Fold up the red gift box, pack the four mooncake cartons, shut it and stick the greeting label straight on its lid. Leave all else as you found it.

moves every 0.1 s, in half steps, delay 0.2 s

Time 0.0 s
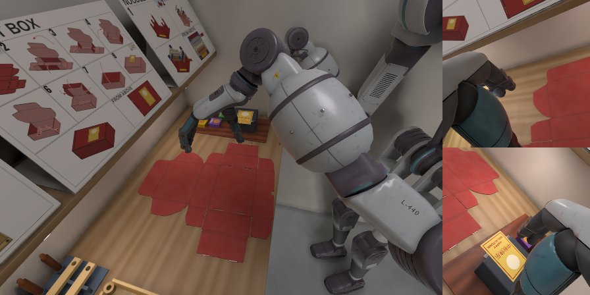C541 R541616477500600500401500488119t521486652i530630654m506630655e644639462 L487594367501600500599499512119t521513652i530370654m506370654e577588288

hold
B500501499
B500505495
B499510491
B499515486
B499519482
B499523478
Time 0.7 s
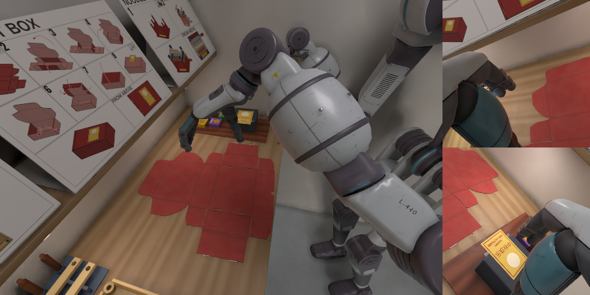C541 R542616477500600500401500489119t521486652i530630654m506630655e645639460 L487594368501600500599499511119t521513652i530370654m506370654e576588287

B499527474
B498530471
B498533469
B499535467
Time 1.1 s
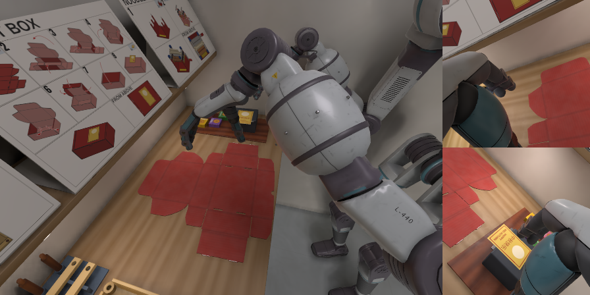C541 R550616475500600500400500495119t521486652i530630654m506630655e652639452 L488594369501600500600499504119t521513652i530370654m506370654e571588283

B499536465
B498537465
B498537465
B499536465
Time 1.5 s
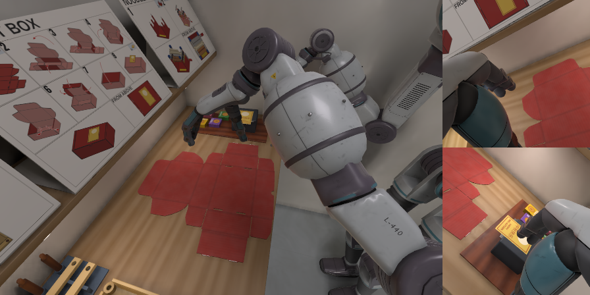C541 R562616470500600500400500505119t521486652i530630654m506630655e660639437 L490593371500600500600500494119t521513652i530370654m506370654e563588277

B499535466
B499533468
B498531471
B498528474
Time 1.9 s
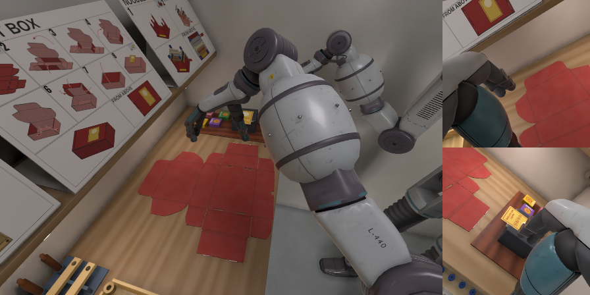C541 R574616464500600500401500516119t521486652i530630654m506630655e668639421 L491593373500600500599500484119t521513652i530370654m506370654e554588272

B499524477
B499520481
B499516485
B499511489
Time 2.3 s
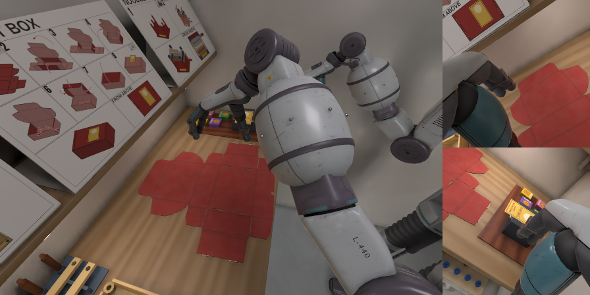C541 R582616458500600500403500524119t521486652i530630654m506630655e673639408 L492594374501600500597500476119t521513652i530370654m506370654e547588269

B500506494
hold
hold
hold
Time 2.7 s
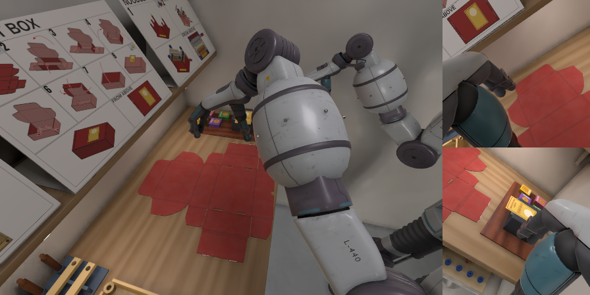C541 R585616456500600500404500527119t521486652i530630654m506630655e674639402 L493594375501600500596499472119t521513652i530370654m506370654e544588268

hold
hold
hold
Li499500500m500504500
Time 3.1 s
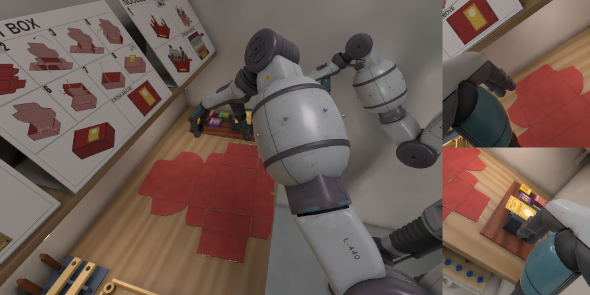C541 R585616457500600500404500527119t521486652i530630654m506630655e674639402 L493594376501600500596499472119t521513652i530370654m506370654e544588268

Li497500500m500529496
Li494500499m501562475
Li493500499m502564452
Lm502542448
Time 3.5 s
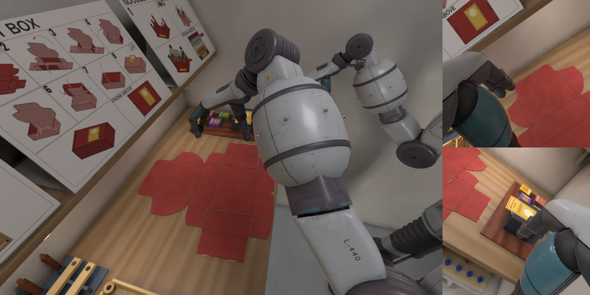C541 R585616456500600500404500527119t521486652i530630654m506630655e674639402 L493594375501600500596499472119t521514652i529370654m506378654e544588268

Lm502516467
Lm501505488
Lm500502493
Lm500501495
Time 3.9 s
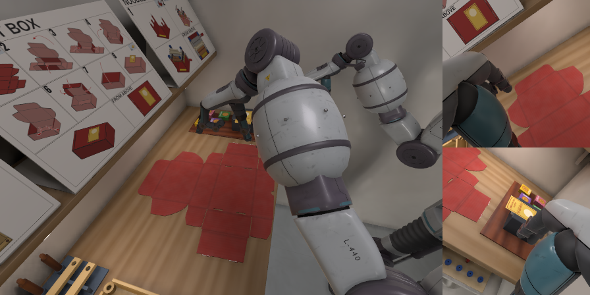C541 R585616456500600500404500527119t521486652i530630654m506630655e674639402 L493594375501600500596499472086t521514652i522371653m508444600e544588268

hold
Ri499500500m500497500
Ri497500500m500476497
Ri494500499m501442479
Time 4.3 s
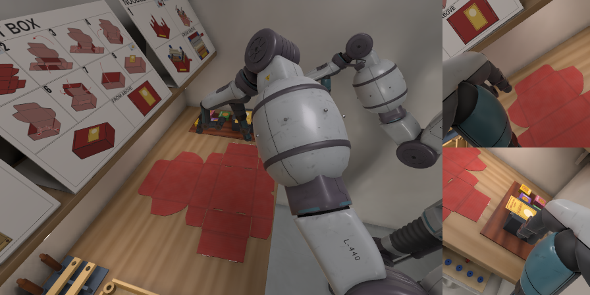C541 R585616456500600500404500527119t521486652i530630654m506630655e674639402 L493594375501600500596499472085t521514652i522371653m508446594e544588268

Ri493500499m502432450
Rm502452445
Rm502481461
hold
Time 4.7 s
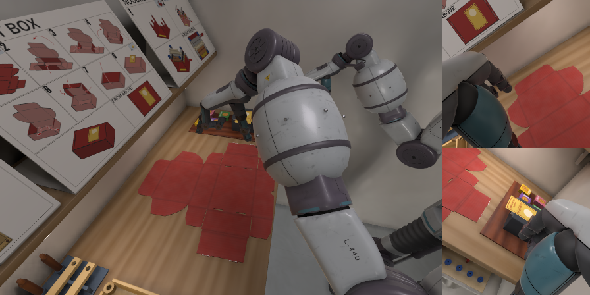C541 R585616456500600500404500527094t521486652i524629653m507573633e674639402 L493594375501600500596499472085t521514652i522371653m508446593e544588268

Rm501499495
Rm500500498
hold
hold
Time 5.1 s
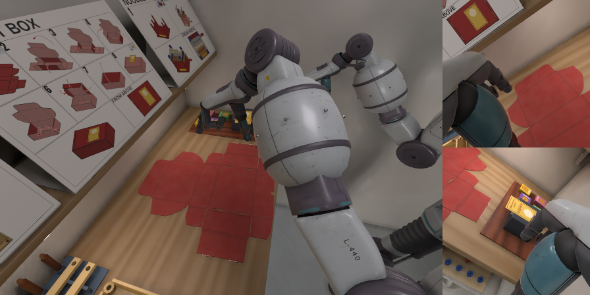C541 R585616456500600500404500527085t521486652i522629653m509554593e674639402 L493594375501600500596499472085t521514652i522371653m508446593e544588268

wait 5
R475508486500486510500t500503501i499490502e532496512 L495518497500518500500t500497501i499510502
R448518469501472521500t500506501i499487502e563490528 L488540491501538502500t500494501i499513502
R431526454499460529500t500509501i500485501e563492522 L483556486501552502500t500491501i500515501
R421532446498452534500t500510500i500488500 L481562483503560503500t500490500i500512500
R415534444499448539500t500510500i500489500 L482564481505564503500t500490500i500511500
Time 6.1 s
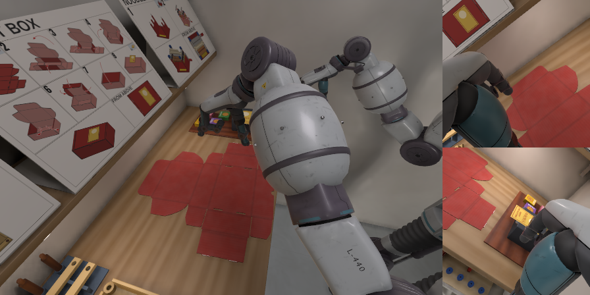C541 R580618453493600500402493517078t522489653i521621654m508554593e681638405 L492598375500600500591500460078t522511653i521379654m508446593e545589263

R412538446499448537500t500510500i500490497e504500501 L482570479505566503500t500490500i500510497
R414546446502446519500t500511500i501489491e482490541 L485568478503566503500t500489500i501511491
R414556446506444499500t500511500i502490486e447484567 L485568478503566503500t500489500i502510486
R412562446511442488500t500510495i501496492e420480573 L485566476505566503500t500490495i501504492
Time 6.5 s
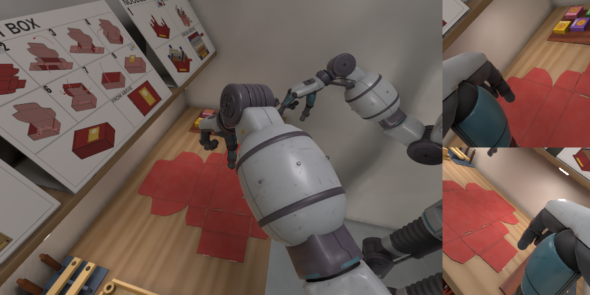C541 R561624441470595492407469480058t522501653i521605654m508554593e685637406 L488612371498600502563503423058t522498653i521395654m508446593e548590249

R414570446512442484500t501511487i501497492e409474577 L485572470503566503500t501489487i501503492
R420568448514442485500t502510483i501497494e409466579 L480566462505566503500t502490483i501503494
R433570453514446485500t502509490i501497497 L477564457506566501500t502491490i501503497
R456572469509464490500t499505502i501493496m500500497 L475562451506566501500t499495502i501507496m500500497
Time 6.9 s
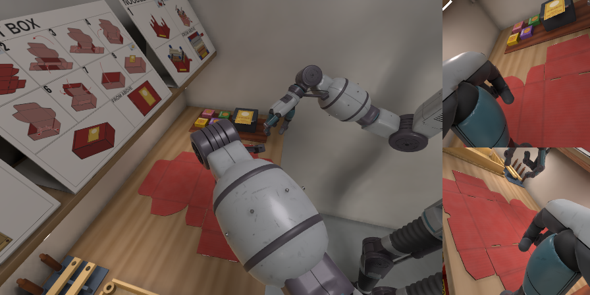C541 R543638429480597488422477441039t522516648i523596641m508554593e670633421 L485626366496600505519506402039t522484648i523404641m508446593e549588244

R475574484503484495500t500500499i500500499m500500499 L474560448506566501500t500500499i500500499m500500499
R491570494t500501499i500499500 L475560449505564503500t500499499i500501500
R499558498t501499494i500504501m500500502 L478560454505560503500t501501494i500496501m500500501
R500536498500500502500i500502500 L483566467502542500500i500498500m500500501
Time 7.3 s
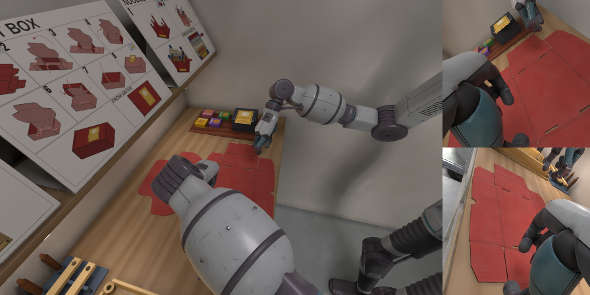C541 R534654422492599492440489421028t523524641i525590636m508555591e656628429 L480640356498599511470510405028t523476641i525410636m508446592e547588248

R500514500t500499497 L488574481500520500500t500501497
L494572490
L499562496
L500536500498500501500
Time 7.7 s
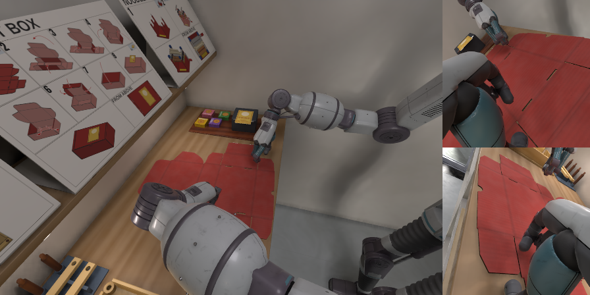C541 R533662422491599491440488421030t524523635i524593636m508554593e657629427 L476654349501599516442513420030t524477635i524407636m508446593e545588258

hold
hold
hold
L491502487
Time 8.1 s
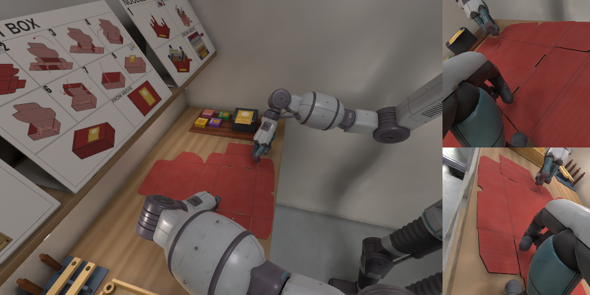C541 R533662422491599492440488421030t524523635i524593636m508554593e657629427 L476663348500599515441512420031t524477635i524407636m508446593e546590262

L480500479
L483498484
L493500494
R500500500
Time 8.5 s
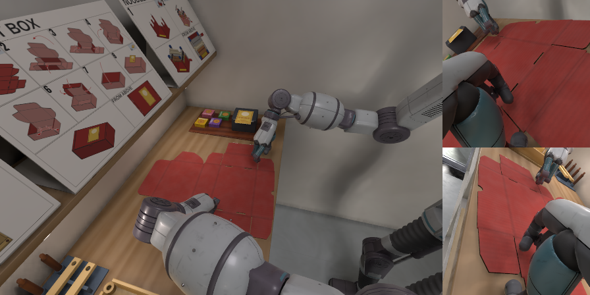C541 R533662422491599491440488421030t524523635i524593636m508554593e657629427 L474663346500599515441512420031t524477635i524407636m508446593e545589262

hold
hold
hold
R492500498
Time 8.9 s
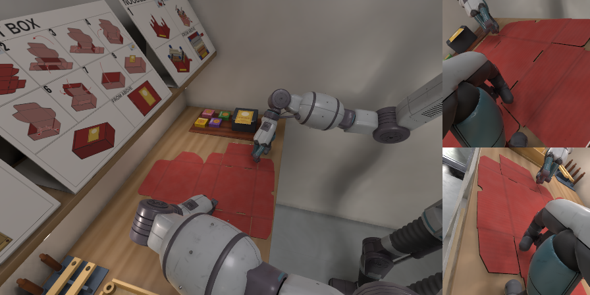C541 R533662422491599491440488421030t524523635i524593636m508554593e657629427 L473663345500599515442512420031t524477635i524407636m508446593e545589262

R488500497
R490500498
hold
hold
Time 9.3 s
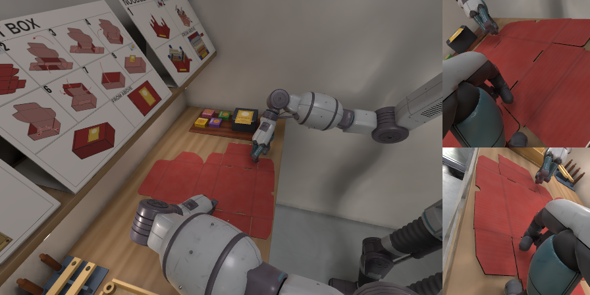C541 R532662421491599491440488421030t524523635i524593636m508554593e656629427 L473663345500599515442512420031t524477635i524407636m508446593e545589262

hold
R500510502 L500510500
R500520500e500504490 L500520500
R500518500 L500518500
hold
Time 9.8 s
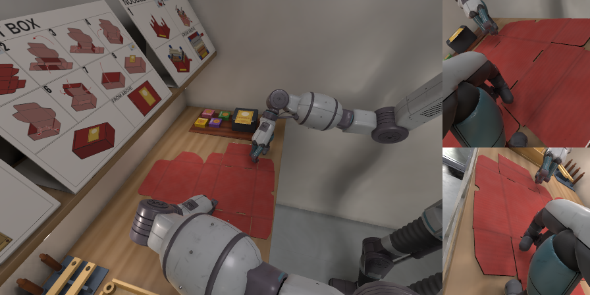C541 R531663422491599492440488421030t524523635i524593636m508554593e656629427 L473664345500599515441512420031t524477635i524407636m508446593e545589263

R500506500
hold
R498506500 L501504502
R487504493 L510504509
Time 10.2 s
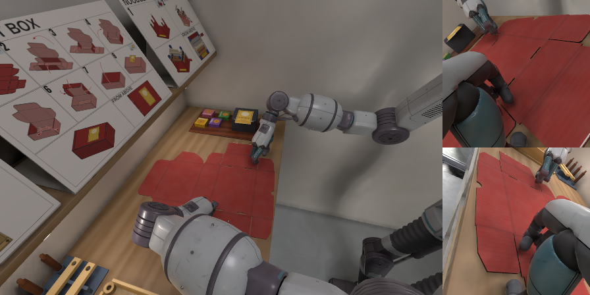C541 R531664422491599492440488421030t523523634i524593636m508554593e655630426 L473666345500599514442512420030t523477634i524407636m508446593e545589264

R481502487t501499501 L516502512
R487502478498504500500 L502502511500506498500
R496502472498508500500 L481502503502512499500t501500501
R494502466498508501500t501500501 L466502494502512500500
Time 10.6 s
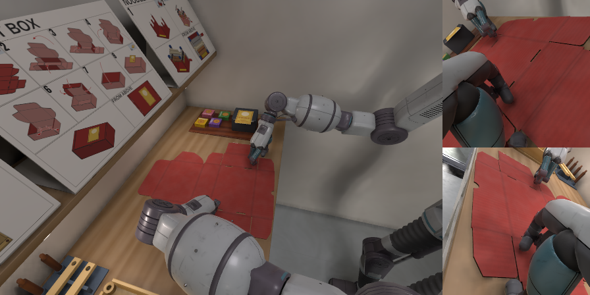C541 R529664420492599492440489421030t524523634i524593636m508554593e654630425 L475666346500599514441511420030t523477634i524407636m508446593e546590263

R489504460498508501500 L463502485500512500500t500502502
R484504457500508500500 L462502478500510500500
R481504460500508500500 L464502477500508500500
R481504467 L470504480498506500500t500503501
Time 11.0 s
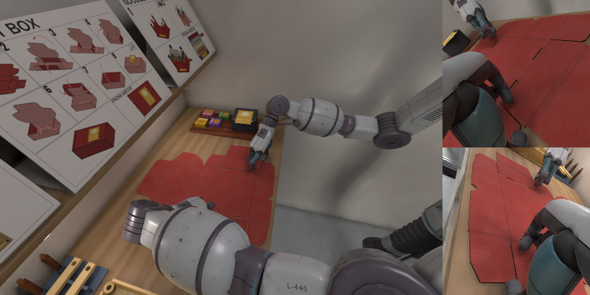C541 R528664412492599492435488425030t524523635i524593636m508554593e654631421 L469665345501599515434512426029t524476635i524407636m508446593e542585272

R486504474498504501500e494508476 L477504484498504500500
R491504485 L486502490
R498502493t500499501 L495500497
R502488499 L495486497t500503501
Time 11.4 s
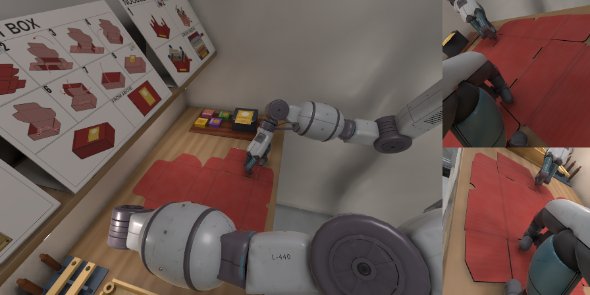C541 R525664406491599492432488428030t524523635i524593636m508554593e653633417 L463665341502599515431512428030t524476635i524407636m508446593e538578283

R502470499500500500500t499498504i499502503 L493470494500500498500t499503500
R491458494507496498500t498495508i498504508 L510460492499490494500t500500499
R478458482516492494500t496493513i498504512 L535460492497478489500t500499499e520532400
R461466464528486488500t498492513i498506514 L560476482495466480500t500498499e537548375
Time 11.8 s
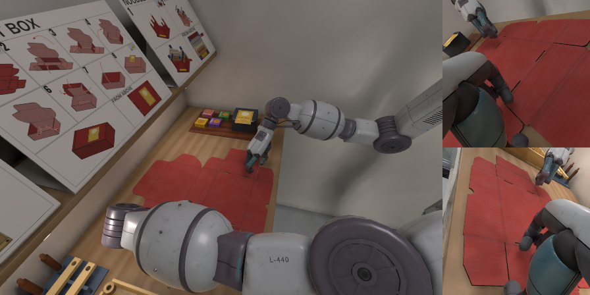C541 R525660406492599493432489427033t524521637i524595638m508554593e653633417 L462661340503599515432512428032t524479635i524407636m508446593e537577281

R441472448539480485500t500492509i499510510 L576482477494454474500e550554370
R431482444536474488500t501489505 L587492472493448469500e563556369
R425482445526470496500t503489502i500511501 L591488473495444468500e569548371
R426488447508466508500t500492501 L589492483495440470500e573538380
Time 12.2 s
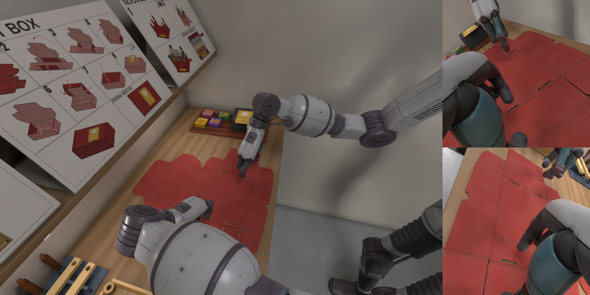C541 R515654399500599515442512419048t522511652i521605654m508554593e637628419 L476655336514599510457515411030t524477634i524407636m508446593e544586257

R428496447489460520500i500506500 L581496497493438478500
R442508459482466522500t498499500 L566500510492436490500
R464524477486480515500e489490510 L552502517491434502500
R484526490492492508500e501492521 L540504522490436508500
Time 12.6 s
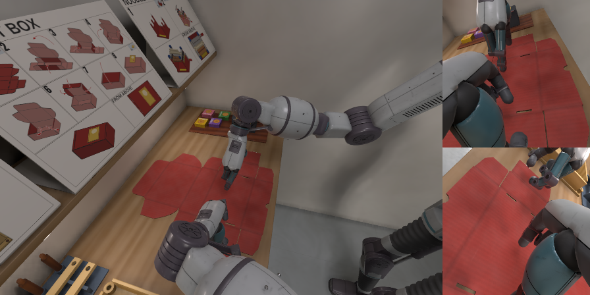C541 R499651387487598516464511407062t522502654i521614654m508555593e619621417 L494653334525596513503513401030t524477634i524407636m508446593e559594231

Re505496514 L535504525491440510500
R500504500 L535504527491444510500
L535504527491446510500
L532506528491444512500
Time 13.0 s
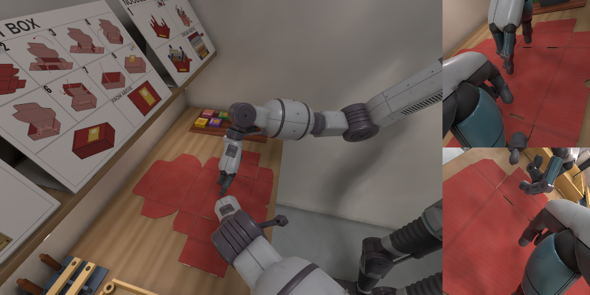C541 R495655385482598511470505405062t521502654i521615654m508555593e617619419 L502654339514598514547506412030t524477634i524407636m508446593e569594216

L534506529488442514500
L537502527486438513500
L540502528486436513500
L542502529486434513500
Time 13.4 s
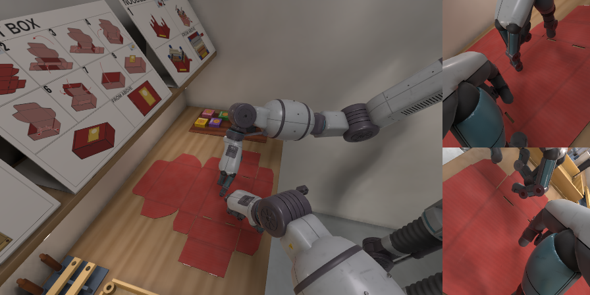C541 R495655385482598510469504405062t521502654i521615654m508555593e618619418 L509655344501600509578504438030t524477634i524407636m508446593e578604219

L545502527485432513500
L547502526483434512500
L540512522485448511500
L527526517490466508500
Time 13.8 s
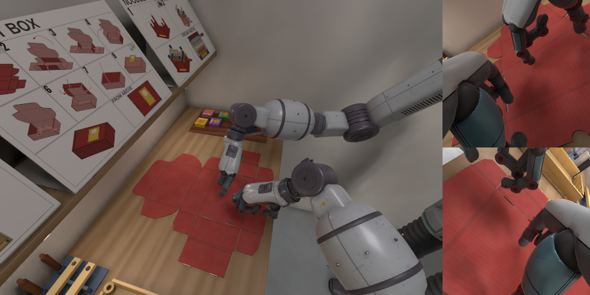C541 R495655385482598510469504405062t521502654i521615654m508555593e618619419 L517655349492600498598508482030t524477634i524407636m508446593e589621237

L513524507493482504500
L506512501
hold
hold
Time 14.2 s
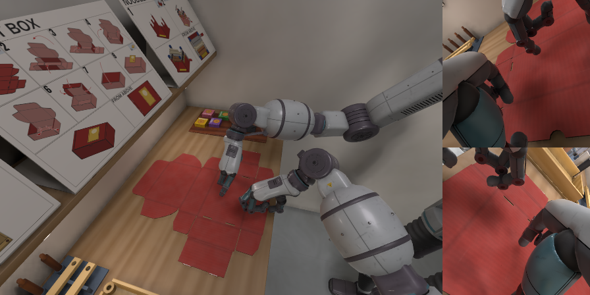C541 R495655385482598510469504405062t521502654i521615654m508555593e618619419 L522658351488599489599512504030t524477634i524407636m508446593e596629252

hold
hold
R512510503500502500500 L507510498500502500500
R522522503500504500500 L512520495500504500500
R518530502500506500500 L511524497500506500500
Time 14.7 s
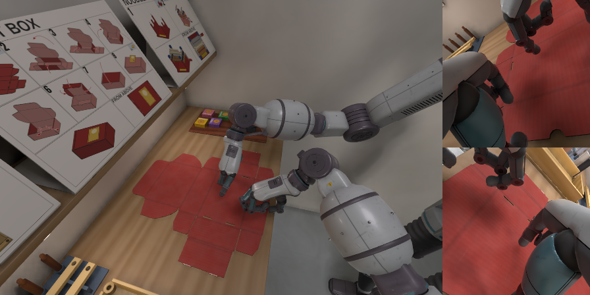C541 R495655385482598510469504405062t521502654i521615654m508555593e618619419 L522658351488599489599512504030t524477634i524407636m508446593e596629252

R506524501 L504518499
R500516500500502500500 L500512500500502500500
hold
hold
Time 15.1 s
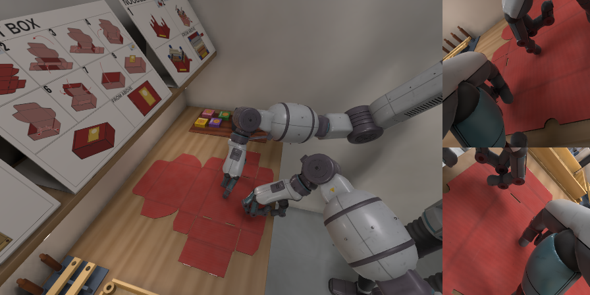C541 R499659385481598510466504406062t521502654i521615654m508555593e622622419 L524662351488599489599512500030t524477634i524407636m508446593e598629250

hold
Ri501500501
hold
L494498501
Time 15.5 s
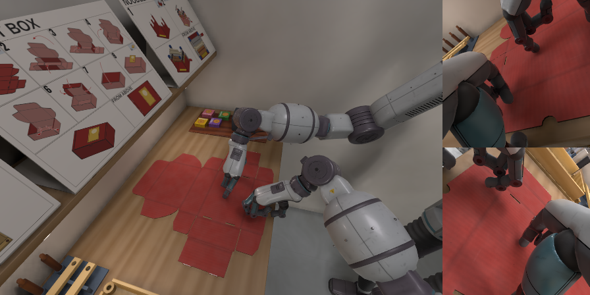C541 R499660385481598509466502406062t521502654i521614654m508555593e623622418 L524663351488599489599512500030t524477634i524407636m508446593e598629250

Ri502501500
hold
hold
hold
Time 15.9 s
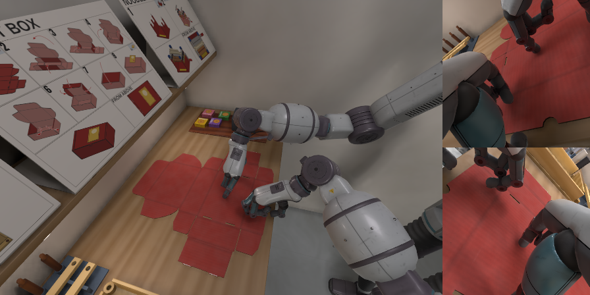C541 R499660385481598508466501406062t521502654i521614655m508555593e623622418 L524663351488599489599512500030t524477634i524407636m508446593e598629250

R498514500
R498518500
R498524500
R500530500
R500534500 L496502501
R498536500
R498538501
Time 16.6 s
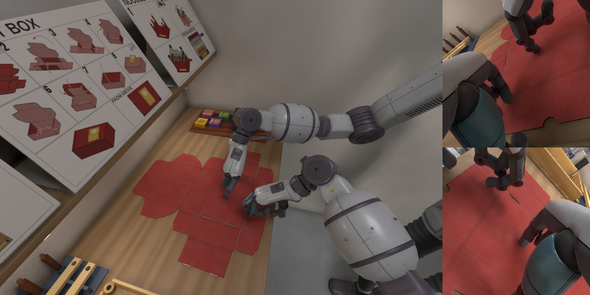C541 R499660385480598507466500406062t521502654i521614655m508555593e623622418 L524663351488599489599512500030t524477634i524407636m508446593e598629250

R498540501t501500500i503502501
hold
Rt502500500
Ri504503500
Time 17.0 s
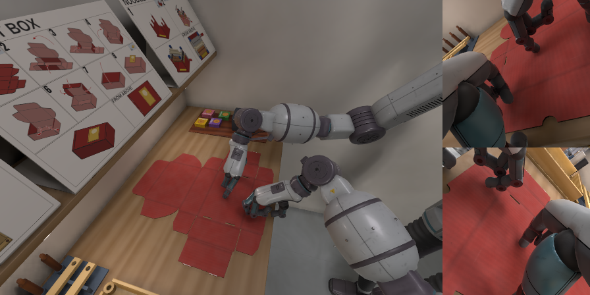C541 R499660385480598507466500406062t520501653i520613655m508555593e623622418 L524663351488599489599512500030t524477634i524407636m508446593e598629250

Rt502502500i502500500m500500499
Rt501506501i501496501m500500496
Ri501495501
Rt502505501i502497501m500500496 L493508502
Ri502497500m500500496 L493518502e497498495
Rt502507501i502495501m500500496 Le497498495
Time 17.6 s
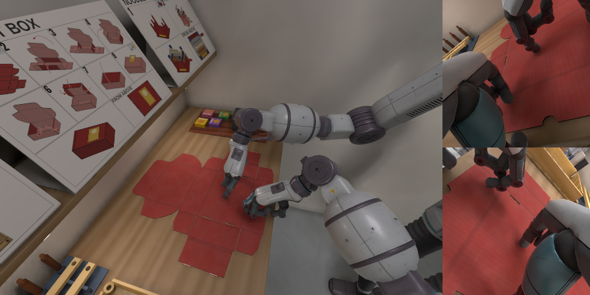C541 R499660385480598507466500406062t520501653i519613655m508555590e623622418 L524663351488599489599512500030t524477634i524407636m508446593e598629250

Rm500500496 L492504500
Rt501505501i502497501m500500496
Rm500500498
Rt501506500i502496500
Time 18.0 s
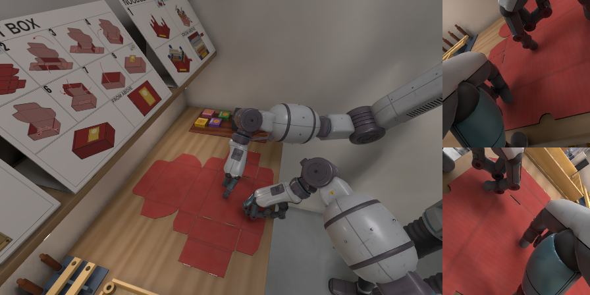C541 R499660385480598507467500406062t520501653i519613655m508555585e623622418 L524665351488599489599512500030t524477634i524407636m508446593e598629249

Rt502508500i503495501m500500499
Rm500501498 L491504502
Rt501505501i502497501 L491506504
Rt501503501i502498501m500500501
Rm500499503 Lt500500501
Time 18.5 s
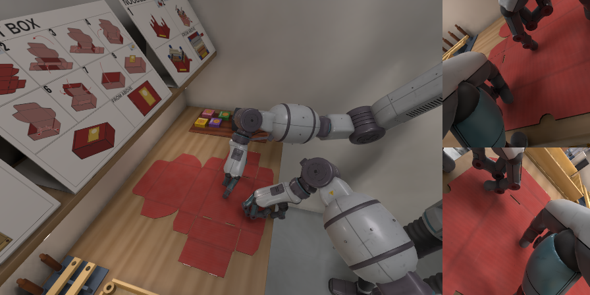C541 R499660385480598507467500406062t520501653i520614654m508555582e623622418 L524665351488599489599512500030t524477634i524407636m508446593e597629249

R498542501t502502500i502499500m500499504
Rm500499504
Rt502501500i502500500m500500504 L491506502
Ri502500501m500500504 L485506503t501501500
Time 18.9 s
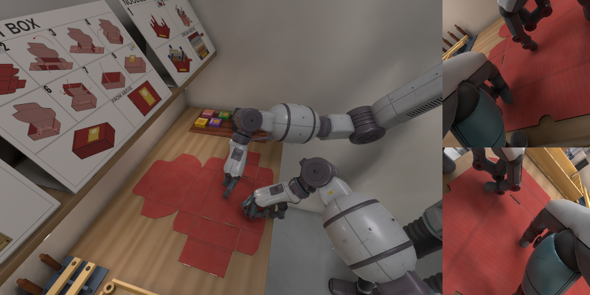C541 R499660385479598507467500406062t520501653i520613654m508555584e623622418 L524665351488599489599512500030t524477635i524407636m508446593e597629250

L478506505
Rm500500502 L478506507
Rm500500502 L480504505
L487504503
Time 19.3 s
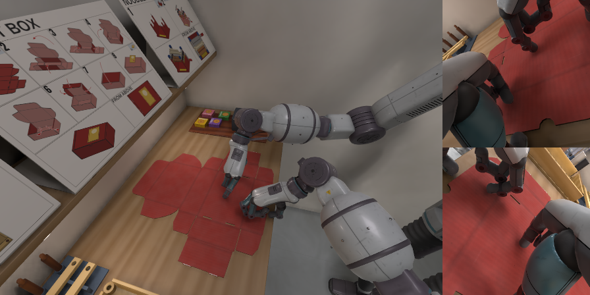C541 R499660385479598507467500406062t520501653i519613654m508554589e623622418 L522665351488599489599512500031t524477634i524407636m508446593e597629251

hold
Rt502501500 Lt502498500
hold
Rm500500501 L489508502t502497499
Ri502501501 L487508503
R495544503 L485506504
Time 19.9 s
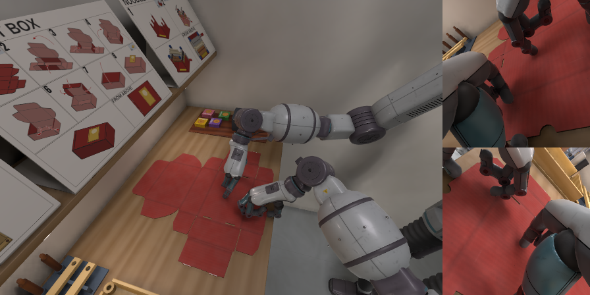C541 R499660385479598507467500406062t520501653i519613654m508554591e623622418 L521665352488599490599512500032t523479636i524407636m508446593e596629251

L485500503t503497499
R498544501 L487490503t504496498
L485476504
L480466505
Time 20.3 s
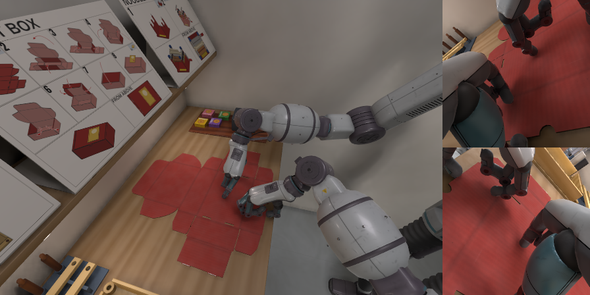C541 R498660385479598507466500406062t520501653i519614654m508554592e623622418 L520665352488599489599512499032t523479636i524407636m508446593e595629252

L473462508t504495497e475492510
L469464509
L469470511t501499499
L471476509t498502501
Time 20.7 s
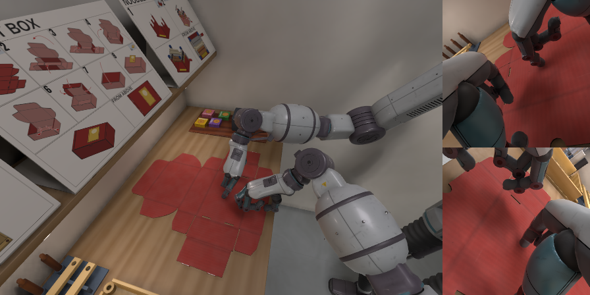C541 R498660385479597508466500406062t519502653i519615655m508554592e623622418 L517657353487599490599513499029t526475634i524407636m508446593e593628253

L469478511
L478484507
L506492491
L532510479
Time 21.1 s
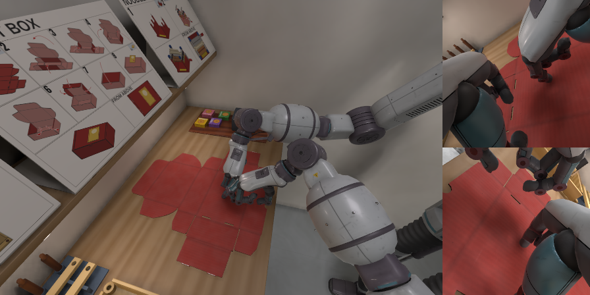C541 R498660385479597508466500406062t519502653i519615654m508554592e623622418 L512651355488599489599512500030t525476634i524407636m508446593e588626256

L540534479e529508466
L532550485
L518554492
L509546498
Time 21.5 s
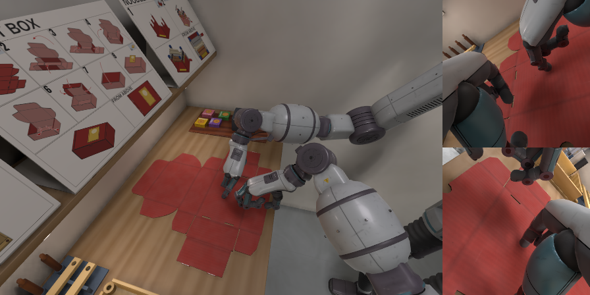C541 R498660385479597508466500406062t519502653i519615654m508554592e623622418 L519654351487599489599513500030t524476634i524407636m508446593e591627252

L500524500
hold
hold
hold
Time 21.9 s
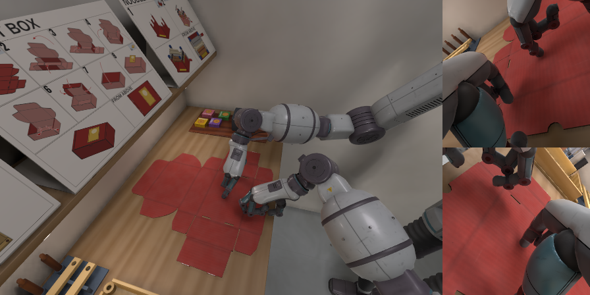C541 R498660385479597508466500406062t519502653i519615654m508554592e623622418 L522661350488599489599512500030t524476634i524407636m508446593e596628250

hold
L496506499
hold
L496506501
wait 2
L496512501
L496522501
L496526501
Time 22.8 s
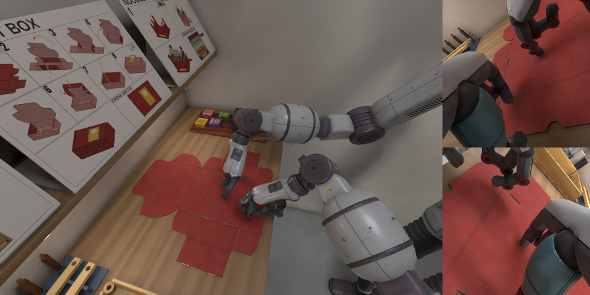C541 R498660385479597508466500406062t519502653i519615654m508554592e623622418 L522661350488599489599512500030t524476634i524407636m508446593e596628250

L496524501
hold
L494508501
Lt500501501
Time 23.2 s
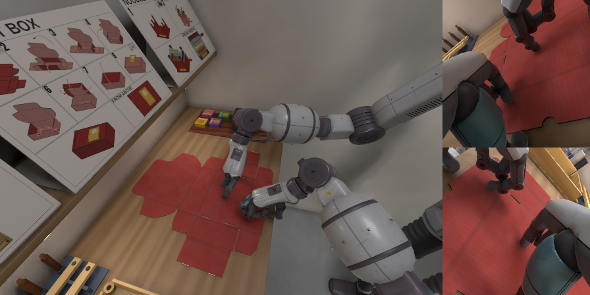C541 R498660385479597508466500406062t519502653i519615654m508554592e623622418 L522665350488599489599512500030t524476634i524407636m508446593e597629250

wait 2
L489506503t500501501
L483506504
L480506505t500501501
L480506505
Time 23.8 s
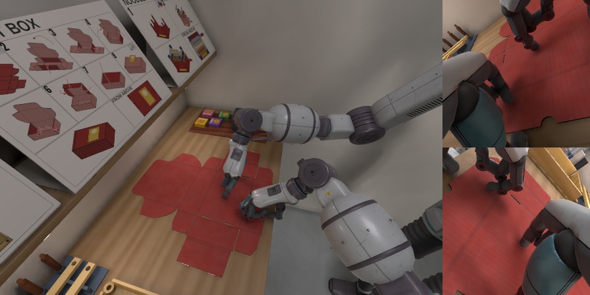C541 R498660385479597508466500406062t519502653i519615654m508554592e623622418 L521665350488599489599512500030t524477634i524407636m508446593e597629250

Le490496500
Lt502500500
hold
Lt503499499
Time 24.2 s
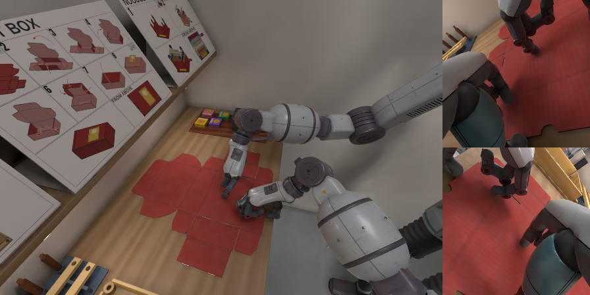C541 R498660385479597508466500406062t519502653i519615654m508554592e623622418 L519665351488599490599512500032t522478635i524407636m508446593e595628251

L489508502
L487508503t503498499
L483506504t503497499
L483500504
R500546500 L485494503
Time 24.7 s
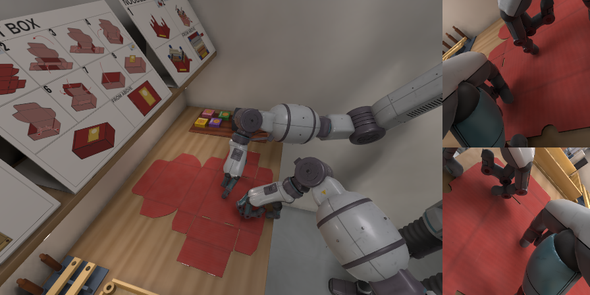C541 R498660385479597508466500406062t519502653i519615654m508554592e623623418 L519665351488599490599512499033t522479635i524407636m508446593e595628251

L483480504t503496498
L480468505t503495498
L475462508t503495497
L471466509t504494497
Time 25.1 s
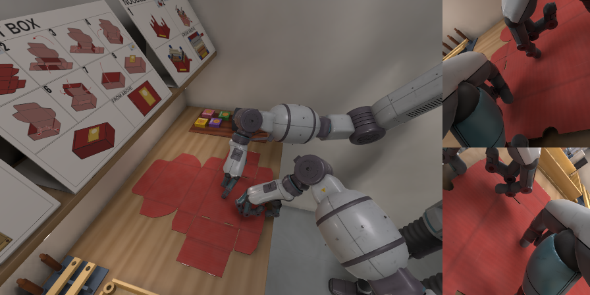C541 R498660385479597508466500406062t519502653i519615654m508554592e623623418 L518662351488599489599512499033t523479636i524407636m508446593e594628251

L467470510
L462474511t504494496e471488516
R502548500 L460478513
L464484512t504496498
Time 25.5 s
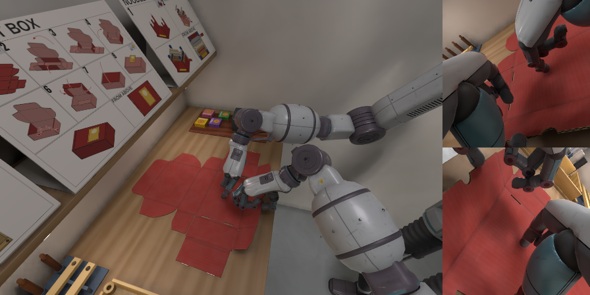C541 R498660385479597508465500406062t519502653i519615654m508554592e623622418 L515654353488599490599512499031t523477635i524407636m508446593e591627254

L494496501
L524506487500500500500t503499500
L539526483t501499500
R502546500 L537542484t499500501
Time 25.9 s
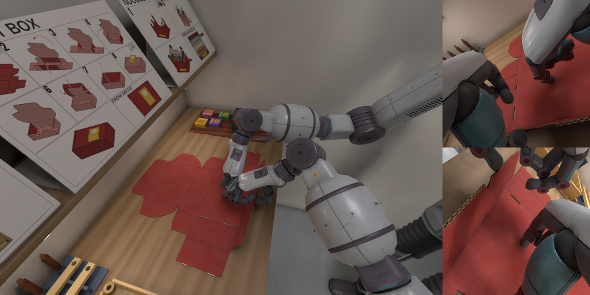C541 R498660385479597508465500406062t519502653i519615654m508554592e623622418 L512651353488599489599512499028t526475633i524407636m508446593e587625256

R502544500 L525554490t498503502e526510478
L512550495t497503501
L500532498t498502501
hold
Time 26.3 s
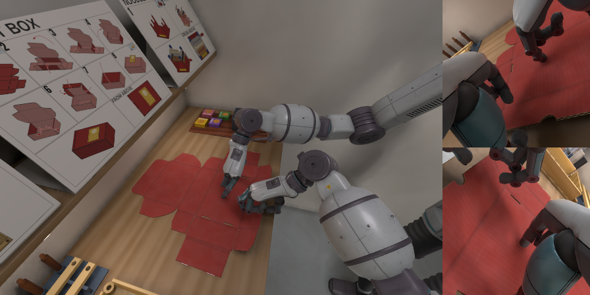C541 R498660385479597508465500406062t519502653i519615654m508554592e623623418 L520659350488599489599512499029t526475634i524407636m508446593e594628250

L496504501
hold
L494506501502502499500
L476510498509514498500
L456512495515524497500
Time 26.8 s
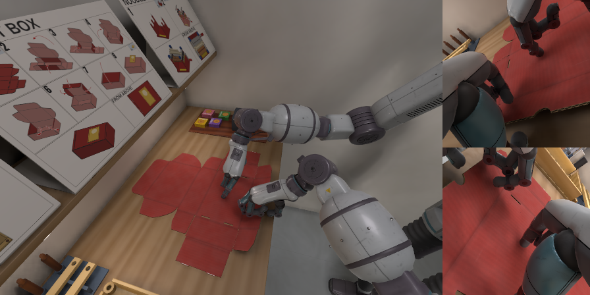C541 R498660385479597508465500406062t519502653i519615654m508554592e623623418 L521661350488599490599512499030t524477635i524407636m508446593e595628249

L449500490517524498500
L454484487517520498500
L454472485515516497500
L451468488513512497500e470468464
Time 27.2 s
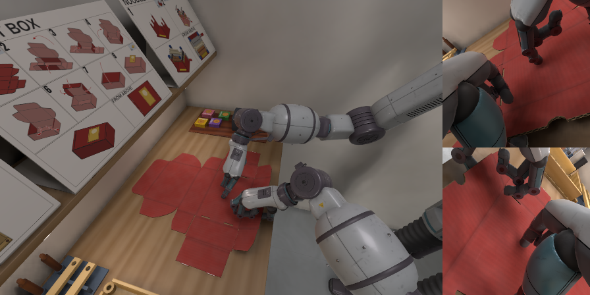C541 R498660385479597508465500406062t519502653i519615654m508554592e623623418 L513661349488599501598512485030t524477635i524407636m508446593e593625242

L445470499511512497500
L444476511511512497500
L442486519509512496500t499499499
R502546500 L439496522509512496500
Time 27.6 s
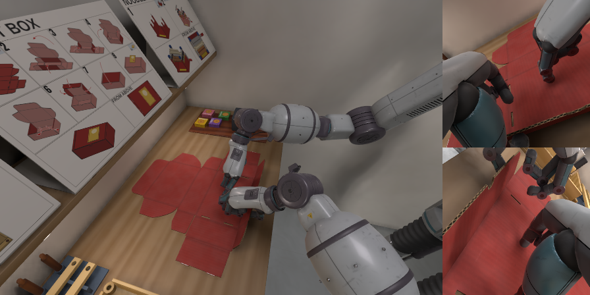C541 R498660385479597508465500406062t519502653i519615654m508554592e623622418 L504655349490599511597512477032t525478636i524407636m508446593e587619234

L439504522511512497500t498498498
L446510518511510497500
L466490504514508493500
L488464489521504489500t499498499
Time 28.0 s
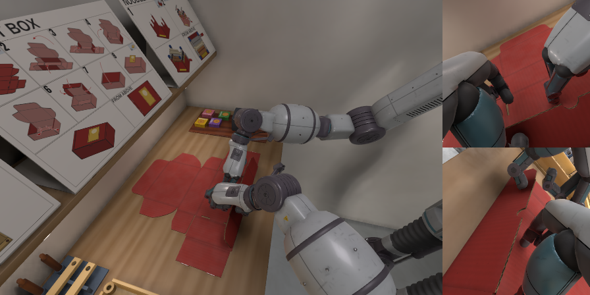C541 R498660385479597508465500406062t519502653i519615654m508554592e623622418 L493653353493598518594512469032t524478635i524407636m508446593e580615236

L505454462529504482500e506474434
L515462440534504479500e520468408
L521482423536504478500
L524506417536504478500t501501501
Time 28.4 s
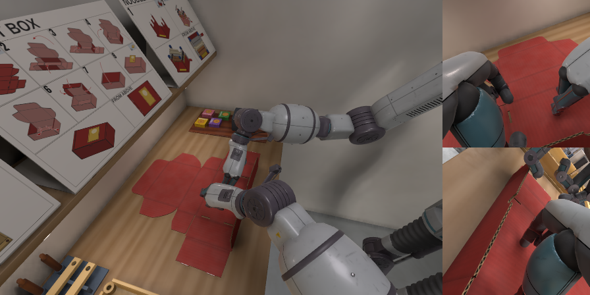C541 R498660385479597508466500406062t519502653i519615654m508554592e623622418 L493645349503594535594509468030t523476634i524407636m508446593e579612230

L518534418534504478500
L506552425534504479500
L496554439529504482500
L492546457522502487500
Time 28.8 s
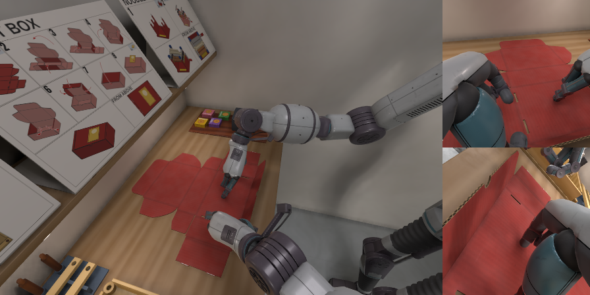C541 R498660385479597508465500406062t519502653i519615654m508554592e623622418 L499647333518581556594503466030t524477634i524407636m508446593e588604209

L493528480512500493500
L495514495
hold
hold
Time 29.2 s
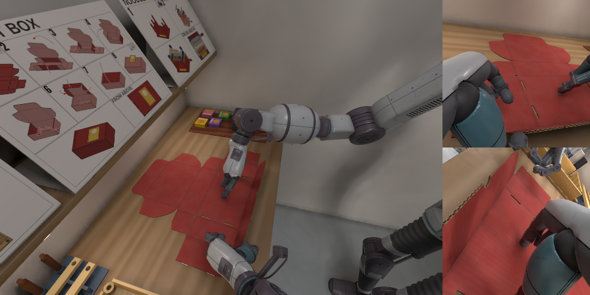C541 R498660385479597508465500406062t519502653i519615654m508554592e623623418 L499654326524571567594501466031t524477635i524407636m508446593e591601202

L498528510
L496548517
L489550520
L475534519
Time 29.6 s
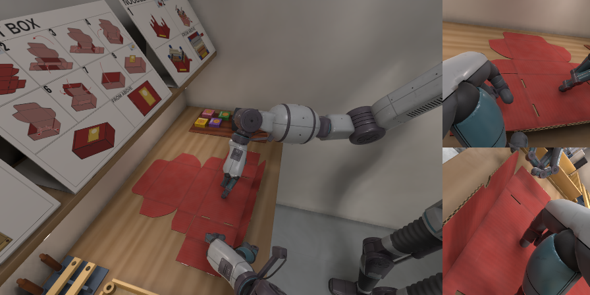C541 R498660385479597508465500406062t519502653i519615654m508554592e623622418 L499657327524571567594500466031t524477635i524407636m508446593e592602203

L460510519
L452488521
L452478527
L458480537
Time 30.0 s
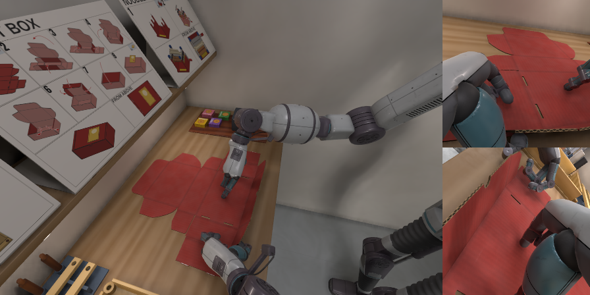C541 R498660385479597508465500406062t519502653i519615654m508554592e623623418 L494661331524570567594500466031t524477635i524407636m508446593e589606210

L468484548
L477490554
L480496557
L483502560
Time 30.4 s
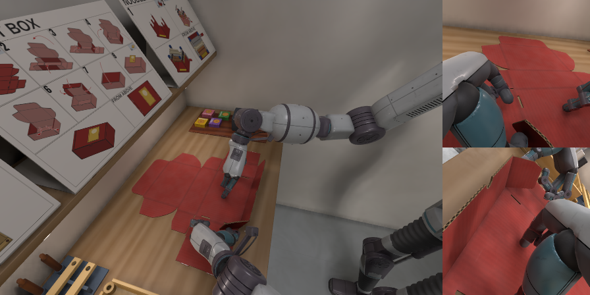C541 R498660385479597508465500406062t519502653i519615654m508554592e623622418 L487656338524571567594500465031t524477635i524407636m508446593e582607217

L490506559
L500512558
L516516551t501499499e500514527
L528520544
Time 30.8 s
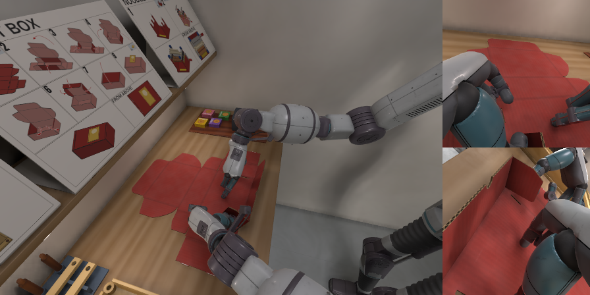C541 R498660385479597508466500406062t519502653i519615654m508554592e623622418 L485656352524571567594500465031t524477635i524407636m508446593e578609227

L538522532
L538524522
L522518512t500500501
L503506503
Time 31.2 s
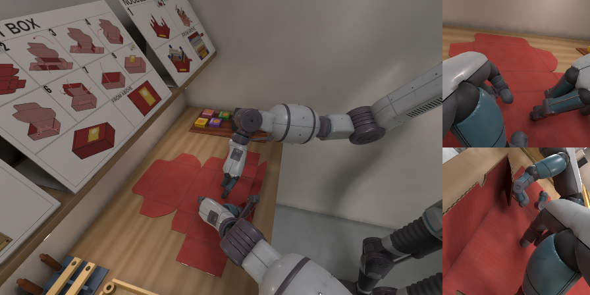C541 R498660385479597508465500406062t519502653i519615654m508554592e623622418 L492659360524571566594500466030t524476634i524407636m508446593e580613231

L489484493
L481466485
L477448478t500501500
L473438475
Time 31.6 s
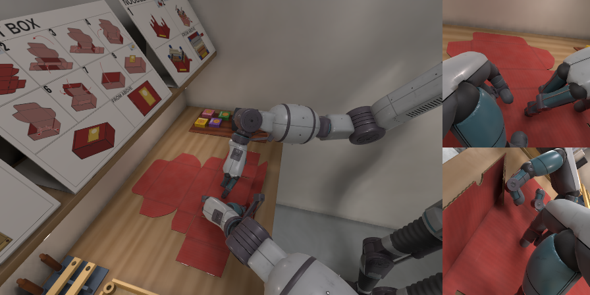C541 R498660385479597508466500406062t519502653i519615654m508554592e623622418 L493657360524571567594500466030t524476635i524407636m508446593e581614231

L473436475
L474440473498504500500
L466458463493518511500
L460480453487532521500
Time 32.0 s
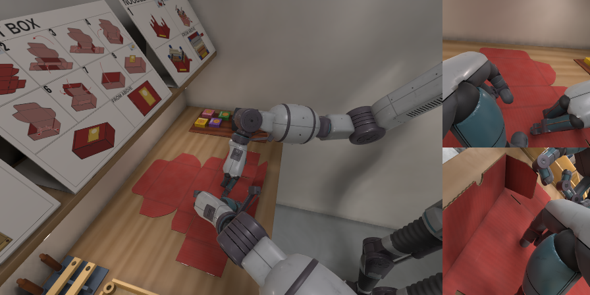C541 R498660385479597508465500406062t519502653i519615654m508554592e623622418 L489643354524571566594501466030t524477635i524407636m508446593e578609226

L458492446485540527500
L458496444483542529500
L462498445483542529500
L464504446483542527500
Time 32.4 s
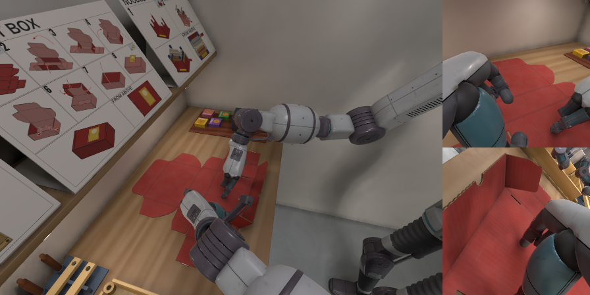C541 R498660385479597508466500406062t519502653i519615654m508554592e623622418 L482637343525581553582512444030t524477635i524407636m508446593e571599221

L469518449483542527500
L473532452483542529500
L478546454483542529500
L480550454483542529500
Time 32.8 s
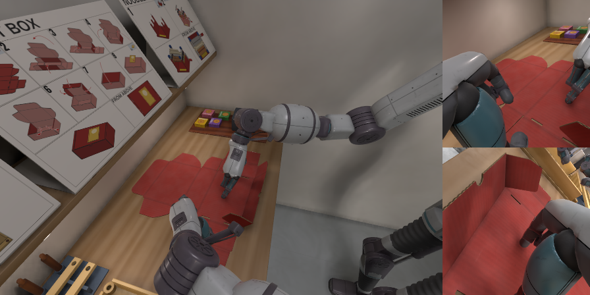C541 R498660385479597508466500406062t519502653i519615654m508554592e623622418 L476639331520592535557518420030t524477635i524407636m508446593e565593220

L481556452483542529500
L481556452483542527500
L486556464485534521500
L489556479488522516500
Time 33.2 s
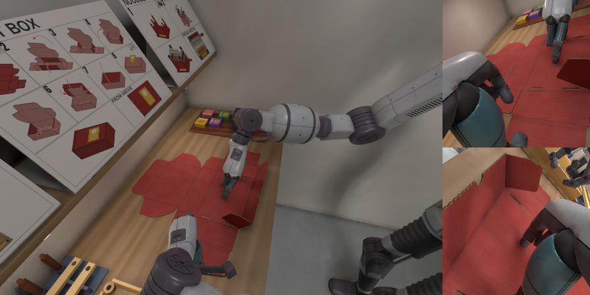C541 R498660385479597508465500406062t519502653i519615654m508554592e623622418 L472648321508597521529518406030t524477635i524407636m508446593e563592222

L494558492494512509500
L497556503
L499536506
L495516503
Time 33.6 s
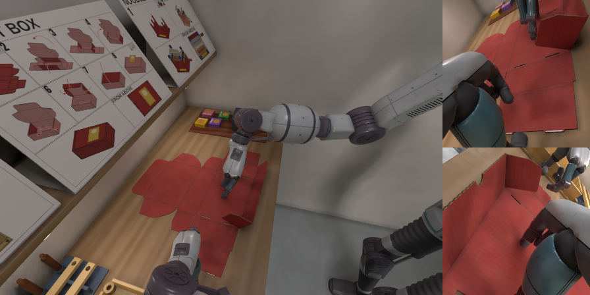C541 R498660385479597508466500406062t519502653i519615654m508554592e623622418 L470661315499599512508513401030t524477635i524407636m508446593e562593225

hold
hold
hold
hold
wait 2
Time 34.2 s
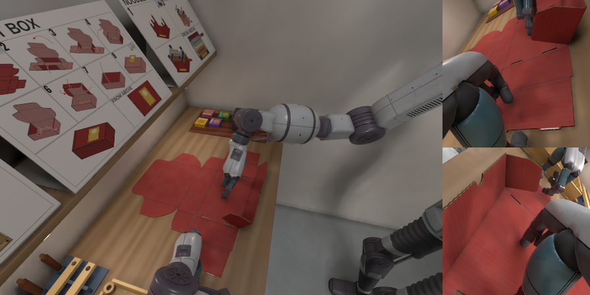C541 R498660385479597508466500406062t519502653i519615654m508554592e623622418 L471663316499599512508512401030t524477635i524407636m508446593e562595226

hold
L496518501e498498500
L496526501
L496520499
hold
Lt499501501
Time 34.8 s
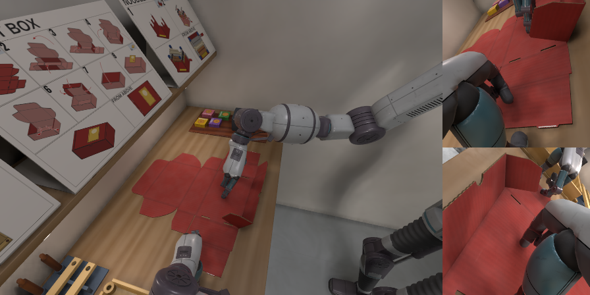C541 R498660385479597508465500406062t519502653i519615654m508554592e623622418 L471665315499599512509512401030t525477634i524407636m508446593e562595227

hold
L496512501
L496512507
L499510514
L502510519
L502508517
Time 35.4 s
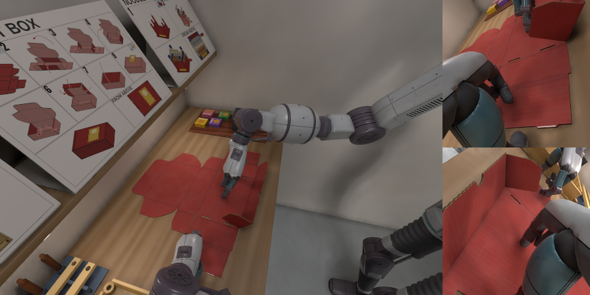C541 R498660385479597508465500406062t519502653i519615654m508554592e623622418 L471665316499599511509512401030t524477634i524407636m508446593e562595227

L499508512t501501501
hold
Lt501500501
hold
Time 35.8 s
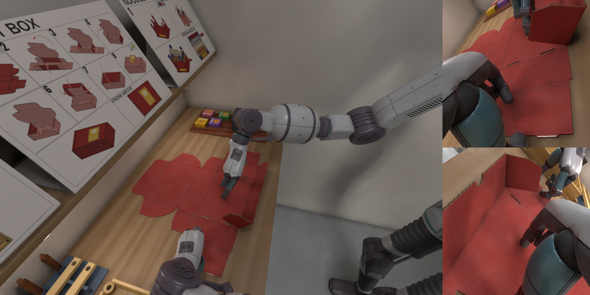C541 R498660385479597508465500406062t519502653i519615654m508554592e623622418 L472665318499599511509511401031t523477634i524407636m508446593e562595227

hold
L500508510
L503508515
L501508515
hold
Lt503497499
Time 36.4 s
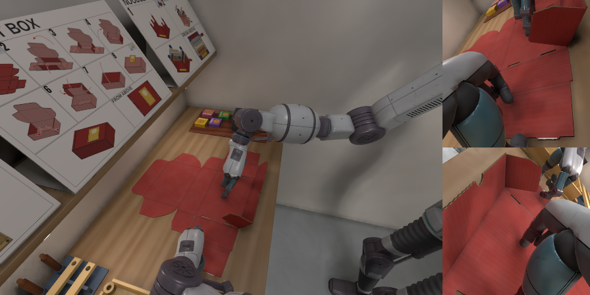C541 R498660385479597508465500406062t519502653i519615654m508554592e623622418 L472665319498599511508512401032t522479636i524407636m508446593e562595227

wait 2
L500502510t504496498
L500494510
L499480512t504495497
L501466515
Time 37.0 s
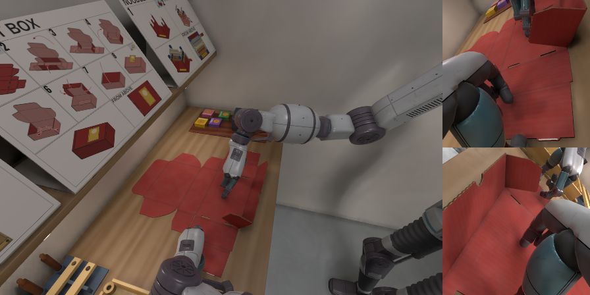C541 R498660385479597508465500406063t519501653i519615655m508554592e623623418 L472664319499599512508512401032t523479636i524407636m508446593e562595227

L503462519
L505464522t504495497
L504468524
L503470523
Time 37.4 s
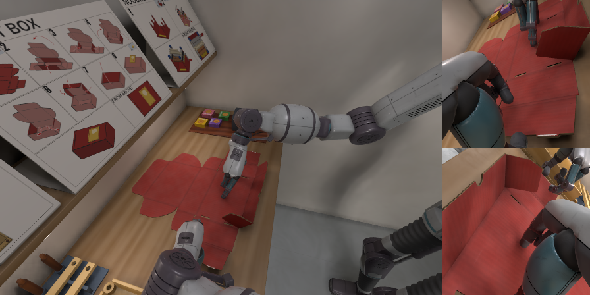C541 R498660385479597508466500406063t519501653i519615655m508554592e623622418 L472656320498599512508512401030t524477635i524407636m508446593e561593225

L504470524
L503470521t498502501
L503472521t497503502
L503474523
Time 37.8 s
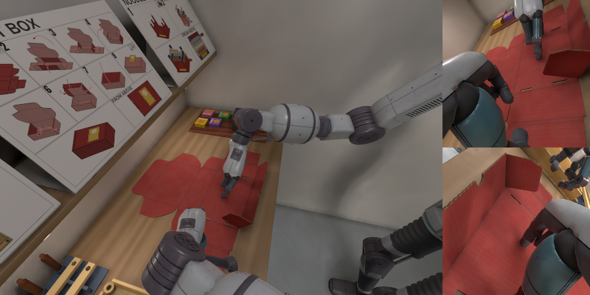C541 R498660385479597508466500406062t519502653i519615654m508554592e623622418 L474649324499599512508512401027t527474633i524407636m508446593e560591225

L504474526e490488500
L505478528
L505480528
L505480530
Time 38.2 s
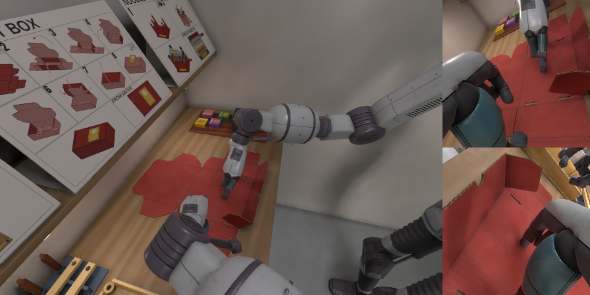C541 R498660385479597508466500406062t519502653i519615654m508554592e623622418 L476641330499599512508512401030t524476635i524407636m508446593e559589225

L505480530
L502484525
L488492497
L475502467
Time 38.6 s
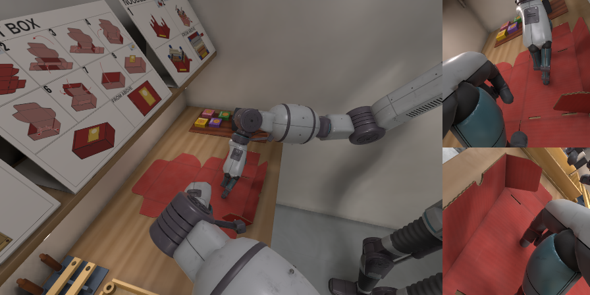C541 R498660385479597508466500406062t519502653i519615654m508554592e623622418 L478635336499599512508512401030t524476635i524407636m508446593e557588226

L471526450
L473548450
L476562453
L479562458
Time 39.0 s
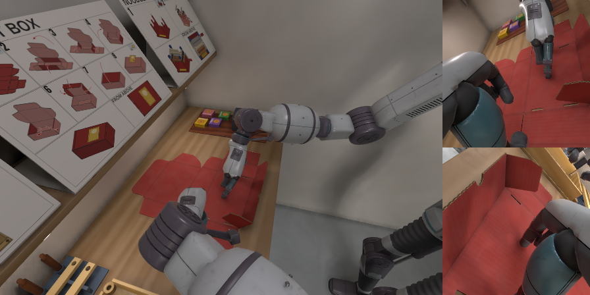C541 R498660385479597508466500406062t519502653i519615654m508554592e623622418 L475637329499599512508512401030t524476635i524407636m508446593e557587225

L482566465
L486570474
L488570481
L489558487
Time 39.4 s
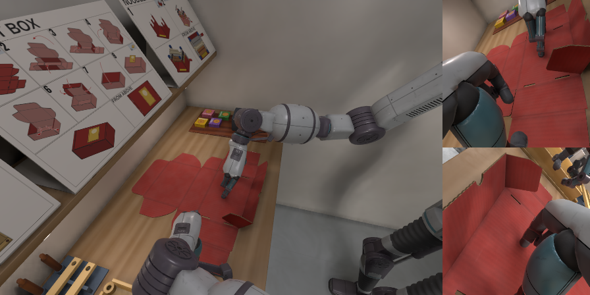C541 R498660385479597508466500406062t519502653i519615654m508554592e623622418 L471650320499599513508513401030t524476635i524407636m508446593e560590224

L493536494
L496516499
hold
hold
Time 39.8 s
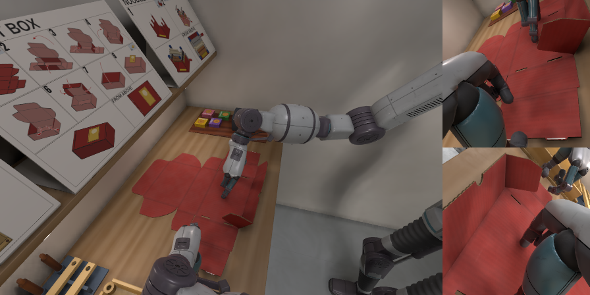C541 R498660385479597508466500406062t519502653i519615654m508554592e623623418 L470659318499599512508513401030t524476635i524407636m508446593e561594226

L495516495
L496524491e501500496
L496528491
L494524492
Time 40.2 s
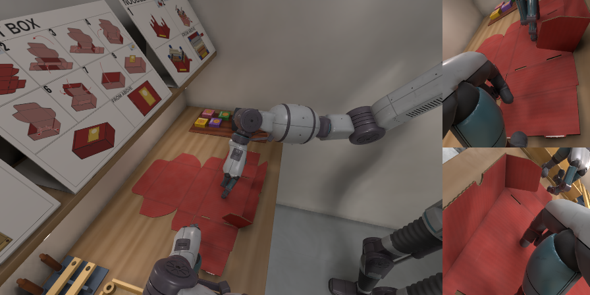C541 R498660385479597508466500406062t519502653i519615654m508554592e623622418 L470660317499599512508512401030t524476635i524407636m508446593e561594226

L495516495
hold
hold
hold
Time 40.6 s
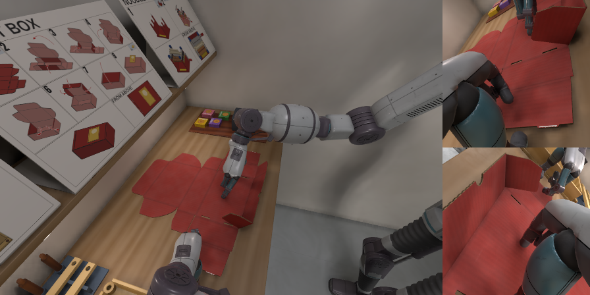C541 R498660385479597508466500406062t519502653i519615654m508554592e623623418 L470663315499599512508512401030t524476635i524407636m508446593e562594226

L496516501
L496524501
L496520501
hold
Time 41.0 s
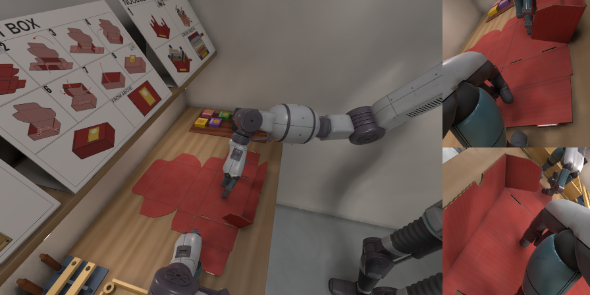C541 R498660385479597508466500406062t519502653i519615654m508554592e623623418 L470665315499599512508512401030t524476635i524407636m508446593e562594226

hold
L498510508t499501500
L501510515
L502510519t500501501
L502508519t500501501
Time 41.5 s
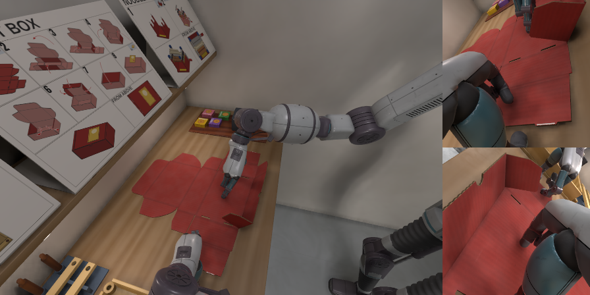C541 R498660385479597508465500406062t519502653i519615654m508554592e623623418 L471665316499599512509512401030t524477634i524407636m508446593e562595227

hold
hold
Lt501500501
hold
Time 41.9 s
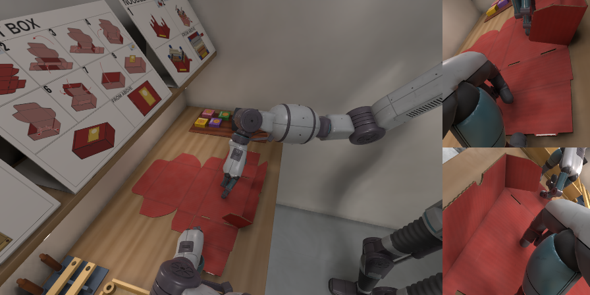C541 R498660385479597508465500406062t519502653i519615654m508554592e623623418 L471665318499599512509512401031t523477634i524407636m508446593e562595228

L497508505
L500508510
L503508515t502500500
L501508515
hold
Lt503498499
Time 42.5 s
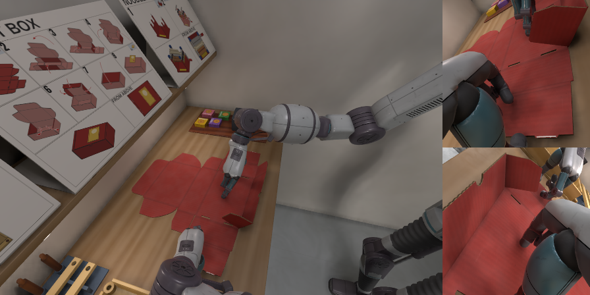C541 R498660385479597508465500406062t519502653i519615654m508554592e623623418 L472665319498599512509512401032t523478635i524407636m508446593e562595228

hold
Lt503497499
L502502511
L502492511
L501478513t503497499
L501470515
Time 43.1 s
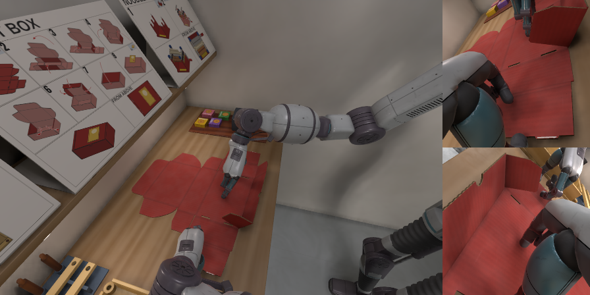C541 R498660385479597508465500406063t519501653i519615655m508554592e623623418 L472665319499599512508512401032t523478635i524407636m508446593e562595228

L502466519t503497498
L502466519
L503468519
L503468519e494486492
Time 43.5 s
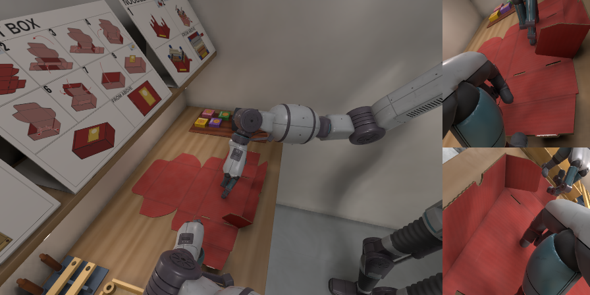C541 R498660385479597508465500406062t519502653i519615654m508554592e623623418 L472657321499599512508512401031t524477635i524407636m508446593e561593226

L504470524
L504470526t501499500
L506474526t501500501
L506474526t500500501
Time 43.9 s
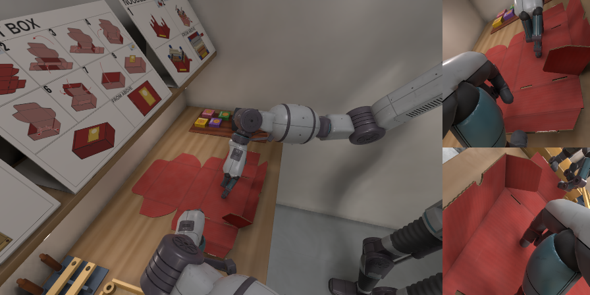C541 R498660385479597508466500406062t519502653i519615654m508554592e623622418 L473649324498599512508512401029t525476634i524407636m508446593e560591225

L507476529
L507478531
L507480531
L506482532t501500500
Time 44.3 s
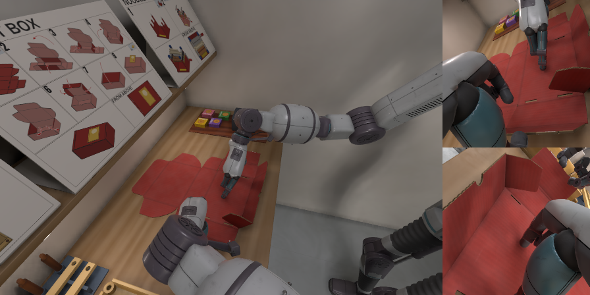C541 R498660385479597508466500406062t519502653i519615654m508554592e623622418 L475642329499599512508512401030t524476635i524407636m508446593e558589225

L506482532
L504484528
L490490498
L476498465
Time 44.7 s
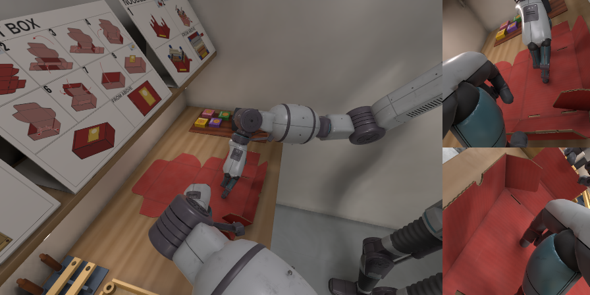C541 R498660385479597508466500406062t519502653i519615654m508554592e623622418 L478636336499599512508512401030t524476635i524407636m508446593e557589227

L469520449t500501500
L473546450t499501500
L476562453
L478562455t499500500e511506490
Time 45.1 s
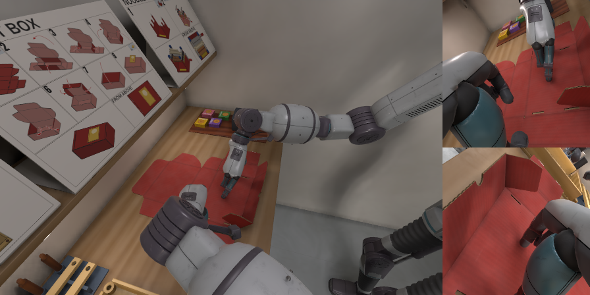C541 R498660385479597508466500406062t519502653i519615654m508554592e623622418 L475635331499599512508512401030t525477635i524407636m508446593e557587225

L482566465
L486572474
L490570481
L489558487
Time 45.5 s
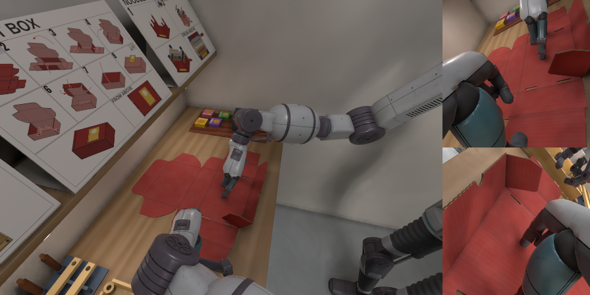C541 R498660385479597508466500406062t519502653i519615654m508554592e623622418 L471648321499599512508513401031t524477635i524407636m508446593e559589224

L491536494
hold
hold
hold
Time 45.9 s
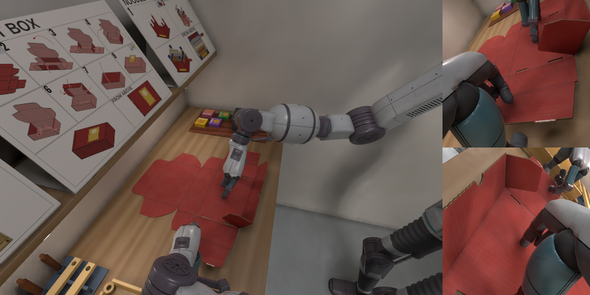C541 R498660385479597508466500406062t519502653i519615654m508554592e623622418 L470659318499599512508513401031t524477635i524407636m508446593e561593226

L505504522
L512498542500502500500
L513476548502504500500
L510454542502504499500
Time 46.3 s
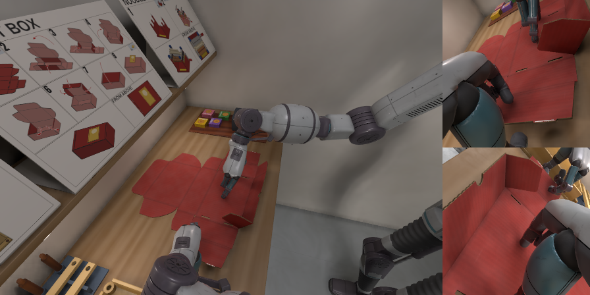C541 R498660385479597508466500406062t519502653i519615654m508554592e623622418 L471659319499599512508512401031t524477635i524407636m508446593e561593226

L511446540502504499500
L513450540502504499500e487484501
L513456548e486488507
L515464557502502499500e486496515
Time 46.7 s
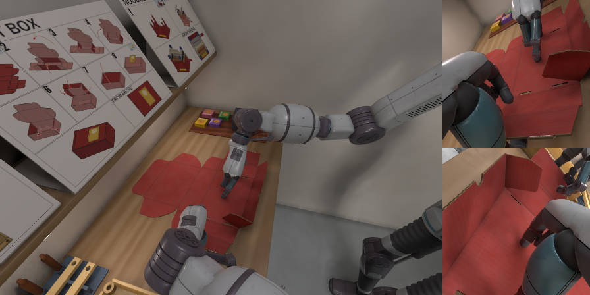C541 R498660385479597508466500406062t519502653i519615654m508554592e623622418 L475649329499599514506514401031t524477635i524407636m508446593e560592228

L520478562502504499500
L519482566502504499500
L520490569502504499500
L521498567502504499500
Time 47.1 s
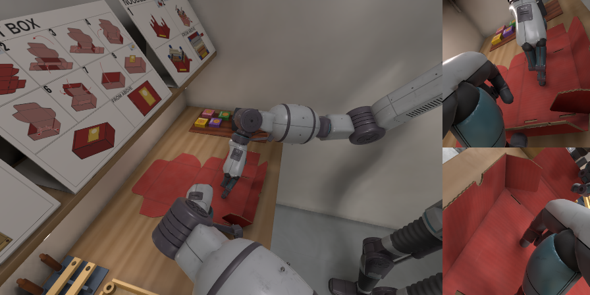C541 R498660385479597508466500406062t519502653i519615654m508554592e623622418 L479640340499599515503515401031t524477635i524407636m508446593e557591230

L518504562
L513508548502502500500t501499500
L500494510
L483474469
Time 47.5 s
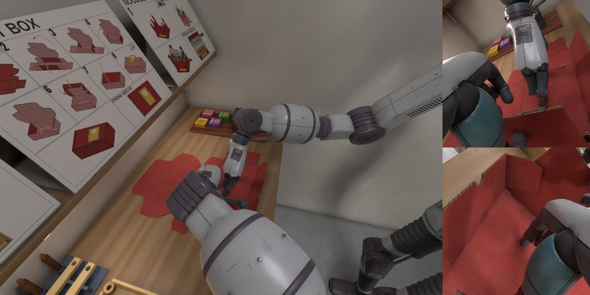C541 R498660385479597508466500406062t519502653i519615654m508554592e623622418 L484638354500599516501516401031t523478635i524407636m508445593e555592238

L467462441t502498499
R502544500 L460466428
L455478423e497472462
L449488432t500501500
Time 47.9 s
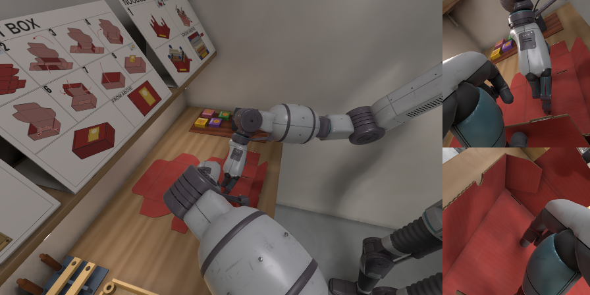C541 R498660385479597508465500406062t519502653i519615654m508554592e623623418 L483632350499599517500517401030t524477635i524407636m508446593e554590235

L432500465499502504500t499501500
L417512504497504512500
L407520527496504517500
L409532527496504517500
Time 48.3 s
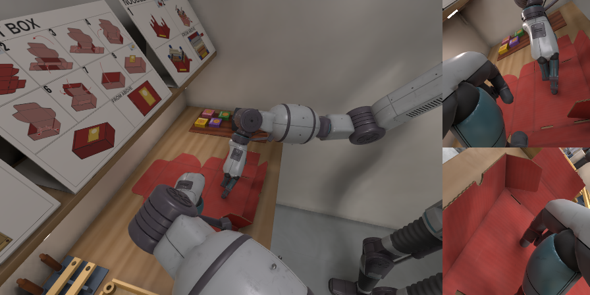C541 R498660385479597508465500406062t519502653i519615654m508554592e623623418 L472628337498598518499518402030t525477634i524407636m508446593e553586231

L431560520495504511500
L457586514495506503500
L479604511494506499500
L487600511494504499500e496512549
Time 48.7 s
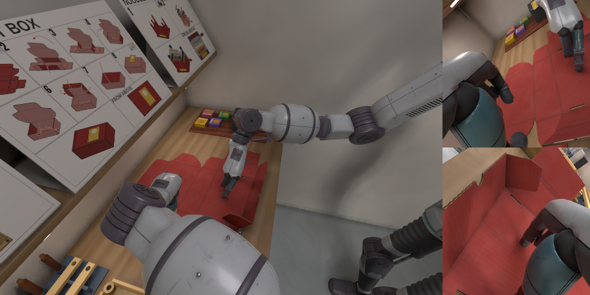C541 R498660385479597508466500406062t519502653i519615654m508554592e623622418 L454634341488598516494515401030t524477634i524407636m508446593e546585245

L494586509496502499500
L494570507498502500500
L498562508
L498552508
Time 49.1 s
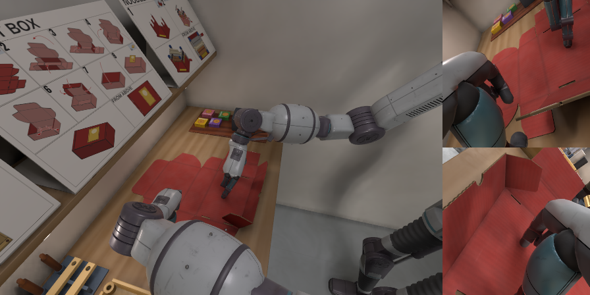C541 R498660385479597508466500406062t519502653i519615654m508554592e623622418 L452653343490599514491513401030t524477634i524407636m508446593e545587256

L497534505
hold
hold
hold
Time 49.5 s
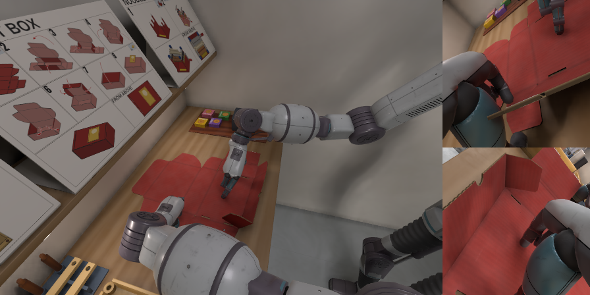C541 R498660385479597508466500406062t519502653i519615654m508554592e623622418 L452663344491599513490512401030t524477634i524407636m508446593e546590262

hold
hold
L498516501
L498524500
L498522501
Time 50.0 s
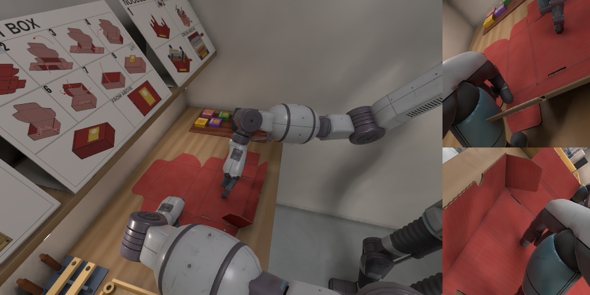C541 R498660385479597508466500406062t519502653i519615654m508554592e623622418 L452663344490599513490512401030t524477634i524407636m508446593e546590262

L496512501
Lt500500501
hold
hold
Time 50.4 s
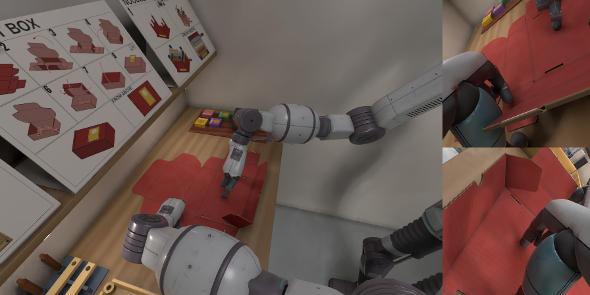C541 R498660385479597508466500406062t519502653i519615654m508554592e623622418 L452665344491599513490512401030t524477634i524407636m508446593e546590263

L498510508
L501510515
L502510519t501501501
L502510519
hold
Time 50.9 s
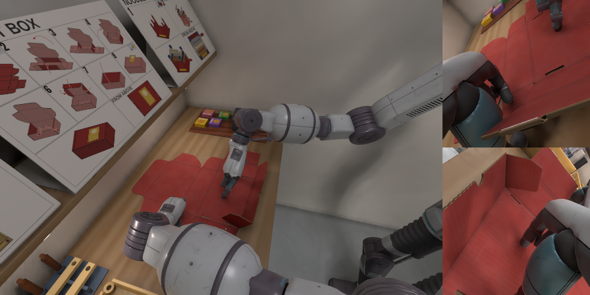C541 R498660385479597508465500406062t519502653i519615654m508554592e623622418 L453665346490599513490512401030t523476635i524407636m508446593e546590263

L499510506
hold
hold
L500508510
L502506517t501501500
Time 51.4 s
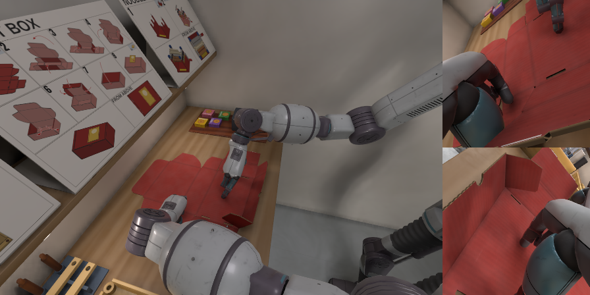C541 R498660385479597508465500406062t519502653i519615654m508554592e623622418 L453665347490599512490511401030t524477635i524407636m508446593e546591264

hold
Lt502499499
Lt502498499
Lt503497499
hold
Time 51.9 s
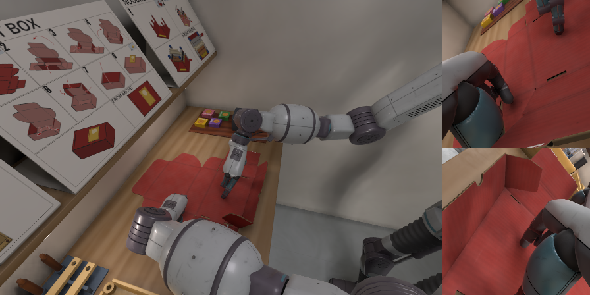C541 R498660385479597508465500406062t519502653i519615654m508554592e623622418 L454665348490599512490511401033t523480635i524407636m508446593e546591264

L500502510t503496498
L500494508
L501480513t503495498
L502470517
L504466524t503495497e495490486
L508468527
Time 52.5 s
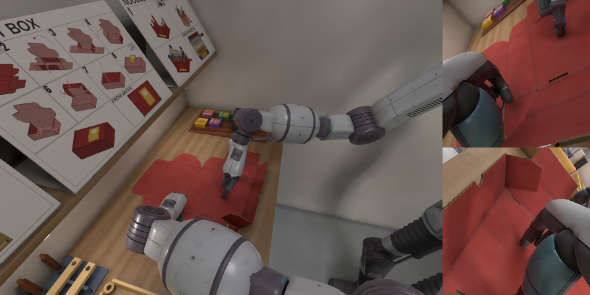C541 R498660385479597508466500406062t519501653i519615654m508554592e623622418 L454662348490599513490512401032t523479636i524407636m508446593e546590263

L508472533
R502546500 L508478535
L507480537
L505486530
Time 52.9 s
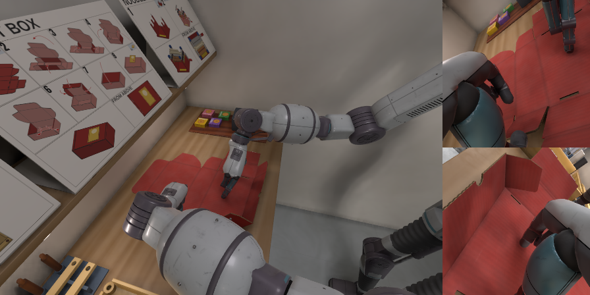C541 R498660385479597508466500406062t519502653i519615654m508554592e623622418 L455654352490599513490512401029t525475633i524407636m508446593e545588260

L491496502t500500501
L476510472
L472532456t499501501
L477552459t499502501
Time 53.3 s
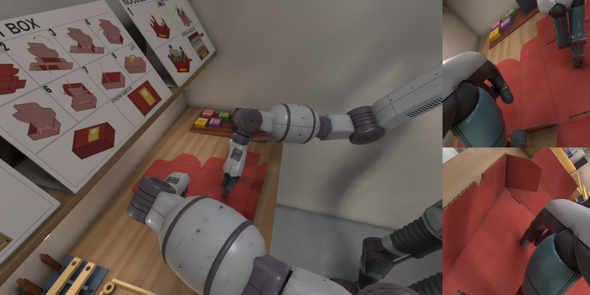C541 R498660385479597508465500406062t519502653i519615654m508554592e623622418 L456650356490599513490512401028t526474633i524407636m508446593e544588261

L484562471t499502501
L489554485t499502501
L493534494
hold
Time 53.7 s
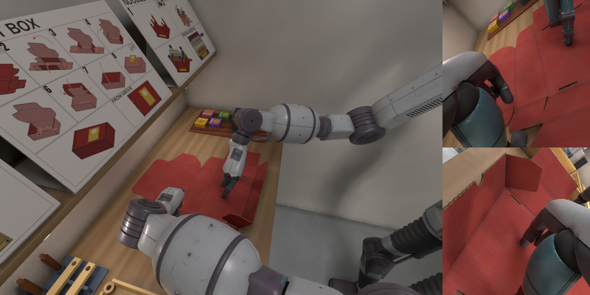C541 R498660385479597508465500406062t519502653i519615654m508554592e623622418 L452658348491599513490512401029t525476634i524407636m508446593e545589262

hold
L496508501
L497510505
L501510523
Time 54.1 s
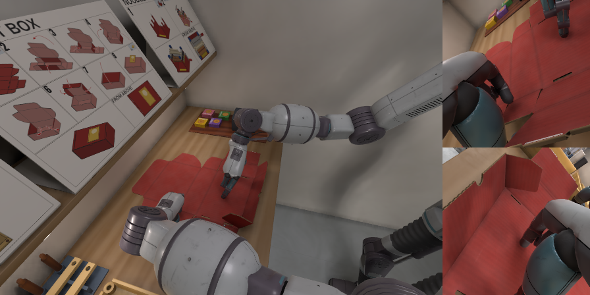C541 R498660385479597508466500406062t519502653i519615654m508554592e623622418 L452661347490599513490512401030t524477635i524407636m508446593e545589263

L507508541500502500500
L508492545499506504500
L505474540501512506500e493490502
L505466538502514509500e491488502
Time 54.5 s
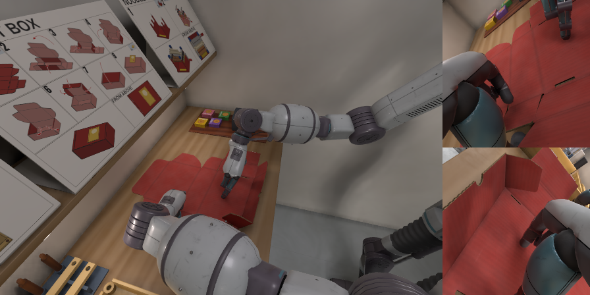C541 R498660385479597508466500406062t519502653i519615654m508554592e623622418 L453662351490599513489512401031t524477635i524407636m508446593e545590266

L508472541502514509500e497494505
L515482547502514507500
L519492550502514507500
L520502552502514509500
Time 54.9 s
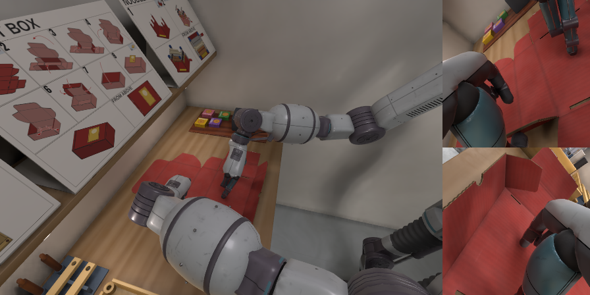C541 R498660385479597508466500406062t519502653i519615654m508554592e623622418 L455654360485598515479512403031t524477635i524407636m508446593e544588266

L520512552502512507500t499499499
L519524548505510503500
L515534541508508502500
L512542534511506498500
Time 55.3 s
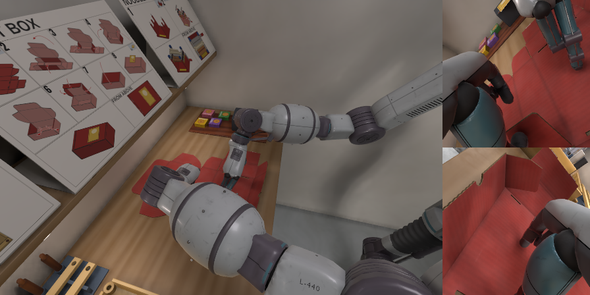C541 R498660385479597508466500406062t519502653i519615654m508554592e623622418 L460653371480596519469512406031t524477635i524407636m508446593e545590271

L509542523511504497500
L503530511
R503544503t502505501i503495501 L498512501502500499500t501500500
R506528510t502514501i503487501m500500498 L498484493
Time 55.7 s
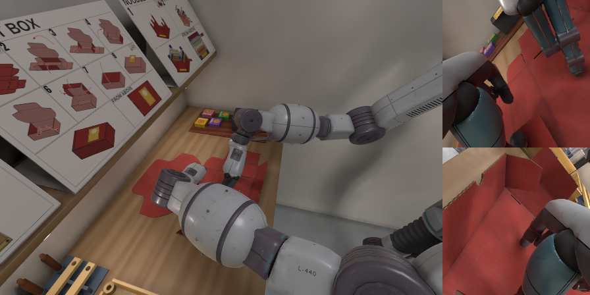C541 R498660385479597508466500406062t519502653i519615654m508554592e623622418 L464660379482595527464519408030t523477634i524407636m508446593e548593277

R508510516t503524500i504476500m500500496 L503464486t501500501
R510480527t504530499i505466500 L505446481e493490451
R512452536t503525498i505468499m500500496 L510438478e493484451
R510432535t502518496i503480497m500500496 L512436478e496484456
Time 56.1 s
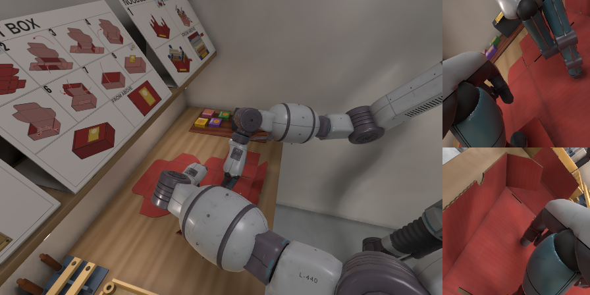C541 R499660386480598509466501406052t520512653i519613654m508554590e623622419 L465657377482594527465520409030t524477634i524407636m508446593e548594273

R513436530500502498500t499481501i498518500m500500499 L515448479t500499498i500502499
R512472517499504496500t499479498i498519495m500500507 L514482483t500495498i501505499
Rt500484491i499514489 Lt500497499i500503499m500500499
R500508498t502502483i502498484 Lt500501500i500501500m500499500
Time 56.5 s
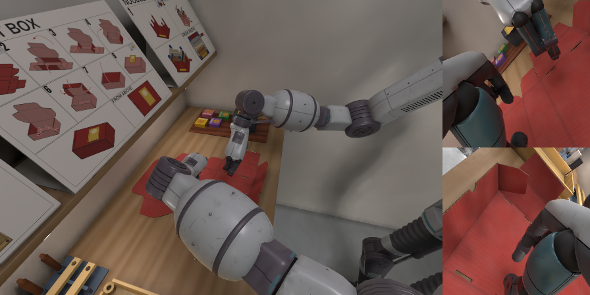C541 R501646394481598511465503406014t523534651i524583653m508554585e623619426 L467641373481594527464520409030t524477635i524407636m508446593e547591262

Rt502510492i500497501m500500501 Lt500499500i500501500m500500501
Rt499500499i500499497 Lt500497499i500504499m500500499
Rt500499497i501499495 Lt500500499i500501500m500501500
R506490501492510498500i501501493 L514500493498500500500t500499500
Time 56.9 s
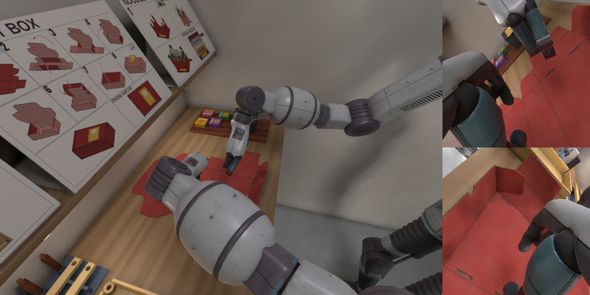C541 R501645395482598511464504407031t524523639i524595642m508554593e623619426 L467641372482594528464520409027t524475633i525410635m508445593e547591261

R525460506469542490500t501500495i501500496 L557504471490498500500m500500501
R542446512451566482500 L589518456484498500500
R548462516453562482500t501500498 L582546467485500501500
R541484518463552485500e556536466 L556562489488500499500
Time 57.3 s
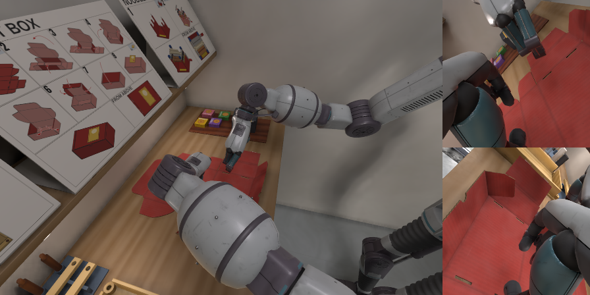C541 R503640395486599503452496412031t524523637i524595638m508554592e626621425 L472640370481595524465517408023t524472633i525411635m508446593e548592256

R536504521468546486500t500500499e557536462 L536578503488500499500
R537516526468544486500e561534461 L527580507488500499500
R541520526469544484500 L524570504490500500500
R543520525468544486500 L516552502492500500500
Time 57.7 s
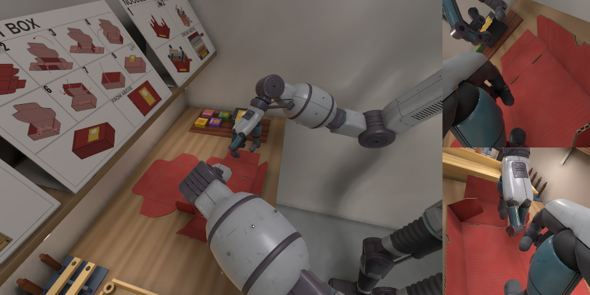C541 R513634397493597477420481444030t525523635i524593637m508554592e638629418 L486652365480597514465507406023t524472633i525411635m508446593e554596249

R544528523468544486500e575522479 L510544500494500501500
R540536522468544486500e578518486 L506536499496500499500
R536542523470544487500e574516477 L502520500
R532548520470544487500e575514481
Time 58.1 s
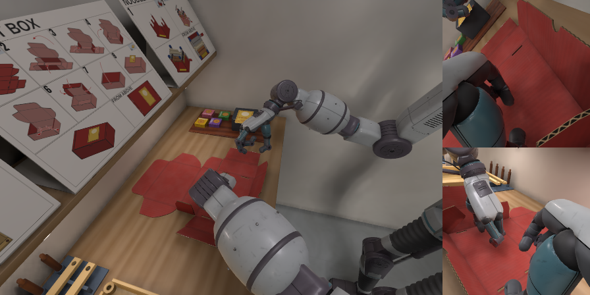C541 R522638402492590456404481478030t524523635i524593637m508554592e653635411 L489664365480598508465501406023t524472633i525411635m508446593e555599252

R531554516468544486500e573512479
R529552515470542487500e570508484
R523542514476534490500e556504483
R520532509483524494500e542502488 Li500499502
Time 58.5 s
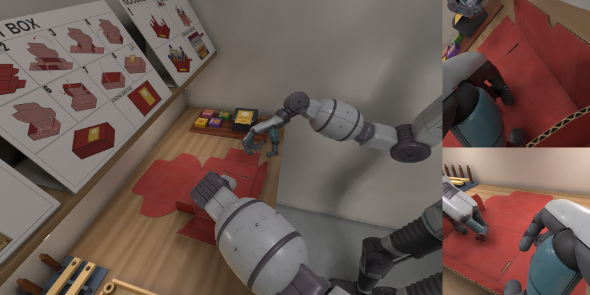C541 R528647406484578440402491515030t524523635i524593637m508554592e668637407 L489665366481598508465501406023t524472633i525412634m508446593e555600252

R510518502493514496500e524500494
hold
R498502500500500500500 L500508498498500501500
hold
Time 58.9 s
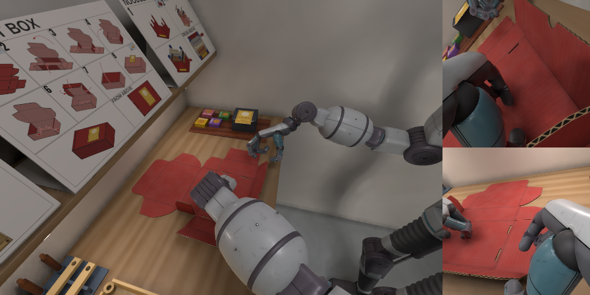C541 R532653408476571434406500534030t524523635i524593637m508554592e678638405 L489665366481598508466501406023t524472633i525412634m508446593e555600252

Li499498502
L500510498
L500516498
L500522498i499497502
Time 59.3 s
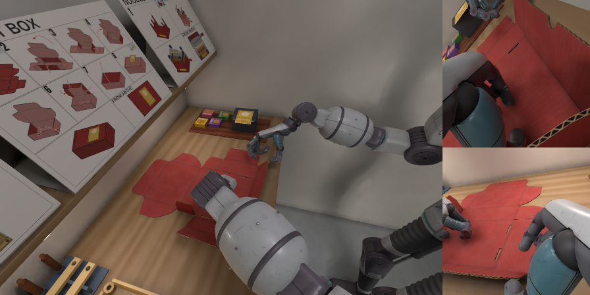C541 R532653408476571434406500534030t524523635i524593637m508554592e678638405 L489665366480598508466500406023t524472633i525412635m508446593e556600252

L500526498
L501528496
L501532496i499496504
hold
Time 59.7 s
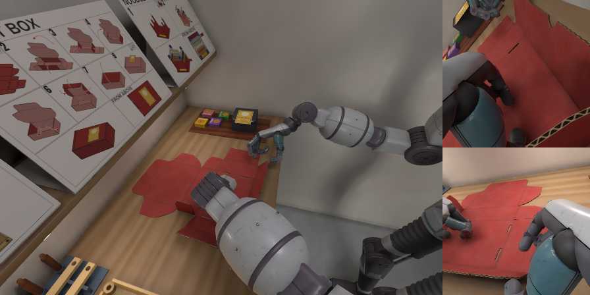C541 R532653407476571434406500534030t524523635i524593637m508554592e678638405 L489666366480598508466501406022t524472633i525413633m508446593e556600253

L501534496i499496505
hold
Lt500501502i498495506
hold
Li498494506
hold
R492504500 Li498493506
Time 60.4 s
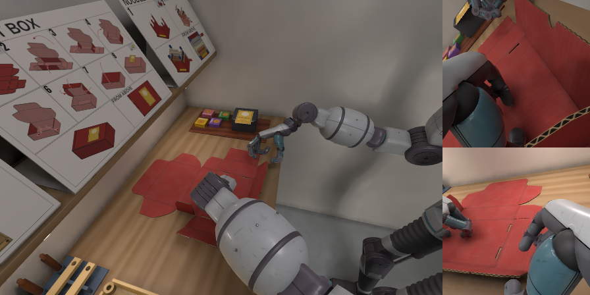C541 R532653407476571434406500534030t524523635i524593637m508554592e678638405 L489666366481598509466502406022t524472633i525413634m508446593e556600253

R487522493
R481538487 L501534496t501501502i498492507
R471538491498496500500
R464524497498492501500 Li498491507
R453502507496486501500
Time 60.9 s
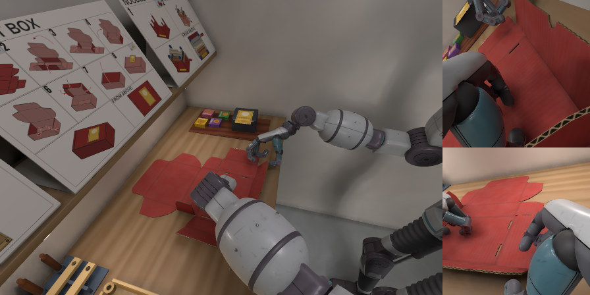C541 R531658406476571434406500534030t524523635i524593637m508554592e677638404 L489666366481598509466502406022t524472633i525413634m508446593e556600253

R448486510492482500500 L501536496496500501500
R443476507492482500500 Lt501502502i498490507
R446478495494482501500
R447478481494482501500 Li498489507
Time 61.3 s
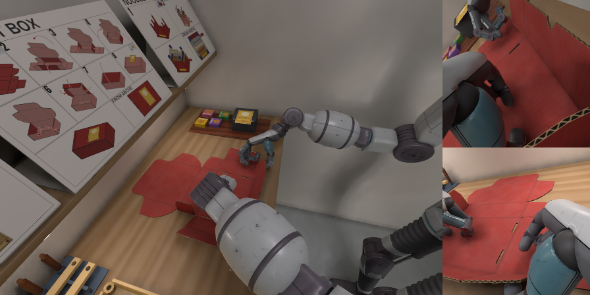C541 R523659406482568429403500525030t524523635i524593637m508554592e666637409 L489665366481598509466502406022t524472633i525413634m508446593e556600253

R451482472492482500500
R455486464492482500500 Li498488506
R463490458494482501500e447492491
R469496451494484501500 Li497487506
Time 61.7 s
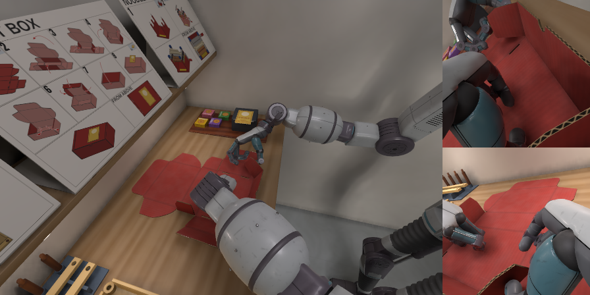C541 R513654402492564423401501511031t523523635i524593637m508554592e652633414 L489665366481598509466502406022t524472634i525413635m508446593e556600253

R475502449494484501500 Lt501503501
R483504453494484501500t501501500e475490508 L500536498
R489502460494486501500e484488523 L500536498i497487506
R489478487e488488524 Lt501503501
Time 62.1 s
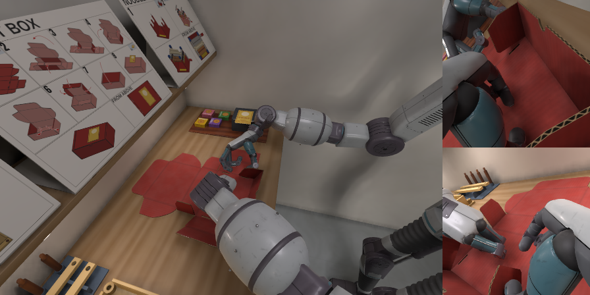C541 R507652392502560420400500497030t524523635i524593637m508554592e641632412 L489665366481598509466502406022t524471634i525413635m508446593e556600253

R488452507 Li497486506
R483430519
R485434527503496503500
R493456552518486511500
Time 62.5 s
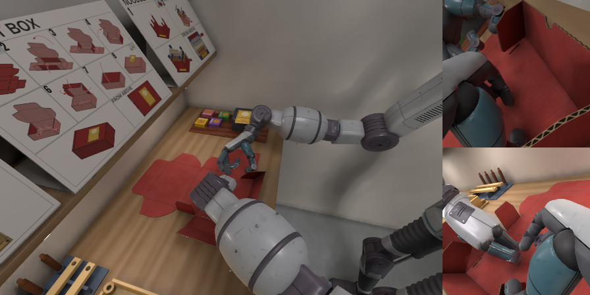C541 R506647387507558419400499491030t524524635i524593637m508554592e638629417 L489665366481598509466502406023t524472633i525413635m508446593e556600253

R504480575533478518500 Lt501502501i498486506
R510488585537474524500
R513492583539472524500
R514502579539470524500t499499500 Li498486507
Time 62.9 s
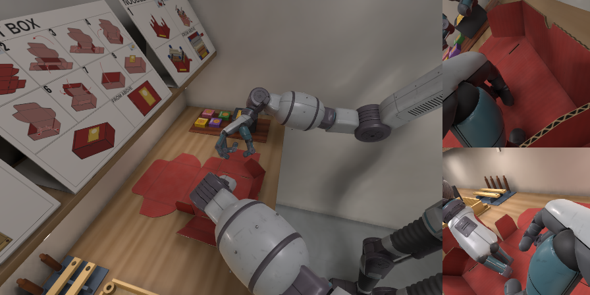C541 R505636397509569428402493482030t525524635i525593637m508554592e635624427 L489665366481598509466502406024t524473633i525412635m508446593e556600253

R513516575539470524500 Li497485507
R516538570540472522500 Lt500501501
R519552564542474523500
R522560563541472525500
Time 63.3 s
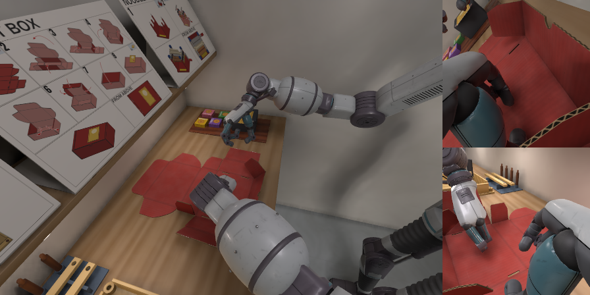C541 R509637416506588454411484457030t524523635i525593637m508554592e635617439 L489665366481598509466502406024t524473633i525412635m508446593e556600253

R521562557538474522500
R516562545531480518500
R507558529520486511500
R500560510509492504500
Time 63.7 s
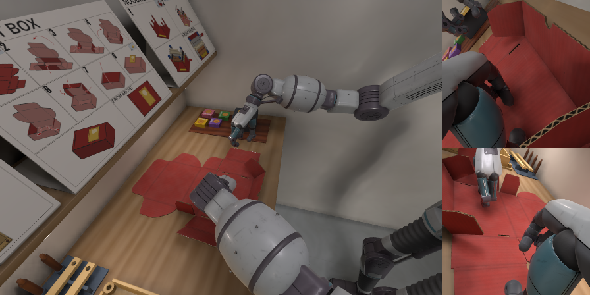C541 R514649430496598483425485436031t524523635i524593637m508554592e642615446 L489665366481598509466502406023t524472633i525412635m508446593e556600253

R494552499
R495532497
hold
Lt500501501
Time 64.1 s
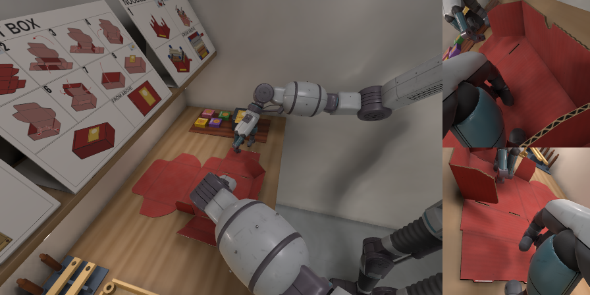C541 R515660434491599491430487429031t524523635i525593637m508554592e645616445 L489665366481598509466502406023t524472633i525412635m508446593e556600253

hold
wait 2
R495508503
R493510504
hold
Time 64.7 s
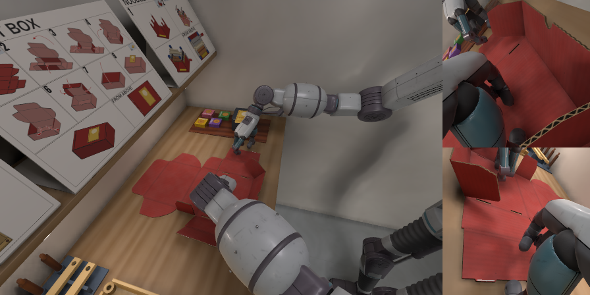C541 R515662433491599491430487430031t524523635i525593637m508554592e645616445 L489665366481598509466502406023t524472633i525412635m508446593e556600253

hold
hold
R496514501 Li498485507
R496522501
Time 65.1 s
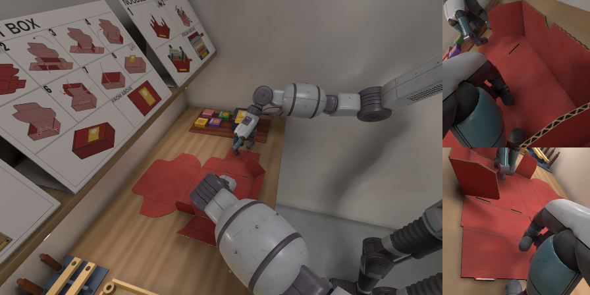C541 R514662433491599491430487430031t524523635i525593637m508554592e644616445 L489665366481598509466502406023t524472633i525412635m508446593e556600253

R498518501
Lt499501500
hold
R495508503500500500500
hold
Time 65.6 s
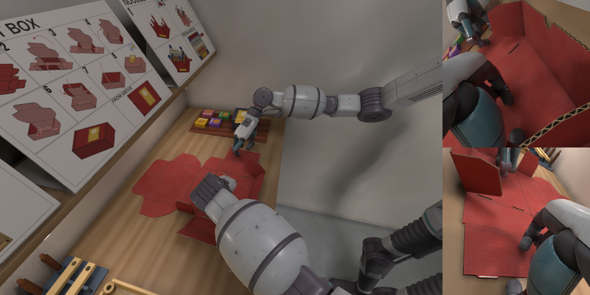C541 R514664433491599491430488430030t524523634i525593637m508554592e644616444 L489665366481598510466503406024t524473633i525412635m508446593e556600253

R495508497
R494508492 Li497484506
R492508490
R490508489t501500501 Lt501500500
R492508492
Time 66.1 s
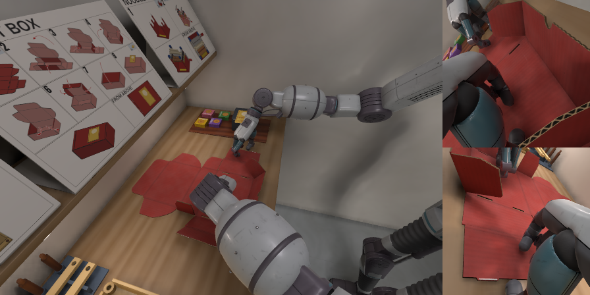C541 R514664432491599492430488430030t523523634i525593637m508554592e644617444 L489665366481598510466503406024t524473633i525411635m508446593e556600253

hold
Li498485507
hold
R497508497
R494508492
R491506487t502501500
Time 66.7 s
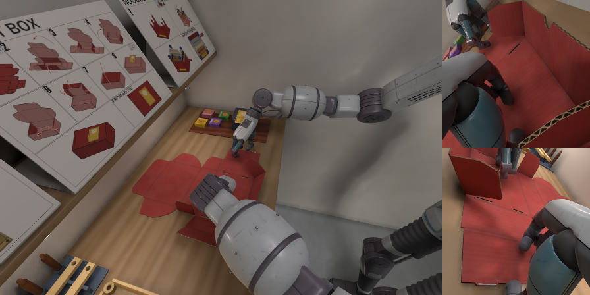C541 R513664431491599492430488430031t523523635i525593637m508554592e643617444 L489665365481598510466503406024t524472633i525411635m508446593e556600252

R491506485t502501499 Lt500500501
hold
R494508490t503503498 Lt500499501
hold
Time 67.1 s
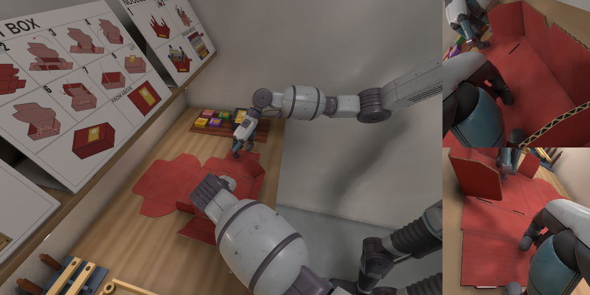C541 R513664431491599492430488429033t522521636i525593637m508554592e643617443 L489665366481598510466503406024t524472633i525411635m508446593e556600252

Rt504504498
R493502494t504505498 Li498485507
R495494495e501506494
R494478492t504505497
R493466488
R491460485t504505497
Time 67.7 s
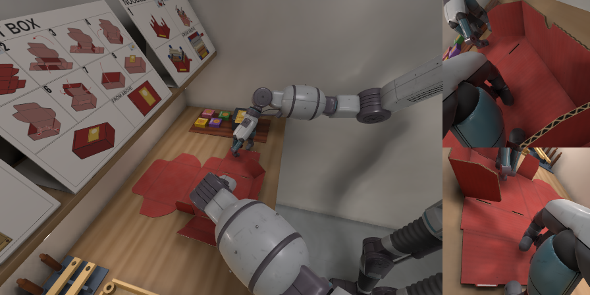C541 R513663431491599492430488429031t523522636i525593637m508554592e643617443 L489665365481598509466502406023t524472633i525411635m508446593e556600252

R490464481 Li498486507
R489468479
R489468479 Lt500500499
R489468479t502501500
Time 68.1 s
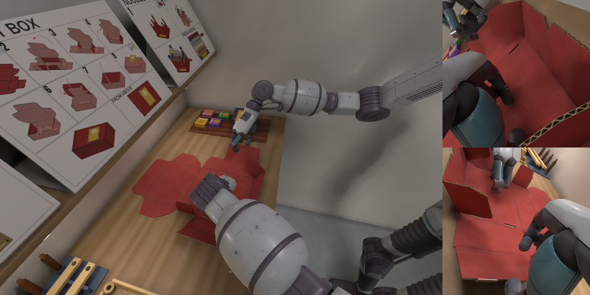C541 R512653429491599492430488429028t525525633i525593637m508554592e642616445 L489665365481598509466502406023t524472634i525411635m508446593e556600252

R488468481t499498501
R488470481t497497502
R489472479 Lt500500501
R487474476
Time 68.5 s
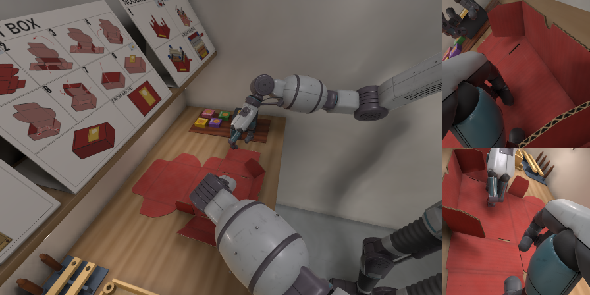C541 R511645424491599492430488430028t526525633i525593637m508554592e640615445 L489665365481598510466503406023t524472633i525411635m508446593e556600252

R486476474
R486478474
R484480473
R484480473
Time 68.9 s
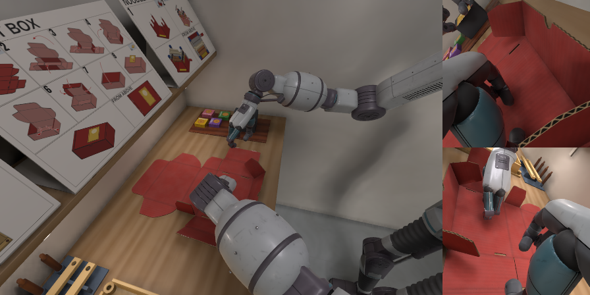C541 R509639418491599492430488430030t524524635i525593637m508554592e638614445 L489665365481598510466503406023t524472633i525411635m508446593e556600252

R487482478
R496490509 Lt500501500
R502500542
R509524558
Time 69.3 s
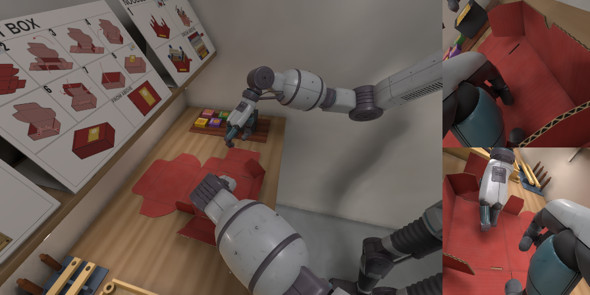C541 R507634413491599492430488430030t524524635i525593637m508554592e634614443 L489665365481598510466503406023t524472633i525411635m508446593e556600252

R513548555
R515560549
R511562546e523510499
R507566537e518510494
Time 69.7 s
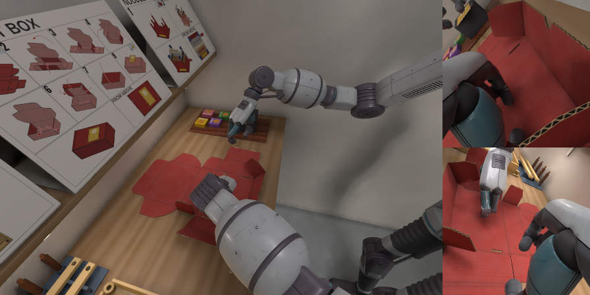C541 R510639424491599491430487430030t524524635i525593637m508554592e637613446 L489665366481598510466503406024t524472633i525412635m508446593e556600252

R505570528e515510491
R504566524
R502558517
R500536510
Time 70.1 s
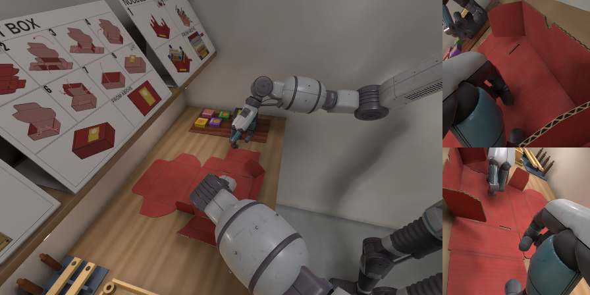C541 R512652431491599491430487430030t524524635i525593637m508554592e642615446 L489665366481598510466503406024t524472633i525411635m508446593e556600252

hold
hold
Lt500499500i498485507
R498508501
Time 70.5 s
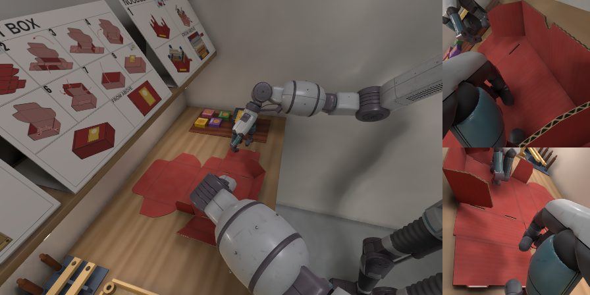C541 R513658433491599491430487430030t524524635i525593637m508554592e643616445 L489665366481598510466503406024t524472633i525411635m508446593e556600252

R501514504
R504522509
R503524511
R502522509
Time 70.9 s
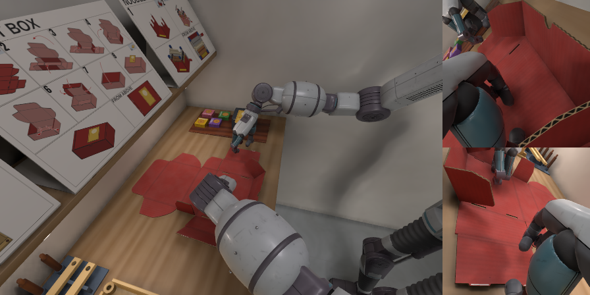C541 R513659433491599491430488430030t524524635i525593637m508554592e643616445 L489665366481598510466503406023t524472633i525411635m508446593e556600252

R501516504
hold
Lt500501500
hold
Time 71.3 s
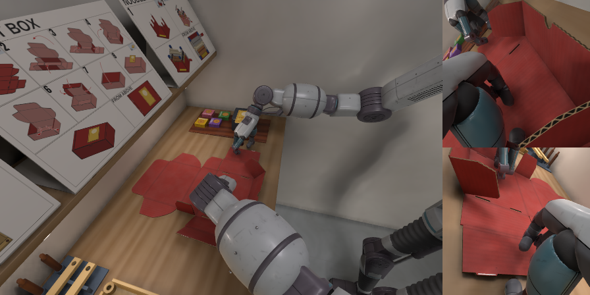C541 R514662434491599491430487430030t524524635i525593637m508554592e644616444 L489665366481598510466503406023t524472633i525411635m508446593e556600252

R495506503
R495514503
R498520501
R498518501
hold
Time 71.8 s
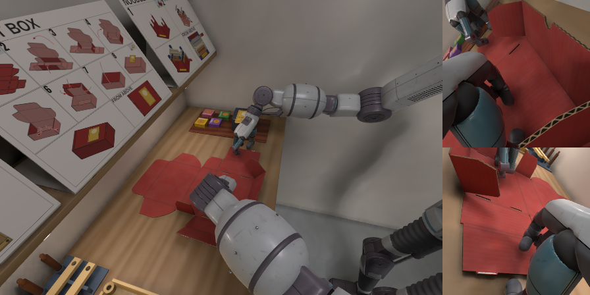C541 R514664434491599491430487430030t524524635i525593637m508554592e644616444 L489665366481598510466503406024t524472633i525411635m508446593e556600252

Rt500499500
hold
R496508501
R495506495
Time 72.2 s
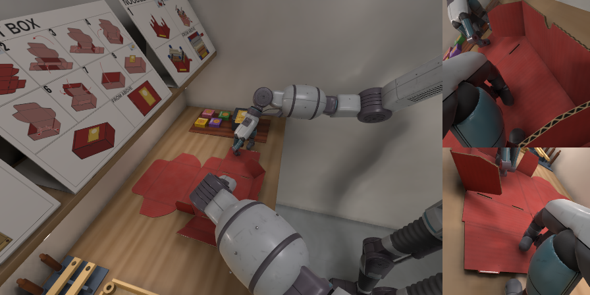C541 R514664434491599492430488430030t524523634i525593637m508554592e644617444 L489665366481598510466503406024t524473633i525411635m508446593e556600252

R492506490i499500500
R489506485
R489506487t500500501
R492506492
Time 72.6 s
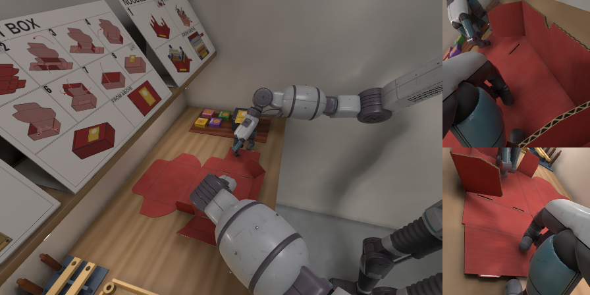C541 R514664433491599492430488430030t524523634i524593637m508554592e644617444 L489665366481598510466503406024t524473633i525411635m508446593e556600252

hold
hold
R493508494
R491506487 Li498484507
hold
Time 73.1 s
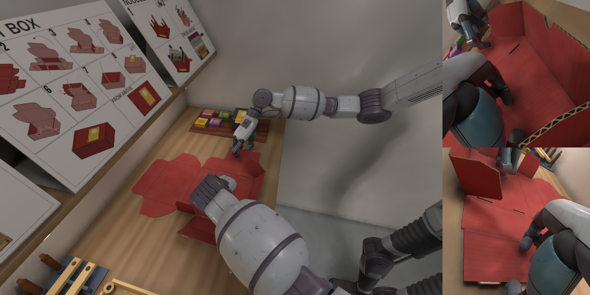C541 R513664431491599492430488430030t523523635i524593637m508554592e643617443 L489665366481598510466503406024t524473633i525411635m508446593e556600252

hold
hold
R493500494t502502499
R493492494t503503499
R492478492
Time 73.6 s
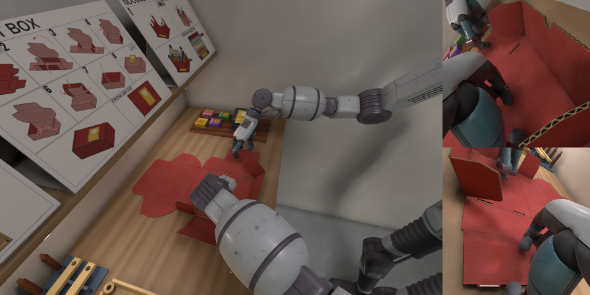C541 R513664431491599492430488429032t522521636i524593637m508554592e643617443 L489665366481598510466503406024t524473633i525411635m508446593e556600252

R490466489
R491464487t503504498
R491464485
R490466483
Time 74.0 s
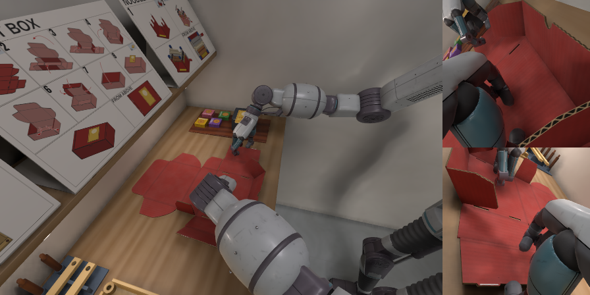C541 R513659430491599492430488429031t524522635i524593637m508554592e643616444 L489665366481598510466503406024t524473633i525411635m508446593e556600252

R488466483
R488470481
R489470479t500501500
R487470478
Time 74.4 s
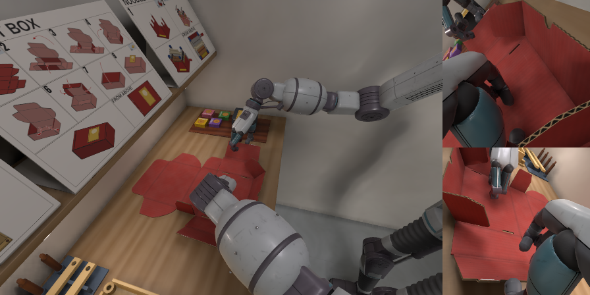C541 R511650427491599492430488429029t525524634i524593637m508554592e641615445 L489665365481598510466503406024t524473633i525411635m508446593e556600252

R487472476t501500500
R488474474t500499500
R486476474
R484476471
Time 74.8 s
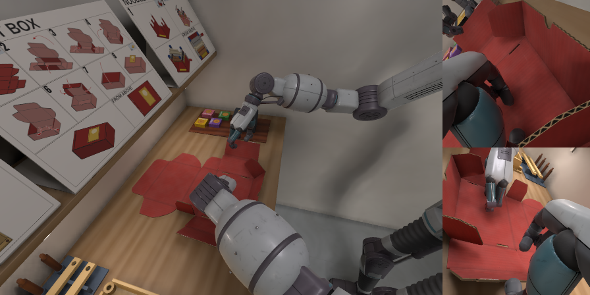C541 R510643422491599492430488430029t525524634i524593637m508554592e639614445 L489665365481598510466503406024t524473633i525411635m508446593e556600252

R484478471
R484482471
R487484478
R496488509e496500499
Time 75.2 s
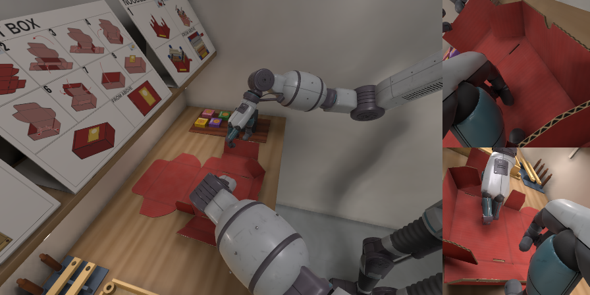C541 R508637416491599492430488430030t524523634i524593637m508554592e636614444 L489665365481598510466503406024t524473633i525411635m508446593e556600252

R504498542t500500501
R509522556
R513546557
R514560551
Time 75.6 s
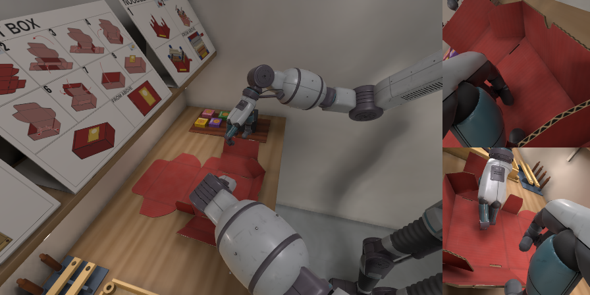C541 R507633416491599492430488429030t524523634i524593637m508554592e635613444 L489665365481598510466503406024t524473633i525411635m508446593e556600252

R511562546 Li498485507
R507564539
R507570531
R505568522
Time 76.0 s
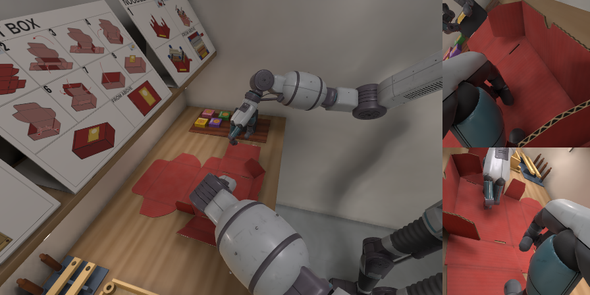C541 R511644427491599491430487430030t524523635i524593637m508554592e640614446 L489665365481598510466503406024t524473633i525411635m508446593e556600252

R502558517
R500536510
hold
hold
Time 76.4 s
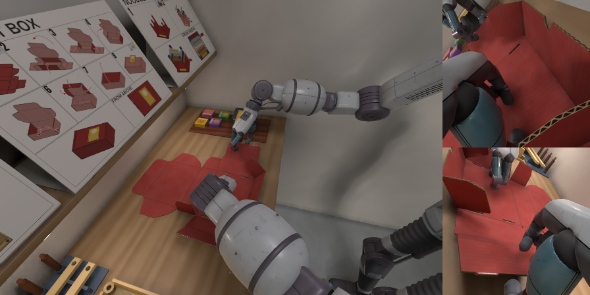C541 R512657432491599491430487430030t524523635i524593637m508554592e642615445 L489665365481598510466503406024t524473633i525411635m508446593e556600252

Li498486507
R496506499
R490510483500498500500
R484508465
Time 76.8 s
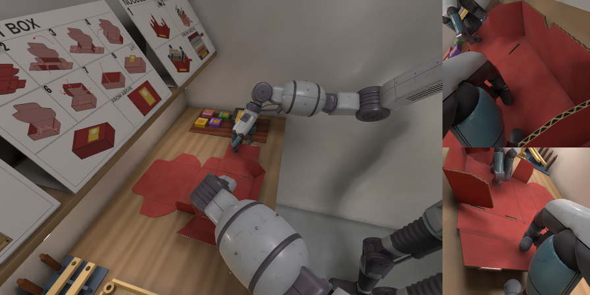C541 R513658432491599491430487430030t524523635i524593637m508554592e643616445 L489665365481598510466503406024t524473633i525411635m508446593e556600252

R483484459498496500500
R483454461498496501500
R482440463498496501500
R483442461
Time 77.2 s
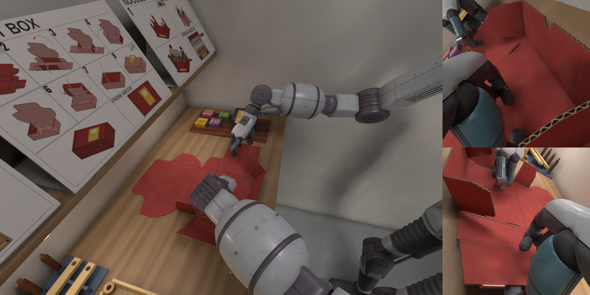C541 R511657426491599491431487428030t524523635i524593637m508554592e641616443 L489665366481598510466503406024t524473633i525411635m508446593e556600252

R478452454498498500500t499500499
R476462445498496501500
R474470438498496501500e469506474
R473478436498496501500
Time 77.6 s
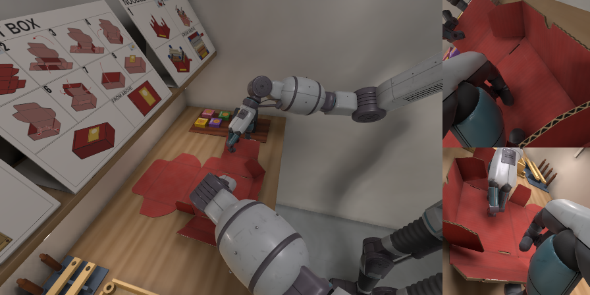C541 R508644417490599490433486427030t524523635i524593637m508554592e636615442 L489665366481598510466503406024t524473633i525411635m508446593e556600252

R472488431
R471494433498498500500
R472502438498496500500
R477506451t501501500m500500501
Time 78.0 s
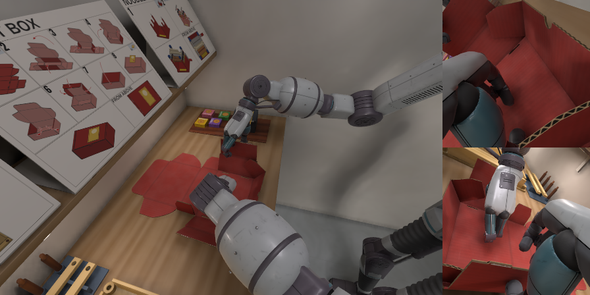C541 R503638402489599489435484425030t523523634i524593637m508554592e630616437 L489665366481598510466503406024t524473633i525411635m508446593e556600252

R492494492498500501500
R506474532t502502500
R513460565
R515464580498500500500 Lt500499500
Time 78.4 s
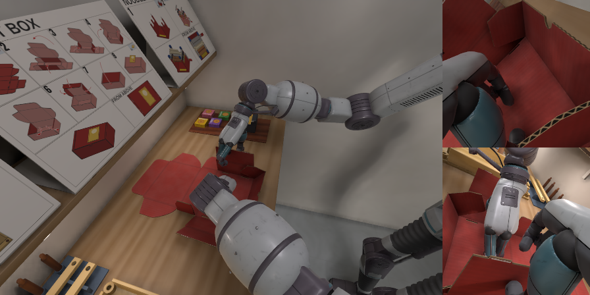C541 R499636393489599488437484424031t523522635i524593637m508555593e626616433 L489665366481598510466503406024t524473633i525411635m508446593e556600252

R515476588
R508488586
R471500569503498503500t500499500e482480514
R432510549510496509500e451478496
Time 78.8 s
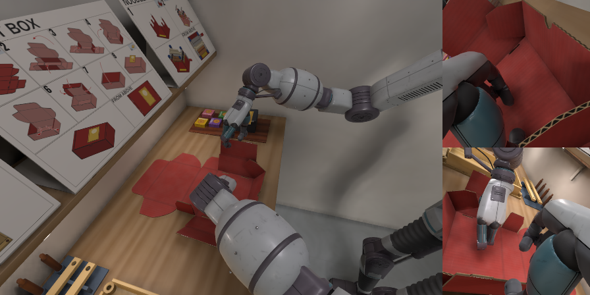C541 R503628408488598487437482424030t524524635i524593637m508554593e629612442 L489665366481598510466503406023t524472633i525411635m508446593e556600252

R414520539514496512500
R415530537514496510500
R436558527509496504500
R459586515506494499500
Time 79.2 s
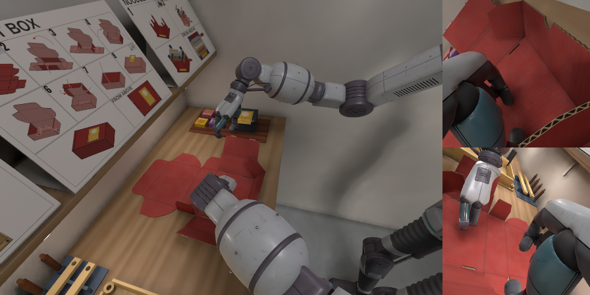C541 R493628421483598492440483422030t524523635i524593637m508554593e622608443 L489665366481598510466503406023t524472633i525411635m508446593e556600252

R478604507503494497500
R485600501501496494500
R490586498503498497500
R493570496502498499500
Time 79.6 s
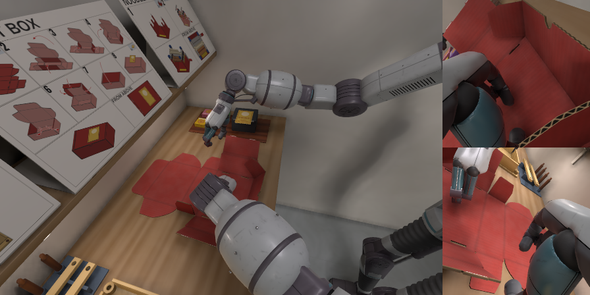C541 R483643425482598495443486419030t524523635i524593637m508554593e613605439 L489665366481598510466503406023t524472633i525411635m508446593e556600252

R495560495 Li498485507
R495552495
R497536495
R496514499
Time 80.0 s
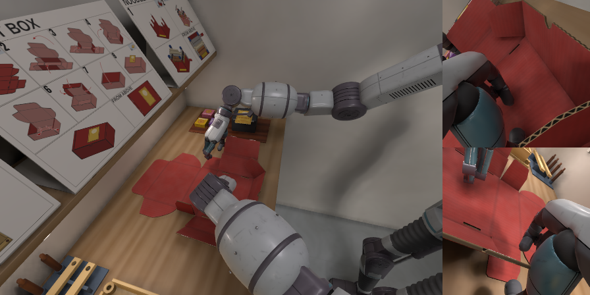C541 R482658424485599495445488418030t524523635i524593637m508554593e611606435 L489665366481598510466503406023t524472633i525411635m508446593e556600252

Lt500501500
hold
hold
hold
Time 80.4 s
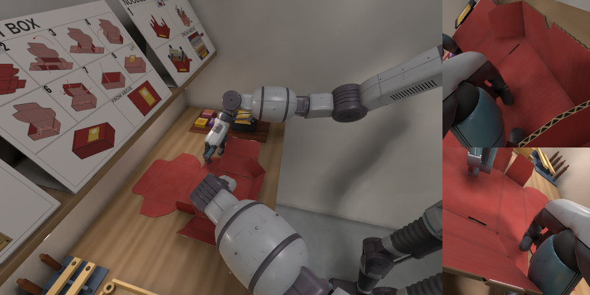C541 R482662423484599496444488418030t524523635i524593637m508554593e611607434 L489665366481598510466503406023t524472633i525411635m508446593e556600252

R496516501
R496524501
R498522501
hold
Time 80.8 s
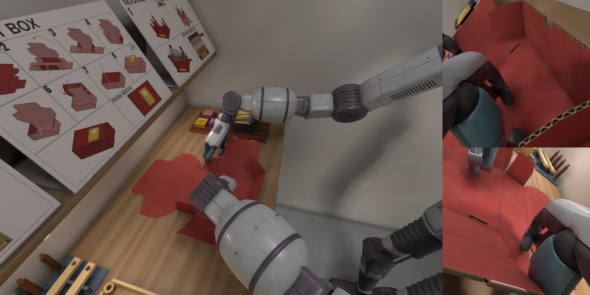C541 R482664423484599496444488418030t524523635i524593637m508554593e611607433 L489665366481598510466503406024t524472633i525411635m508446593e556600252

Rt499500501
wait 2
R493508496
R490508489
R489508485
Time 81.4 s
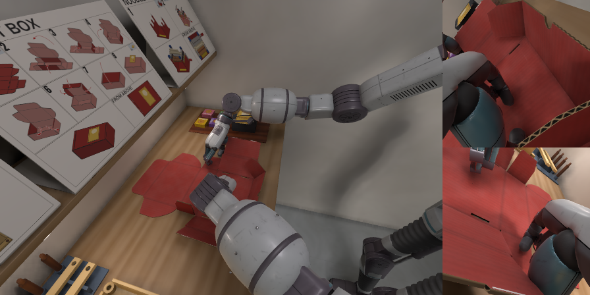C541 R482664423484599497444488418030t524524634i524593637m508554593e611607433 L489665366481598510466503406024t524472633i525411635m508446593e556600252

R491508485
Rt501499501
R495508497
Rt502500500
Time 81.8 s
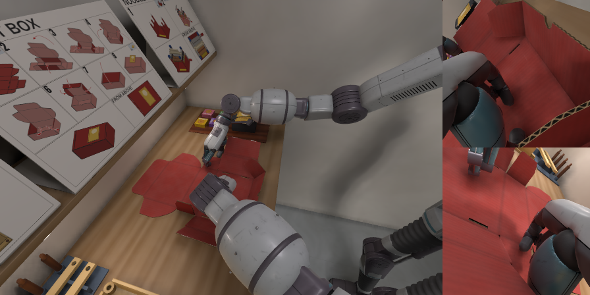C541 R481664421484599497444488418030t523523635i524593637m508554593e610608432 L489665366481598510466503406024t524472633i525411635m508446593e556600252

hold
R495508497
R495502495
R493492494t502501500
R494480492t503502499
R492468490
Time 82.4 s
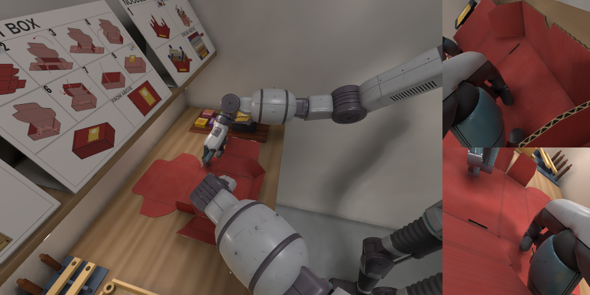C541 R481664420484599497444488418032t523521636i524593637m508554593e610608432 L489665366481598510466503406023t524472633i525411635m508446593e556600252

R490466483t503503498
R489468479
R488472474t503504498 L502538500
R487476470t503504498
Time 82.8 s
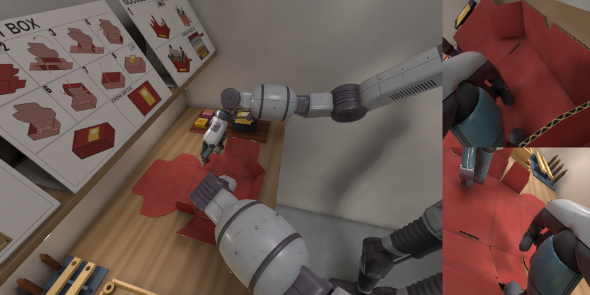C541 R480656419484599497445488418032t523521636i524593637m508554593e610607433 L489665366481598510466503406023t524472633i525411635m508446593e556600252

R485480470t502503498
R486486474
R493498504t501501500
R501508537 Li498486507
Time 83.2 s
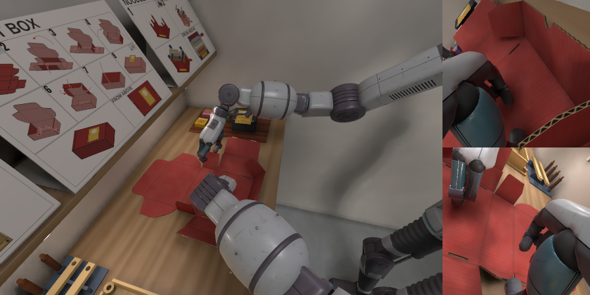C541 R478650413484599496445488418028t525525633i524593637m508554593e608606432 L489665365481598510466503406024t524472633i525411635m508446593e556600252

R506528551t499499501
R508548545
R507558531t498498501
R502550517
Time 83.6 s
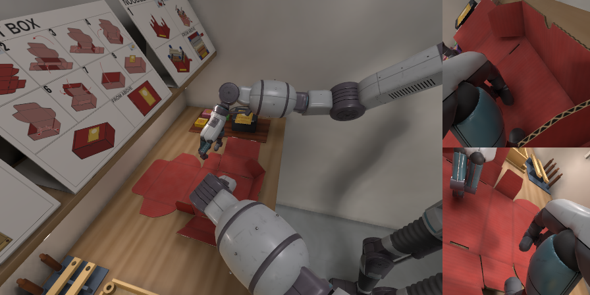C541 R479652419484599496444488418028t526525634i524593637m508554593e608605434 L489665366481598510466503406024t524472633i525411635m508446593e556600252

R498532508
R497514503
hold
hold
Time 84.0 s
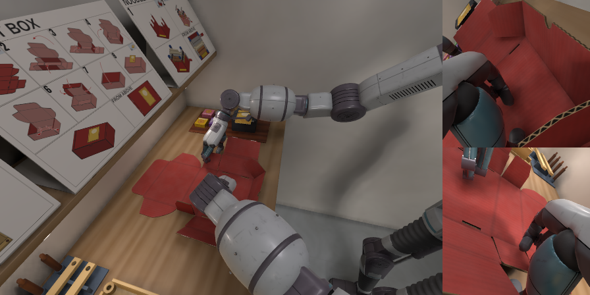C541 R480660422484599496444488418030t524523635i524593637m508554593e609606433 L489665366481598510466503406024t524472633i525411635m508446593e556600252

hold
hold
R490510483
R482510465
R479496460501496502500
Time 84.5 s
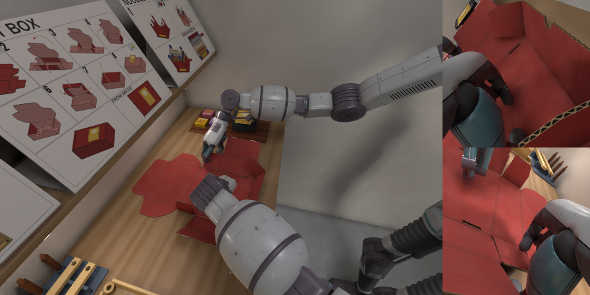C541 R480660422484599496444488418030t524523635i524593637m508554593e610606433 L489665366481598510466503406023t524472633i525411635m508446593e556600252

R479476468503490505500
R480468471504488507500
R479472466504488507500
R481480460502488507500
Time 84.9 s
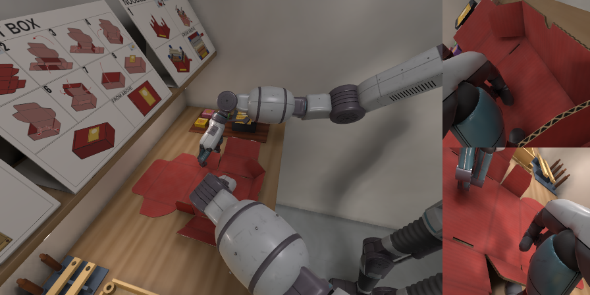C541 R476657414481598497449488415030t524523635i524593637m508554593e607606430 L489665366481598510466503406024t524472633i525411635m508446593e556600252

R482482456502488507500
R482492454504488507500
R483500453504488507500
R484512455503488505500
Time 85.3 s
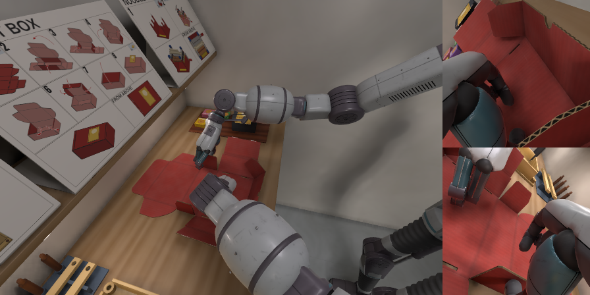C541 R473651405476597498457487410030t524523635i524593637m508554593e604606428 L489665366481598510466503406023t524472633i525411635m508446593e556600252

R486516464503490505500i500499499
R495514497497492503500i501495499
R505510530491494502500
R510508552487494501500
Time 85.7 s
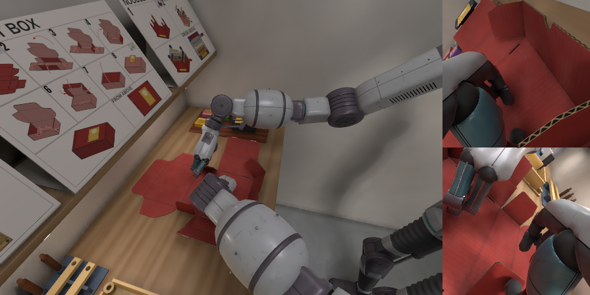C541 R470652396471596498465488407030t524523635i524593636m508554593e602606424 L489665366481598510466503406024t524472633i525411635m508446593e556600252

R513508555486494499500i500496500
R511506554486496499500i501494500
R509508554488496499500
R511508548490494500500i501494500
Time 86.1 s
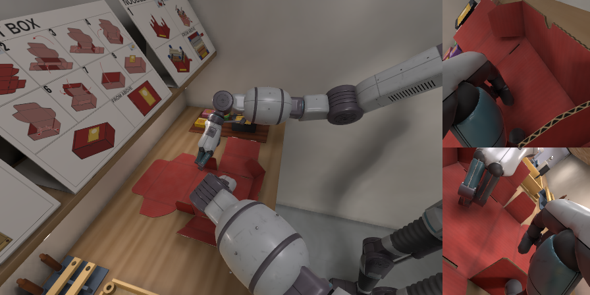C541 R473652406471595489470479407027t524523635i525587636m508554593e603605427 L489665366481598510466503406023t524472633i525411635m508446593e556600252

R508506543490496500500i500494500
R504506528i500494500
Ri500494500
Ri501494500
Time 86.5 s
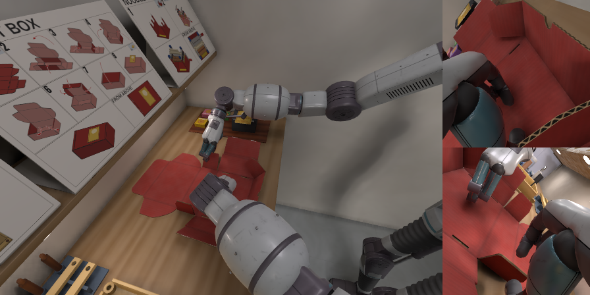C541 R476653415471594480472472408023t524523635i526579636m508554593e603603430 L489665366481598510466503406023t524472633i525411635m508446593e556600252

Ri501494500
Ri501494500
Ri501494500
Ri500494500
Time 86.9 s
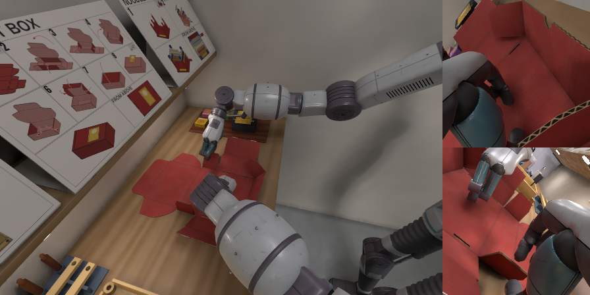C541 R476653415471594480472472408020t524523635i527572636m508554593e603603431 L489665366481598510466503406024t524472633i525411635m508446593e556600252

Rt500503498i500497498m500500499
Rt500501498i500498499m500500499
Rt500504499i500499500m500501500
Rt500504500m500500501
hold
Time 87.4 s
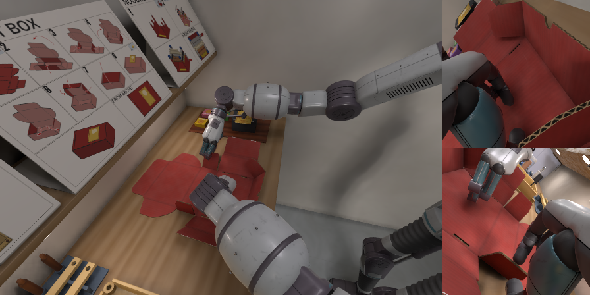C541 R476653415471594480472472408015t524525633i528566635m509554592e603603431 L489665366481598510466503406024t524472633i525411635m508446593e556600252

Rt500505500
Rt500505500
Rt500505500
Rt500505500
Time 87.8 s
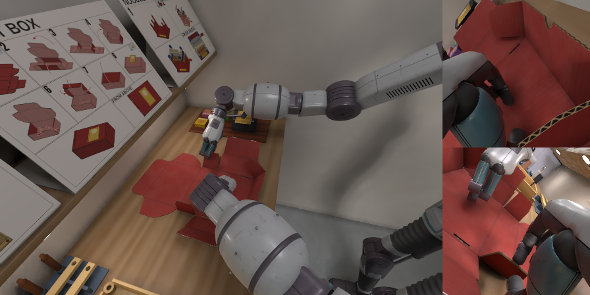C541 R476653415471594480472472408011t524529633i528566636m509554593e603603431 L489665366481598510466503406023t524472633i525411635m508446593e556600252

Rt500505500
Rt500505500
Rt500506500
Rt500507500
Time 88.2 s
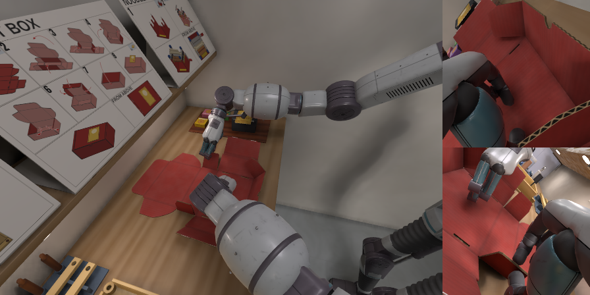C541 R476653415471594480472472408004t524535634i528566636m509554593e603603431 L489665366481598510466503406023t524472633i525411635m508446593e556600252

Rt500507500
Rt500506500
Rt500502500
Rt501505497i501494497m500500498
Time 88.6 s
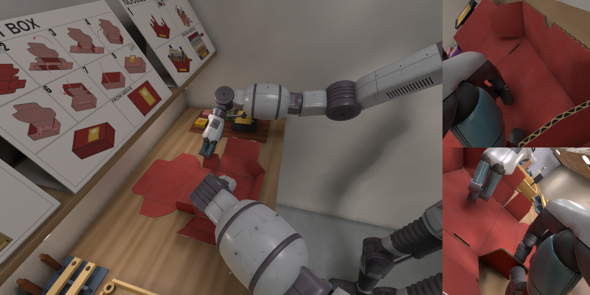C541 R476653415471594480472472408000t524543634i528566636m509554593e603603431 L489665366481598510466503406023t524472633i525411635m508446593e556600252

Rt502511494i503488493m500499496
Rt502515492i503485490
Rm500500496
Rt502515492i503484490m500500496
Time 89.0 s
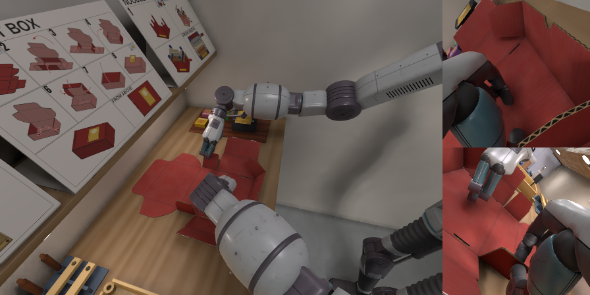C541 R476653415471594480472472408000t524545633i528565636m509554591e603603431 L489665366481598510466503406023t524472633i525411635m508446593e556600252

Rm500500496
Rm500500496
Rm500500496
R504500499506500499500
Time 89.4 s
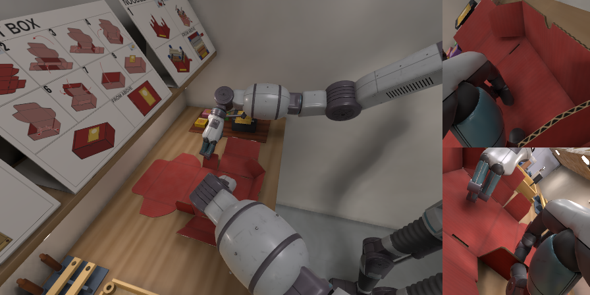C541 R476652415471594480472472408000t525546633i529565636m509554586e603603431 L489665366481598510466503406024t524472633i525411635m508446593e556600252

R512490493515502499500m500500496
R520484486518502500500
R523484483518504500500
R523486481518504500500m500502498
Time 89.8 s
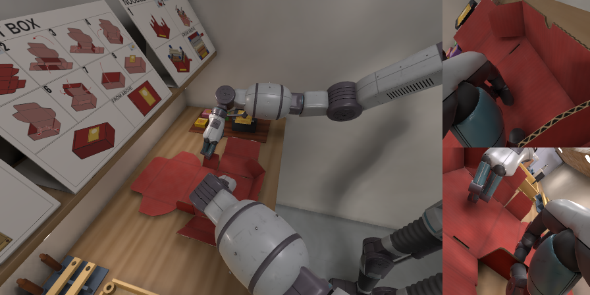C541 R477651414470594485472476407000t525546633i529565636m509554582e606604432 L489665366482598510466503406024t524472633i525411635m508446593e556600252

R523488481518504500500 Li498488507
R524490479515504499500 Li499490505
R526492479512504501500 Lt500498500i500500501m500500499
R529498482510502502500 Lt500496499i500504499m500501496
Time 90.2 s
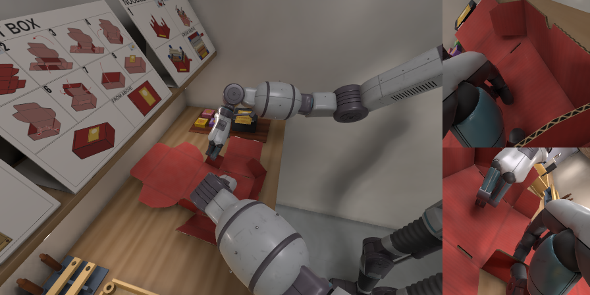C541 R483649411469595499469489406000t525546633i529564636m509556579e614609435 L490665366482598510465503406024t524472633i525409635m508446593e556600252

R533502483507500504500 Lt500495500i500506500
R532506485505500505500 Lt501493500i501508500m500500496
R532510485505500505500 L497534495t501494500m500500496
R531518483505500503500 L497536495t501497501i500502502m500500496
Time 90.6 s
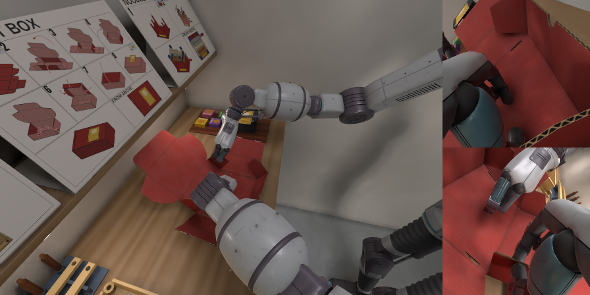C541 R489648408467594508467496406000t524546633i529564636m509556579e621612436 L490666366481598509465502406020t523470631i525412632m508446590e556600253

R529522484505500503500 Lt501501502i500499503m500500496
R521522489 L499536494t501503502i499497503m500500496
L499538494i499496504m500500496
Lt501504503m500499498
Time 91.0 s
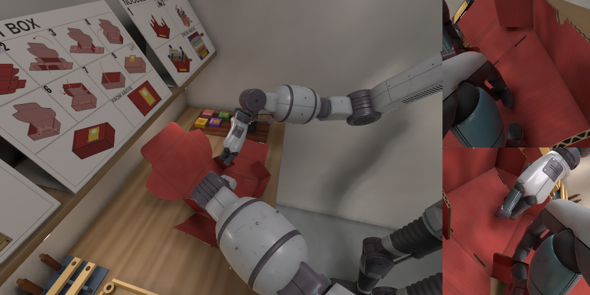C541 R495649405462592512466499406000t524546633i529564636m509556579e629615437 L489666366481598508466501406013t524465630i526418631m508446585e556600254

L499538494t501505503i499495504m500499501
Lm500500503
R501516496501500502500 Lm500500505
R508518494504500507500 Lt501505503m500500505
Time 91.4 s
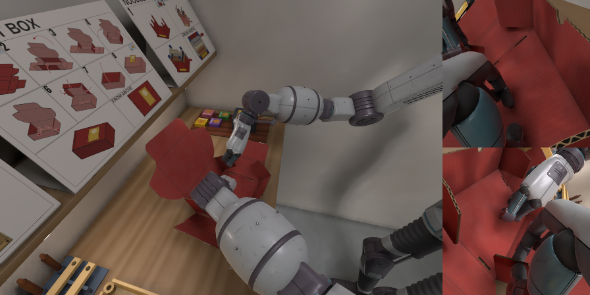C541 R497649404462592512466499406000t524546633i529564636m509556579e631616438 L489667366481598508466501406014t523466630i526418631m508445582e556600254

R512522493506498510500 Lm500500504
R512522493506498510500 Li499494505m500500503
R510520494506500510500 Lm500500502
R508520494506500510500 Lm500500502
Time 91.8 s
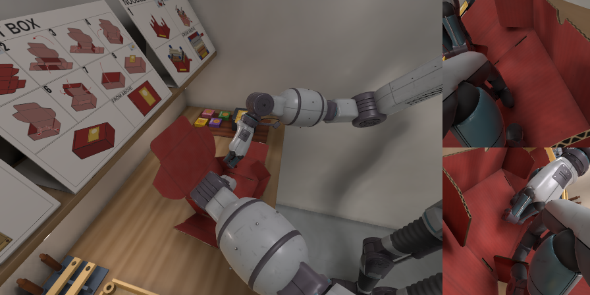C541 R499651403457589515466499406000t524545632i529564636m509556579e635618438 L489667366481598508466501406014t523466630i526418630m508446588e556600254

R508522494506498510500 Lt501506504
R510524494506498510500
R505520495502500507500 Lm500500501
hold
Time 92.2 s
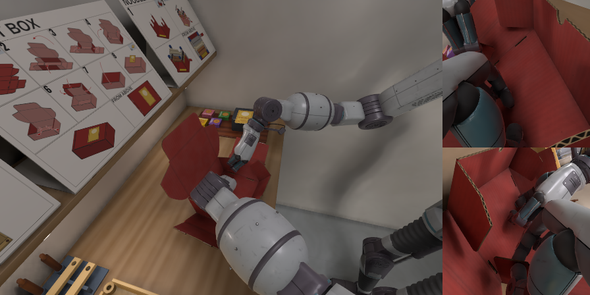C541 R501652402450585518466501406000t524545633i529564636m509556579e641620437 L489667366481598508466501406014t523466630i526418630m508446591e556600254

hold
hold
L495506486
R496510501 L493472480
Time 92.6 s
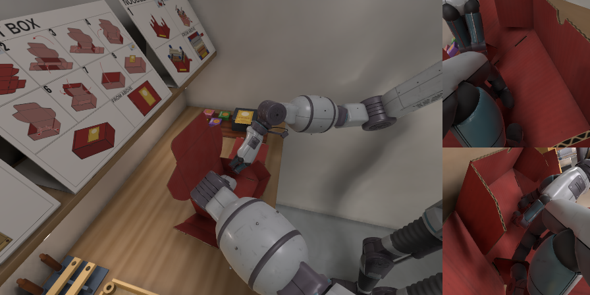C541 R502654402447583519466500406000t524545633i529564636m509556579e644622437 L489667366481598508466501406014t523466630i526418630m508446591e556600254

Rt503515494i503485489 L487432478t500506502i499494503m500500501
L483402477500498498500t500502500i499498500
L485412470505482481500t500505501i499495501m500500501
L488438464509466461500t497507506i498494506
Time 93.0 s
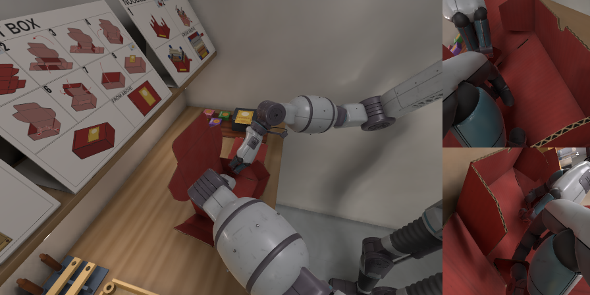C541 R502654402448583519466500406000t524545633i529564636m509556579e644622437 L488662363481598507466500406022t524472633i525412635m508446591e554598249

L485448459512460451500t495509512i498494510
L484448457512458449500t497510515i497490516e500488473
L484448457513456448500t500509513i499492513
L484450455512456449500t503506508
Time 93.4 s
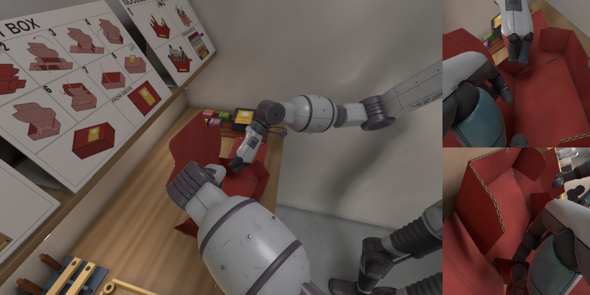C541 R501653402447583519466500406000t524545633i528564636m509556579e644621437 L485641356501599511487511401035t522480640i523404641m508446592e553593244

L482454456512458449500i500498503
L474462456512458449500t502503501
L463472456512458449500t502500500
L456484454512458449500t499500500
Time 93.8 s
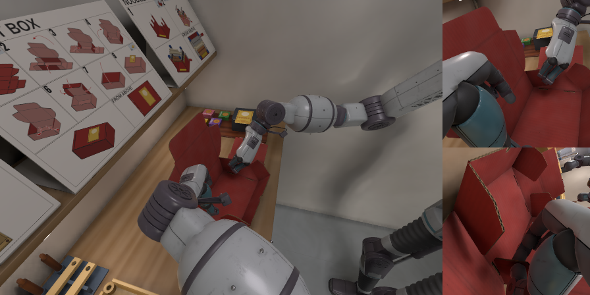C541 R501653402447583519466500406000t524545633i528564636m509556579e644621437 L483628347531591526525518405048t523489653i522396654m508446592e554591237

L448496452512456451500t498499500
L442502453512456451500
L440506459512456451500e503500495
L438512468512458451500
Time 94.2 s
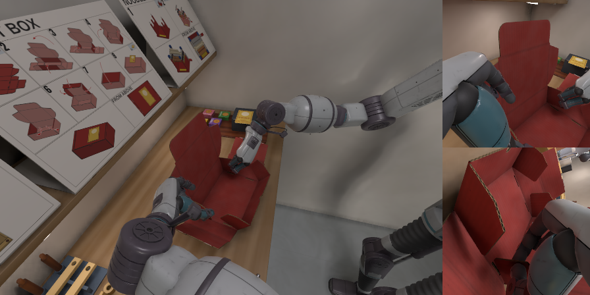C541 R501653402447583519466500406000t524545633i528564636m509556579e644621437 L475622339550575544555512418049t523489653i521395655m508446592e556592233

L430524491511460455500
L426536517510462459500
L433540537506470466500
L449534539504478476500
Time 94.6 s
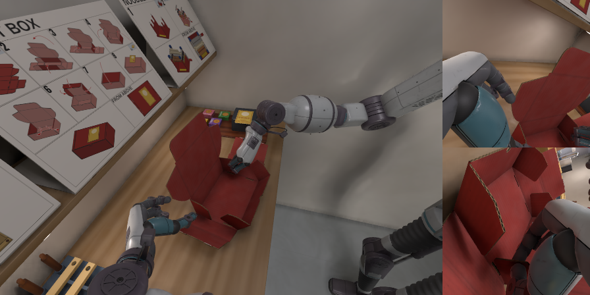C541 R502654402447583519466500406000t524545633i528564636m509556579e644621437 L460622332554547570582491443049t522489653i521395655m508446592e555592236

L472520528
L493512511500496498500
hold
hold
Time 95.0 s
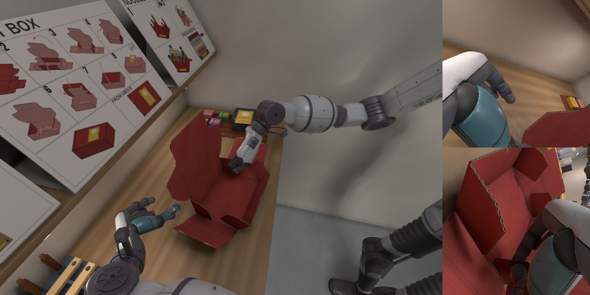C541 R502654402447583519466500406000t524545633i528564635m509556579e644621437 L449627339550533580587477456049t522489653i521395655m508446592e551592247

hold
hold
hold
L502502500
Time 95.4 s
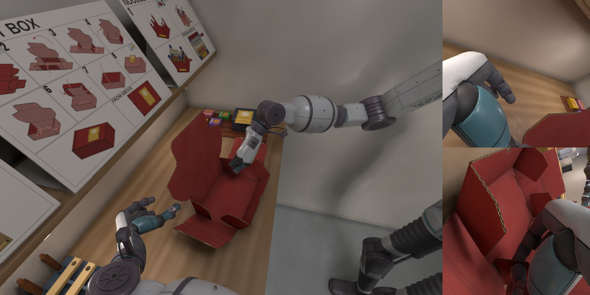C541 R502654402447583519466500406000t524545633i528564636m509556579e644621437 L449627339549533581587477456049t522489653i521395655m508446592e551592247

hold
hold
hold
hold
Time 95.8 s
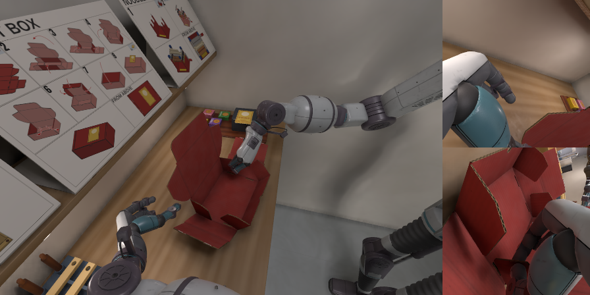C541 R502654402447583519466500406000t524545633i528564636m509556579e644621437 L449627339549533580587477456049t522489653i521395655m508446592e551592247

Lt499503500i501496500m500500505
Lt499510501i503488501m499497525
Lt500517500i506480499m498471550
Lt500519499i507481498m497433554
Lt500515498i506488498m499436535
Lm500457511
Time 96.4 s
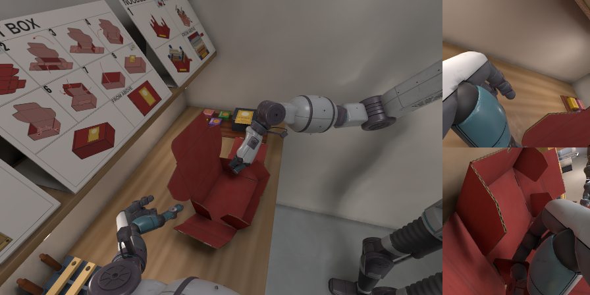C541 R502654402447583519466500406000t524545633i528564636m509556579e644621437 L449627339549533580587477456066t521499654i524383656m507442620e551592247

Lm500480500
Lm500489500
L501504502t500499500i500501500m500503500
L510510517t500495501i500505501m500511500
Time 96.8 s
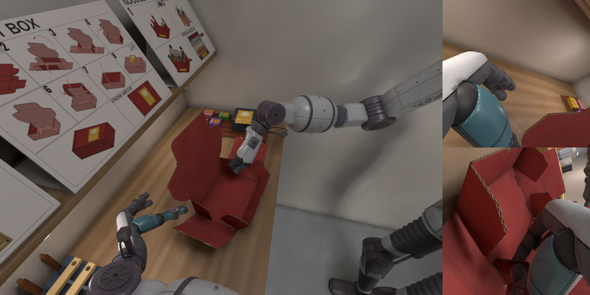C541 R502654402447583519466500406000t524545633i528564635m509556579e644621437 L449627339549533580587477456119t521513652i530370654m506377655e551592247

L521516534t500492501i500508501e510514494
L528520544t500490501i500509501m500509500e513518497
L528522544500498500500t500490500i500510500m500509500
L526516545t500489500i500510500m500511500
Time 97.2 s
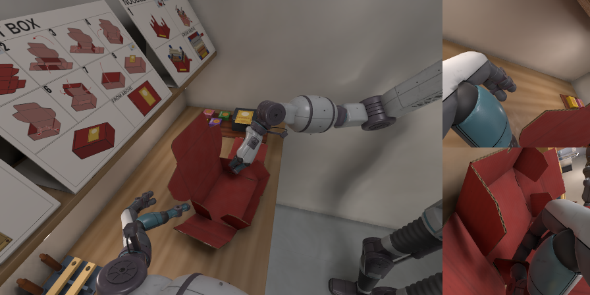C541 R502654401447583519466500406000t524545633i528564635m509556579e644621437 L451629343549533580587477456110t521509653i530376655m506382654e552594247

L526520545t500489500i500510500m500511500
L528522544t500489500i500510500m500511500
L528520544500500502500t500489500i500511500m500505500
L526520544t500499500i500499500m500501500
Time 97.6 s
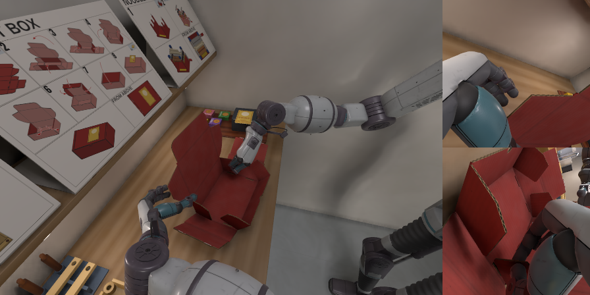C541 R502654402447583519466500406000t524545633i528564635m509556579e644622437 L458633353549533581587477457084t521495653i530389655m506394655e555598248

L523518539t500493500i500503500m500503500
L513510522t500499500m500502500
L502504507t500496500
Lt500498500i500504500
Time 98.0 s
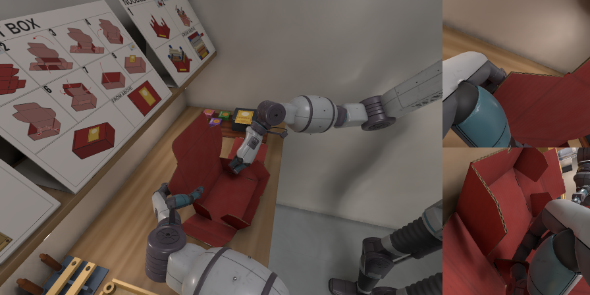C541 R502654402447583519466500406000t524545633i528564635m509556579e644622437 L464637362548534581588478457071t521488653i530394655m506399655e558602250

Lt500494500m500503500
Lt500499500i500501500m500502500
Lt500498500i500503500m500505500
Lt500496500i500505500m500505500
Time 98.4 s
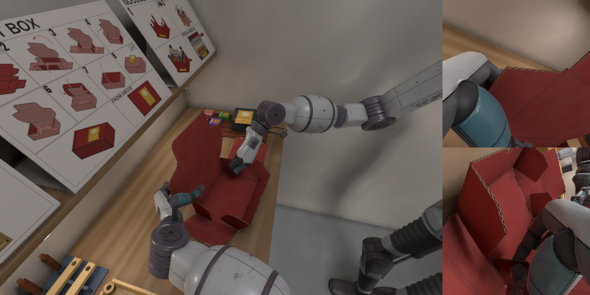C541 R502654401447583519466500406000t524545633i528564635m509556579e644622437 L464637363548534581588478457062t521483653i530400655m506401655e558602251

Lt500496500m500505500
Lt500496500i500506500m500505500
Lt500496500i500506500m500505500
Lt500496500i500506500m500505500
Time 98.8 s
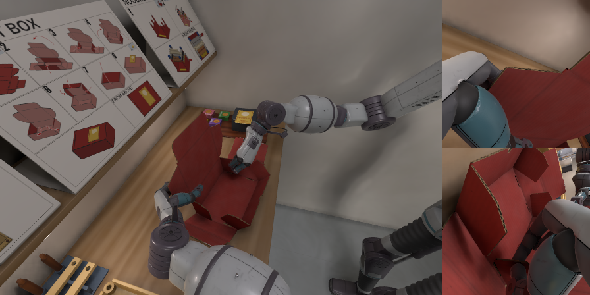C541 R502654402447583519466500406000t524545633i528564635m509556579e644622437 L464637363548534581588478457053t521479653i530404655m506407655e558602251

Lt500496500i500506500m500505500
Lt500496500i500506500m500505500
Lt500496500i500507500m500505500
Lt500496500i500507500m500505500
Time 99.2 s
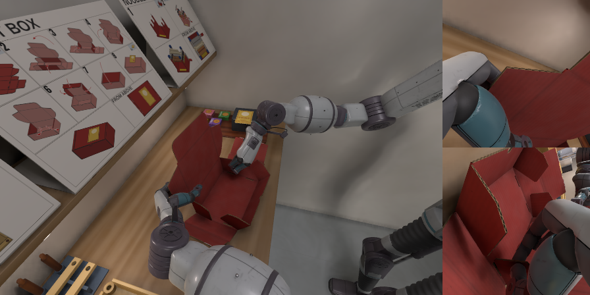C541 R502654402447583519466500406000t524545633i528564635m509556579e644622437 L464637363548534581588478457042t522475653i530411655m506413655e558602251

Lt500495500i500507500m500505500
Lt500495500i500507500m500505500
Rt502514494i504484488 Lt500495500i500507500m500505500
Lt500495500i500507500m500505500
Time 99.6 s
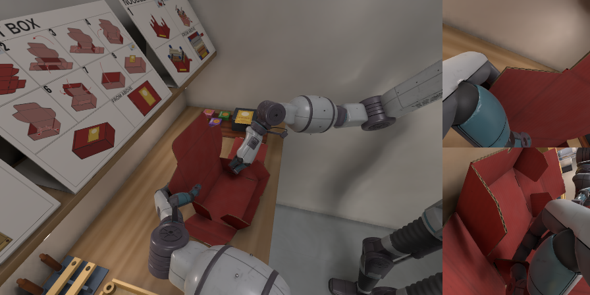C541 R502654402447583519466500406000t524545633i528564635m509556579e644622437 L464637363548534581588478457030t522470653i530420655m506420655e558602251

Lt500495500i500507500m500505500
Lt499495500i500507500m500505500
Lt499495500i500507499m500505500
Lt500495500i500506499m500505500
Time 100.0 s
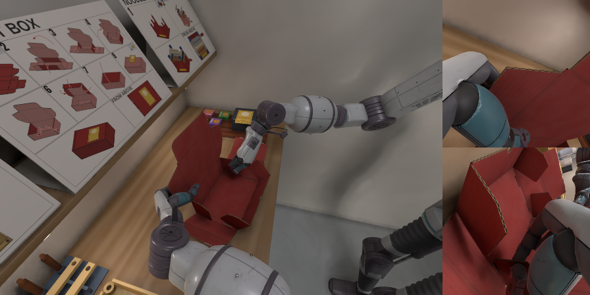C541 R502654402447583519466500406000t524545633i528564635m509556579e644622437 L464637363548534581588478457017t522464653i530428655m506426655e558602251

Lt500494500i500502500m500505500
Lt500494500i500501500m500505500
Lt500494500
Lt500494500
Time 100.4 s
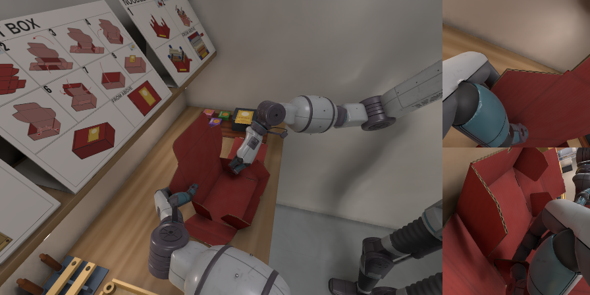C541 R502654401447583519466500406000t524545633i528564635m509556579e644622437 L464637363548534581588478457005t521458653i530434655m506432655e558602251

Lt501491497i500508497m500503498
Lt502482493i499515494m500507496
Lt503474488i499520491m500510494
Lt503474489i499518492
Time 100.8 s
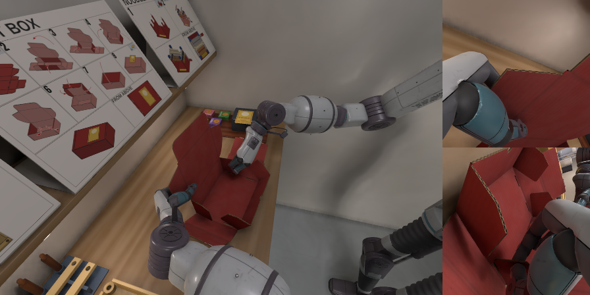C541 R502654401447583519466500406000t524545633i528564635m509556579e644622437 L464637362548534581588478457000t521454654i530434655m506434655e558602251

hold
Lm501509496
hold
hold
hold
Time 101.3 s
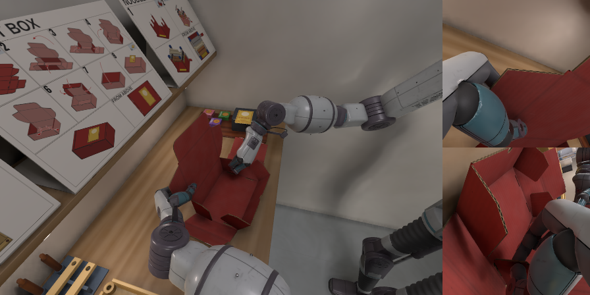C541 R502654402447583519466500406000t524545633i528564635m509556579e644622437 L464637363548534581588478457000t522454653i532437654m506435654e558603251

L500498498
L499498498
hold
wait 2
R493506502500496498500 L499498494500494500500
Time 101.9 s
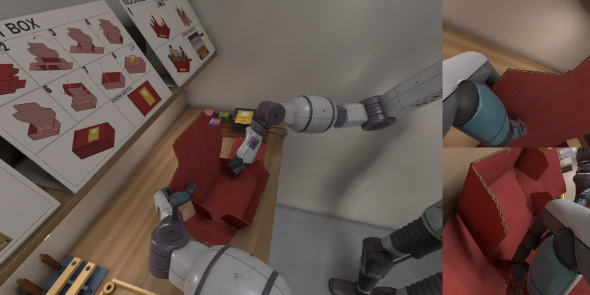C541 R502654402447583519466500406000t524545633i528564635m509556579e644622437 L464637363548534581588478457000t522454653i532437654m506435654e558602250

R487506501500492498500 L501498488500490500500
R485506501502490500500 L500502484500490498500e513502472
R485506501500490500500 L499502485502492499500e510502476
R485506503500490498500 L501500488502492500500e512504476
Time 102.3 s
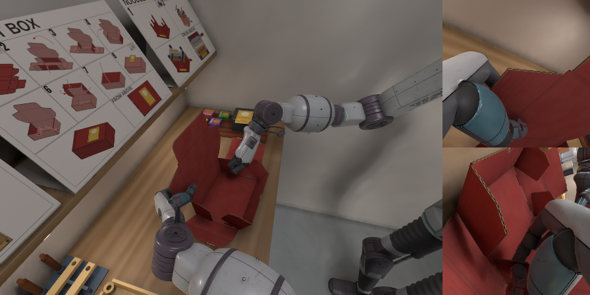C541 R500654401447583517470500405000t524545633i528564635m509556579e642621438 L464637361544535583590478462000t522454653i532437654m506435654e560603248

R485506503500490498500 L501502488500490500500e516506477
R485504503500492500500 L501498488500490500500e515504479
R485504503500492500500 L501500488500492498500i496518492e513502481
L500502492500494498500
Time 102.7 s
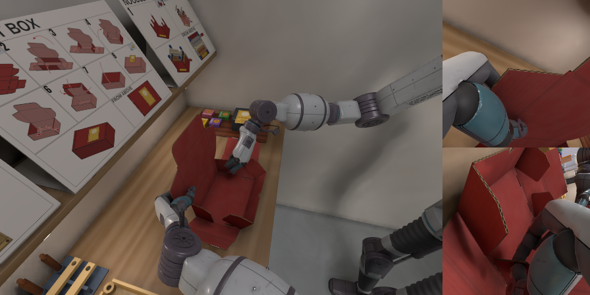C541 R497654401446583513478501403000t524545633i528564635m509556579e638619439 L464637358538534586592478468000t522454653i532437654m506435654e562604243

R498506501
hold
hold
L500504500
Rt502511496i503488491 L500506500
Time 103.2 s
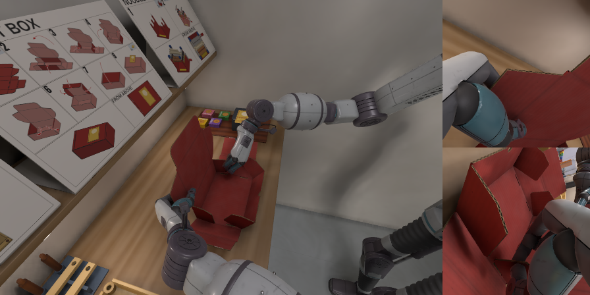C541 R495654401445583511481500402000t524545633i528564635m509556579e636618439 L464637357535534587593477471000t521454653i529437654m506435654e564604240

Rt501504499i501496497
Rt500499500i500501500 L500504500
hold
Rt500499500
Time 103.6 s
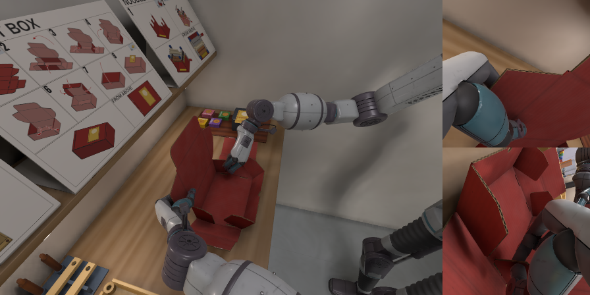C541 R495654401445583511481500402000t524545633i528564635m509556579e636618439 L464637357535534587593478471000t521454653i529437654m506435654e564604240

Rt500499500i500501501
Rt500497500i499503501
Rt500492501i498509500m500499504
Rt500489500i498514499m500500507
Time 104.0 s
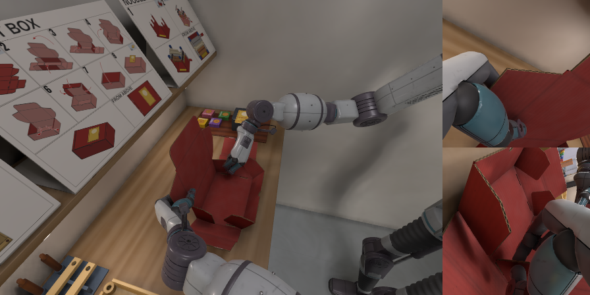C541 R495655402445583511480501402000t524543633i528565636m509556579e636618439 L464637357535534587593477471000t521454653i529437654m506435654e564604240

Rt500489500i498514499m500500507
Rt500490500i498512500m500500508
Rt500491502i499509500m500499506
Rt500495500m500499506
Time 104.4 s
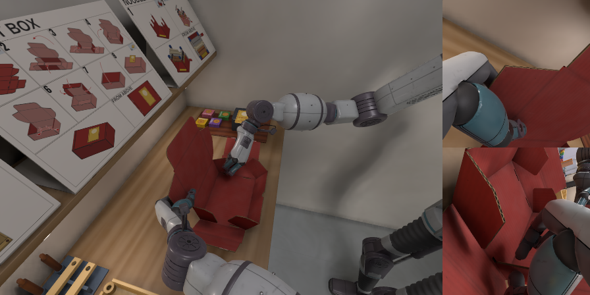C541 R495655402445583511480501402013t524533633i526578635m509555585e636618439 L464638357535534587593477471000t521454653i529436655m506436654e564605240

Rt500499499
R500496500t500500499i500503500
R500470500t500496503i500505500 L496502501
R500438500i499506501 L489504503
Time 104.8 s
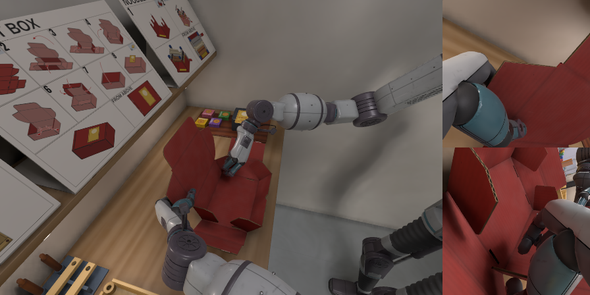C541 R495655402445583512480501402025t524525634i525587635m509554592e636618439 L464638357535534587593477471000t521454653i528436655m506437654e564604240

R500410500t499496503 L486504505
R502398500499500498500e479478518 L489506503t502473489m501506497
R512404509491508494500t500500499 L489506502
R522420518482518487500t501501498 L489506503500500502500
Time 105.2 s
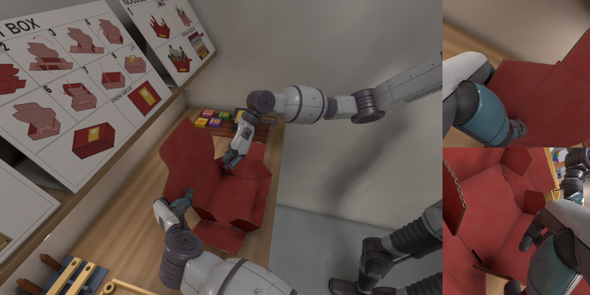C541 R495642402445583512480501402031t524522637i524593636m509554593e634615442 L462638358535533587593477471000t521454653i528436655m506438653e563604242

R536446529472528481500t501502498 L489506503
R544462538463536474500 L491504504
R549470543460540472500 L493504502
R551472543459542474500
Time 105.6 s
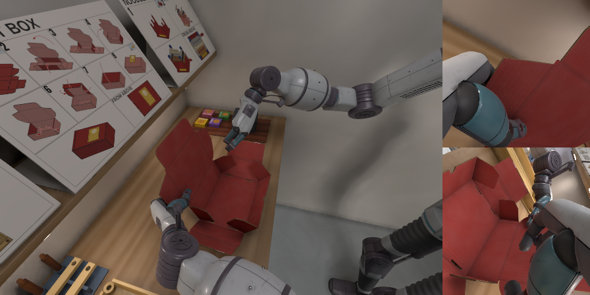C541 R501625405454588508468491406031t524522635i524593636m509554593e635612445 L459639358535534587593477471000t521454653i528436655m506438654e562604245

R551480543459542474500 Lm500505497
R549492543460540472500
R544508546460540472500
R540526549462542472500e551524486
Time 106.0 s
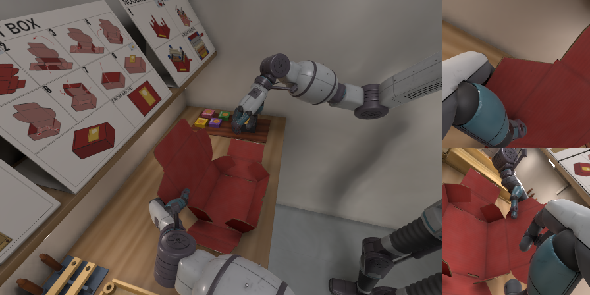C541 R512619414473596491437475426030t524523635i524593636m509554593e644614447 L459640359535534587593477471000t521454653i528435655m506438654e561604246

R537540550461542474500
R537546550461540474500
R537548550461540474500
R538550548462540472500
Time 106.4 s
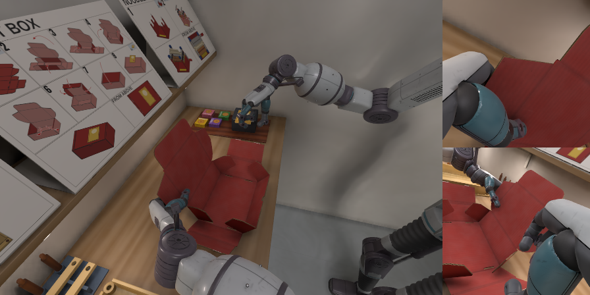C541 R522623423487594467413473458030t524523635i524593636m509554593e655619445 L459640359535534587593477471000t521454653i528435655m506437653e561604246

R538552548462540472500
R536548548463540474500
R531542541468534478500
R524530528477524484500
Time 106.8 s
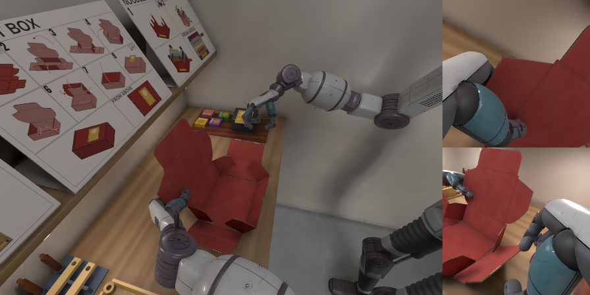C541 R530633433491582444401485493030t524523635i524593636m509554593e666623440 L459640359535534587593477471000t521454653i528435655m506437653e561604246

R513516515488514491500
Lt501474489i500520491m500504498
R500500500
hold
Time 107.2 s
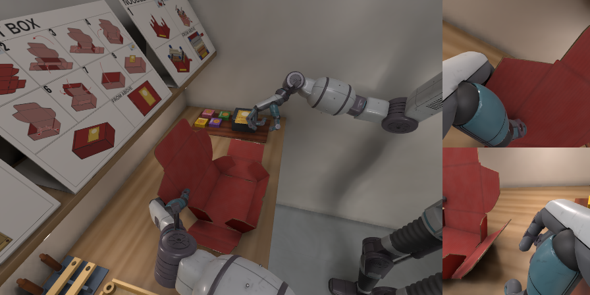C541 R536639439489571431401499514030t524523635i524593636m509554593e672625437 L459640359535534587593477471000t521454653i528435655m506437653e561604246

hold
hold
R500498498
R502496499 L500500500
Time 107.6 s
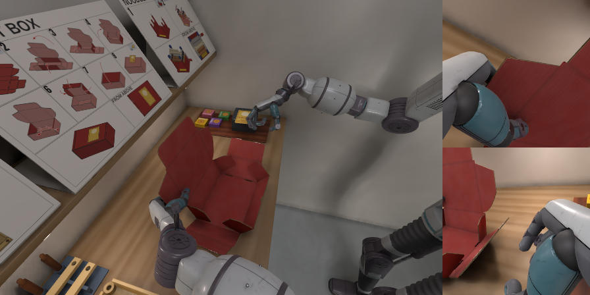C541 R536639439489572431401499515030t524523635i524593636m509554593e672625437 L459640359535534587593477471000t524454653i536437655m506437654e561604246

R502498499
L502498500i493520491
hold
R500500500
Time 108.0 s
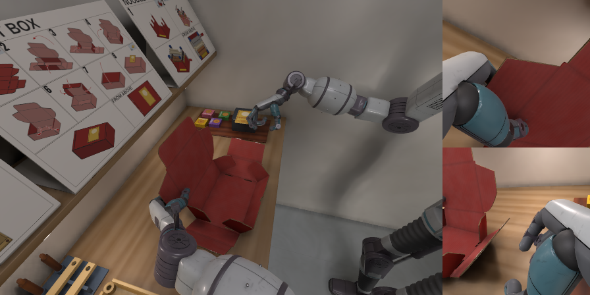C541 R536639439489572431401499515030t524523635i524593636m509554593e673625437 L459640359535534587593477471000t524454653i536437655m506437654e561604246

hold
hold
Rt500498502i500503504m500500503
Rt500490512i500513514m499504522
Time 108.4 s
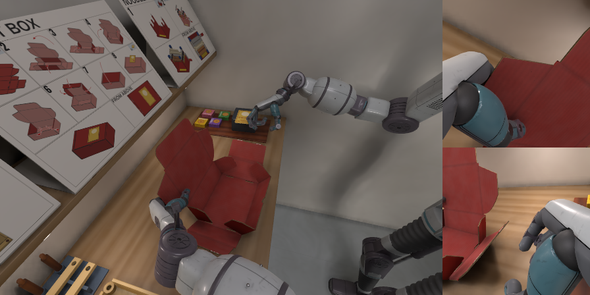C541 R536639439489572431401499515030t524523635i524593636m509554593e673625437 L459639359535534587593477471000t520453652i526435655m505437654e561604246

Rt501478518i502526518m497527549
Rt501470515i504529512m497553554
Rt500473506i506521503m498564539
Rt497485499m500546514
Rt496494498m501528502
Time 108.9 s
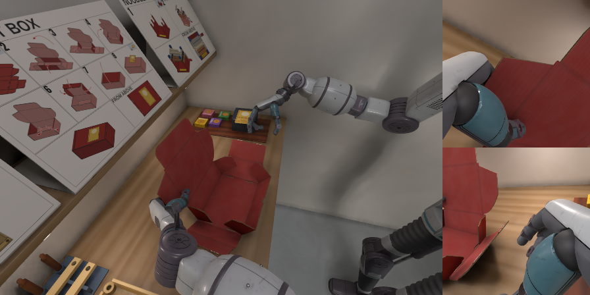C541 R536639439489572431401499515076t525502653i525621655m506577641e673625437 L459639359535534587593477471000t520453652i526435655m505437654e561604246

Rm500513499
hold
hold
hold
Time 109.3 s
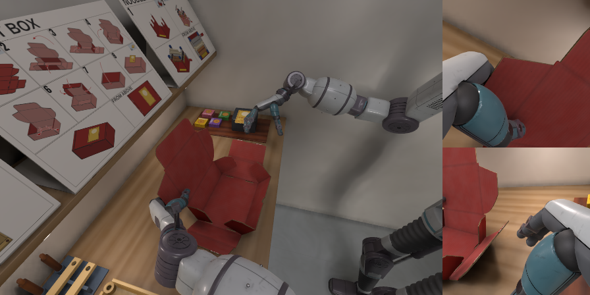C541 R536639439489572431401499515119t522487652i530629654m506628655e673625437 L459639359535534587593477471000t520453652i526435655m505437654e561604246

hold
hold
R505506489t500502501i500498501m500498500
R508512477500502500500t500504501i500496501m500499500
R509516471500504500500m500496500 L500502498
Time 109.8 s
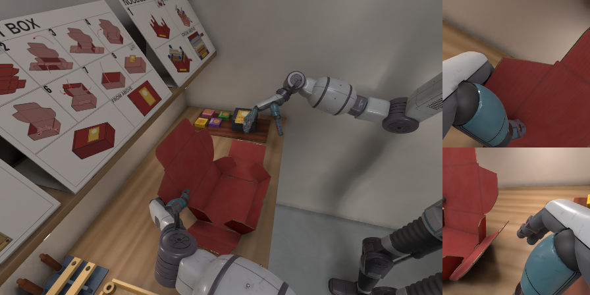C541 R536639438489572431401499515119t521486652i530629654m505630655e673625437 L459639359535534587593477471000t520453652i526435655m505437654e561604246

R509514473502504500500t500508502m501500500e517514471
R511514474500504502500t500503501i500504499m500499500
R509514473500504502500t500504500i500502498m500497500
R511516474500504500500m500495500
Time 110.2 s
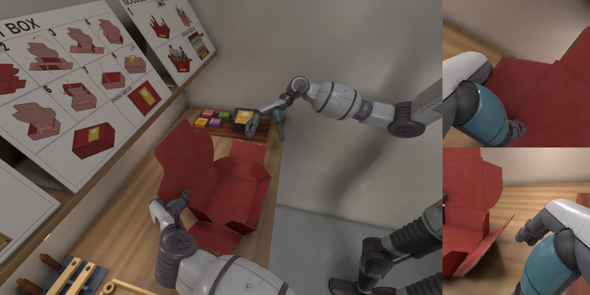C541 R538642433487572432401498517111t521493653i530621656m506628655e676628433 L459640359535534587593477471000t520453652i526435655m506437654e562604246

R511516474500504500500t500503500i500499499
R509516473t500503500i500496500m500495500
R509516473500504500500t500504500i500494500m500495500
R509516473500504500500t500504500m500495500 Lt502475490i502522490m501504498
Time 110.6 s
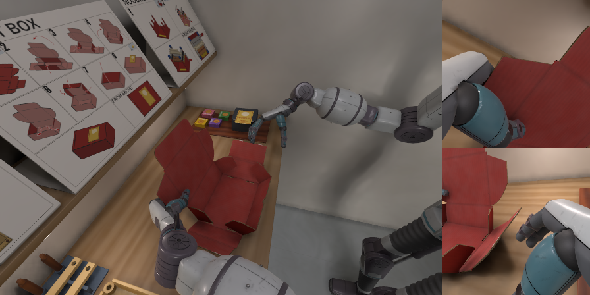C541 R540645427484572432402498520106t521496653i530622654m506623655e680630427 L459640359535534587593477471000t520453652i526435655m506437654e562604246

R509512473501504502500i500497500m500495500
R503502470503504511500t500504501i500497501m500498500
R495492468507504520500t500499500i501500500m500499500
R492486465509506523500t500499500 Lt499474490i496520491
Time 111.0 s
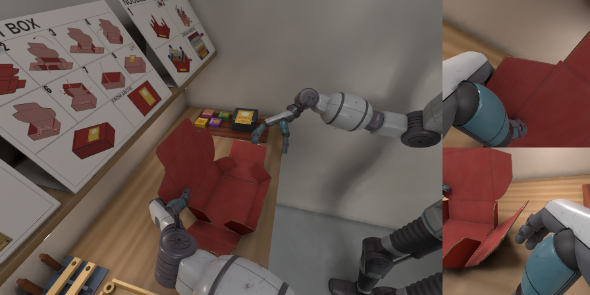C541 R542648421481572433403496523096t521500653i529616655m506617655e684632422 L459640359535534587593477471000t522454653i532436655m506437654e562604246

R492486465507508520500t500497499i500502499
R492488465505510520500i500501500m500501500
R492488465506510518500t500498500i500502500
R492490465506510516500i500501500e511514437 Li499522490
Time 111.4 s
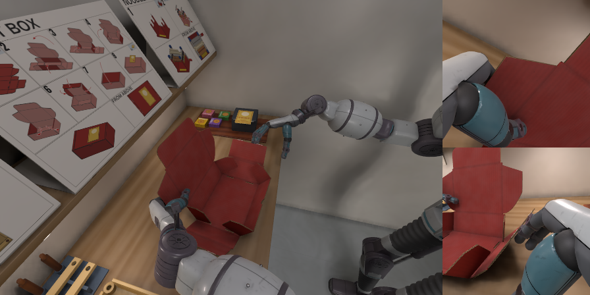C541 R539645414466572439406479527097t521499653i530616654m506617655e689635413 L459640359535534587593477471000t521453653i530436655m506436654e561604246

R490490465506510516500i500501500m500501500e511512439
R489492462506512516500t500499500i500501500m500502500e518506459
R491492463505512514500t500498500i500503500m500503500e523502473
R491496463506516510500m500502500e519502465
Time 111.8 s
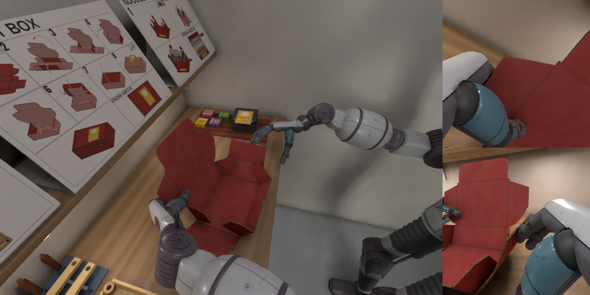C541 R537642407453569446412466533099t521498653i530618655m506618655e692638400 L459639359535534587593477471000t520453653i527435655m506436654e562604246

R489496462506518508500i500503500m500502500e512504451
R488500458507518504500i500502500e504506433
R489500462506518501500e499506430
R492500475504512501500e503502478
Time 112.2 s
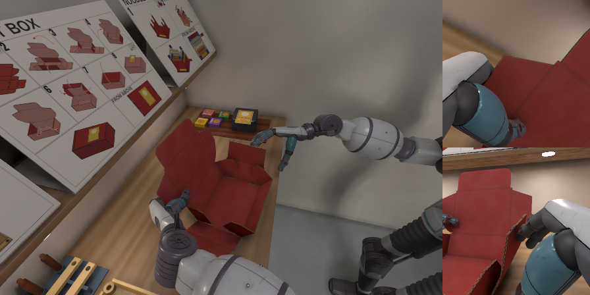C541 R534642399442568455419458542105t521496653i530621654m506620655e696638391 L459640359535534587593477471000t520453653i527435655m506436654e561604246

Re510496535
Re511492564
R499498504i500499500e510488568
Re509488566
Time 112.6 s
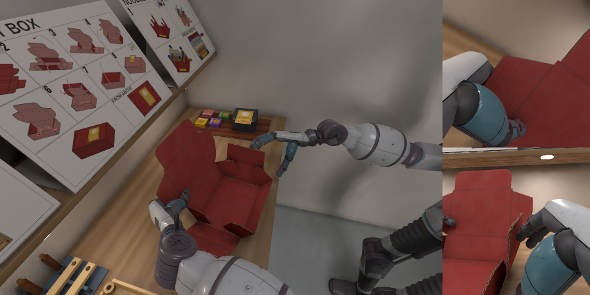C541 R532642395438569461423457547105t521496653i530622654m506621655e697639386 L459640358535534587593477471000t520453653i527435655m506436654e561604246

Re507488564 L500500500
Re506486561
Re504484559
Re500484558 Lt502475490i501523489m500504498
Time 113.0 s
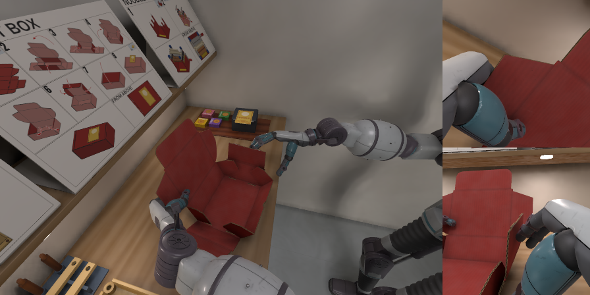C541 R532642395439569461423457547105t521496653i530621654m506621655e699636400 L459640359535534587593477471000t520453653i527435655m506436654e561604246

R498502493502504499500t500498500i501501501m500501500e498496516
R492502475505512497500e490518438
R487500460507520496500t501497500i501503500m500503500e483530383
R484506455510526494500e478528361 Lt500475490i497521490
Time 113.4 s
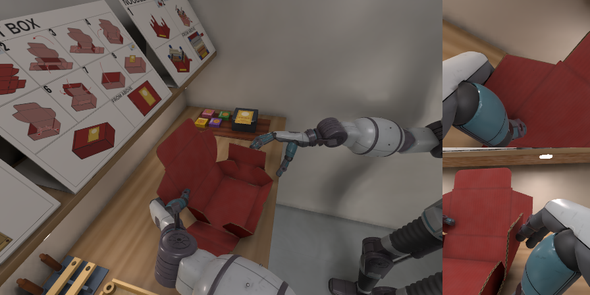C541 R532642395438569464424457548107t521494653i530622655m506621655e699634409 L459640359535534587593477471000t521453653i531436655m506436654e562604246

R486504466510524494500e478516396
R492500484e487504476
Re496496542
Re499492570
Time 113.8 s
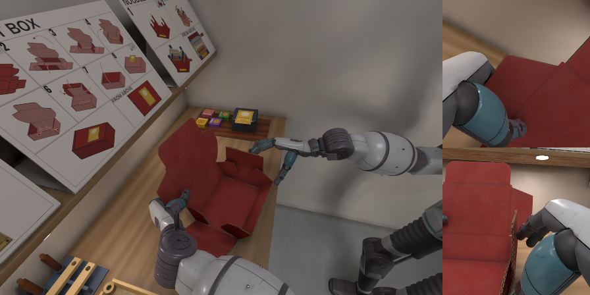C541 R529642387435573478431457558112t522492653i530625655m506624655e695639385 L459639358535534587593477471000t521453653i531436655m506436654e561604246

Ri500499500e496490575
Re494488575
Re492486574
Re488484575
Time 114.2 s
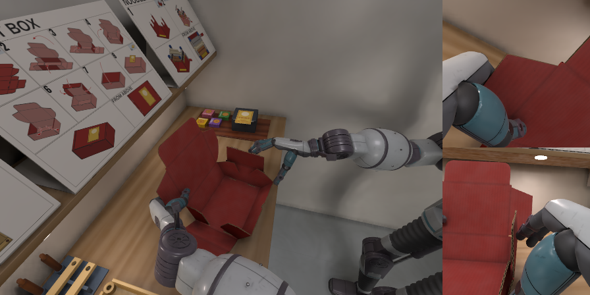C541 R529642388436573478431457558112t522492653i530625655m506624655e695638397 L459640359535534587593477471000t521453653i531436655m506436654e561604246

Ri500499500e486482575
R499500498500502498500t500498500i500501500m500502500e483484562
R492500484503512497500i499502500e477504494
R487504470508520494500m500502500
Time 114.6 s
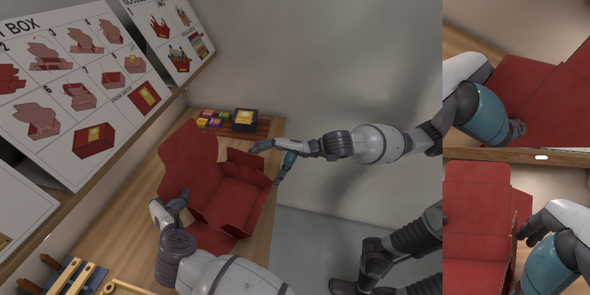C541 R529643388436574479431457558111t522492653i530624654m506624655e693634412 L459640359535534587593477471000t521453653i531436655m506436654e561604246

R490502473505516495500i500501500
hold
R498502500
Ri501499501
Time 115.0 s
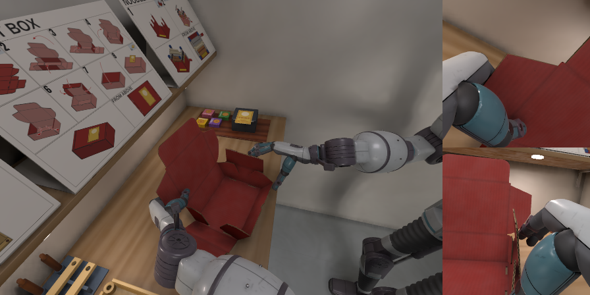C541 R527643383436576488437457564116t521490653i529627654m506626655e688637405 L459640358535534587593477471000t521453653i531436655m506436654e561604246

hold
Ri501498501 Li498523489m500505498
hold
hold
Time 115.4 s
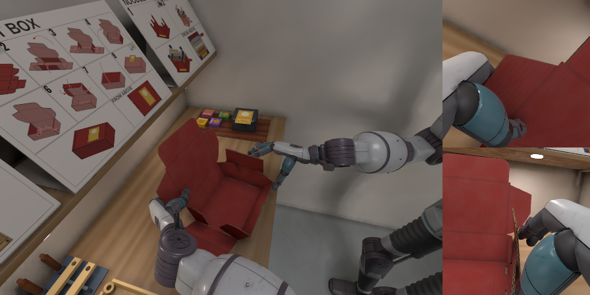C541 R527643384436576488437457564116t521490653i530626655m506626655e688637404 L459640359535534587593477471000t521453653i531436655m506436654e561604246

hold
R497502495502498500500t500501500m500499500 L507500498505500505500
R496502491504498501500i500497500m500495500 L514498493507500512500
R497500489506498501500 L516496492507500512500
R498500489505498503500i500495500m500495500 L516496492507500512500
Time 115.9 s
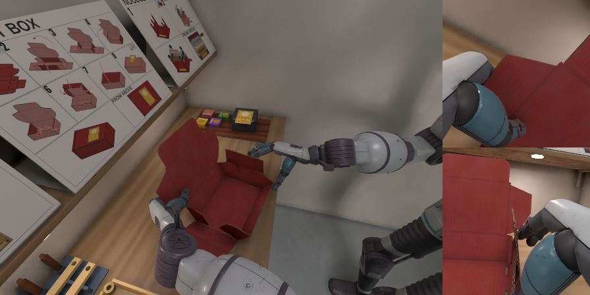C541 R527643383436576488436456564116t521490653i530626655m506626655e688637404 L459639359535534587593479471000t520453653i528435655m505436654e562604246

R497500489503498503500i500496500m500495500 L515496491507500512500
R496500491503496503500i500494500m500495500 L515496491507500512500
R496500493505498503500m500495500 L516496492507500512500
R497502495505500505500i500494500m500495500 L516498494507500512500
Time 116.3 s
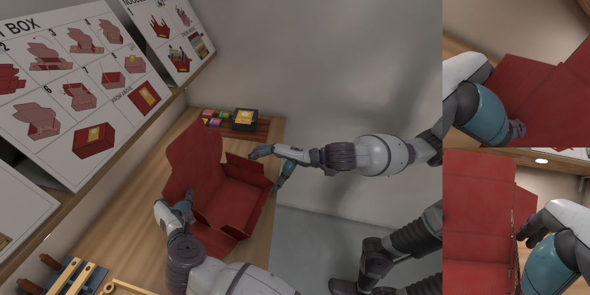C541 R527643381435575490437453561110t521490653i530622655m506619655e688638402 L462638357532533589595489470000t520453653i528435655m505435654e567608243

R497502495503500505500m500495500 L516498494507500512500
R494504499505500505500i501494500m500495500 L516498492509500513500
R494504501504500507500m500495500 L516498492509500513500
R494502501504500507500i501494500m500495500 L516500494507500512500
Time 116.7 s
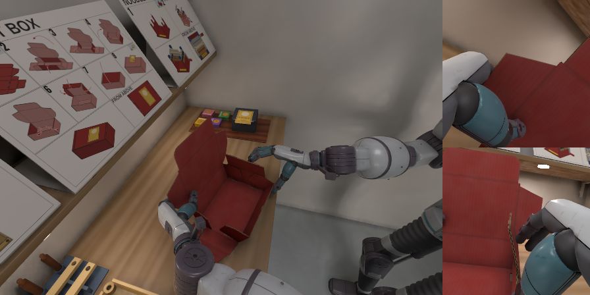C541 R526643380432573492438449560104t521490653i529616655m506613655e689638400 L466637355529531590595499470000t520453653i528436655m505435655e573612242

R494502501504500507500i500494500m500495500 L516500494507500512500
R494502501504500507500i500494500m500495500 L516502494507500512500t502476491
Ri500494501 L511502497
R498502501i500494501
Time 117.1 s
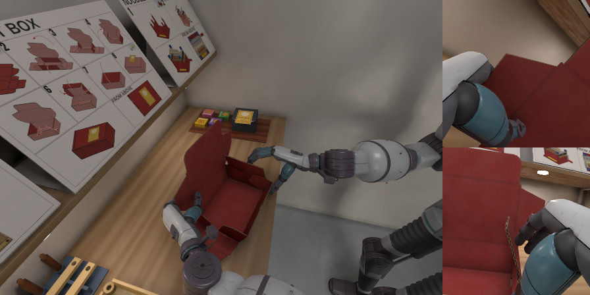C541 R524643381429570494441444558099t521489653i530611654m506607655e689638397 L469637353526530592595509470000t520453653i528436655m505435655e579617243

Rt500512502i500494500m500498499 L501502502502500500500
Rt500523504i500488500m500495499
Rt500532504i500482499m500492499
Ri500485499
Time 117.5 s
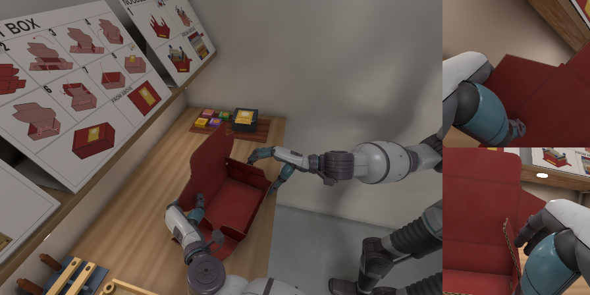C541 R524644381427569495442442558095t522490653i529607655m506603654e690639396 L470637352525529592595513470000t520453653i528436655m505435655e581618243

Rt501516500m500495500
Rt501505498i501495499
Rt501497498i501498500m499500500
R495500505500498500500t500494498i501500500m500501500
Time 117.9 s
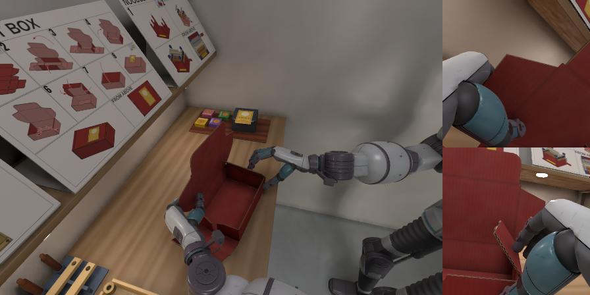C541 R524644381427569495442442558062t521514656i529597654m506596654e690639396 L470637352525529593595513470000t520452653i528436655m505435655e581619243

R489500512500494500500t500493499i501501500 L499502504
R485500519500490500500 L499502506
R484502525500488498500 L498502508
R484502525500488498500t499504500i500496500m500496500e483486570
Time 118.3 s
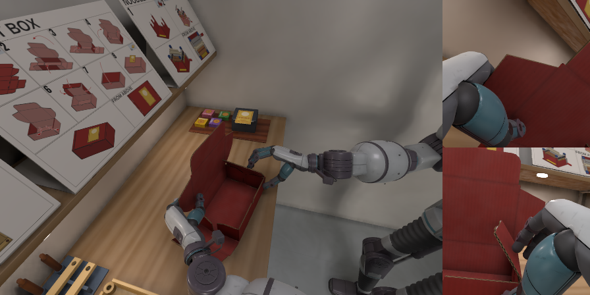C541 R523643382427568494441442557067t522508654i529597654m506596654e689638398 L470637352525528593595513470000t520453653i528436655m505435655e581619243

R484502525500488500500e481484568 L499502506
R484502523500488500500
R482502522500488500500 L499502506
R482502522500488500500
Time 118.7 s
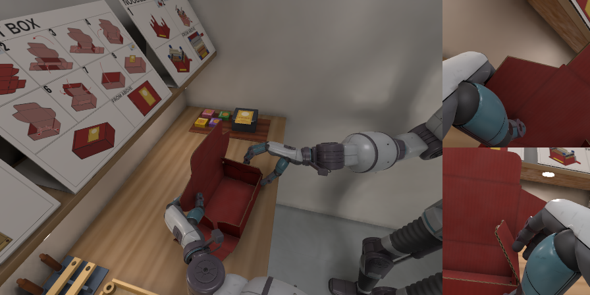C541 R520643387428569488436443552069t523505654i529597654m506593654e686636411 L470637353525528593595513470000t520453653i528436655m505435655e581619244

R484500523500488500500t499503500i501497500
R487500518500490500500t499502500i501498500 L501502504
R494502509t499501500i501499500m500501501 L501502504
hold
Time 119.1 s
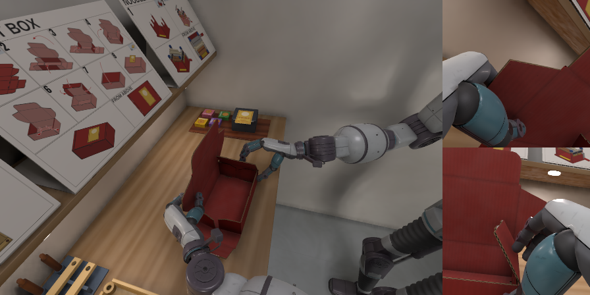C541 R517643391429568482433442546068t522506654i529596654m506592654e683632423 L469637353525528593595513471000t520453653i528436655m505435655e580619244

hold
R499502494507486498500i501500500m500501500 L504504501
R501502486513472497500t499504500i500502500m500505500 L506506501
R503504486515468496500t499507500i500505500m500508500 L508508502e502498492
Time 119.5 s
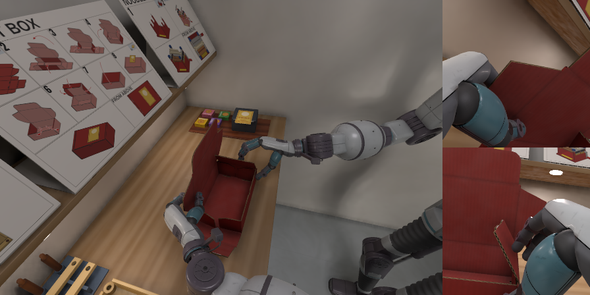C541 R516644392430568481432443545069t522505654i530597654m506593655e682631425 L469637354525528593595513471000t520453653i528436655m505435654e580619244

R503506486514470495500t499507500i500504500m500509500 L508510502e502498492
R500504490507480496500t499506499i501503500 L506510501e502502499
R499502496t500505499 Le503504503
Rt500502500i501497500m500497500 L503510503
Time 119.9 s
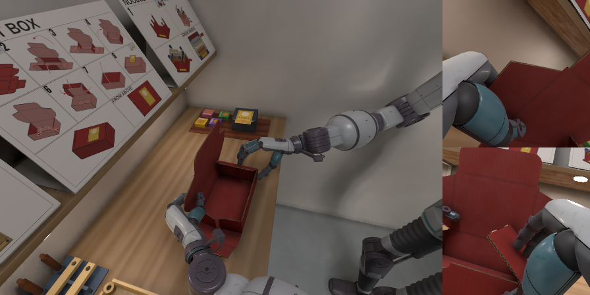C541 R517644389436572474423441524071t522510654i529603654m506600655e677621443 L470637353525528593595514471000t520453653i528436655m505435655e581618243

R498498500t500503500i501494500m500496500 L503510503
Rt500501500i500495500
Rm500498500
Re505510487
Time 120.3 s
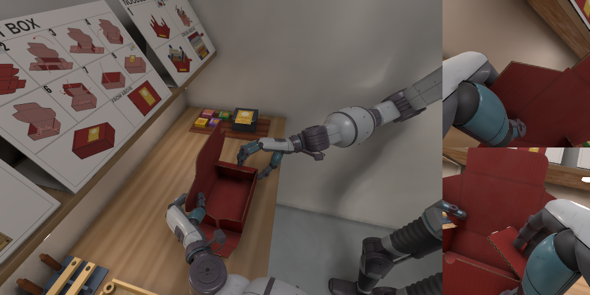C541 R518645389438573473422441521068t521513653i530604654m506600655e676619447 L471637353525528593595514471000t521453653i528436655m505435655e581619243

Re515524463
Rm500499500e519532449
Re518534445
Rt500500501e518532443
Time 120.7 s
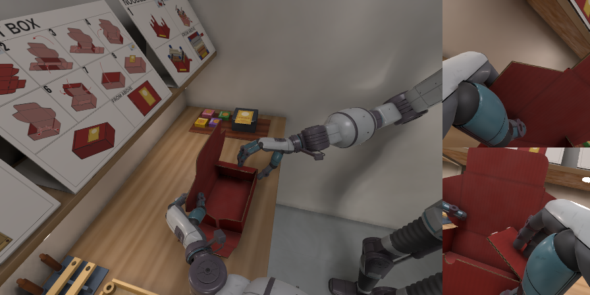C541 R518644388438573472422441521067t521514653i529603654m506599655e678622443 L471637353525528593595514471000t521453653i528436655m505435655e581619243

R498502501e515530440
Re513528439
Re511528437
Rt500500499e509526436
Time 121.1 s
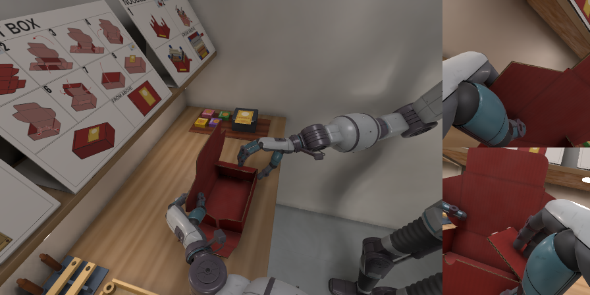C541 R518644388438573472422441521067t521513654i529603654m506598655e682628431 L471637353525528593595514471000t521453653i528436655m505435655e581618243

Re508526434
R498504501e506524432
Re503522429
Re502520424
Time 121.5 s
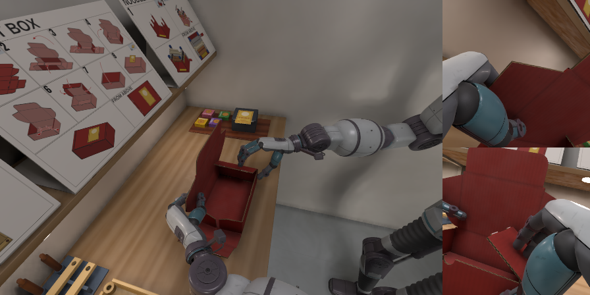C541 R518644388438573472422441521067t522513653i529602654m506598655e684634417 L471637353525528593595514471000t521453653i528436655m505435655e581619243

Re499520421
R498504500e496518417
R500504500500502498500e493514418
R498504500e495508445
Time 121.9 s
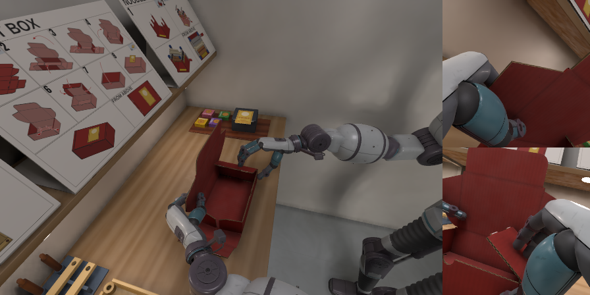C541 R518644388438573472422441520068t522512653i529602654m506598655e684638402 L471637353525528593595514471000t521453653i528436655m505435655e581619243

Re497504479
R498504501
hold
hold
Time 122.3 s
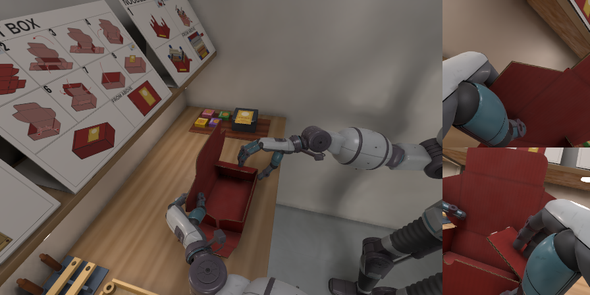C541 R518644388438573473422441521068t522512653i529602654m506599655e684640390 L471637353525528593595514471000t521453653i528436655m505435655e581619243

R498502493507486498500e497488571
R499504487514474495500i500498500m500501500
R497510489515474487500t500502500i501500500m500502500
R493516488517478480500t500503500m500501500
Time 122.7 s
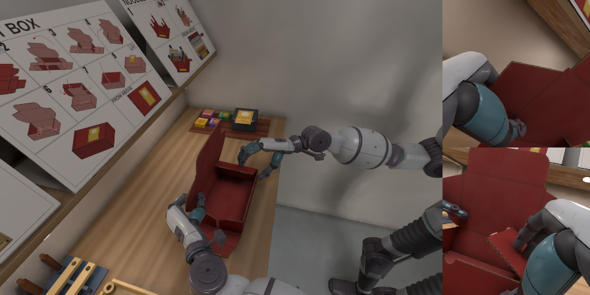C541 R518644388439574472421441517067t522512653i529601654m506599655e683639396 L471637353525528593595514471000t521453653i528436655m505435655e581619243

R491514487516480475500
R490516489514484475500
R493514496508490483500
hold
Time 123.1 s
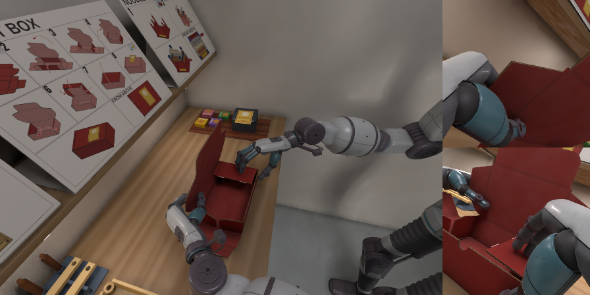C541 R518646385453584473413450496067t522514653i530601654m505602654e677636412 L471637353525528593595514471000t521453653i528436655m505435655e581618243

Ri500499500m500498500
hold
R498504501t499498500i500502500m500499500 Lt501477491i500523489m501507497
R500504502499498496500t499495500i500505500m500502500
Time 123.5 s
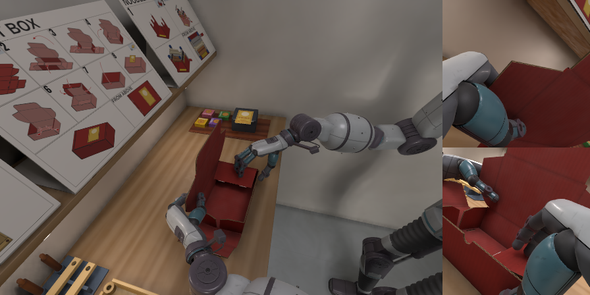C541 R518648385460588474411456490066t522515653i530601654m506603654e673635415 L471637353525528593595513471000t521453653i528436655m505435655e581618243

R503504505498496493500t499498500i500502500m501500500
R503502505496494493500t500496500i500504500m500503500
R503502503496494493500t500499500i500501500m500500501
R503504503496494493500t500496500i500504500m500504500
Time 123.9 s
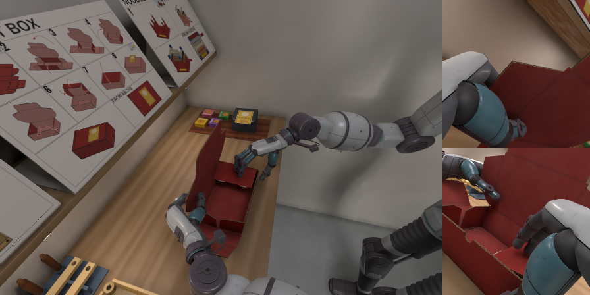C541 R518648385462589473410458489072t521512653i530604654m506605654e672634417 L471637353525528593595513471000t521453653i530436655m506435655e581618243

R503504503496494493500t500499500i499501500m500501500
R503504503498494491500t500496500i499504500m500503500
R503502505498494491500t500499500i500501500m500499500
R502502509496488493500t500495500i500504500m500502500
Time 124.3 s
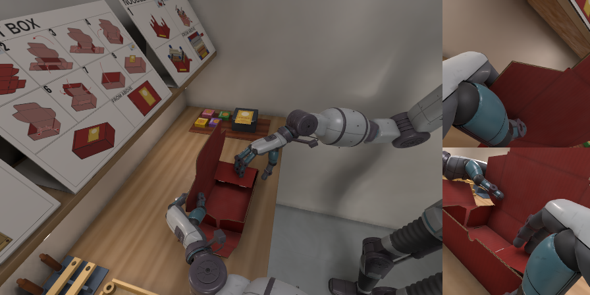C541 R520648385468589469409462485079t521509653i530607654m506610654e671632422 L471637353525528593595513471000t521453653i530436655m506435655e581618243

R499504512496480493500t500494500i500506500m499504500
R497504520496468493500m499505500
R494504525496460493500t500499500i500501500m499500500
R490502524497464497500
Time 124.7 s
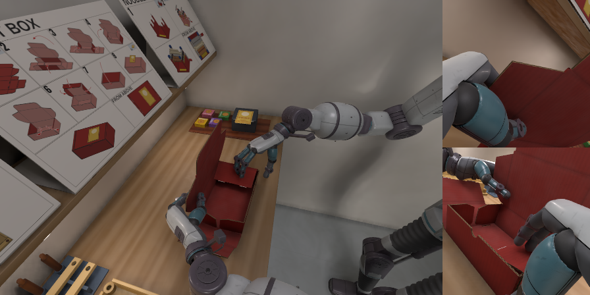C541 R521648386476590464409466475089t521504653i530612655m506615654e668629431 L471637353525528593595513471000t521453653i530436655m506435655e581618243

R488502516498474501500t500503500i500498500m500501500
R487502509500480502500t500502500m500500501
R487502509500480502500t500507500i500496500m500498500
R487502509500480502500
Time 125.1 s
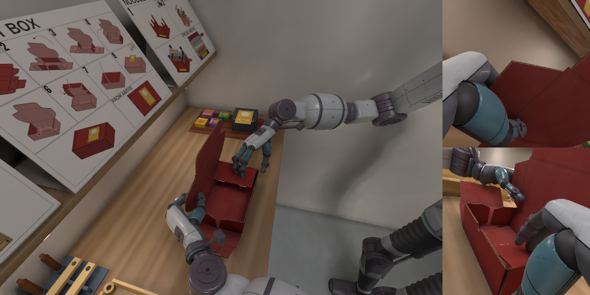C541 R520648390485590459418466454089t521504653i530612654m506616654e659621443 L471637353525528593595513471000t521453653i530436655m506435655e581618243

R490504508501482504500t500505501
R491504504501486506500
R491504502499488506500
R492504500499488506500
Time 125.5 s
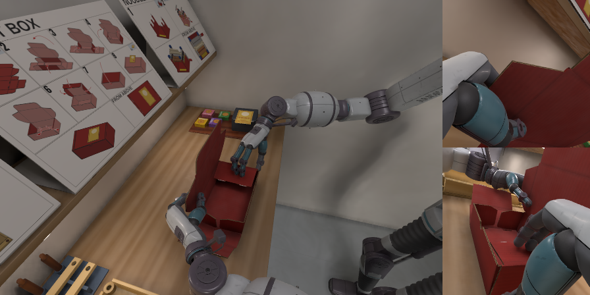C541 R518648392488590457427463443081t521510653i530609654m506614654e652619444 L471637353525528593595513471000t521453653i530436655m506435655e581618243

R492504500499488506500
R492504500501488506500
R491504502501488506500
R491504502498490508500
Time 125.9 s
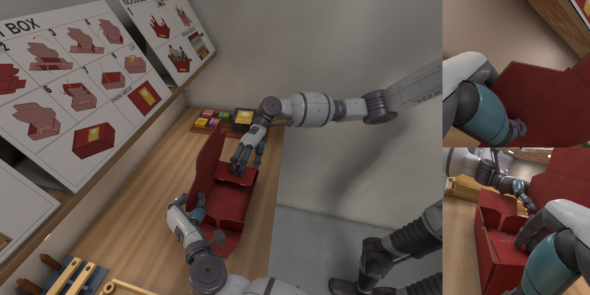C541 R516648392487588455435458437080t521511654i530608654m506614654e649619443 L471637353525528593595513471000t521453653i530436655m506435655e581618243

R493506502498490508500
R494506501498486510500
R492506500499484512500
R492506500497486512500
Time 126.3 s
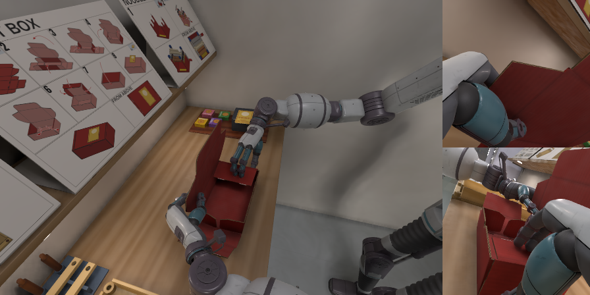C541 R515649392485587453443454432080t521511654i530608654m506614654e646619442 L471637353525528593595513471000t521453653i530436655m506435655e581618243

R494506501497486512500
R492506500497484512500
R492504500497486512500t500503499i500497500m500497500
R494504501499492506500
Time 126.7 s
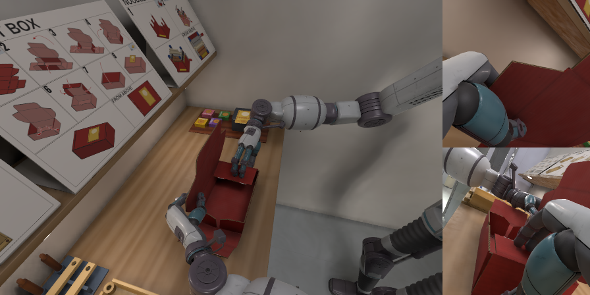C541 R513650392482584449457447427080t521511654i530609654m506614654e642619439 L471637353525528593595513471000t521453653i530436655m506435655e581618243

Ri500497500m500497500
Rt500504500i500495500m500496500
Ri500494500m500496500
Rt500504500m500496500
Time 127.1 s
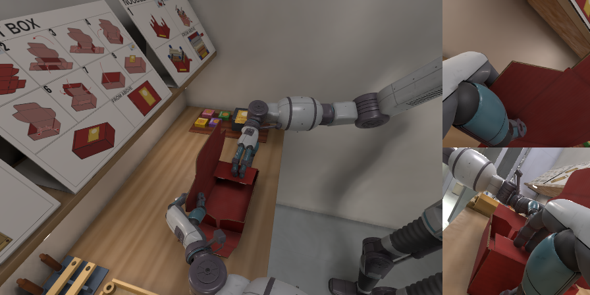C541 R512650391481583447463444426075t522514653i530607654m506611654e639619438 L471637353525528593595513471000t521453653i530436655m506435655e581618243

Rt500503500i500495500m500496500
Rt500503500i500495500m500496500
Rt500503500i500495500m500496500
Rt500503500i500495500 Lt502477491
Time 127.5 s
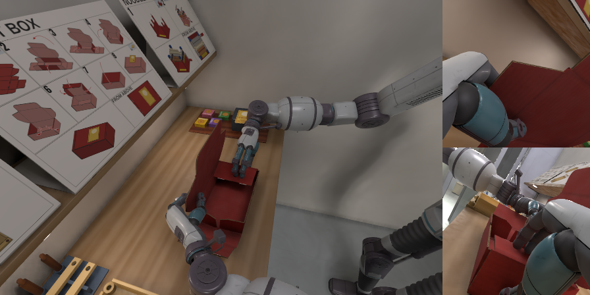C541 R512650391482583447463444426066t522518653i530603654m506607654e639619438 L471637353525528593595513471000t521453653i530436655m506435655e581618243

Rt500503500i500495500m500497500
Rt500503500m500496500
Rt500503500i500495500
Rt500503500i500495500m500496500
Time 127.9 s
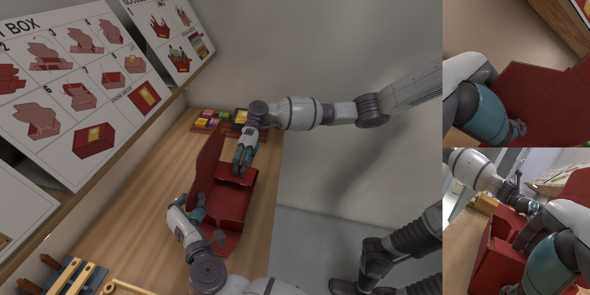C541 R512650391482583447463444426060t522521653i530599655m506604654e639619438 L471637353525528593595513471000t521453653i530436655m506435655e581618243

Rt500503500i500495500
Ri500495500m500496500
Rt500503500i500495500m500496500
Rt500503499i500495499
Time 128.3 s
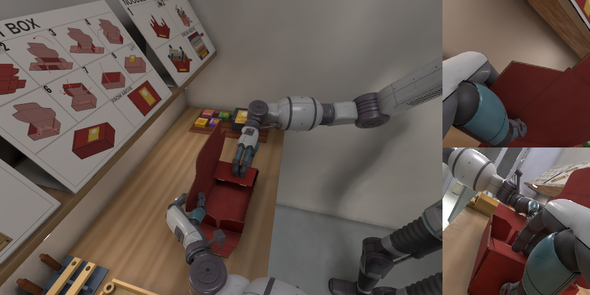C541 R512650391482583447463444426053t522525653i530596655m506601654e639619438 L471637353525528593595513471000t521453653i530436655m506435655e581618243

Rt500503499i500495499m500496499
Rt500503499i500495499
Rm500497500
hold
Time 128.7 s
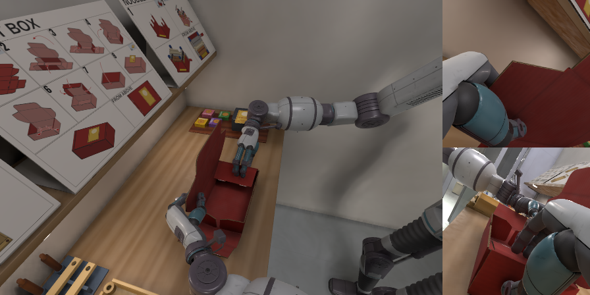C541 R512650391482583447463444426047t522528653i530593654m506597654e639619438 L471637353525528593595513471000t521453653i530436655m506435655e581618243

hold
Rt500502500i500497500
R498502501502498500500m500498500
R491504504508494502500i500497500
R482508506512490503500t500503500i500496500m500497500
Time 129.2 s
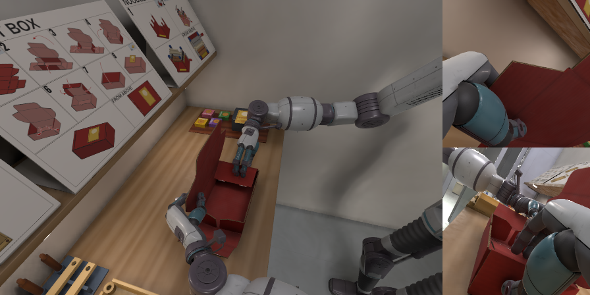C541 R512650392481583447463444426045t522528652i530592654m506596655e639619438 L471637353525528593595513471000t521453653i530436655m506435655e581618243

R475508508514488503500
R476510506514488501500i500495500
R476508506514488501500
R478510505516488502500
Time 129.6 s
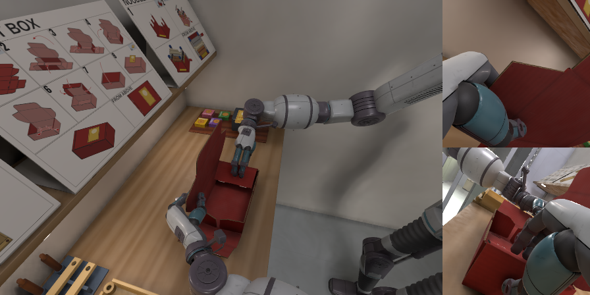C541 R509651393483586452469449420042t522530652i530591655m506594655e633616439 L471637353525528593595513471000t521453653i530436655m506435655e581618243

R485514503521494497500
R492514498527498492500i499497499
R497514497529498491500
R497512497529498491500t500502500i500496500m500497500
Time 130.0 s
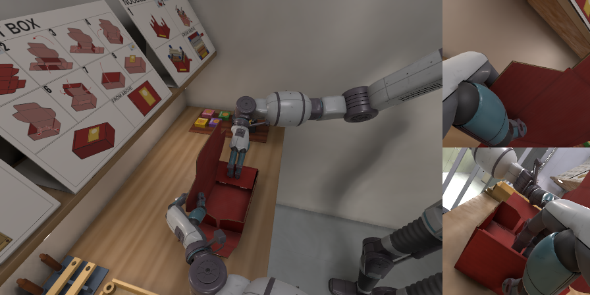C541 R505653394486591462475459412040t522531653i530590655m506593655e626612440 L471637353525528593595513471000t521453653i530436655m506435655e581618243

R498512500523500491500i500496500
R498510501518500494500t500502500
R500510502515498496500t500503499i500495499m500498499
R500506502514498495500t500504499i500495499m500498499
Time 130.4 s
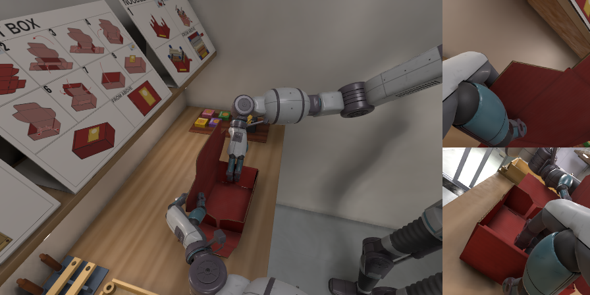C541 R505655394493598481474479406037t522532653i530588655m506591655e622608442 L471637353525528593595513471000t521453653i530436655m506435655e581618243

R500506502509498496500t500504499i500495499
R500506502507498498500t500504500i500495500m500498500
R499504504507496498500t500504500i500495500
R499502504507496498500t500504499i500495499m500498500
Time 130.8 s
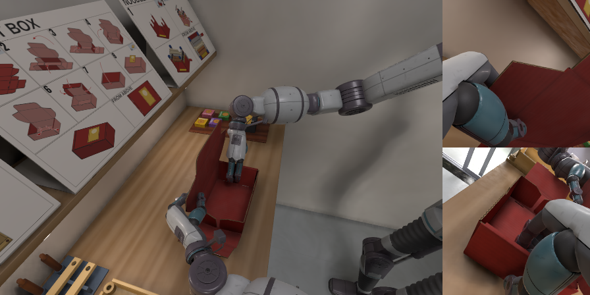C541 R506657395496599490475490404030t522536652i530585654m506589654e619607442 L471637353525528593595513471000t521453653i530436655m506435655e581618243

R501504504507498498500t500506499i500493499m500497500
R501504504505498497500t500506499i500492499m500496500
R501504504t500506499i500492498
Rt500507498i500489497m500496499
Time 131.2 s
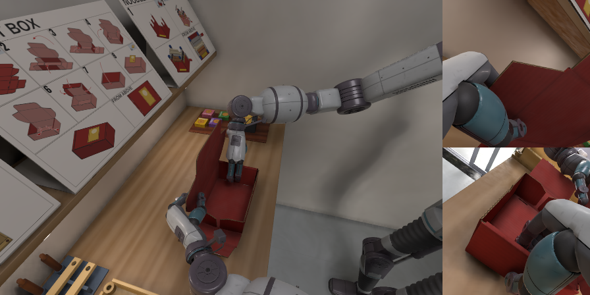C541 R506657395498600495477495403024t522540651i530584654m506586654e618605443 L471637353525528593595513471000t521453653i530436655m506435655e581618243

Rt501508498i500488497
Rt501509498i500487497m500497499
Rt501510497
Rt501511497i500486497
Rm500497499
Rt501512496i500485496
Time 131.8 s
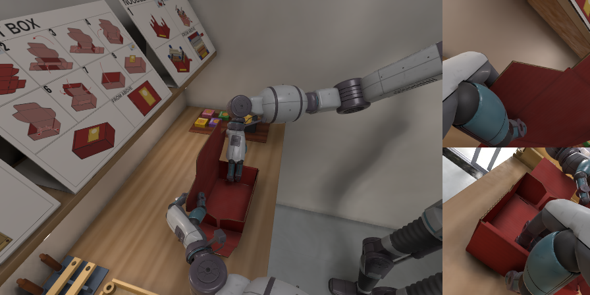C541 R506657395499600496477496403020t522542652i530583655m506582653e617605443 L471637353525528593595513471000t521453653i530436655m506435655e581618243

Rt501513496i500484496
Rt501514495m500497499
Rt501515495i499483495m500496499
hold
Rt502517494i499482495
hold
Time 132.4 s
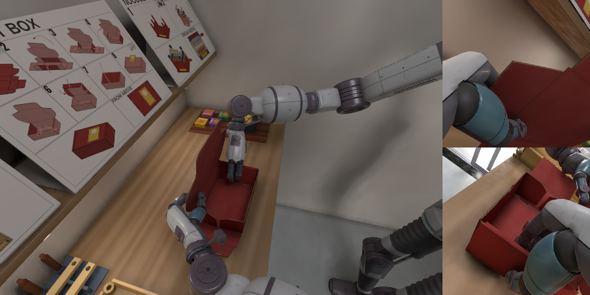C541 R506657395499600496477496403019t522543651i530583655m506582653e617605443 L471637353525528593595513471000t521453653i530436655m506435655e581618243

Rt502518494i500481495m500496499
hold
hold
hold
Lt501478492m500508496
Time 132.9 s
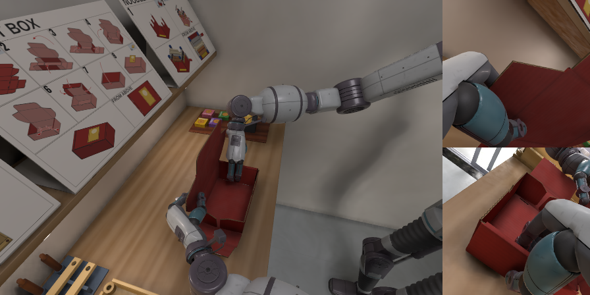C541 R506657395499600496477495403019t522543651i529582655m506581653e617605443 L471637353525528593595513471000t521453653i530436655m506435655e581618243

hold
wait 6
R499504504
R501504504495500503500
R501504506486500505500
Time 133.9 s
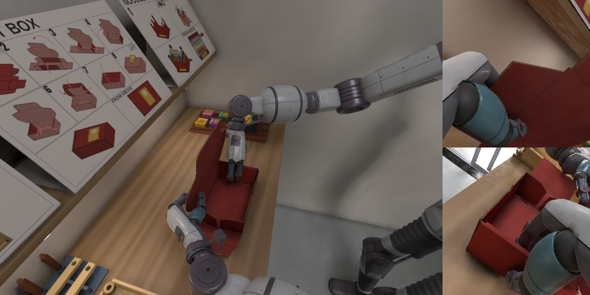C541 R506657395499600496477495403018t522543651i529582655m506581653e617605443 L471637353525528593595513471000t521453653i530436655m505436655e581618243

R502504507484500506500
R501504506484498506500t502520493i500480494m500495499
hold
R500504500496500501500
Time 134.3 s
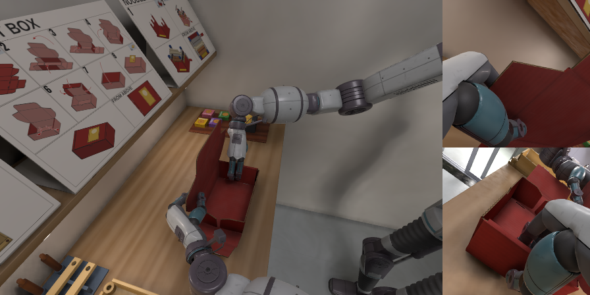C541 R506657396495599487477486404015t522545651i530581655m506580653e620607443 L471637353525528593595513471000t521453653i530436655m505436654e581618243

Rt502518494i499481494m500496499
hold
Rt503519493
hold
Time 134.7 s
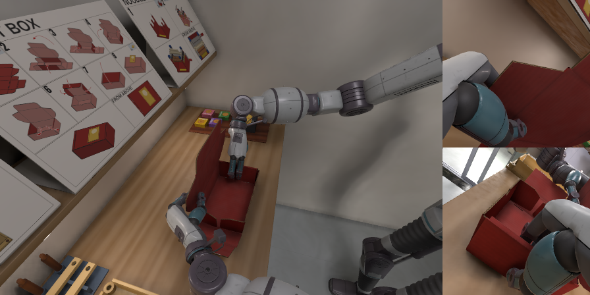C541 R506657396494598483478482404009t522547651i530576654m506576653e621607442 L471637353525528593595513471000t521453653i530436655m505436654e581618243

Rt503519493i500485495m500497499
Lt500483494i499518492m501506497
Rm500497499 Lt500494498i500506498m500502499
Lt500501500i499500500m500499500
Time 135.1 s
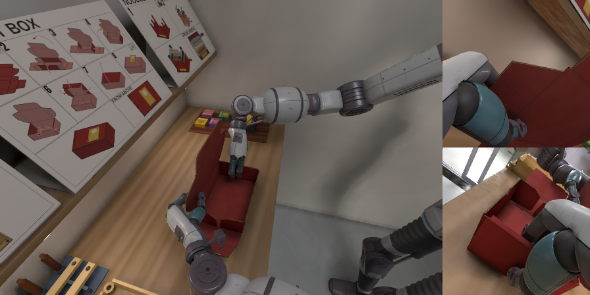C541 R506657397494598484478483404004t521549650i529573654m506574652e621607443 L471637353525528593595513471000t521453653i530436655m505436654e581618243

Li499499500
Lt499501500m500499500
Rt503518493 Li500500499m500499500
Lt500503500i499497500m500497500
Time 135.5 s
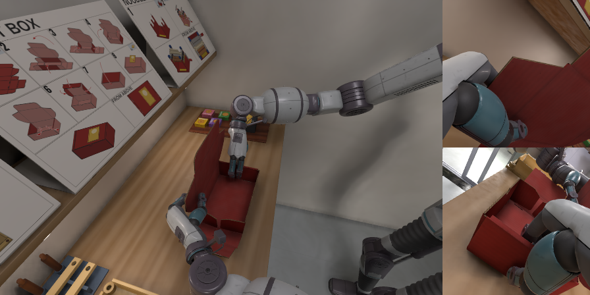C541 R506657396494598483478483404004t522549651i530573654m506573652e621607443 L471638353525528593595513470001t522455653i530434655m505434655e581619243

Lt500507500i499491499m500492500
Lt500510500i499483500m500489500
Lt500511500i499483498m500487500
Lt500511500i499483497m501488500
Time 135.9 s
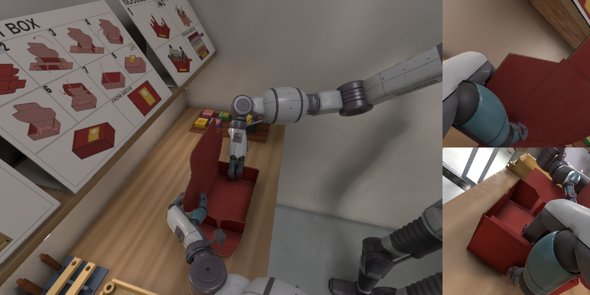C541 R506657396494598483478483404004t522549651i530573654m506573652e621607443 L471638353525529592595513470011t521460653i530428655m505429655e581618243

Rt503519493i500484494m500497499 Lt500511500i500489499m501489500
Li501496501m501492500
Lt500504500i501501502m500495500
Lt500499500
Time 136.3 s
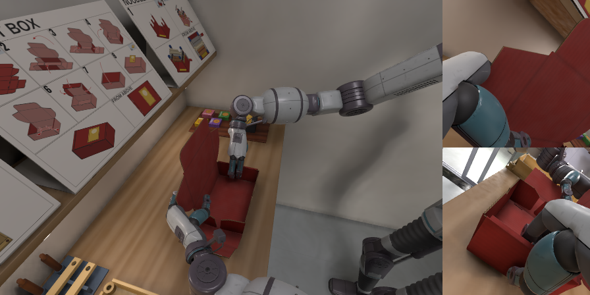C541 R506657396494598483478482404004t522549651i530574654m506573652e621607442 L471638353525529592595513470041t521473653i529408653m506414655e581618243

hold
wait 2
L499500498
L495490480
L488476458
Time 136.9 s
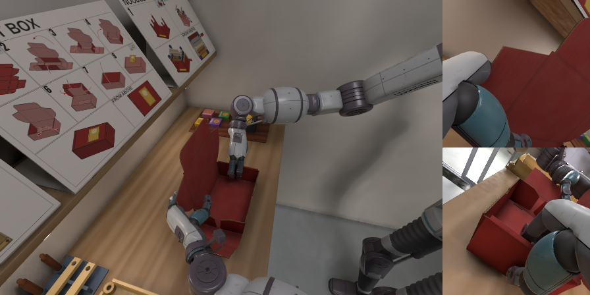C541 R506657396494598483478482404004t522549651i531574654m506573652e621607442 L471638353525529592594513470042t521473653i530410655m506411655e581618243

L482466438
L482462430
L481462427
L478462429
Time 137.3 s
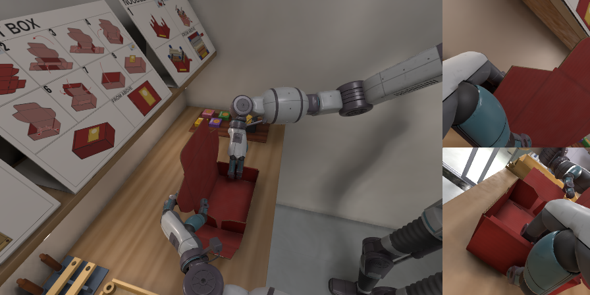C541 R506657396494598483478482404004t522550651i531574654m506573652e621607442 L469633345525529593595513470042t521473653i530410655m506411655e581616238

L480462429e490474456
L489464434t500498500i500502500m500502500e497474454
Rt504518493m500495498 L526472443t500495500i500505500m500505500e528488443
L568482457i500505500m500505500
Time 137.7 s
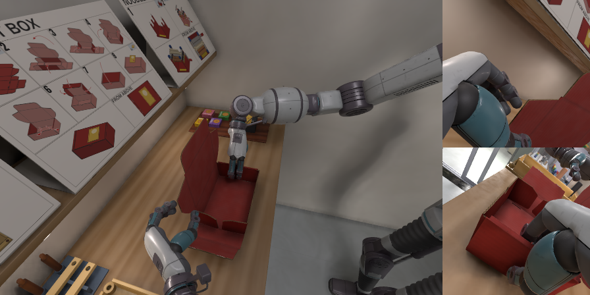C541 R506657396494598483478482404004t522550651i531574654m506574652e621608442 L464624330525528593595513470042t521473653i530410655m506411655e579612229

L587492480494506509500t500496500i500505500m500505500
L585492504488514522500t500496500i500505500m500505500
L570496536481522535500t500496500i500505500m500505500
L559504560475528543500t500496500i500505500m500506500
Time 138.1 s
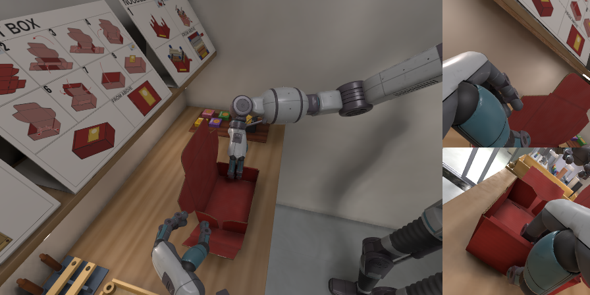C541 R506657396494598483478482404004t522550651i531574654m506574652e621608442 L476620320525531592594515469032t522468653i530416655m506416655e589610216

L555506571474530547500t500496500i500505500m500505500
L557506571474530549500t500496500i500505500m500506500e478490507
L559504570472530549500t500496500i500505500m500506500
L560504568472530549500t500496500i500505500m500506500
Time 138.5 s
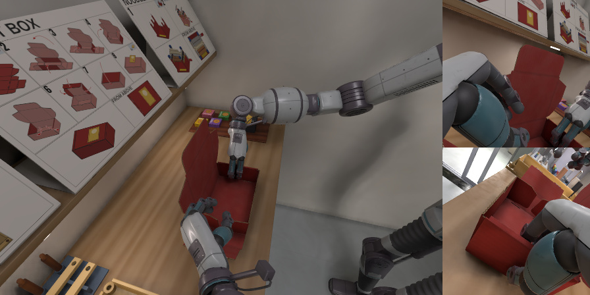C541 R506657396494598483478482404004t522550651i531574654m506574652e621608442 L489620329528551581581532452023t522464653i530421655m506422655e590610215

L559506570472530549500t500495500i500506500m500506500
L559506570474530549500t499495500i500506500m500506500
L557506571474530547500t499495500i500506500m500506500
L554508575472528547500t500495500i500506500
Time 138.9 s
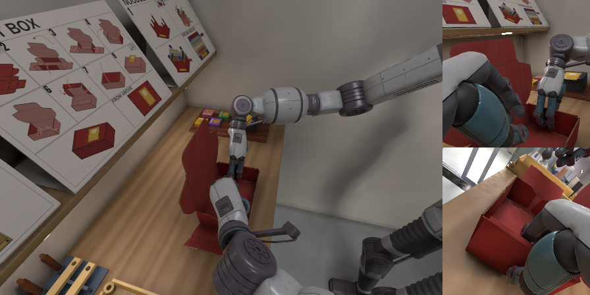C541 R506657396494598483478482404004t522550651i531574654m506574652e621607442 L503623345518578559549545425010t522459653i530428655m506430655e584607216

L549510576472528549500t500495500
R500502500 L547512577474530549500t500495500
L542514580474530547500t500499499
L539514584472528547500t501493498i500505498m500502499
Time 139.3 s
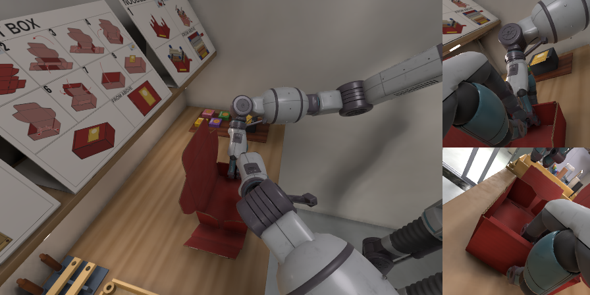C541 R506657396494598483478482404004t522550651i531574654m506574652e621607442 L514626360497592539515539409000t521453653i530435655m506435655e576605223

L537514583472528549500t502484494i499511495m500505497
L536516581474528549500t503476490i499517492m501508495
L524522572477526542500t502482493i499513494m500505497
L510524558482520531500t501492497i500507497m500501500
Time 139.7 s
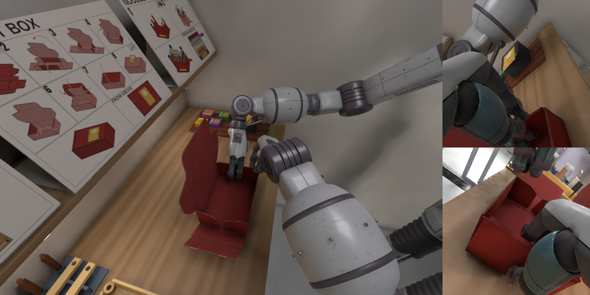C541 R506657396494598483478482404004t522550651i531574654m506574652e621607442 L521629378470592523482519403000t521450653i530436655m506437654e567606237

L489530538490510516500t501500499i500502499m500498501
L474532521497504505500t500502500i501501500m500498501
Rt505517494i498483494m501494498 L480522507
L491506502i500501500
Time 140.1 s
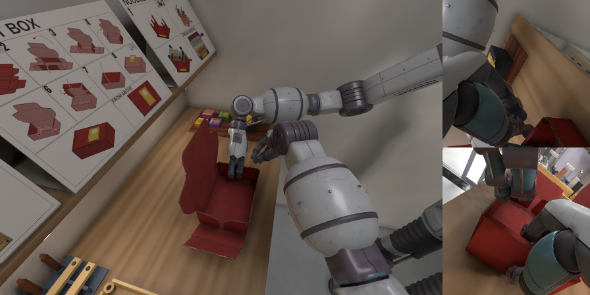C541 R506657396494598483478482404004t522550651i531574654m506574652e621607442 L522635390451586517466499406000t521449652i530436654m506438653e562606250

hold
hold
L496516499502492500500
L494528499501488502500t501499500i500502499
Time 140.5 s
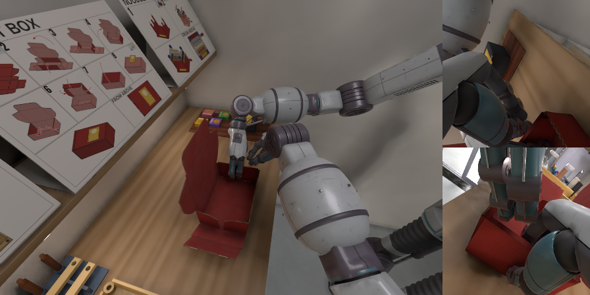C541 R506657396494598483478482404004t522549651i529573654m507573653e621607442 L520637391451585517466499406000t521451652i530435655m506437654e562606252

L496522499501492502500t501498500
L498506501502496500500
hold
hold
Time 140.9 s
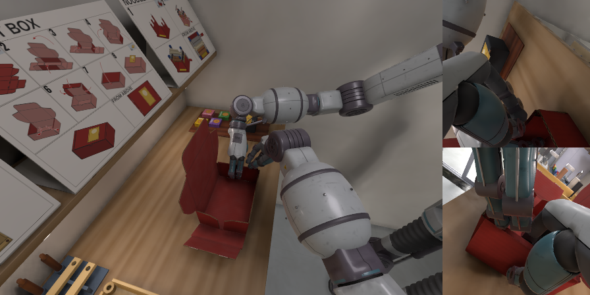C541 R506657396494598483478482404004t522549651i529573654m507573653e621608442 L519641391449585515471500404000t521451652i530436654m506437654e565609252

L500502500
L500506500t501498500i499503499
L500510500
L500512500
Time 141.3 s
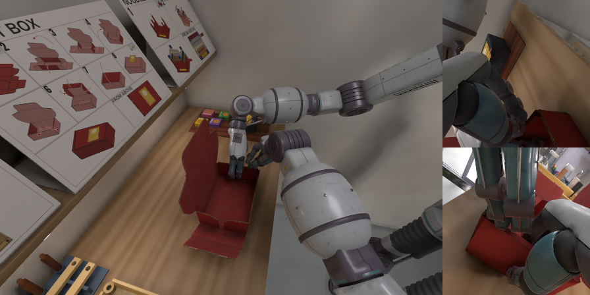C541 R506657396494598483478482404004t522549651i529573654m507573653e621607442 L519641391449585515472500404000t521450652i531436654m506437654e565609252

L500512500
L500512500i500504499m500502500
L500514500
L499518498t501498499
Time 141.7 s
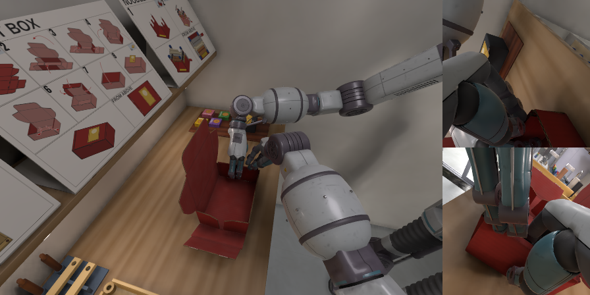C541 R506657396494598483478482404004t522549651i529573654m507573653e621607442 L519643391449585515472500404000t521450653i530436654m506437654e566609252

L499522498t501495499i500505499
L499526498
L497530495
L495532495t503494498
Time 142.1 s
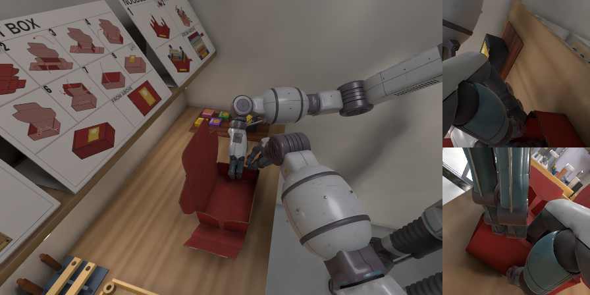C541 R506657396494598483478482404004t522549651i529573654m507573653e621607442 L519644392449585516472501404000t520452653i530437655m506439654e566610252

L495536495
L495536495
hold
hold
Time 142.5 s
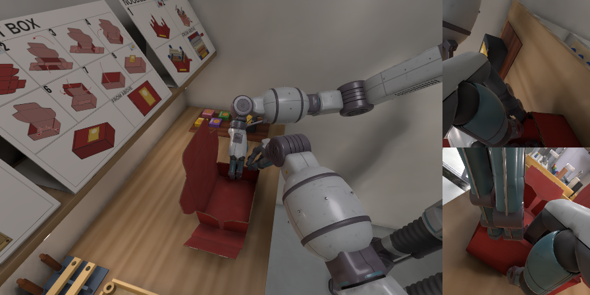C541 R506657396494598483478482404003t521549651i529573654m507574653e621607442 L520645391449584516472501404000t516451652i530434656m506438654e567610252

Rt507518493m500494496 L501512494t506492499i499510497m500502499
Rt506517494i500484494 L512496493
R498500500502500499500 L523474491t506491498i499512496m501503499
R497500497504500499500t505513496i500486495m500495498 L527454484500498498500i499508497
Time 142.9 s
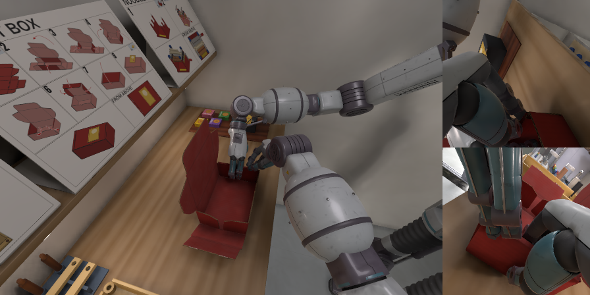C541 R506657396494598483478482404003t522550651i529574654m507574652e621608442 L520645391449584515472500404000t516451652i530433656m505438654e567610252

R496500493506500499500t504509497i500488495m500496498 L502452451513482489500t503502499i500495501m500494500
R496500491506502499500t503506498i500492497m500497499 L477466418526466478500t503518501i500478502m499475503
R498500491504502499500t501503499i500497499m500499499 L463474398533458473500t502531502i501466501m500467501
R500500492504500499500t500501500i500501500m500501500 L462472396535454474500t501530501i500471500
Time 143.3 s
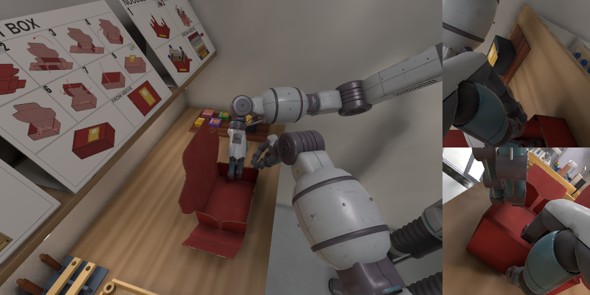C541 R506657395495599487477486404004t523549651i530573654m506573652e620607442 L523636384452586516481508402000t519451652i530438655m506435654e568610246

R499500494505500497500t500500499 L461474398535454474500i500484499m501487498e583518421
R501502494505502497500t500501499 L461478398533454473500t500507499i500491499m500493499
R499502494504502499500 L459482397533454473500
R499502494504502499500t500499500i499501500m500502500 L458486395535454476500
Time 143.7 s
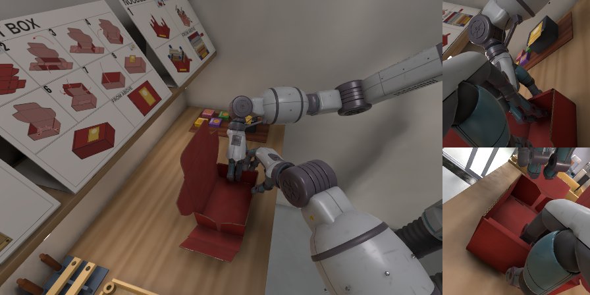C541 R505657394496599490476490403007t523547651i530575654m506575652e619607442 L515630362464590525518533407057t521482654i530406656m506405655e583613227

R499500494505502497500t500494500i499506500m500506500 L456490394535454476500
R500500492505500497500t499493501i500504500m500504501 L456492394533454473500
R499500494504500499500t499491501i500506500m500506501 L456492394533452473500e584528492
R499504494504502499500i501502500m500505501 L455494396533452475500e584534508
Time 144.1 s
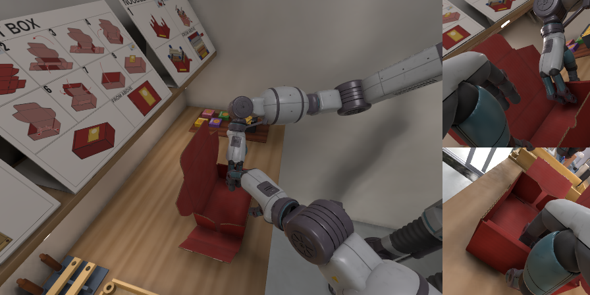C541 R505656393497600494475493403014t523544651i529578654m506578652e618606442 L506626340471588537554547430062t521483653i530401655m506401655e601616215

R499504494505502497500t500492501i500505500m500508501 L455502398528454476500e574534518
R498500493505500497500t500495501i500502500m500505501 L452510402524456477500e561534529
R499502494505500497500t500493501i500505500m500506501 L447532407515460481500
R499502494505502497500t500496500i500502500 L446552417506464485500
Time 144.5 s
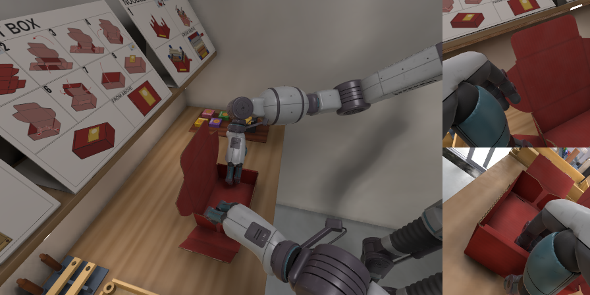C541 R505656392498600497474497403026t522536652i530582654m506584653e617606442 L498624321473584547578547460062t521483653i530401655m506401655e617621215

R499500494504502499500t500494500i500505500m500506500 L457568440510464484500
R499500494504500499500t500498500i500501500m500502500 L473582467519464482500
R499502494505500497500t500495500i500504500m500504500 L491592494527466484500
R498498493505502497500t500497500 L503590513532470485500
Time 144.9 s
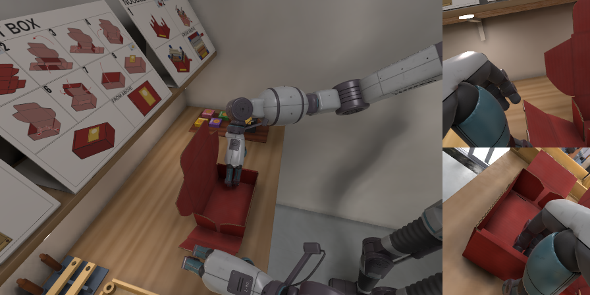C541 R505656390499600501473501404040t521529653i530587654m506591654e616605441 L486635303472582550593537492062t521483653i530401655m506401655e624628223

R499500494504502499500t500494500i500506500m500506500 L507582520532474487500
R499500494506500499500t500498500i500502500m500502500 L508568516527478490500
R499502494507500498500t500495500i500505500m500504500 L506542510514486493500
R498500491505502497500t500497500i500502500
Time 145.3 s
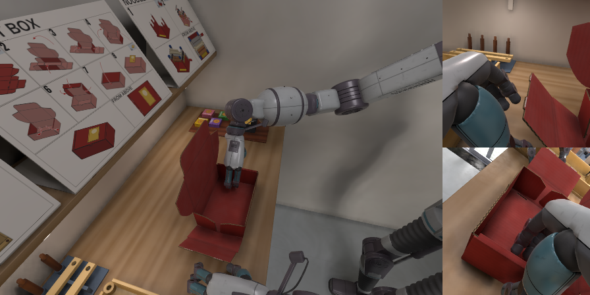C541 R505656389501600505472505404049t521524653i530592654m506596654e615605441 L486652306469572562595525518062t521483653i530401655m506401655e636636242

R499502494504502499500t500494500i500505500m500505500 L500504500500498500500
R499504494504500499500t500498500i500502500m500502500
R501514496502500499500t500495500i500505500m500505500
R500522498t500493500i500507500m500507500
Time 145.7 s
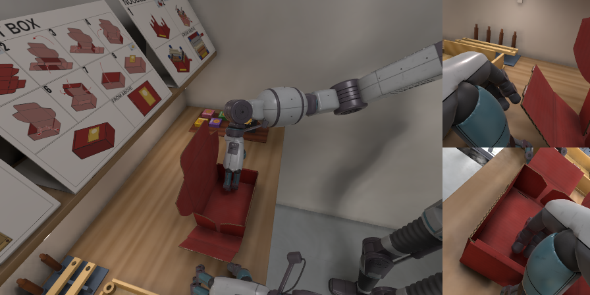C541 R504656388502600509472509405058t521520653i530596654m506600654e613604440 L487656307467570563594523524062t521483653i530401655m506401655e639638249

R502520500t500493500i500507500
Rm500503500 L500500500
R500504500i500504500
hold
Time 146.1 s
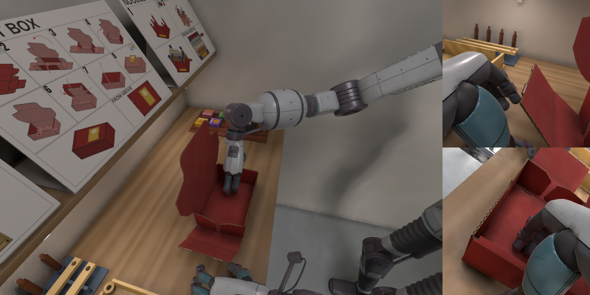C541 R504659387503600510472510405070t521513653i530602654m506606654e613605439 L487656307467570563594523524062t521483653i530401655m506401655e639638249

Ri500503500
Ri500503500
R500510500
R500514500
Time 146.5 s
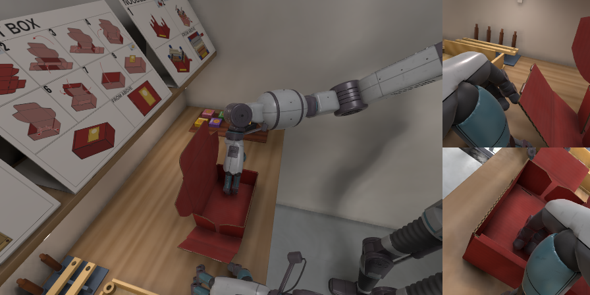C541 R504659387503600509472510405072t521512653i530603654m506607654e613605439 L487656307467570563594523524062t521483653i530401655m506401655e639638249

R500520500i500503501m499499501
R502522500
R502524500i500504501m499500501
hold
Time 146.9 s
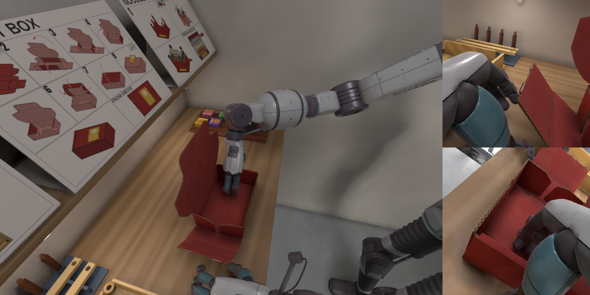C541 R504659387502600508472508404071t521512653i530602654m506605654e613605439 L487655307467570563594523524062t521483653i530401655m506401655e639638249

Ri500506500m499502500
R501524502
Ri501507500
Ri501507501
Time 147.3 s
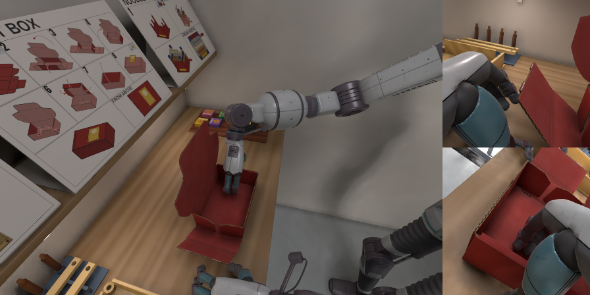C541 R504659387502600506472507404071t521512653i529602654m506605654e613606439 L487656307467570563594523524062t521483653i530401655m506401655e639638249

Ri501507501m500502501 L495498503
Ri501508501m500503501 L494500515500502500500
L494500532501506502500
L494500540501506502500
R500526500i501508500 L497498538499506504500
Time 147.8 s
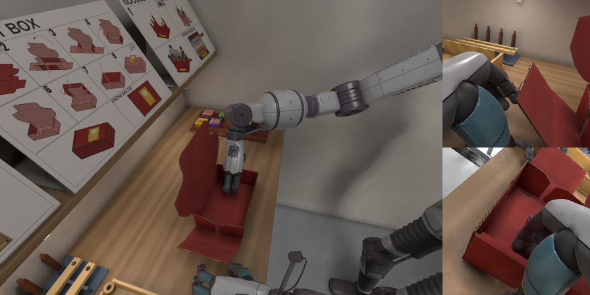C541 R504659387502600506472506404071t521512653i530602655m505606654e613606439 L487656308468570563595523523062t521483653i530401655m506401655e639638250

Ri501509500 L499492531495508511500
R502524500 L500486516491512518500
Ri500509500m500502501 L502484511490514522500
L502484511492512523500
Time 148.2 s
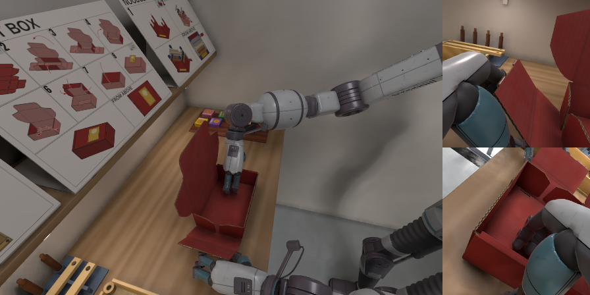C541 R504659387502600506472506404072t521512653i530603655m506606654e613606439 L487655316468570564594528518062t521483653i530401655m506401655e637639250

Ri500509500 L503484515493512519500
L503484515493512513500
R500524498 L501484515493512511500
Ri500510500 L502486517493512511500i500501500
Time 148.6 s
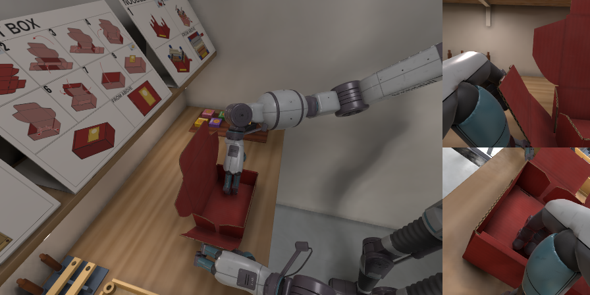C541 R504659387501600506472507404072t521512653i530603655m506606654e613606439 L488652318463569562590543506062t521483653i530401655m506401655e636636241

L502488519493514511500
L503488521494518509500
L503490521494518507500i500501499
Ri499510500 L503490521494518507500t500499500m500501500
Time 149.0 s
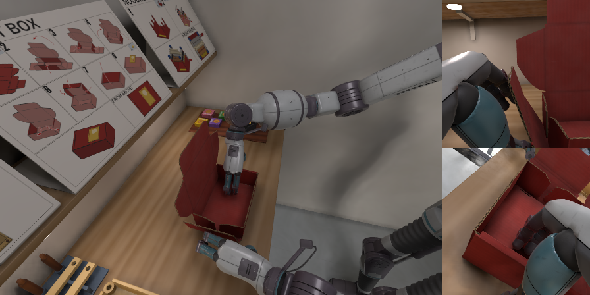C541 R504659387501600507472507404072t521512653i530603655m506606655e613606439 L490648322462569562586551496062t521483653i530401655m506401655e631633233

L504492524492522506500
Ri499511500 L504494526491524504500
L504494528489526503500
R500526498 L504496528489526503500
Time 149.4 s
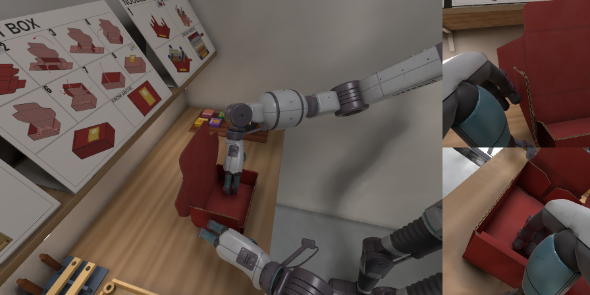C541 R504659387501600507472507404072t521512653i530603655m506606655e613606439 L491645327467571563581555481061t521483653i530402654m506402655e621626220

L500498516494518501500
hold
Li500500501
Ri499512499m500502500
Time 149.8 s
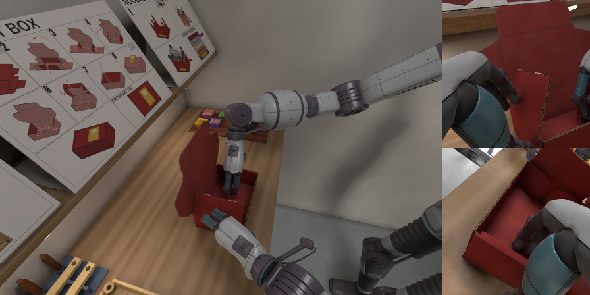C541 R504659387502600507472507404072t521512653i530603655m506606655e613605439 L493644332475574562575555464060t521482653i529402654m506402655e605614209

hold
Le512512511
Ri499512500 Le523526524
Li501500500e529532532
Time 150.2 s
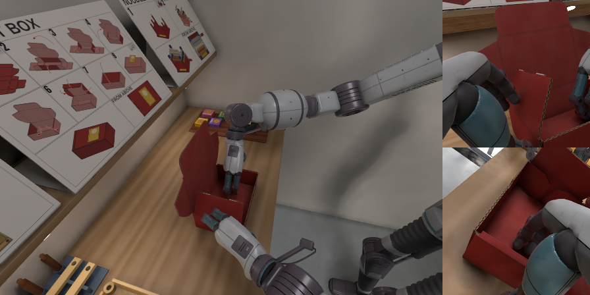C541 R504659387501600506472507404072t521512653i530603654m506606654e613606439 L493644332476574562575555464060t521482653i529402655m506402655e605613208

Le532536537
R500526498i499513500m500501501 Le535538543
Li501500500e536540548
Li501500500e538542555
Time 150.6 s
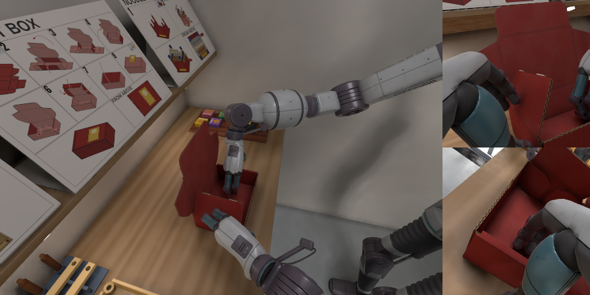C541 R504659387502600507472507404073t521512653i530604654m506607654e613605439 L493644332476574563575555464060t521482653i529402655m506402655e610619214

Le538542563
Ri499510500 Le539540569
Li501501500e537538575
Ri500506500 Le536536579
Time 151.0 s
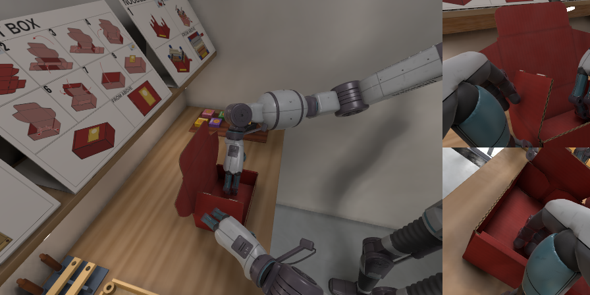C541 R504659387502600506472506404074t521512653i529607655m506606654e613606439 L493644332476574563575555464060t521482653i530401655m506402655e618628226

Le535534585
Ri500502500 Le528528579
R502526500i500501500
Ri500499500
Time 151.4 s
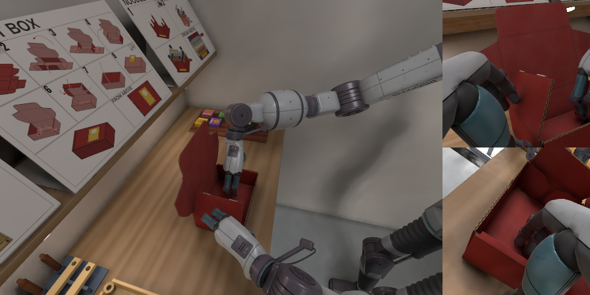C541 R504659387501600506472506404076t521512653i529611655m506606655e613605438 L493644332476574563575555464060t521482653i530402655m506402655e625635242

Ri500498500
Ri500496500 L498504501
Ri500496500
Ri500495501m500504501 L497506503500504500500t500501500i500500499m500499500
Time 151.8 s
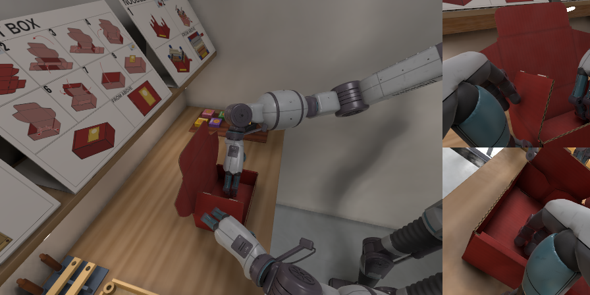C541 R504659387501600506472506404075t521512653i529610654m506605654e613606438 L493644332476574563575555464060t521482653i530402655m506402655e627637247

R503528503i500494501 L495508511499520504500e465488473
Ri501493501 L494510517498536510500t500502500i500498500m500498500e438478460
Ri501492501 L493510519499544512500e428476468
Ri501491501m500505501 L494510517498544510500i501498501m500498500e430478485
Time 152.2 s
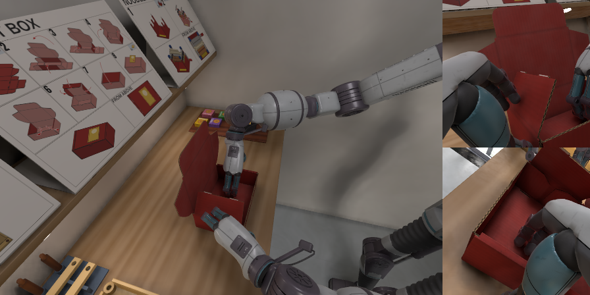C541 R504659387501600506472506404075t521512653i529610654m506605654e613606438 L493644333479574564572556459061t521483653i530401654m506401655e624636245

Ri501491500 L494510517498544510500t500502500i501498500
Ri501491500 L492510517496542509500t500499500i500502500m500501500
Ri501490500 L490516516492538506500t501496500
Ri500489500m500505500 L488516514490536506500t501491499i499505500m500503500
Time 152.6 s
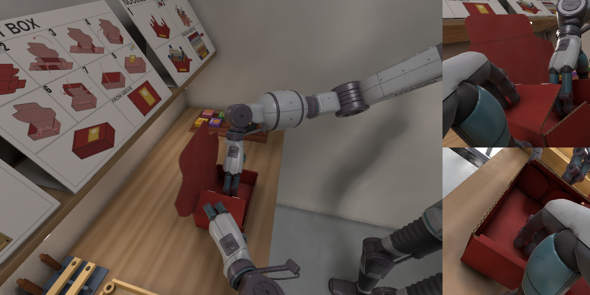C541 R504659386501600505471506404074t521512653i530608655m506605655e614606438 L492645336493573568550562439065t521484653i530399655m506399654e609631241

Ri500488500 L486518513488536505500t501486499i500508500m500505500
L485516513488534505500t500494500i500503500m500503500
Ri501488501m500504501 L485512511492530506500t500499500i500499500m500501500
Ri501487500 L487512509496528507500t500497500i500502500m500505500
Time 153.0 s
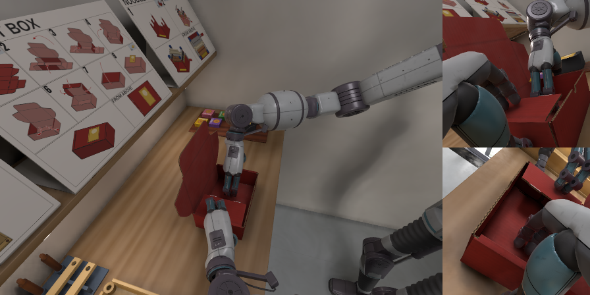C541 R504659386501600505471505404075t521512653i529607654m506607654e614606438 L491648338506577564527560425055t522478653i530404655m506401654e594626243

L488514507496526509500m500505500
Ri501486500 L486512507498526510500
L486512505498526510500
Rm500502501 L486512505496524509500
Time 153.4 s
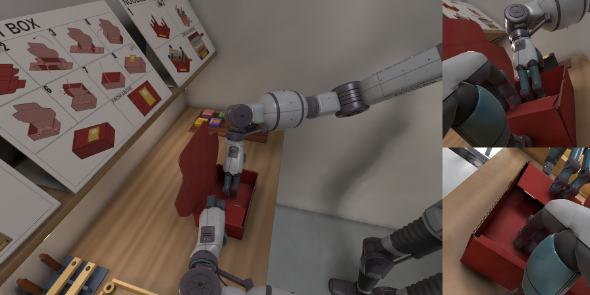C541 R504659386501600505471505404074t521512653i530606654m506608654e614606438 L489650339514579560506559420049t522475653i530407655m506404654e582621248

L490510508491522510500
Rm500501501 L492508508489520512500
L492508506486518513500t500497500i500503500m500504500
Ri500494500m500500501 L493508504486518513500
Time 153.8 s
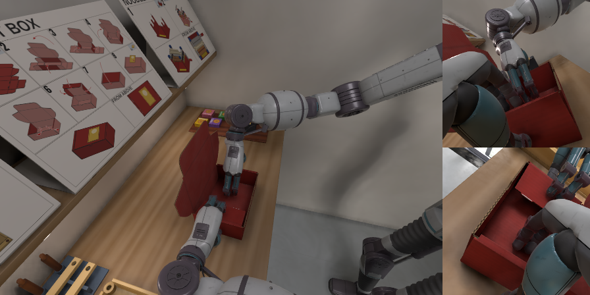C541 R504659386501600506471506404072t521512653i530601655m506608654e614606438 L488652340517582555486557419046t522473653i530408655m506406654e573615252

Ri500495500 L492508506486518513500t500497500
L494512507485516513500m500502500
Ri500496500m500499501 L494514507479510511500
Ri500497500 L497516505473504510500
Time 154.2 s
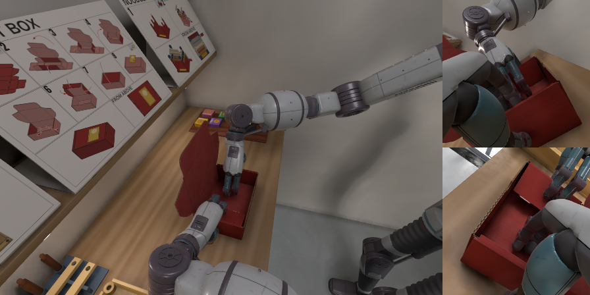C541 R504659386501600506471506404072t521512653i530600655m506608654e614606438 L487653341516588545469548418042t522471653i530409655m506409654e566611254

Ri500498501 L499514506471500509500t500497499i500505499m500503499
Ri500499501m499498501 L499516504471500509500m500503499
L498514501477502509500m500503500
Ri499500500 L496512501484502506500t500498500i500503500
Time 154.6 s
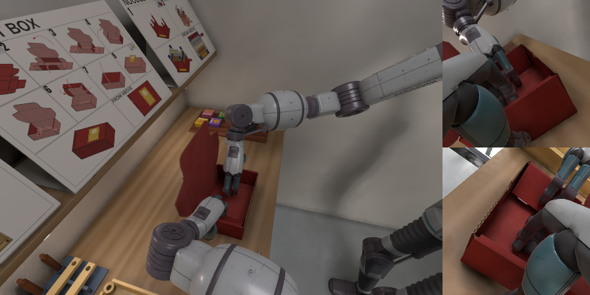C541 R504659386501600506471506404072t521512653i530600655m506608654e614606438 L486655341510595528462530412040t522469653i530409655m506410654e563608254

Rm500497501 L496512501485502504500t500498500i500503500
Ri500501500m500496501 L496510501486502505500t500496500i500504500m500502500
Ri500502500 L496506501489502503500t500495499i500505499m500503499
L498506500491502502500t500495499i500506499
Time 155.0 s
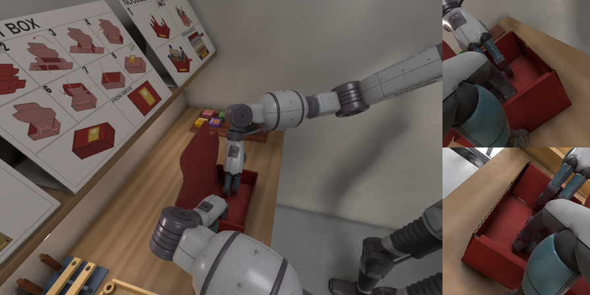C541 R504659386501600506472506404072t521512653i529601655m505608655e614606438 L486658341505599514460515410034t522466652i530412654m506413654e562606254

Ri500503500m500495500 L496506499493502502500t500495499i500507499m500503500
Ri500504500 L497506497495502503500t500495499m500503500
L497506497493504502500t500495499i500507499m500503500
Ri500504501m501494501 L495508497t500494499i500508499m500503500
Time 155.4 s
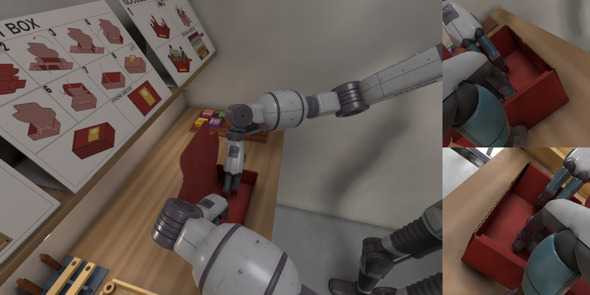C541 R504659386501600506472506404072t521512653i530601655m505608654e614606438 L486658340503600507458507409026t522461651i530415654m506416653e560605254

Ri500504501 L495508497i500510498m500504499
Ri500504501m501494501 L495508495498500500500t500493498i500511498m500504499
Ri500505500 Lt500492498m500504499
L497508497t501491498i500511498m500504499
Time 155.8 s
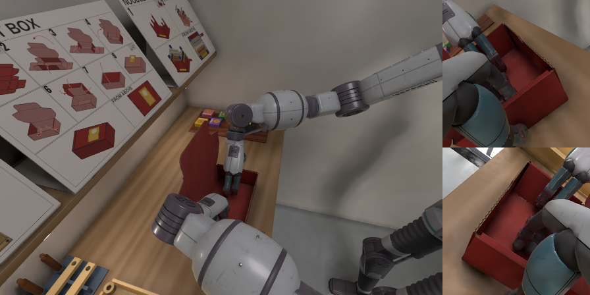C541 R504659387501600506472506404072t521512653i530602655m506607655e614606438 L486658340502600504457504410022t522459651i530415654m506417654e560604255

Lt501491497i500512497
Ri500506500 Lt501490497
Lt501489497i500513497m501504499
Ri500507500 Lm501505499
Lt501487496i500514497
Li499514496m500505498
Ri500508500 Lt501486495i499515496
Lt501485495m500506498
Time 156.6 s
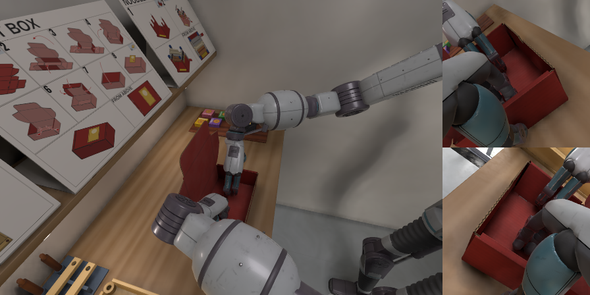C541 R504659387501600506472506404072t521512653i530602654m506606655e614606438 L486658340502600504457504410020t522458651i530416654m506418654e560604254

Lt502484494i500516496
Ri500509500
Rm500495500
hold
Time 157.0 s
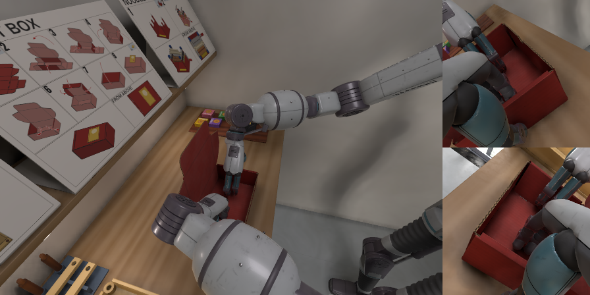C541 R504659387501600506472506404072t521512653i530603654m506606655e614606438 L486658340502600504457504410020t522458651i529417654m506419654e560605254

hold
Rm500498500
Ri500508501
Rm499500500
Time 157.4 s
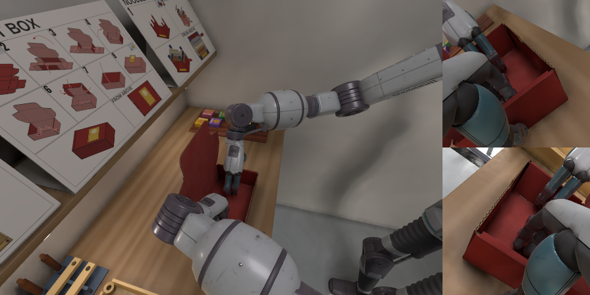C541 R504659387501600506472506404071t521512653i530604654m506603654e614606439 L486658340502600504457504410020t522458651i529417654m506419654e560605254

hold
Rm500502500
hold
Ri500507500
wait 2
L495506497
hold
Ri500507500 L495506495507500498500
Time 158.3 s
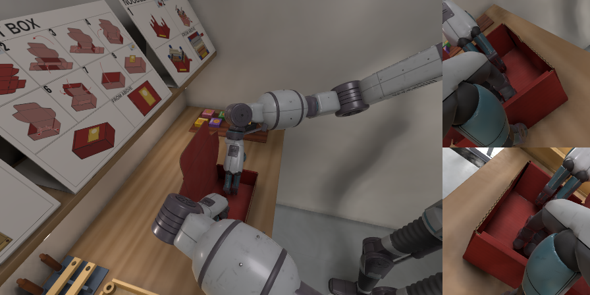C541 R504659387502600506472506404072t521512653i530605655m506604654e613606439 L486658340502600504457504410020t522458651i529417654m506419654e560604254

L494506492514500495500
L494506492516500494500
L495506495515500496500
L495506495511500497500t501483494i500519494m500509497
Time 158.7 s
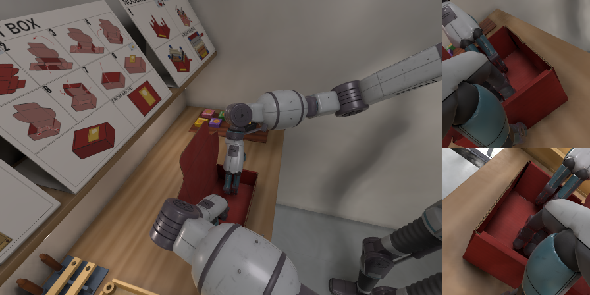C541 R504659387502600506472506404072t521512653i530605655m506604654e613606439 L486658340504600509457510410019t522457651i530417654m506419654e560605254

Ri500507500
hold
hold
Lt502484495i500514496m500504499
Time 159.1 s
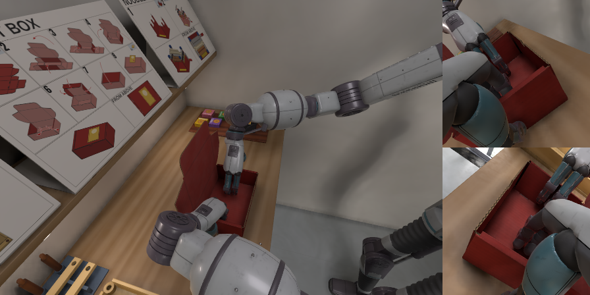C541 R504659387502600506472506404072t521512653i530604655m506604654e613606439 L486658339506598517457518411013t522455650i530420654m506422653e561606254

hold
hold
Lt503484495i499514496m500504499
Lt503484495i499514496m500504499
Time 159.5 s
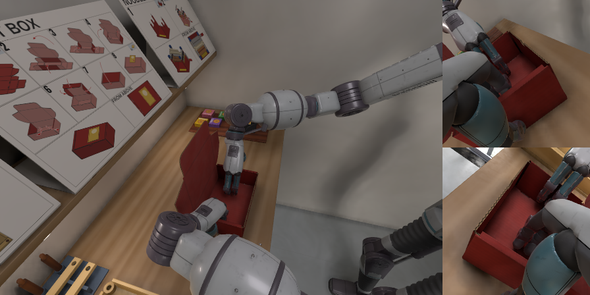C541 R504659387502600506472506404072t521512653i530604655m506604654e613605438 L485658339506598516457517411009t522453650i530423653m506425653e561606254

L499504504505500497500t503483495m500504499
L498504501512500495500t503482494i499514495m500504499
L498506501514502495500m501504499
Ri499507500 L499506504514502495500t503482493
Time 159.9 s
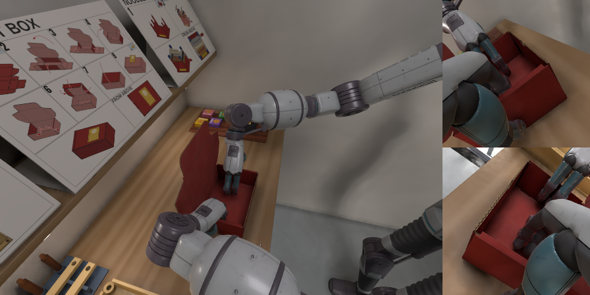C541 R504659387502600506472506404072t521512653i530604655m506604654e613605438 L485658339506598518458519411004t522452651i530427653m506428652e562606254

L499506504i500514495m500505498
hold
hold
R501508502
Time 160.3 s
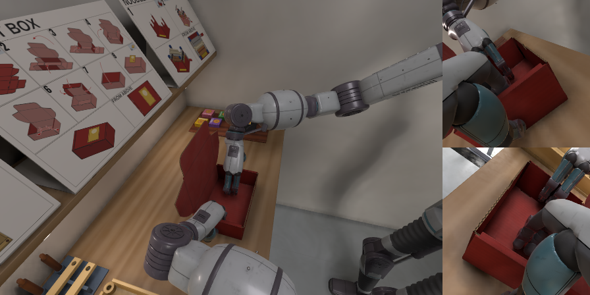C541 R504659387502600506472506404072t521512653i530604654m506604654e613605438 L485658338509596526458527413004t522451651i530426653m506428653e562607254

R501486502
R498456501
R498426501i501497500
R501420502i501494500
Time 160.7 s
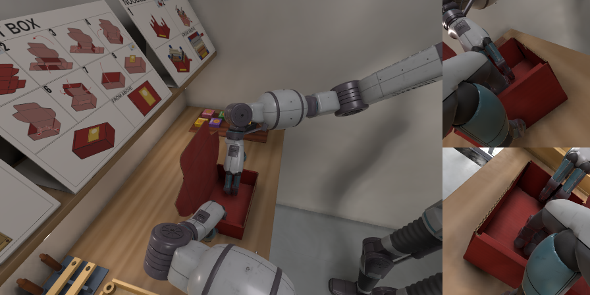C541 R505658387503600508472508404075t521512653i529610655m506605654e613605439 L485658339509596526458527413004t522451650i530426654m505428653e562607254

R503430497t500502500i501499500m500498500 Lt502489497i499510497m501504499
R509454473501500506500t500505500i500498500m500495500 Lt502491497i499509497m501503499
R512476449503500513500i500496500
R518488436503500515500t500505500m500495500 L502506499t502489497i500511497m500505498
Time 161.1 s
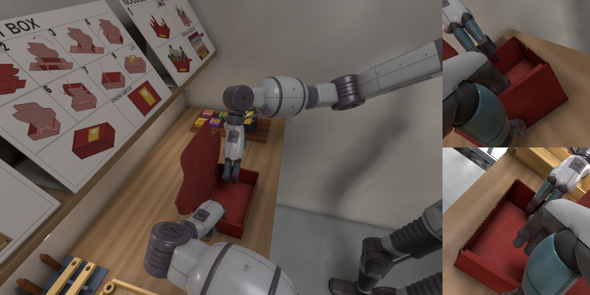C541 R504641388502599510472510405073t521512653i530606655m506604654e611600443 L485658339509596526458527414004t522451651i530426654m506427653e562607255

R518486436502500517500t500504500i500495500m500495500 Lt502488496i500512496
R518488436502500517500t500504500i500495500m500495500 Lt502489497i500511497
R518488436502500517500t500503500i500495500m500495500 Lt502488496i499512496m500506498
R518490436502500517500t500503500i500495500m500495500 Lt502489497i499511496m500505498
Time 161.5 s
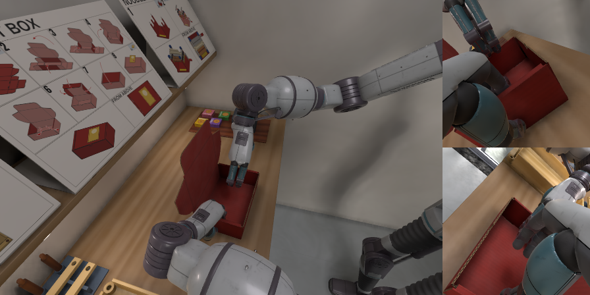C541 R507636376490599512470509405062t521518653i530602655m506598654e614604442 L485658339509596526458527414004t522451651i530426654m506427653e562607255

R515488438502500519500t500503500i500495500m500495500 Lt502487495i500512495m501506497
R514488435502500519500t500503500i500495500m500495500 Lt503484494i500514495m501507497
R512492435502500517500t500503500i500495500m500495500 Lt503481493i500516494m501508496
R504494435502500517500t500504500i500495500m500495500 Lt503482493
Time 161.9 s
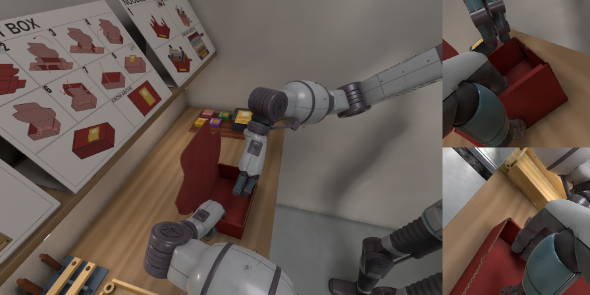C541 R510632362477596514469506405052t521521653i530596655m506592654e617608439 L485658339509596526458527414004t522451651i529426654m506427653e562607255

R500500434502500517500t500504500i500495500m500495500
R493502435502500519500t500504500i500495500m500495500
R491506436502500519500t500504500i500495500m500495500
R484508438503500519500t500504500i500495500m500495500
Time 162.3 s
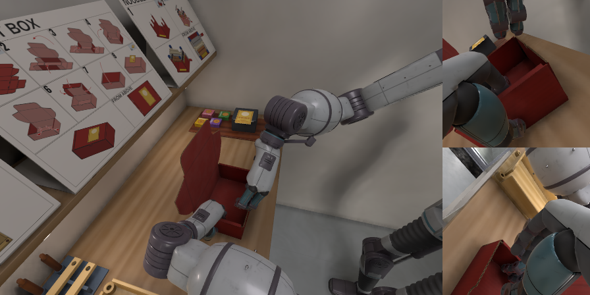C541 R510631348464592516468504405042t521525653i530590655m506585654e617612433 L485658339509596526458527414004t522451651i530426654m506428653e562607255

R480514446502500517500t500504500i500495500m500495500
R474524471502498511500t500504500i500495500m500495500
R470532495t500504500i500495500m500495500
R478524507t500504500i500495500m500495500
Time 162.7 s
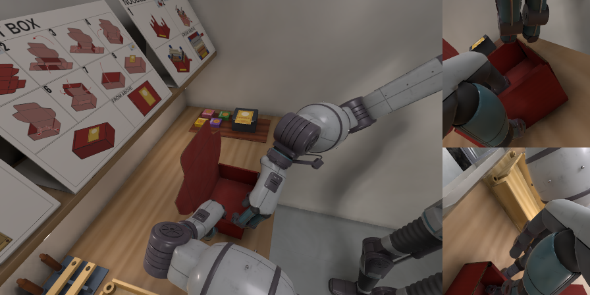C541 R506632335452586518467501406031t521530653i530584655m506579654e616616424 L485658339509596526458527414004t522451651i530426654m506427653e562607255

Rt500505500i500495500m500495500
Rt500505500i500495500m500495500
Rt500505500i500495500m500495500
Rt500505500i500495500m500495500
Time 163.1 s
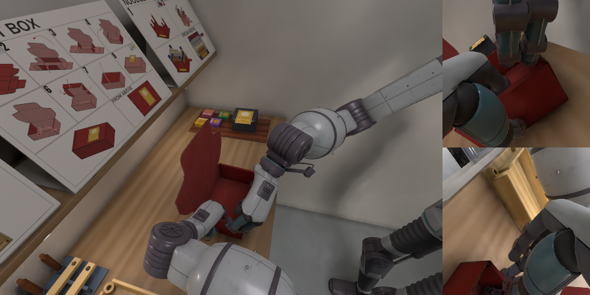C541 R502636334451585518468501405020t522534653i530578655m506573655e615616423 L485658339509596526458527414004t522451651i530426654m506427653e562607254

Rt500505500i500494500m500495500
Rt500505500i500494500m500496500
R500502500t500505500i500494500
Rt499505500i500495500
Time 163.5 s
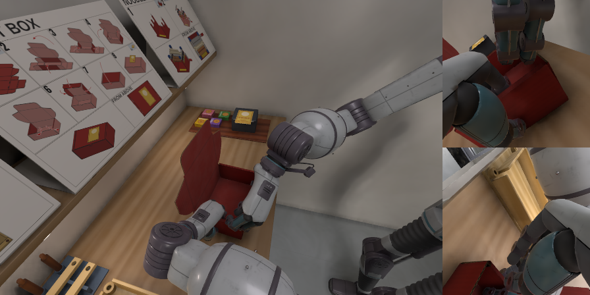C541 R502636334451585518468501405008t522541653i530571655m506567655e615616423 L485658339509596526458527414004t522451651i530426654m506427653e562607254

Rt499505500
Rt500505500
Rt500505500
R497506503500502500500t501506498i500495498m500498499
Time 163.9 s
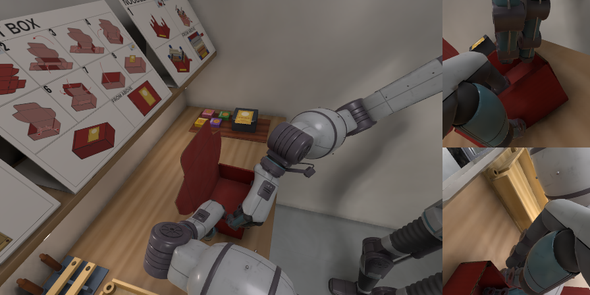C541 R502636334451585518468501405000t521546653i530565655m506565655e615616423 L485658339509596526458527414004t522451651i530426654m506427653e562607254

R495514505500504500500t502514495i499489496m500495498
R495520505500504500500t502514495
R497522503500504500500t501509497i500493497m500498499
R498518501t500501499i501498499m500501500 Lt504483494m500509496
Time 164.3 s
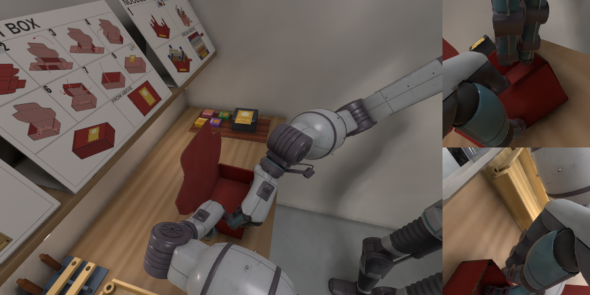C541 R502637335451585518467501406000t521551653i530564655m506563654e616617422 L485658339509596526458527414004t522451651i530426654m506427653e562607254

Rt500500499i501499499
hold
R500500500
hold
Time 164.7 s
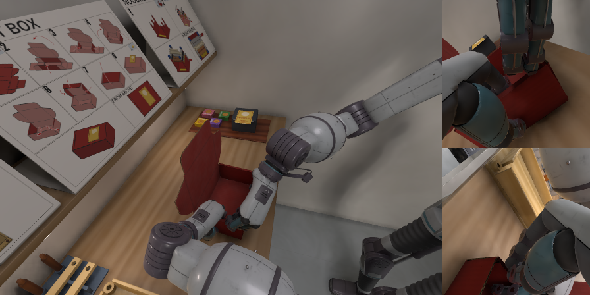C541 R501641335451585519465501406000t521550652i530564655m506562653e617618422 L485658339509596526458527414004t522451651i530426654m506428653e562607254

R500502500
R500506500t501502500
R500510500
R500512500
R498512500i499498500
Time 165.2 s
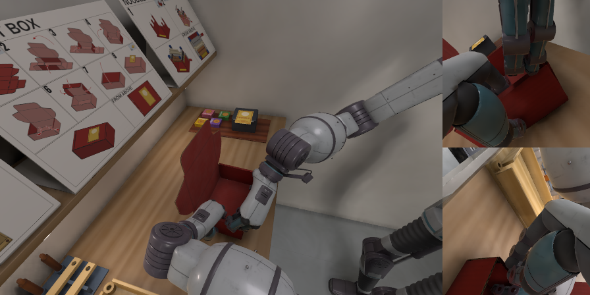C541 R501642335451585519465501406000t521550652i530564654m506563653e617618422 L485658339509596526458527414004t522451651i530426654m506428653e562607255

R500514500500500500500
R500518500i500499500
R498522501
R498524501
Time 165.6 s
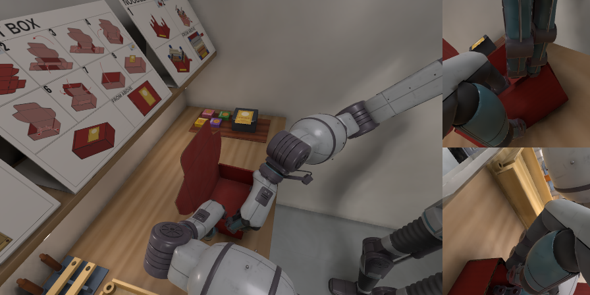C541 R501642335451585519465500406000t521549653i529563654m506563653e617618422 L485658339509596526458527414004t522451651i530426654m506428653e562607255

R500528502t501503499
R499532504i501502501
R499536504500500498500
R501538504
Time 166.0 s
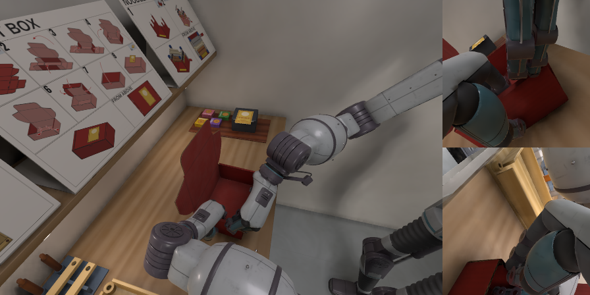C541 R501643334450585518465500406000t520547653i530560653m506563653e618618421 L485658339509596526458527414004t522451651i530426654m506428653e562607255

Rt501504498i501504501
Ri501505501
R496502499500500500500t501504499 L496504499
Rt501503499
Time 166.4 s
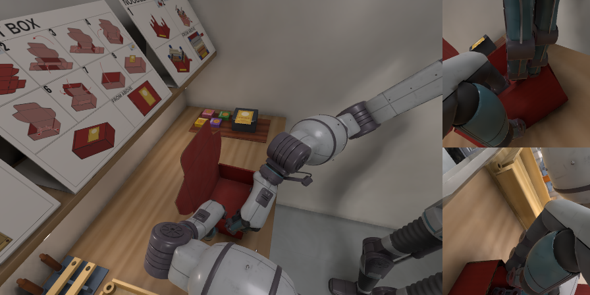C541 R501643334449584517465499406000t520546653i530559653m506563653e618618421 L485658339509596526458527413004t522451651i530426654m506428653e562607255

R496504501 L498502501
Ri500498500m500499500
Lm501510495
Rt500502500i500497500
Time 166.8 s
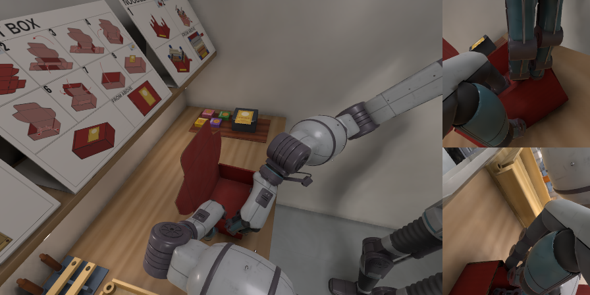C541 R501643334450585517465498406000t520548652i531564654m506563653e618619421 L485658339509596526458527414004t523451651i530426654m506428653e562607255

Rt501505499i500496499m500499500 Lt504486495i499514495m500509495
R500504500m500499500 Lt502492498i499507498m500505498
Rt501505499i499496499 Lt500499500i500501500m500501500
R500506500i499496499 Lt500501500i501500500m500499500
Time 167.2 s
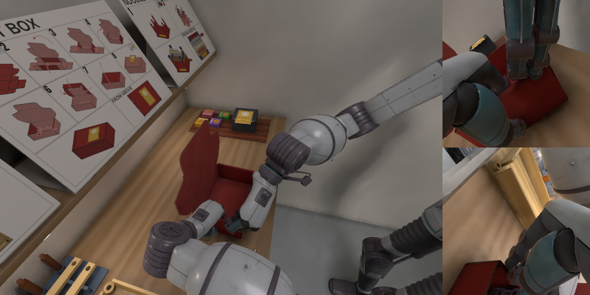C541 R500642334449584517465498406000t520549652i531563654m506562654e618619421 L485658339509596526458527414004t523451651i530426654m506428653e562607255

R500508500 Li501500500m500499500
R500510500 Li500500499m500499499
Rt502506499i499495498 Lt500501500i500499500m500499500
Li500499500m500499500
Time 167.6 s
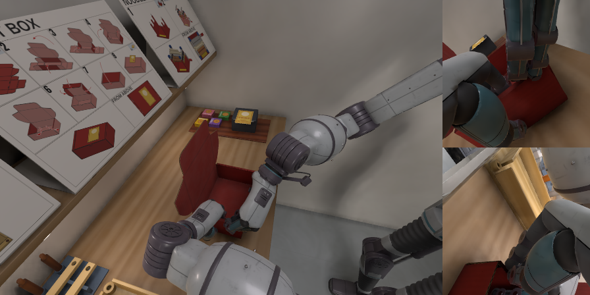C541 R500643334449584517465498406000t520549652i530563655m506562654e618618421 L485658339509596526458527414007t523453652i531424655m506426654e562607255

Li500500499m500499500
Lt500500499
hold
Lm500501500
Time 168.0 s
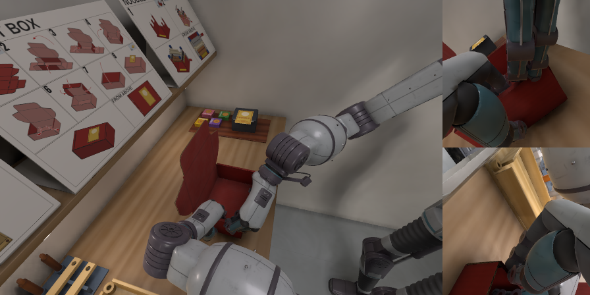C541 R500643334449584517465498406000t520550653i530563655m506562654e618618421 L485658339509596526458527414010t523454652i531423654m506425653e562607255

L498500500
Lt499505502i499499501m500498501
Lt499501501i499501500m500499500
Lt499506502i499501501m500498501
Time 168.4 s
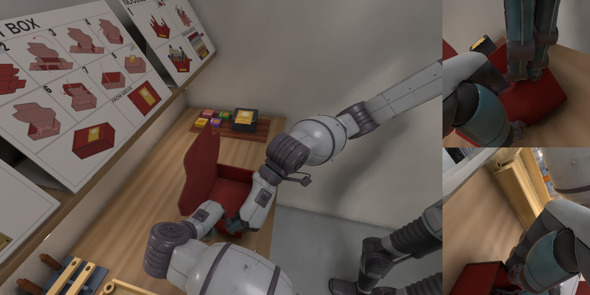C541 R500643334449584517465498406000t520550653i530563655m506562654e618618421 L485658339509596526458527414010t523454651i530422654m506425654e562607255

Li500501500
R500504500 Lt500502501i500499500m500500501
R509492498 Lt500496500m500504500
R518478494 Lm500505500
R525460492i500497499m500500499 Lt500496500m500506500
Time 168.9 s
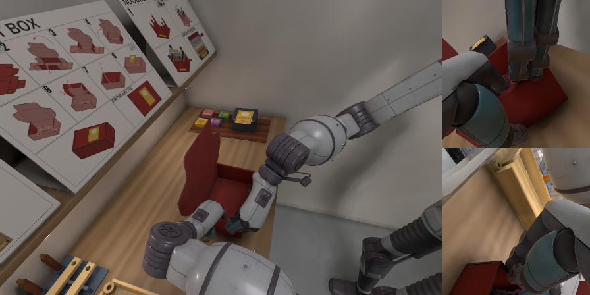C541 R500643334449584517465499406000t520550653i530563655m506562654e618618421 L485658339509596526458527414017t521460653i530422655m506423655e562607255

R529448493500502500500i500497498 Lt500497500m500505500
R530448511496518501500t502500500i500505501m500506501 Lt500501500m500501499
R530452536491538504500t501486501i500516501m500515502 Lt501492497i500505499m500503498
R531452551489548503500t501479501i500520501m500520501 Lt502482494i500511497m500506497
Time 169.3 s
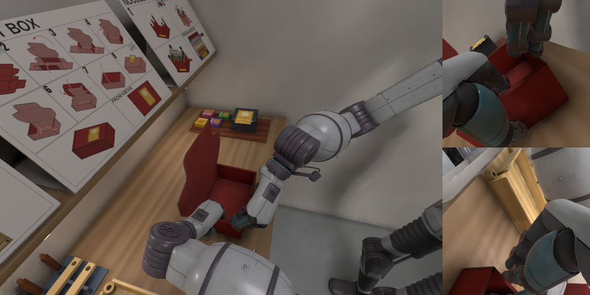C541 R505635333449584518465498406000t520550653i530563655m506562654e618618422 L484658339509596526458527414010t522456653i530421654m506428655e562607255

R530448555488552505500t500477500i500521499m500522500 Lt503475490i500516495m501509496
R528448554488552505500i500514499m500514499
R526450554488552505500m500508500 Lt502478491i500514495m501510496
R510446552488552505500t500498500m500503500
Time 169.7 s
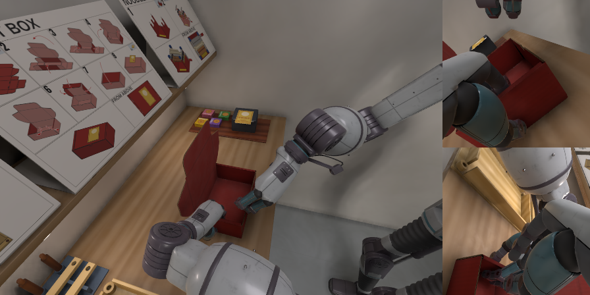C541 R512623343454585526437490423030t521532654i530583655m506582655e628624419 L485658339509596526458527414004t522452652i530425654m506429654e562607255

R492440550489552503500i500501500e481504460
R467434543489552503500e434472492
R447428541491554504500e400444521
R439428541491554504500e394440513 L500504500500500500500
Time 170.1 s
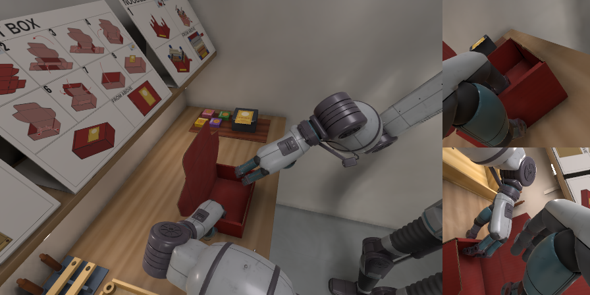C541 R515612355463587533414481453044t521525653i530590655m506590655e631628411 L485658339509596526458527414004t522452652i530426654m506429655e562607255

R437426540488552505500e407454477
R439426539488550505500e419464451
R441424537488550505500e421460446
R440436537490546506500
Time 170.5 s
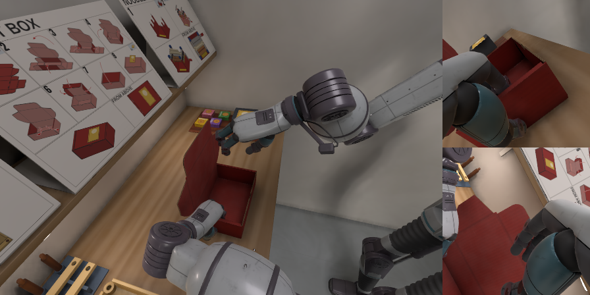C541 R503596364474589538403475492044t521525653i530590655m506590655e610617411 L484658339509596526458527414004t522452652i530426654m506429655e562607255

R435458538493538504500
R432492533496524501500
R436522526
R454542518
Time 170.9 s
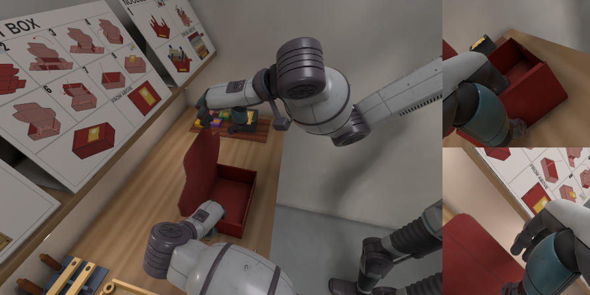C541 R490583372484591538408473527044t521525653i530590655m506590655e595609401 L485658339509596526458527414004t522452652i530426654m506429655e562607255

R473548510501498502500
R486550505
R493550502t500502500i500498500m500498500e520516509
R498532501t500505500i500495500m500495500
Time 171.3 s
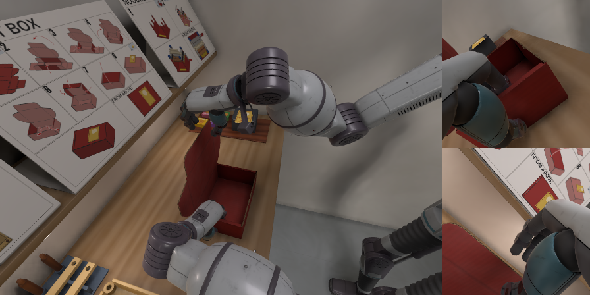C541 R480589376486592538409473532044t521525653i530590655m506591655e593608400 L484658339509596526458527414004t522452652i530426654m506429655e562607255

Rt500505500i500495500m500495500
Rt500505500i500495500m500495500
Rt500504500i500495500m500495500
Rt500504500i500495500m500495500
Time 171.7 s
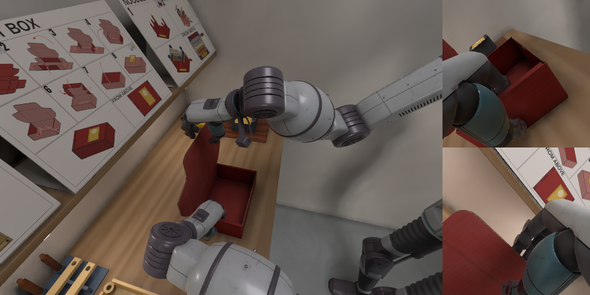C541 R479596377486591538409473531037t521529653i530586655m506586655e596610401 L484658339509596526458527414004t522452652i530426654m506429655e562607255

Rt500504500i500495500m500495500
Rt500504500i500495500m500495500
Rt500504500i500495500m500495500
Rt500504500i500495500m500495500
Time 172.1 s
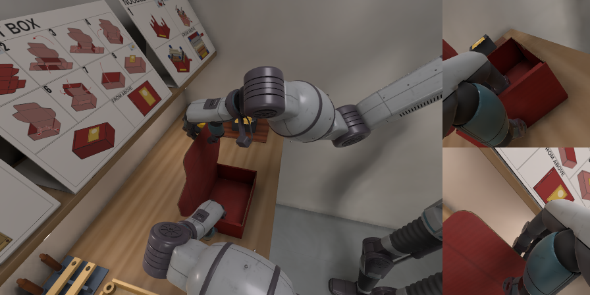C541 R479596377485591538409473531026t521534653i530580655m506581655e596610401 L485658339509596526458527414004t522452652i530426654m506429655e562607255

Rt500504500i500494500m500495500
Rt500504500i500494500m500495500
Rt500505500i500494500m500494500
Rt500505500i500494500m500494500
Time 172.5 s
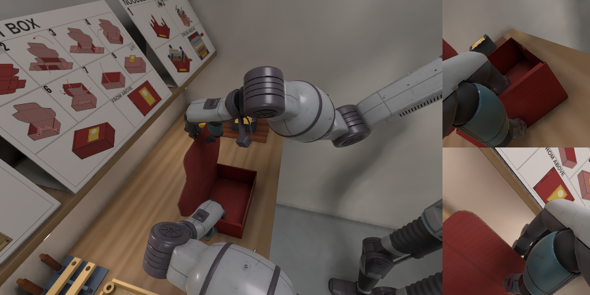C541 R479596377485591538409473531015t522539653i530574655m506575655e596610401 L485658339509596526458527414004t522452652i530426654m506429655e562607255

Rt500505500i500494500m500494500
Rt500505500m500495500
Rt500502500m500499499
Rt500509497i500494497m500496497
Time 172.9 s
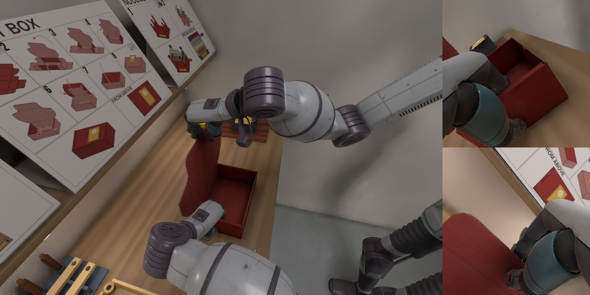C541 R479596377485591538409473531003t522544653i530567655m506568655e596610401 L485658339509596526458527414004t522452652i530426654m506429655e562607255

Rt502518493i499488495m501493496
Rt503526489i499483492m501490495 L500500500
hold
hold
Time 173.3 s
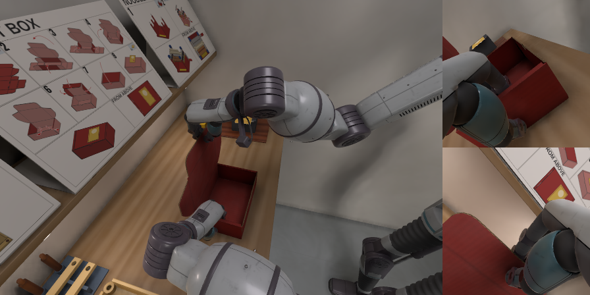C541 R479596377486591538409473531000t522546653i530564654m506567654e596610401 L485658339509596526458527414004t522452652i530426654m506429655e562607255

Lt501479492i499513495m500510495
R500502500 L502502500
L502504499
R500502500
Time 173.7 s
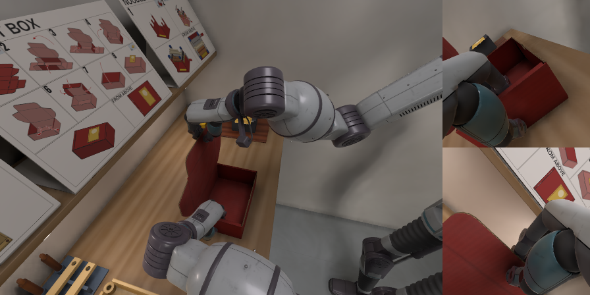C541 R479596377486591538409473531000t522547652i531564654m506567654e596610401 L484658339509596526458527414004t522452652i530426654m506429655e562607255

hold
hold
R502504500505500514500
R502506499509500529500
R504506499512500534500e537518542
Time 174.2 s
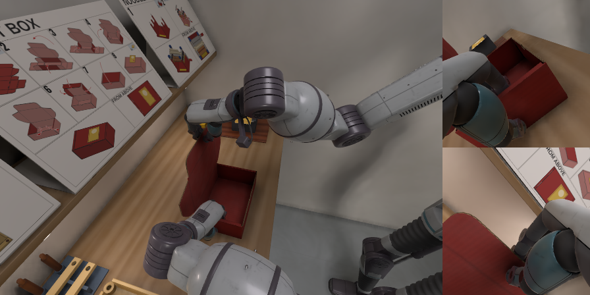C541 R479596377486591538409473531000t522547652i531564654m506567654e596610401 L485658339509596526458527414004t522452652i530426653m506429654e562607255

R504508499512500534500e531506559
R506512499512500536500e535510550
R511514498512500536500e541520533
R513518497512500534500m500488494
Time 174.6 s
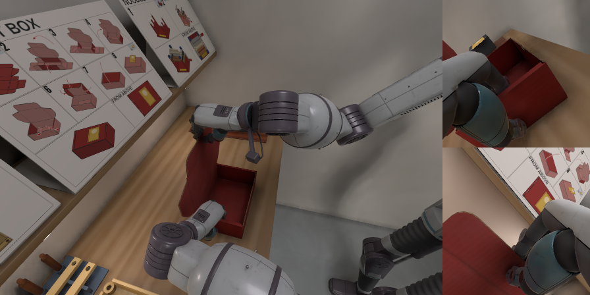C541 R479597376466583545417451528000t521547652i531564654m506568655e603613408 L485658339509596526458527414004t522452652i530426653m506429654e562607255

R513520497512500534500
R511522498512500536500
R511524498514500536500e546526505
R509526498514500534500e541522502
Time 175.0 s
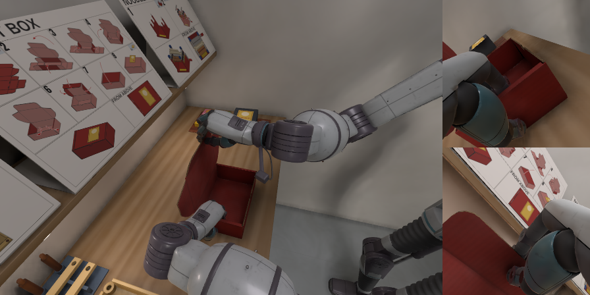C541 R481598376447568551433430523000t521548652i531564654m505568655e611617413 L485658339509596526458527414004t522452652i530426653m506429654e562607255

R508528500512500534500
R506528499512500534500
R504530499512500534500
R502528500512500534500
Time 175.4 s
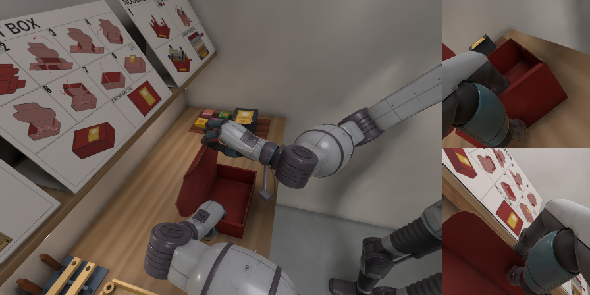C541 R483600375432547556453413516000t521548652i531564654m505568655e619622414 L485658339509596526458527414004t522452652i530426653m506429654e562607255

R502528500512500534500
R502530500512500534500
R500532500512500534500
R498534501512500534500
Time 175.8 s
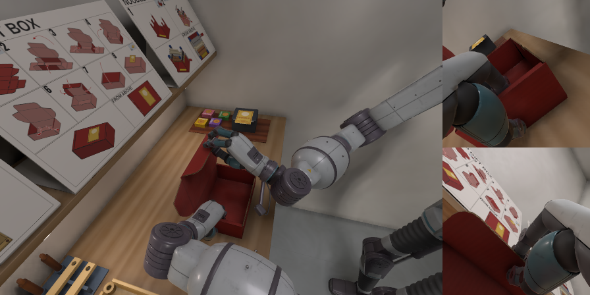C541 R484604375423523559477403508000t521548652i531565654m505567654e622623415 L485658339509596526458527414004t522452652i530426653m506429654e562607255

R496530501511500531500t504523491i498482492
R496520501506500518500
hold
R498504501500500500500
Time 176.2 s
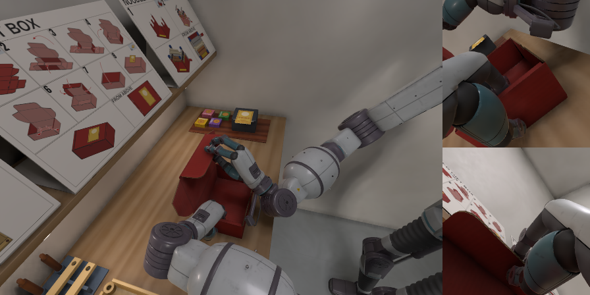C541 R485609375420498560502400499000t522548652i530565654m505566654e618622413 L485658339509596526458527414004t522452652i530426653m506429654e562607255

hold
R498502501499500498500t503518494i501487495m501493497 Lt501484494i500510496m501508496
R498494501495500486500t501506498i501495498m501498499 Lt500495498i500504499m500503499
R498486500492500475500t500499500i499500500m500501500e515504516 Lt500501500i500499500m500499500
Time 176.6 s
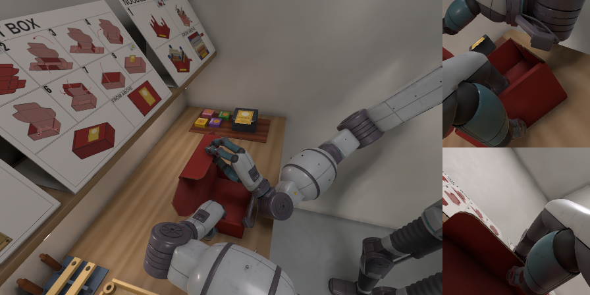C541 R484609375420495560505400498000t521548652i528565654m505566654e617621412 L485658339509596526458527414004t522452652i530426653m506429654e562607255

R500480500489500470500i499501500
R500478500489500469500t500499500 Lt500501500i500499500m500499500
R500476500489500469500i500500499m500500499
R500476498489498469500t500497499i500502499m500502499 Lt500503500i500497500m500497500
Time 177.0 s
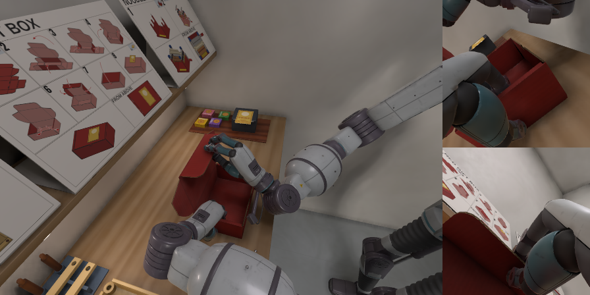C541 R484607375420510559490401503001t521546652i528567655m505568654e620622415 L485659339509596526458527414007t522453652i530424654m506428655e562607255

R500476498489498469500t501492500i500512501m500509500 Lt500510500i500492500m500491499
R502474500489500469500t501487501i501514500m500511500e497500497 L500496500t500506500i500496500m500496499
R504474499491500471500t501487501i501514500m501514500e491496494 L500472500t500506501i500495501m500496500
R507474498491500471500t500489501i501510500m501512501e490498489 L500446500t500506501i500494501m500495501
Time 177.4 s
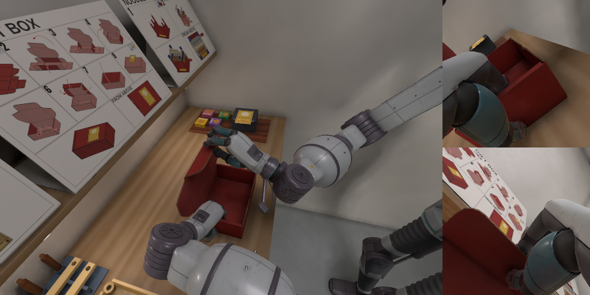C541 R485603374425534557466407511007t521543652i528570654m505571654e623624415 L485659339509596526458527414014t522457652i530421654m506424654e562607255

R518466494490500473500t500490500i501510500m501511500e491498487 L501428496t500510501i500491501m500492501
R530460489491500477500t500489500i501510500m500510500e491500487 L502426490500500500500t500512500i500489500m500490500
R534454488493500480500t500488500i501511500m500511500e489498487 L499432477506506508500t500511500i500490500m500490500
R530462497495502480500t500499500i501500500m500500501 L499446463510512517500i500494500
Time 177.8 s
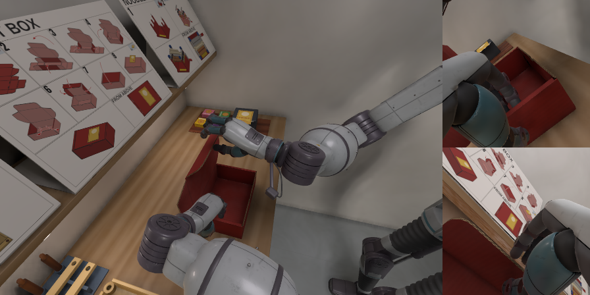C541 R487597374435553554446417517037t521528653i529586655m506587654e621623413 L485648339509596526458527414031t522466653i530412655m506417655e561605252

R512488534495502480500t500499500i500500501m500500501 L498462450515514522500t500504500i500498500
R494520577495502478500t500498500i500502500m500502500 L497470444519516525500i500501500
R484538607496502476500t500493500i500508500m500508500e514486559 L496474441518518527500i500502500
R481540619496502476500t500490500i500510499m500510499e512478569 L496472441516520529500i500503500
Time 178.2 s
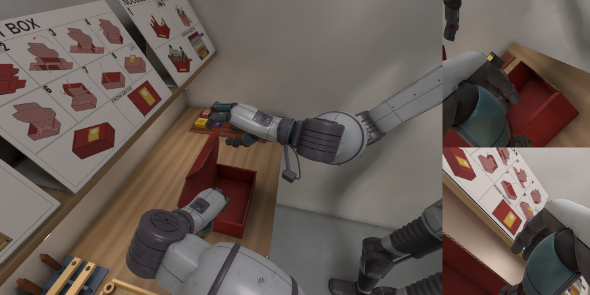C541 R493591375444565551435427521050t522521653i530592655m506592655e619622412 L484635331499595532449527419051t522476653i530403655m506407655e563604244

R482540623496502476500t500489500i500511500m500511500e512476567 L495470445516520529500i500503500
R483542619494502476500t500493500e512476561 L495466452518518527500
R481542619494502476500t500497500e510474558 L493458461518518527500
R481540619494500476500e507470555 L491454471516518527500
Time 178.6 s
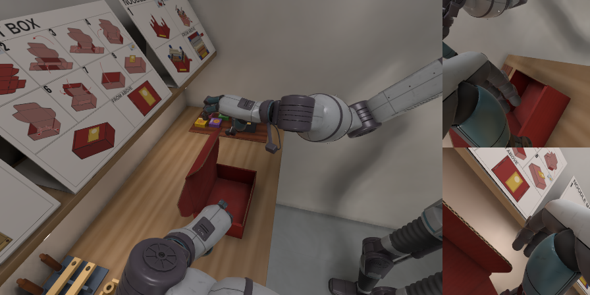C541 R490600399457576550423441524070t521512653i530602654m505603654e622618425 L483628319485588545432524431050t522477653i530406655m506407655e567603233

R483544621494500474500e504470552 L490448483516518527500
R483544621496502474500e498468549 L488444491516518529500
R481544619496502476500e495466544 L487440495518518529500
R479540618494500476500e490462541 L487440495518518527500
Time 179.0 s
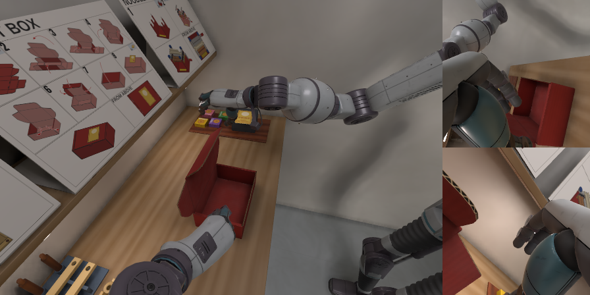C541 R486609425473584546413458526077t521509653i530606655m505607655e623612438 L480617313474576559419516443050t522477653i530407655m506407655e568602228

R481542619494500476500e485462535 L489448495515516524500
R481544619496502476500e480462530 L490460498512512519500
R483544619496502476500 L494476501507508512500
R482542617496500476500
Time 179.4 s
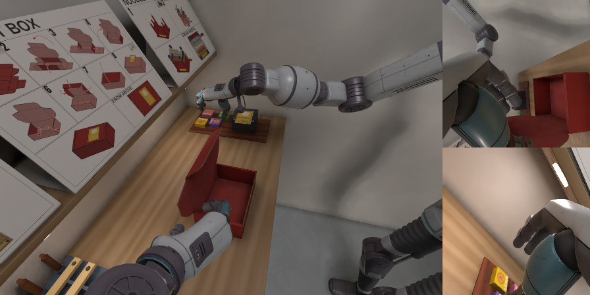C541 R483619451490590543407476528077t521509653i530606655m505607655e621604446 L478604313468562571410504456050t522477653i530407655m506407655e567600228

R482544615495500478500 L500500500
R481544611495500480500
R484540601
R486540591500500498500
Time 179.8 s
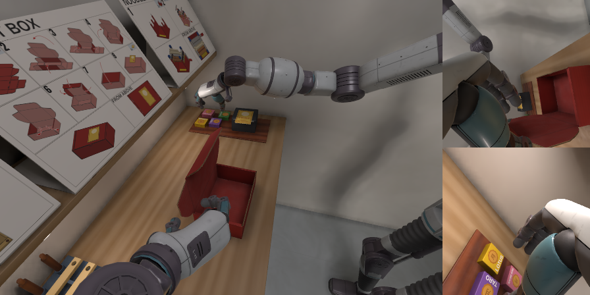C541 R479629477508591540405495530077t521509653i530606655m505607655e614595451 L477601313467558575409501459050t522477653i530407655m506407655e566599228

R489544588502500500500 L500502500
R487540585
R486536575
R490530559
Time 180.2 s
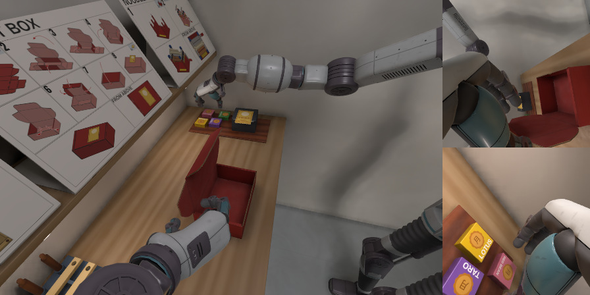C541 R477638499513591538405501530077t521509653i530606655m505607655e607588451 L477601313467558574409501459050t522477653i530407655m506407655e566599228

R494518532
hold
R499500498
hold
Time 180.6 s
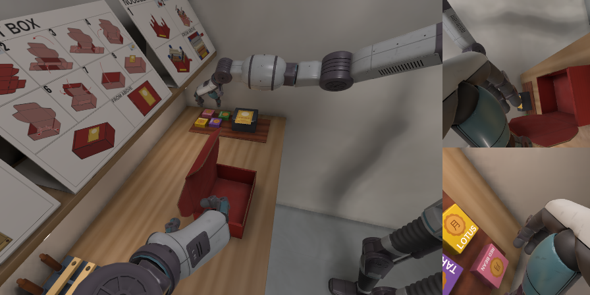C541 R474644512513591538405501530077t521509653i530606655m505607655e601583450 L476601313467558574409501459050t522477653i530407655m506407655e566599228

hold
hold
R500504498
R500504498 L498502501
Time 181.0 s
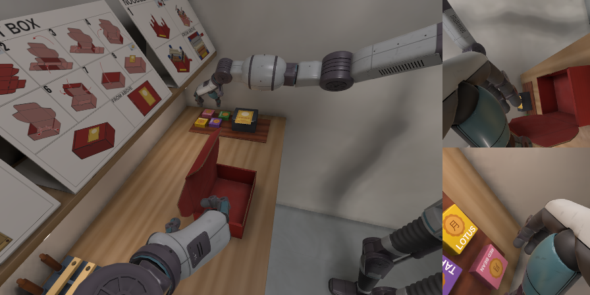C541 R474644512512591539405500530077t521509653i530606655m505607655e601583450 L477601313467558574409501459050t522477653i530407655m506407655e566599228

hold
hold
hold
R492518498500502500500
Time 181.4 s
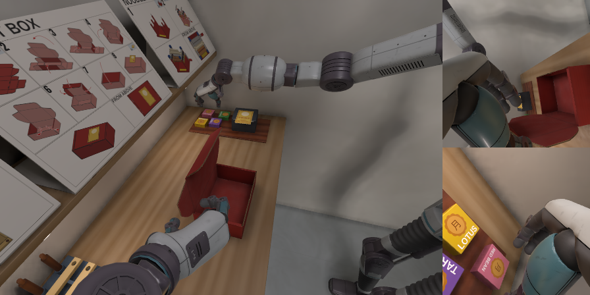C541 R474644511512591539405500530077t521509653i530606655m505607655e601583450 L476601313467558575409501459050t522477653i530407655m506407655e566599228

R486536497500504500500
R488544497
R494540499500502500500
R498538500 L500498500
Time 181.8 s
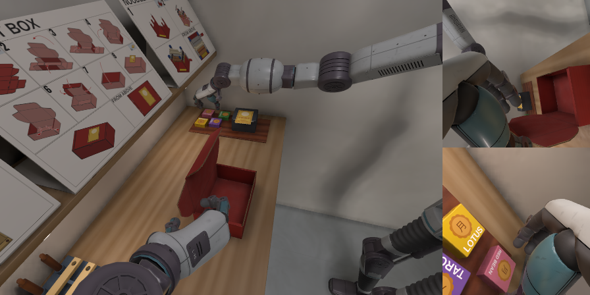C541 R473649511513591539405500532077t521509653i530606655m505607655e598582448 L476601313467558574409501459050t522477653i530407655m506407655e566599228

R502534500
R500520500
hold
R500500500
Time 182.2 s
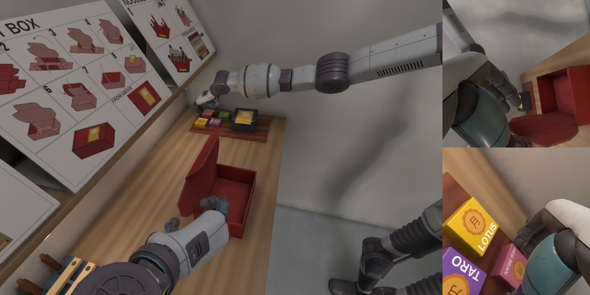C541 R472657511514591538405500532077t521509653i530606655m505607655e594582444 L476601313467558574409501459050t522477653i530407655m506407655e566599228

Rt500503500i500499500m500498500
Rt500506500i500496500m500495500
hold
Rt500505500i500495500m500495500
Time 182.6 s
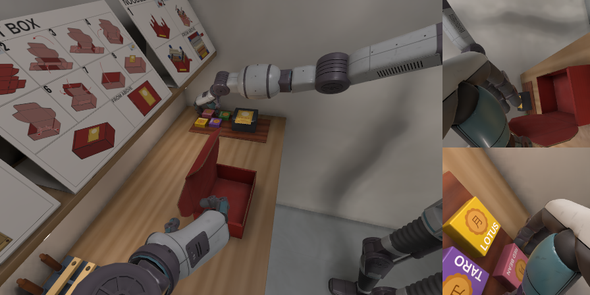C541 R472657511513591538405500532075t521510653i530606655m505606655e594582443 L476601313467558574409501459050t522477653i530407655m506407655e566599228

Rt500504500i500495500m500495500
Rt500504500i500495500m500495500
Rt500504500i500495500m500495500
Rt500504500i500495500m500495500
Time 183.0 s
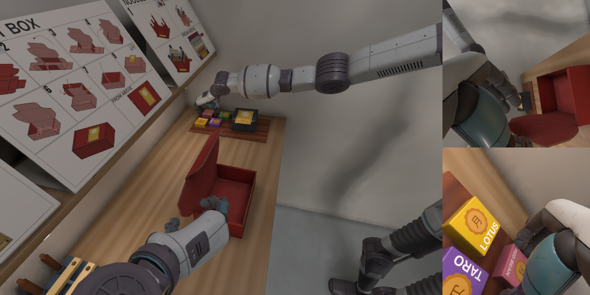C541 R472657511513591538405500532065t521516653i530601655m505601655e594582444 L476601313467558574409501459050t522477653i530407655m506407655e566599228

Rt500504500i500495500m500494500
Rt500504500i500494500m500494500
Rt500501500i500499500m500499500
Rt500506499i500498499m500500499
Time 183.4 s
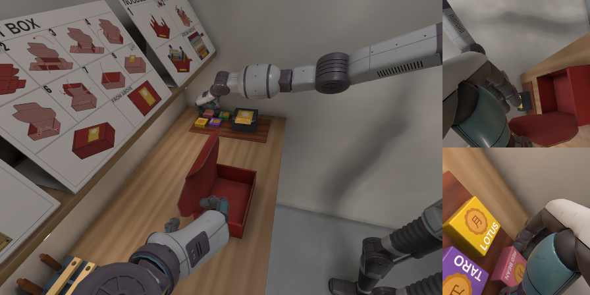C541 R472657511513591538405500532055t522519653i530595655m505594655e594582444 L476601313467558574409501459050t522477653i530407655m506407655e566599228

Rt500508499i500497499m500500499
Rm500498499
Ri500494499m500496499
hold
Ri500495500
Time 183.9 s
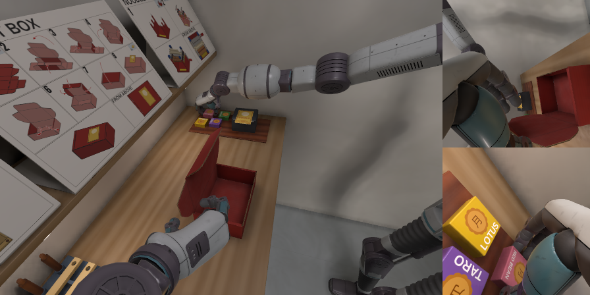C541 R472657511513591538405500532054t521520653i530595654m505595655e594582444 L476601313467558574409501459050t522477653i530407655m506407655e566599228

hold
hold
R500498500
R502498500
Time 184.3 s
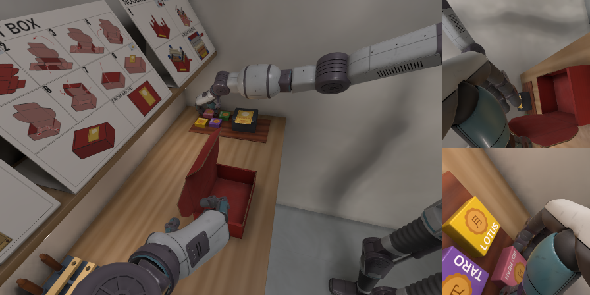C541 R472657511513591538405500532053t521520653i530594655m505594654e594582444 L476601313467558574409501459050t522477653i530407655m506407655e566599228

hold
hold
hold
R500468500
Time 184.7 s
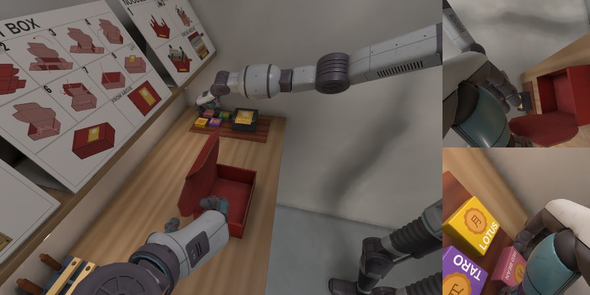C541 R472657511513591538405500532053t521520653i530594655m505594654e594582444 L476601313467558574409501459050t522477653i530407655m506407655e566599228

R500438492
R505430462e540516528
R513444429
R522460409
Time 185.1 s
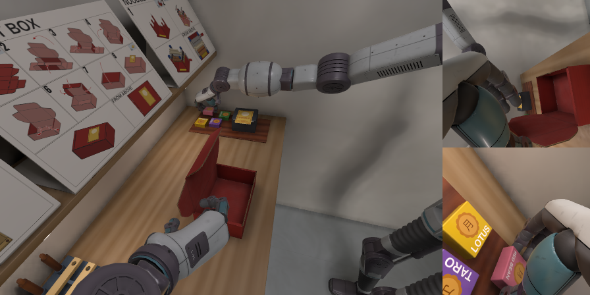C541 R472650510513591539405500532053t521520653i530594655m505593654e597583446 L476601313467558575409501459050t522477653i530407655m506407655e565599228

R528464402500498500500
R543464399498496500500
R559462403498494500500
R569460404499492498500
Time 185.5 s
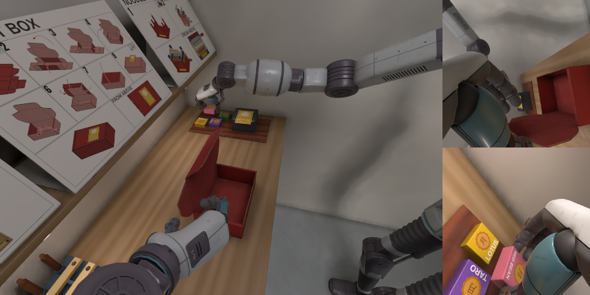C541 R477640492512591539405499531053t521520653i530594655m505593654e608591450 L476601313467558575409501459050t522477653i530407655m506407655e566599228

R573460405499490498500t501507499i499495499m501499500e563524520
R571460404499490498500e557518518
R571460404499492498500e550516514
R571460402499492498500e543516509
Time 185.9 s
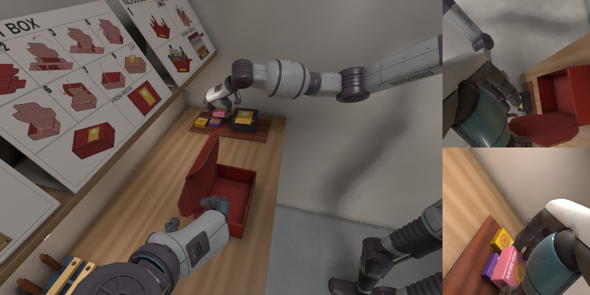C541 R491632471509591540403499525052t521520653i530594655m506592654e624599454 L476601313467558575409501459050t522477653i530407655m506407655e566599228

R571460402499492498500e538514505
R571458404499492498500
R571460404499492498500
R568464399499490498500
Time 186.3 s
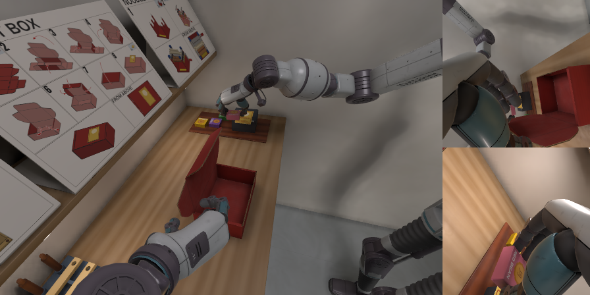C541 R506623450506591541402499518052t522521653i530594655m506593654e634603456 L476601313467558575409501459050t522477653i530407655m506407655e566599228

R559468395499486498500
R534482393499472498500
R510498391499456498500
R487512394499442498500
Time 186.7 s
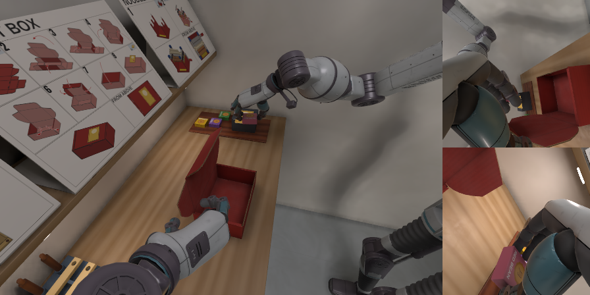C541 R521615428503591541400499509052t522521653i530594655m506593654e639606455 L476601313467558575409501459050t522477653i530407655m506407655e566599228

R468524395499434498500
R459530397498432500500
R455530396498432500500
R455530396498430500500
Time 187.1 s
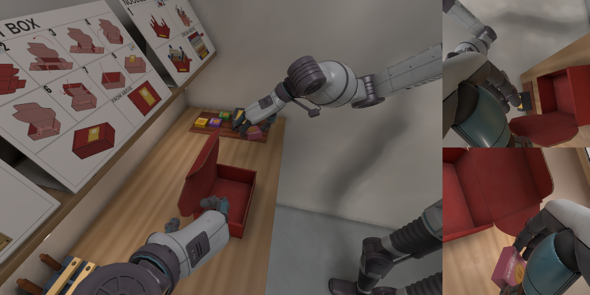C541 R519617405488591539405500469052t522521653i530594655m506593654e637606454 L476601313467558574409501459050t522477653i530407655m506407655e566599228

R453530398498430501500
R452532402498432501500
R451534406496434499500
R448540428496446499500
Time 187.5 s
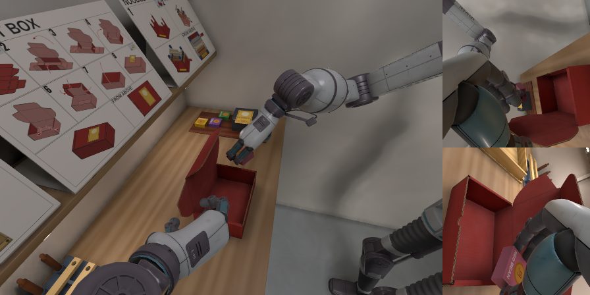C541 R509624382470591529432501426052t522521653i530594655m506593654e628604452 L476601313467558574409501459050t522477653i530407655m506407655e566599228

R445550456498462501500
R444562484498480501500
R447566506
R464570512
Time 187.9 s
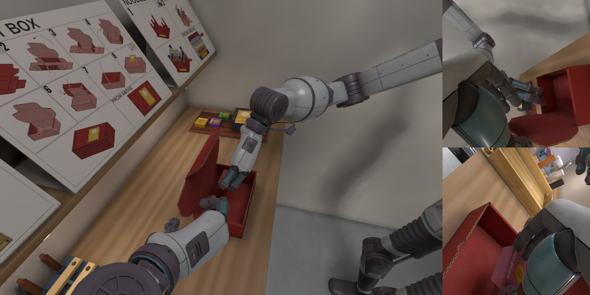C541 R499633366462591515466501406052t522521653i530594655m506593654e616601446 L476601313467558574409501459050t522477653i530407655m506407655e566599228

R480570505
R491562502
R498548501
R500538500
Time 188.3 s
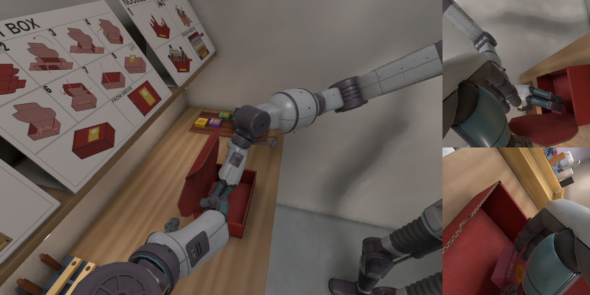C541 R490648367462592513469500405052t522521653i530594655m506593654e613603441 L476601313467558574409501459050t522477653i530407655m506407655e566599228

R500532500
R500518500
hold
hold
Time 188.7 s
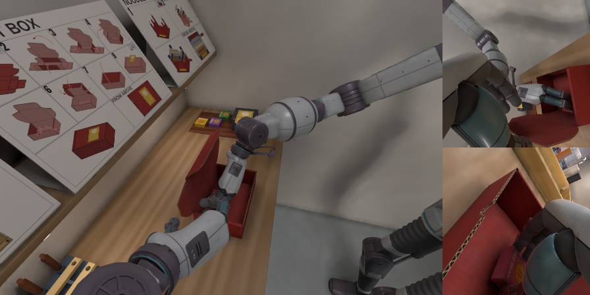C541 R490657367462591513469500405052t522521653i530594655m506593654e614606439 L476601313467558574409501459050t522477653i530407655m506407655e566599228

Ri500494499m499500500
R500502500t501505500i500496500
Rt500502500i500499500m500499500
R500500500t500499500i500501500m501500500
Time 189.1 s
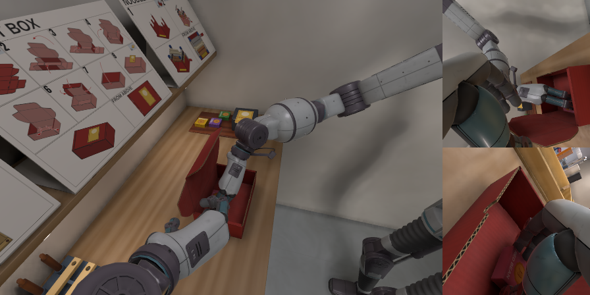C541 R490657367461591513469500405052t522521653i530594655m506593654e615606439 L476601313467558574409501459050t522477653i530407655m506407655e566599228

Rm501501500
Rt500499500i500501500
Rt500499500i500501500m500502500
Rt500497500i500503500m500504500
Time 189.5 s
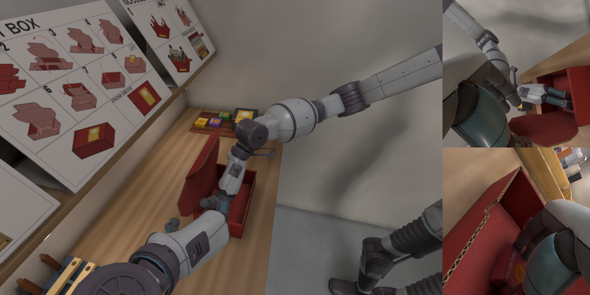C541 R490657367461591513469500405054t522519653i530596655m506593654e615606439 L476601313467558574409501459050t522477653i530407655m506407655e566599228

Rt500494500i500506500m500508500
Rt500494500i500507500m500508500
hold
Ri500502500
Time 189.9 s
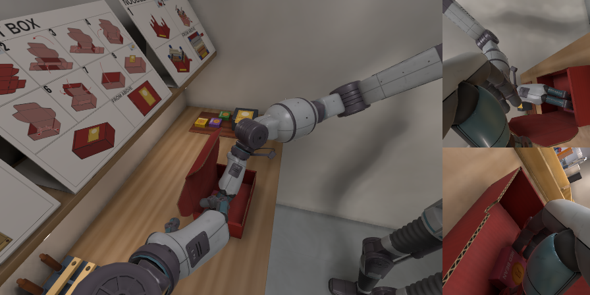C541 R490657367461591513469500405061t521516653i530599655m506598654e615606439 L476601313467558574409501459050t522477653i530407655m506407655e566599228

hold
R500494500
R500470500
R502440500
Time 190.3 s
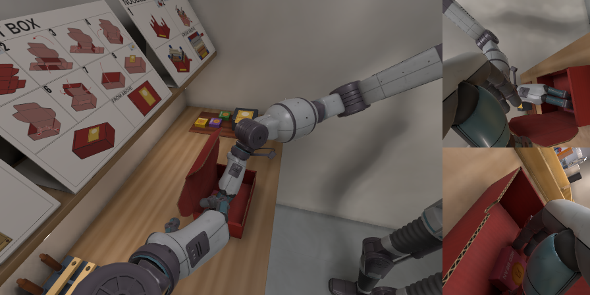C541 R490657367461591513469500405070t521512653i530603655m506603654e615606439 L476601313467558574409501459050t522477653i530407655m506407655e566599228

R514420495
R527414490
R541416485
R548424487499504498500t500499500i500501500m500502500
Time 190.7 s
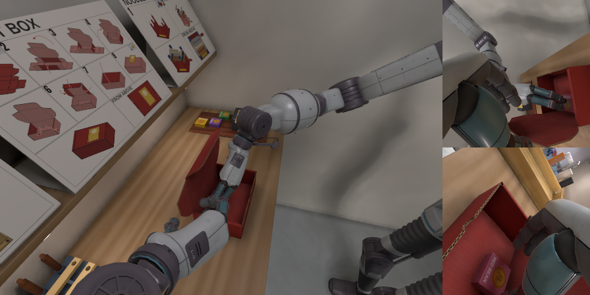C541 R492644367461591513469500405070t521512653i530603655m506603654e614603442 L476601313467558575409501459050t522477653i530407655m506407655e566599228

R542456506493524494500t500497500i500503500m500504500
R530486530485548492500
R527500542482560491500
R526498545480564491500
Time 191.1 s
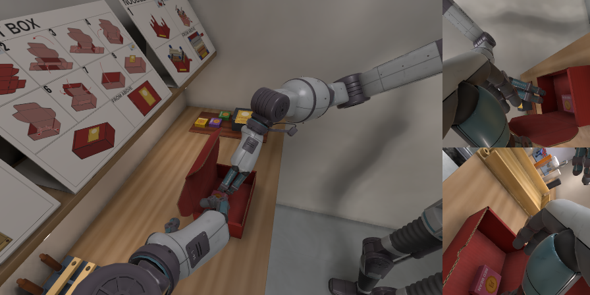C541 R501631367465593514457498410074t521511653i530605655m506606654e617601447 L476601313467558575409501459050t522477653i530407655m506407655e566599228

R525498547482566491500
R528500546482566489500
R528500546482566489500
R526500545484566490500
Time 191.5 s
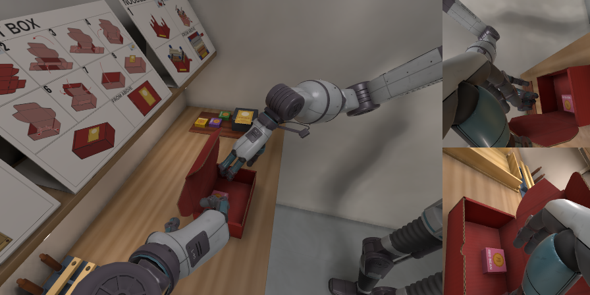C541 R508630377479597514420491441076t521510653i530606655m506607654e629610445 L476601313467558575409501459050t522477653i530407655m506407655e566599228

R524502547484566490500
R521502548484566490500
R515502547483564492500
R509504549483564492500
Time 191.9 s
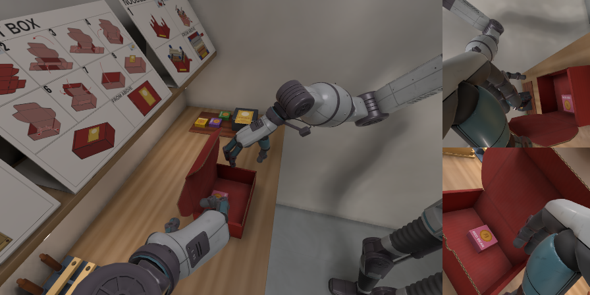C541 R514630387492599507401493488076t521510653i530606655m506607654e637617439 L476601313467558575409501459050t522477653i530407655m506407655e566599228

R500508566484566496500
R488510583488566505500
R468516597491564512500
R450518605492562517500
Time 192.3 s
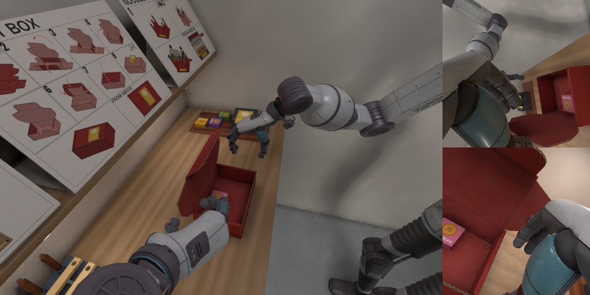C541 R515631399495600495407498537076t521510653i530606655m506607654e640624430 L476601313467558575409501459050t522477653i530407655m506407655e566599228

R440520609494562517500
R437520606494560517500e463502466
R435520606496560517500e452496468
R435520606496562517500e443492465
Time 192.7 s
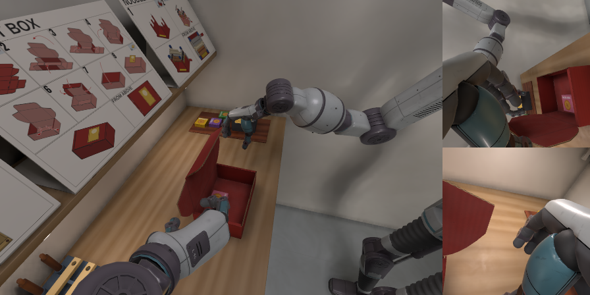C541 R503634422481598493435493576076t521510653i530606655m506607654e638627422 L476601313467558574409501459050t522477653i530407655m506407655e566599228

R434522601494562517500e433480478
R434520601496560517500e428466501
R434518603495560519500e423454512
R434520603493560519500e414446514
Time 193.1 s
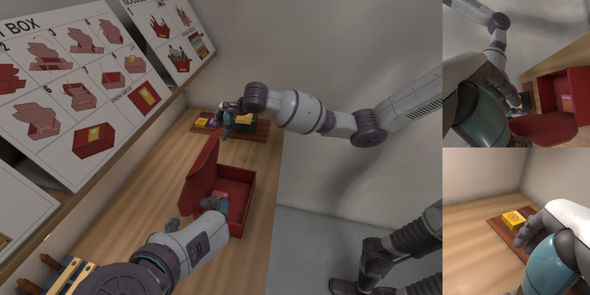C541 R489638445467594499476493597077t521510653i530606655m506607654e626624416 L476601313467558574409501459050t522477653i530407655m506407655e566599228

R434520601494560517500e408432521
R441520599494556515500e407424518
R453518598498536510500e426430517
R465518592501514504500
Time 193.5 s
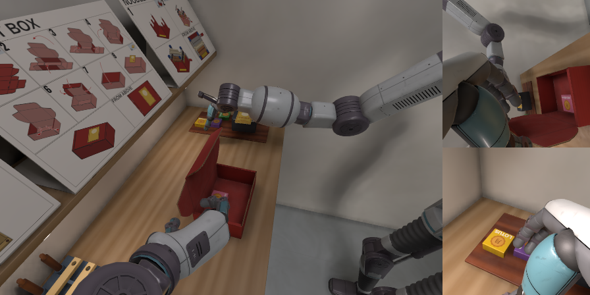C541 R474642468457590511521499598077t521510653i530606655m506607654e608612420 L476601313467558574409501459050t522477653i530407655m506407655e566599228

R476518581
R482514566
R491508537500500500500
hold
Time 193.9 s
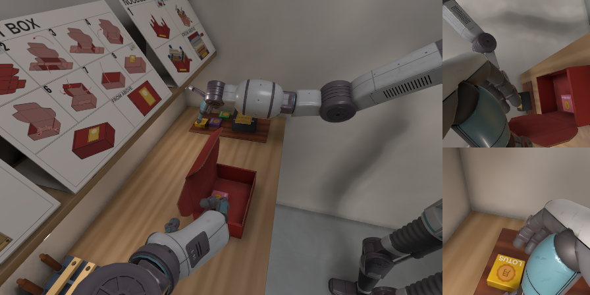C541 R467645487456588515533500595077t521510653i530606655m506607654e595599424 L476601313467558574409501459050t522477653i530407655m506407655e566599228

hold
hold
hold
hold
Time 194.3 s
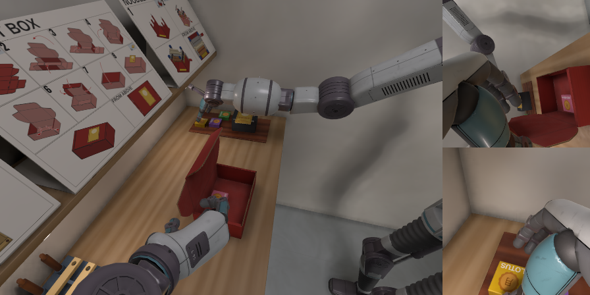C541 R466646490456588515533500594077t521510653i530606655m506607654e593596425 L476601313467558574409501459050t522477653i530407655m506407655e566599228

R498504501
hold
hold
hold
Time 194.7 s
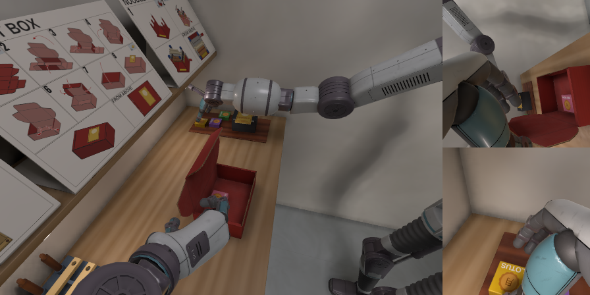C541 R466646490456588515533500595077t521510653i530606655m506607654e593596425 L476601313467558574409501459050t522477653i530407655m506407655e566599228

R492518500
R485538503
R487546501
R496542501
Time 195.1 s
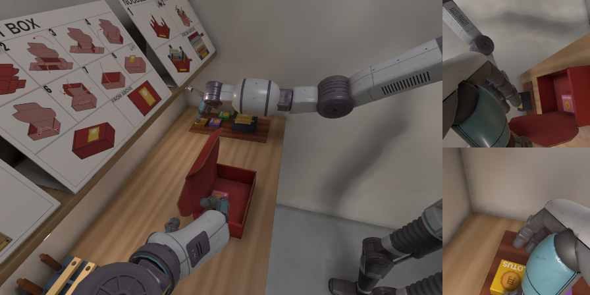C541 R465649490456589515533500595077t521510653i530606655m506607654e591595425 L477601313467558574409501459050t522477653i530407655m506407655e566599228

R500526500
hold
R500498500
Rt500503500i500499500m500498500
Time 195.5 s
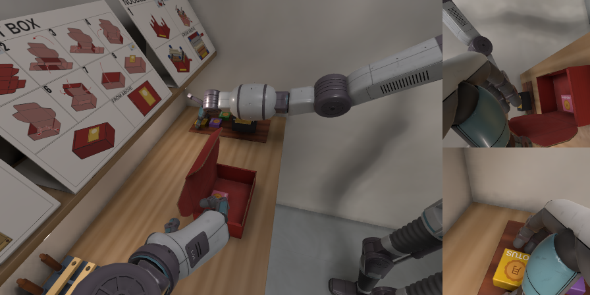C541 R464656491456588515533500594077t521510653i530606655m506607654e588593423 L476601313467558574409501459050t522477653i530407655m506407655e566599228

Rt500506500i500496500m500495500
Rt500506500
Rt500505500i500496500m500495500
Rt500504500i500495500m500495500
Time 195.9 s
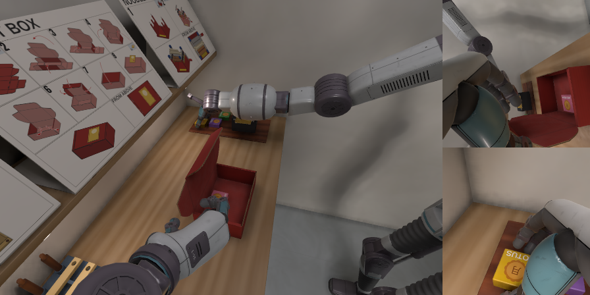C541 R464656491456588515533500594070t521513653i530604655m506604654e588592423 L476601313467558574409501459050t522477653i530407655m506407655e566599228

Rt500504500m500495500
Rt500504500i500495500m500495500
Rt500503500i500495500m500495500
Rt500503500i500495500m500495500
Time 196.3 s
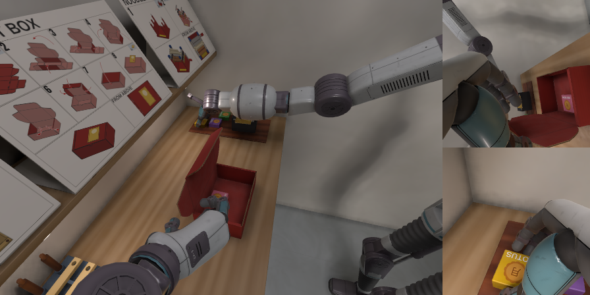C541 R464656491456588515533500594060t522518653i530599655m506598654e588592423 L476601313467558574409501459050t522477653i530407655m506407655e566599228

Rt500503500i500494500m499500500
Rt500499500i500494500
Rt500502500i500499500m500499500
Rt500507500i500497499m500497500
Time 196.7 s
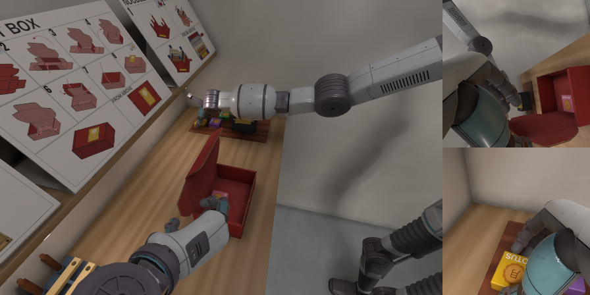C541 R464656491456588515533500594055t522519653i530594655m506595654e588592423 L476601313467558574409501459050t522477653i530407655m506407655e566599228

Rt500509499
Ri500495499m500497499
Rt500508499
Rm500496499
hold
Rm500497500
R500496500
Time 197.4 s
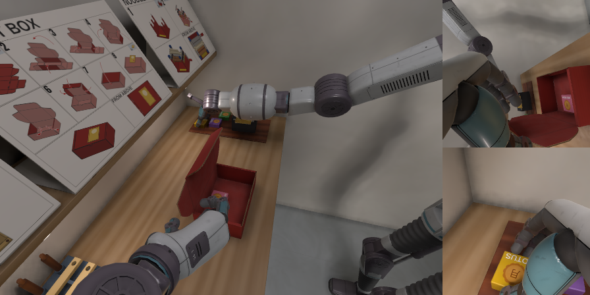C541 R464656491456588515533500594053t521520653i530593654m506594654e588592423 L476601313467558574409501459050t522477653i530407655m506407655e566599228

R500468500
R503438497500498500500
R514426477500490500500m501494499
R532436454500480500500e569558521
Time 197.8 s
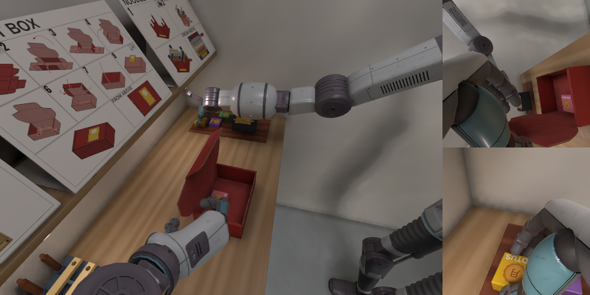C541 R464651490456588515532500595050t522522653i530590654m505595655e589593423 L476601313467558574409501459050t522477653i530407655m506407655e566599228

R548456429500468500500
R557470409500458500500
R564482398498454500500
R564484396498452500500e608556522
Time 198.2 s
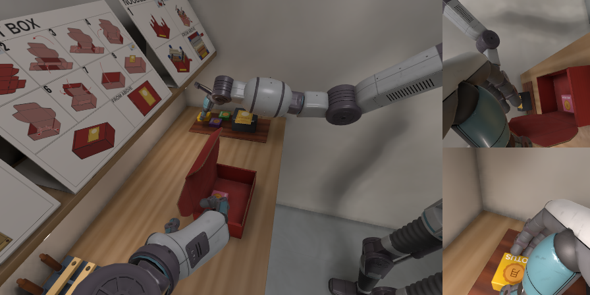C541 R471639478454588508515499599050t522522653i530589654m506595655e603605427 L476601313467558575409501459050t522477653i530407655m506407655e566599228

R563484396498452500500e601542527
R563486396498452500500e593532525
R563486396498452501500e586522525
R563484396498452500500e582514528
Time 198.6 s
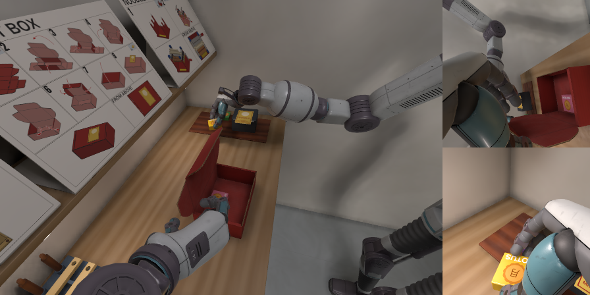C541 R485635454454589492480499598050t522522653i530589654m506595655e625617431 L476601313467558575409501459050t522477653i530407655m506407655e565599228

R563486394498452500500e571508528
R561486393496452499500e565502528
R561484393496450499500e558496531
R561482395498450500500e550492531
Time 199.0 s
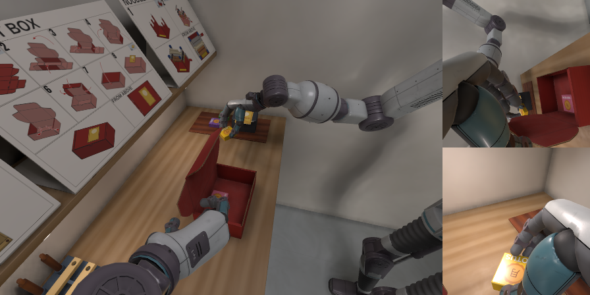C541 R499632431460589477448499585050t522522653i530589654m506595655e643621436 L476601313467558575409501459050t522477653i530407655m506407655e566599228

R557486393498452500500e540490530
R550488389496452499500t500507499m500493498
R526488385496458499500
R501494379498466500500
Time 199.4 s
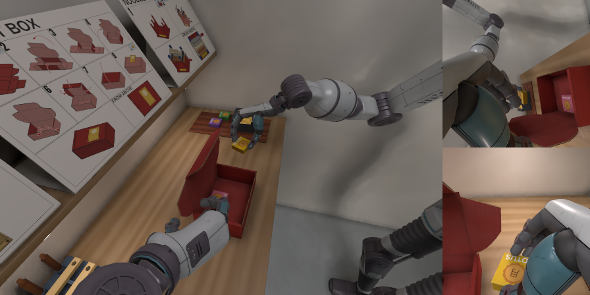C541 R513628407471589464421499561050t522522653i530589654m506595655e654620442 L476601313467558575409501459050t522477653i530407655m506407655e566599228

R470500379499476498500
R448504384499484498500
R437506388498486500500
R434508389498488501500e419504437
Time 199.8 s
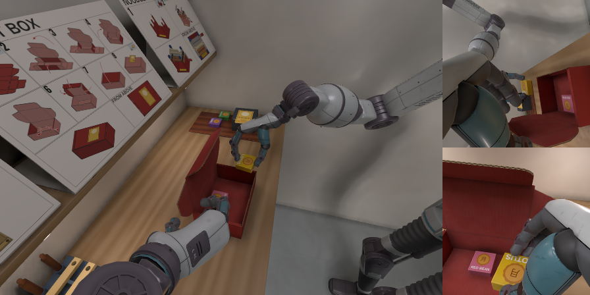C541 R512627381481589458409500542049t522522653i530589654m506595655e647621438 L476601313467558574409501459050t522477653i530407655m506407655e566599228

R439512395500490502500e424502438
R443522404500490500500
R457548432500492500500
R473568467
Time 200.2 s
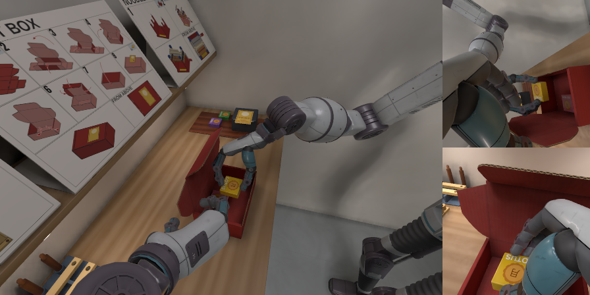C541 R498630357485588456406501534049t522522653i530589654m506595655e630623424 L476601313467558574409501459050t522477653i530407655m506407655e565599228

R488582491
R496580499
R500566502
R501552502e517506498
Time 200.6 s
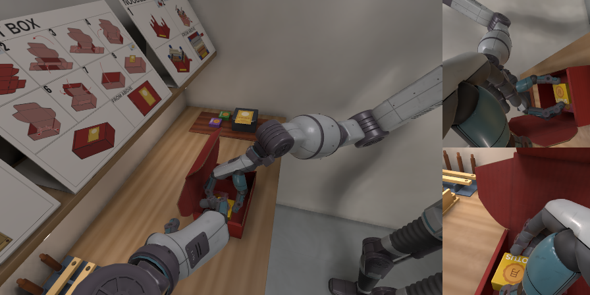C541 R493644350486589456405501531049t522522653i530589654m506595655e626625416 L476601313467558574409501459050t522477653i530407655m506407655e566599228

R502542500e513504499
R502534500e511504497
R502522500e507504498
R500508502
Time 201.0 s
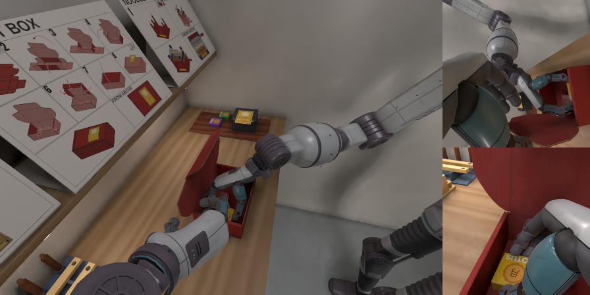C541 R493655350486588455405500531049t522522653i530589654m506595655e629626415 L476601313467558574409501459050t522477653i530407655m506407655e566599228

hold
hold
R500500500500500500500 L498498500
hold
hold
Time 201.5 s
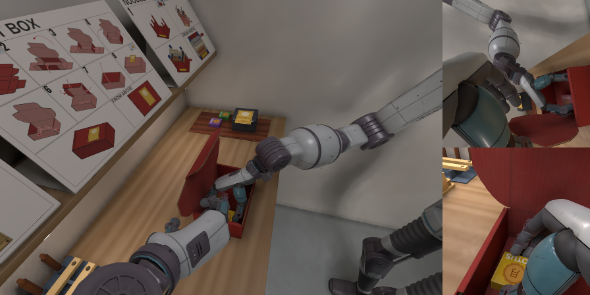C541 R493656350485588455405500532049t522522653i530589654m506595655e630627414 L476601313467558574409501459050t522477653i530407655m506407655e566599228

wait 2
Rt500503500m500497499
Rt500499500m500501500
Ri500501500
Rt500499500m500501500
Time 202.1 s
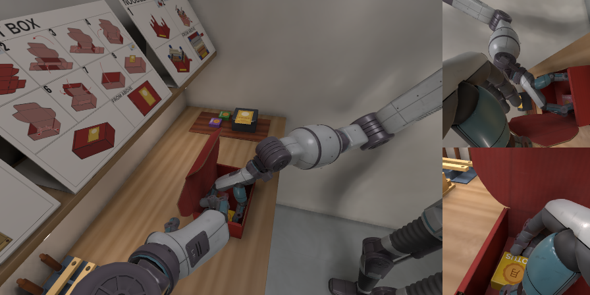C541 R493656350485588455405500532049t522522653i530589654m506595655e630627414 L476600313467558574409501459050t522477653i530407655m506407655e565599228

Ri500502500m500501500
R498502500t500498500i500503500m500502500
Rt500495500i500508501m500505500
Rt500492500i500516501m500507500
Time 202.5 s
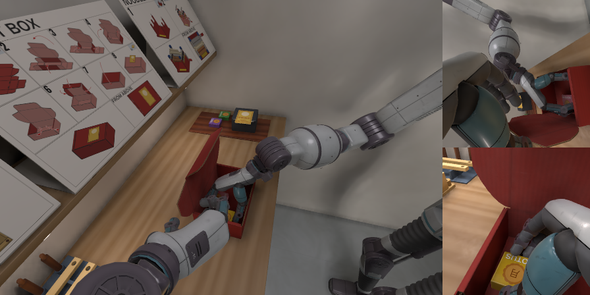C541 R493656350485588455405500532052t522520653i530589654m505596655e630627414 L476600313467558574409501459050t522477653i530407655m506407655e565599228

Ri500514500
Rt499497500i500507500
hold
Ri500499500
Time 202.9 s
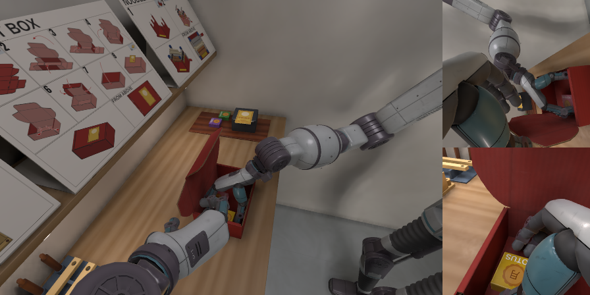C541 R492657350485588455405500532069t522513653i530603655m505603655e630627414 L476601313467558574409501459050t522477653i530407655m506407655e565599228

R500480500i500499500
R500456502
R500434502
R502422499
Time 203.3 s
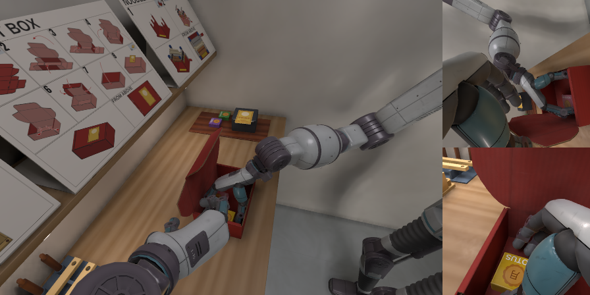C541 R493655350485588455405500532071t521513653i530604654m505604655e630627414 L476601313467558574409501459050t522477653i530407655m506407655e565599228

R505414497
R507412498e472482512
R521432524501508494500t500497500i500503500m500503499e491488520
R542462564500520490500e521498530
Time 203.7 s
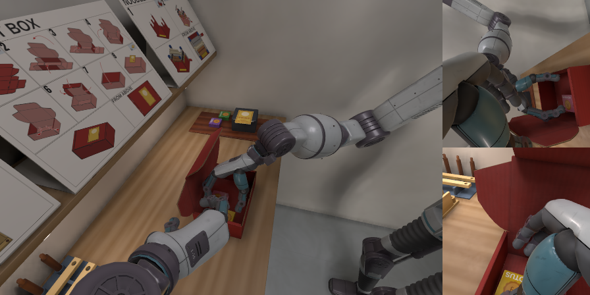C541 R493639350485588455405500532071t521513653i530604654m505604655e626624416 L476600313467558575409501459050t522477653i530407655m506407655e565599228

R562486593499528485500t500497500e544506538
R567488605498530483500e548504540
R566488609498532481500e546498540
R566490609500532482500
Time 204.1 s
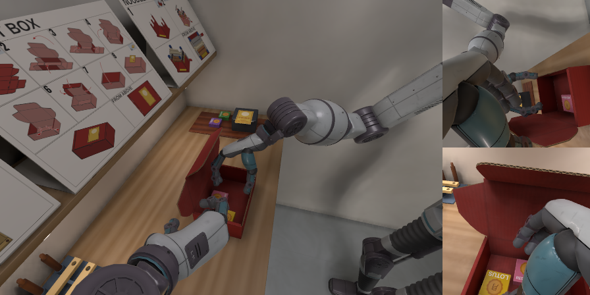C541 R501629362484589457410505544076t521510653i530606654m505606654e630624422 L476601313468558575409501459050t522477653i530407655m506407655e565599228

R557492611502530482500
R542498615505528481500
R514500619512512484500e503470556
R483504619523492489500e489454571
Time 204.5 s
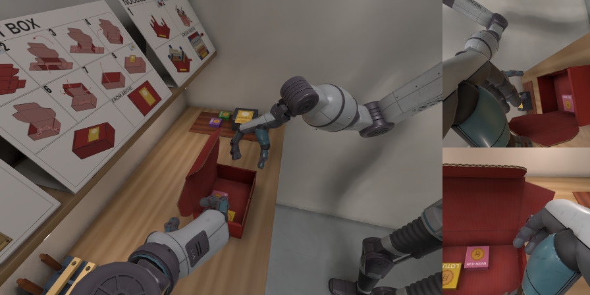C541 R515626385486591460424516563076t521510653i530606654m505607654e640623430 L476601313467558575409501459050t522477653i530407655m506407655e566599228

R460510620529480491500e477446570
R449512615529478491500e471446561
R446512610527478492500
R447512608526476494500
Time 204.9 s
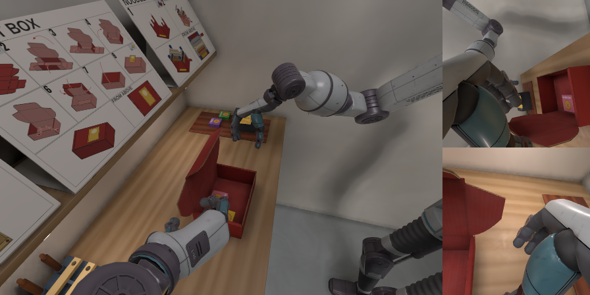C541 R514627411494596474425513565076t521510653i530606654m505607654e638615443 L476600313467558574409501459050t522477653i530407655m506407655e565599228

R446510610528476495500
R446512610528478495500
R444514610526478494500
R445516608526476494500
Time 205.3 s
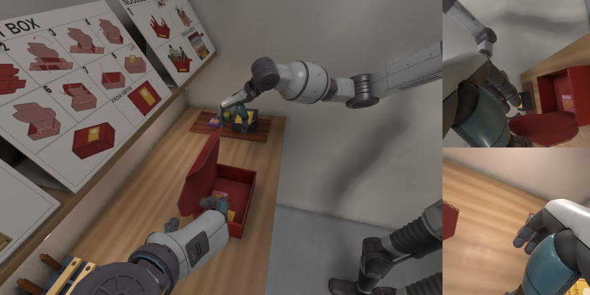C541 R502630436503600494415506552076t521510653i530606654m505607654e631604453 L476600313467558574409501459050t522477653i530407655m506407655e565599228

R447516607528476496500
R451518607528478496500
R463526602521484497500
R475536595512492501500e485478509
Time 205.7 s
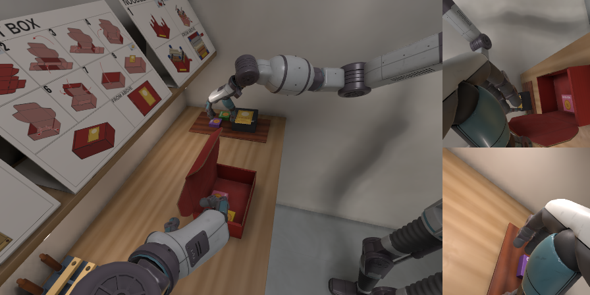C541 R490632461508599514407502537076t521510653i530607654m505607654e624594458 L476601313467558574409501459050t522477653i530407655m506407655e565599228

R484542581506496501500
R492538568501498502500
R496528542
R498516518
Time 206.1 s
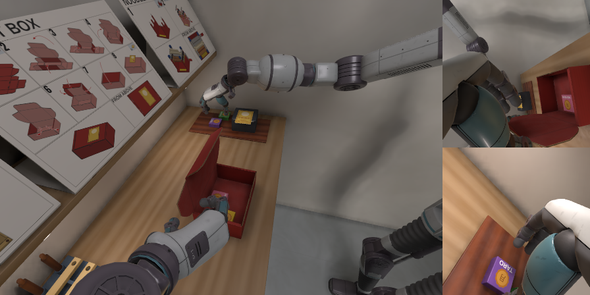C541 R484639482509596525405501530076t521510653i530607654m505607654e619589460 L476600313467558574409501459050t522477653i530407655m506407655e565599228

hold
hold
hold
hold
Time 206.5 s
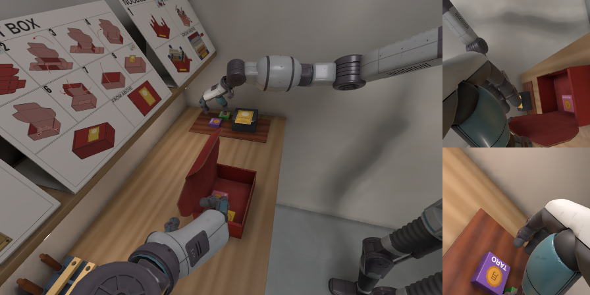C541 R483642488508597525405500530076t521510653i530607654m505607654e618588460 L476600313467558574409501459050t522477653i530407655m506407655e565599228

hold
R502502499
hold
R502502500
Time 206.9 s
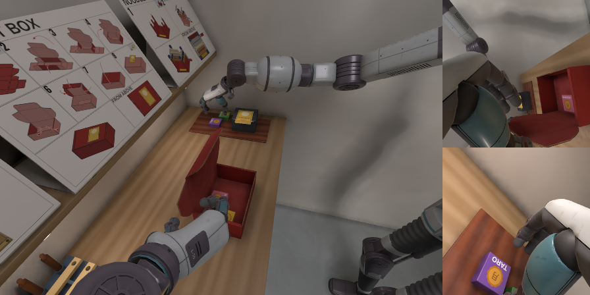C541 R483643488508597525405500530076t521510653i530607654m505607654e618589460 L476600313467558574409501459050t522477653i530407655m506407655e566599228

hold
hold
R499520498500498500500
R499540498500496500500
R499548498
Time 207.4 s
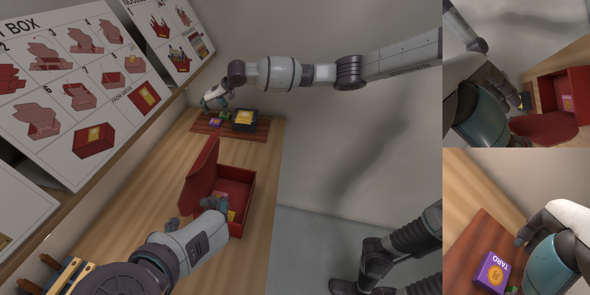C541 R484643488507597525404500530076t521510653i530607654m505607654e619589460 L476600313467558574409501459050t522477653i530407655m506407655e566599228

R498540500500498500500
R499538498
R500536498
R500522500
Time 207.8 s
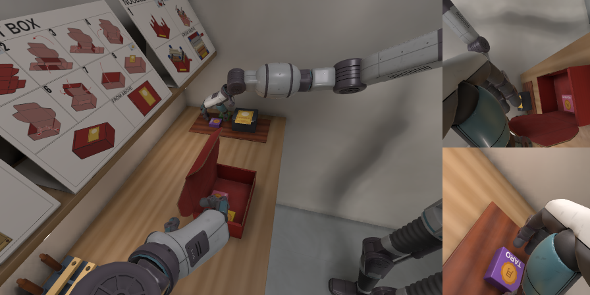C541 R483653488507597525404500528076t521510653i530607654m505607654e618591457 L476600313467558574409501459050t522477653i530407655m506407655e565599228

hold
hold
Rt500502500i500498500m500498500
Rt500506500i500495500m500495500
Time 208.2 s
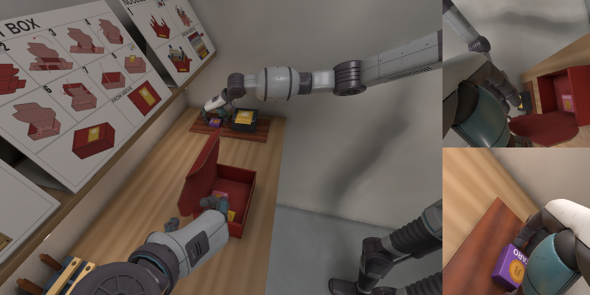C541 R483656488507597525404500528076t521510653i530607654m505607654e618593456 L476600313467558574409501459050t522477653i530407655m506407655e565599228

Ri500495500
Rt500505500i500495500m500495500
Rt500504500i500495500m500495500
Rt500504500i500495500
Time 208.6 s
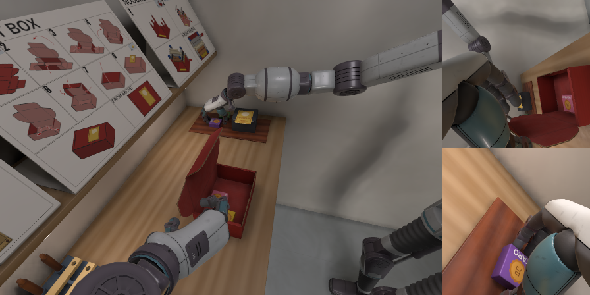C541 R483657487507597525404500528067t521515653i530602654m505602654e618593456 L476601313467558574409501459050t522477653i530407655m506407655e565599228

Ri500495500m500495500
Rt500504500i500495500m500496500
Rt500504500i500495500m500496500
Rt500499500i500495500m500496500
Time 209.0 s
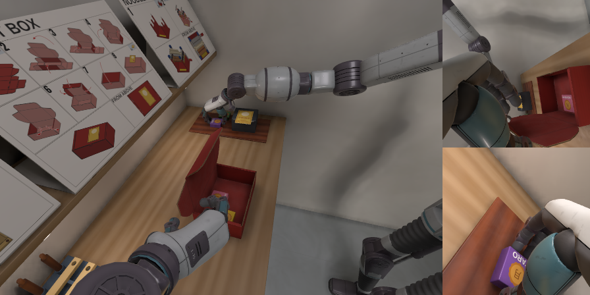C541 R483657487507597525404500528058t521519653i530597655m505597654e618593456 L476600313467558574409501459050t522477653i530407655m506407655e565599228

Rt500501500i500499500m501500500
Rt500505500i500498500
Rt501509499i500498499m501500500
Ri500497499
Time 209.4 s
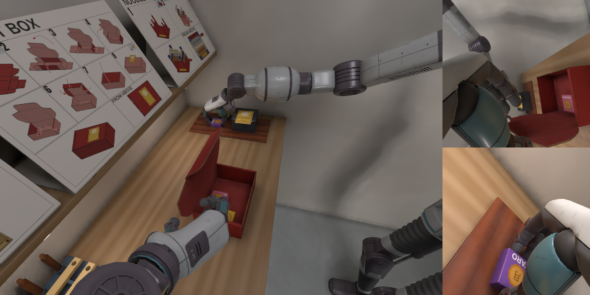C541 R483657487507597525404500528056t521518653i530594655m506595654e618593456 L476600313467558574409501459050t522477653i530407655m506407655e566599228

Ri500495499m499497499
hold
hold
R500468500m500497500
R501436494
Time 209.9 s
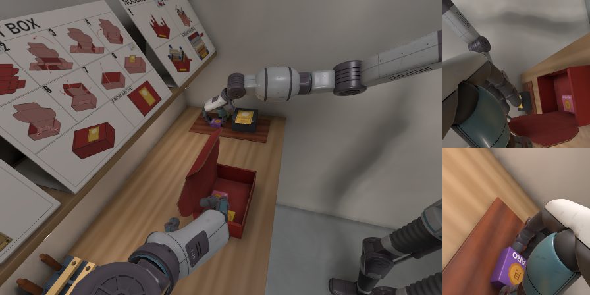C541 R483657487507597525404500528054t521521653i530594654m506595654e618593456 L476601313467558574409501459050t522477653i530407655m506407655e566599228

R502422467
R508436434e512496511
R512456410e514506503
R516468399
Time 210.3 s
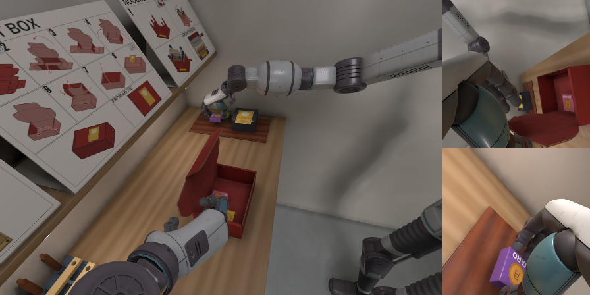C541 R484646485507597525404500528053t521521653i530594654m505593654e619591458 L476600313467558575409501459050t522477653i530407655m506407655e565599228

R529470392
R540464388
R546460388
R548458386
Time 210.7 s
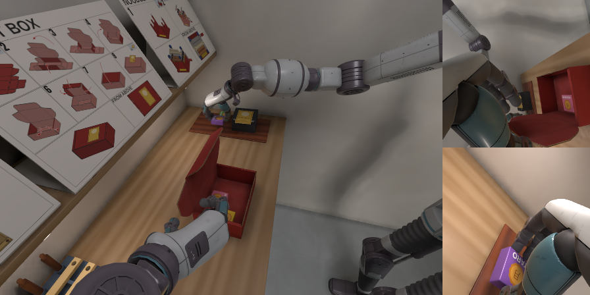C541 R488637464507597525404499527053t522521653i530594654m506593654e623594458 L476601313467558575409501459050t522477653i530407655m506407655e566599228

R550460387e508514492
R550460387e500512490
R550460389
R550460387
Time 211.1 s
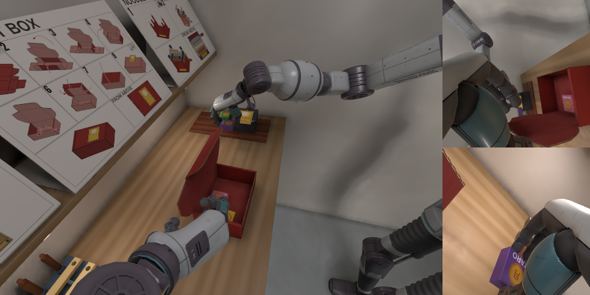C541 R498628439506597525404499527053t522521653i530594654m506593654e627598457 L476600313467558575409501459050t522477653i530407655m506407655e565599228

R548458386
R548460386
R541470382t499507500m501499500
R530480384500494498500e464516454
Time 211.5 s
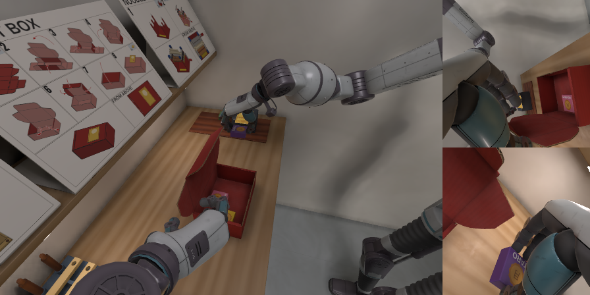C541 R510619415506597525404499527053t522521653i530594654m506593654e625602452 L476600313467558575409501459050t522477653i530407655m506407655e565599228

R515492407500470498500e481502485
R502504435500444498500e506490518
R495514453499432498500e519484531
R492518457498430500500e519482533
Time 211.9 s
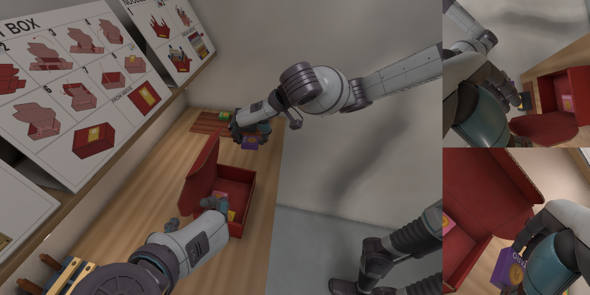C541 R516615392504596526402499518053t520521653i530594654m506594654e620605445 L476601313467558575409501459050t522477653i530407655m506407655e565599228

R488522456498430500500
R482528454496430499500t502506499i499494500
R478526455496430501500
R477528457498430501500
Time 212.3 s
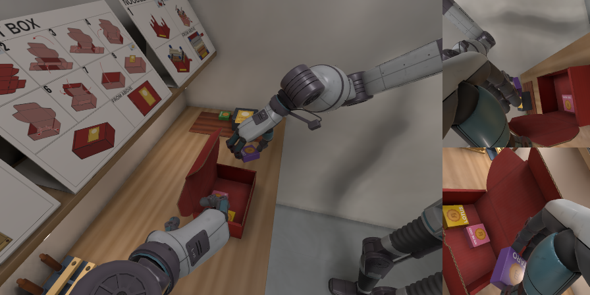C541 R515619382492596526406501467052t520521654i530594654m506594654e623601451 L476601313467558574409501459050t522477653i530407655m506407655e565599228

R479530460498432500500
R478528462498432500500
R481534467496436499500
R484542473496446499500
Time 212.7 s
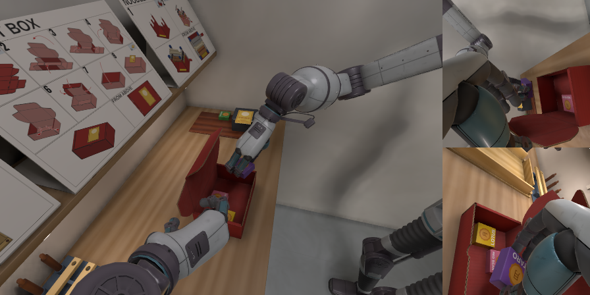C541 R510625372481596518434501425052t521521653i530594655m506593654e620596454 L476601313467558574409501459050t522477653i530407655m506407655e565599228

R489562485498468500500
R496582493
R500586500
R500574502500500502500
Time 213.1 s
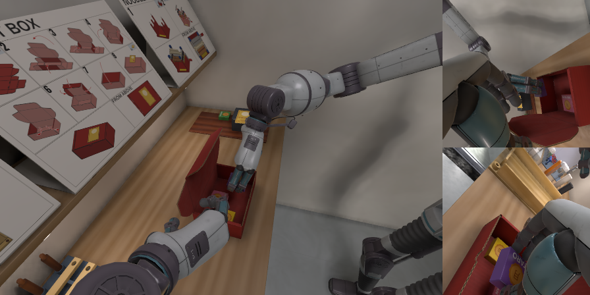C541 R506632366476597509466500406052t521521653i530594655m506593654e614593453 L476601313467558574409501459050t522477653i530407655m506407655e565599228

R500560502
R500550500
R500538498
R499530496
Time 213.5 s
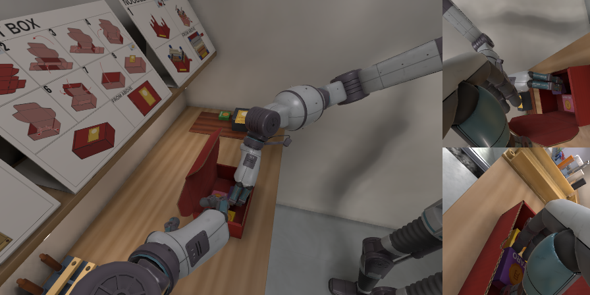C541 R506651366476597508468500405052t521521653i530594655m506593654e618599449 L476600313467558574409501459050t522477653i530407655m506407655e565599228

R499518498
R500506500
hold
hold
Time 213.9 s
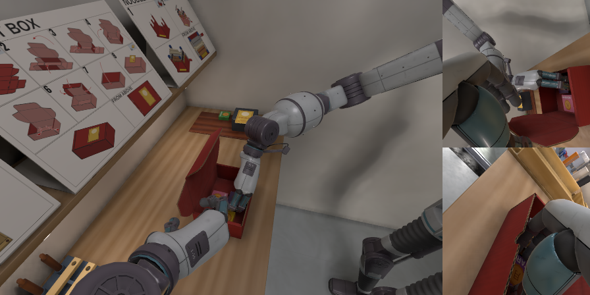C541 R506657365475597508468500405052t522520653i530594655m506593654e618601448 L476600313467558574409501459050t522477653i530407655m506407655e565599228

Rt500506499i500496499
Rt500502500i500499500
Rt500499500i500501500
Rm500501500
Rt500499500i500501500
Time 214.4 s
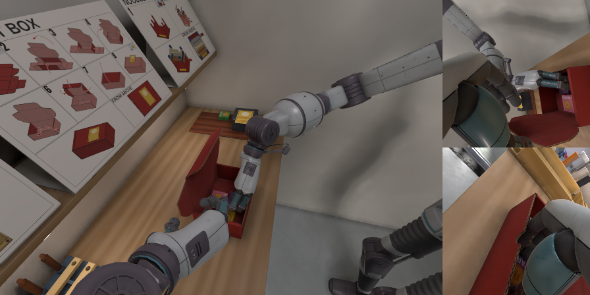C541 R506657365475596508468500405053t522520653i530594655m506593654e619601448 L476601313467558574409501459050t522477653i530407655m506407655e565599228

Rt500499500i500501500m500502500
Rt500497500i500503500m500504500
Rt500496500i500505500m500506500
Rt500497500m500506501
Rt500499500m500503501
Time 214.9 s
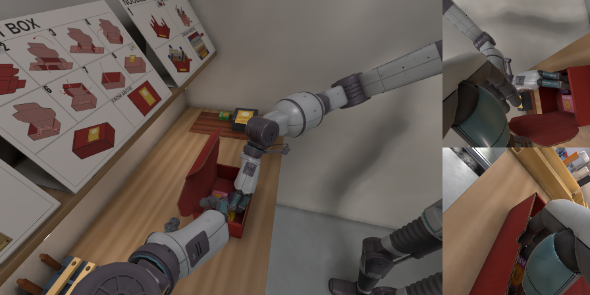C541 R506658366475597508468500405059t521517653i530597655m506596654e619601448 L476601313467558574409501459050t522477653i530407655m506407655e565599228

R500494500
R500472500m499501500
R498446500m499500500
R498426500
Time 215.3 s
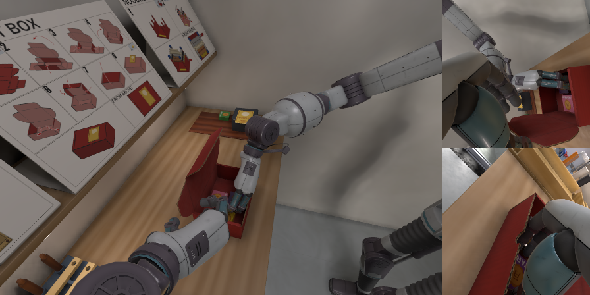C541 R506657366475597508468500405065t521515653i530600655m506601655e619601448 L476601313467558574409501459050t522477653i530407655m506407655e565599228

R500418498
R500414498
R501416502499504498500t500499500i500502500m500502500
R508440518497526497500t500495500i500505500m500505500
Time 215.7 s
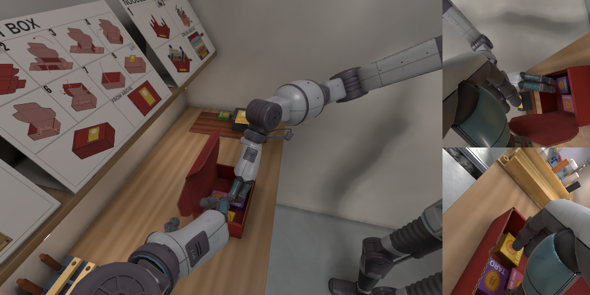C541 R506640365475596508468500405065t521515653i530600655m505601655e616597451 L476600313467558575409501459050t522477653i530407655m506407655e565599228

R514464534495550497500t500494500i500506500m500506500
R521478542493564496500
R520474544494568499500
R520476544495568497500
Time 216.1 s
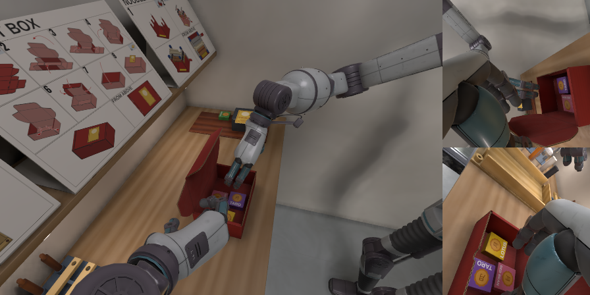C541 R508629370480597511445498417074t521511653i530605655m505606655e618594454 L476601313467558575409501459050t522477653i530407655m506407655e565599228

R520478544495568497500
R518478546495568497500
R518478546495568497500 L500500500
R516480545495568497500
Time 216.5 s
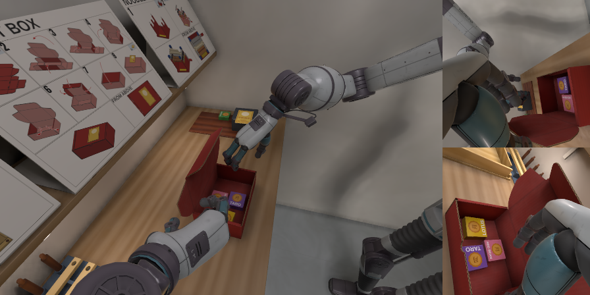C541 R513623381489598515411497455077t521509653i530606655m505607655e626599455 L476601313467558575409501459050t522477653i530407655m506407655e565599228

R513484546495568497500
R509488549497568495500e490516475
R505492557497568495500e487512476
R496502585496564499500e499510487
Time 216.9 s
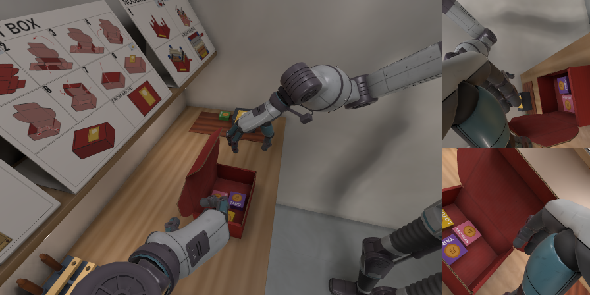C541 R517619391499599512400498505077t521509653i530606655m505607655e628605451 L476600313467558575409501459050t522477653i530407655m506407655e565599228

R489516611498560501500e511508498
R480526623499558504500e510506502
R472528623501558506500e500502498
R469534620499556504500
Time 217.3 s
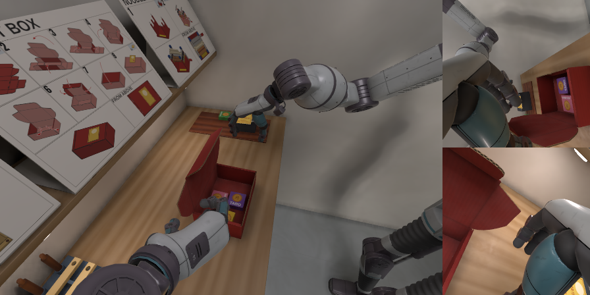C541 R515620410503600507414499550077t521509653i530606655m505607655e629607448 L476601313467558575409501459050t522477653i530407655m506407655e566599228

R467534620499556504500
R469536620501556504500
R471536620501554504500e474494489
R469534620499554506500e466488490
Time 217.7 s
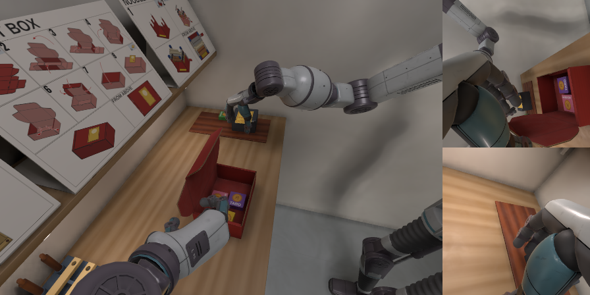C541 R508626437502600504443498582077t521509653i530606655m505607655e628608447 L476600313467558574409501459050t522477653i530407655m506407655e565599228

R468534622499556506500e456486485
R469536620501556504500e449482481
R470536616501556504500e441474481
R472532617501554506500e434464484
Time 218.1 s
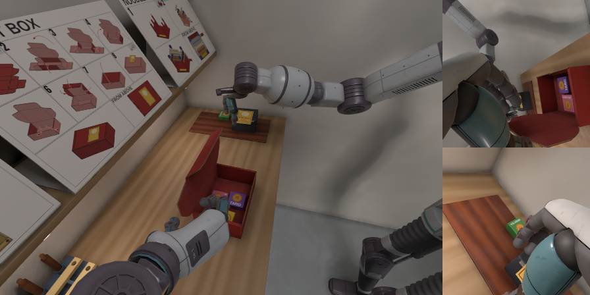C541 R501633463500600501482499598077t521509653i530606655m505607655e620606444 L476600313467558574409501459050t522477653i530407655m506407655e565599228

R474532615499550504500e433456488
R482530607500532502500e449456500
R490526599e472462512
R496518585503502503500e486468517
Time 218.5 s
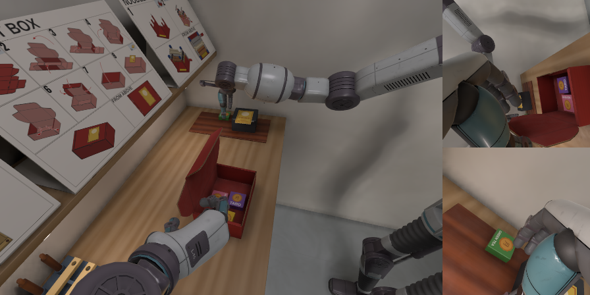C541 R496639485497600500517501599077t521509653i530606655m505607655e606598441 L476600313467558574409501459050t522477653i530407655m506407655e565599228

R500514568
R501512537
R499506512
R498502500
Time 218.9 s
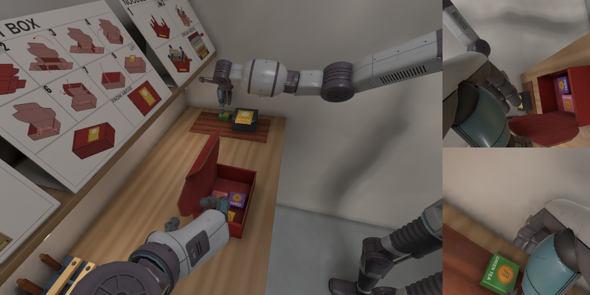C541 R495644505497600500523501597077t521509653i530606655m505607655e601590443 L476600313467558574409501459050t522477653i530407655m506407655e566599228

hold
hold
hold
R496518499500498500500
R494534499
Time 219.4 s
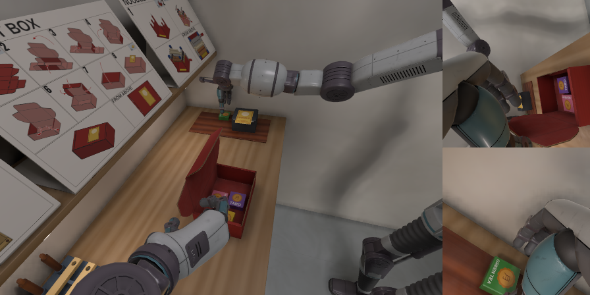C541 R494644505496600501522500597077t521509653i530606655m505607655e601590444 L476600313467558575409501459050t522477653i530407655m506407655e566599228

R495540497
R498536500
R500534500
R500532500500498500500
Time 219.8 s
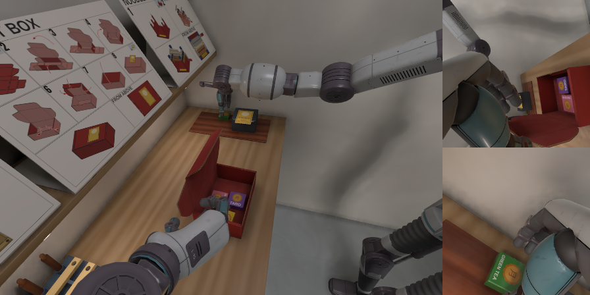C541 R493650505496600501522500598077t521509653i530606655m505607655e600590442 L476601313467558574409501459050t522477653i530407655m506407655e566599228

R500518500
R500506500
hold
Rt500503500i500499500m500498500
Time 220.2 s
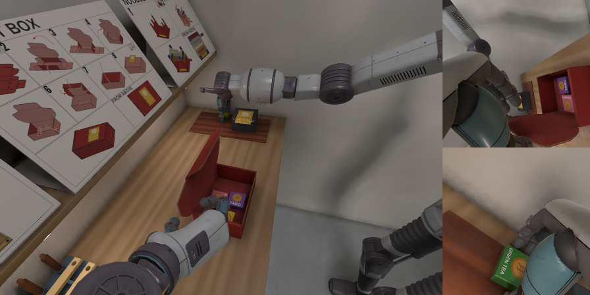C541 R493656505497600501521500598077t521509653i530606655m505607655e599591440 L476600313467558574409501459050t522477653i530407655m506407655e566599228

Rt500506500i500496500m500495500
hold
Rt500505500i500496500m500495500
Rt500504500i500496500m500495500
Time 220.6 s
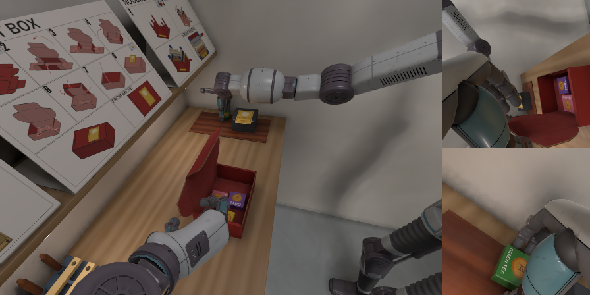C541 R493656505496600501521500598073t521512653i530605655m505605655e599591440 L476600313467558574409501459050t522477653i530407655m506407655e566599228

Ri500496500m500495500
Rt500503500i500495500m500494500
Rt500504500i500495500m500494500
Ri500495500m500494500
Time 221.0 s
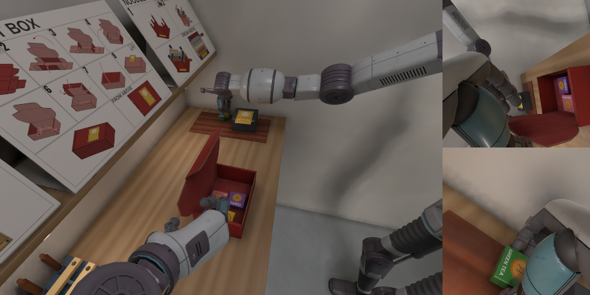C541 R493656505496600501521500598062t521517653i530600655m505599655e599591440 L476600313467558574409501459050t522477653i530407655m506407655e566599228

Rt500504500i500494500m500498500
Rt500500499i500499500
Rt500504499i500498499m500498499
Rt500508499i500496499m500497499
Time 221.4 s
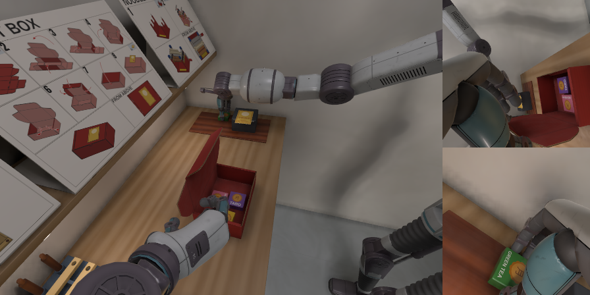C541 R493656505496600501521500598055t521519653i530595655m505594655e599591440 L476600313467558574409501459050t522477653i530407655m506407655e566599228

hold
hold
Ri500495500m500497500
hold
Rm501496499
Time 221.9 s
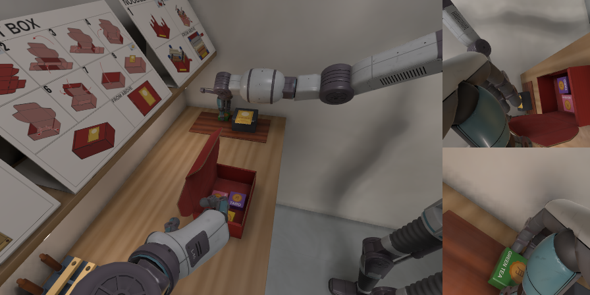C541 R493656505496600501521500598054t521520653i530594654m505593655e599591440 L476600313467558574409501459050t522477653i530407655m506407655e566599228

hold
hold
hold
R500498500
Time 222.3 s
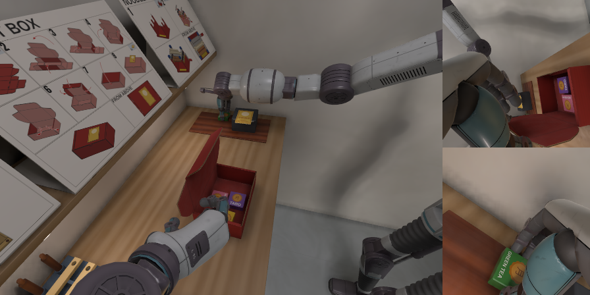C541 R493656505496600501521500598053t521519653i530594655m506593655e599591440 L476600313467558574409501459050t522477653i530407655m506407655e566599228

hold
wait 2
R500468500
R501436496
R501424471
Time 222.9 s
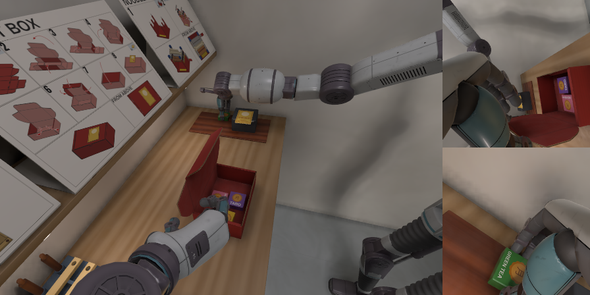C541 R493656505497600501521500598053t521519653i530594655m506593655e599591440 L476601313467558574409501459050t522477653i530407655m506407655e566599228

R502436441t501507499i500496499m500497499
R502456414e515524491
R506470401500498498500
R512474392500482498500
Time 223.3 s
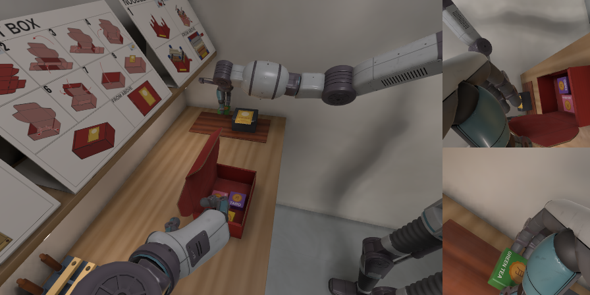C541 R494641497496600501521500598053t521519653i530594655m506593655e602593442 L476601313467558574409501459050t522477653i530407655m506407655e566599228

R521472388499466498500
R529468388498456500500e561540511
R532466386498452500500e560532515
R532466384499452498500e552526513
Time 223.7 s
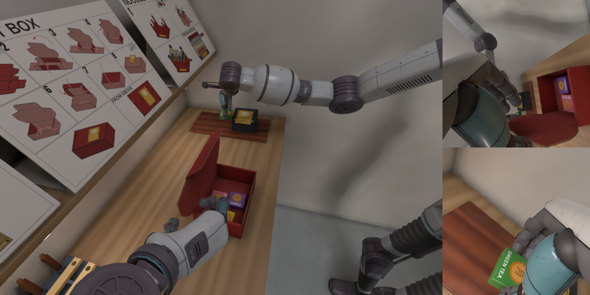C541 R497635473496600501504499600054t522519653i530594654m506593654e610602440 L476601313467558575409501459050t522477653i530407655m506407655e565599228

R530466384497452497500e545520511
R530468384496452499500e539516509
R530466386498452500500
R532466384499452498500
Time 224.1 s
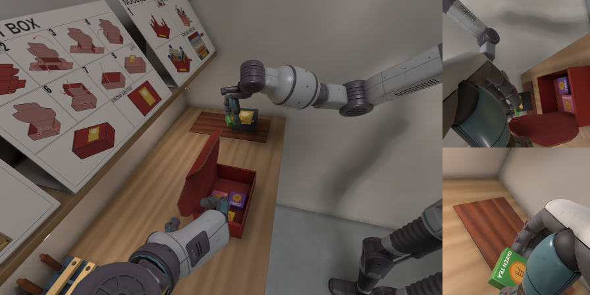C541 R504627448496600500468499595053t522519653i530594654m506593654e622608443 L476601313467558575409501459050t522477653i530407655m506407655e566599228

R532464384497452497500
R530466384496452499500t501508500e513504505
R528468383498450500500e507500504
R527472383498448500500e500500498
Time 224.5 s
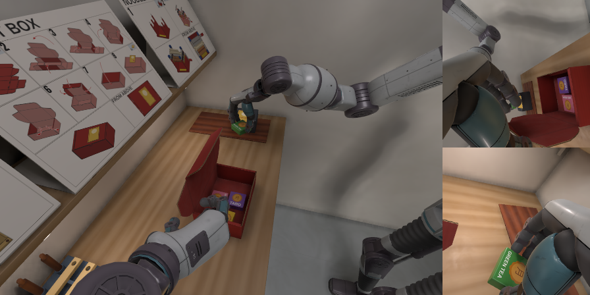C541 R512619423497600499437499578053t522519653i530594654m506593654e628610444 L476600313467558575409501459050t522477653i530407655m506407655e565599228

R517480381498450500500e490502491
R493510385498458500500e479508476
R466538397499466498500e470512462
R445558412496472499500e469512457
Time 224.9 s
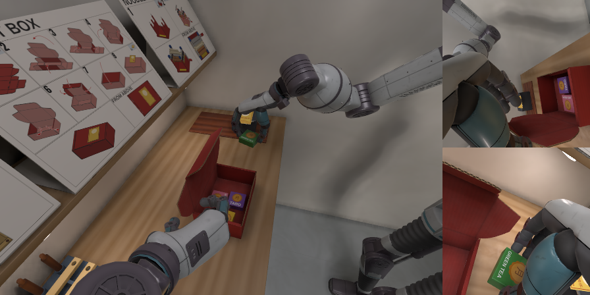C541 R516615398498600498413499550053t522519653i530594654m506593654e628610443 L477601313467558574409501459050t522477653i530407655m506407655e565599228

R440574432498480500500e475512461
R456582460498488500500
R473576485498494501500
R487570501
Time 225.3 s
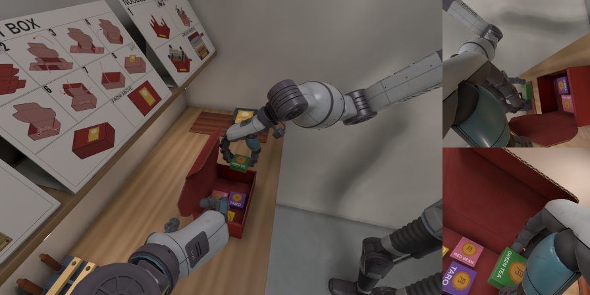C541 R506628381500600498406501533053t522519653i530594654m506593654e622613435 L476601313467558574409501459050t522477653i530407655m506407655e566599228

R496566507
R500556508
R500548508
R501542506
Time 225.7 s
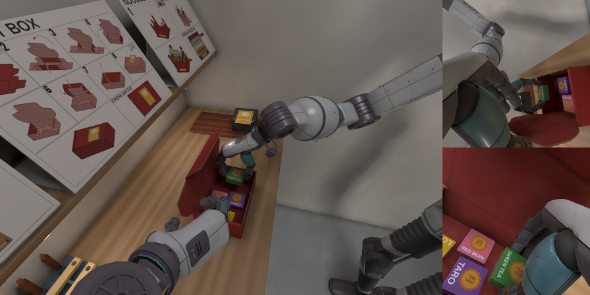C541 R503643381499600497405501532053t522519653i530594654m506593654e624616432 L476600313467558574409501459050t522477653i530407655m506407655e565599228

R501538504e514504503
R501536502
R502536500
R499530494
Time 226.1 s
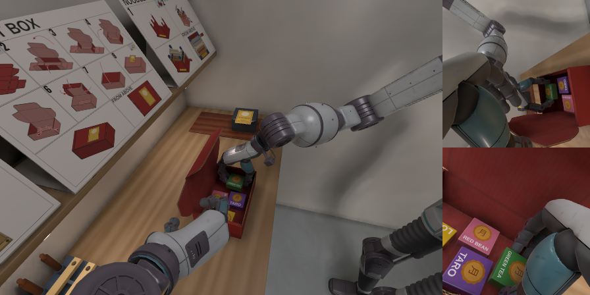C541 R503652382499600497405500532053t522519653i530594654m506593654e628618432 L476600313467558574409501459050t522477653i530407655m506407655e565599228

R496520491
R498508493
hold
hold
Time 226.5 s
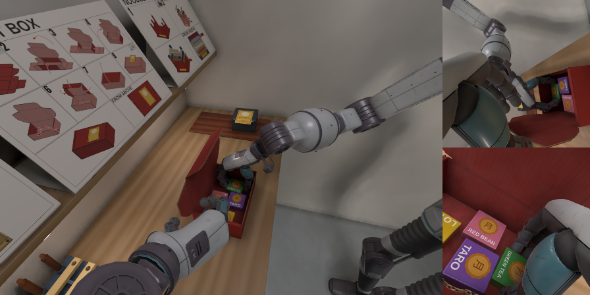C541 R503657381499600496405500532053t522519653i530594654m506593654e629619430 L476600313467558574409501459050t522477653i530407655m506407655e566599228

R500500500
hold
Re505508489
Re513526462
Re521538439
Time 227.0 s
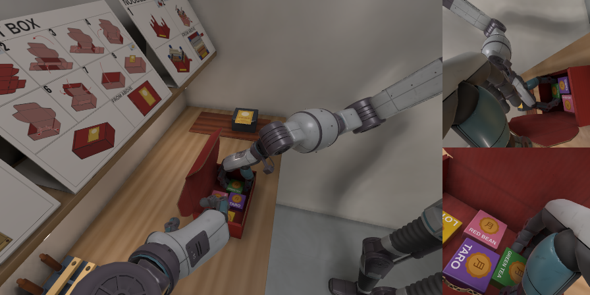C541 R503657381499600497405500532053t522519653i530594654m506593654e629619430 L476600313467558574409501459050t522477653i530407655m506407655e566599228

Re523540430
R500500498e522536427
R502502499502500500500e519534424
Re517530422
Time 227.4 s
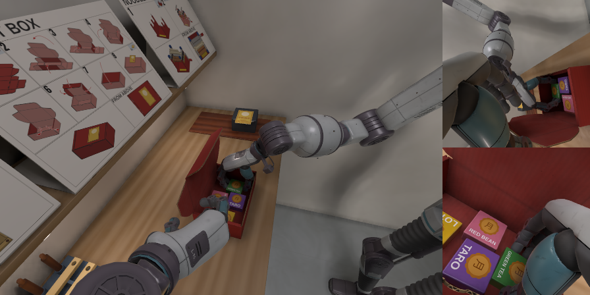C541 R503657381499600496405500532053t522519653i530594654m506593654e633626419 L476600313467558575409501459050t522477653i530407655m506407655e566599228

R500502500e514526419
Re512522417
Re511520414
Re507514411
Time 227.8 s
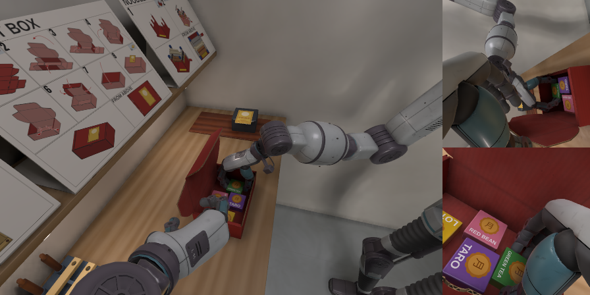C541 R503657381499600496405500532053t522520653i530594654m506593654e636632402 L476600313467558575409501459050t522477653i530407655m506407655e565599228

R502502499e506510423
Re502504457
hold
hold
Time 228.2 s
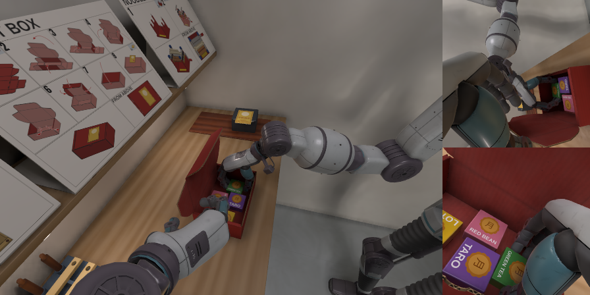C541 R503657381499600496405500532053t522520653i530594654m506593654e638636384 L476600313467558575409501459050t522477653i530407655m506407655e565599228

Rt500505500i500497500m500498500
R500502500t500501500i500499500m500499500
Rt500499500i500501500m500501500
hold
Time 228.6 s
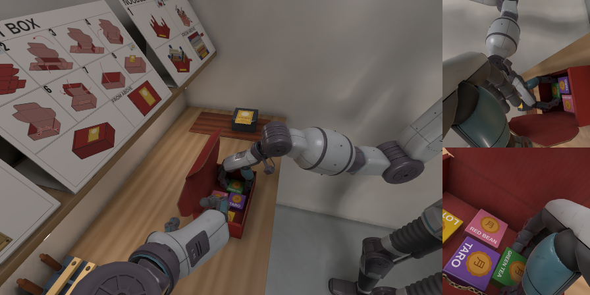C541 R503657381499600497405500532054t522520653i530595655m506593655e638636383 L476600313467558574409501459050t522477653i530407655m506407655e565599228

Rt500499500i500501500m500501500
Rt500499500i500501500m500501500
Rt500496500i500504500m500504500
Rt500493500i500507500m500508500
Rm500508500
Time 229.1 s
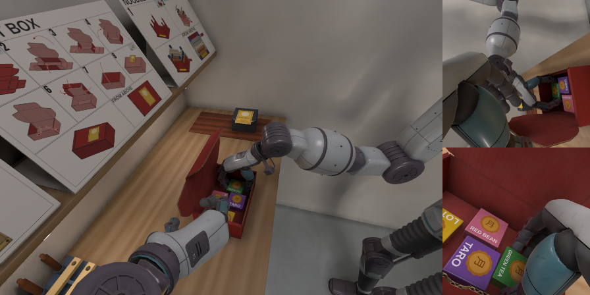C541 R503658381499600497405500532057t522518653i530596655m506595655e639636383 L476600313467558574409501459050t522477653i530407655m506407655e565599228

Rt499495500
hold
hold
R500494500 L499500504498500500500t500502500i500498500m500498500
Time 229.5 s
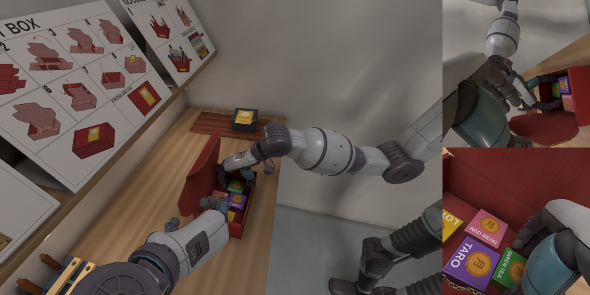C541 R503658381499600497405500532070t522512653i530603655m506603655e638636383 L476600313467558574409501459050t522477653i530407655m506407655e565599228

R500470500t499499499e489494538 L491504520493500496500t500503500i500497500m500497500
R500442500e477484577 L482514539485500492500
R500424502e468474599 L474520555480502489500
R501416502e459466609 L473522559476502488500
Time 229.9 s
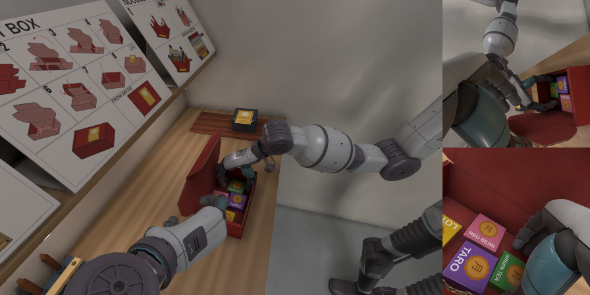C541 R503653380498600497405499532071t521512653i530603655m506604655e638635386 L475601315469561572409501459054t521479653i530405655m505405655e564598230

R504414501t500501500e454456610 L477520550478500488500
R508418500497494497500t500504501i500498500m500498500e460458589 L483514537483500492500
R516434510496472493500t500507501i500495500m500495500e475464576 L491502518
R526458521493448488500m500495500
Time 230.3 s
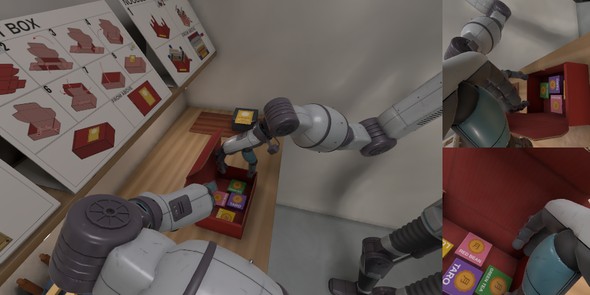C541 R504635381498600498405499532072t521511653i530603655m506604655e630629408 L470607327475574562408503460055t521480653i530404655m505404655e554593241

R528466528491436485500t500504500i500495500m500495500
R526462529489434485500t500503500m500496500
R526464529490436483500m500499500
R524466527492436484500t500506499i499496499m500498499
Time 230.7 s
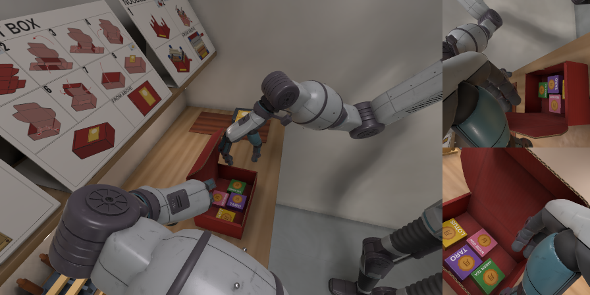C541 R510626385508600495400508494060t521518654i530597655m506598655e627621425 L469607328476576561408503460055t521480653i530404655m505404655e552591243

R518466527491434485500t500501500i499500500m500499500
R514468528490434489500
R508470527493438502500
R504472526496442517500
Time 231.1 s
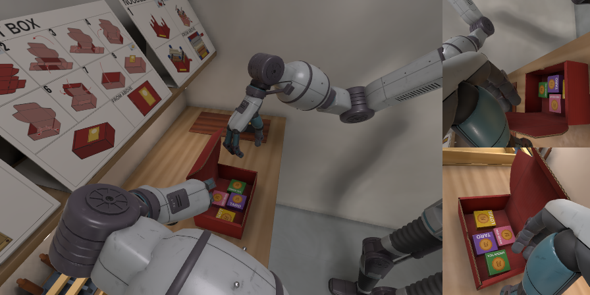C541 R515618391521598497416516448054t521521653i529595654m506596654e621611437 L469607328476576561408503460055t521480653i530404655m505404655e552591243

R502474527497446530500e511490521
R498478526497448536500
R493480527499448539500
R489480530499448539500
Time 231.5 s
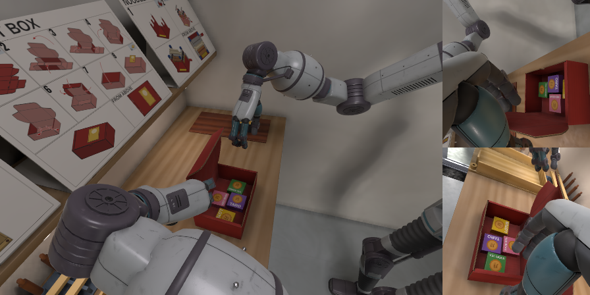C541 R515613396505600501445504417056t521520653i529596655m506596655e620606443 L469607328476576561408503460055t521480653i530404655m505404655e552591243

R487482530497446538500
R486484532497446538500
R484482531499448539500
R484482531499448539500
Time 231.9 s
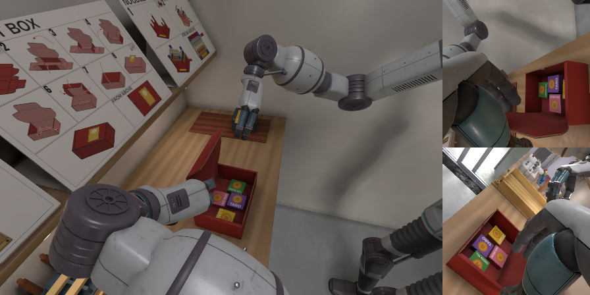C541 R512608402476597495484491402056t521520653i529596655m506596655e623604448 L469607328476576561408503460055t521480653i530404655m505404655e552591243

R484484531499448539500e491490504
R482486531499448539500
R479492526499452537500
R476498521501460531500
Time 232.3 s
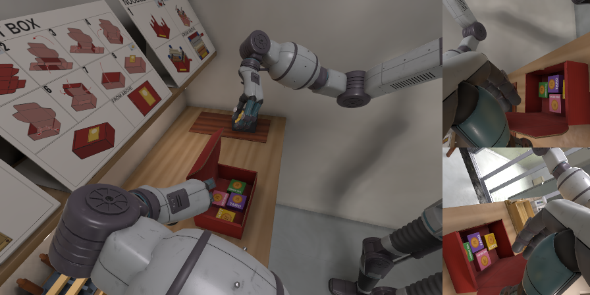C541 R507604409453586479526491404056t521520653i529596655m506596655e623602450 L469607328476576561408503460055t521480653i530404655m505404655e552591243

R467516508500478516500
R461524499
R475518494502500500500
hold
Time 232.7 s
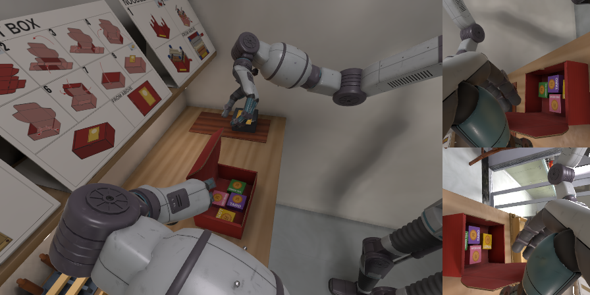C541 R500605411444576465549496413056t521520653i529596655m506596655e618599450 L470607328476576561408503460055t521480653i530404655m505404655e552591243

hold
hold
hold
hold
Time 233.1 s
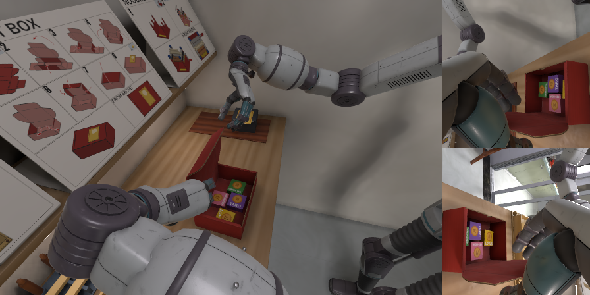C541 R498606411444576466549497413056t521520653i529596655m506596655e616599448 L469607328476576561408503460055t521480653i530404655m505404655e552591243

R498500501 L500504500
R498500501 L500504498
R498500500
L500500500
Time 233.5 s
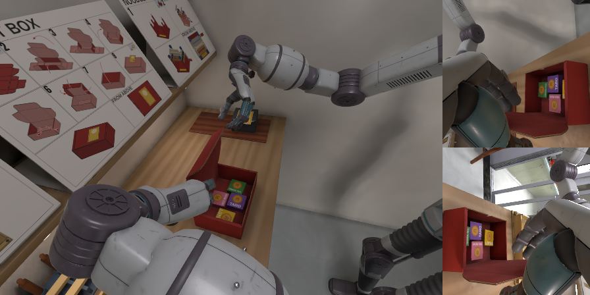C541 R498606411444576466549497413056t521520653i529596655m506596655e616599448 L469607328476576561408503460055t521480653i530404655m505404655e552591243

hold
hold
R491514496t500501500 L495514511t500498500i500502500m500501500
R484526490t501505500i500497500m500498500 L491526520t500493499i500504499m500503499
R479532487t500502500i500499500 L489534526t500496500i500503500m500504500
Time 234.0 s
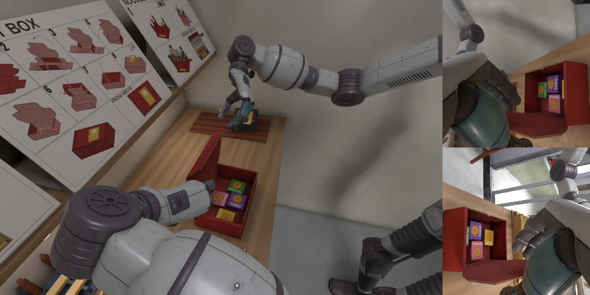C541 R498606411444576466549497413056t521520653i529596655m506596655e615598448 L469608328476576561408503460055t521480653i530404655m505404655e552591243

R478530488t500504500i500496500m500495500 L489530526t500496500i500503500m500502500
R478530488t500504500i501495500m500495500 L490530524t501490499i500507499m500504499
R480532489t500505500m500495500 L490530522t500499500i500502500m500502500
R482530487501502502500t500504500i500495500m500496500 L492530523500498502500t500498500i500504500m500505500
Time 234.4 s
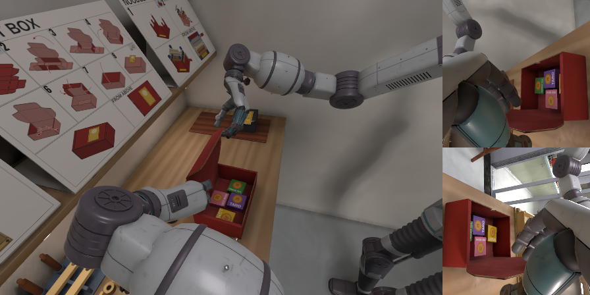C541 R493613408444576466549497413049t521523653i529594655m506592655e613599445 L467615333476576561408503460046t522474653i530408655m506407655e551592248

R484526490501504502500i500498500m500499500 L493526521t499500501i500503501
R494516492502506500500t501511498i500492499m500496499 L499516512500494502500i500504500m500505500
R503504495500510500500t500502500i500498500m500497500 L505504503500492502500t500497500i500505500m500505500
R509500496502512500500t500504500i500495500m500495500 L509500496500490502500t500496500i500504500m500499500
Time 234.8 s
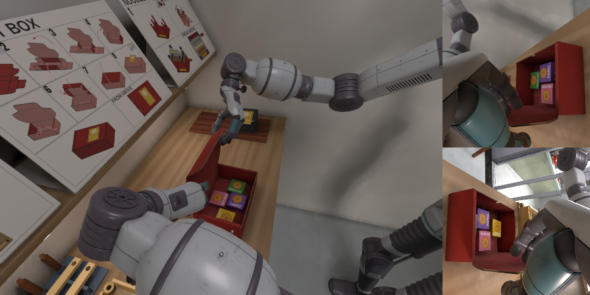C541 R489619406443576468547498412040t522528653i530588655m506588655e611600442 L465621338475576560409502459037t522471653i530414655m506412654e551593252

R511500497502512500500t499502501i500497501m500496501 L509498496500490502500t500496499m500501499
R511500497502514500500i500496500m500495500 L509498496498488500500t501488498i500507498m500504499
R511500497502516500500t500499500i500495500m499500500 L511502498498484500500t501486497i500509498m500507499
R512500495500518500500t500503499i500498499m500498499 L515502499500482500500t502481494i500512496m500508498
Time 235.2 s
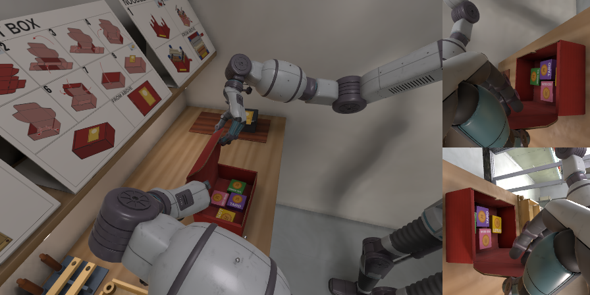C541 R491619405441576474539499408029t521533654i530582655m506583655e615603442 L467620338469576558412501452030t522466653i530418655m506414654e554596250

R513500491500520500500t501513497i500492498m500495498 L516500500500480502500t502481494i500511497m501507498
R515500489502522500500t502523494i500488496m500492497 L516498500500478502500t502485495i500507497m501507497
R515498489502524500500t502520495 L516500500500476500500t501487496i500506498m501510497
R514500487500524500500t502514495i500493497m500492497 L518500500500476500500i500507498m500510497
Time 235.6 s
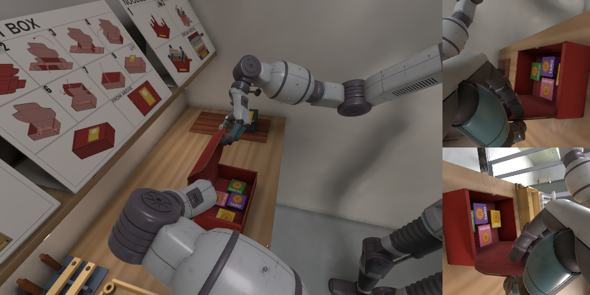C541 R493620404438576483526500403020t521538652i530576653m506581654e621607443 L470621337461576552420500440007t523451649i530431651m506418654e559600245

R514500485500526500500t501510496i499496498m501490496 L520500503498474501500t501489496m500509498
R514500485500526500500t501510496i499495498m501489496 L520502503500472500500t501487496i499508498m500508498
R512500484500528498500t500511496i500493498m501488496 L521502505500472500500t501486495m500508498
R511502482500530498500 L521502507499470498500t502485495i500509497m500509498
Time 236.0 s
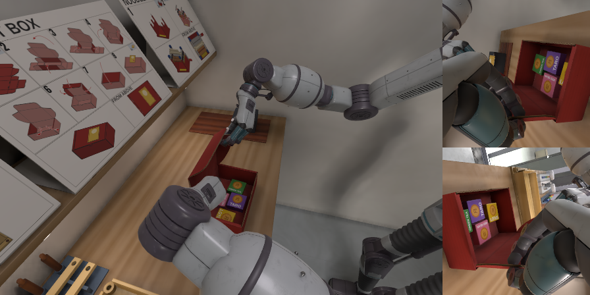C541 R496620402436577496507501400004t523549650i529568650m506579653e628612442 L473621337452577542432499426004t523451650i530432651m506422653e566605240

R507502479500532498500t500512496i500493498 L518502511499468498500i500510497
R507502479499534498500t501514496i499493498 L518504513500466498500t502485494i500511496
R506502477497534497500i499493498m500491497e513530462 L519504513500466498500t503484494m500508497
R506504477498534501500t501515495i500492497 L519506515502466499500t503483494i500511496
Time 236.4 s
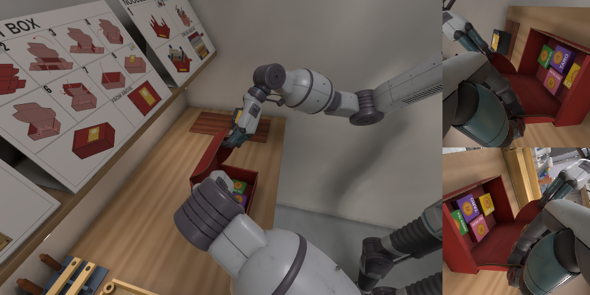C541 R498620398438578510485501401002t522548650i530566651m507575653e633616439 L477621339445578530451499413002t522450650i530433652m506424654e573610238

R504506476499534506500t501515495i500490497m500491498 L517508516506466501500m500507498
R504506476498534508500t501516494i500490496 L517508516505466503500
R503508478498532508500i500490496 L517510516505468505500t502482493i499512495
R506510483502524511500t501518494i500489496m500492497 L518512513506476510500
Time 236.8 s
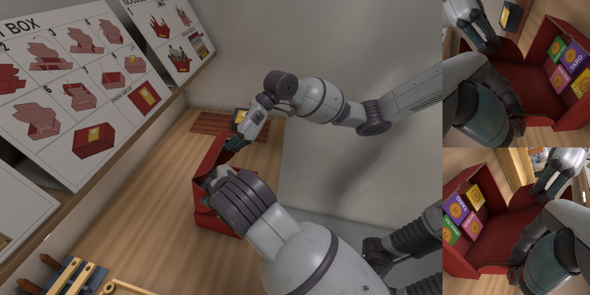C541 R500621394441577524460498408000t522548651i529566652m506572653e637622430 L481622341439578517475502403000t522450650i530433652m506426654e580616239

R510512486503516513500 L517514506507484512500
R512516486504510515500 L516516504507492514500
R513518489504506515500t501519493i499488495m500492497 L516518502506496516500
R515520491506502518500 L517520498508498518500
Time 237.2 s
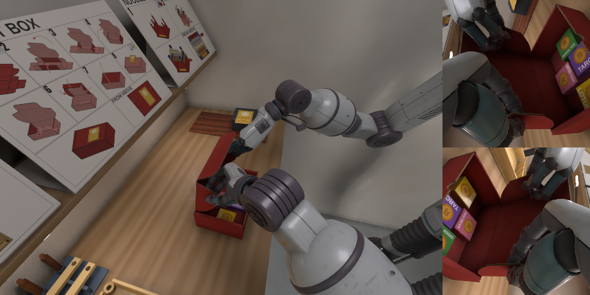C541 R502622390440572534446494416000t521548651i530565652m506571653e643629420 L484623343432572511491506401000t522450650i529433652m506427653e590623241

R516524492509498521500 L517524496507502520500
R518526494511494521500 L520528495505504522500t503481493i500514495
R518528494509494521500i501487494 L518530494504506524500
R515528496509494521500e558506500 L515530496505506522500
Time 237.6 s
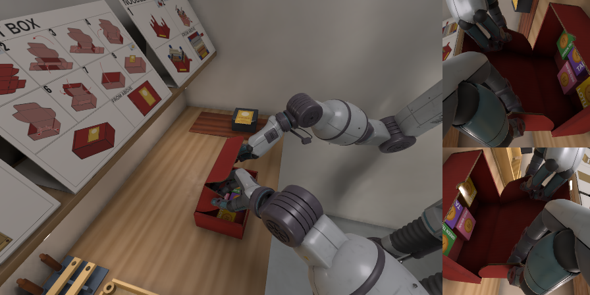C541 R505625388430561537446490416000t521548651i528565652m506570653e654633417 L488626342422562514490510401000t522450650i529433652m506428653e601627238

R515528497512492519500e552502505 L514532495503506521500
R513528499512492519500e548498514 L510532494501508521500
R513530499512492519500 L510534494501510523500i500515493m500503499
R513530499514492518500 L508534494501510523500
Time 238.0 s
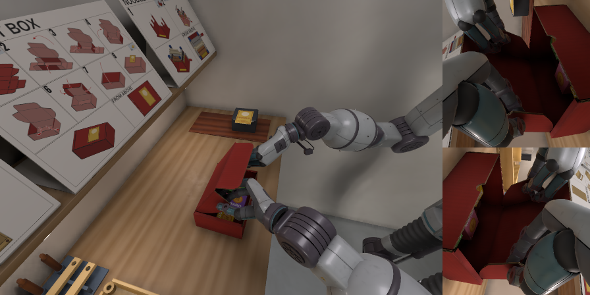C541 R509629388420547538452489413000t521548652i530565652m506570653e666634417 L492630341414547519484511402000t522449651i529433653m506428653e611627230

R513530499514492518500 L508534494501508523500
R510530500512492517500 L506534493501508523500
R508530500512492517500i499486494m500495499 L505534495501508521500
R506526499513494515500 L503530497500506518500
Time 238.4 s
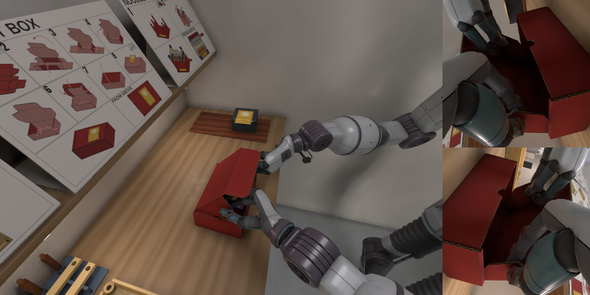C541 R511634387413532537458491410000t521548652i530565652m506569653e675632422 L494635340409531525476510403000t522450651i531433653m506429653e612623220

R504522501511496513500t501517494i499487494m500497499 L501528496498504516500
R502514500t502520493i499486493m501496498 L501520496
hold
Ri498485493 Lt504481492i498516493m500502500
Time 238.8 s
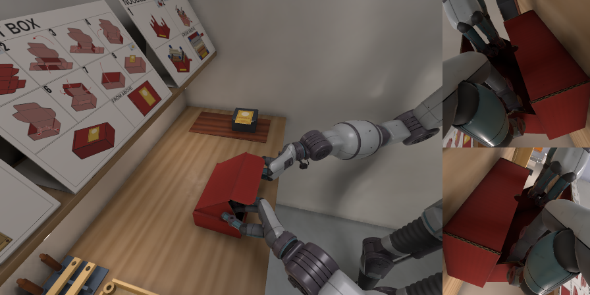C541 R513639387408519535463494407000t521548652i531565652m506568653e679631425 L495639339406519529472507404000t522449651i531433653m506429653e608616211

L498508500498500500500
hold
R498500501500500500500t501513495i501489495m500498499
Rt501504499i501496499m500499500
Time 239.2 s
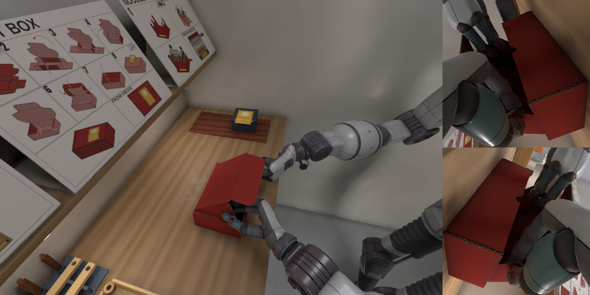C541 R513639387408519535463494407000t521548652i528565652m506568653e680631425 L495640339406518529472507404000t521449651i528432653m505429654e608615210

Rt501500500i501500500m500501500 Lt505480492i501518492
Rt500499500i500501500
Rm500501500
Rt500499500i500501500m500501500
Rt500498500i500503500m500503500
Rt501492500i500509500m500507500
Rt501488500i500514501m500511501
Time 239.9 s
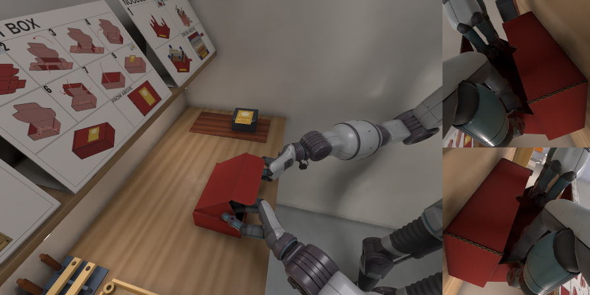C541 R512639387408519535463494407003t521546652i529568653m506570653e679631425 L495640339406518529472507404000t522449651i529432653m505429654e607615210

Rt500487501i500514502m500512501
Rt500491501
Ri501505501
Rm500502500
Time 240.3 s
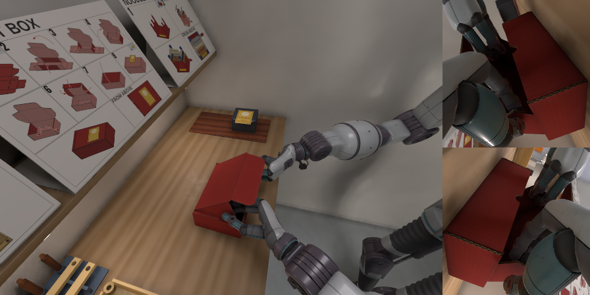C541 R512639387408519535463494407028t521534653i529582654m506582654e679631426 L495640339406518529472507404000t522449651i529432653m505429654e607615210

hold
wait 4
R505500497
R525498490
R549496483 Lt505480492i500519491m500502500
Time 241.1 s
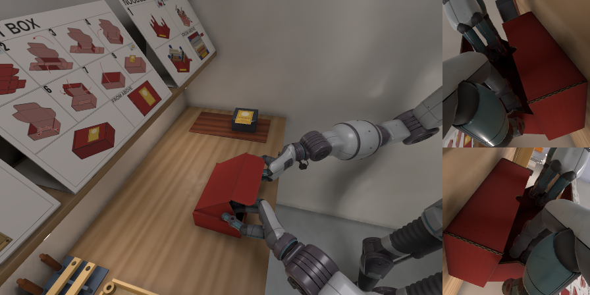C541 R512639387408519535463494407034t521531653i530585655m506586654e679631425 L495640339406518529472507404000t522449651i529432653m505429654e607615210

R564492491498508491500
R566490508494518482500
R563488528492526475500e561524395
R554488540490530473500e543524391
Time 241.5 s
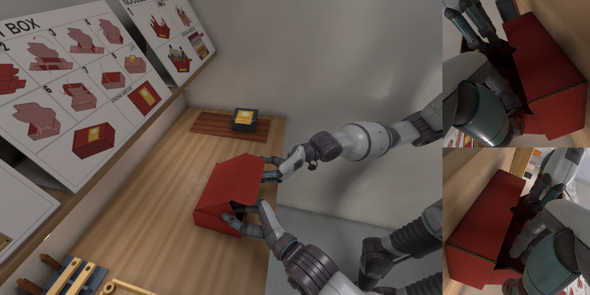C541 R522638385410521537461494408034t521531653i530585655m506586654e689632421 L495640339406519529472507404000t522449651i528432653m505429654e607615210

R534492529492522482500e518510451
Re500494518
R499500504500504498500e491488547
R498500501e489484555
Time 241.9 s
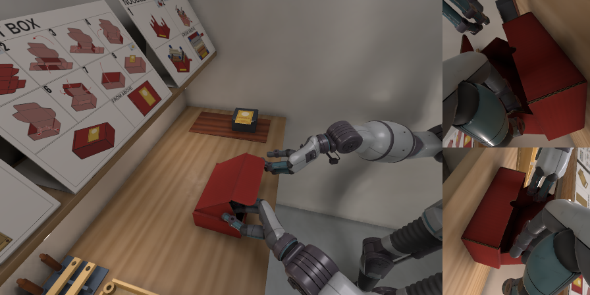C541 R534636392422538550445497416034t521531653i530585655m506586654e698635406 L495640338406518529472507404000t522449651i528432653m505428654e607615210

Re490482559
Re487480561
Re485480560
Re483478562
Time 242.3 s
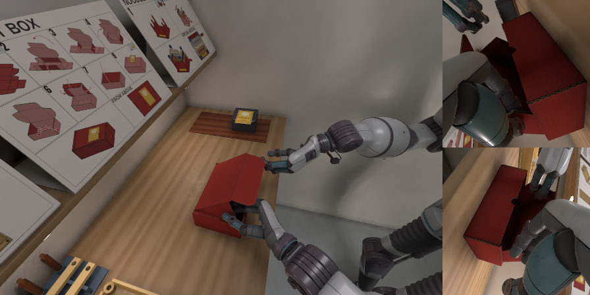C541 R534636392423538551443497418034t521531653i530585655m506586654e696632417 L495640339406519529472506404000t522449651i528432653m505429654e607615210

Re483476562
R498498500e481474559
Re479472559
Re478470558
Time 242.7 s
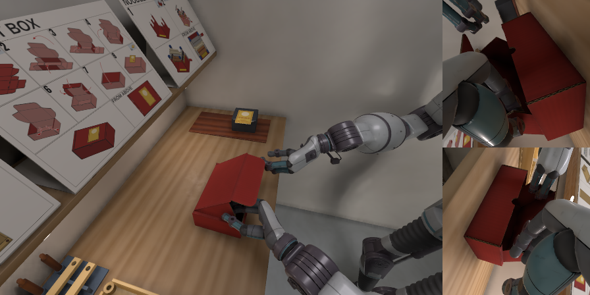C541 R534636392423539552443497418034t521531653i530585655m506586654e693627430 L495640339406519529472506404000t522449651i528432653m505429654e608615210

R498502500500498500500e476468556 Lt506481492i501520491m500501500
R498500500e474468555
Re473466553
Re471466553
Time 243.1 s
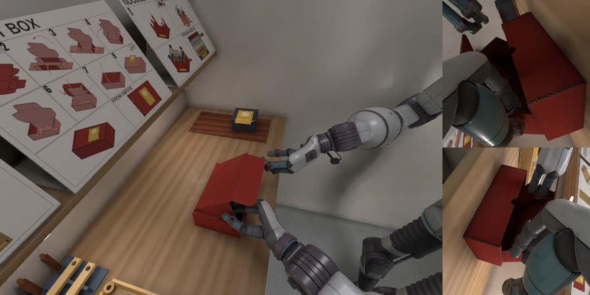C541 R534636392423538551444497418034t521531653i530585655m506586654e688621442 L495640339406519529472506404000t522449651i530432653m505428655e607615210

Re467464550
Re468464548
Re466462545
R498500500e464462545
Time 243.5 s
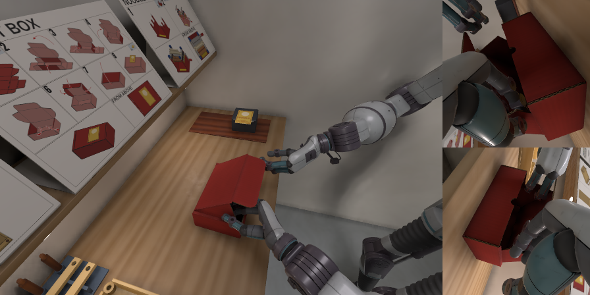C541 R534637392423538551444497417034t521531653i530585655m506586654e682614453 L495640339406519529472507404000t525450651i535433653m505428655e608615210

R500502500 L500500502500500500500
hold
hold
hold
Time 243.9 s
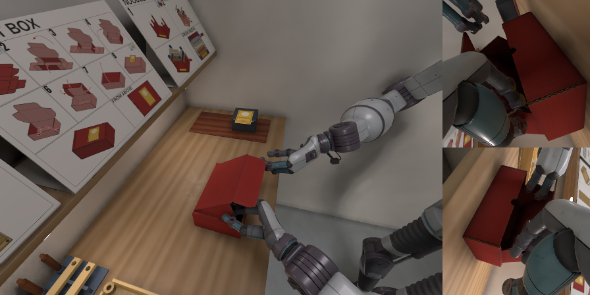C541 R534636392423538551444497417034t521531653i530585655m506586654e679611456 L495640338406518529472507404000t525450651i535433653m505428655e607615210

hold
R510494486479508501500t500498500i500501500m500502500 Li493520490
R522490468459514500500t500495500i500505500m500505500
R527488463451518496500t500494500i500506500m499507501
R524482471450520492500
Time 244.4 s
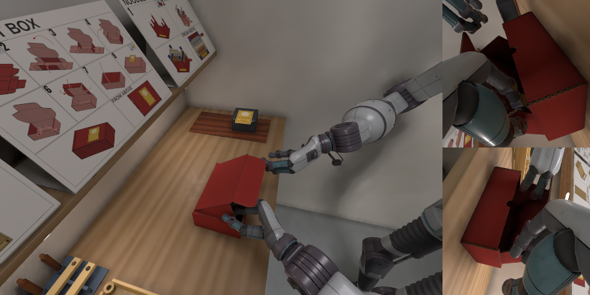C541 R535636390425544549441488420036t521530653i530586655m506586654e681613454 L495640339406518529472507404000t526451651i539435653m505429655e607615210

R515476479451520482500m500502500e495516478
R507472487453520472500e466506496
R502468492454522468500e451506496
R501466494453522466500e450508492
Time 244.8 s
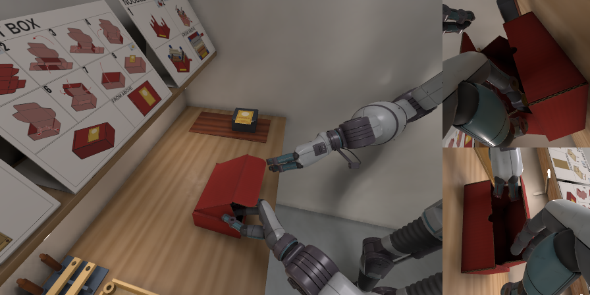C541 R541632383437567539428469438046t521525653i530591655m506592655e685619446 L495640339406518529472508404000t526451651i539435653m505429655e607615210

R503466495453520466500e451508490
R501466494455520466500e451508488
R501468496455520466500e452510484
R500468498455522466500e455510483
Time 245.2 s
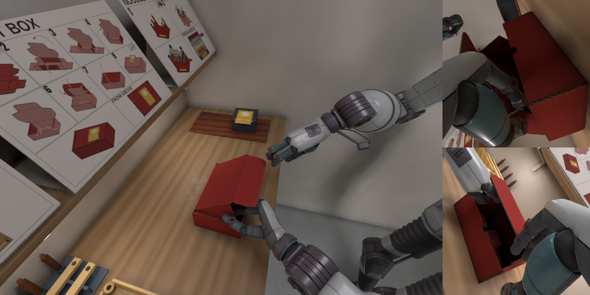C541 R543626381463591519412472462047t521525653i530592655m506592654e675620444 L495640339406518529472507404000t526451651i539435653m505429655e607615210

R499474498453522466500e457512481 Lt503478491m501501499
R495474497452520468500
R492480498454520468500
R487480495458522469500t500499500i500501500m500501500
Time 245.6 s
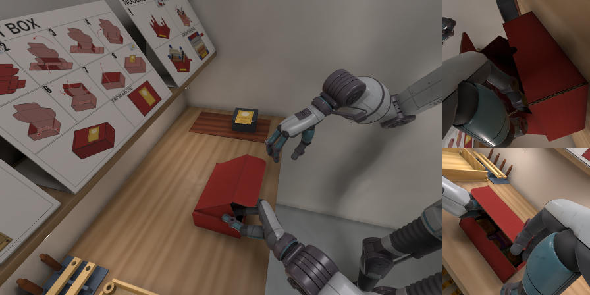C541 R544620379488599489402486484047t521525653i530592655m506592654e665622441 L495640339406518529472507404000t526451651i539435653m506429654e607615210

R471474483481526483500t500497500i500503500m500503500
R450468469506530499500
R422470456526532512500
R403476452539534518500
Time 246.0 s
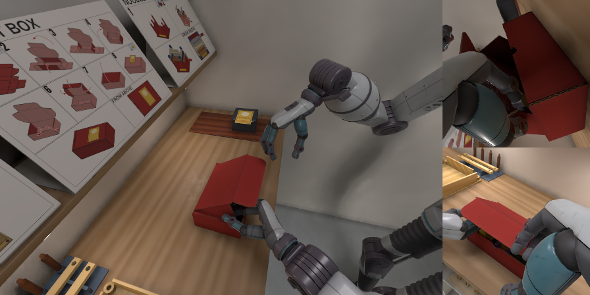C541 R540615376499595468400501504050t521523653i530593655m506594654e656625434 L495640339406518529472507404000t526451652i539435653m506429654e607615210

R397480450542534521500
R403484452540530520500
R426502459529520515500
R450520469518510509500
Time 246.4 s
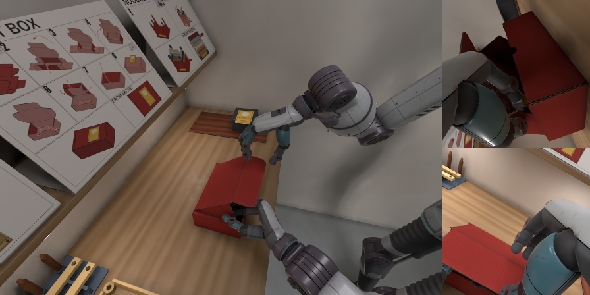C541 R519610367483598495405485527052t521522653i530595655m506595654e633626420 L495640339406518529472507404000t526451651i539435653m506429654e608615210

R468536478509504504500 Lt504478491
R478538482
R488526489
R497508497
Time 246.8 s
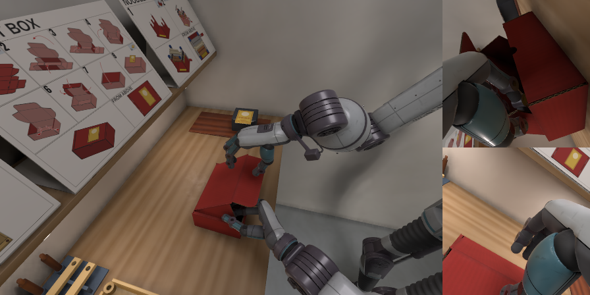C541 R508615361479597507408477532052t521522653i530595655m506595654e623625411 L495640339406518529472507404000t526451652i539435653m506429654e608615210

hold
hold
hold
hold
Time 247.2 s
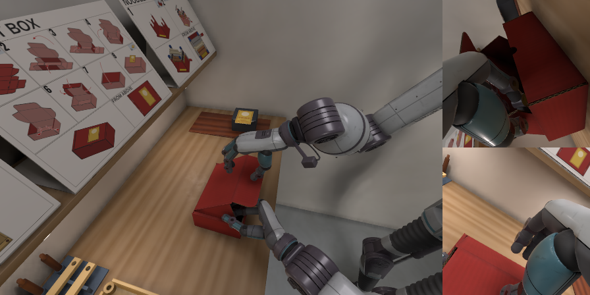C541 R507617360478597508408477532052t521522653i530595655m506595654e624625410 L495640339406518529472507404000t526451652i539435653m506429654e607615210

hold
Lt505478491m500502500
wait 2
Lt502488496i491514493m500501499
Lt499500500i500501500m500499500
Lt500501500i501500500
Li502499500m500499500
Lt501500500i501499500m500498500
R500500500 Lt501501500i500498500m500498500
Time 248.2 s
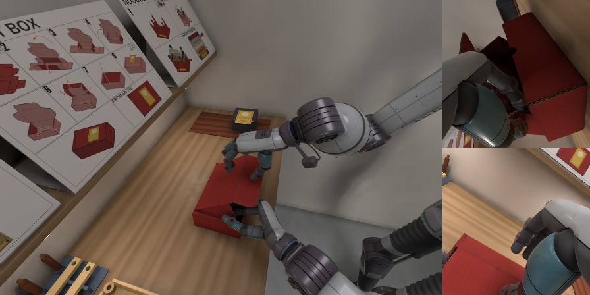C541 R507617360478597508408477532052t521522653i530595655m506595654e624626410 L495640339406518529472507404001t525453652i540434653m506429655e608615210

Lt498507501i498492501m500495500
Lt496514501i493486501m500492500
Lt496514501i493485501m500489500
Lt498510500i494489500m500491500
Lt499505500i496495500
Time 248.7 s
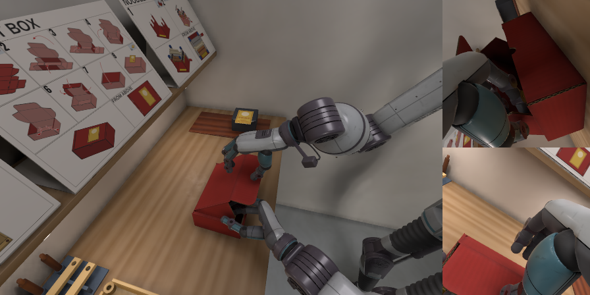C541 R507617360478597508408477532052t521522653i530595655m506595654e624626410 L495640338406519529472507404014t524459653i538425654m506423654e608615210

hold
hold
hold
hold
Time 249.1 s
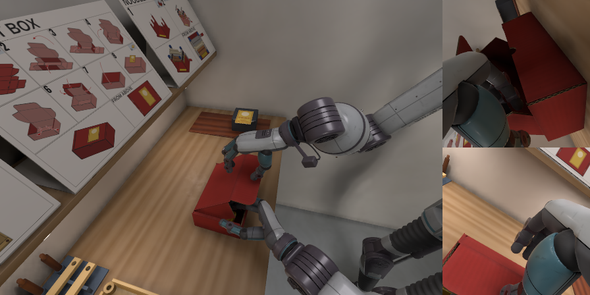C541 R507617360478597508408477532052t521522653i530595655m506595654e624625410 L495640339406519529472507404034t522469653i531415654m506415654e608615210

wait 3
L511494497
L536490488
L552490474
L554492456
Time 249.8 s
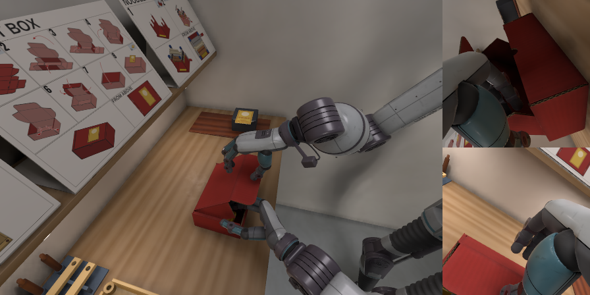C541 R507617360478597507408477532052t521522653i530595655m506595654e624626410 L497639338406519529472507404034t522469653i530415654m506415654e609615210

L542492438
L526494426
L492490430495502488500t500504500i499496500m500496500
L450488444484508465500t500507500i499492500m500493500e415412442
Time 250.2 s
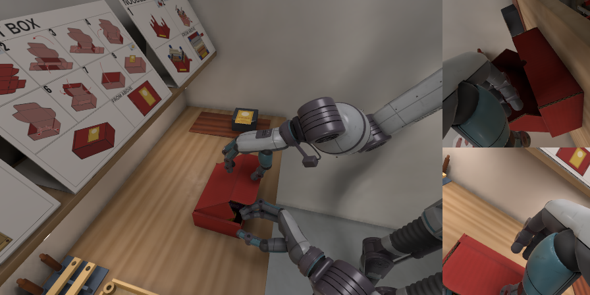C541 R508617360478597507408477532052t521522653i530595655m506595654e624626410 L508637327406519529472507404034t522469653i530415654m506415654e619612201

L422484458475512449500t500510500i500490500m500490500e386416470
L415484467471512441500t500511500i500489500m500489500e394450505
L417484478473510440500t500512500i500489500m500489500e408498548
L419494495483504436500t500512500i500489500m500489500e416542591
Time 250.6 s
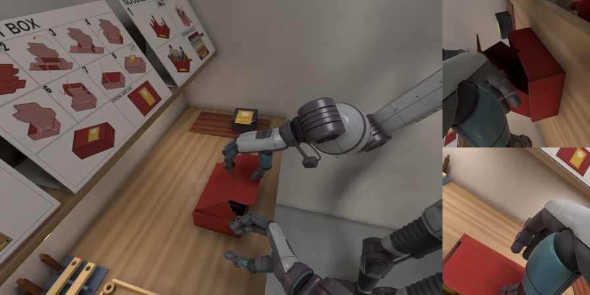C541 R507617360478597508408476532052t521522653i530595655m506595654e624626410 L497636316417546530467502405051t522477653i530406654m506406654e605595189

L418494515491494434500t500512500i500489500m500489500e410552616
L419504536500484432500t500511500i500489500m500489500e401534620
L419514552504478433500t500511500i500489500m500489500e397512619
L417514560505476435500t500511500i500489500m500489500
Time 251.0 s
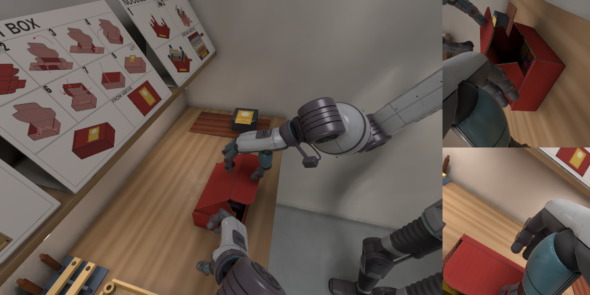C541 R508617360478597508408477532052t521522653i530595655m506595654e624625410 L481636315448582525469509405079t521492653i530392654m506392655e586600205

L425516564505474435500t500508500i500492500m500492500
L435522564505474435500t500505500
L454526569505478446500
L482532580503488472500
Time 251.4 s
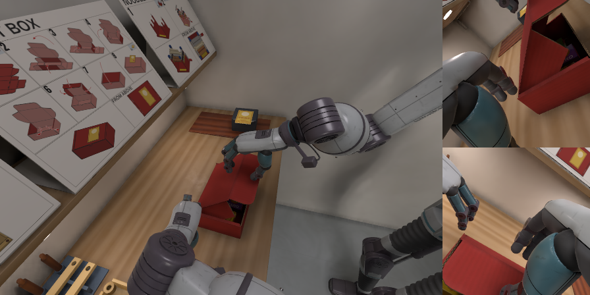C541 R507617360478597508408477532052t521522653i530595655m506595654e624625410 L466641328490597524495523403104t521504653i530380655m506380655e564600232

L509538582500496492500
L525536576
L530530561
L533532543
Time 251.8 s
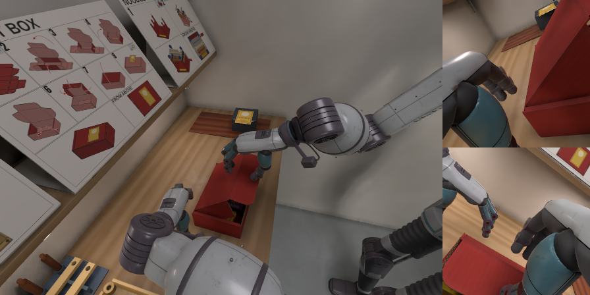C541 R507617360478597508408477532052t521522653i530595655m506595654e624626410 L464648345508596526507525403106t521505653i530379654m506379655e555599252

L528526528
L515512514
hold
hold
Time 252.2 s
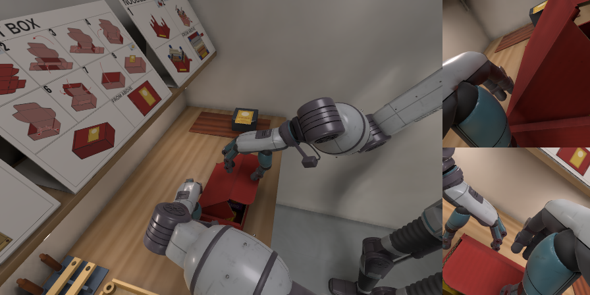C541 R507617360478597508408477532052t521522653i530595655m506595654e624626410 L470653353507597525507525403106t521505653i530379654m506379655e558603256

hold
hold
hold
L502500500
hold
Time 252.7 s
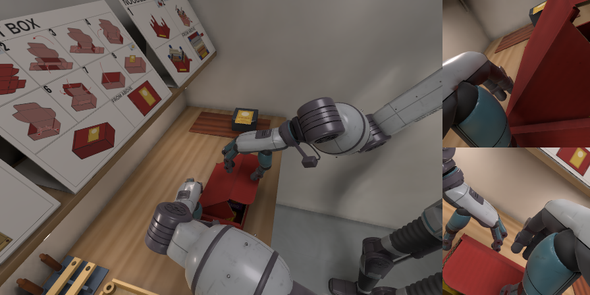C541 R507617360478597508408477532052t521522653i530595655m506595654e624626410 L470653353507596525507525403106t521505653i530379654m506379655e559603256

hold
hold
R498506500
R496512501
R496516501
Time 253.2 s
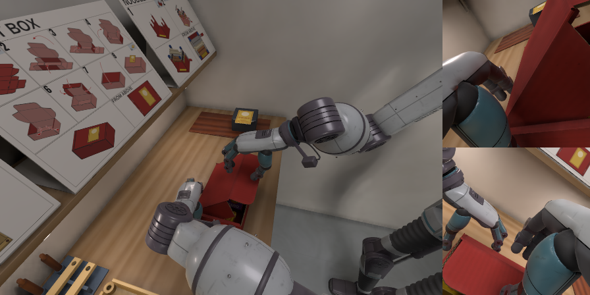C541 R507617360478597508408477532052t521522653i530595655m506595654e624626410 L471653354507596525507525403106t521505653i530379654m506379655e559604256

R494516501e502498507
R494516501t501500500
R493516502500500500500 L500500500
R493518502
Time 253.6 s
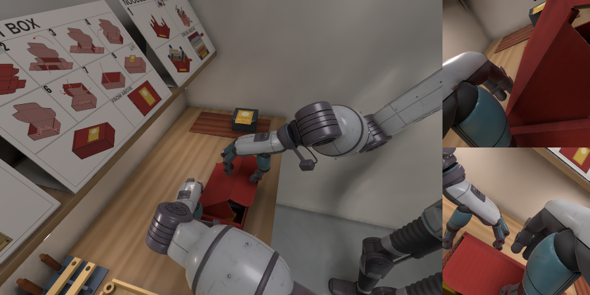C541 R507620360478597508408477532053t521521653i530595655m506595654e625626410 L471653353507596525507525403106t521505653i530379654m506379655e559604256

R491518502t501501500i500499500m500499500
R489516502500500500500t501502500
R489514503
R488514505499500498500
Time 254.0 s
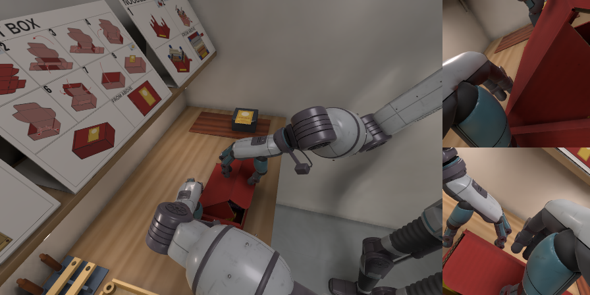C541 R505623361478597508408477532053t521521653i530594655m506595654e625626411 L471653354507596525507525403106t521505653i530379654m506379655e559603256

R488514505t500501500i500499500
R489514503501500502500t500504500i500497500m500499500
R493516502502500507500t500507499i500495499m500498499
R502520500504500515500
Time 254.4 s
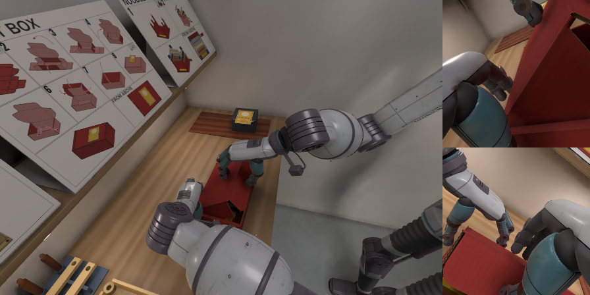C541 R503626362480598507408479532052t522521653i530594655m506594654e624625410 L471653353507596525507525403106t521505653i530379654m506379655e559603256

R509524498507500522500m500499500
R511524497509500523500
R511522497509500523500
R507520498506500518500e534508512
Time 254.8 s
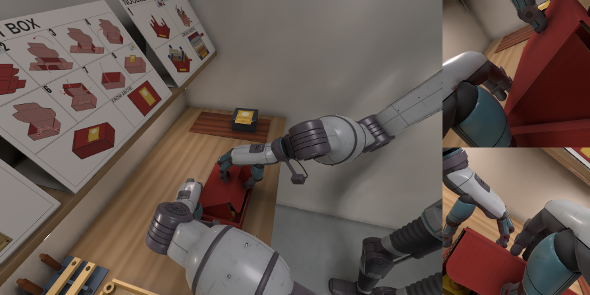C541 R503629362471595510410470531046t521524653i530589654m506592654e630628411 L471653353507596526507525403106t521505653i529379654m506379655e559603256

R504516499505500514500 Li501501501
R500508500
hold
Li501502500
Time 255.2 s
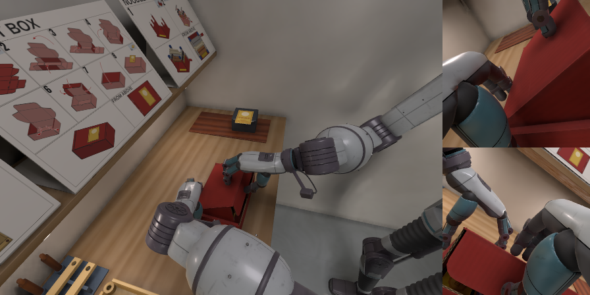C541 R504632361459590514415457530045t521525652i530589654m506592654e637630413 L471653353507596526507525403106t521505653i529378654m506379655e559603256

hold
R500504502 Li501502500
R500506502 Li501502500
R502508500500500500500
R502508500
R502508500t501504500i500498500m500498500
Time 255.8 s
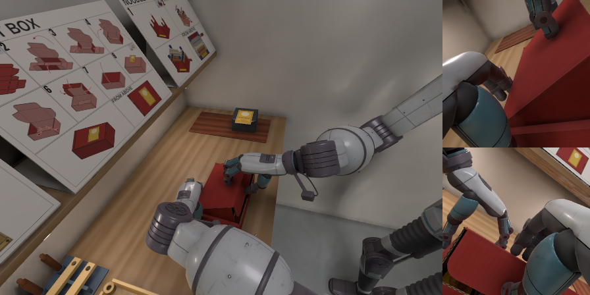C541 R505633361459590514415456529044t521526652i530589654m506592654e638630413 L471653354507596526507525403106t521505653i530379654m506379655e559603256

R502508500500500498500 Li502502501
R502510499499500496500i500497500
R502508500496500491500t500504500
R502508500495500486500
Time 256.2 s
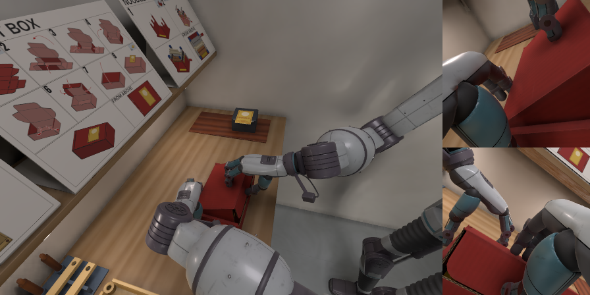C541 R506634361459590514415457529044t521525653i530590654m506591654e639630413 L471653354507596526507525403106t521505653i530379654m506379655e559603256

R502506500494500482500m500498500
R502506499493500480500
R502504499493500480500t500501500i500499500m500499500 Li500502500
R500504500493500480500t500499500
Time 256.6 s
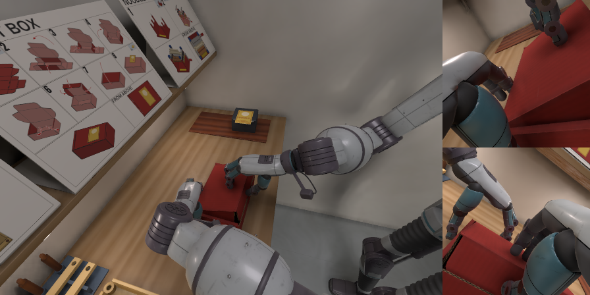C541 R506636360467594511411466531041t522528653i530588654m506591654e636630412 L471653354507596526508525404106t521505653i531379655m506379655e559603256

R500506500493500478500i500501500 Li500501500
R502504499492500475500t500497500i500502500e466488496
R502504499492500475500t500497500i500502500m500499500e458480510
R500504500492500475500t500497500i500503500m499500500e454474520 Li499500500
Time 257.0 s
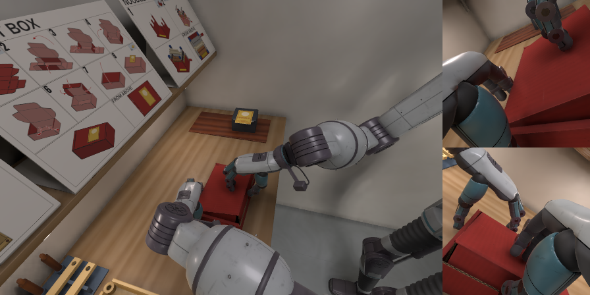C541 R507637360482598506407481532041t522528653i530588654m506591654e631629410 L471653353507596526507525403105t521505653i530380655m506379655e559604256

R500506500493502478500
R500504500492502482500t500498500e473488500
R500506498494500484500e476486504 Li500499500
R500504500494500484500t500498500i500501500m501501500e475482510
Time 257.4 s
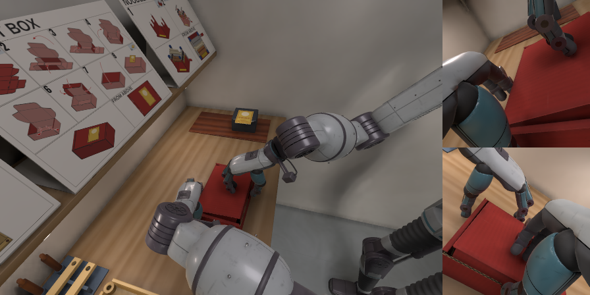C541 R508638360499600501406499533046t521525653i530591654m505592654e623624412 L471653354507596525507525403105t521505653i530380655m506379655e559604256

R500504500494500484500e475482510
R500508500494500482500i499502500e475482510
R500508500494500484500m500501500e475482510
R500504502496500485500e477482511
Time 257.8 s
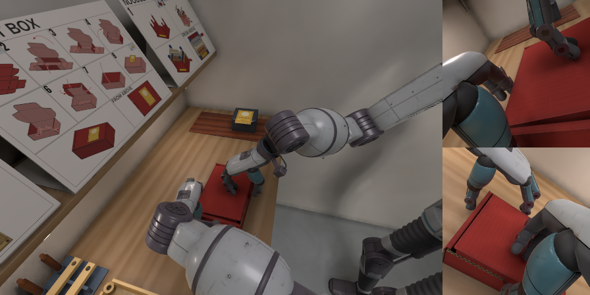C541 R509639359511599496406512533049t521523653i530593654m506593654e618621413 L471653353507596526507525403106t521505653i530379655m506379655e559603256

R500504502496500491500
hold
Ri500499501
R502500500500500498500
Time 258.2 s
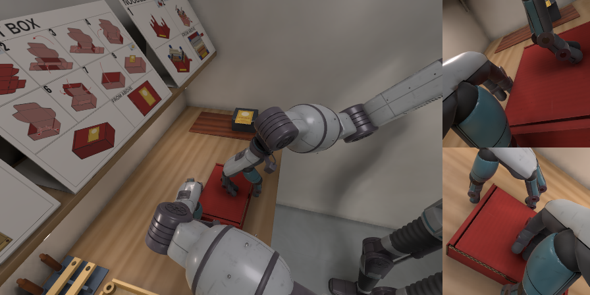C541 R509639359521597492408522532051t521523653i530594654m506594654e613618415 L471653353507596525507525403106t521505653i530379655m506379655e559603256

hold
hold
R500470502t500501501i500496500m500498500 L493474494t500498500i500502500m500501500
R501442513501502504500t500499500i500497499m500499500 L486448488t500495500i500506500m500505500
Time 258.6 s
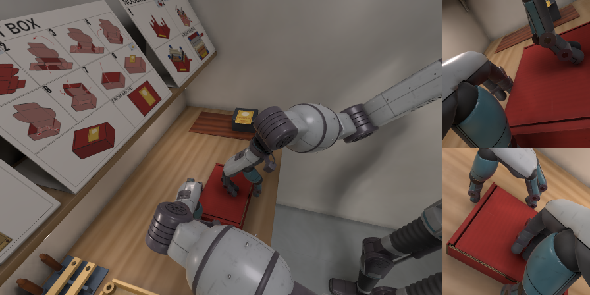C541 R510639359522597492408523532051t521523653i530594655m506594654e613618415 L471653354507596525507525403106t521505653i530379655m506379655e559604256

R508442553501510521500t501506500i500494499m500498500 L484434480504502499500t500491500i500509500m500508500
R519470597502518535500t501515498i500490498m500495499e580512575 L496446472509506496500t500490500i500510500m500511500e491484477
R525488626502522544500t500502500i500499500m500497500e614520590 L503460470517510496500t500489500i500510500m500511500
R523490631503522548500t500503500i500499500m500498500e628516583 L505462470526512494500t500489500i500510500m500511500
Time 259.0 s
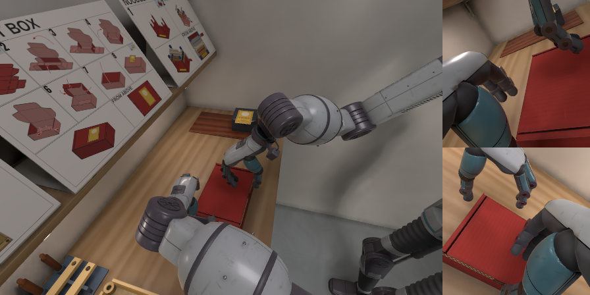C541 R509630364515599492408517535047t521524653i530590654m506593654e614617419 L468644351507596527506526404096t522500653i530385655m506384655e557601254

R523496631503524548500t499494501i500505501e637512571 L510474466531514493500t500494500i500501500m500505500
R522500629505526547500e632508557 L513478464531516493500t500494500i500504500
R517504626517532539500e600508531 L512482468527514492500t500501500i500502500m500501500
R513510623530540528500e561512505 L511488474522512493500t500498500i500505500m500504500
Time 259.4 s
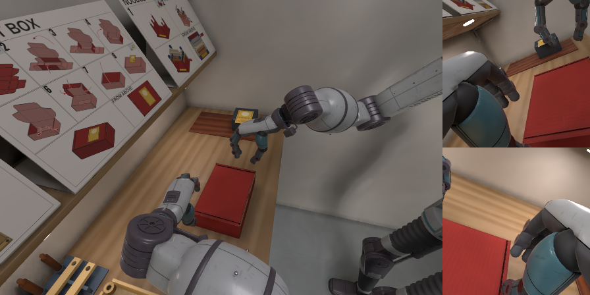C541 R513628392480598494415486550038t522530653i530587654m506589654e640620436 L470635345513590542500542409072t522488653i530396655m506396655e558601250

R507512621540548520500e524514485 L506494485i500501500m500501500
R504516620546552515500e499514477 Lt500488499i500507499m500504499
R502518618546554513500e484512473 L500502502500500498500t500499500i500501500m500502500
R503520614547554511500e470510472 Lt500499500i500501500m500501500
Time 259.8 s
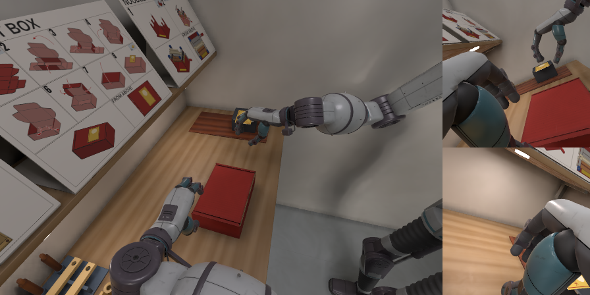C541 R515628419460589520438457566042t521527653i530589655m506589654e655622439 L472631339520582554494556418067t522486653i530398655m506399655e559602250

R500520603543554510500e454508468 Lm500501500
R498524586534556506500e438508458 Lt500501500
R494524556520562503500e411508433
R492524531508566500500e392506412
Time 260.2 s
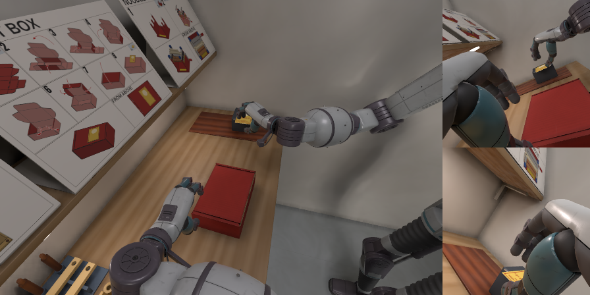C541 R516631443467575557466434567042t521527653i530589655m506589654e649624434 L472631340520581555495557418062t521483653i530401654m506400654e558602250

R494524517502564499500e392504395
R495524511502556499500e404496404
R499516504500534498500
R500504502500512498500
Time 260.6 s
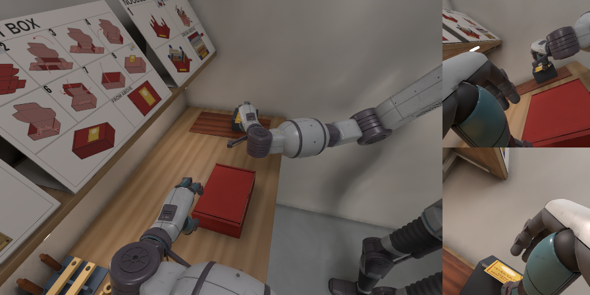C541 R516636456500567574502426567042t521527653i530589655m506589654e629625417 L472632340520581555495557418062t521483653i530401654m506401654e558602250

hold
hold
R500500498
hold
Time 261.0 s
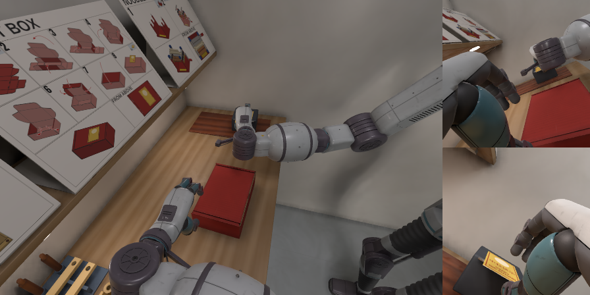C541 R516638457512567573512426566042t521527653i530589655m506589654e621624410 L472632340520581555495557418062t521483653i530401654m506401654e558602250

R500502498 L499502498
R500502498 L498502500
hold
L500500500
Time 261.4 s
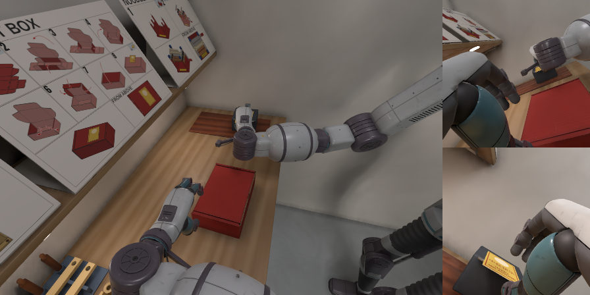C541 R516638457512567573511426566042t521527653i530589655m506589654e621624410 L472632340520581555495557418062t521483653i530401654m506401654e558602250

hold
hold
R496516507500502500500t500504500i500496500m500497500
R492532515500506500500i500498500m500499500
R494530525500510500500t501507499i500496499m500498500
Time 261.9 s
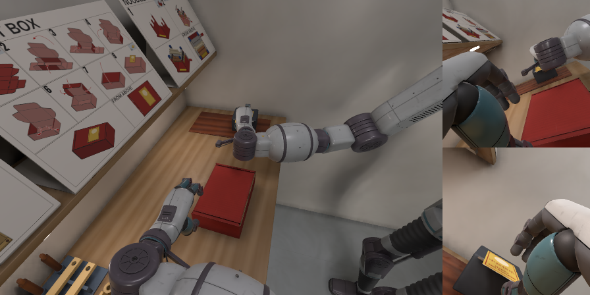C541 R516638456512567573511426566042t521527653i530589655m506589654e621624410 L472632340520581555495557418062t521483653i530401654m506401654e558602250

R498518533500512500500t500501500i500499500m500498500
R501508523t500502500i500498500m500499500
Rt500498500i500500501
Rt500499500m500499500
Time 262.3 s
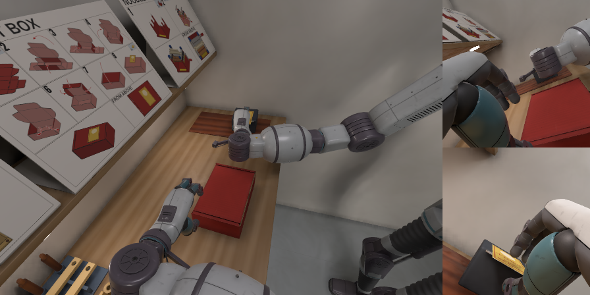C541 R515643462517567573516426565034t522532653i530586654m506587654e617622409 L472632340520581555495557418062t521483653i530401654m506401654e558602250

Rt500501500i500499500
Rt500504500i500495499m500496500
Ri500493499m500496500
Rt500504500i500495500m500496500
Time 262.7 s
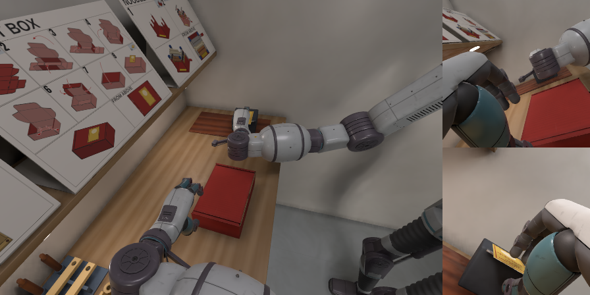C541 R515644462517567572516426565034t521531653i529585655m506586654e616622409 L472632340520581555495557418062t521483653i530401654m506401654e558602250

Rt500503500i500496500m500495500
Rt500503500i500496500
Rt500503500i500495500m500495500
Rt500504500m500495500
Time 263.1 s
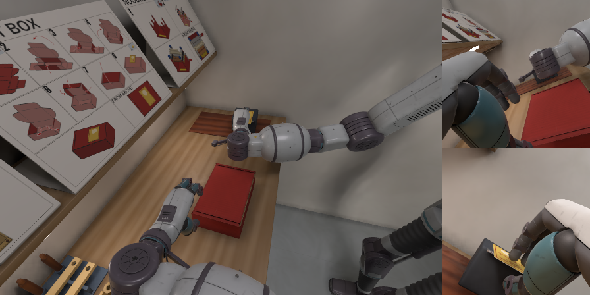C541 R515644462517567572516426565024t522536653i529579654m506581654e616622409 L472632340520581555495557418062t521483653i530401654m506401654e558602250

Ri500496500m500495500
Rt500504500i500495500m500495500
Rt499504500m500495500
Rt499504500i500495500m500495500
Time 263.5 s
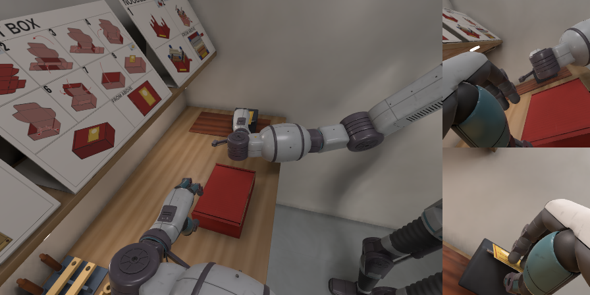C541 R515644462517567572516426565014t522540653i529574654m506575654e617622409 L472632340520581555495557418062t521483653i530401654m506401654e558602250

Rt500504500i501500500m500501500
Rt500504500i500501500
R500502500t500504500
Rt500504500
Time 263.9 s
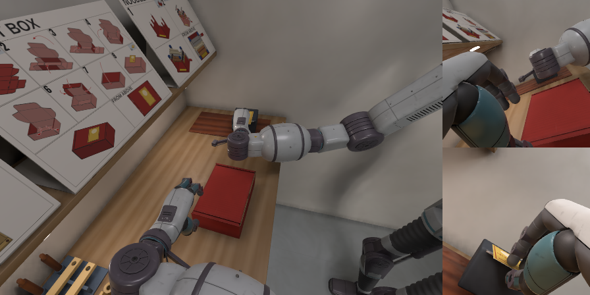C541 R515644462517567572516426565006t521544653i530570655m506572655e616622409 L472632340520581555495557418062t521483653i530401654m506401654e558602250

Rt500504500
Rt500501500i500498500m500499500
Rt500504498i500495498m500498499
Rt501507497i500493498m500497499
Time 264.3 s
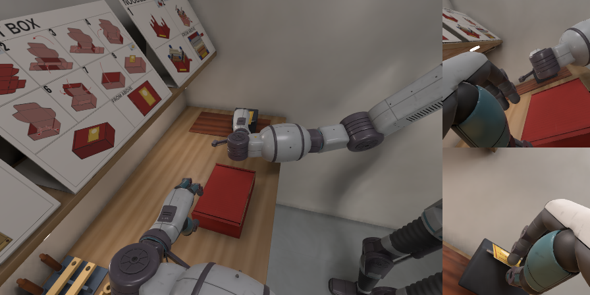C541 R515644462517567572516426565005t521548653i529572655m506574655e616622409 L472632340520581555495557418062t521483653i530401654m506401654e558602250

Rt501510496i500493497m500496498
Ri500494498
Rt501509497
hold
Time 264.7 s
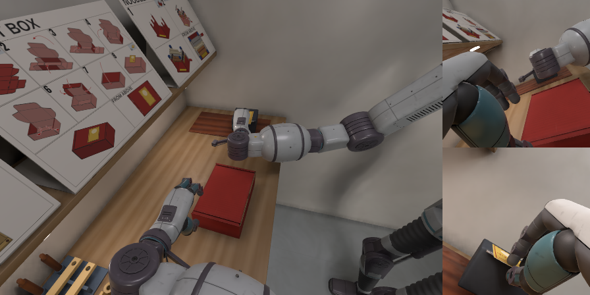C541 R515644462517567572516426565002t521548653i530570654m506573654e616622409 L472632340520581555495557418062t521483653i530401654m506401654e558602250

hold
R501490504496502501500
R502476509491502502500
R503466513487500503500
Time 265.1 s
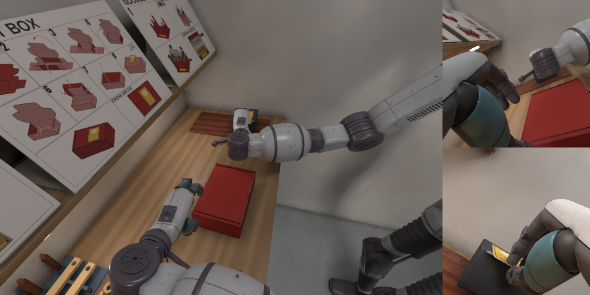C541 R515644462517567572516425565002t521549652i530570654m506573654e616622409 L472632340520581555495557418062t521483653i530401654m506401654e558602250

R504466515485500504500
R504464515482500506500
R503462519478500505500t501504499i500494498
R505460522476500504500
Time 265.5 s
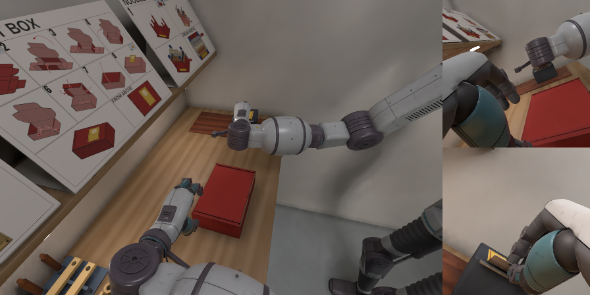C541 R516638465516573566518432571000t522552651i530569654m506570653e617622411 L472632340520581555495557418062t521483653i530401654m506401654e558602250

R506458524476500506500
R506458524476500506500e497490520
R506456524476498504500t500505498
R505450522474492504500m500499500
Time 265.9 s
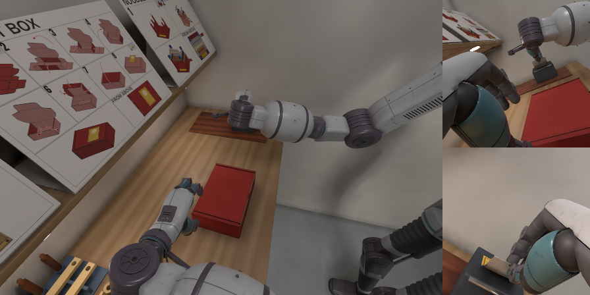C541 R517629468513584552521446582000t522552652i530568654m506570653e617621413 L472632340520581555495557418062t521483653i530401654m506401654e558602250

R506448518472486505500
R505448514472482505500
R504454509476484504500
R503472505485490503500
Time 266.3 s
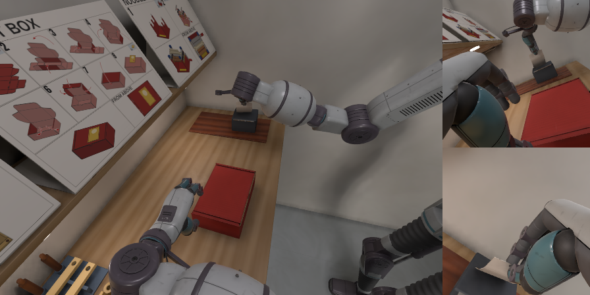C541 R518619472507593535517464592000t522552651i530568654m506570654e617619417 L472632340521581555495557418062t521483653i530401654m506401654e558602250

hold
hold
R498500500
hold
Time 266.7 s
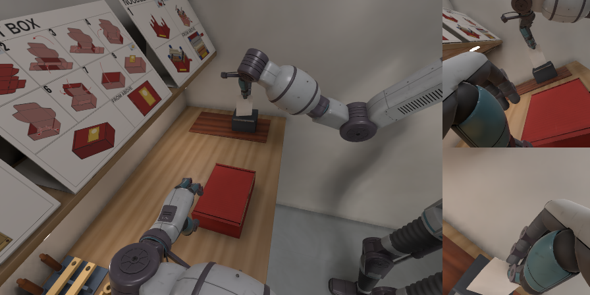C541 R518613473502597524510476597000t522552651i530568654m506570654e617618419 L472632340520581555495557418062t521483653i530401654m506401654e558602250

hold
R501502502
hold
hold
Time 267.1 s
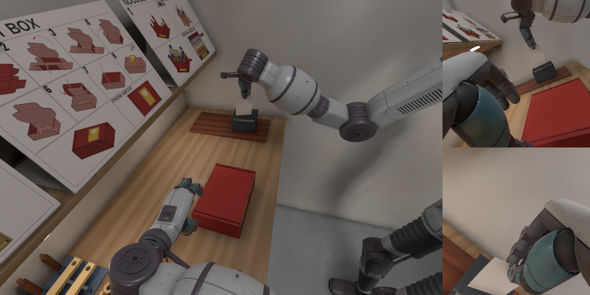C541 R518613473502597524510476596000t522552651i530568654m506570654e616618419 L472632340520581555495557418062t521483653i530401654m506401654e558602250

hold
Lt506497501i501496500m500499501
Lt537479498i502480499m499485503
Lt562451483i505446485m499453499
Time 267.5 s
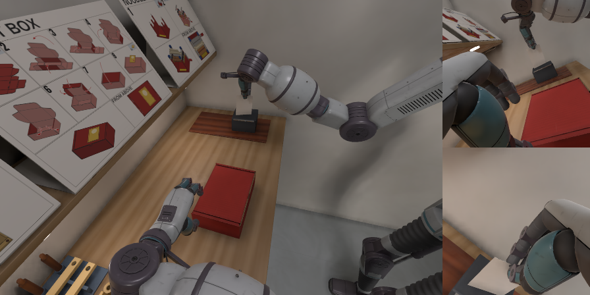C541 R518613473502597524510476596000t522552651i530568654m506570654e617618419 L472632340520581555495557418062t521483653i530401654m506401654e558602250

Lt561426461i506435472m500428484
R500500502 Lt526416446i506448469m501431472
Lt489432453m501457473
R500500500 Lt480462473i502490490
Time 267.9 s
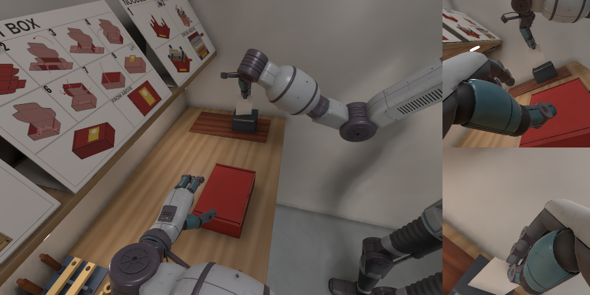C541 R518613473502597524510476596000t522552651i530568654m506570654e617618419 L472632340520581555495557418067t583440639i534351643m505355654e558602250

Lt490490494i499501501m500496496
Lt498508506i492524521m499521515
Lt492526515i487565536m499587524
Lt478542514i491602528m501624485
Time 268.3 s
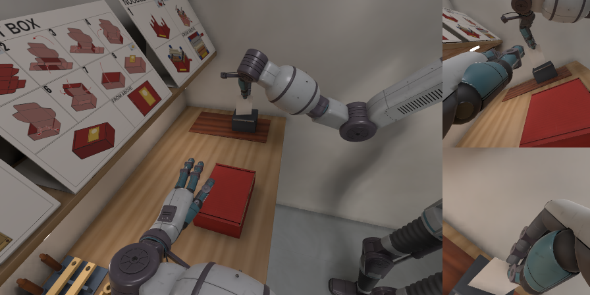C541 R518613473502597524510476596000t522552651i530568654m506570654e617618419 L472632340520581555495557418036t577375593i537325622m506313628e558602250

Lt463553502i497592510m503603451
Lt463546492i500554497m502548447
Lt477528492i501517496
Li500503499m501503491
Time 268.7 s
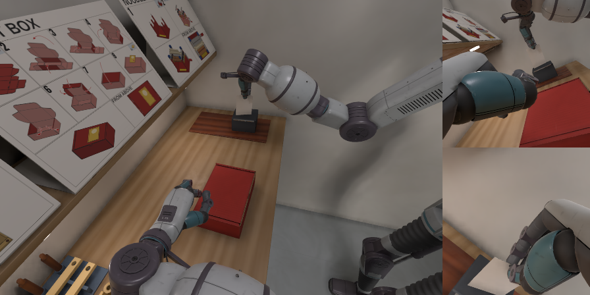C541 R518613473502597524510476596000t522552651i530568654m506570654e617618419 L472632340520581555495557418000t556414609i525421658m507436624e558602250

Lt490507496i499497500m501500494
R496500485500496500500t501504499m500498499 Lt491504496i499498500
R486500455500486500500 Lt495502497i500501498
R477500424502474500500e513514482 Lt498500496i499499500
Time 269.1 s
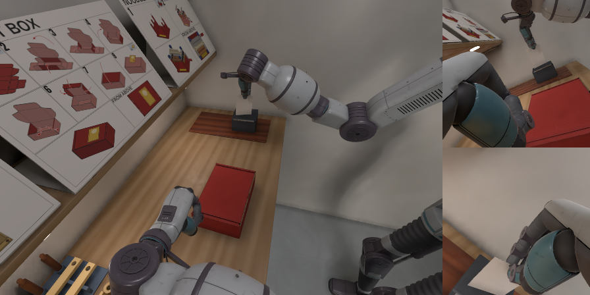C541 R518613473502597524510476596000t522552651i530568654m506570654e617618419 L472632340520581555495557418000t538445606i525438654m509446596e558602250

R472498403502466500500e517516480 Lt499500498i499499499
R469496392500462500500e512516474 Lt497499497i499499500
R467498389500462500500e509516471
R467500389500462500500e509514473 Li499498501
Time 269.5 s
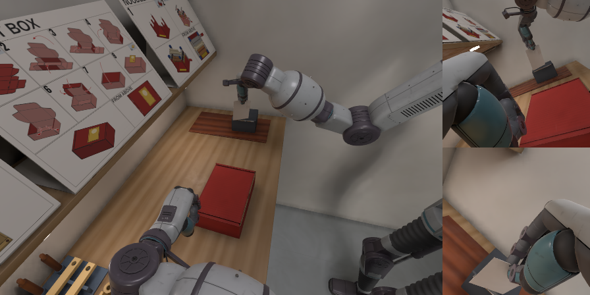C541 R514613459498597525493475596000t522552652i530567654m506570653e619621415 L472632340521581555495557418000t533447602i526439653m509445593e558601251

R467498389500462502500e506512475 Lt499499499i500499501
R467496389500462502500e504510476 Li500500501
R467500389500462500500e500508475 Li500502500
R467498389500462500500e497506477 Li500503499
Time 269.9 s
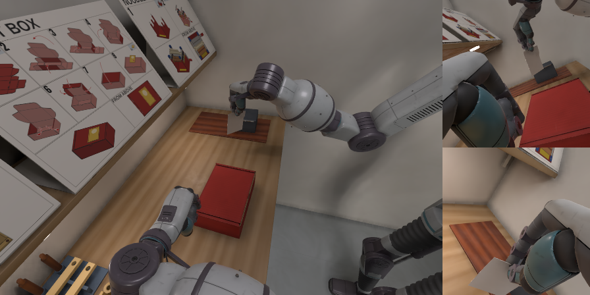C541 R506612434491596525466474590000t522552652i530567654m506570653e620624409 L472632340520581555495557418000t530446600i525437654m509445593e558601251

R467496389500462502500e496504476
R467498389500462502500e492498490
R465498389500460500500e482484522
R465496391500460500500e472470549
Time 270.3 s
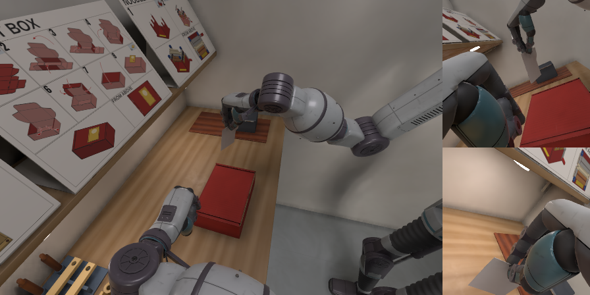C541 R499612410484596522442473577000t522552652i530567654m506570653e620625404 L472632340520581555495557418000t530445600i526440653m509445593e558602250

R466498393500462502500t500504499e467466550
R470498404498466501500e468468538
R476498422498472500500e474478514
R484498449498480500500i499495498m500498499
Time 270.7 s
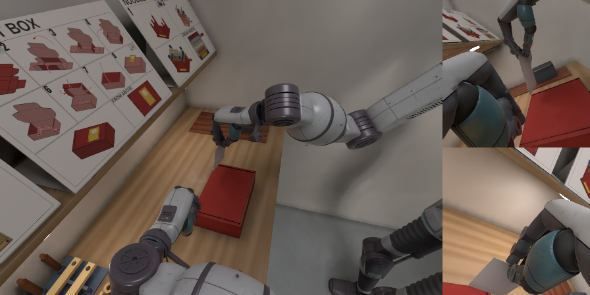C541 R492612385478596518423471557000t522552652i530567654m506570653e614620411 L472632340520581555495557418000t530445600i526440653m509445593e558602250

R493500478
hold
hold
R500500502
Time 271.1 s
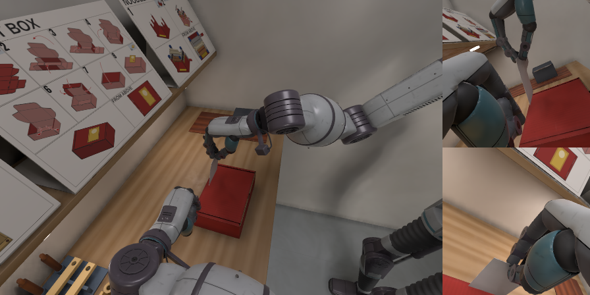C541 R488612373476596515415472545000t521551652i529567654m506570653e610617412 L472632339521581555495557418000t530445600i526440653m509445593e558602250

hold
hold
R498500500
R498500500
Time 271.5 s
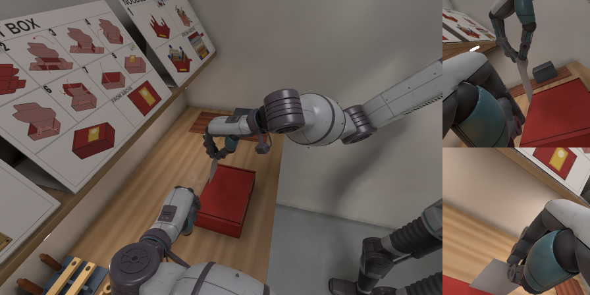C541 R488611374476596514415472545000t521551652i529567654m506570653e610617412 L472632340520581555495557418000t530445600i526440653m509445593e558602250

hold
hold
R510504494501498515500
R519510490503496530500
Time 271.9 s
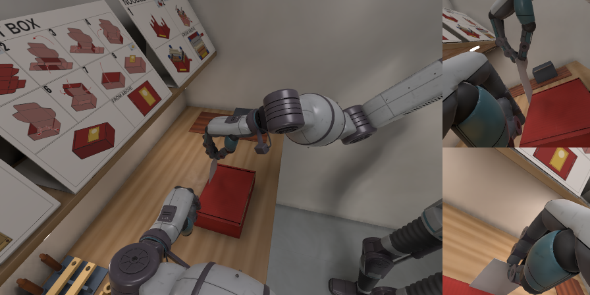C541 R488611374476596514415472545000t521551652i529567654m506570653e610617412 L472632340520581555495557418000t530445600i526440653m509445593e558602250

R530520489506496536500
R529526491509498537500
R530534489510498533500e569526519
R528536488510498527500
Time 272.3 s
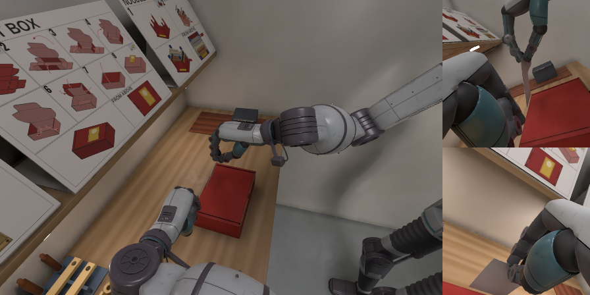C541 R492614372456589516422454542000t521551652i529567654m506570653e620622415 L472632340520581555495557418000t530445600i526440653m509445593e558602250

R527536490509500523500
R527536490508500518500
R527536490506500516500
R527532490505500514500
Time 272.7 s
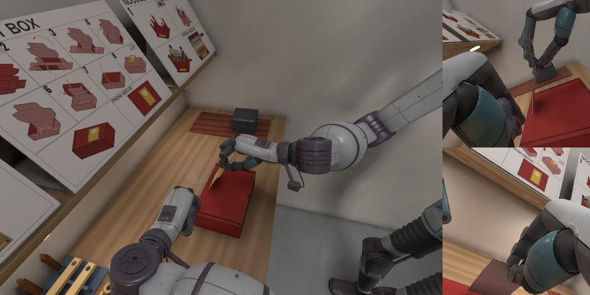C541 R497621370440577522432437538000t521551652i529567653m506570653e634627417 L472632340520581555495557418000t530445600i526440653m509445593e558602250

R525530490503498511500t501505498
R525530492503500511500e530506505
R522532493503500511500
R523534491503500511500
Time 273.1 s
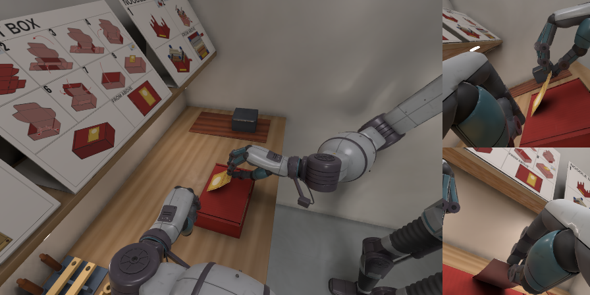C541 R502627368433570524439429536000t521551652i529567653m506570653e643630417 L472632340520581555495557418000t530445600i526440653m509445593e558602250

R520532493504500509500
R518528494
R511518497501500502500
hold
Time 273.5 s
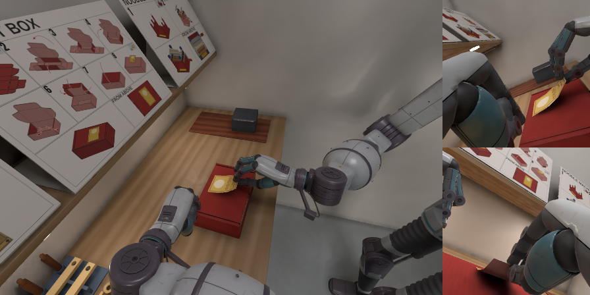C541 R507634366428564526444424534000t521551652i529567653m506570653e649631417 L472632340520581555495557418000t530445600i526440653m509445593e558602250

hold
hold
L511504523
R500500500 L521508548
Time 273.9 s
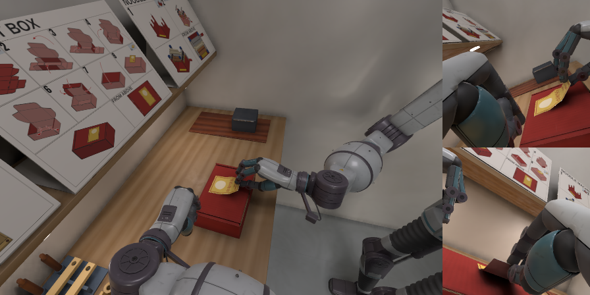C541 R507635366428564526445424534000t521551652i529567653m506570653e650632417 L472632340520581555495557418000t530445600i526440653m509445593e558602250

Rt500505499 L529510567
L530508571
L531510574
L530514569
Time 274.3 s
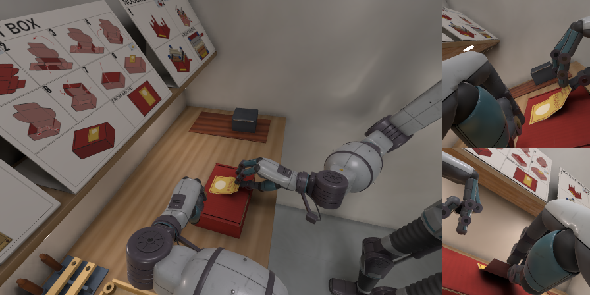C541 R507635366428564526445424534000t521551652i529567653m506570653e650632417 L477633350521581554495557418000t530445600i526440653m509445593e560604254

L527518560
L521520548e508510516
L518524537
L512524528i500501500
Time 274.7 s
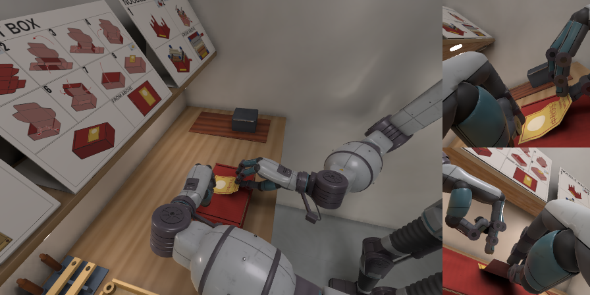C541 R507635366428564526445424534000t521551652i529567653m506570653e650632417 L483637365521581554495556418000t530445600i526440653m509445593e562608261

L508516516
L502504507i500500501
hold
hold
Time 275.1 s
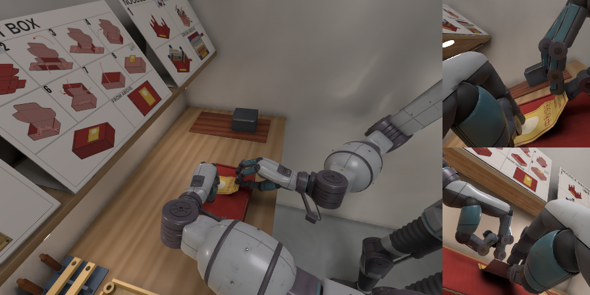C541 R507635366428564526445424534000t521551652i529567653m506570653e650632417 L485641370521581554495557418000t530445600i526440654m509445593e564610264

hold
hold
hold
L502498500
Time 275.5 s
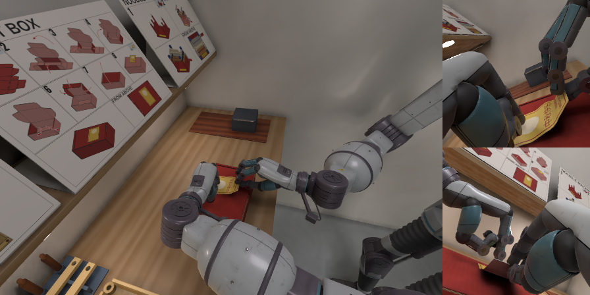C541 R507635366428564526445424534000t521551652i529567653m506570653e650632417 L485641370521581555495557418000t530446600i526440654m509445593e564610264

hold
L500500500
hold
hold
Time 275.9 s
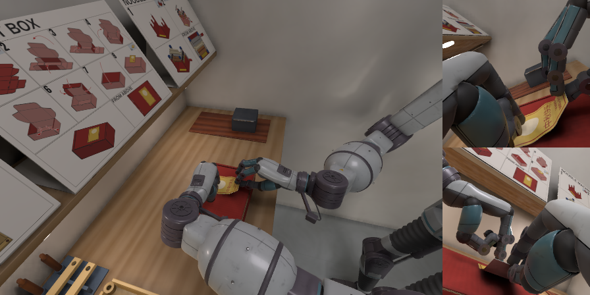C541 R507635366428564526445424534000t521551652i529567653m506570653e650632417 L485640370520581555495557418000t530446600i526440654m509445593e564610263

L500502500
L500506500
L500510500
L500512500
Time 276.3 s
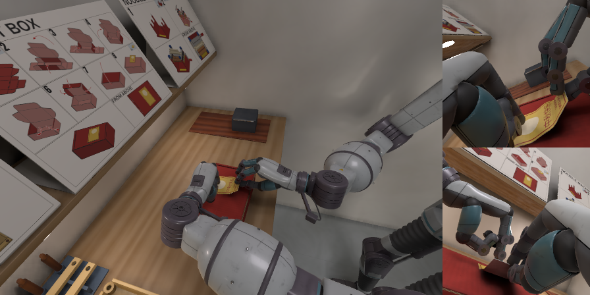C541 R507635366428564526445424534000t521551652i529567653m506570653e650632417 L485641370521581555495557418000t530446600i526440654m509445593e564610264

L500510500
L500510500
L500510500
L500512500
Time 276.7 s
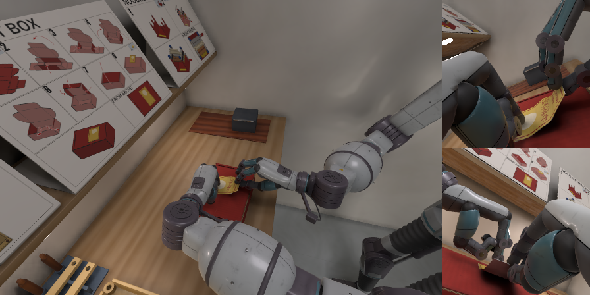C541 R507635366428564526445424534000t521551652i529567653m506570653e650632417 L485643370521581555495557418000t530446600i526440654m509445593e564610264

L500512500
L500496500
Li500501500
hold
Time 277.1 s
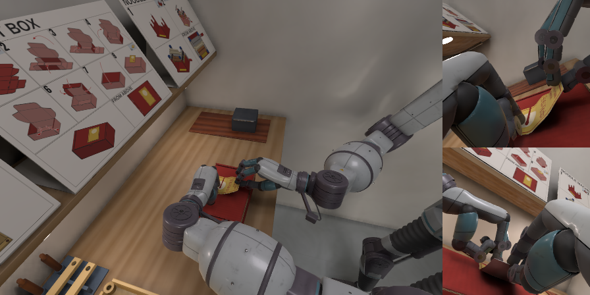C541 R508635366428564526445424534000t521551652i529567653m506570653e650632417 L485644370521581555495557418000t530446600i526440654m509445593e564610265

hold
hold
Li500501500
L500498500i500502500
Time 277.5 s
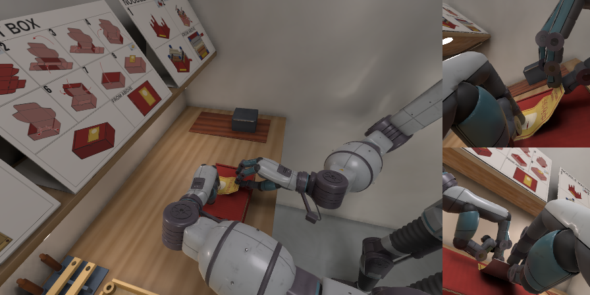C541 R507635366428564526445424534000t521551652i529567653m506570653e650632417 L485644370521581555495557418000t530445600i526440654m509445593e564610265

L502500500
Rt500503499i500497499 L502502500i500501500
Rt500501500i500499500m500499500 L500504500
Rt500499500i500501500m500501500 Li500498501
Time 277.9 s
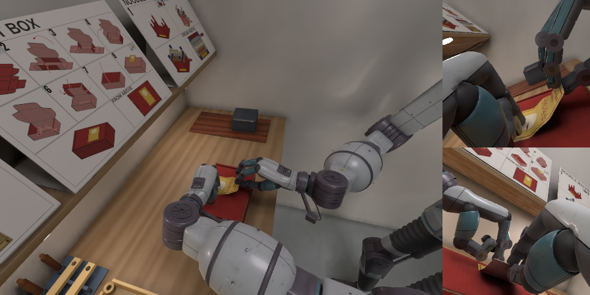C541 R507635366428564526445424534000t521551652i529567653m506570653e650632417 L485643370521581555495557418000t530445600i526442653m509445593e564610264

Li500499500
Rt500499500i500501500m500502500 Li500501500
Rt500498500i500502500m500502500 Li500501500
Rt500495500i500504500m500504500 Li500502500
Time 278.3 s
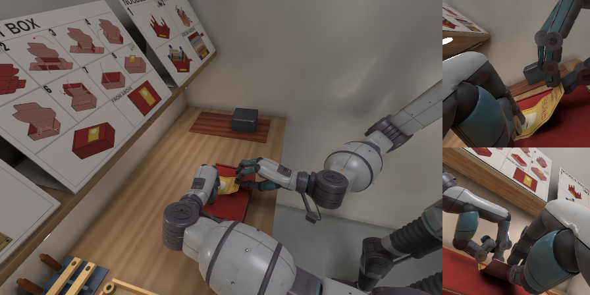C541 R507635366428564526445424534000t521550652i529568654m506571653e650632417 L485644370521581555495557418000t530445600i526440654m509445593e564610265

Rt500489500i500507500m500506500 L500500500i500501500
Rt501487501i500507501m500505501
Rt501488501
Rt502492501
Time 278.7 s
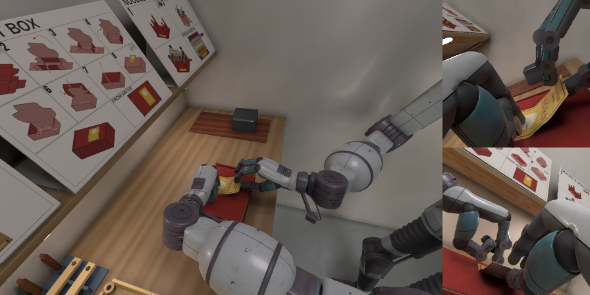C541 R508635366428564526445424534011t520543652i529573654m506576653e650632417 L485644370521581555495557418000t530445600i526440654m509445593e564610265

Ri501501500
Rt502498500
Rt502500500
R505498497t502501500
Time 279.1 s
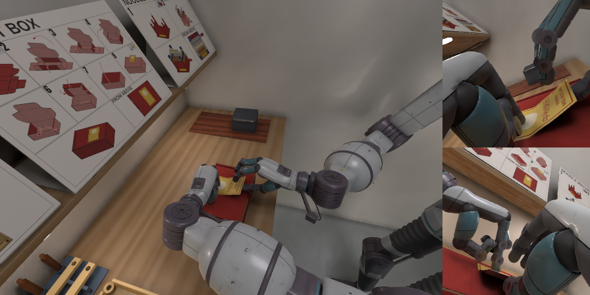C541 R507635366428564526445424534023t521533653i530577654m506578654e650632417 L485644370521581555495557418000t530446600i526441654m509445593e564610265

R518496492t502503500
R531498489t501503500 Li500499500
R538502489t500503500 Li500499500
R541496493t500503500 Li499500500
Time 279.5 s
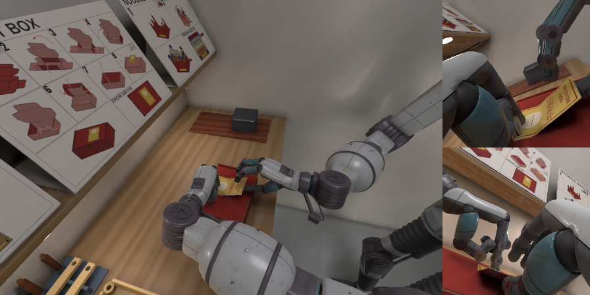C541 R510635365428564526445424534022t523535653i530577654m506578654e651632417 L485644370521581555495557418000t530446600i526441654m509445593e564610265

R547484501t499503500e531498516 Li500499500
R552474507e534496523
R553470511e536496523 Li500501500
R545476509e531496518 Li500499500
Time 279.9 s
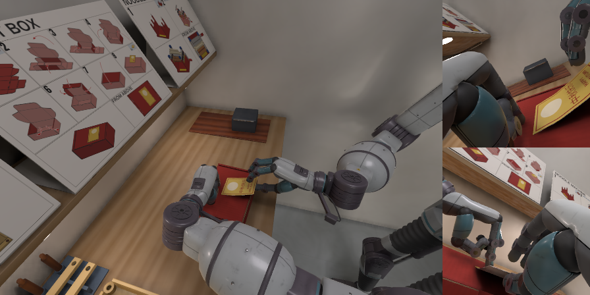C541 R520632364427564526445424534019t522538653i530577654m506578654e658633418 L485644370521581555495557418000t530446600i526440654m509445593e564610265

R521484505t499500500 Li500499500
Li500501500
R498504500 Li500502500
Li500502500
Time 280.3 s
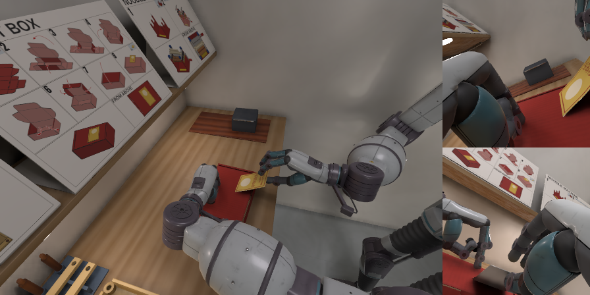C541 R527628366428564526445424534018t522539653i530577654m506578654e664632422 L485643370520581555495557418000t530445600i526440653m509445593e564610265

Li500501500
hold
R502498500
hold
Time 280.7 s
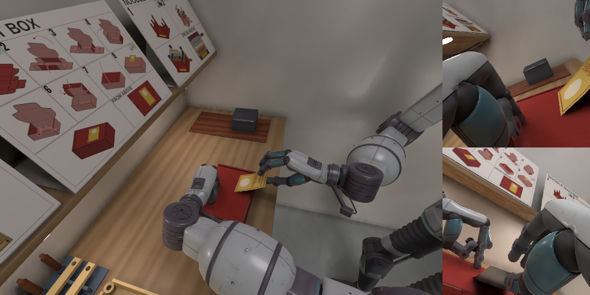C541 R527628366428564526445424534018t521539653i530577654m506578654e664632422 L485644370521581555495557418000t530446600i526440654m509445593e564610265

hold
Rt500501500m500499500 L499480498
Rt500505500i500496500m500496500 L495462488
Rm500495500 L484462463
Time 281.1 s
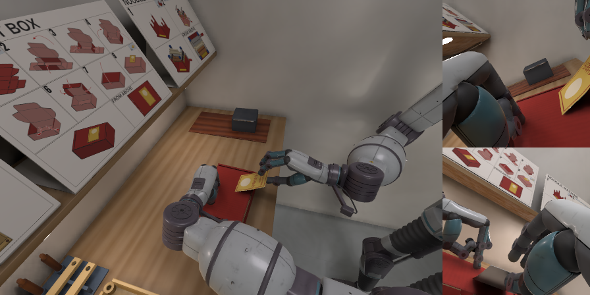C541 R527628366428564526445424534018t521539653i530577654m506578654e664632422 L485643370521581555495557418000t530446600i526440654m509445593e564610265

Rt500499500i500496500m500495500 L474476438
Rt500497500i500496500m500495500 L465482424
Ri500496500m500495500 L465482424
Ri500496500m500495500 L469484433500498500500
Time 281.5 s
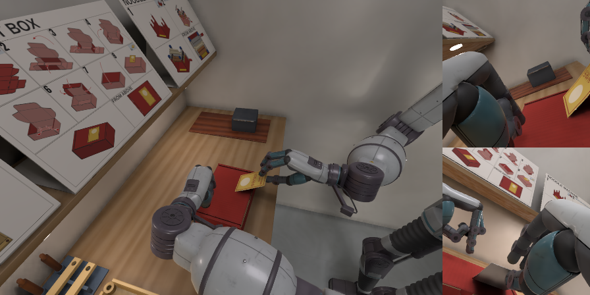C541 R527628366428564526445424534010t521543653i530573654m506573654e664632422 L482637363520581554495556418000t530446600i526440654m509445593e563608260

Ri500495500m500495500 L474488444
Ri500495500m500496500 L485494468
Rt500501500i500497500m501500500
Rt500505499i500499499m500500499
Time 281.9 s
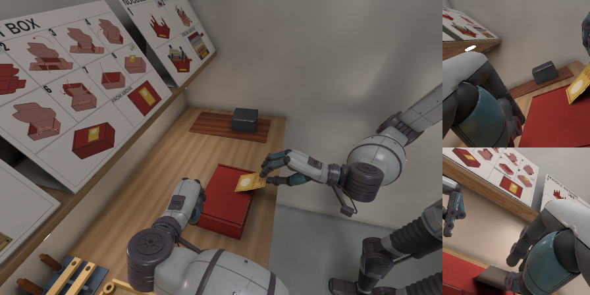C541 R527628366428564526445424534007t521540653i530568655m506566654e664632422 L475633347520581555496557418000t530446600i526440654m509445593e561605254

Rt501509498i499498498m500499499
Rt501511497i499496498m500498499 L500500500
Rm500498499
Ri500496499m500497499 L500500498
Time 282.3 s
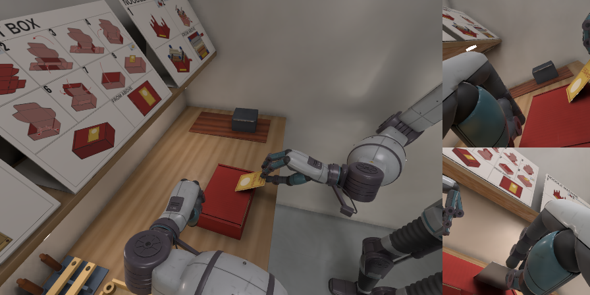C541 R527628366428564526445424534000t522545652i530565653m506565654e664632422 L475633346520581555495557418000t530446600i526440654m509445593e560604253

hold
Rt500506499
hold
hold
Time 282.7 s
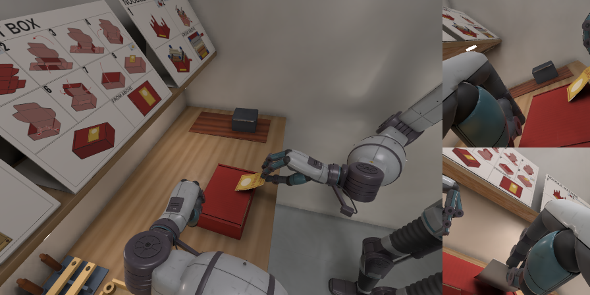C541 R527628366428564526445424534000t522546652i529564653m506564653e664632422 L475633346520581555495557418000t530446600i526440654m509445593e560604253

Rt501507498i500495498m500497499
R493488502499500498500
R482466508497500489500
R469450511494500482500
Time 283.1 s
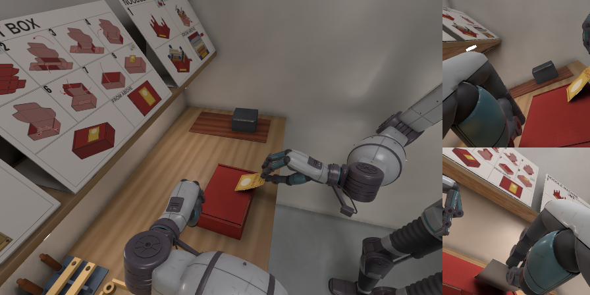C541 R527628366428564526445424534000t522547652i530564653m505564654e664632422 L475633346520581555495557418000t530446600i526440654m509445593e560604253

R460446513493500478500t500507498m501497499e436494493
R450450512492500475500e422490491
R437452513490500473500e407486484
R429456513489500470500e397482477
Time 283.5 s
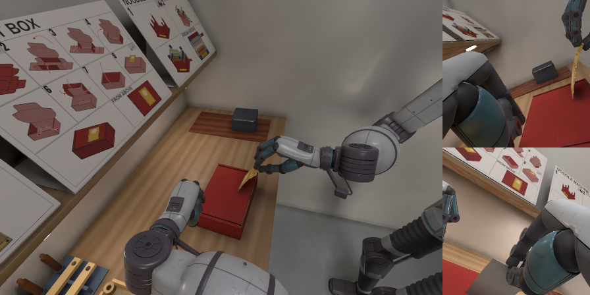C541 R520618368437574523435434537000t522547652i530564653m506564654e655631421 L475633346520581555495557418000t530446600i526440654m509445593e560604253

R421464512489500469500e391476473
R415474512489500470500e394470472
R414480514490500473500e399464473
R421492514490500475500e407456492
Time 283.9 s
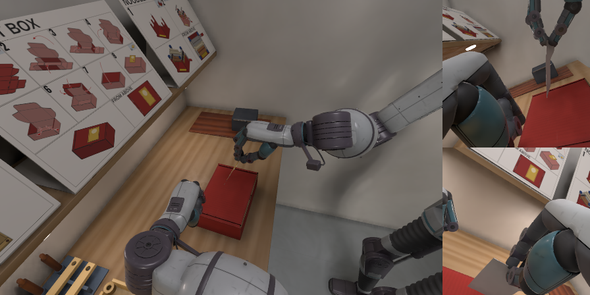C541 R505611371456588517422453541000t522547652i530564653m506564654e634627417 L475633346520581555495557418000t530446600i526440654m509445593e560605253

R429498512491500477500e414448514
R451498509495500486500e441458514
R480498505497500495500
R498500501
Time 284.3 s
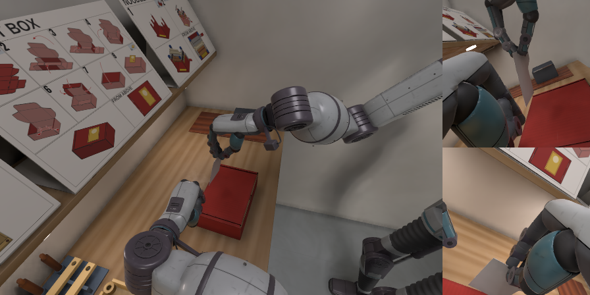C541 R489609373473596511415471544000t522547652i530564653m506564654e613618415 L475633346520581555495557418000t530446600i526440654m509445593e560604253

hold
hold
R509506496508494508500
R520514495516490518500
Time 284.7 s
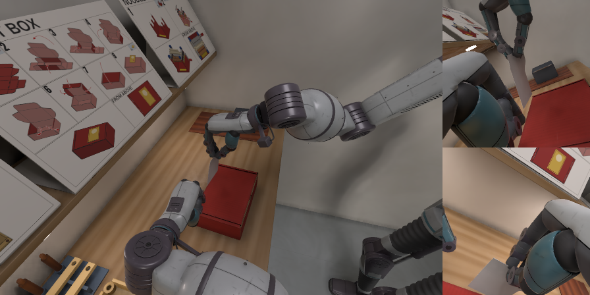C541 R488609373474596510415472544000t522547652i530564653m506564654e610616415 L475633346520581555495557418000t530446600i526440654m509445593e560604253

R527522492517490525500
R529522491516492529500
R529528491513496530500
R527532490511498530500
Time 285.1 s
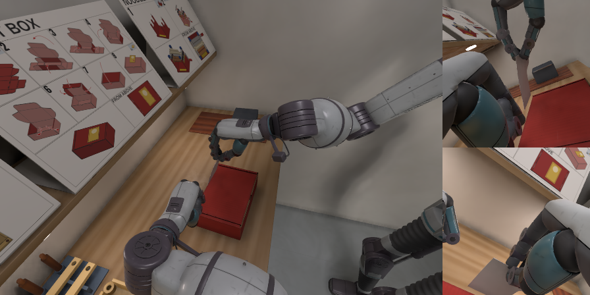C541 R491612372460590517417456535000t522547652i530564653m506564654e617618419 L475633346520581555495557418000t530446600i526440654m509445593e560604253

R526534488509498523500e553520511
R526532488508500518500e543514509
R525530492506500516500
R525532492505500514500
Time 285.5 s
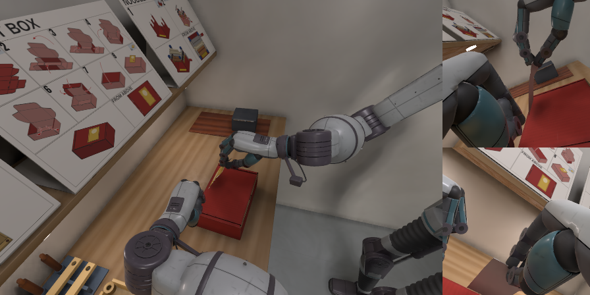C541 R496618370443579523427439530000t522547652i530564653m506564654e630624422 L475633346520581555495557418000t530446600i526440654m509445593e560604253

R523530489503500511500
R523528489504500509500i500495499
R521526491504500509500t500506498i500496499
R520530493504500509500
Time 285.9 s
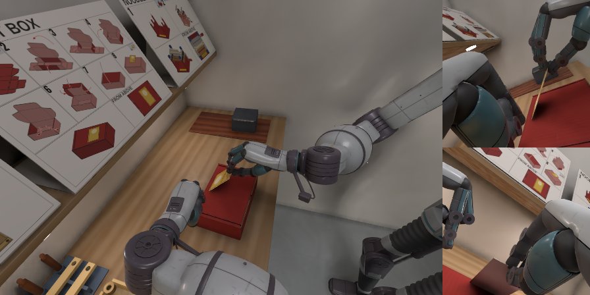C541 R501624368436572526433431528000t522547652i530564653m506564654e638627422 L475633346520581555495557418000t530446600i526440654m509445593e560604253

R520530493503500511500
R520528493503500511500e524506504
R518526494504500507500
R515526496503500505500
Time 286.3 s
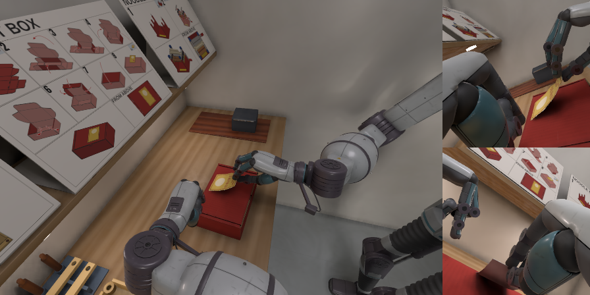C541 R506630366431566528439425526000t522547652i530563654m506564654e645629421 L475633346520581555495557418000t530446600i526440654m509445593e560604253

R509518496
hold
hold
hold
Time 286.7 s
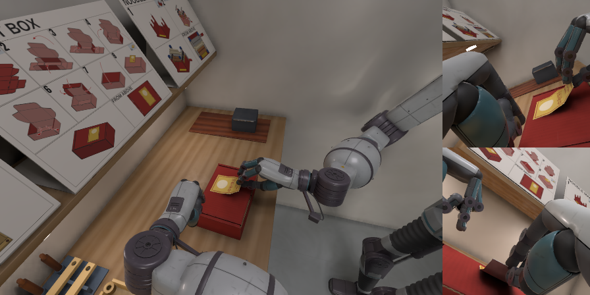C541 R508634365428564529441423525000t522547652i530563654m506563654e648630422 L475633346520581555495557418000t530446600i526440654m509445593e560604253

L511506523500502500500e501502504
L523510549
L531512565500502500500
L533512568500502500500
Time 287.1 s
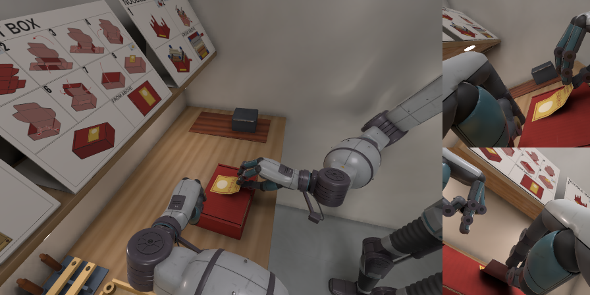C541 R508634365429564529441423525000t522547652i530563654m506563654e648630422 L476634349520581555495557418000t530446600i526440654m509445593e560604253

L528514560
L525516549500502500500
L518518537
L513520530
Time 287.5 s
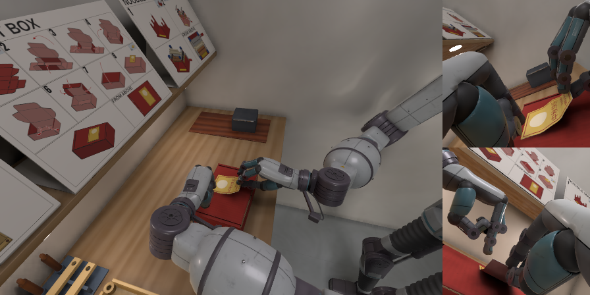C541 R508634366429564529441423525000t522547652i530563654m506563654e648630422 L483637363521581554494556418000t530446600i526440654m509445593e562608260

L511524523
L511522521502502500500
L507514514
hold
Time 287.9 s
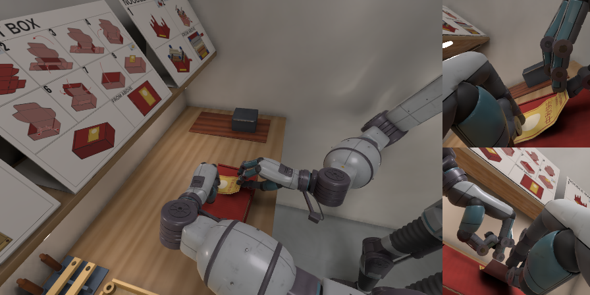C541 R508634365429564529441423525000t522547652i530563654m506563654e648630422 L486641369522581554493557418000t530446600i526440654m509445593e564610264

hold
hold
hold
L500504500
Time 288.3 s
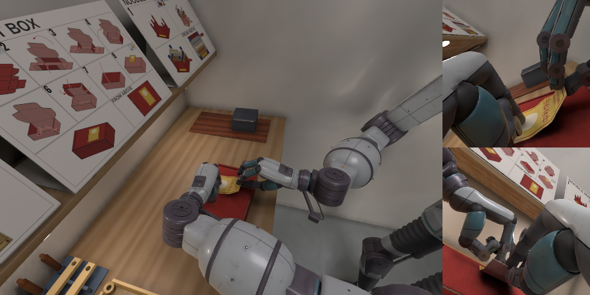C541 R508634365429564529441423525000t522547652i530563654m506563654e648630422 L486642371522581555493557418000t530446600i526440654m509445593e564610266

L500506500
L500508500
L500508500
L500508500
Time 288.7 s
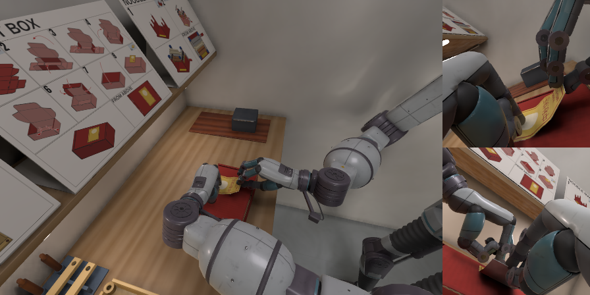C541 R508634365429564529441423525000t522547652i530563654m506563654e648630422 L487643371522581555493557418000t530446600i526440654m509445593e564610266

L500508500
L500508500
R500500500
hold
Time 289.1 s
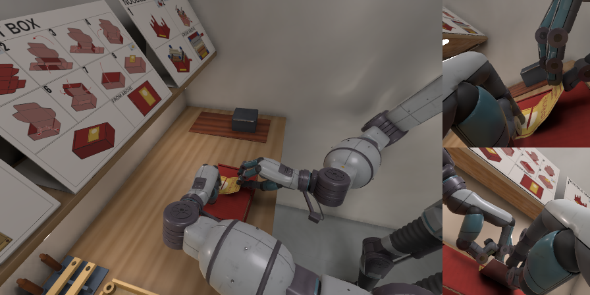C541 R508634365429564529441423525000t522547652i530563654m506563654e648630422 L486644371522581555493557418000t530446600i526440654m509445593e564610266

hold
L500508502
hold
hold
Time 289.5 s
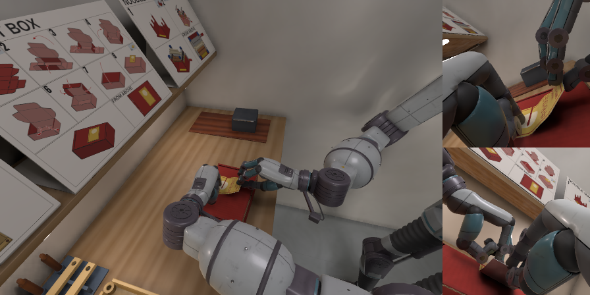C541 R508634365429564529441423525000t522547652i530563654m506563654e648630422 L486644370522581555493557418000t530446600i526440654m509445593e564611266

hold
Rt501505499m500498499
Rt500502500i500499500m500499500
Rt500499500i500501500m500501500
hold
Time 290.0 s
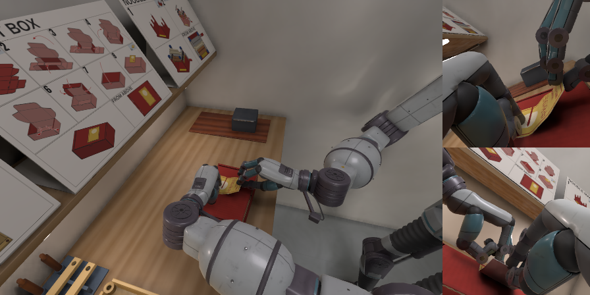C541 R508634365429564529441423525000t522546653i530563654m506563654e648630422 L486644371522581555493557418000t530446600i526440654m509445593e564610266

Rt500499500i500501500m500501500
Rt500499500i500502500m500502500
Rt500497500i500503500m500504500
Rt500492500i500509500m500509500 Li500502499
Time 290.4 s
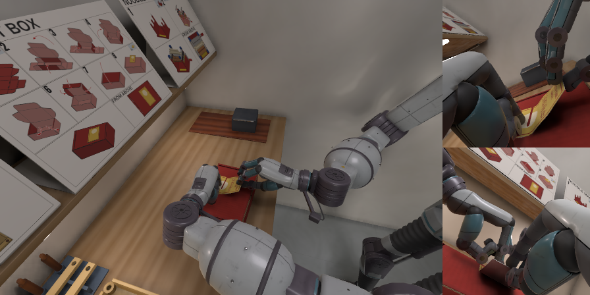C541 R508634365429564529441423525000t522545653i530565654m506564654e648630422 L486644371522581555493557418000t530446600i526440654m509445593e564611266

Rt500489500i500511501m500511501
Rt499489500
Rt499492500 Li500501500
Ri500502500m500502500
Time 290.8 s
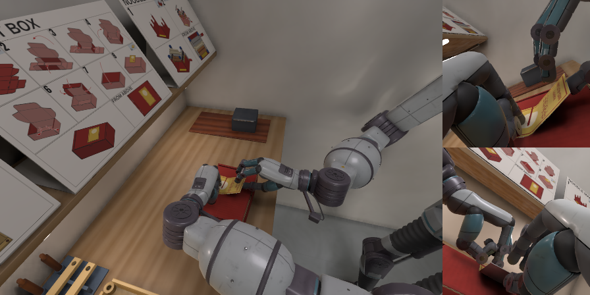C541 R508634365429564529441423525018t522536653i530574654m506574654e648630422 L486644371522581555493557418000t530446600i526441653m509445593e564610266

hold
Rt499500500
R502500499t499502500
R516502494
R530504489t499503500
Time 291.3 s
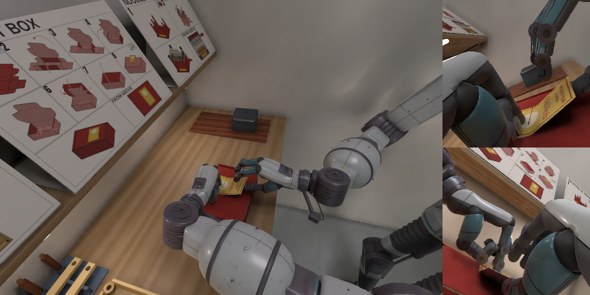C541 R508634365429564529441423525026t522530653i530577655m506577655e648630422 L486644371522581555493557418000t530446600i526440654m509445593e564611266

R538504489t500504500
R537500491t500504500e523502506
R544488496t500504500e526498512
R550478504t500503500e535498519 L500508500
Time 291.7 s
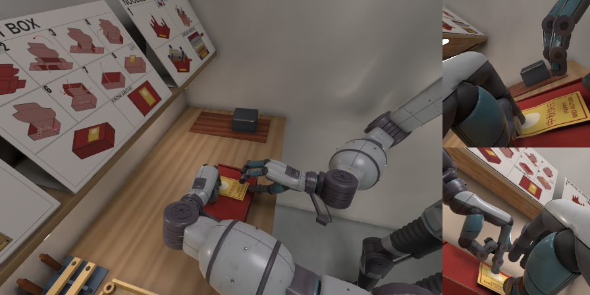C541 R514634364429564529441423525023t521534653i530577655m506577655e652631421 L486644371522581555493557418000t530446600i526440654m509445593e564611266

R553472509e536496521
R547472509
R527482507
L500510500i500502499
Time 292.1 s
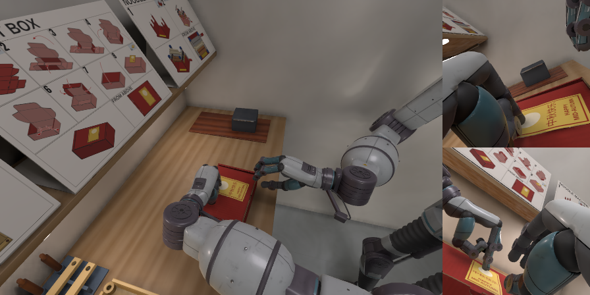C541 R525630364429564529441423525019t521538653i530577655m506577655e659630425 L486644371522581555493557418000t530446600i526440654m509445593e564611266

L500510500
hold
Li500501499
hold
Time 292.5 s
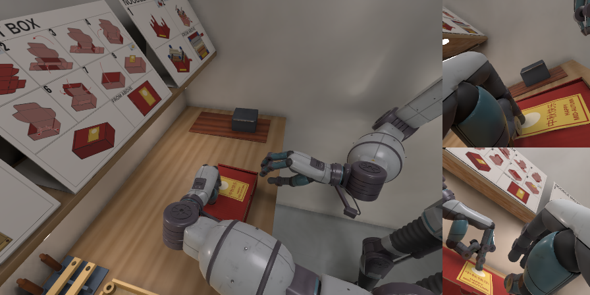C541 R528628365429564529441423525019t521538653i530577655m506577655e662630426 L486644370522581555492557418000t530446600i526440654m509445593e564610266

Li500500499
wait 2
R498502501 L495508503
L487508503i500499500
L491508502
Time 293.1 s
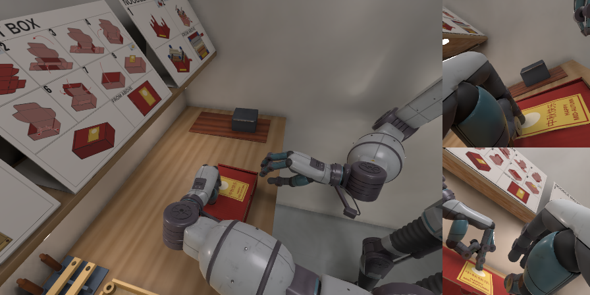C541 R528628365429564529441423525019t521538653i530577655m506577655e661630426 L486644370522581555493557418000t530446600i526440654m509445593e564610266

L507508496i500498500
L523508489i500497500
L532506487
L534506488i499498500
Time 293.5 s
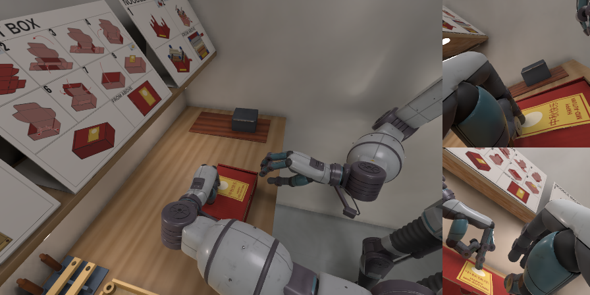C541 R528628365429564529441423525019t521538653i530577655m506577655e661630426 L486644370522581555493557418000t530446600i526440654m509445593e564610266

L531506489i499498500
L525506492i499497500
R498500500 L514506495
hold
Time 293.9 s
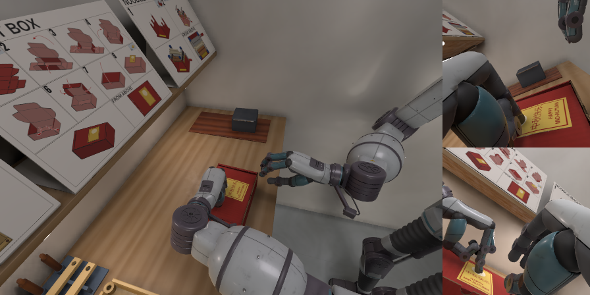C541 R528628365429564529441423525019t521538653i530577655m506577655e661630426 L492644368521581555493557418000t530446600i526439654m509445593e569614261

hold
Li499497500
L502506500
L504508501
L506508499
Li499496501
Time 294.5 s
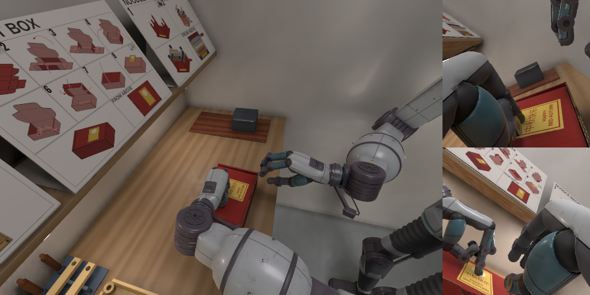C541 R528628365429564529441423525019t521538653i530577655m506577655e661630426 L494645367522581555493557418000t530446600i525438654m509445593e570615260

L508510500
L515510497
L520508493i500498500
L523508491
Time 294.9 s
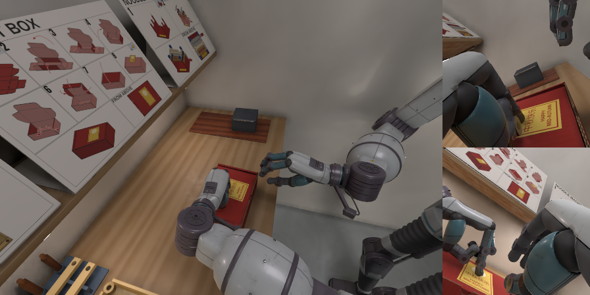C541 R528628365429564529441423525019t521538653i530577655m506577655e661630426 L494645367522581555493557418000t530446600i525437655m509445593e571615260

L523508491i500500499
L522508493
L522508493i500501499
L523510491i500501499
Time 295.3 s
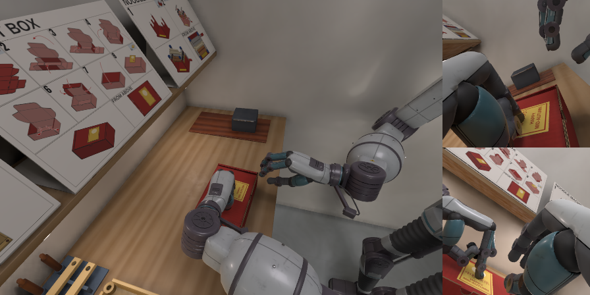C541 R528628365429564529441423525019t521538653i530577655m506577655e661630426 L499645365521581555493557418000t530445600i525436655m509445593e574617256

L523510491i500501499
L523508491i500501499
L523510491i500501499
L523510491
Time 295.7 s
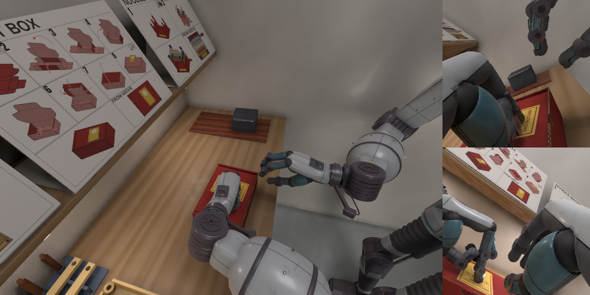C541 R528628365429564529441423525019t521538653i530577655m506577655e661630426 L503645364521581555493557418000t530445600i525437654m509445593e577619253

L518508494
L511508497
hold
hold
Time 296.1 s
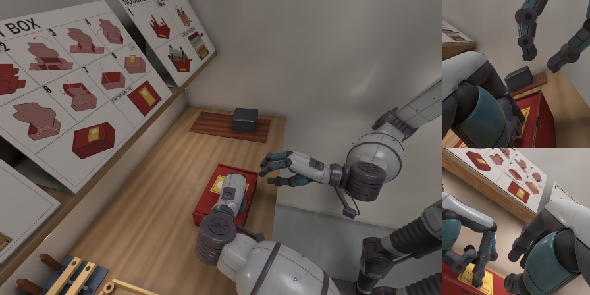C541 R528628365429564529441423525019t521538653i530577655m506577655e661630426 L507645362521581555493557418000t530446600i525438654m509445593e580620250

L503508503i500500499
L505508520
L506508536
L492508539i499496501
L475508535
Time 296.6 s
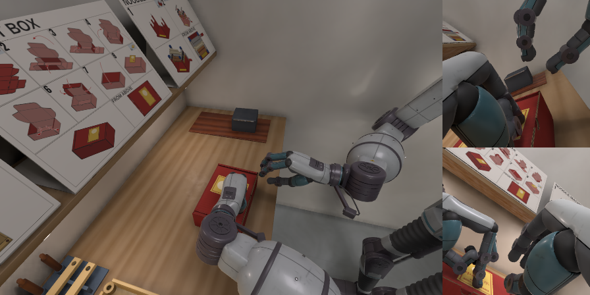C541 R528628364429564529441423525019t521538653i530577655m506577655e661630426 L507645363522581555493557418000t530446600i526440654m509445593e580620251

L460508527i499495501
L455508524
L452506519
L454506520i499496501
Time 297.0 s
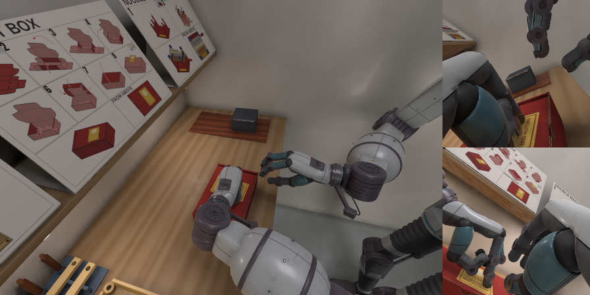C541 R528628365429564529441423525019t521538653i530577655m506577655e661630426 L503645370522581555492557418000t530446600i526439654m509445593e576619258

L454506520
L454506518
L458506504
L462506487
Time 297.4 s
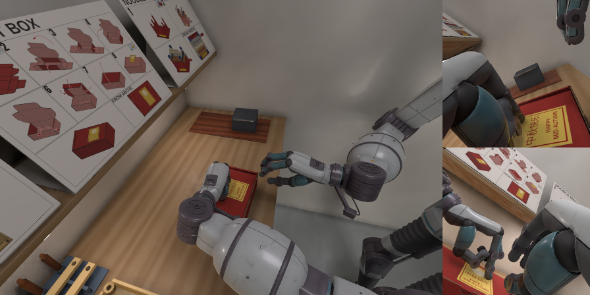C541 R528628365429564529441423525019t521538653i530577655m506577655e661630426 L493645374522581555493558419000t530446600i525437654m509445593e569614266

L469506468i500499500
L479506458
L494508455
L508508459i500500499
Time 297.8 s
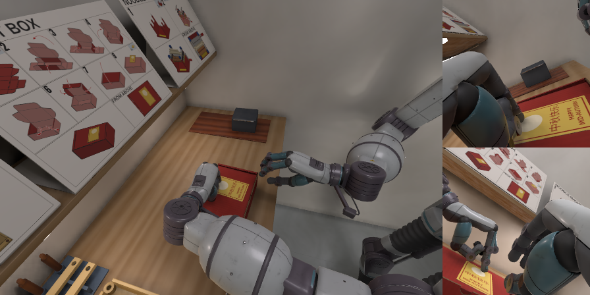C541 R528628365429564529441423525019t521538653i530577655m506577655e661630426 L486645372522581555493558419000t530445600i525435655m509445593e564610269

L526508469
L539510477498500500500i500501499
L546510480
L548510481i500501499
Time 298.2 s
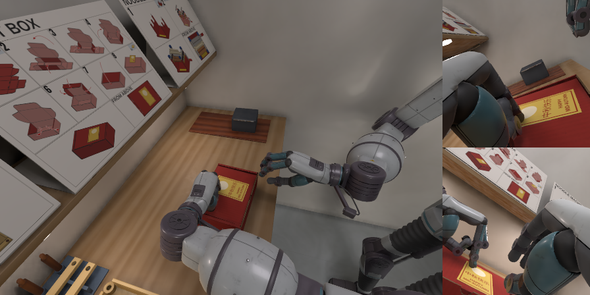C541 R528628365429564529441423525019t521538653i530577655m506577655e661630426 L487645364521581555493557418000t530445600i525436655m509445593e566612263

L548510481
L547508483
L546508482
L541508483
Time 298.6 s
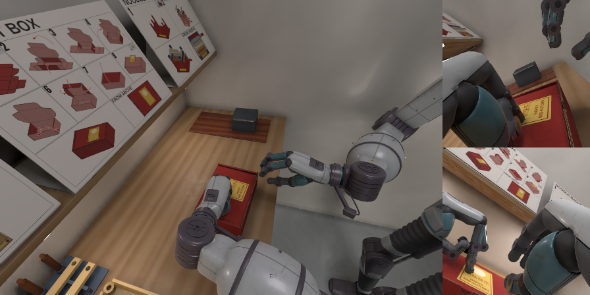C541 R528628365429564529441423525019t521538653i530577655m506577655e661630426 L495645360521581555493557418000t530445600i525437655m509445593e574617255

R500500500 L527508490
L511508497
hold
hold
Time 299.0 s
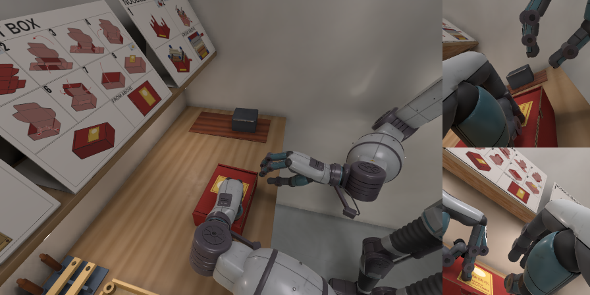C541 R528628365429564529441423525019t521538653i530577655m506577655e661630426 L504645357521581554493557418000t530446600i525438654m509445593e580620249

R502482500t500496500i500504500m500504500 L502484499
R502462499t500493500i500507500m500507500 L501460494
R502452499t500490500i500510500m500510500 L499444479i500499500
R505454497t500489500i500511500m500511500e487496503 L502448459i500499500
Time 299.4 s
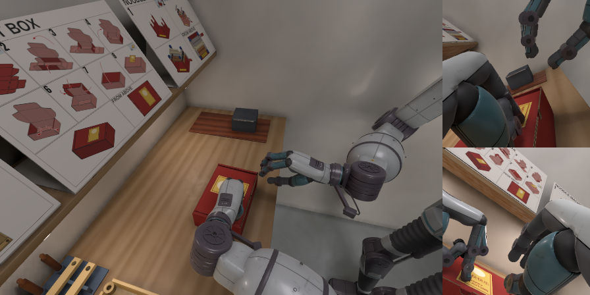C541 R528626365429564529441423525020t521537653i530578655m506578655e661630426 L505644357522581554493557418000t530446600i526439654m509445593e580620249

R505456497t500489500i500511500m500511500e485496504 L504460435
R502454499t500489500i500511500m500511500e485498501 L502468414i500499500
R503456497t500488500i500511500m500511500e486500497 L502472406
R505454497t500488500i500511500m500512500e484500496 L502470408
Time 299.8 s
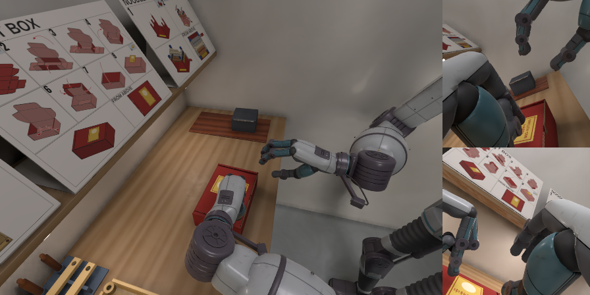C541 R529616364429564529441423525045t521525653i530591655m506591655e659629427 L505633348521581554492556418000t530446600i526440654m509445593e581617241

R504454499t500488500i500512500m500512500e484500496 L504470408
R504456499t500490500i500510500m500510500e483500496 L501470410
R504456499e483498496 L501472410
R502462499 L503472412
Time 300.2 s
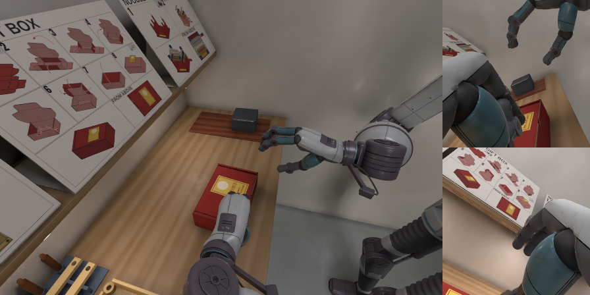C541 R530606364429564529441423525074t521511653i530605655m506606655e655629426 L505626328521581554492557418000t530446600i526440654m509445593e584614227

R500474500 L502476424
L502484443
L501492469
hold
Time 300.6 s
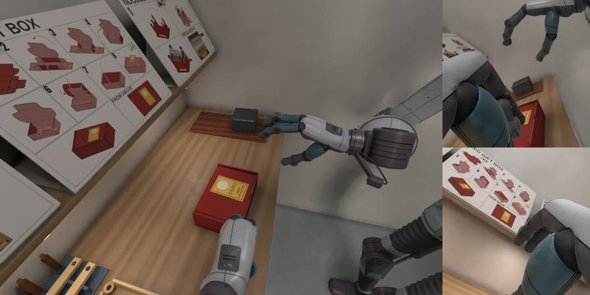C541 R530598364429564529441423525086t521505653i530611655m506611655e652629425 L506619309521581554492557418000t530446600i526440654m509445593e588609216

hold
hold
L500500500
hold
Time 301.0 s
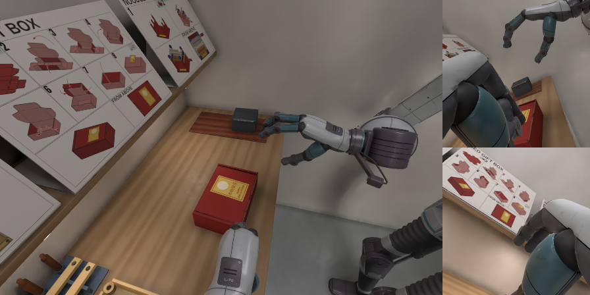C541 R530598364429564529441423525086t521505653i530611655m506611655e652629425 L506618305522581554492557418000t530446600i526440654m509445593e588608214

L500500500
hold
L500500500
hold
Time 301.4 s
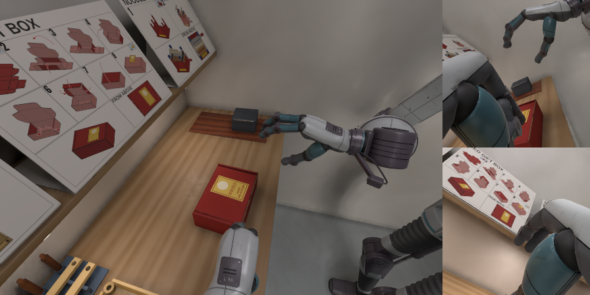C541 R530598364429564529441423525086t521505653i530611655m506611655e652629425 L506618305522581554492557418000t530446600i526440654m509445593e588608214

hold
hold
hold
hold
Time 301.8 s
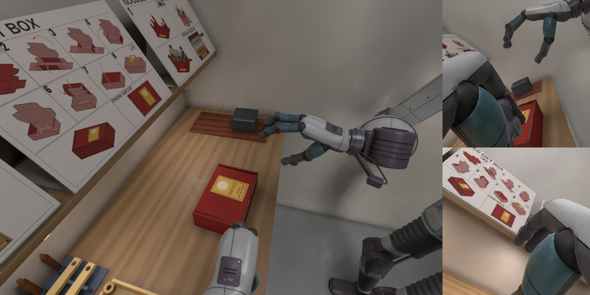C541 R530598364429564529441423525086t521505653i530611655m506611655e652629425 L506618305522581554492557418000t530446600i526440654m509445593e588608214

done
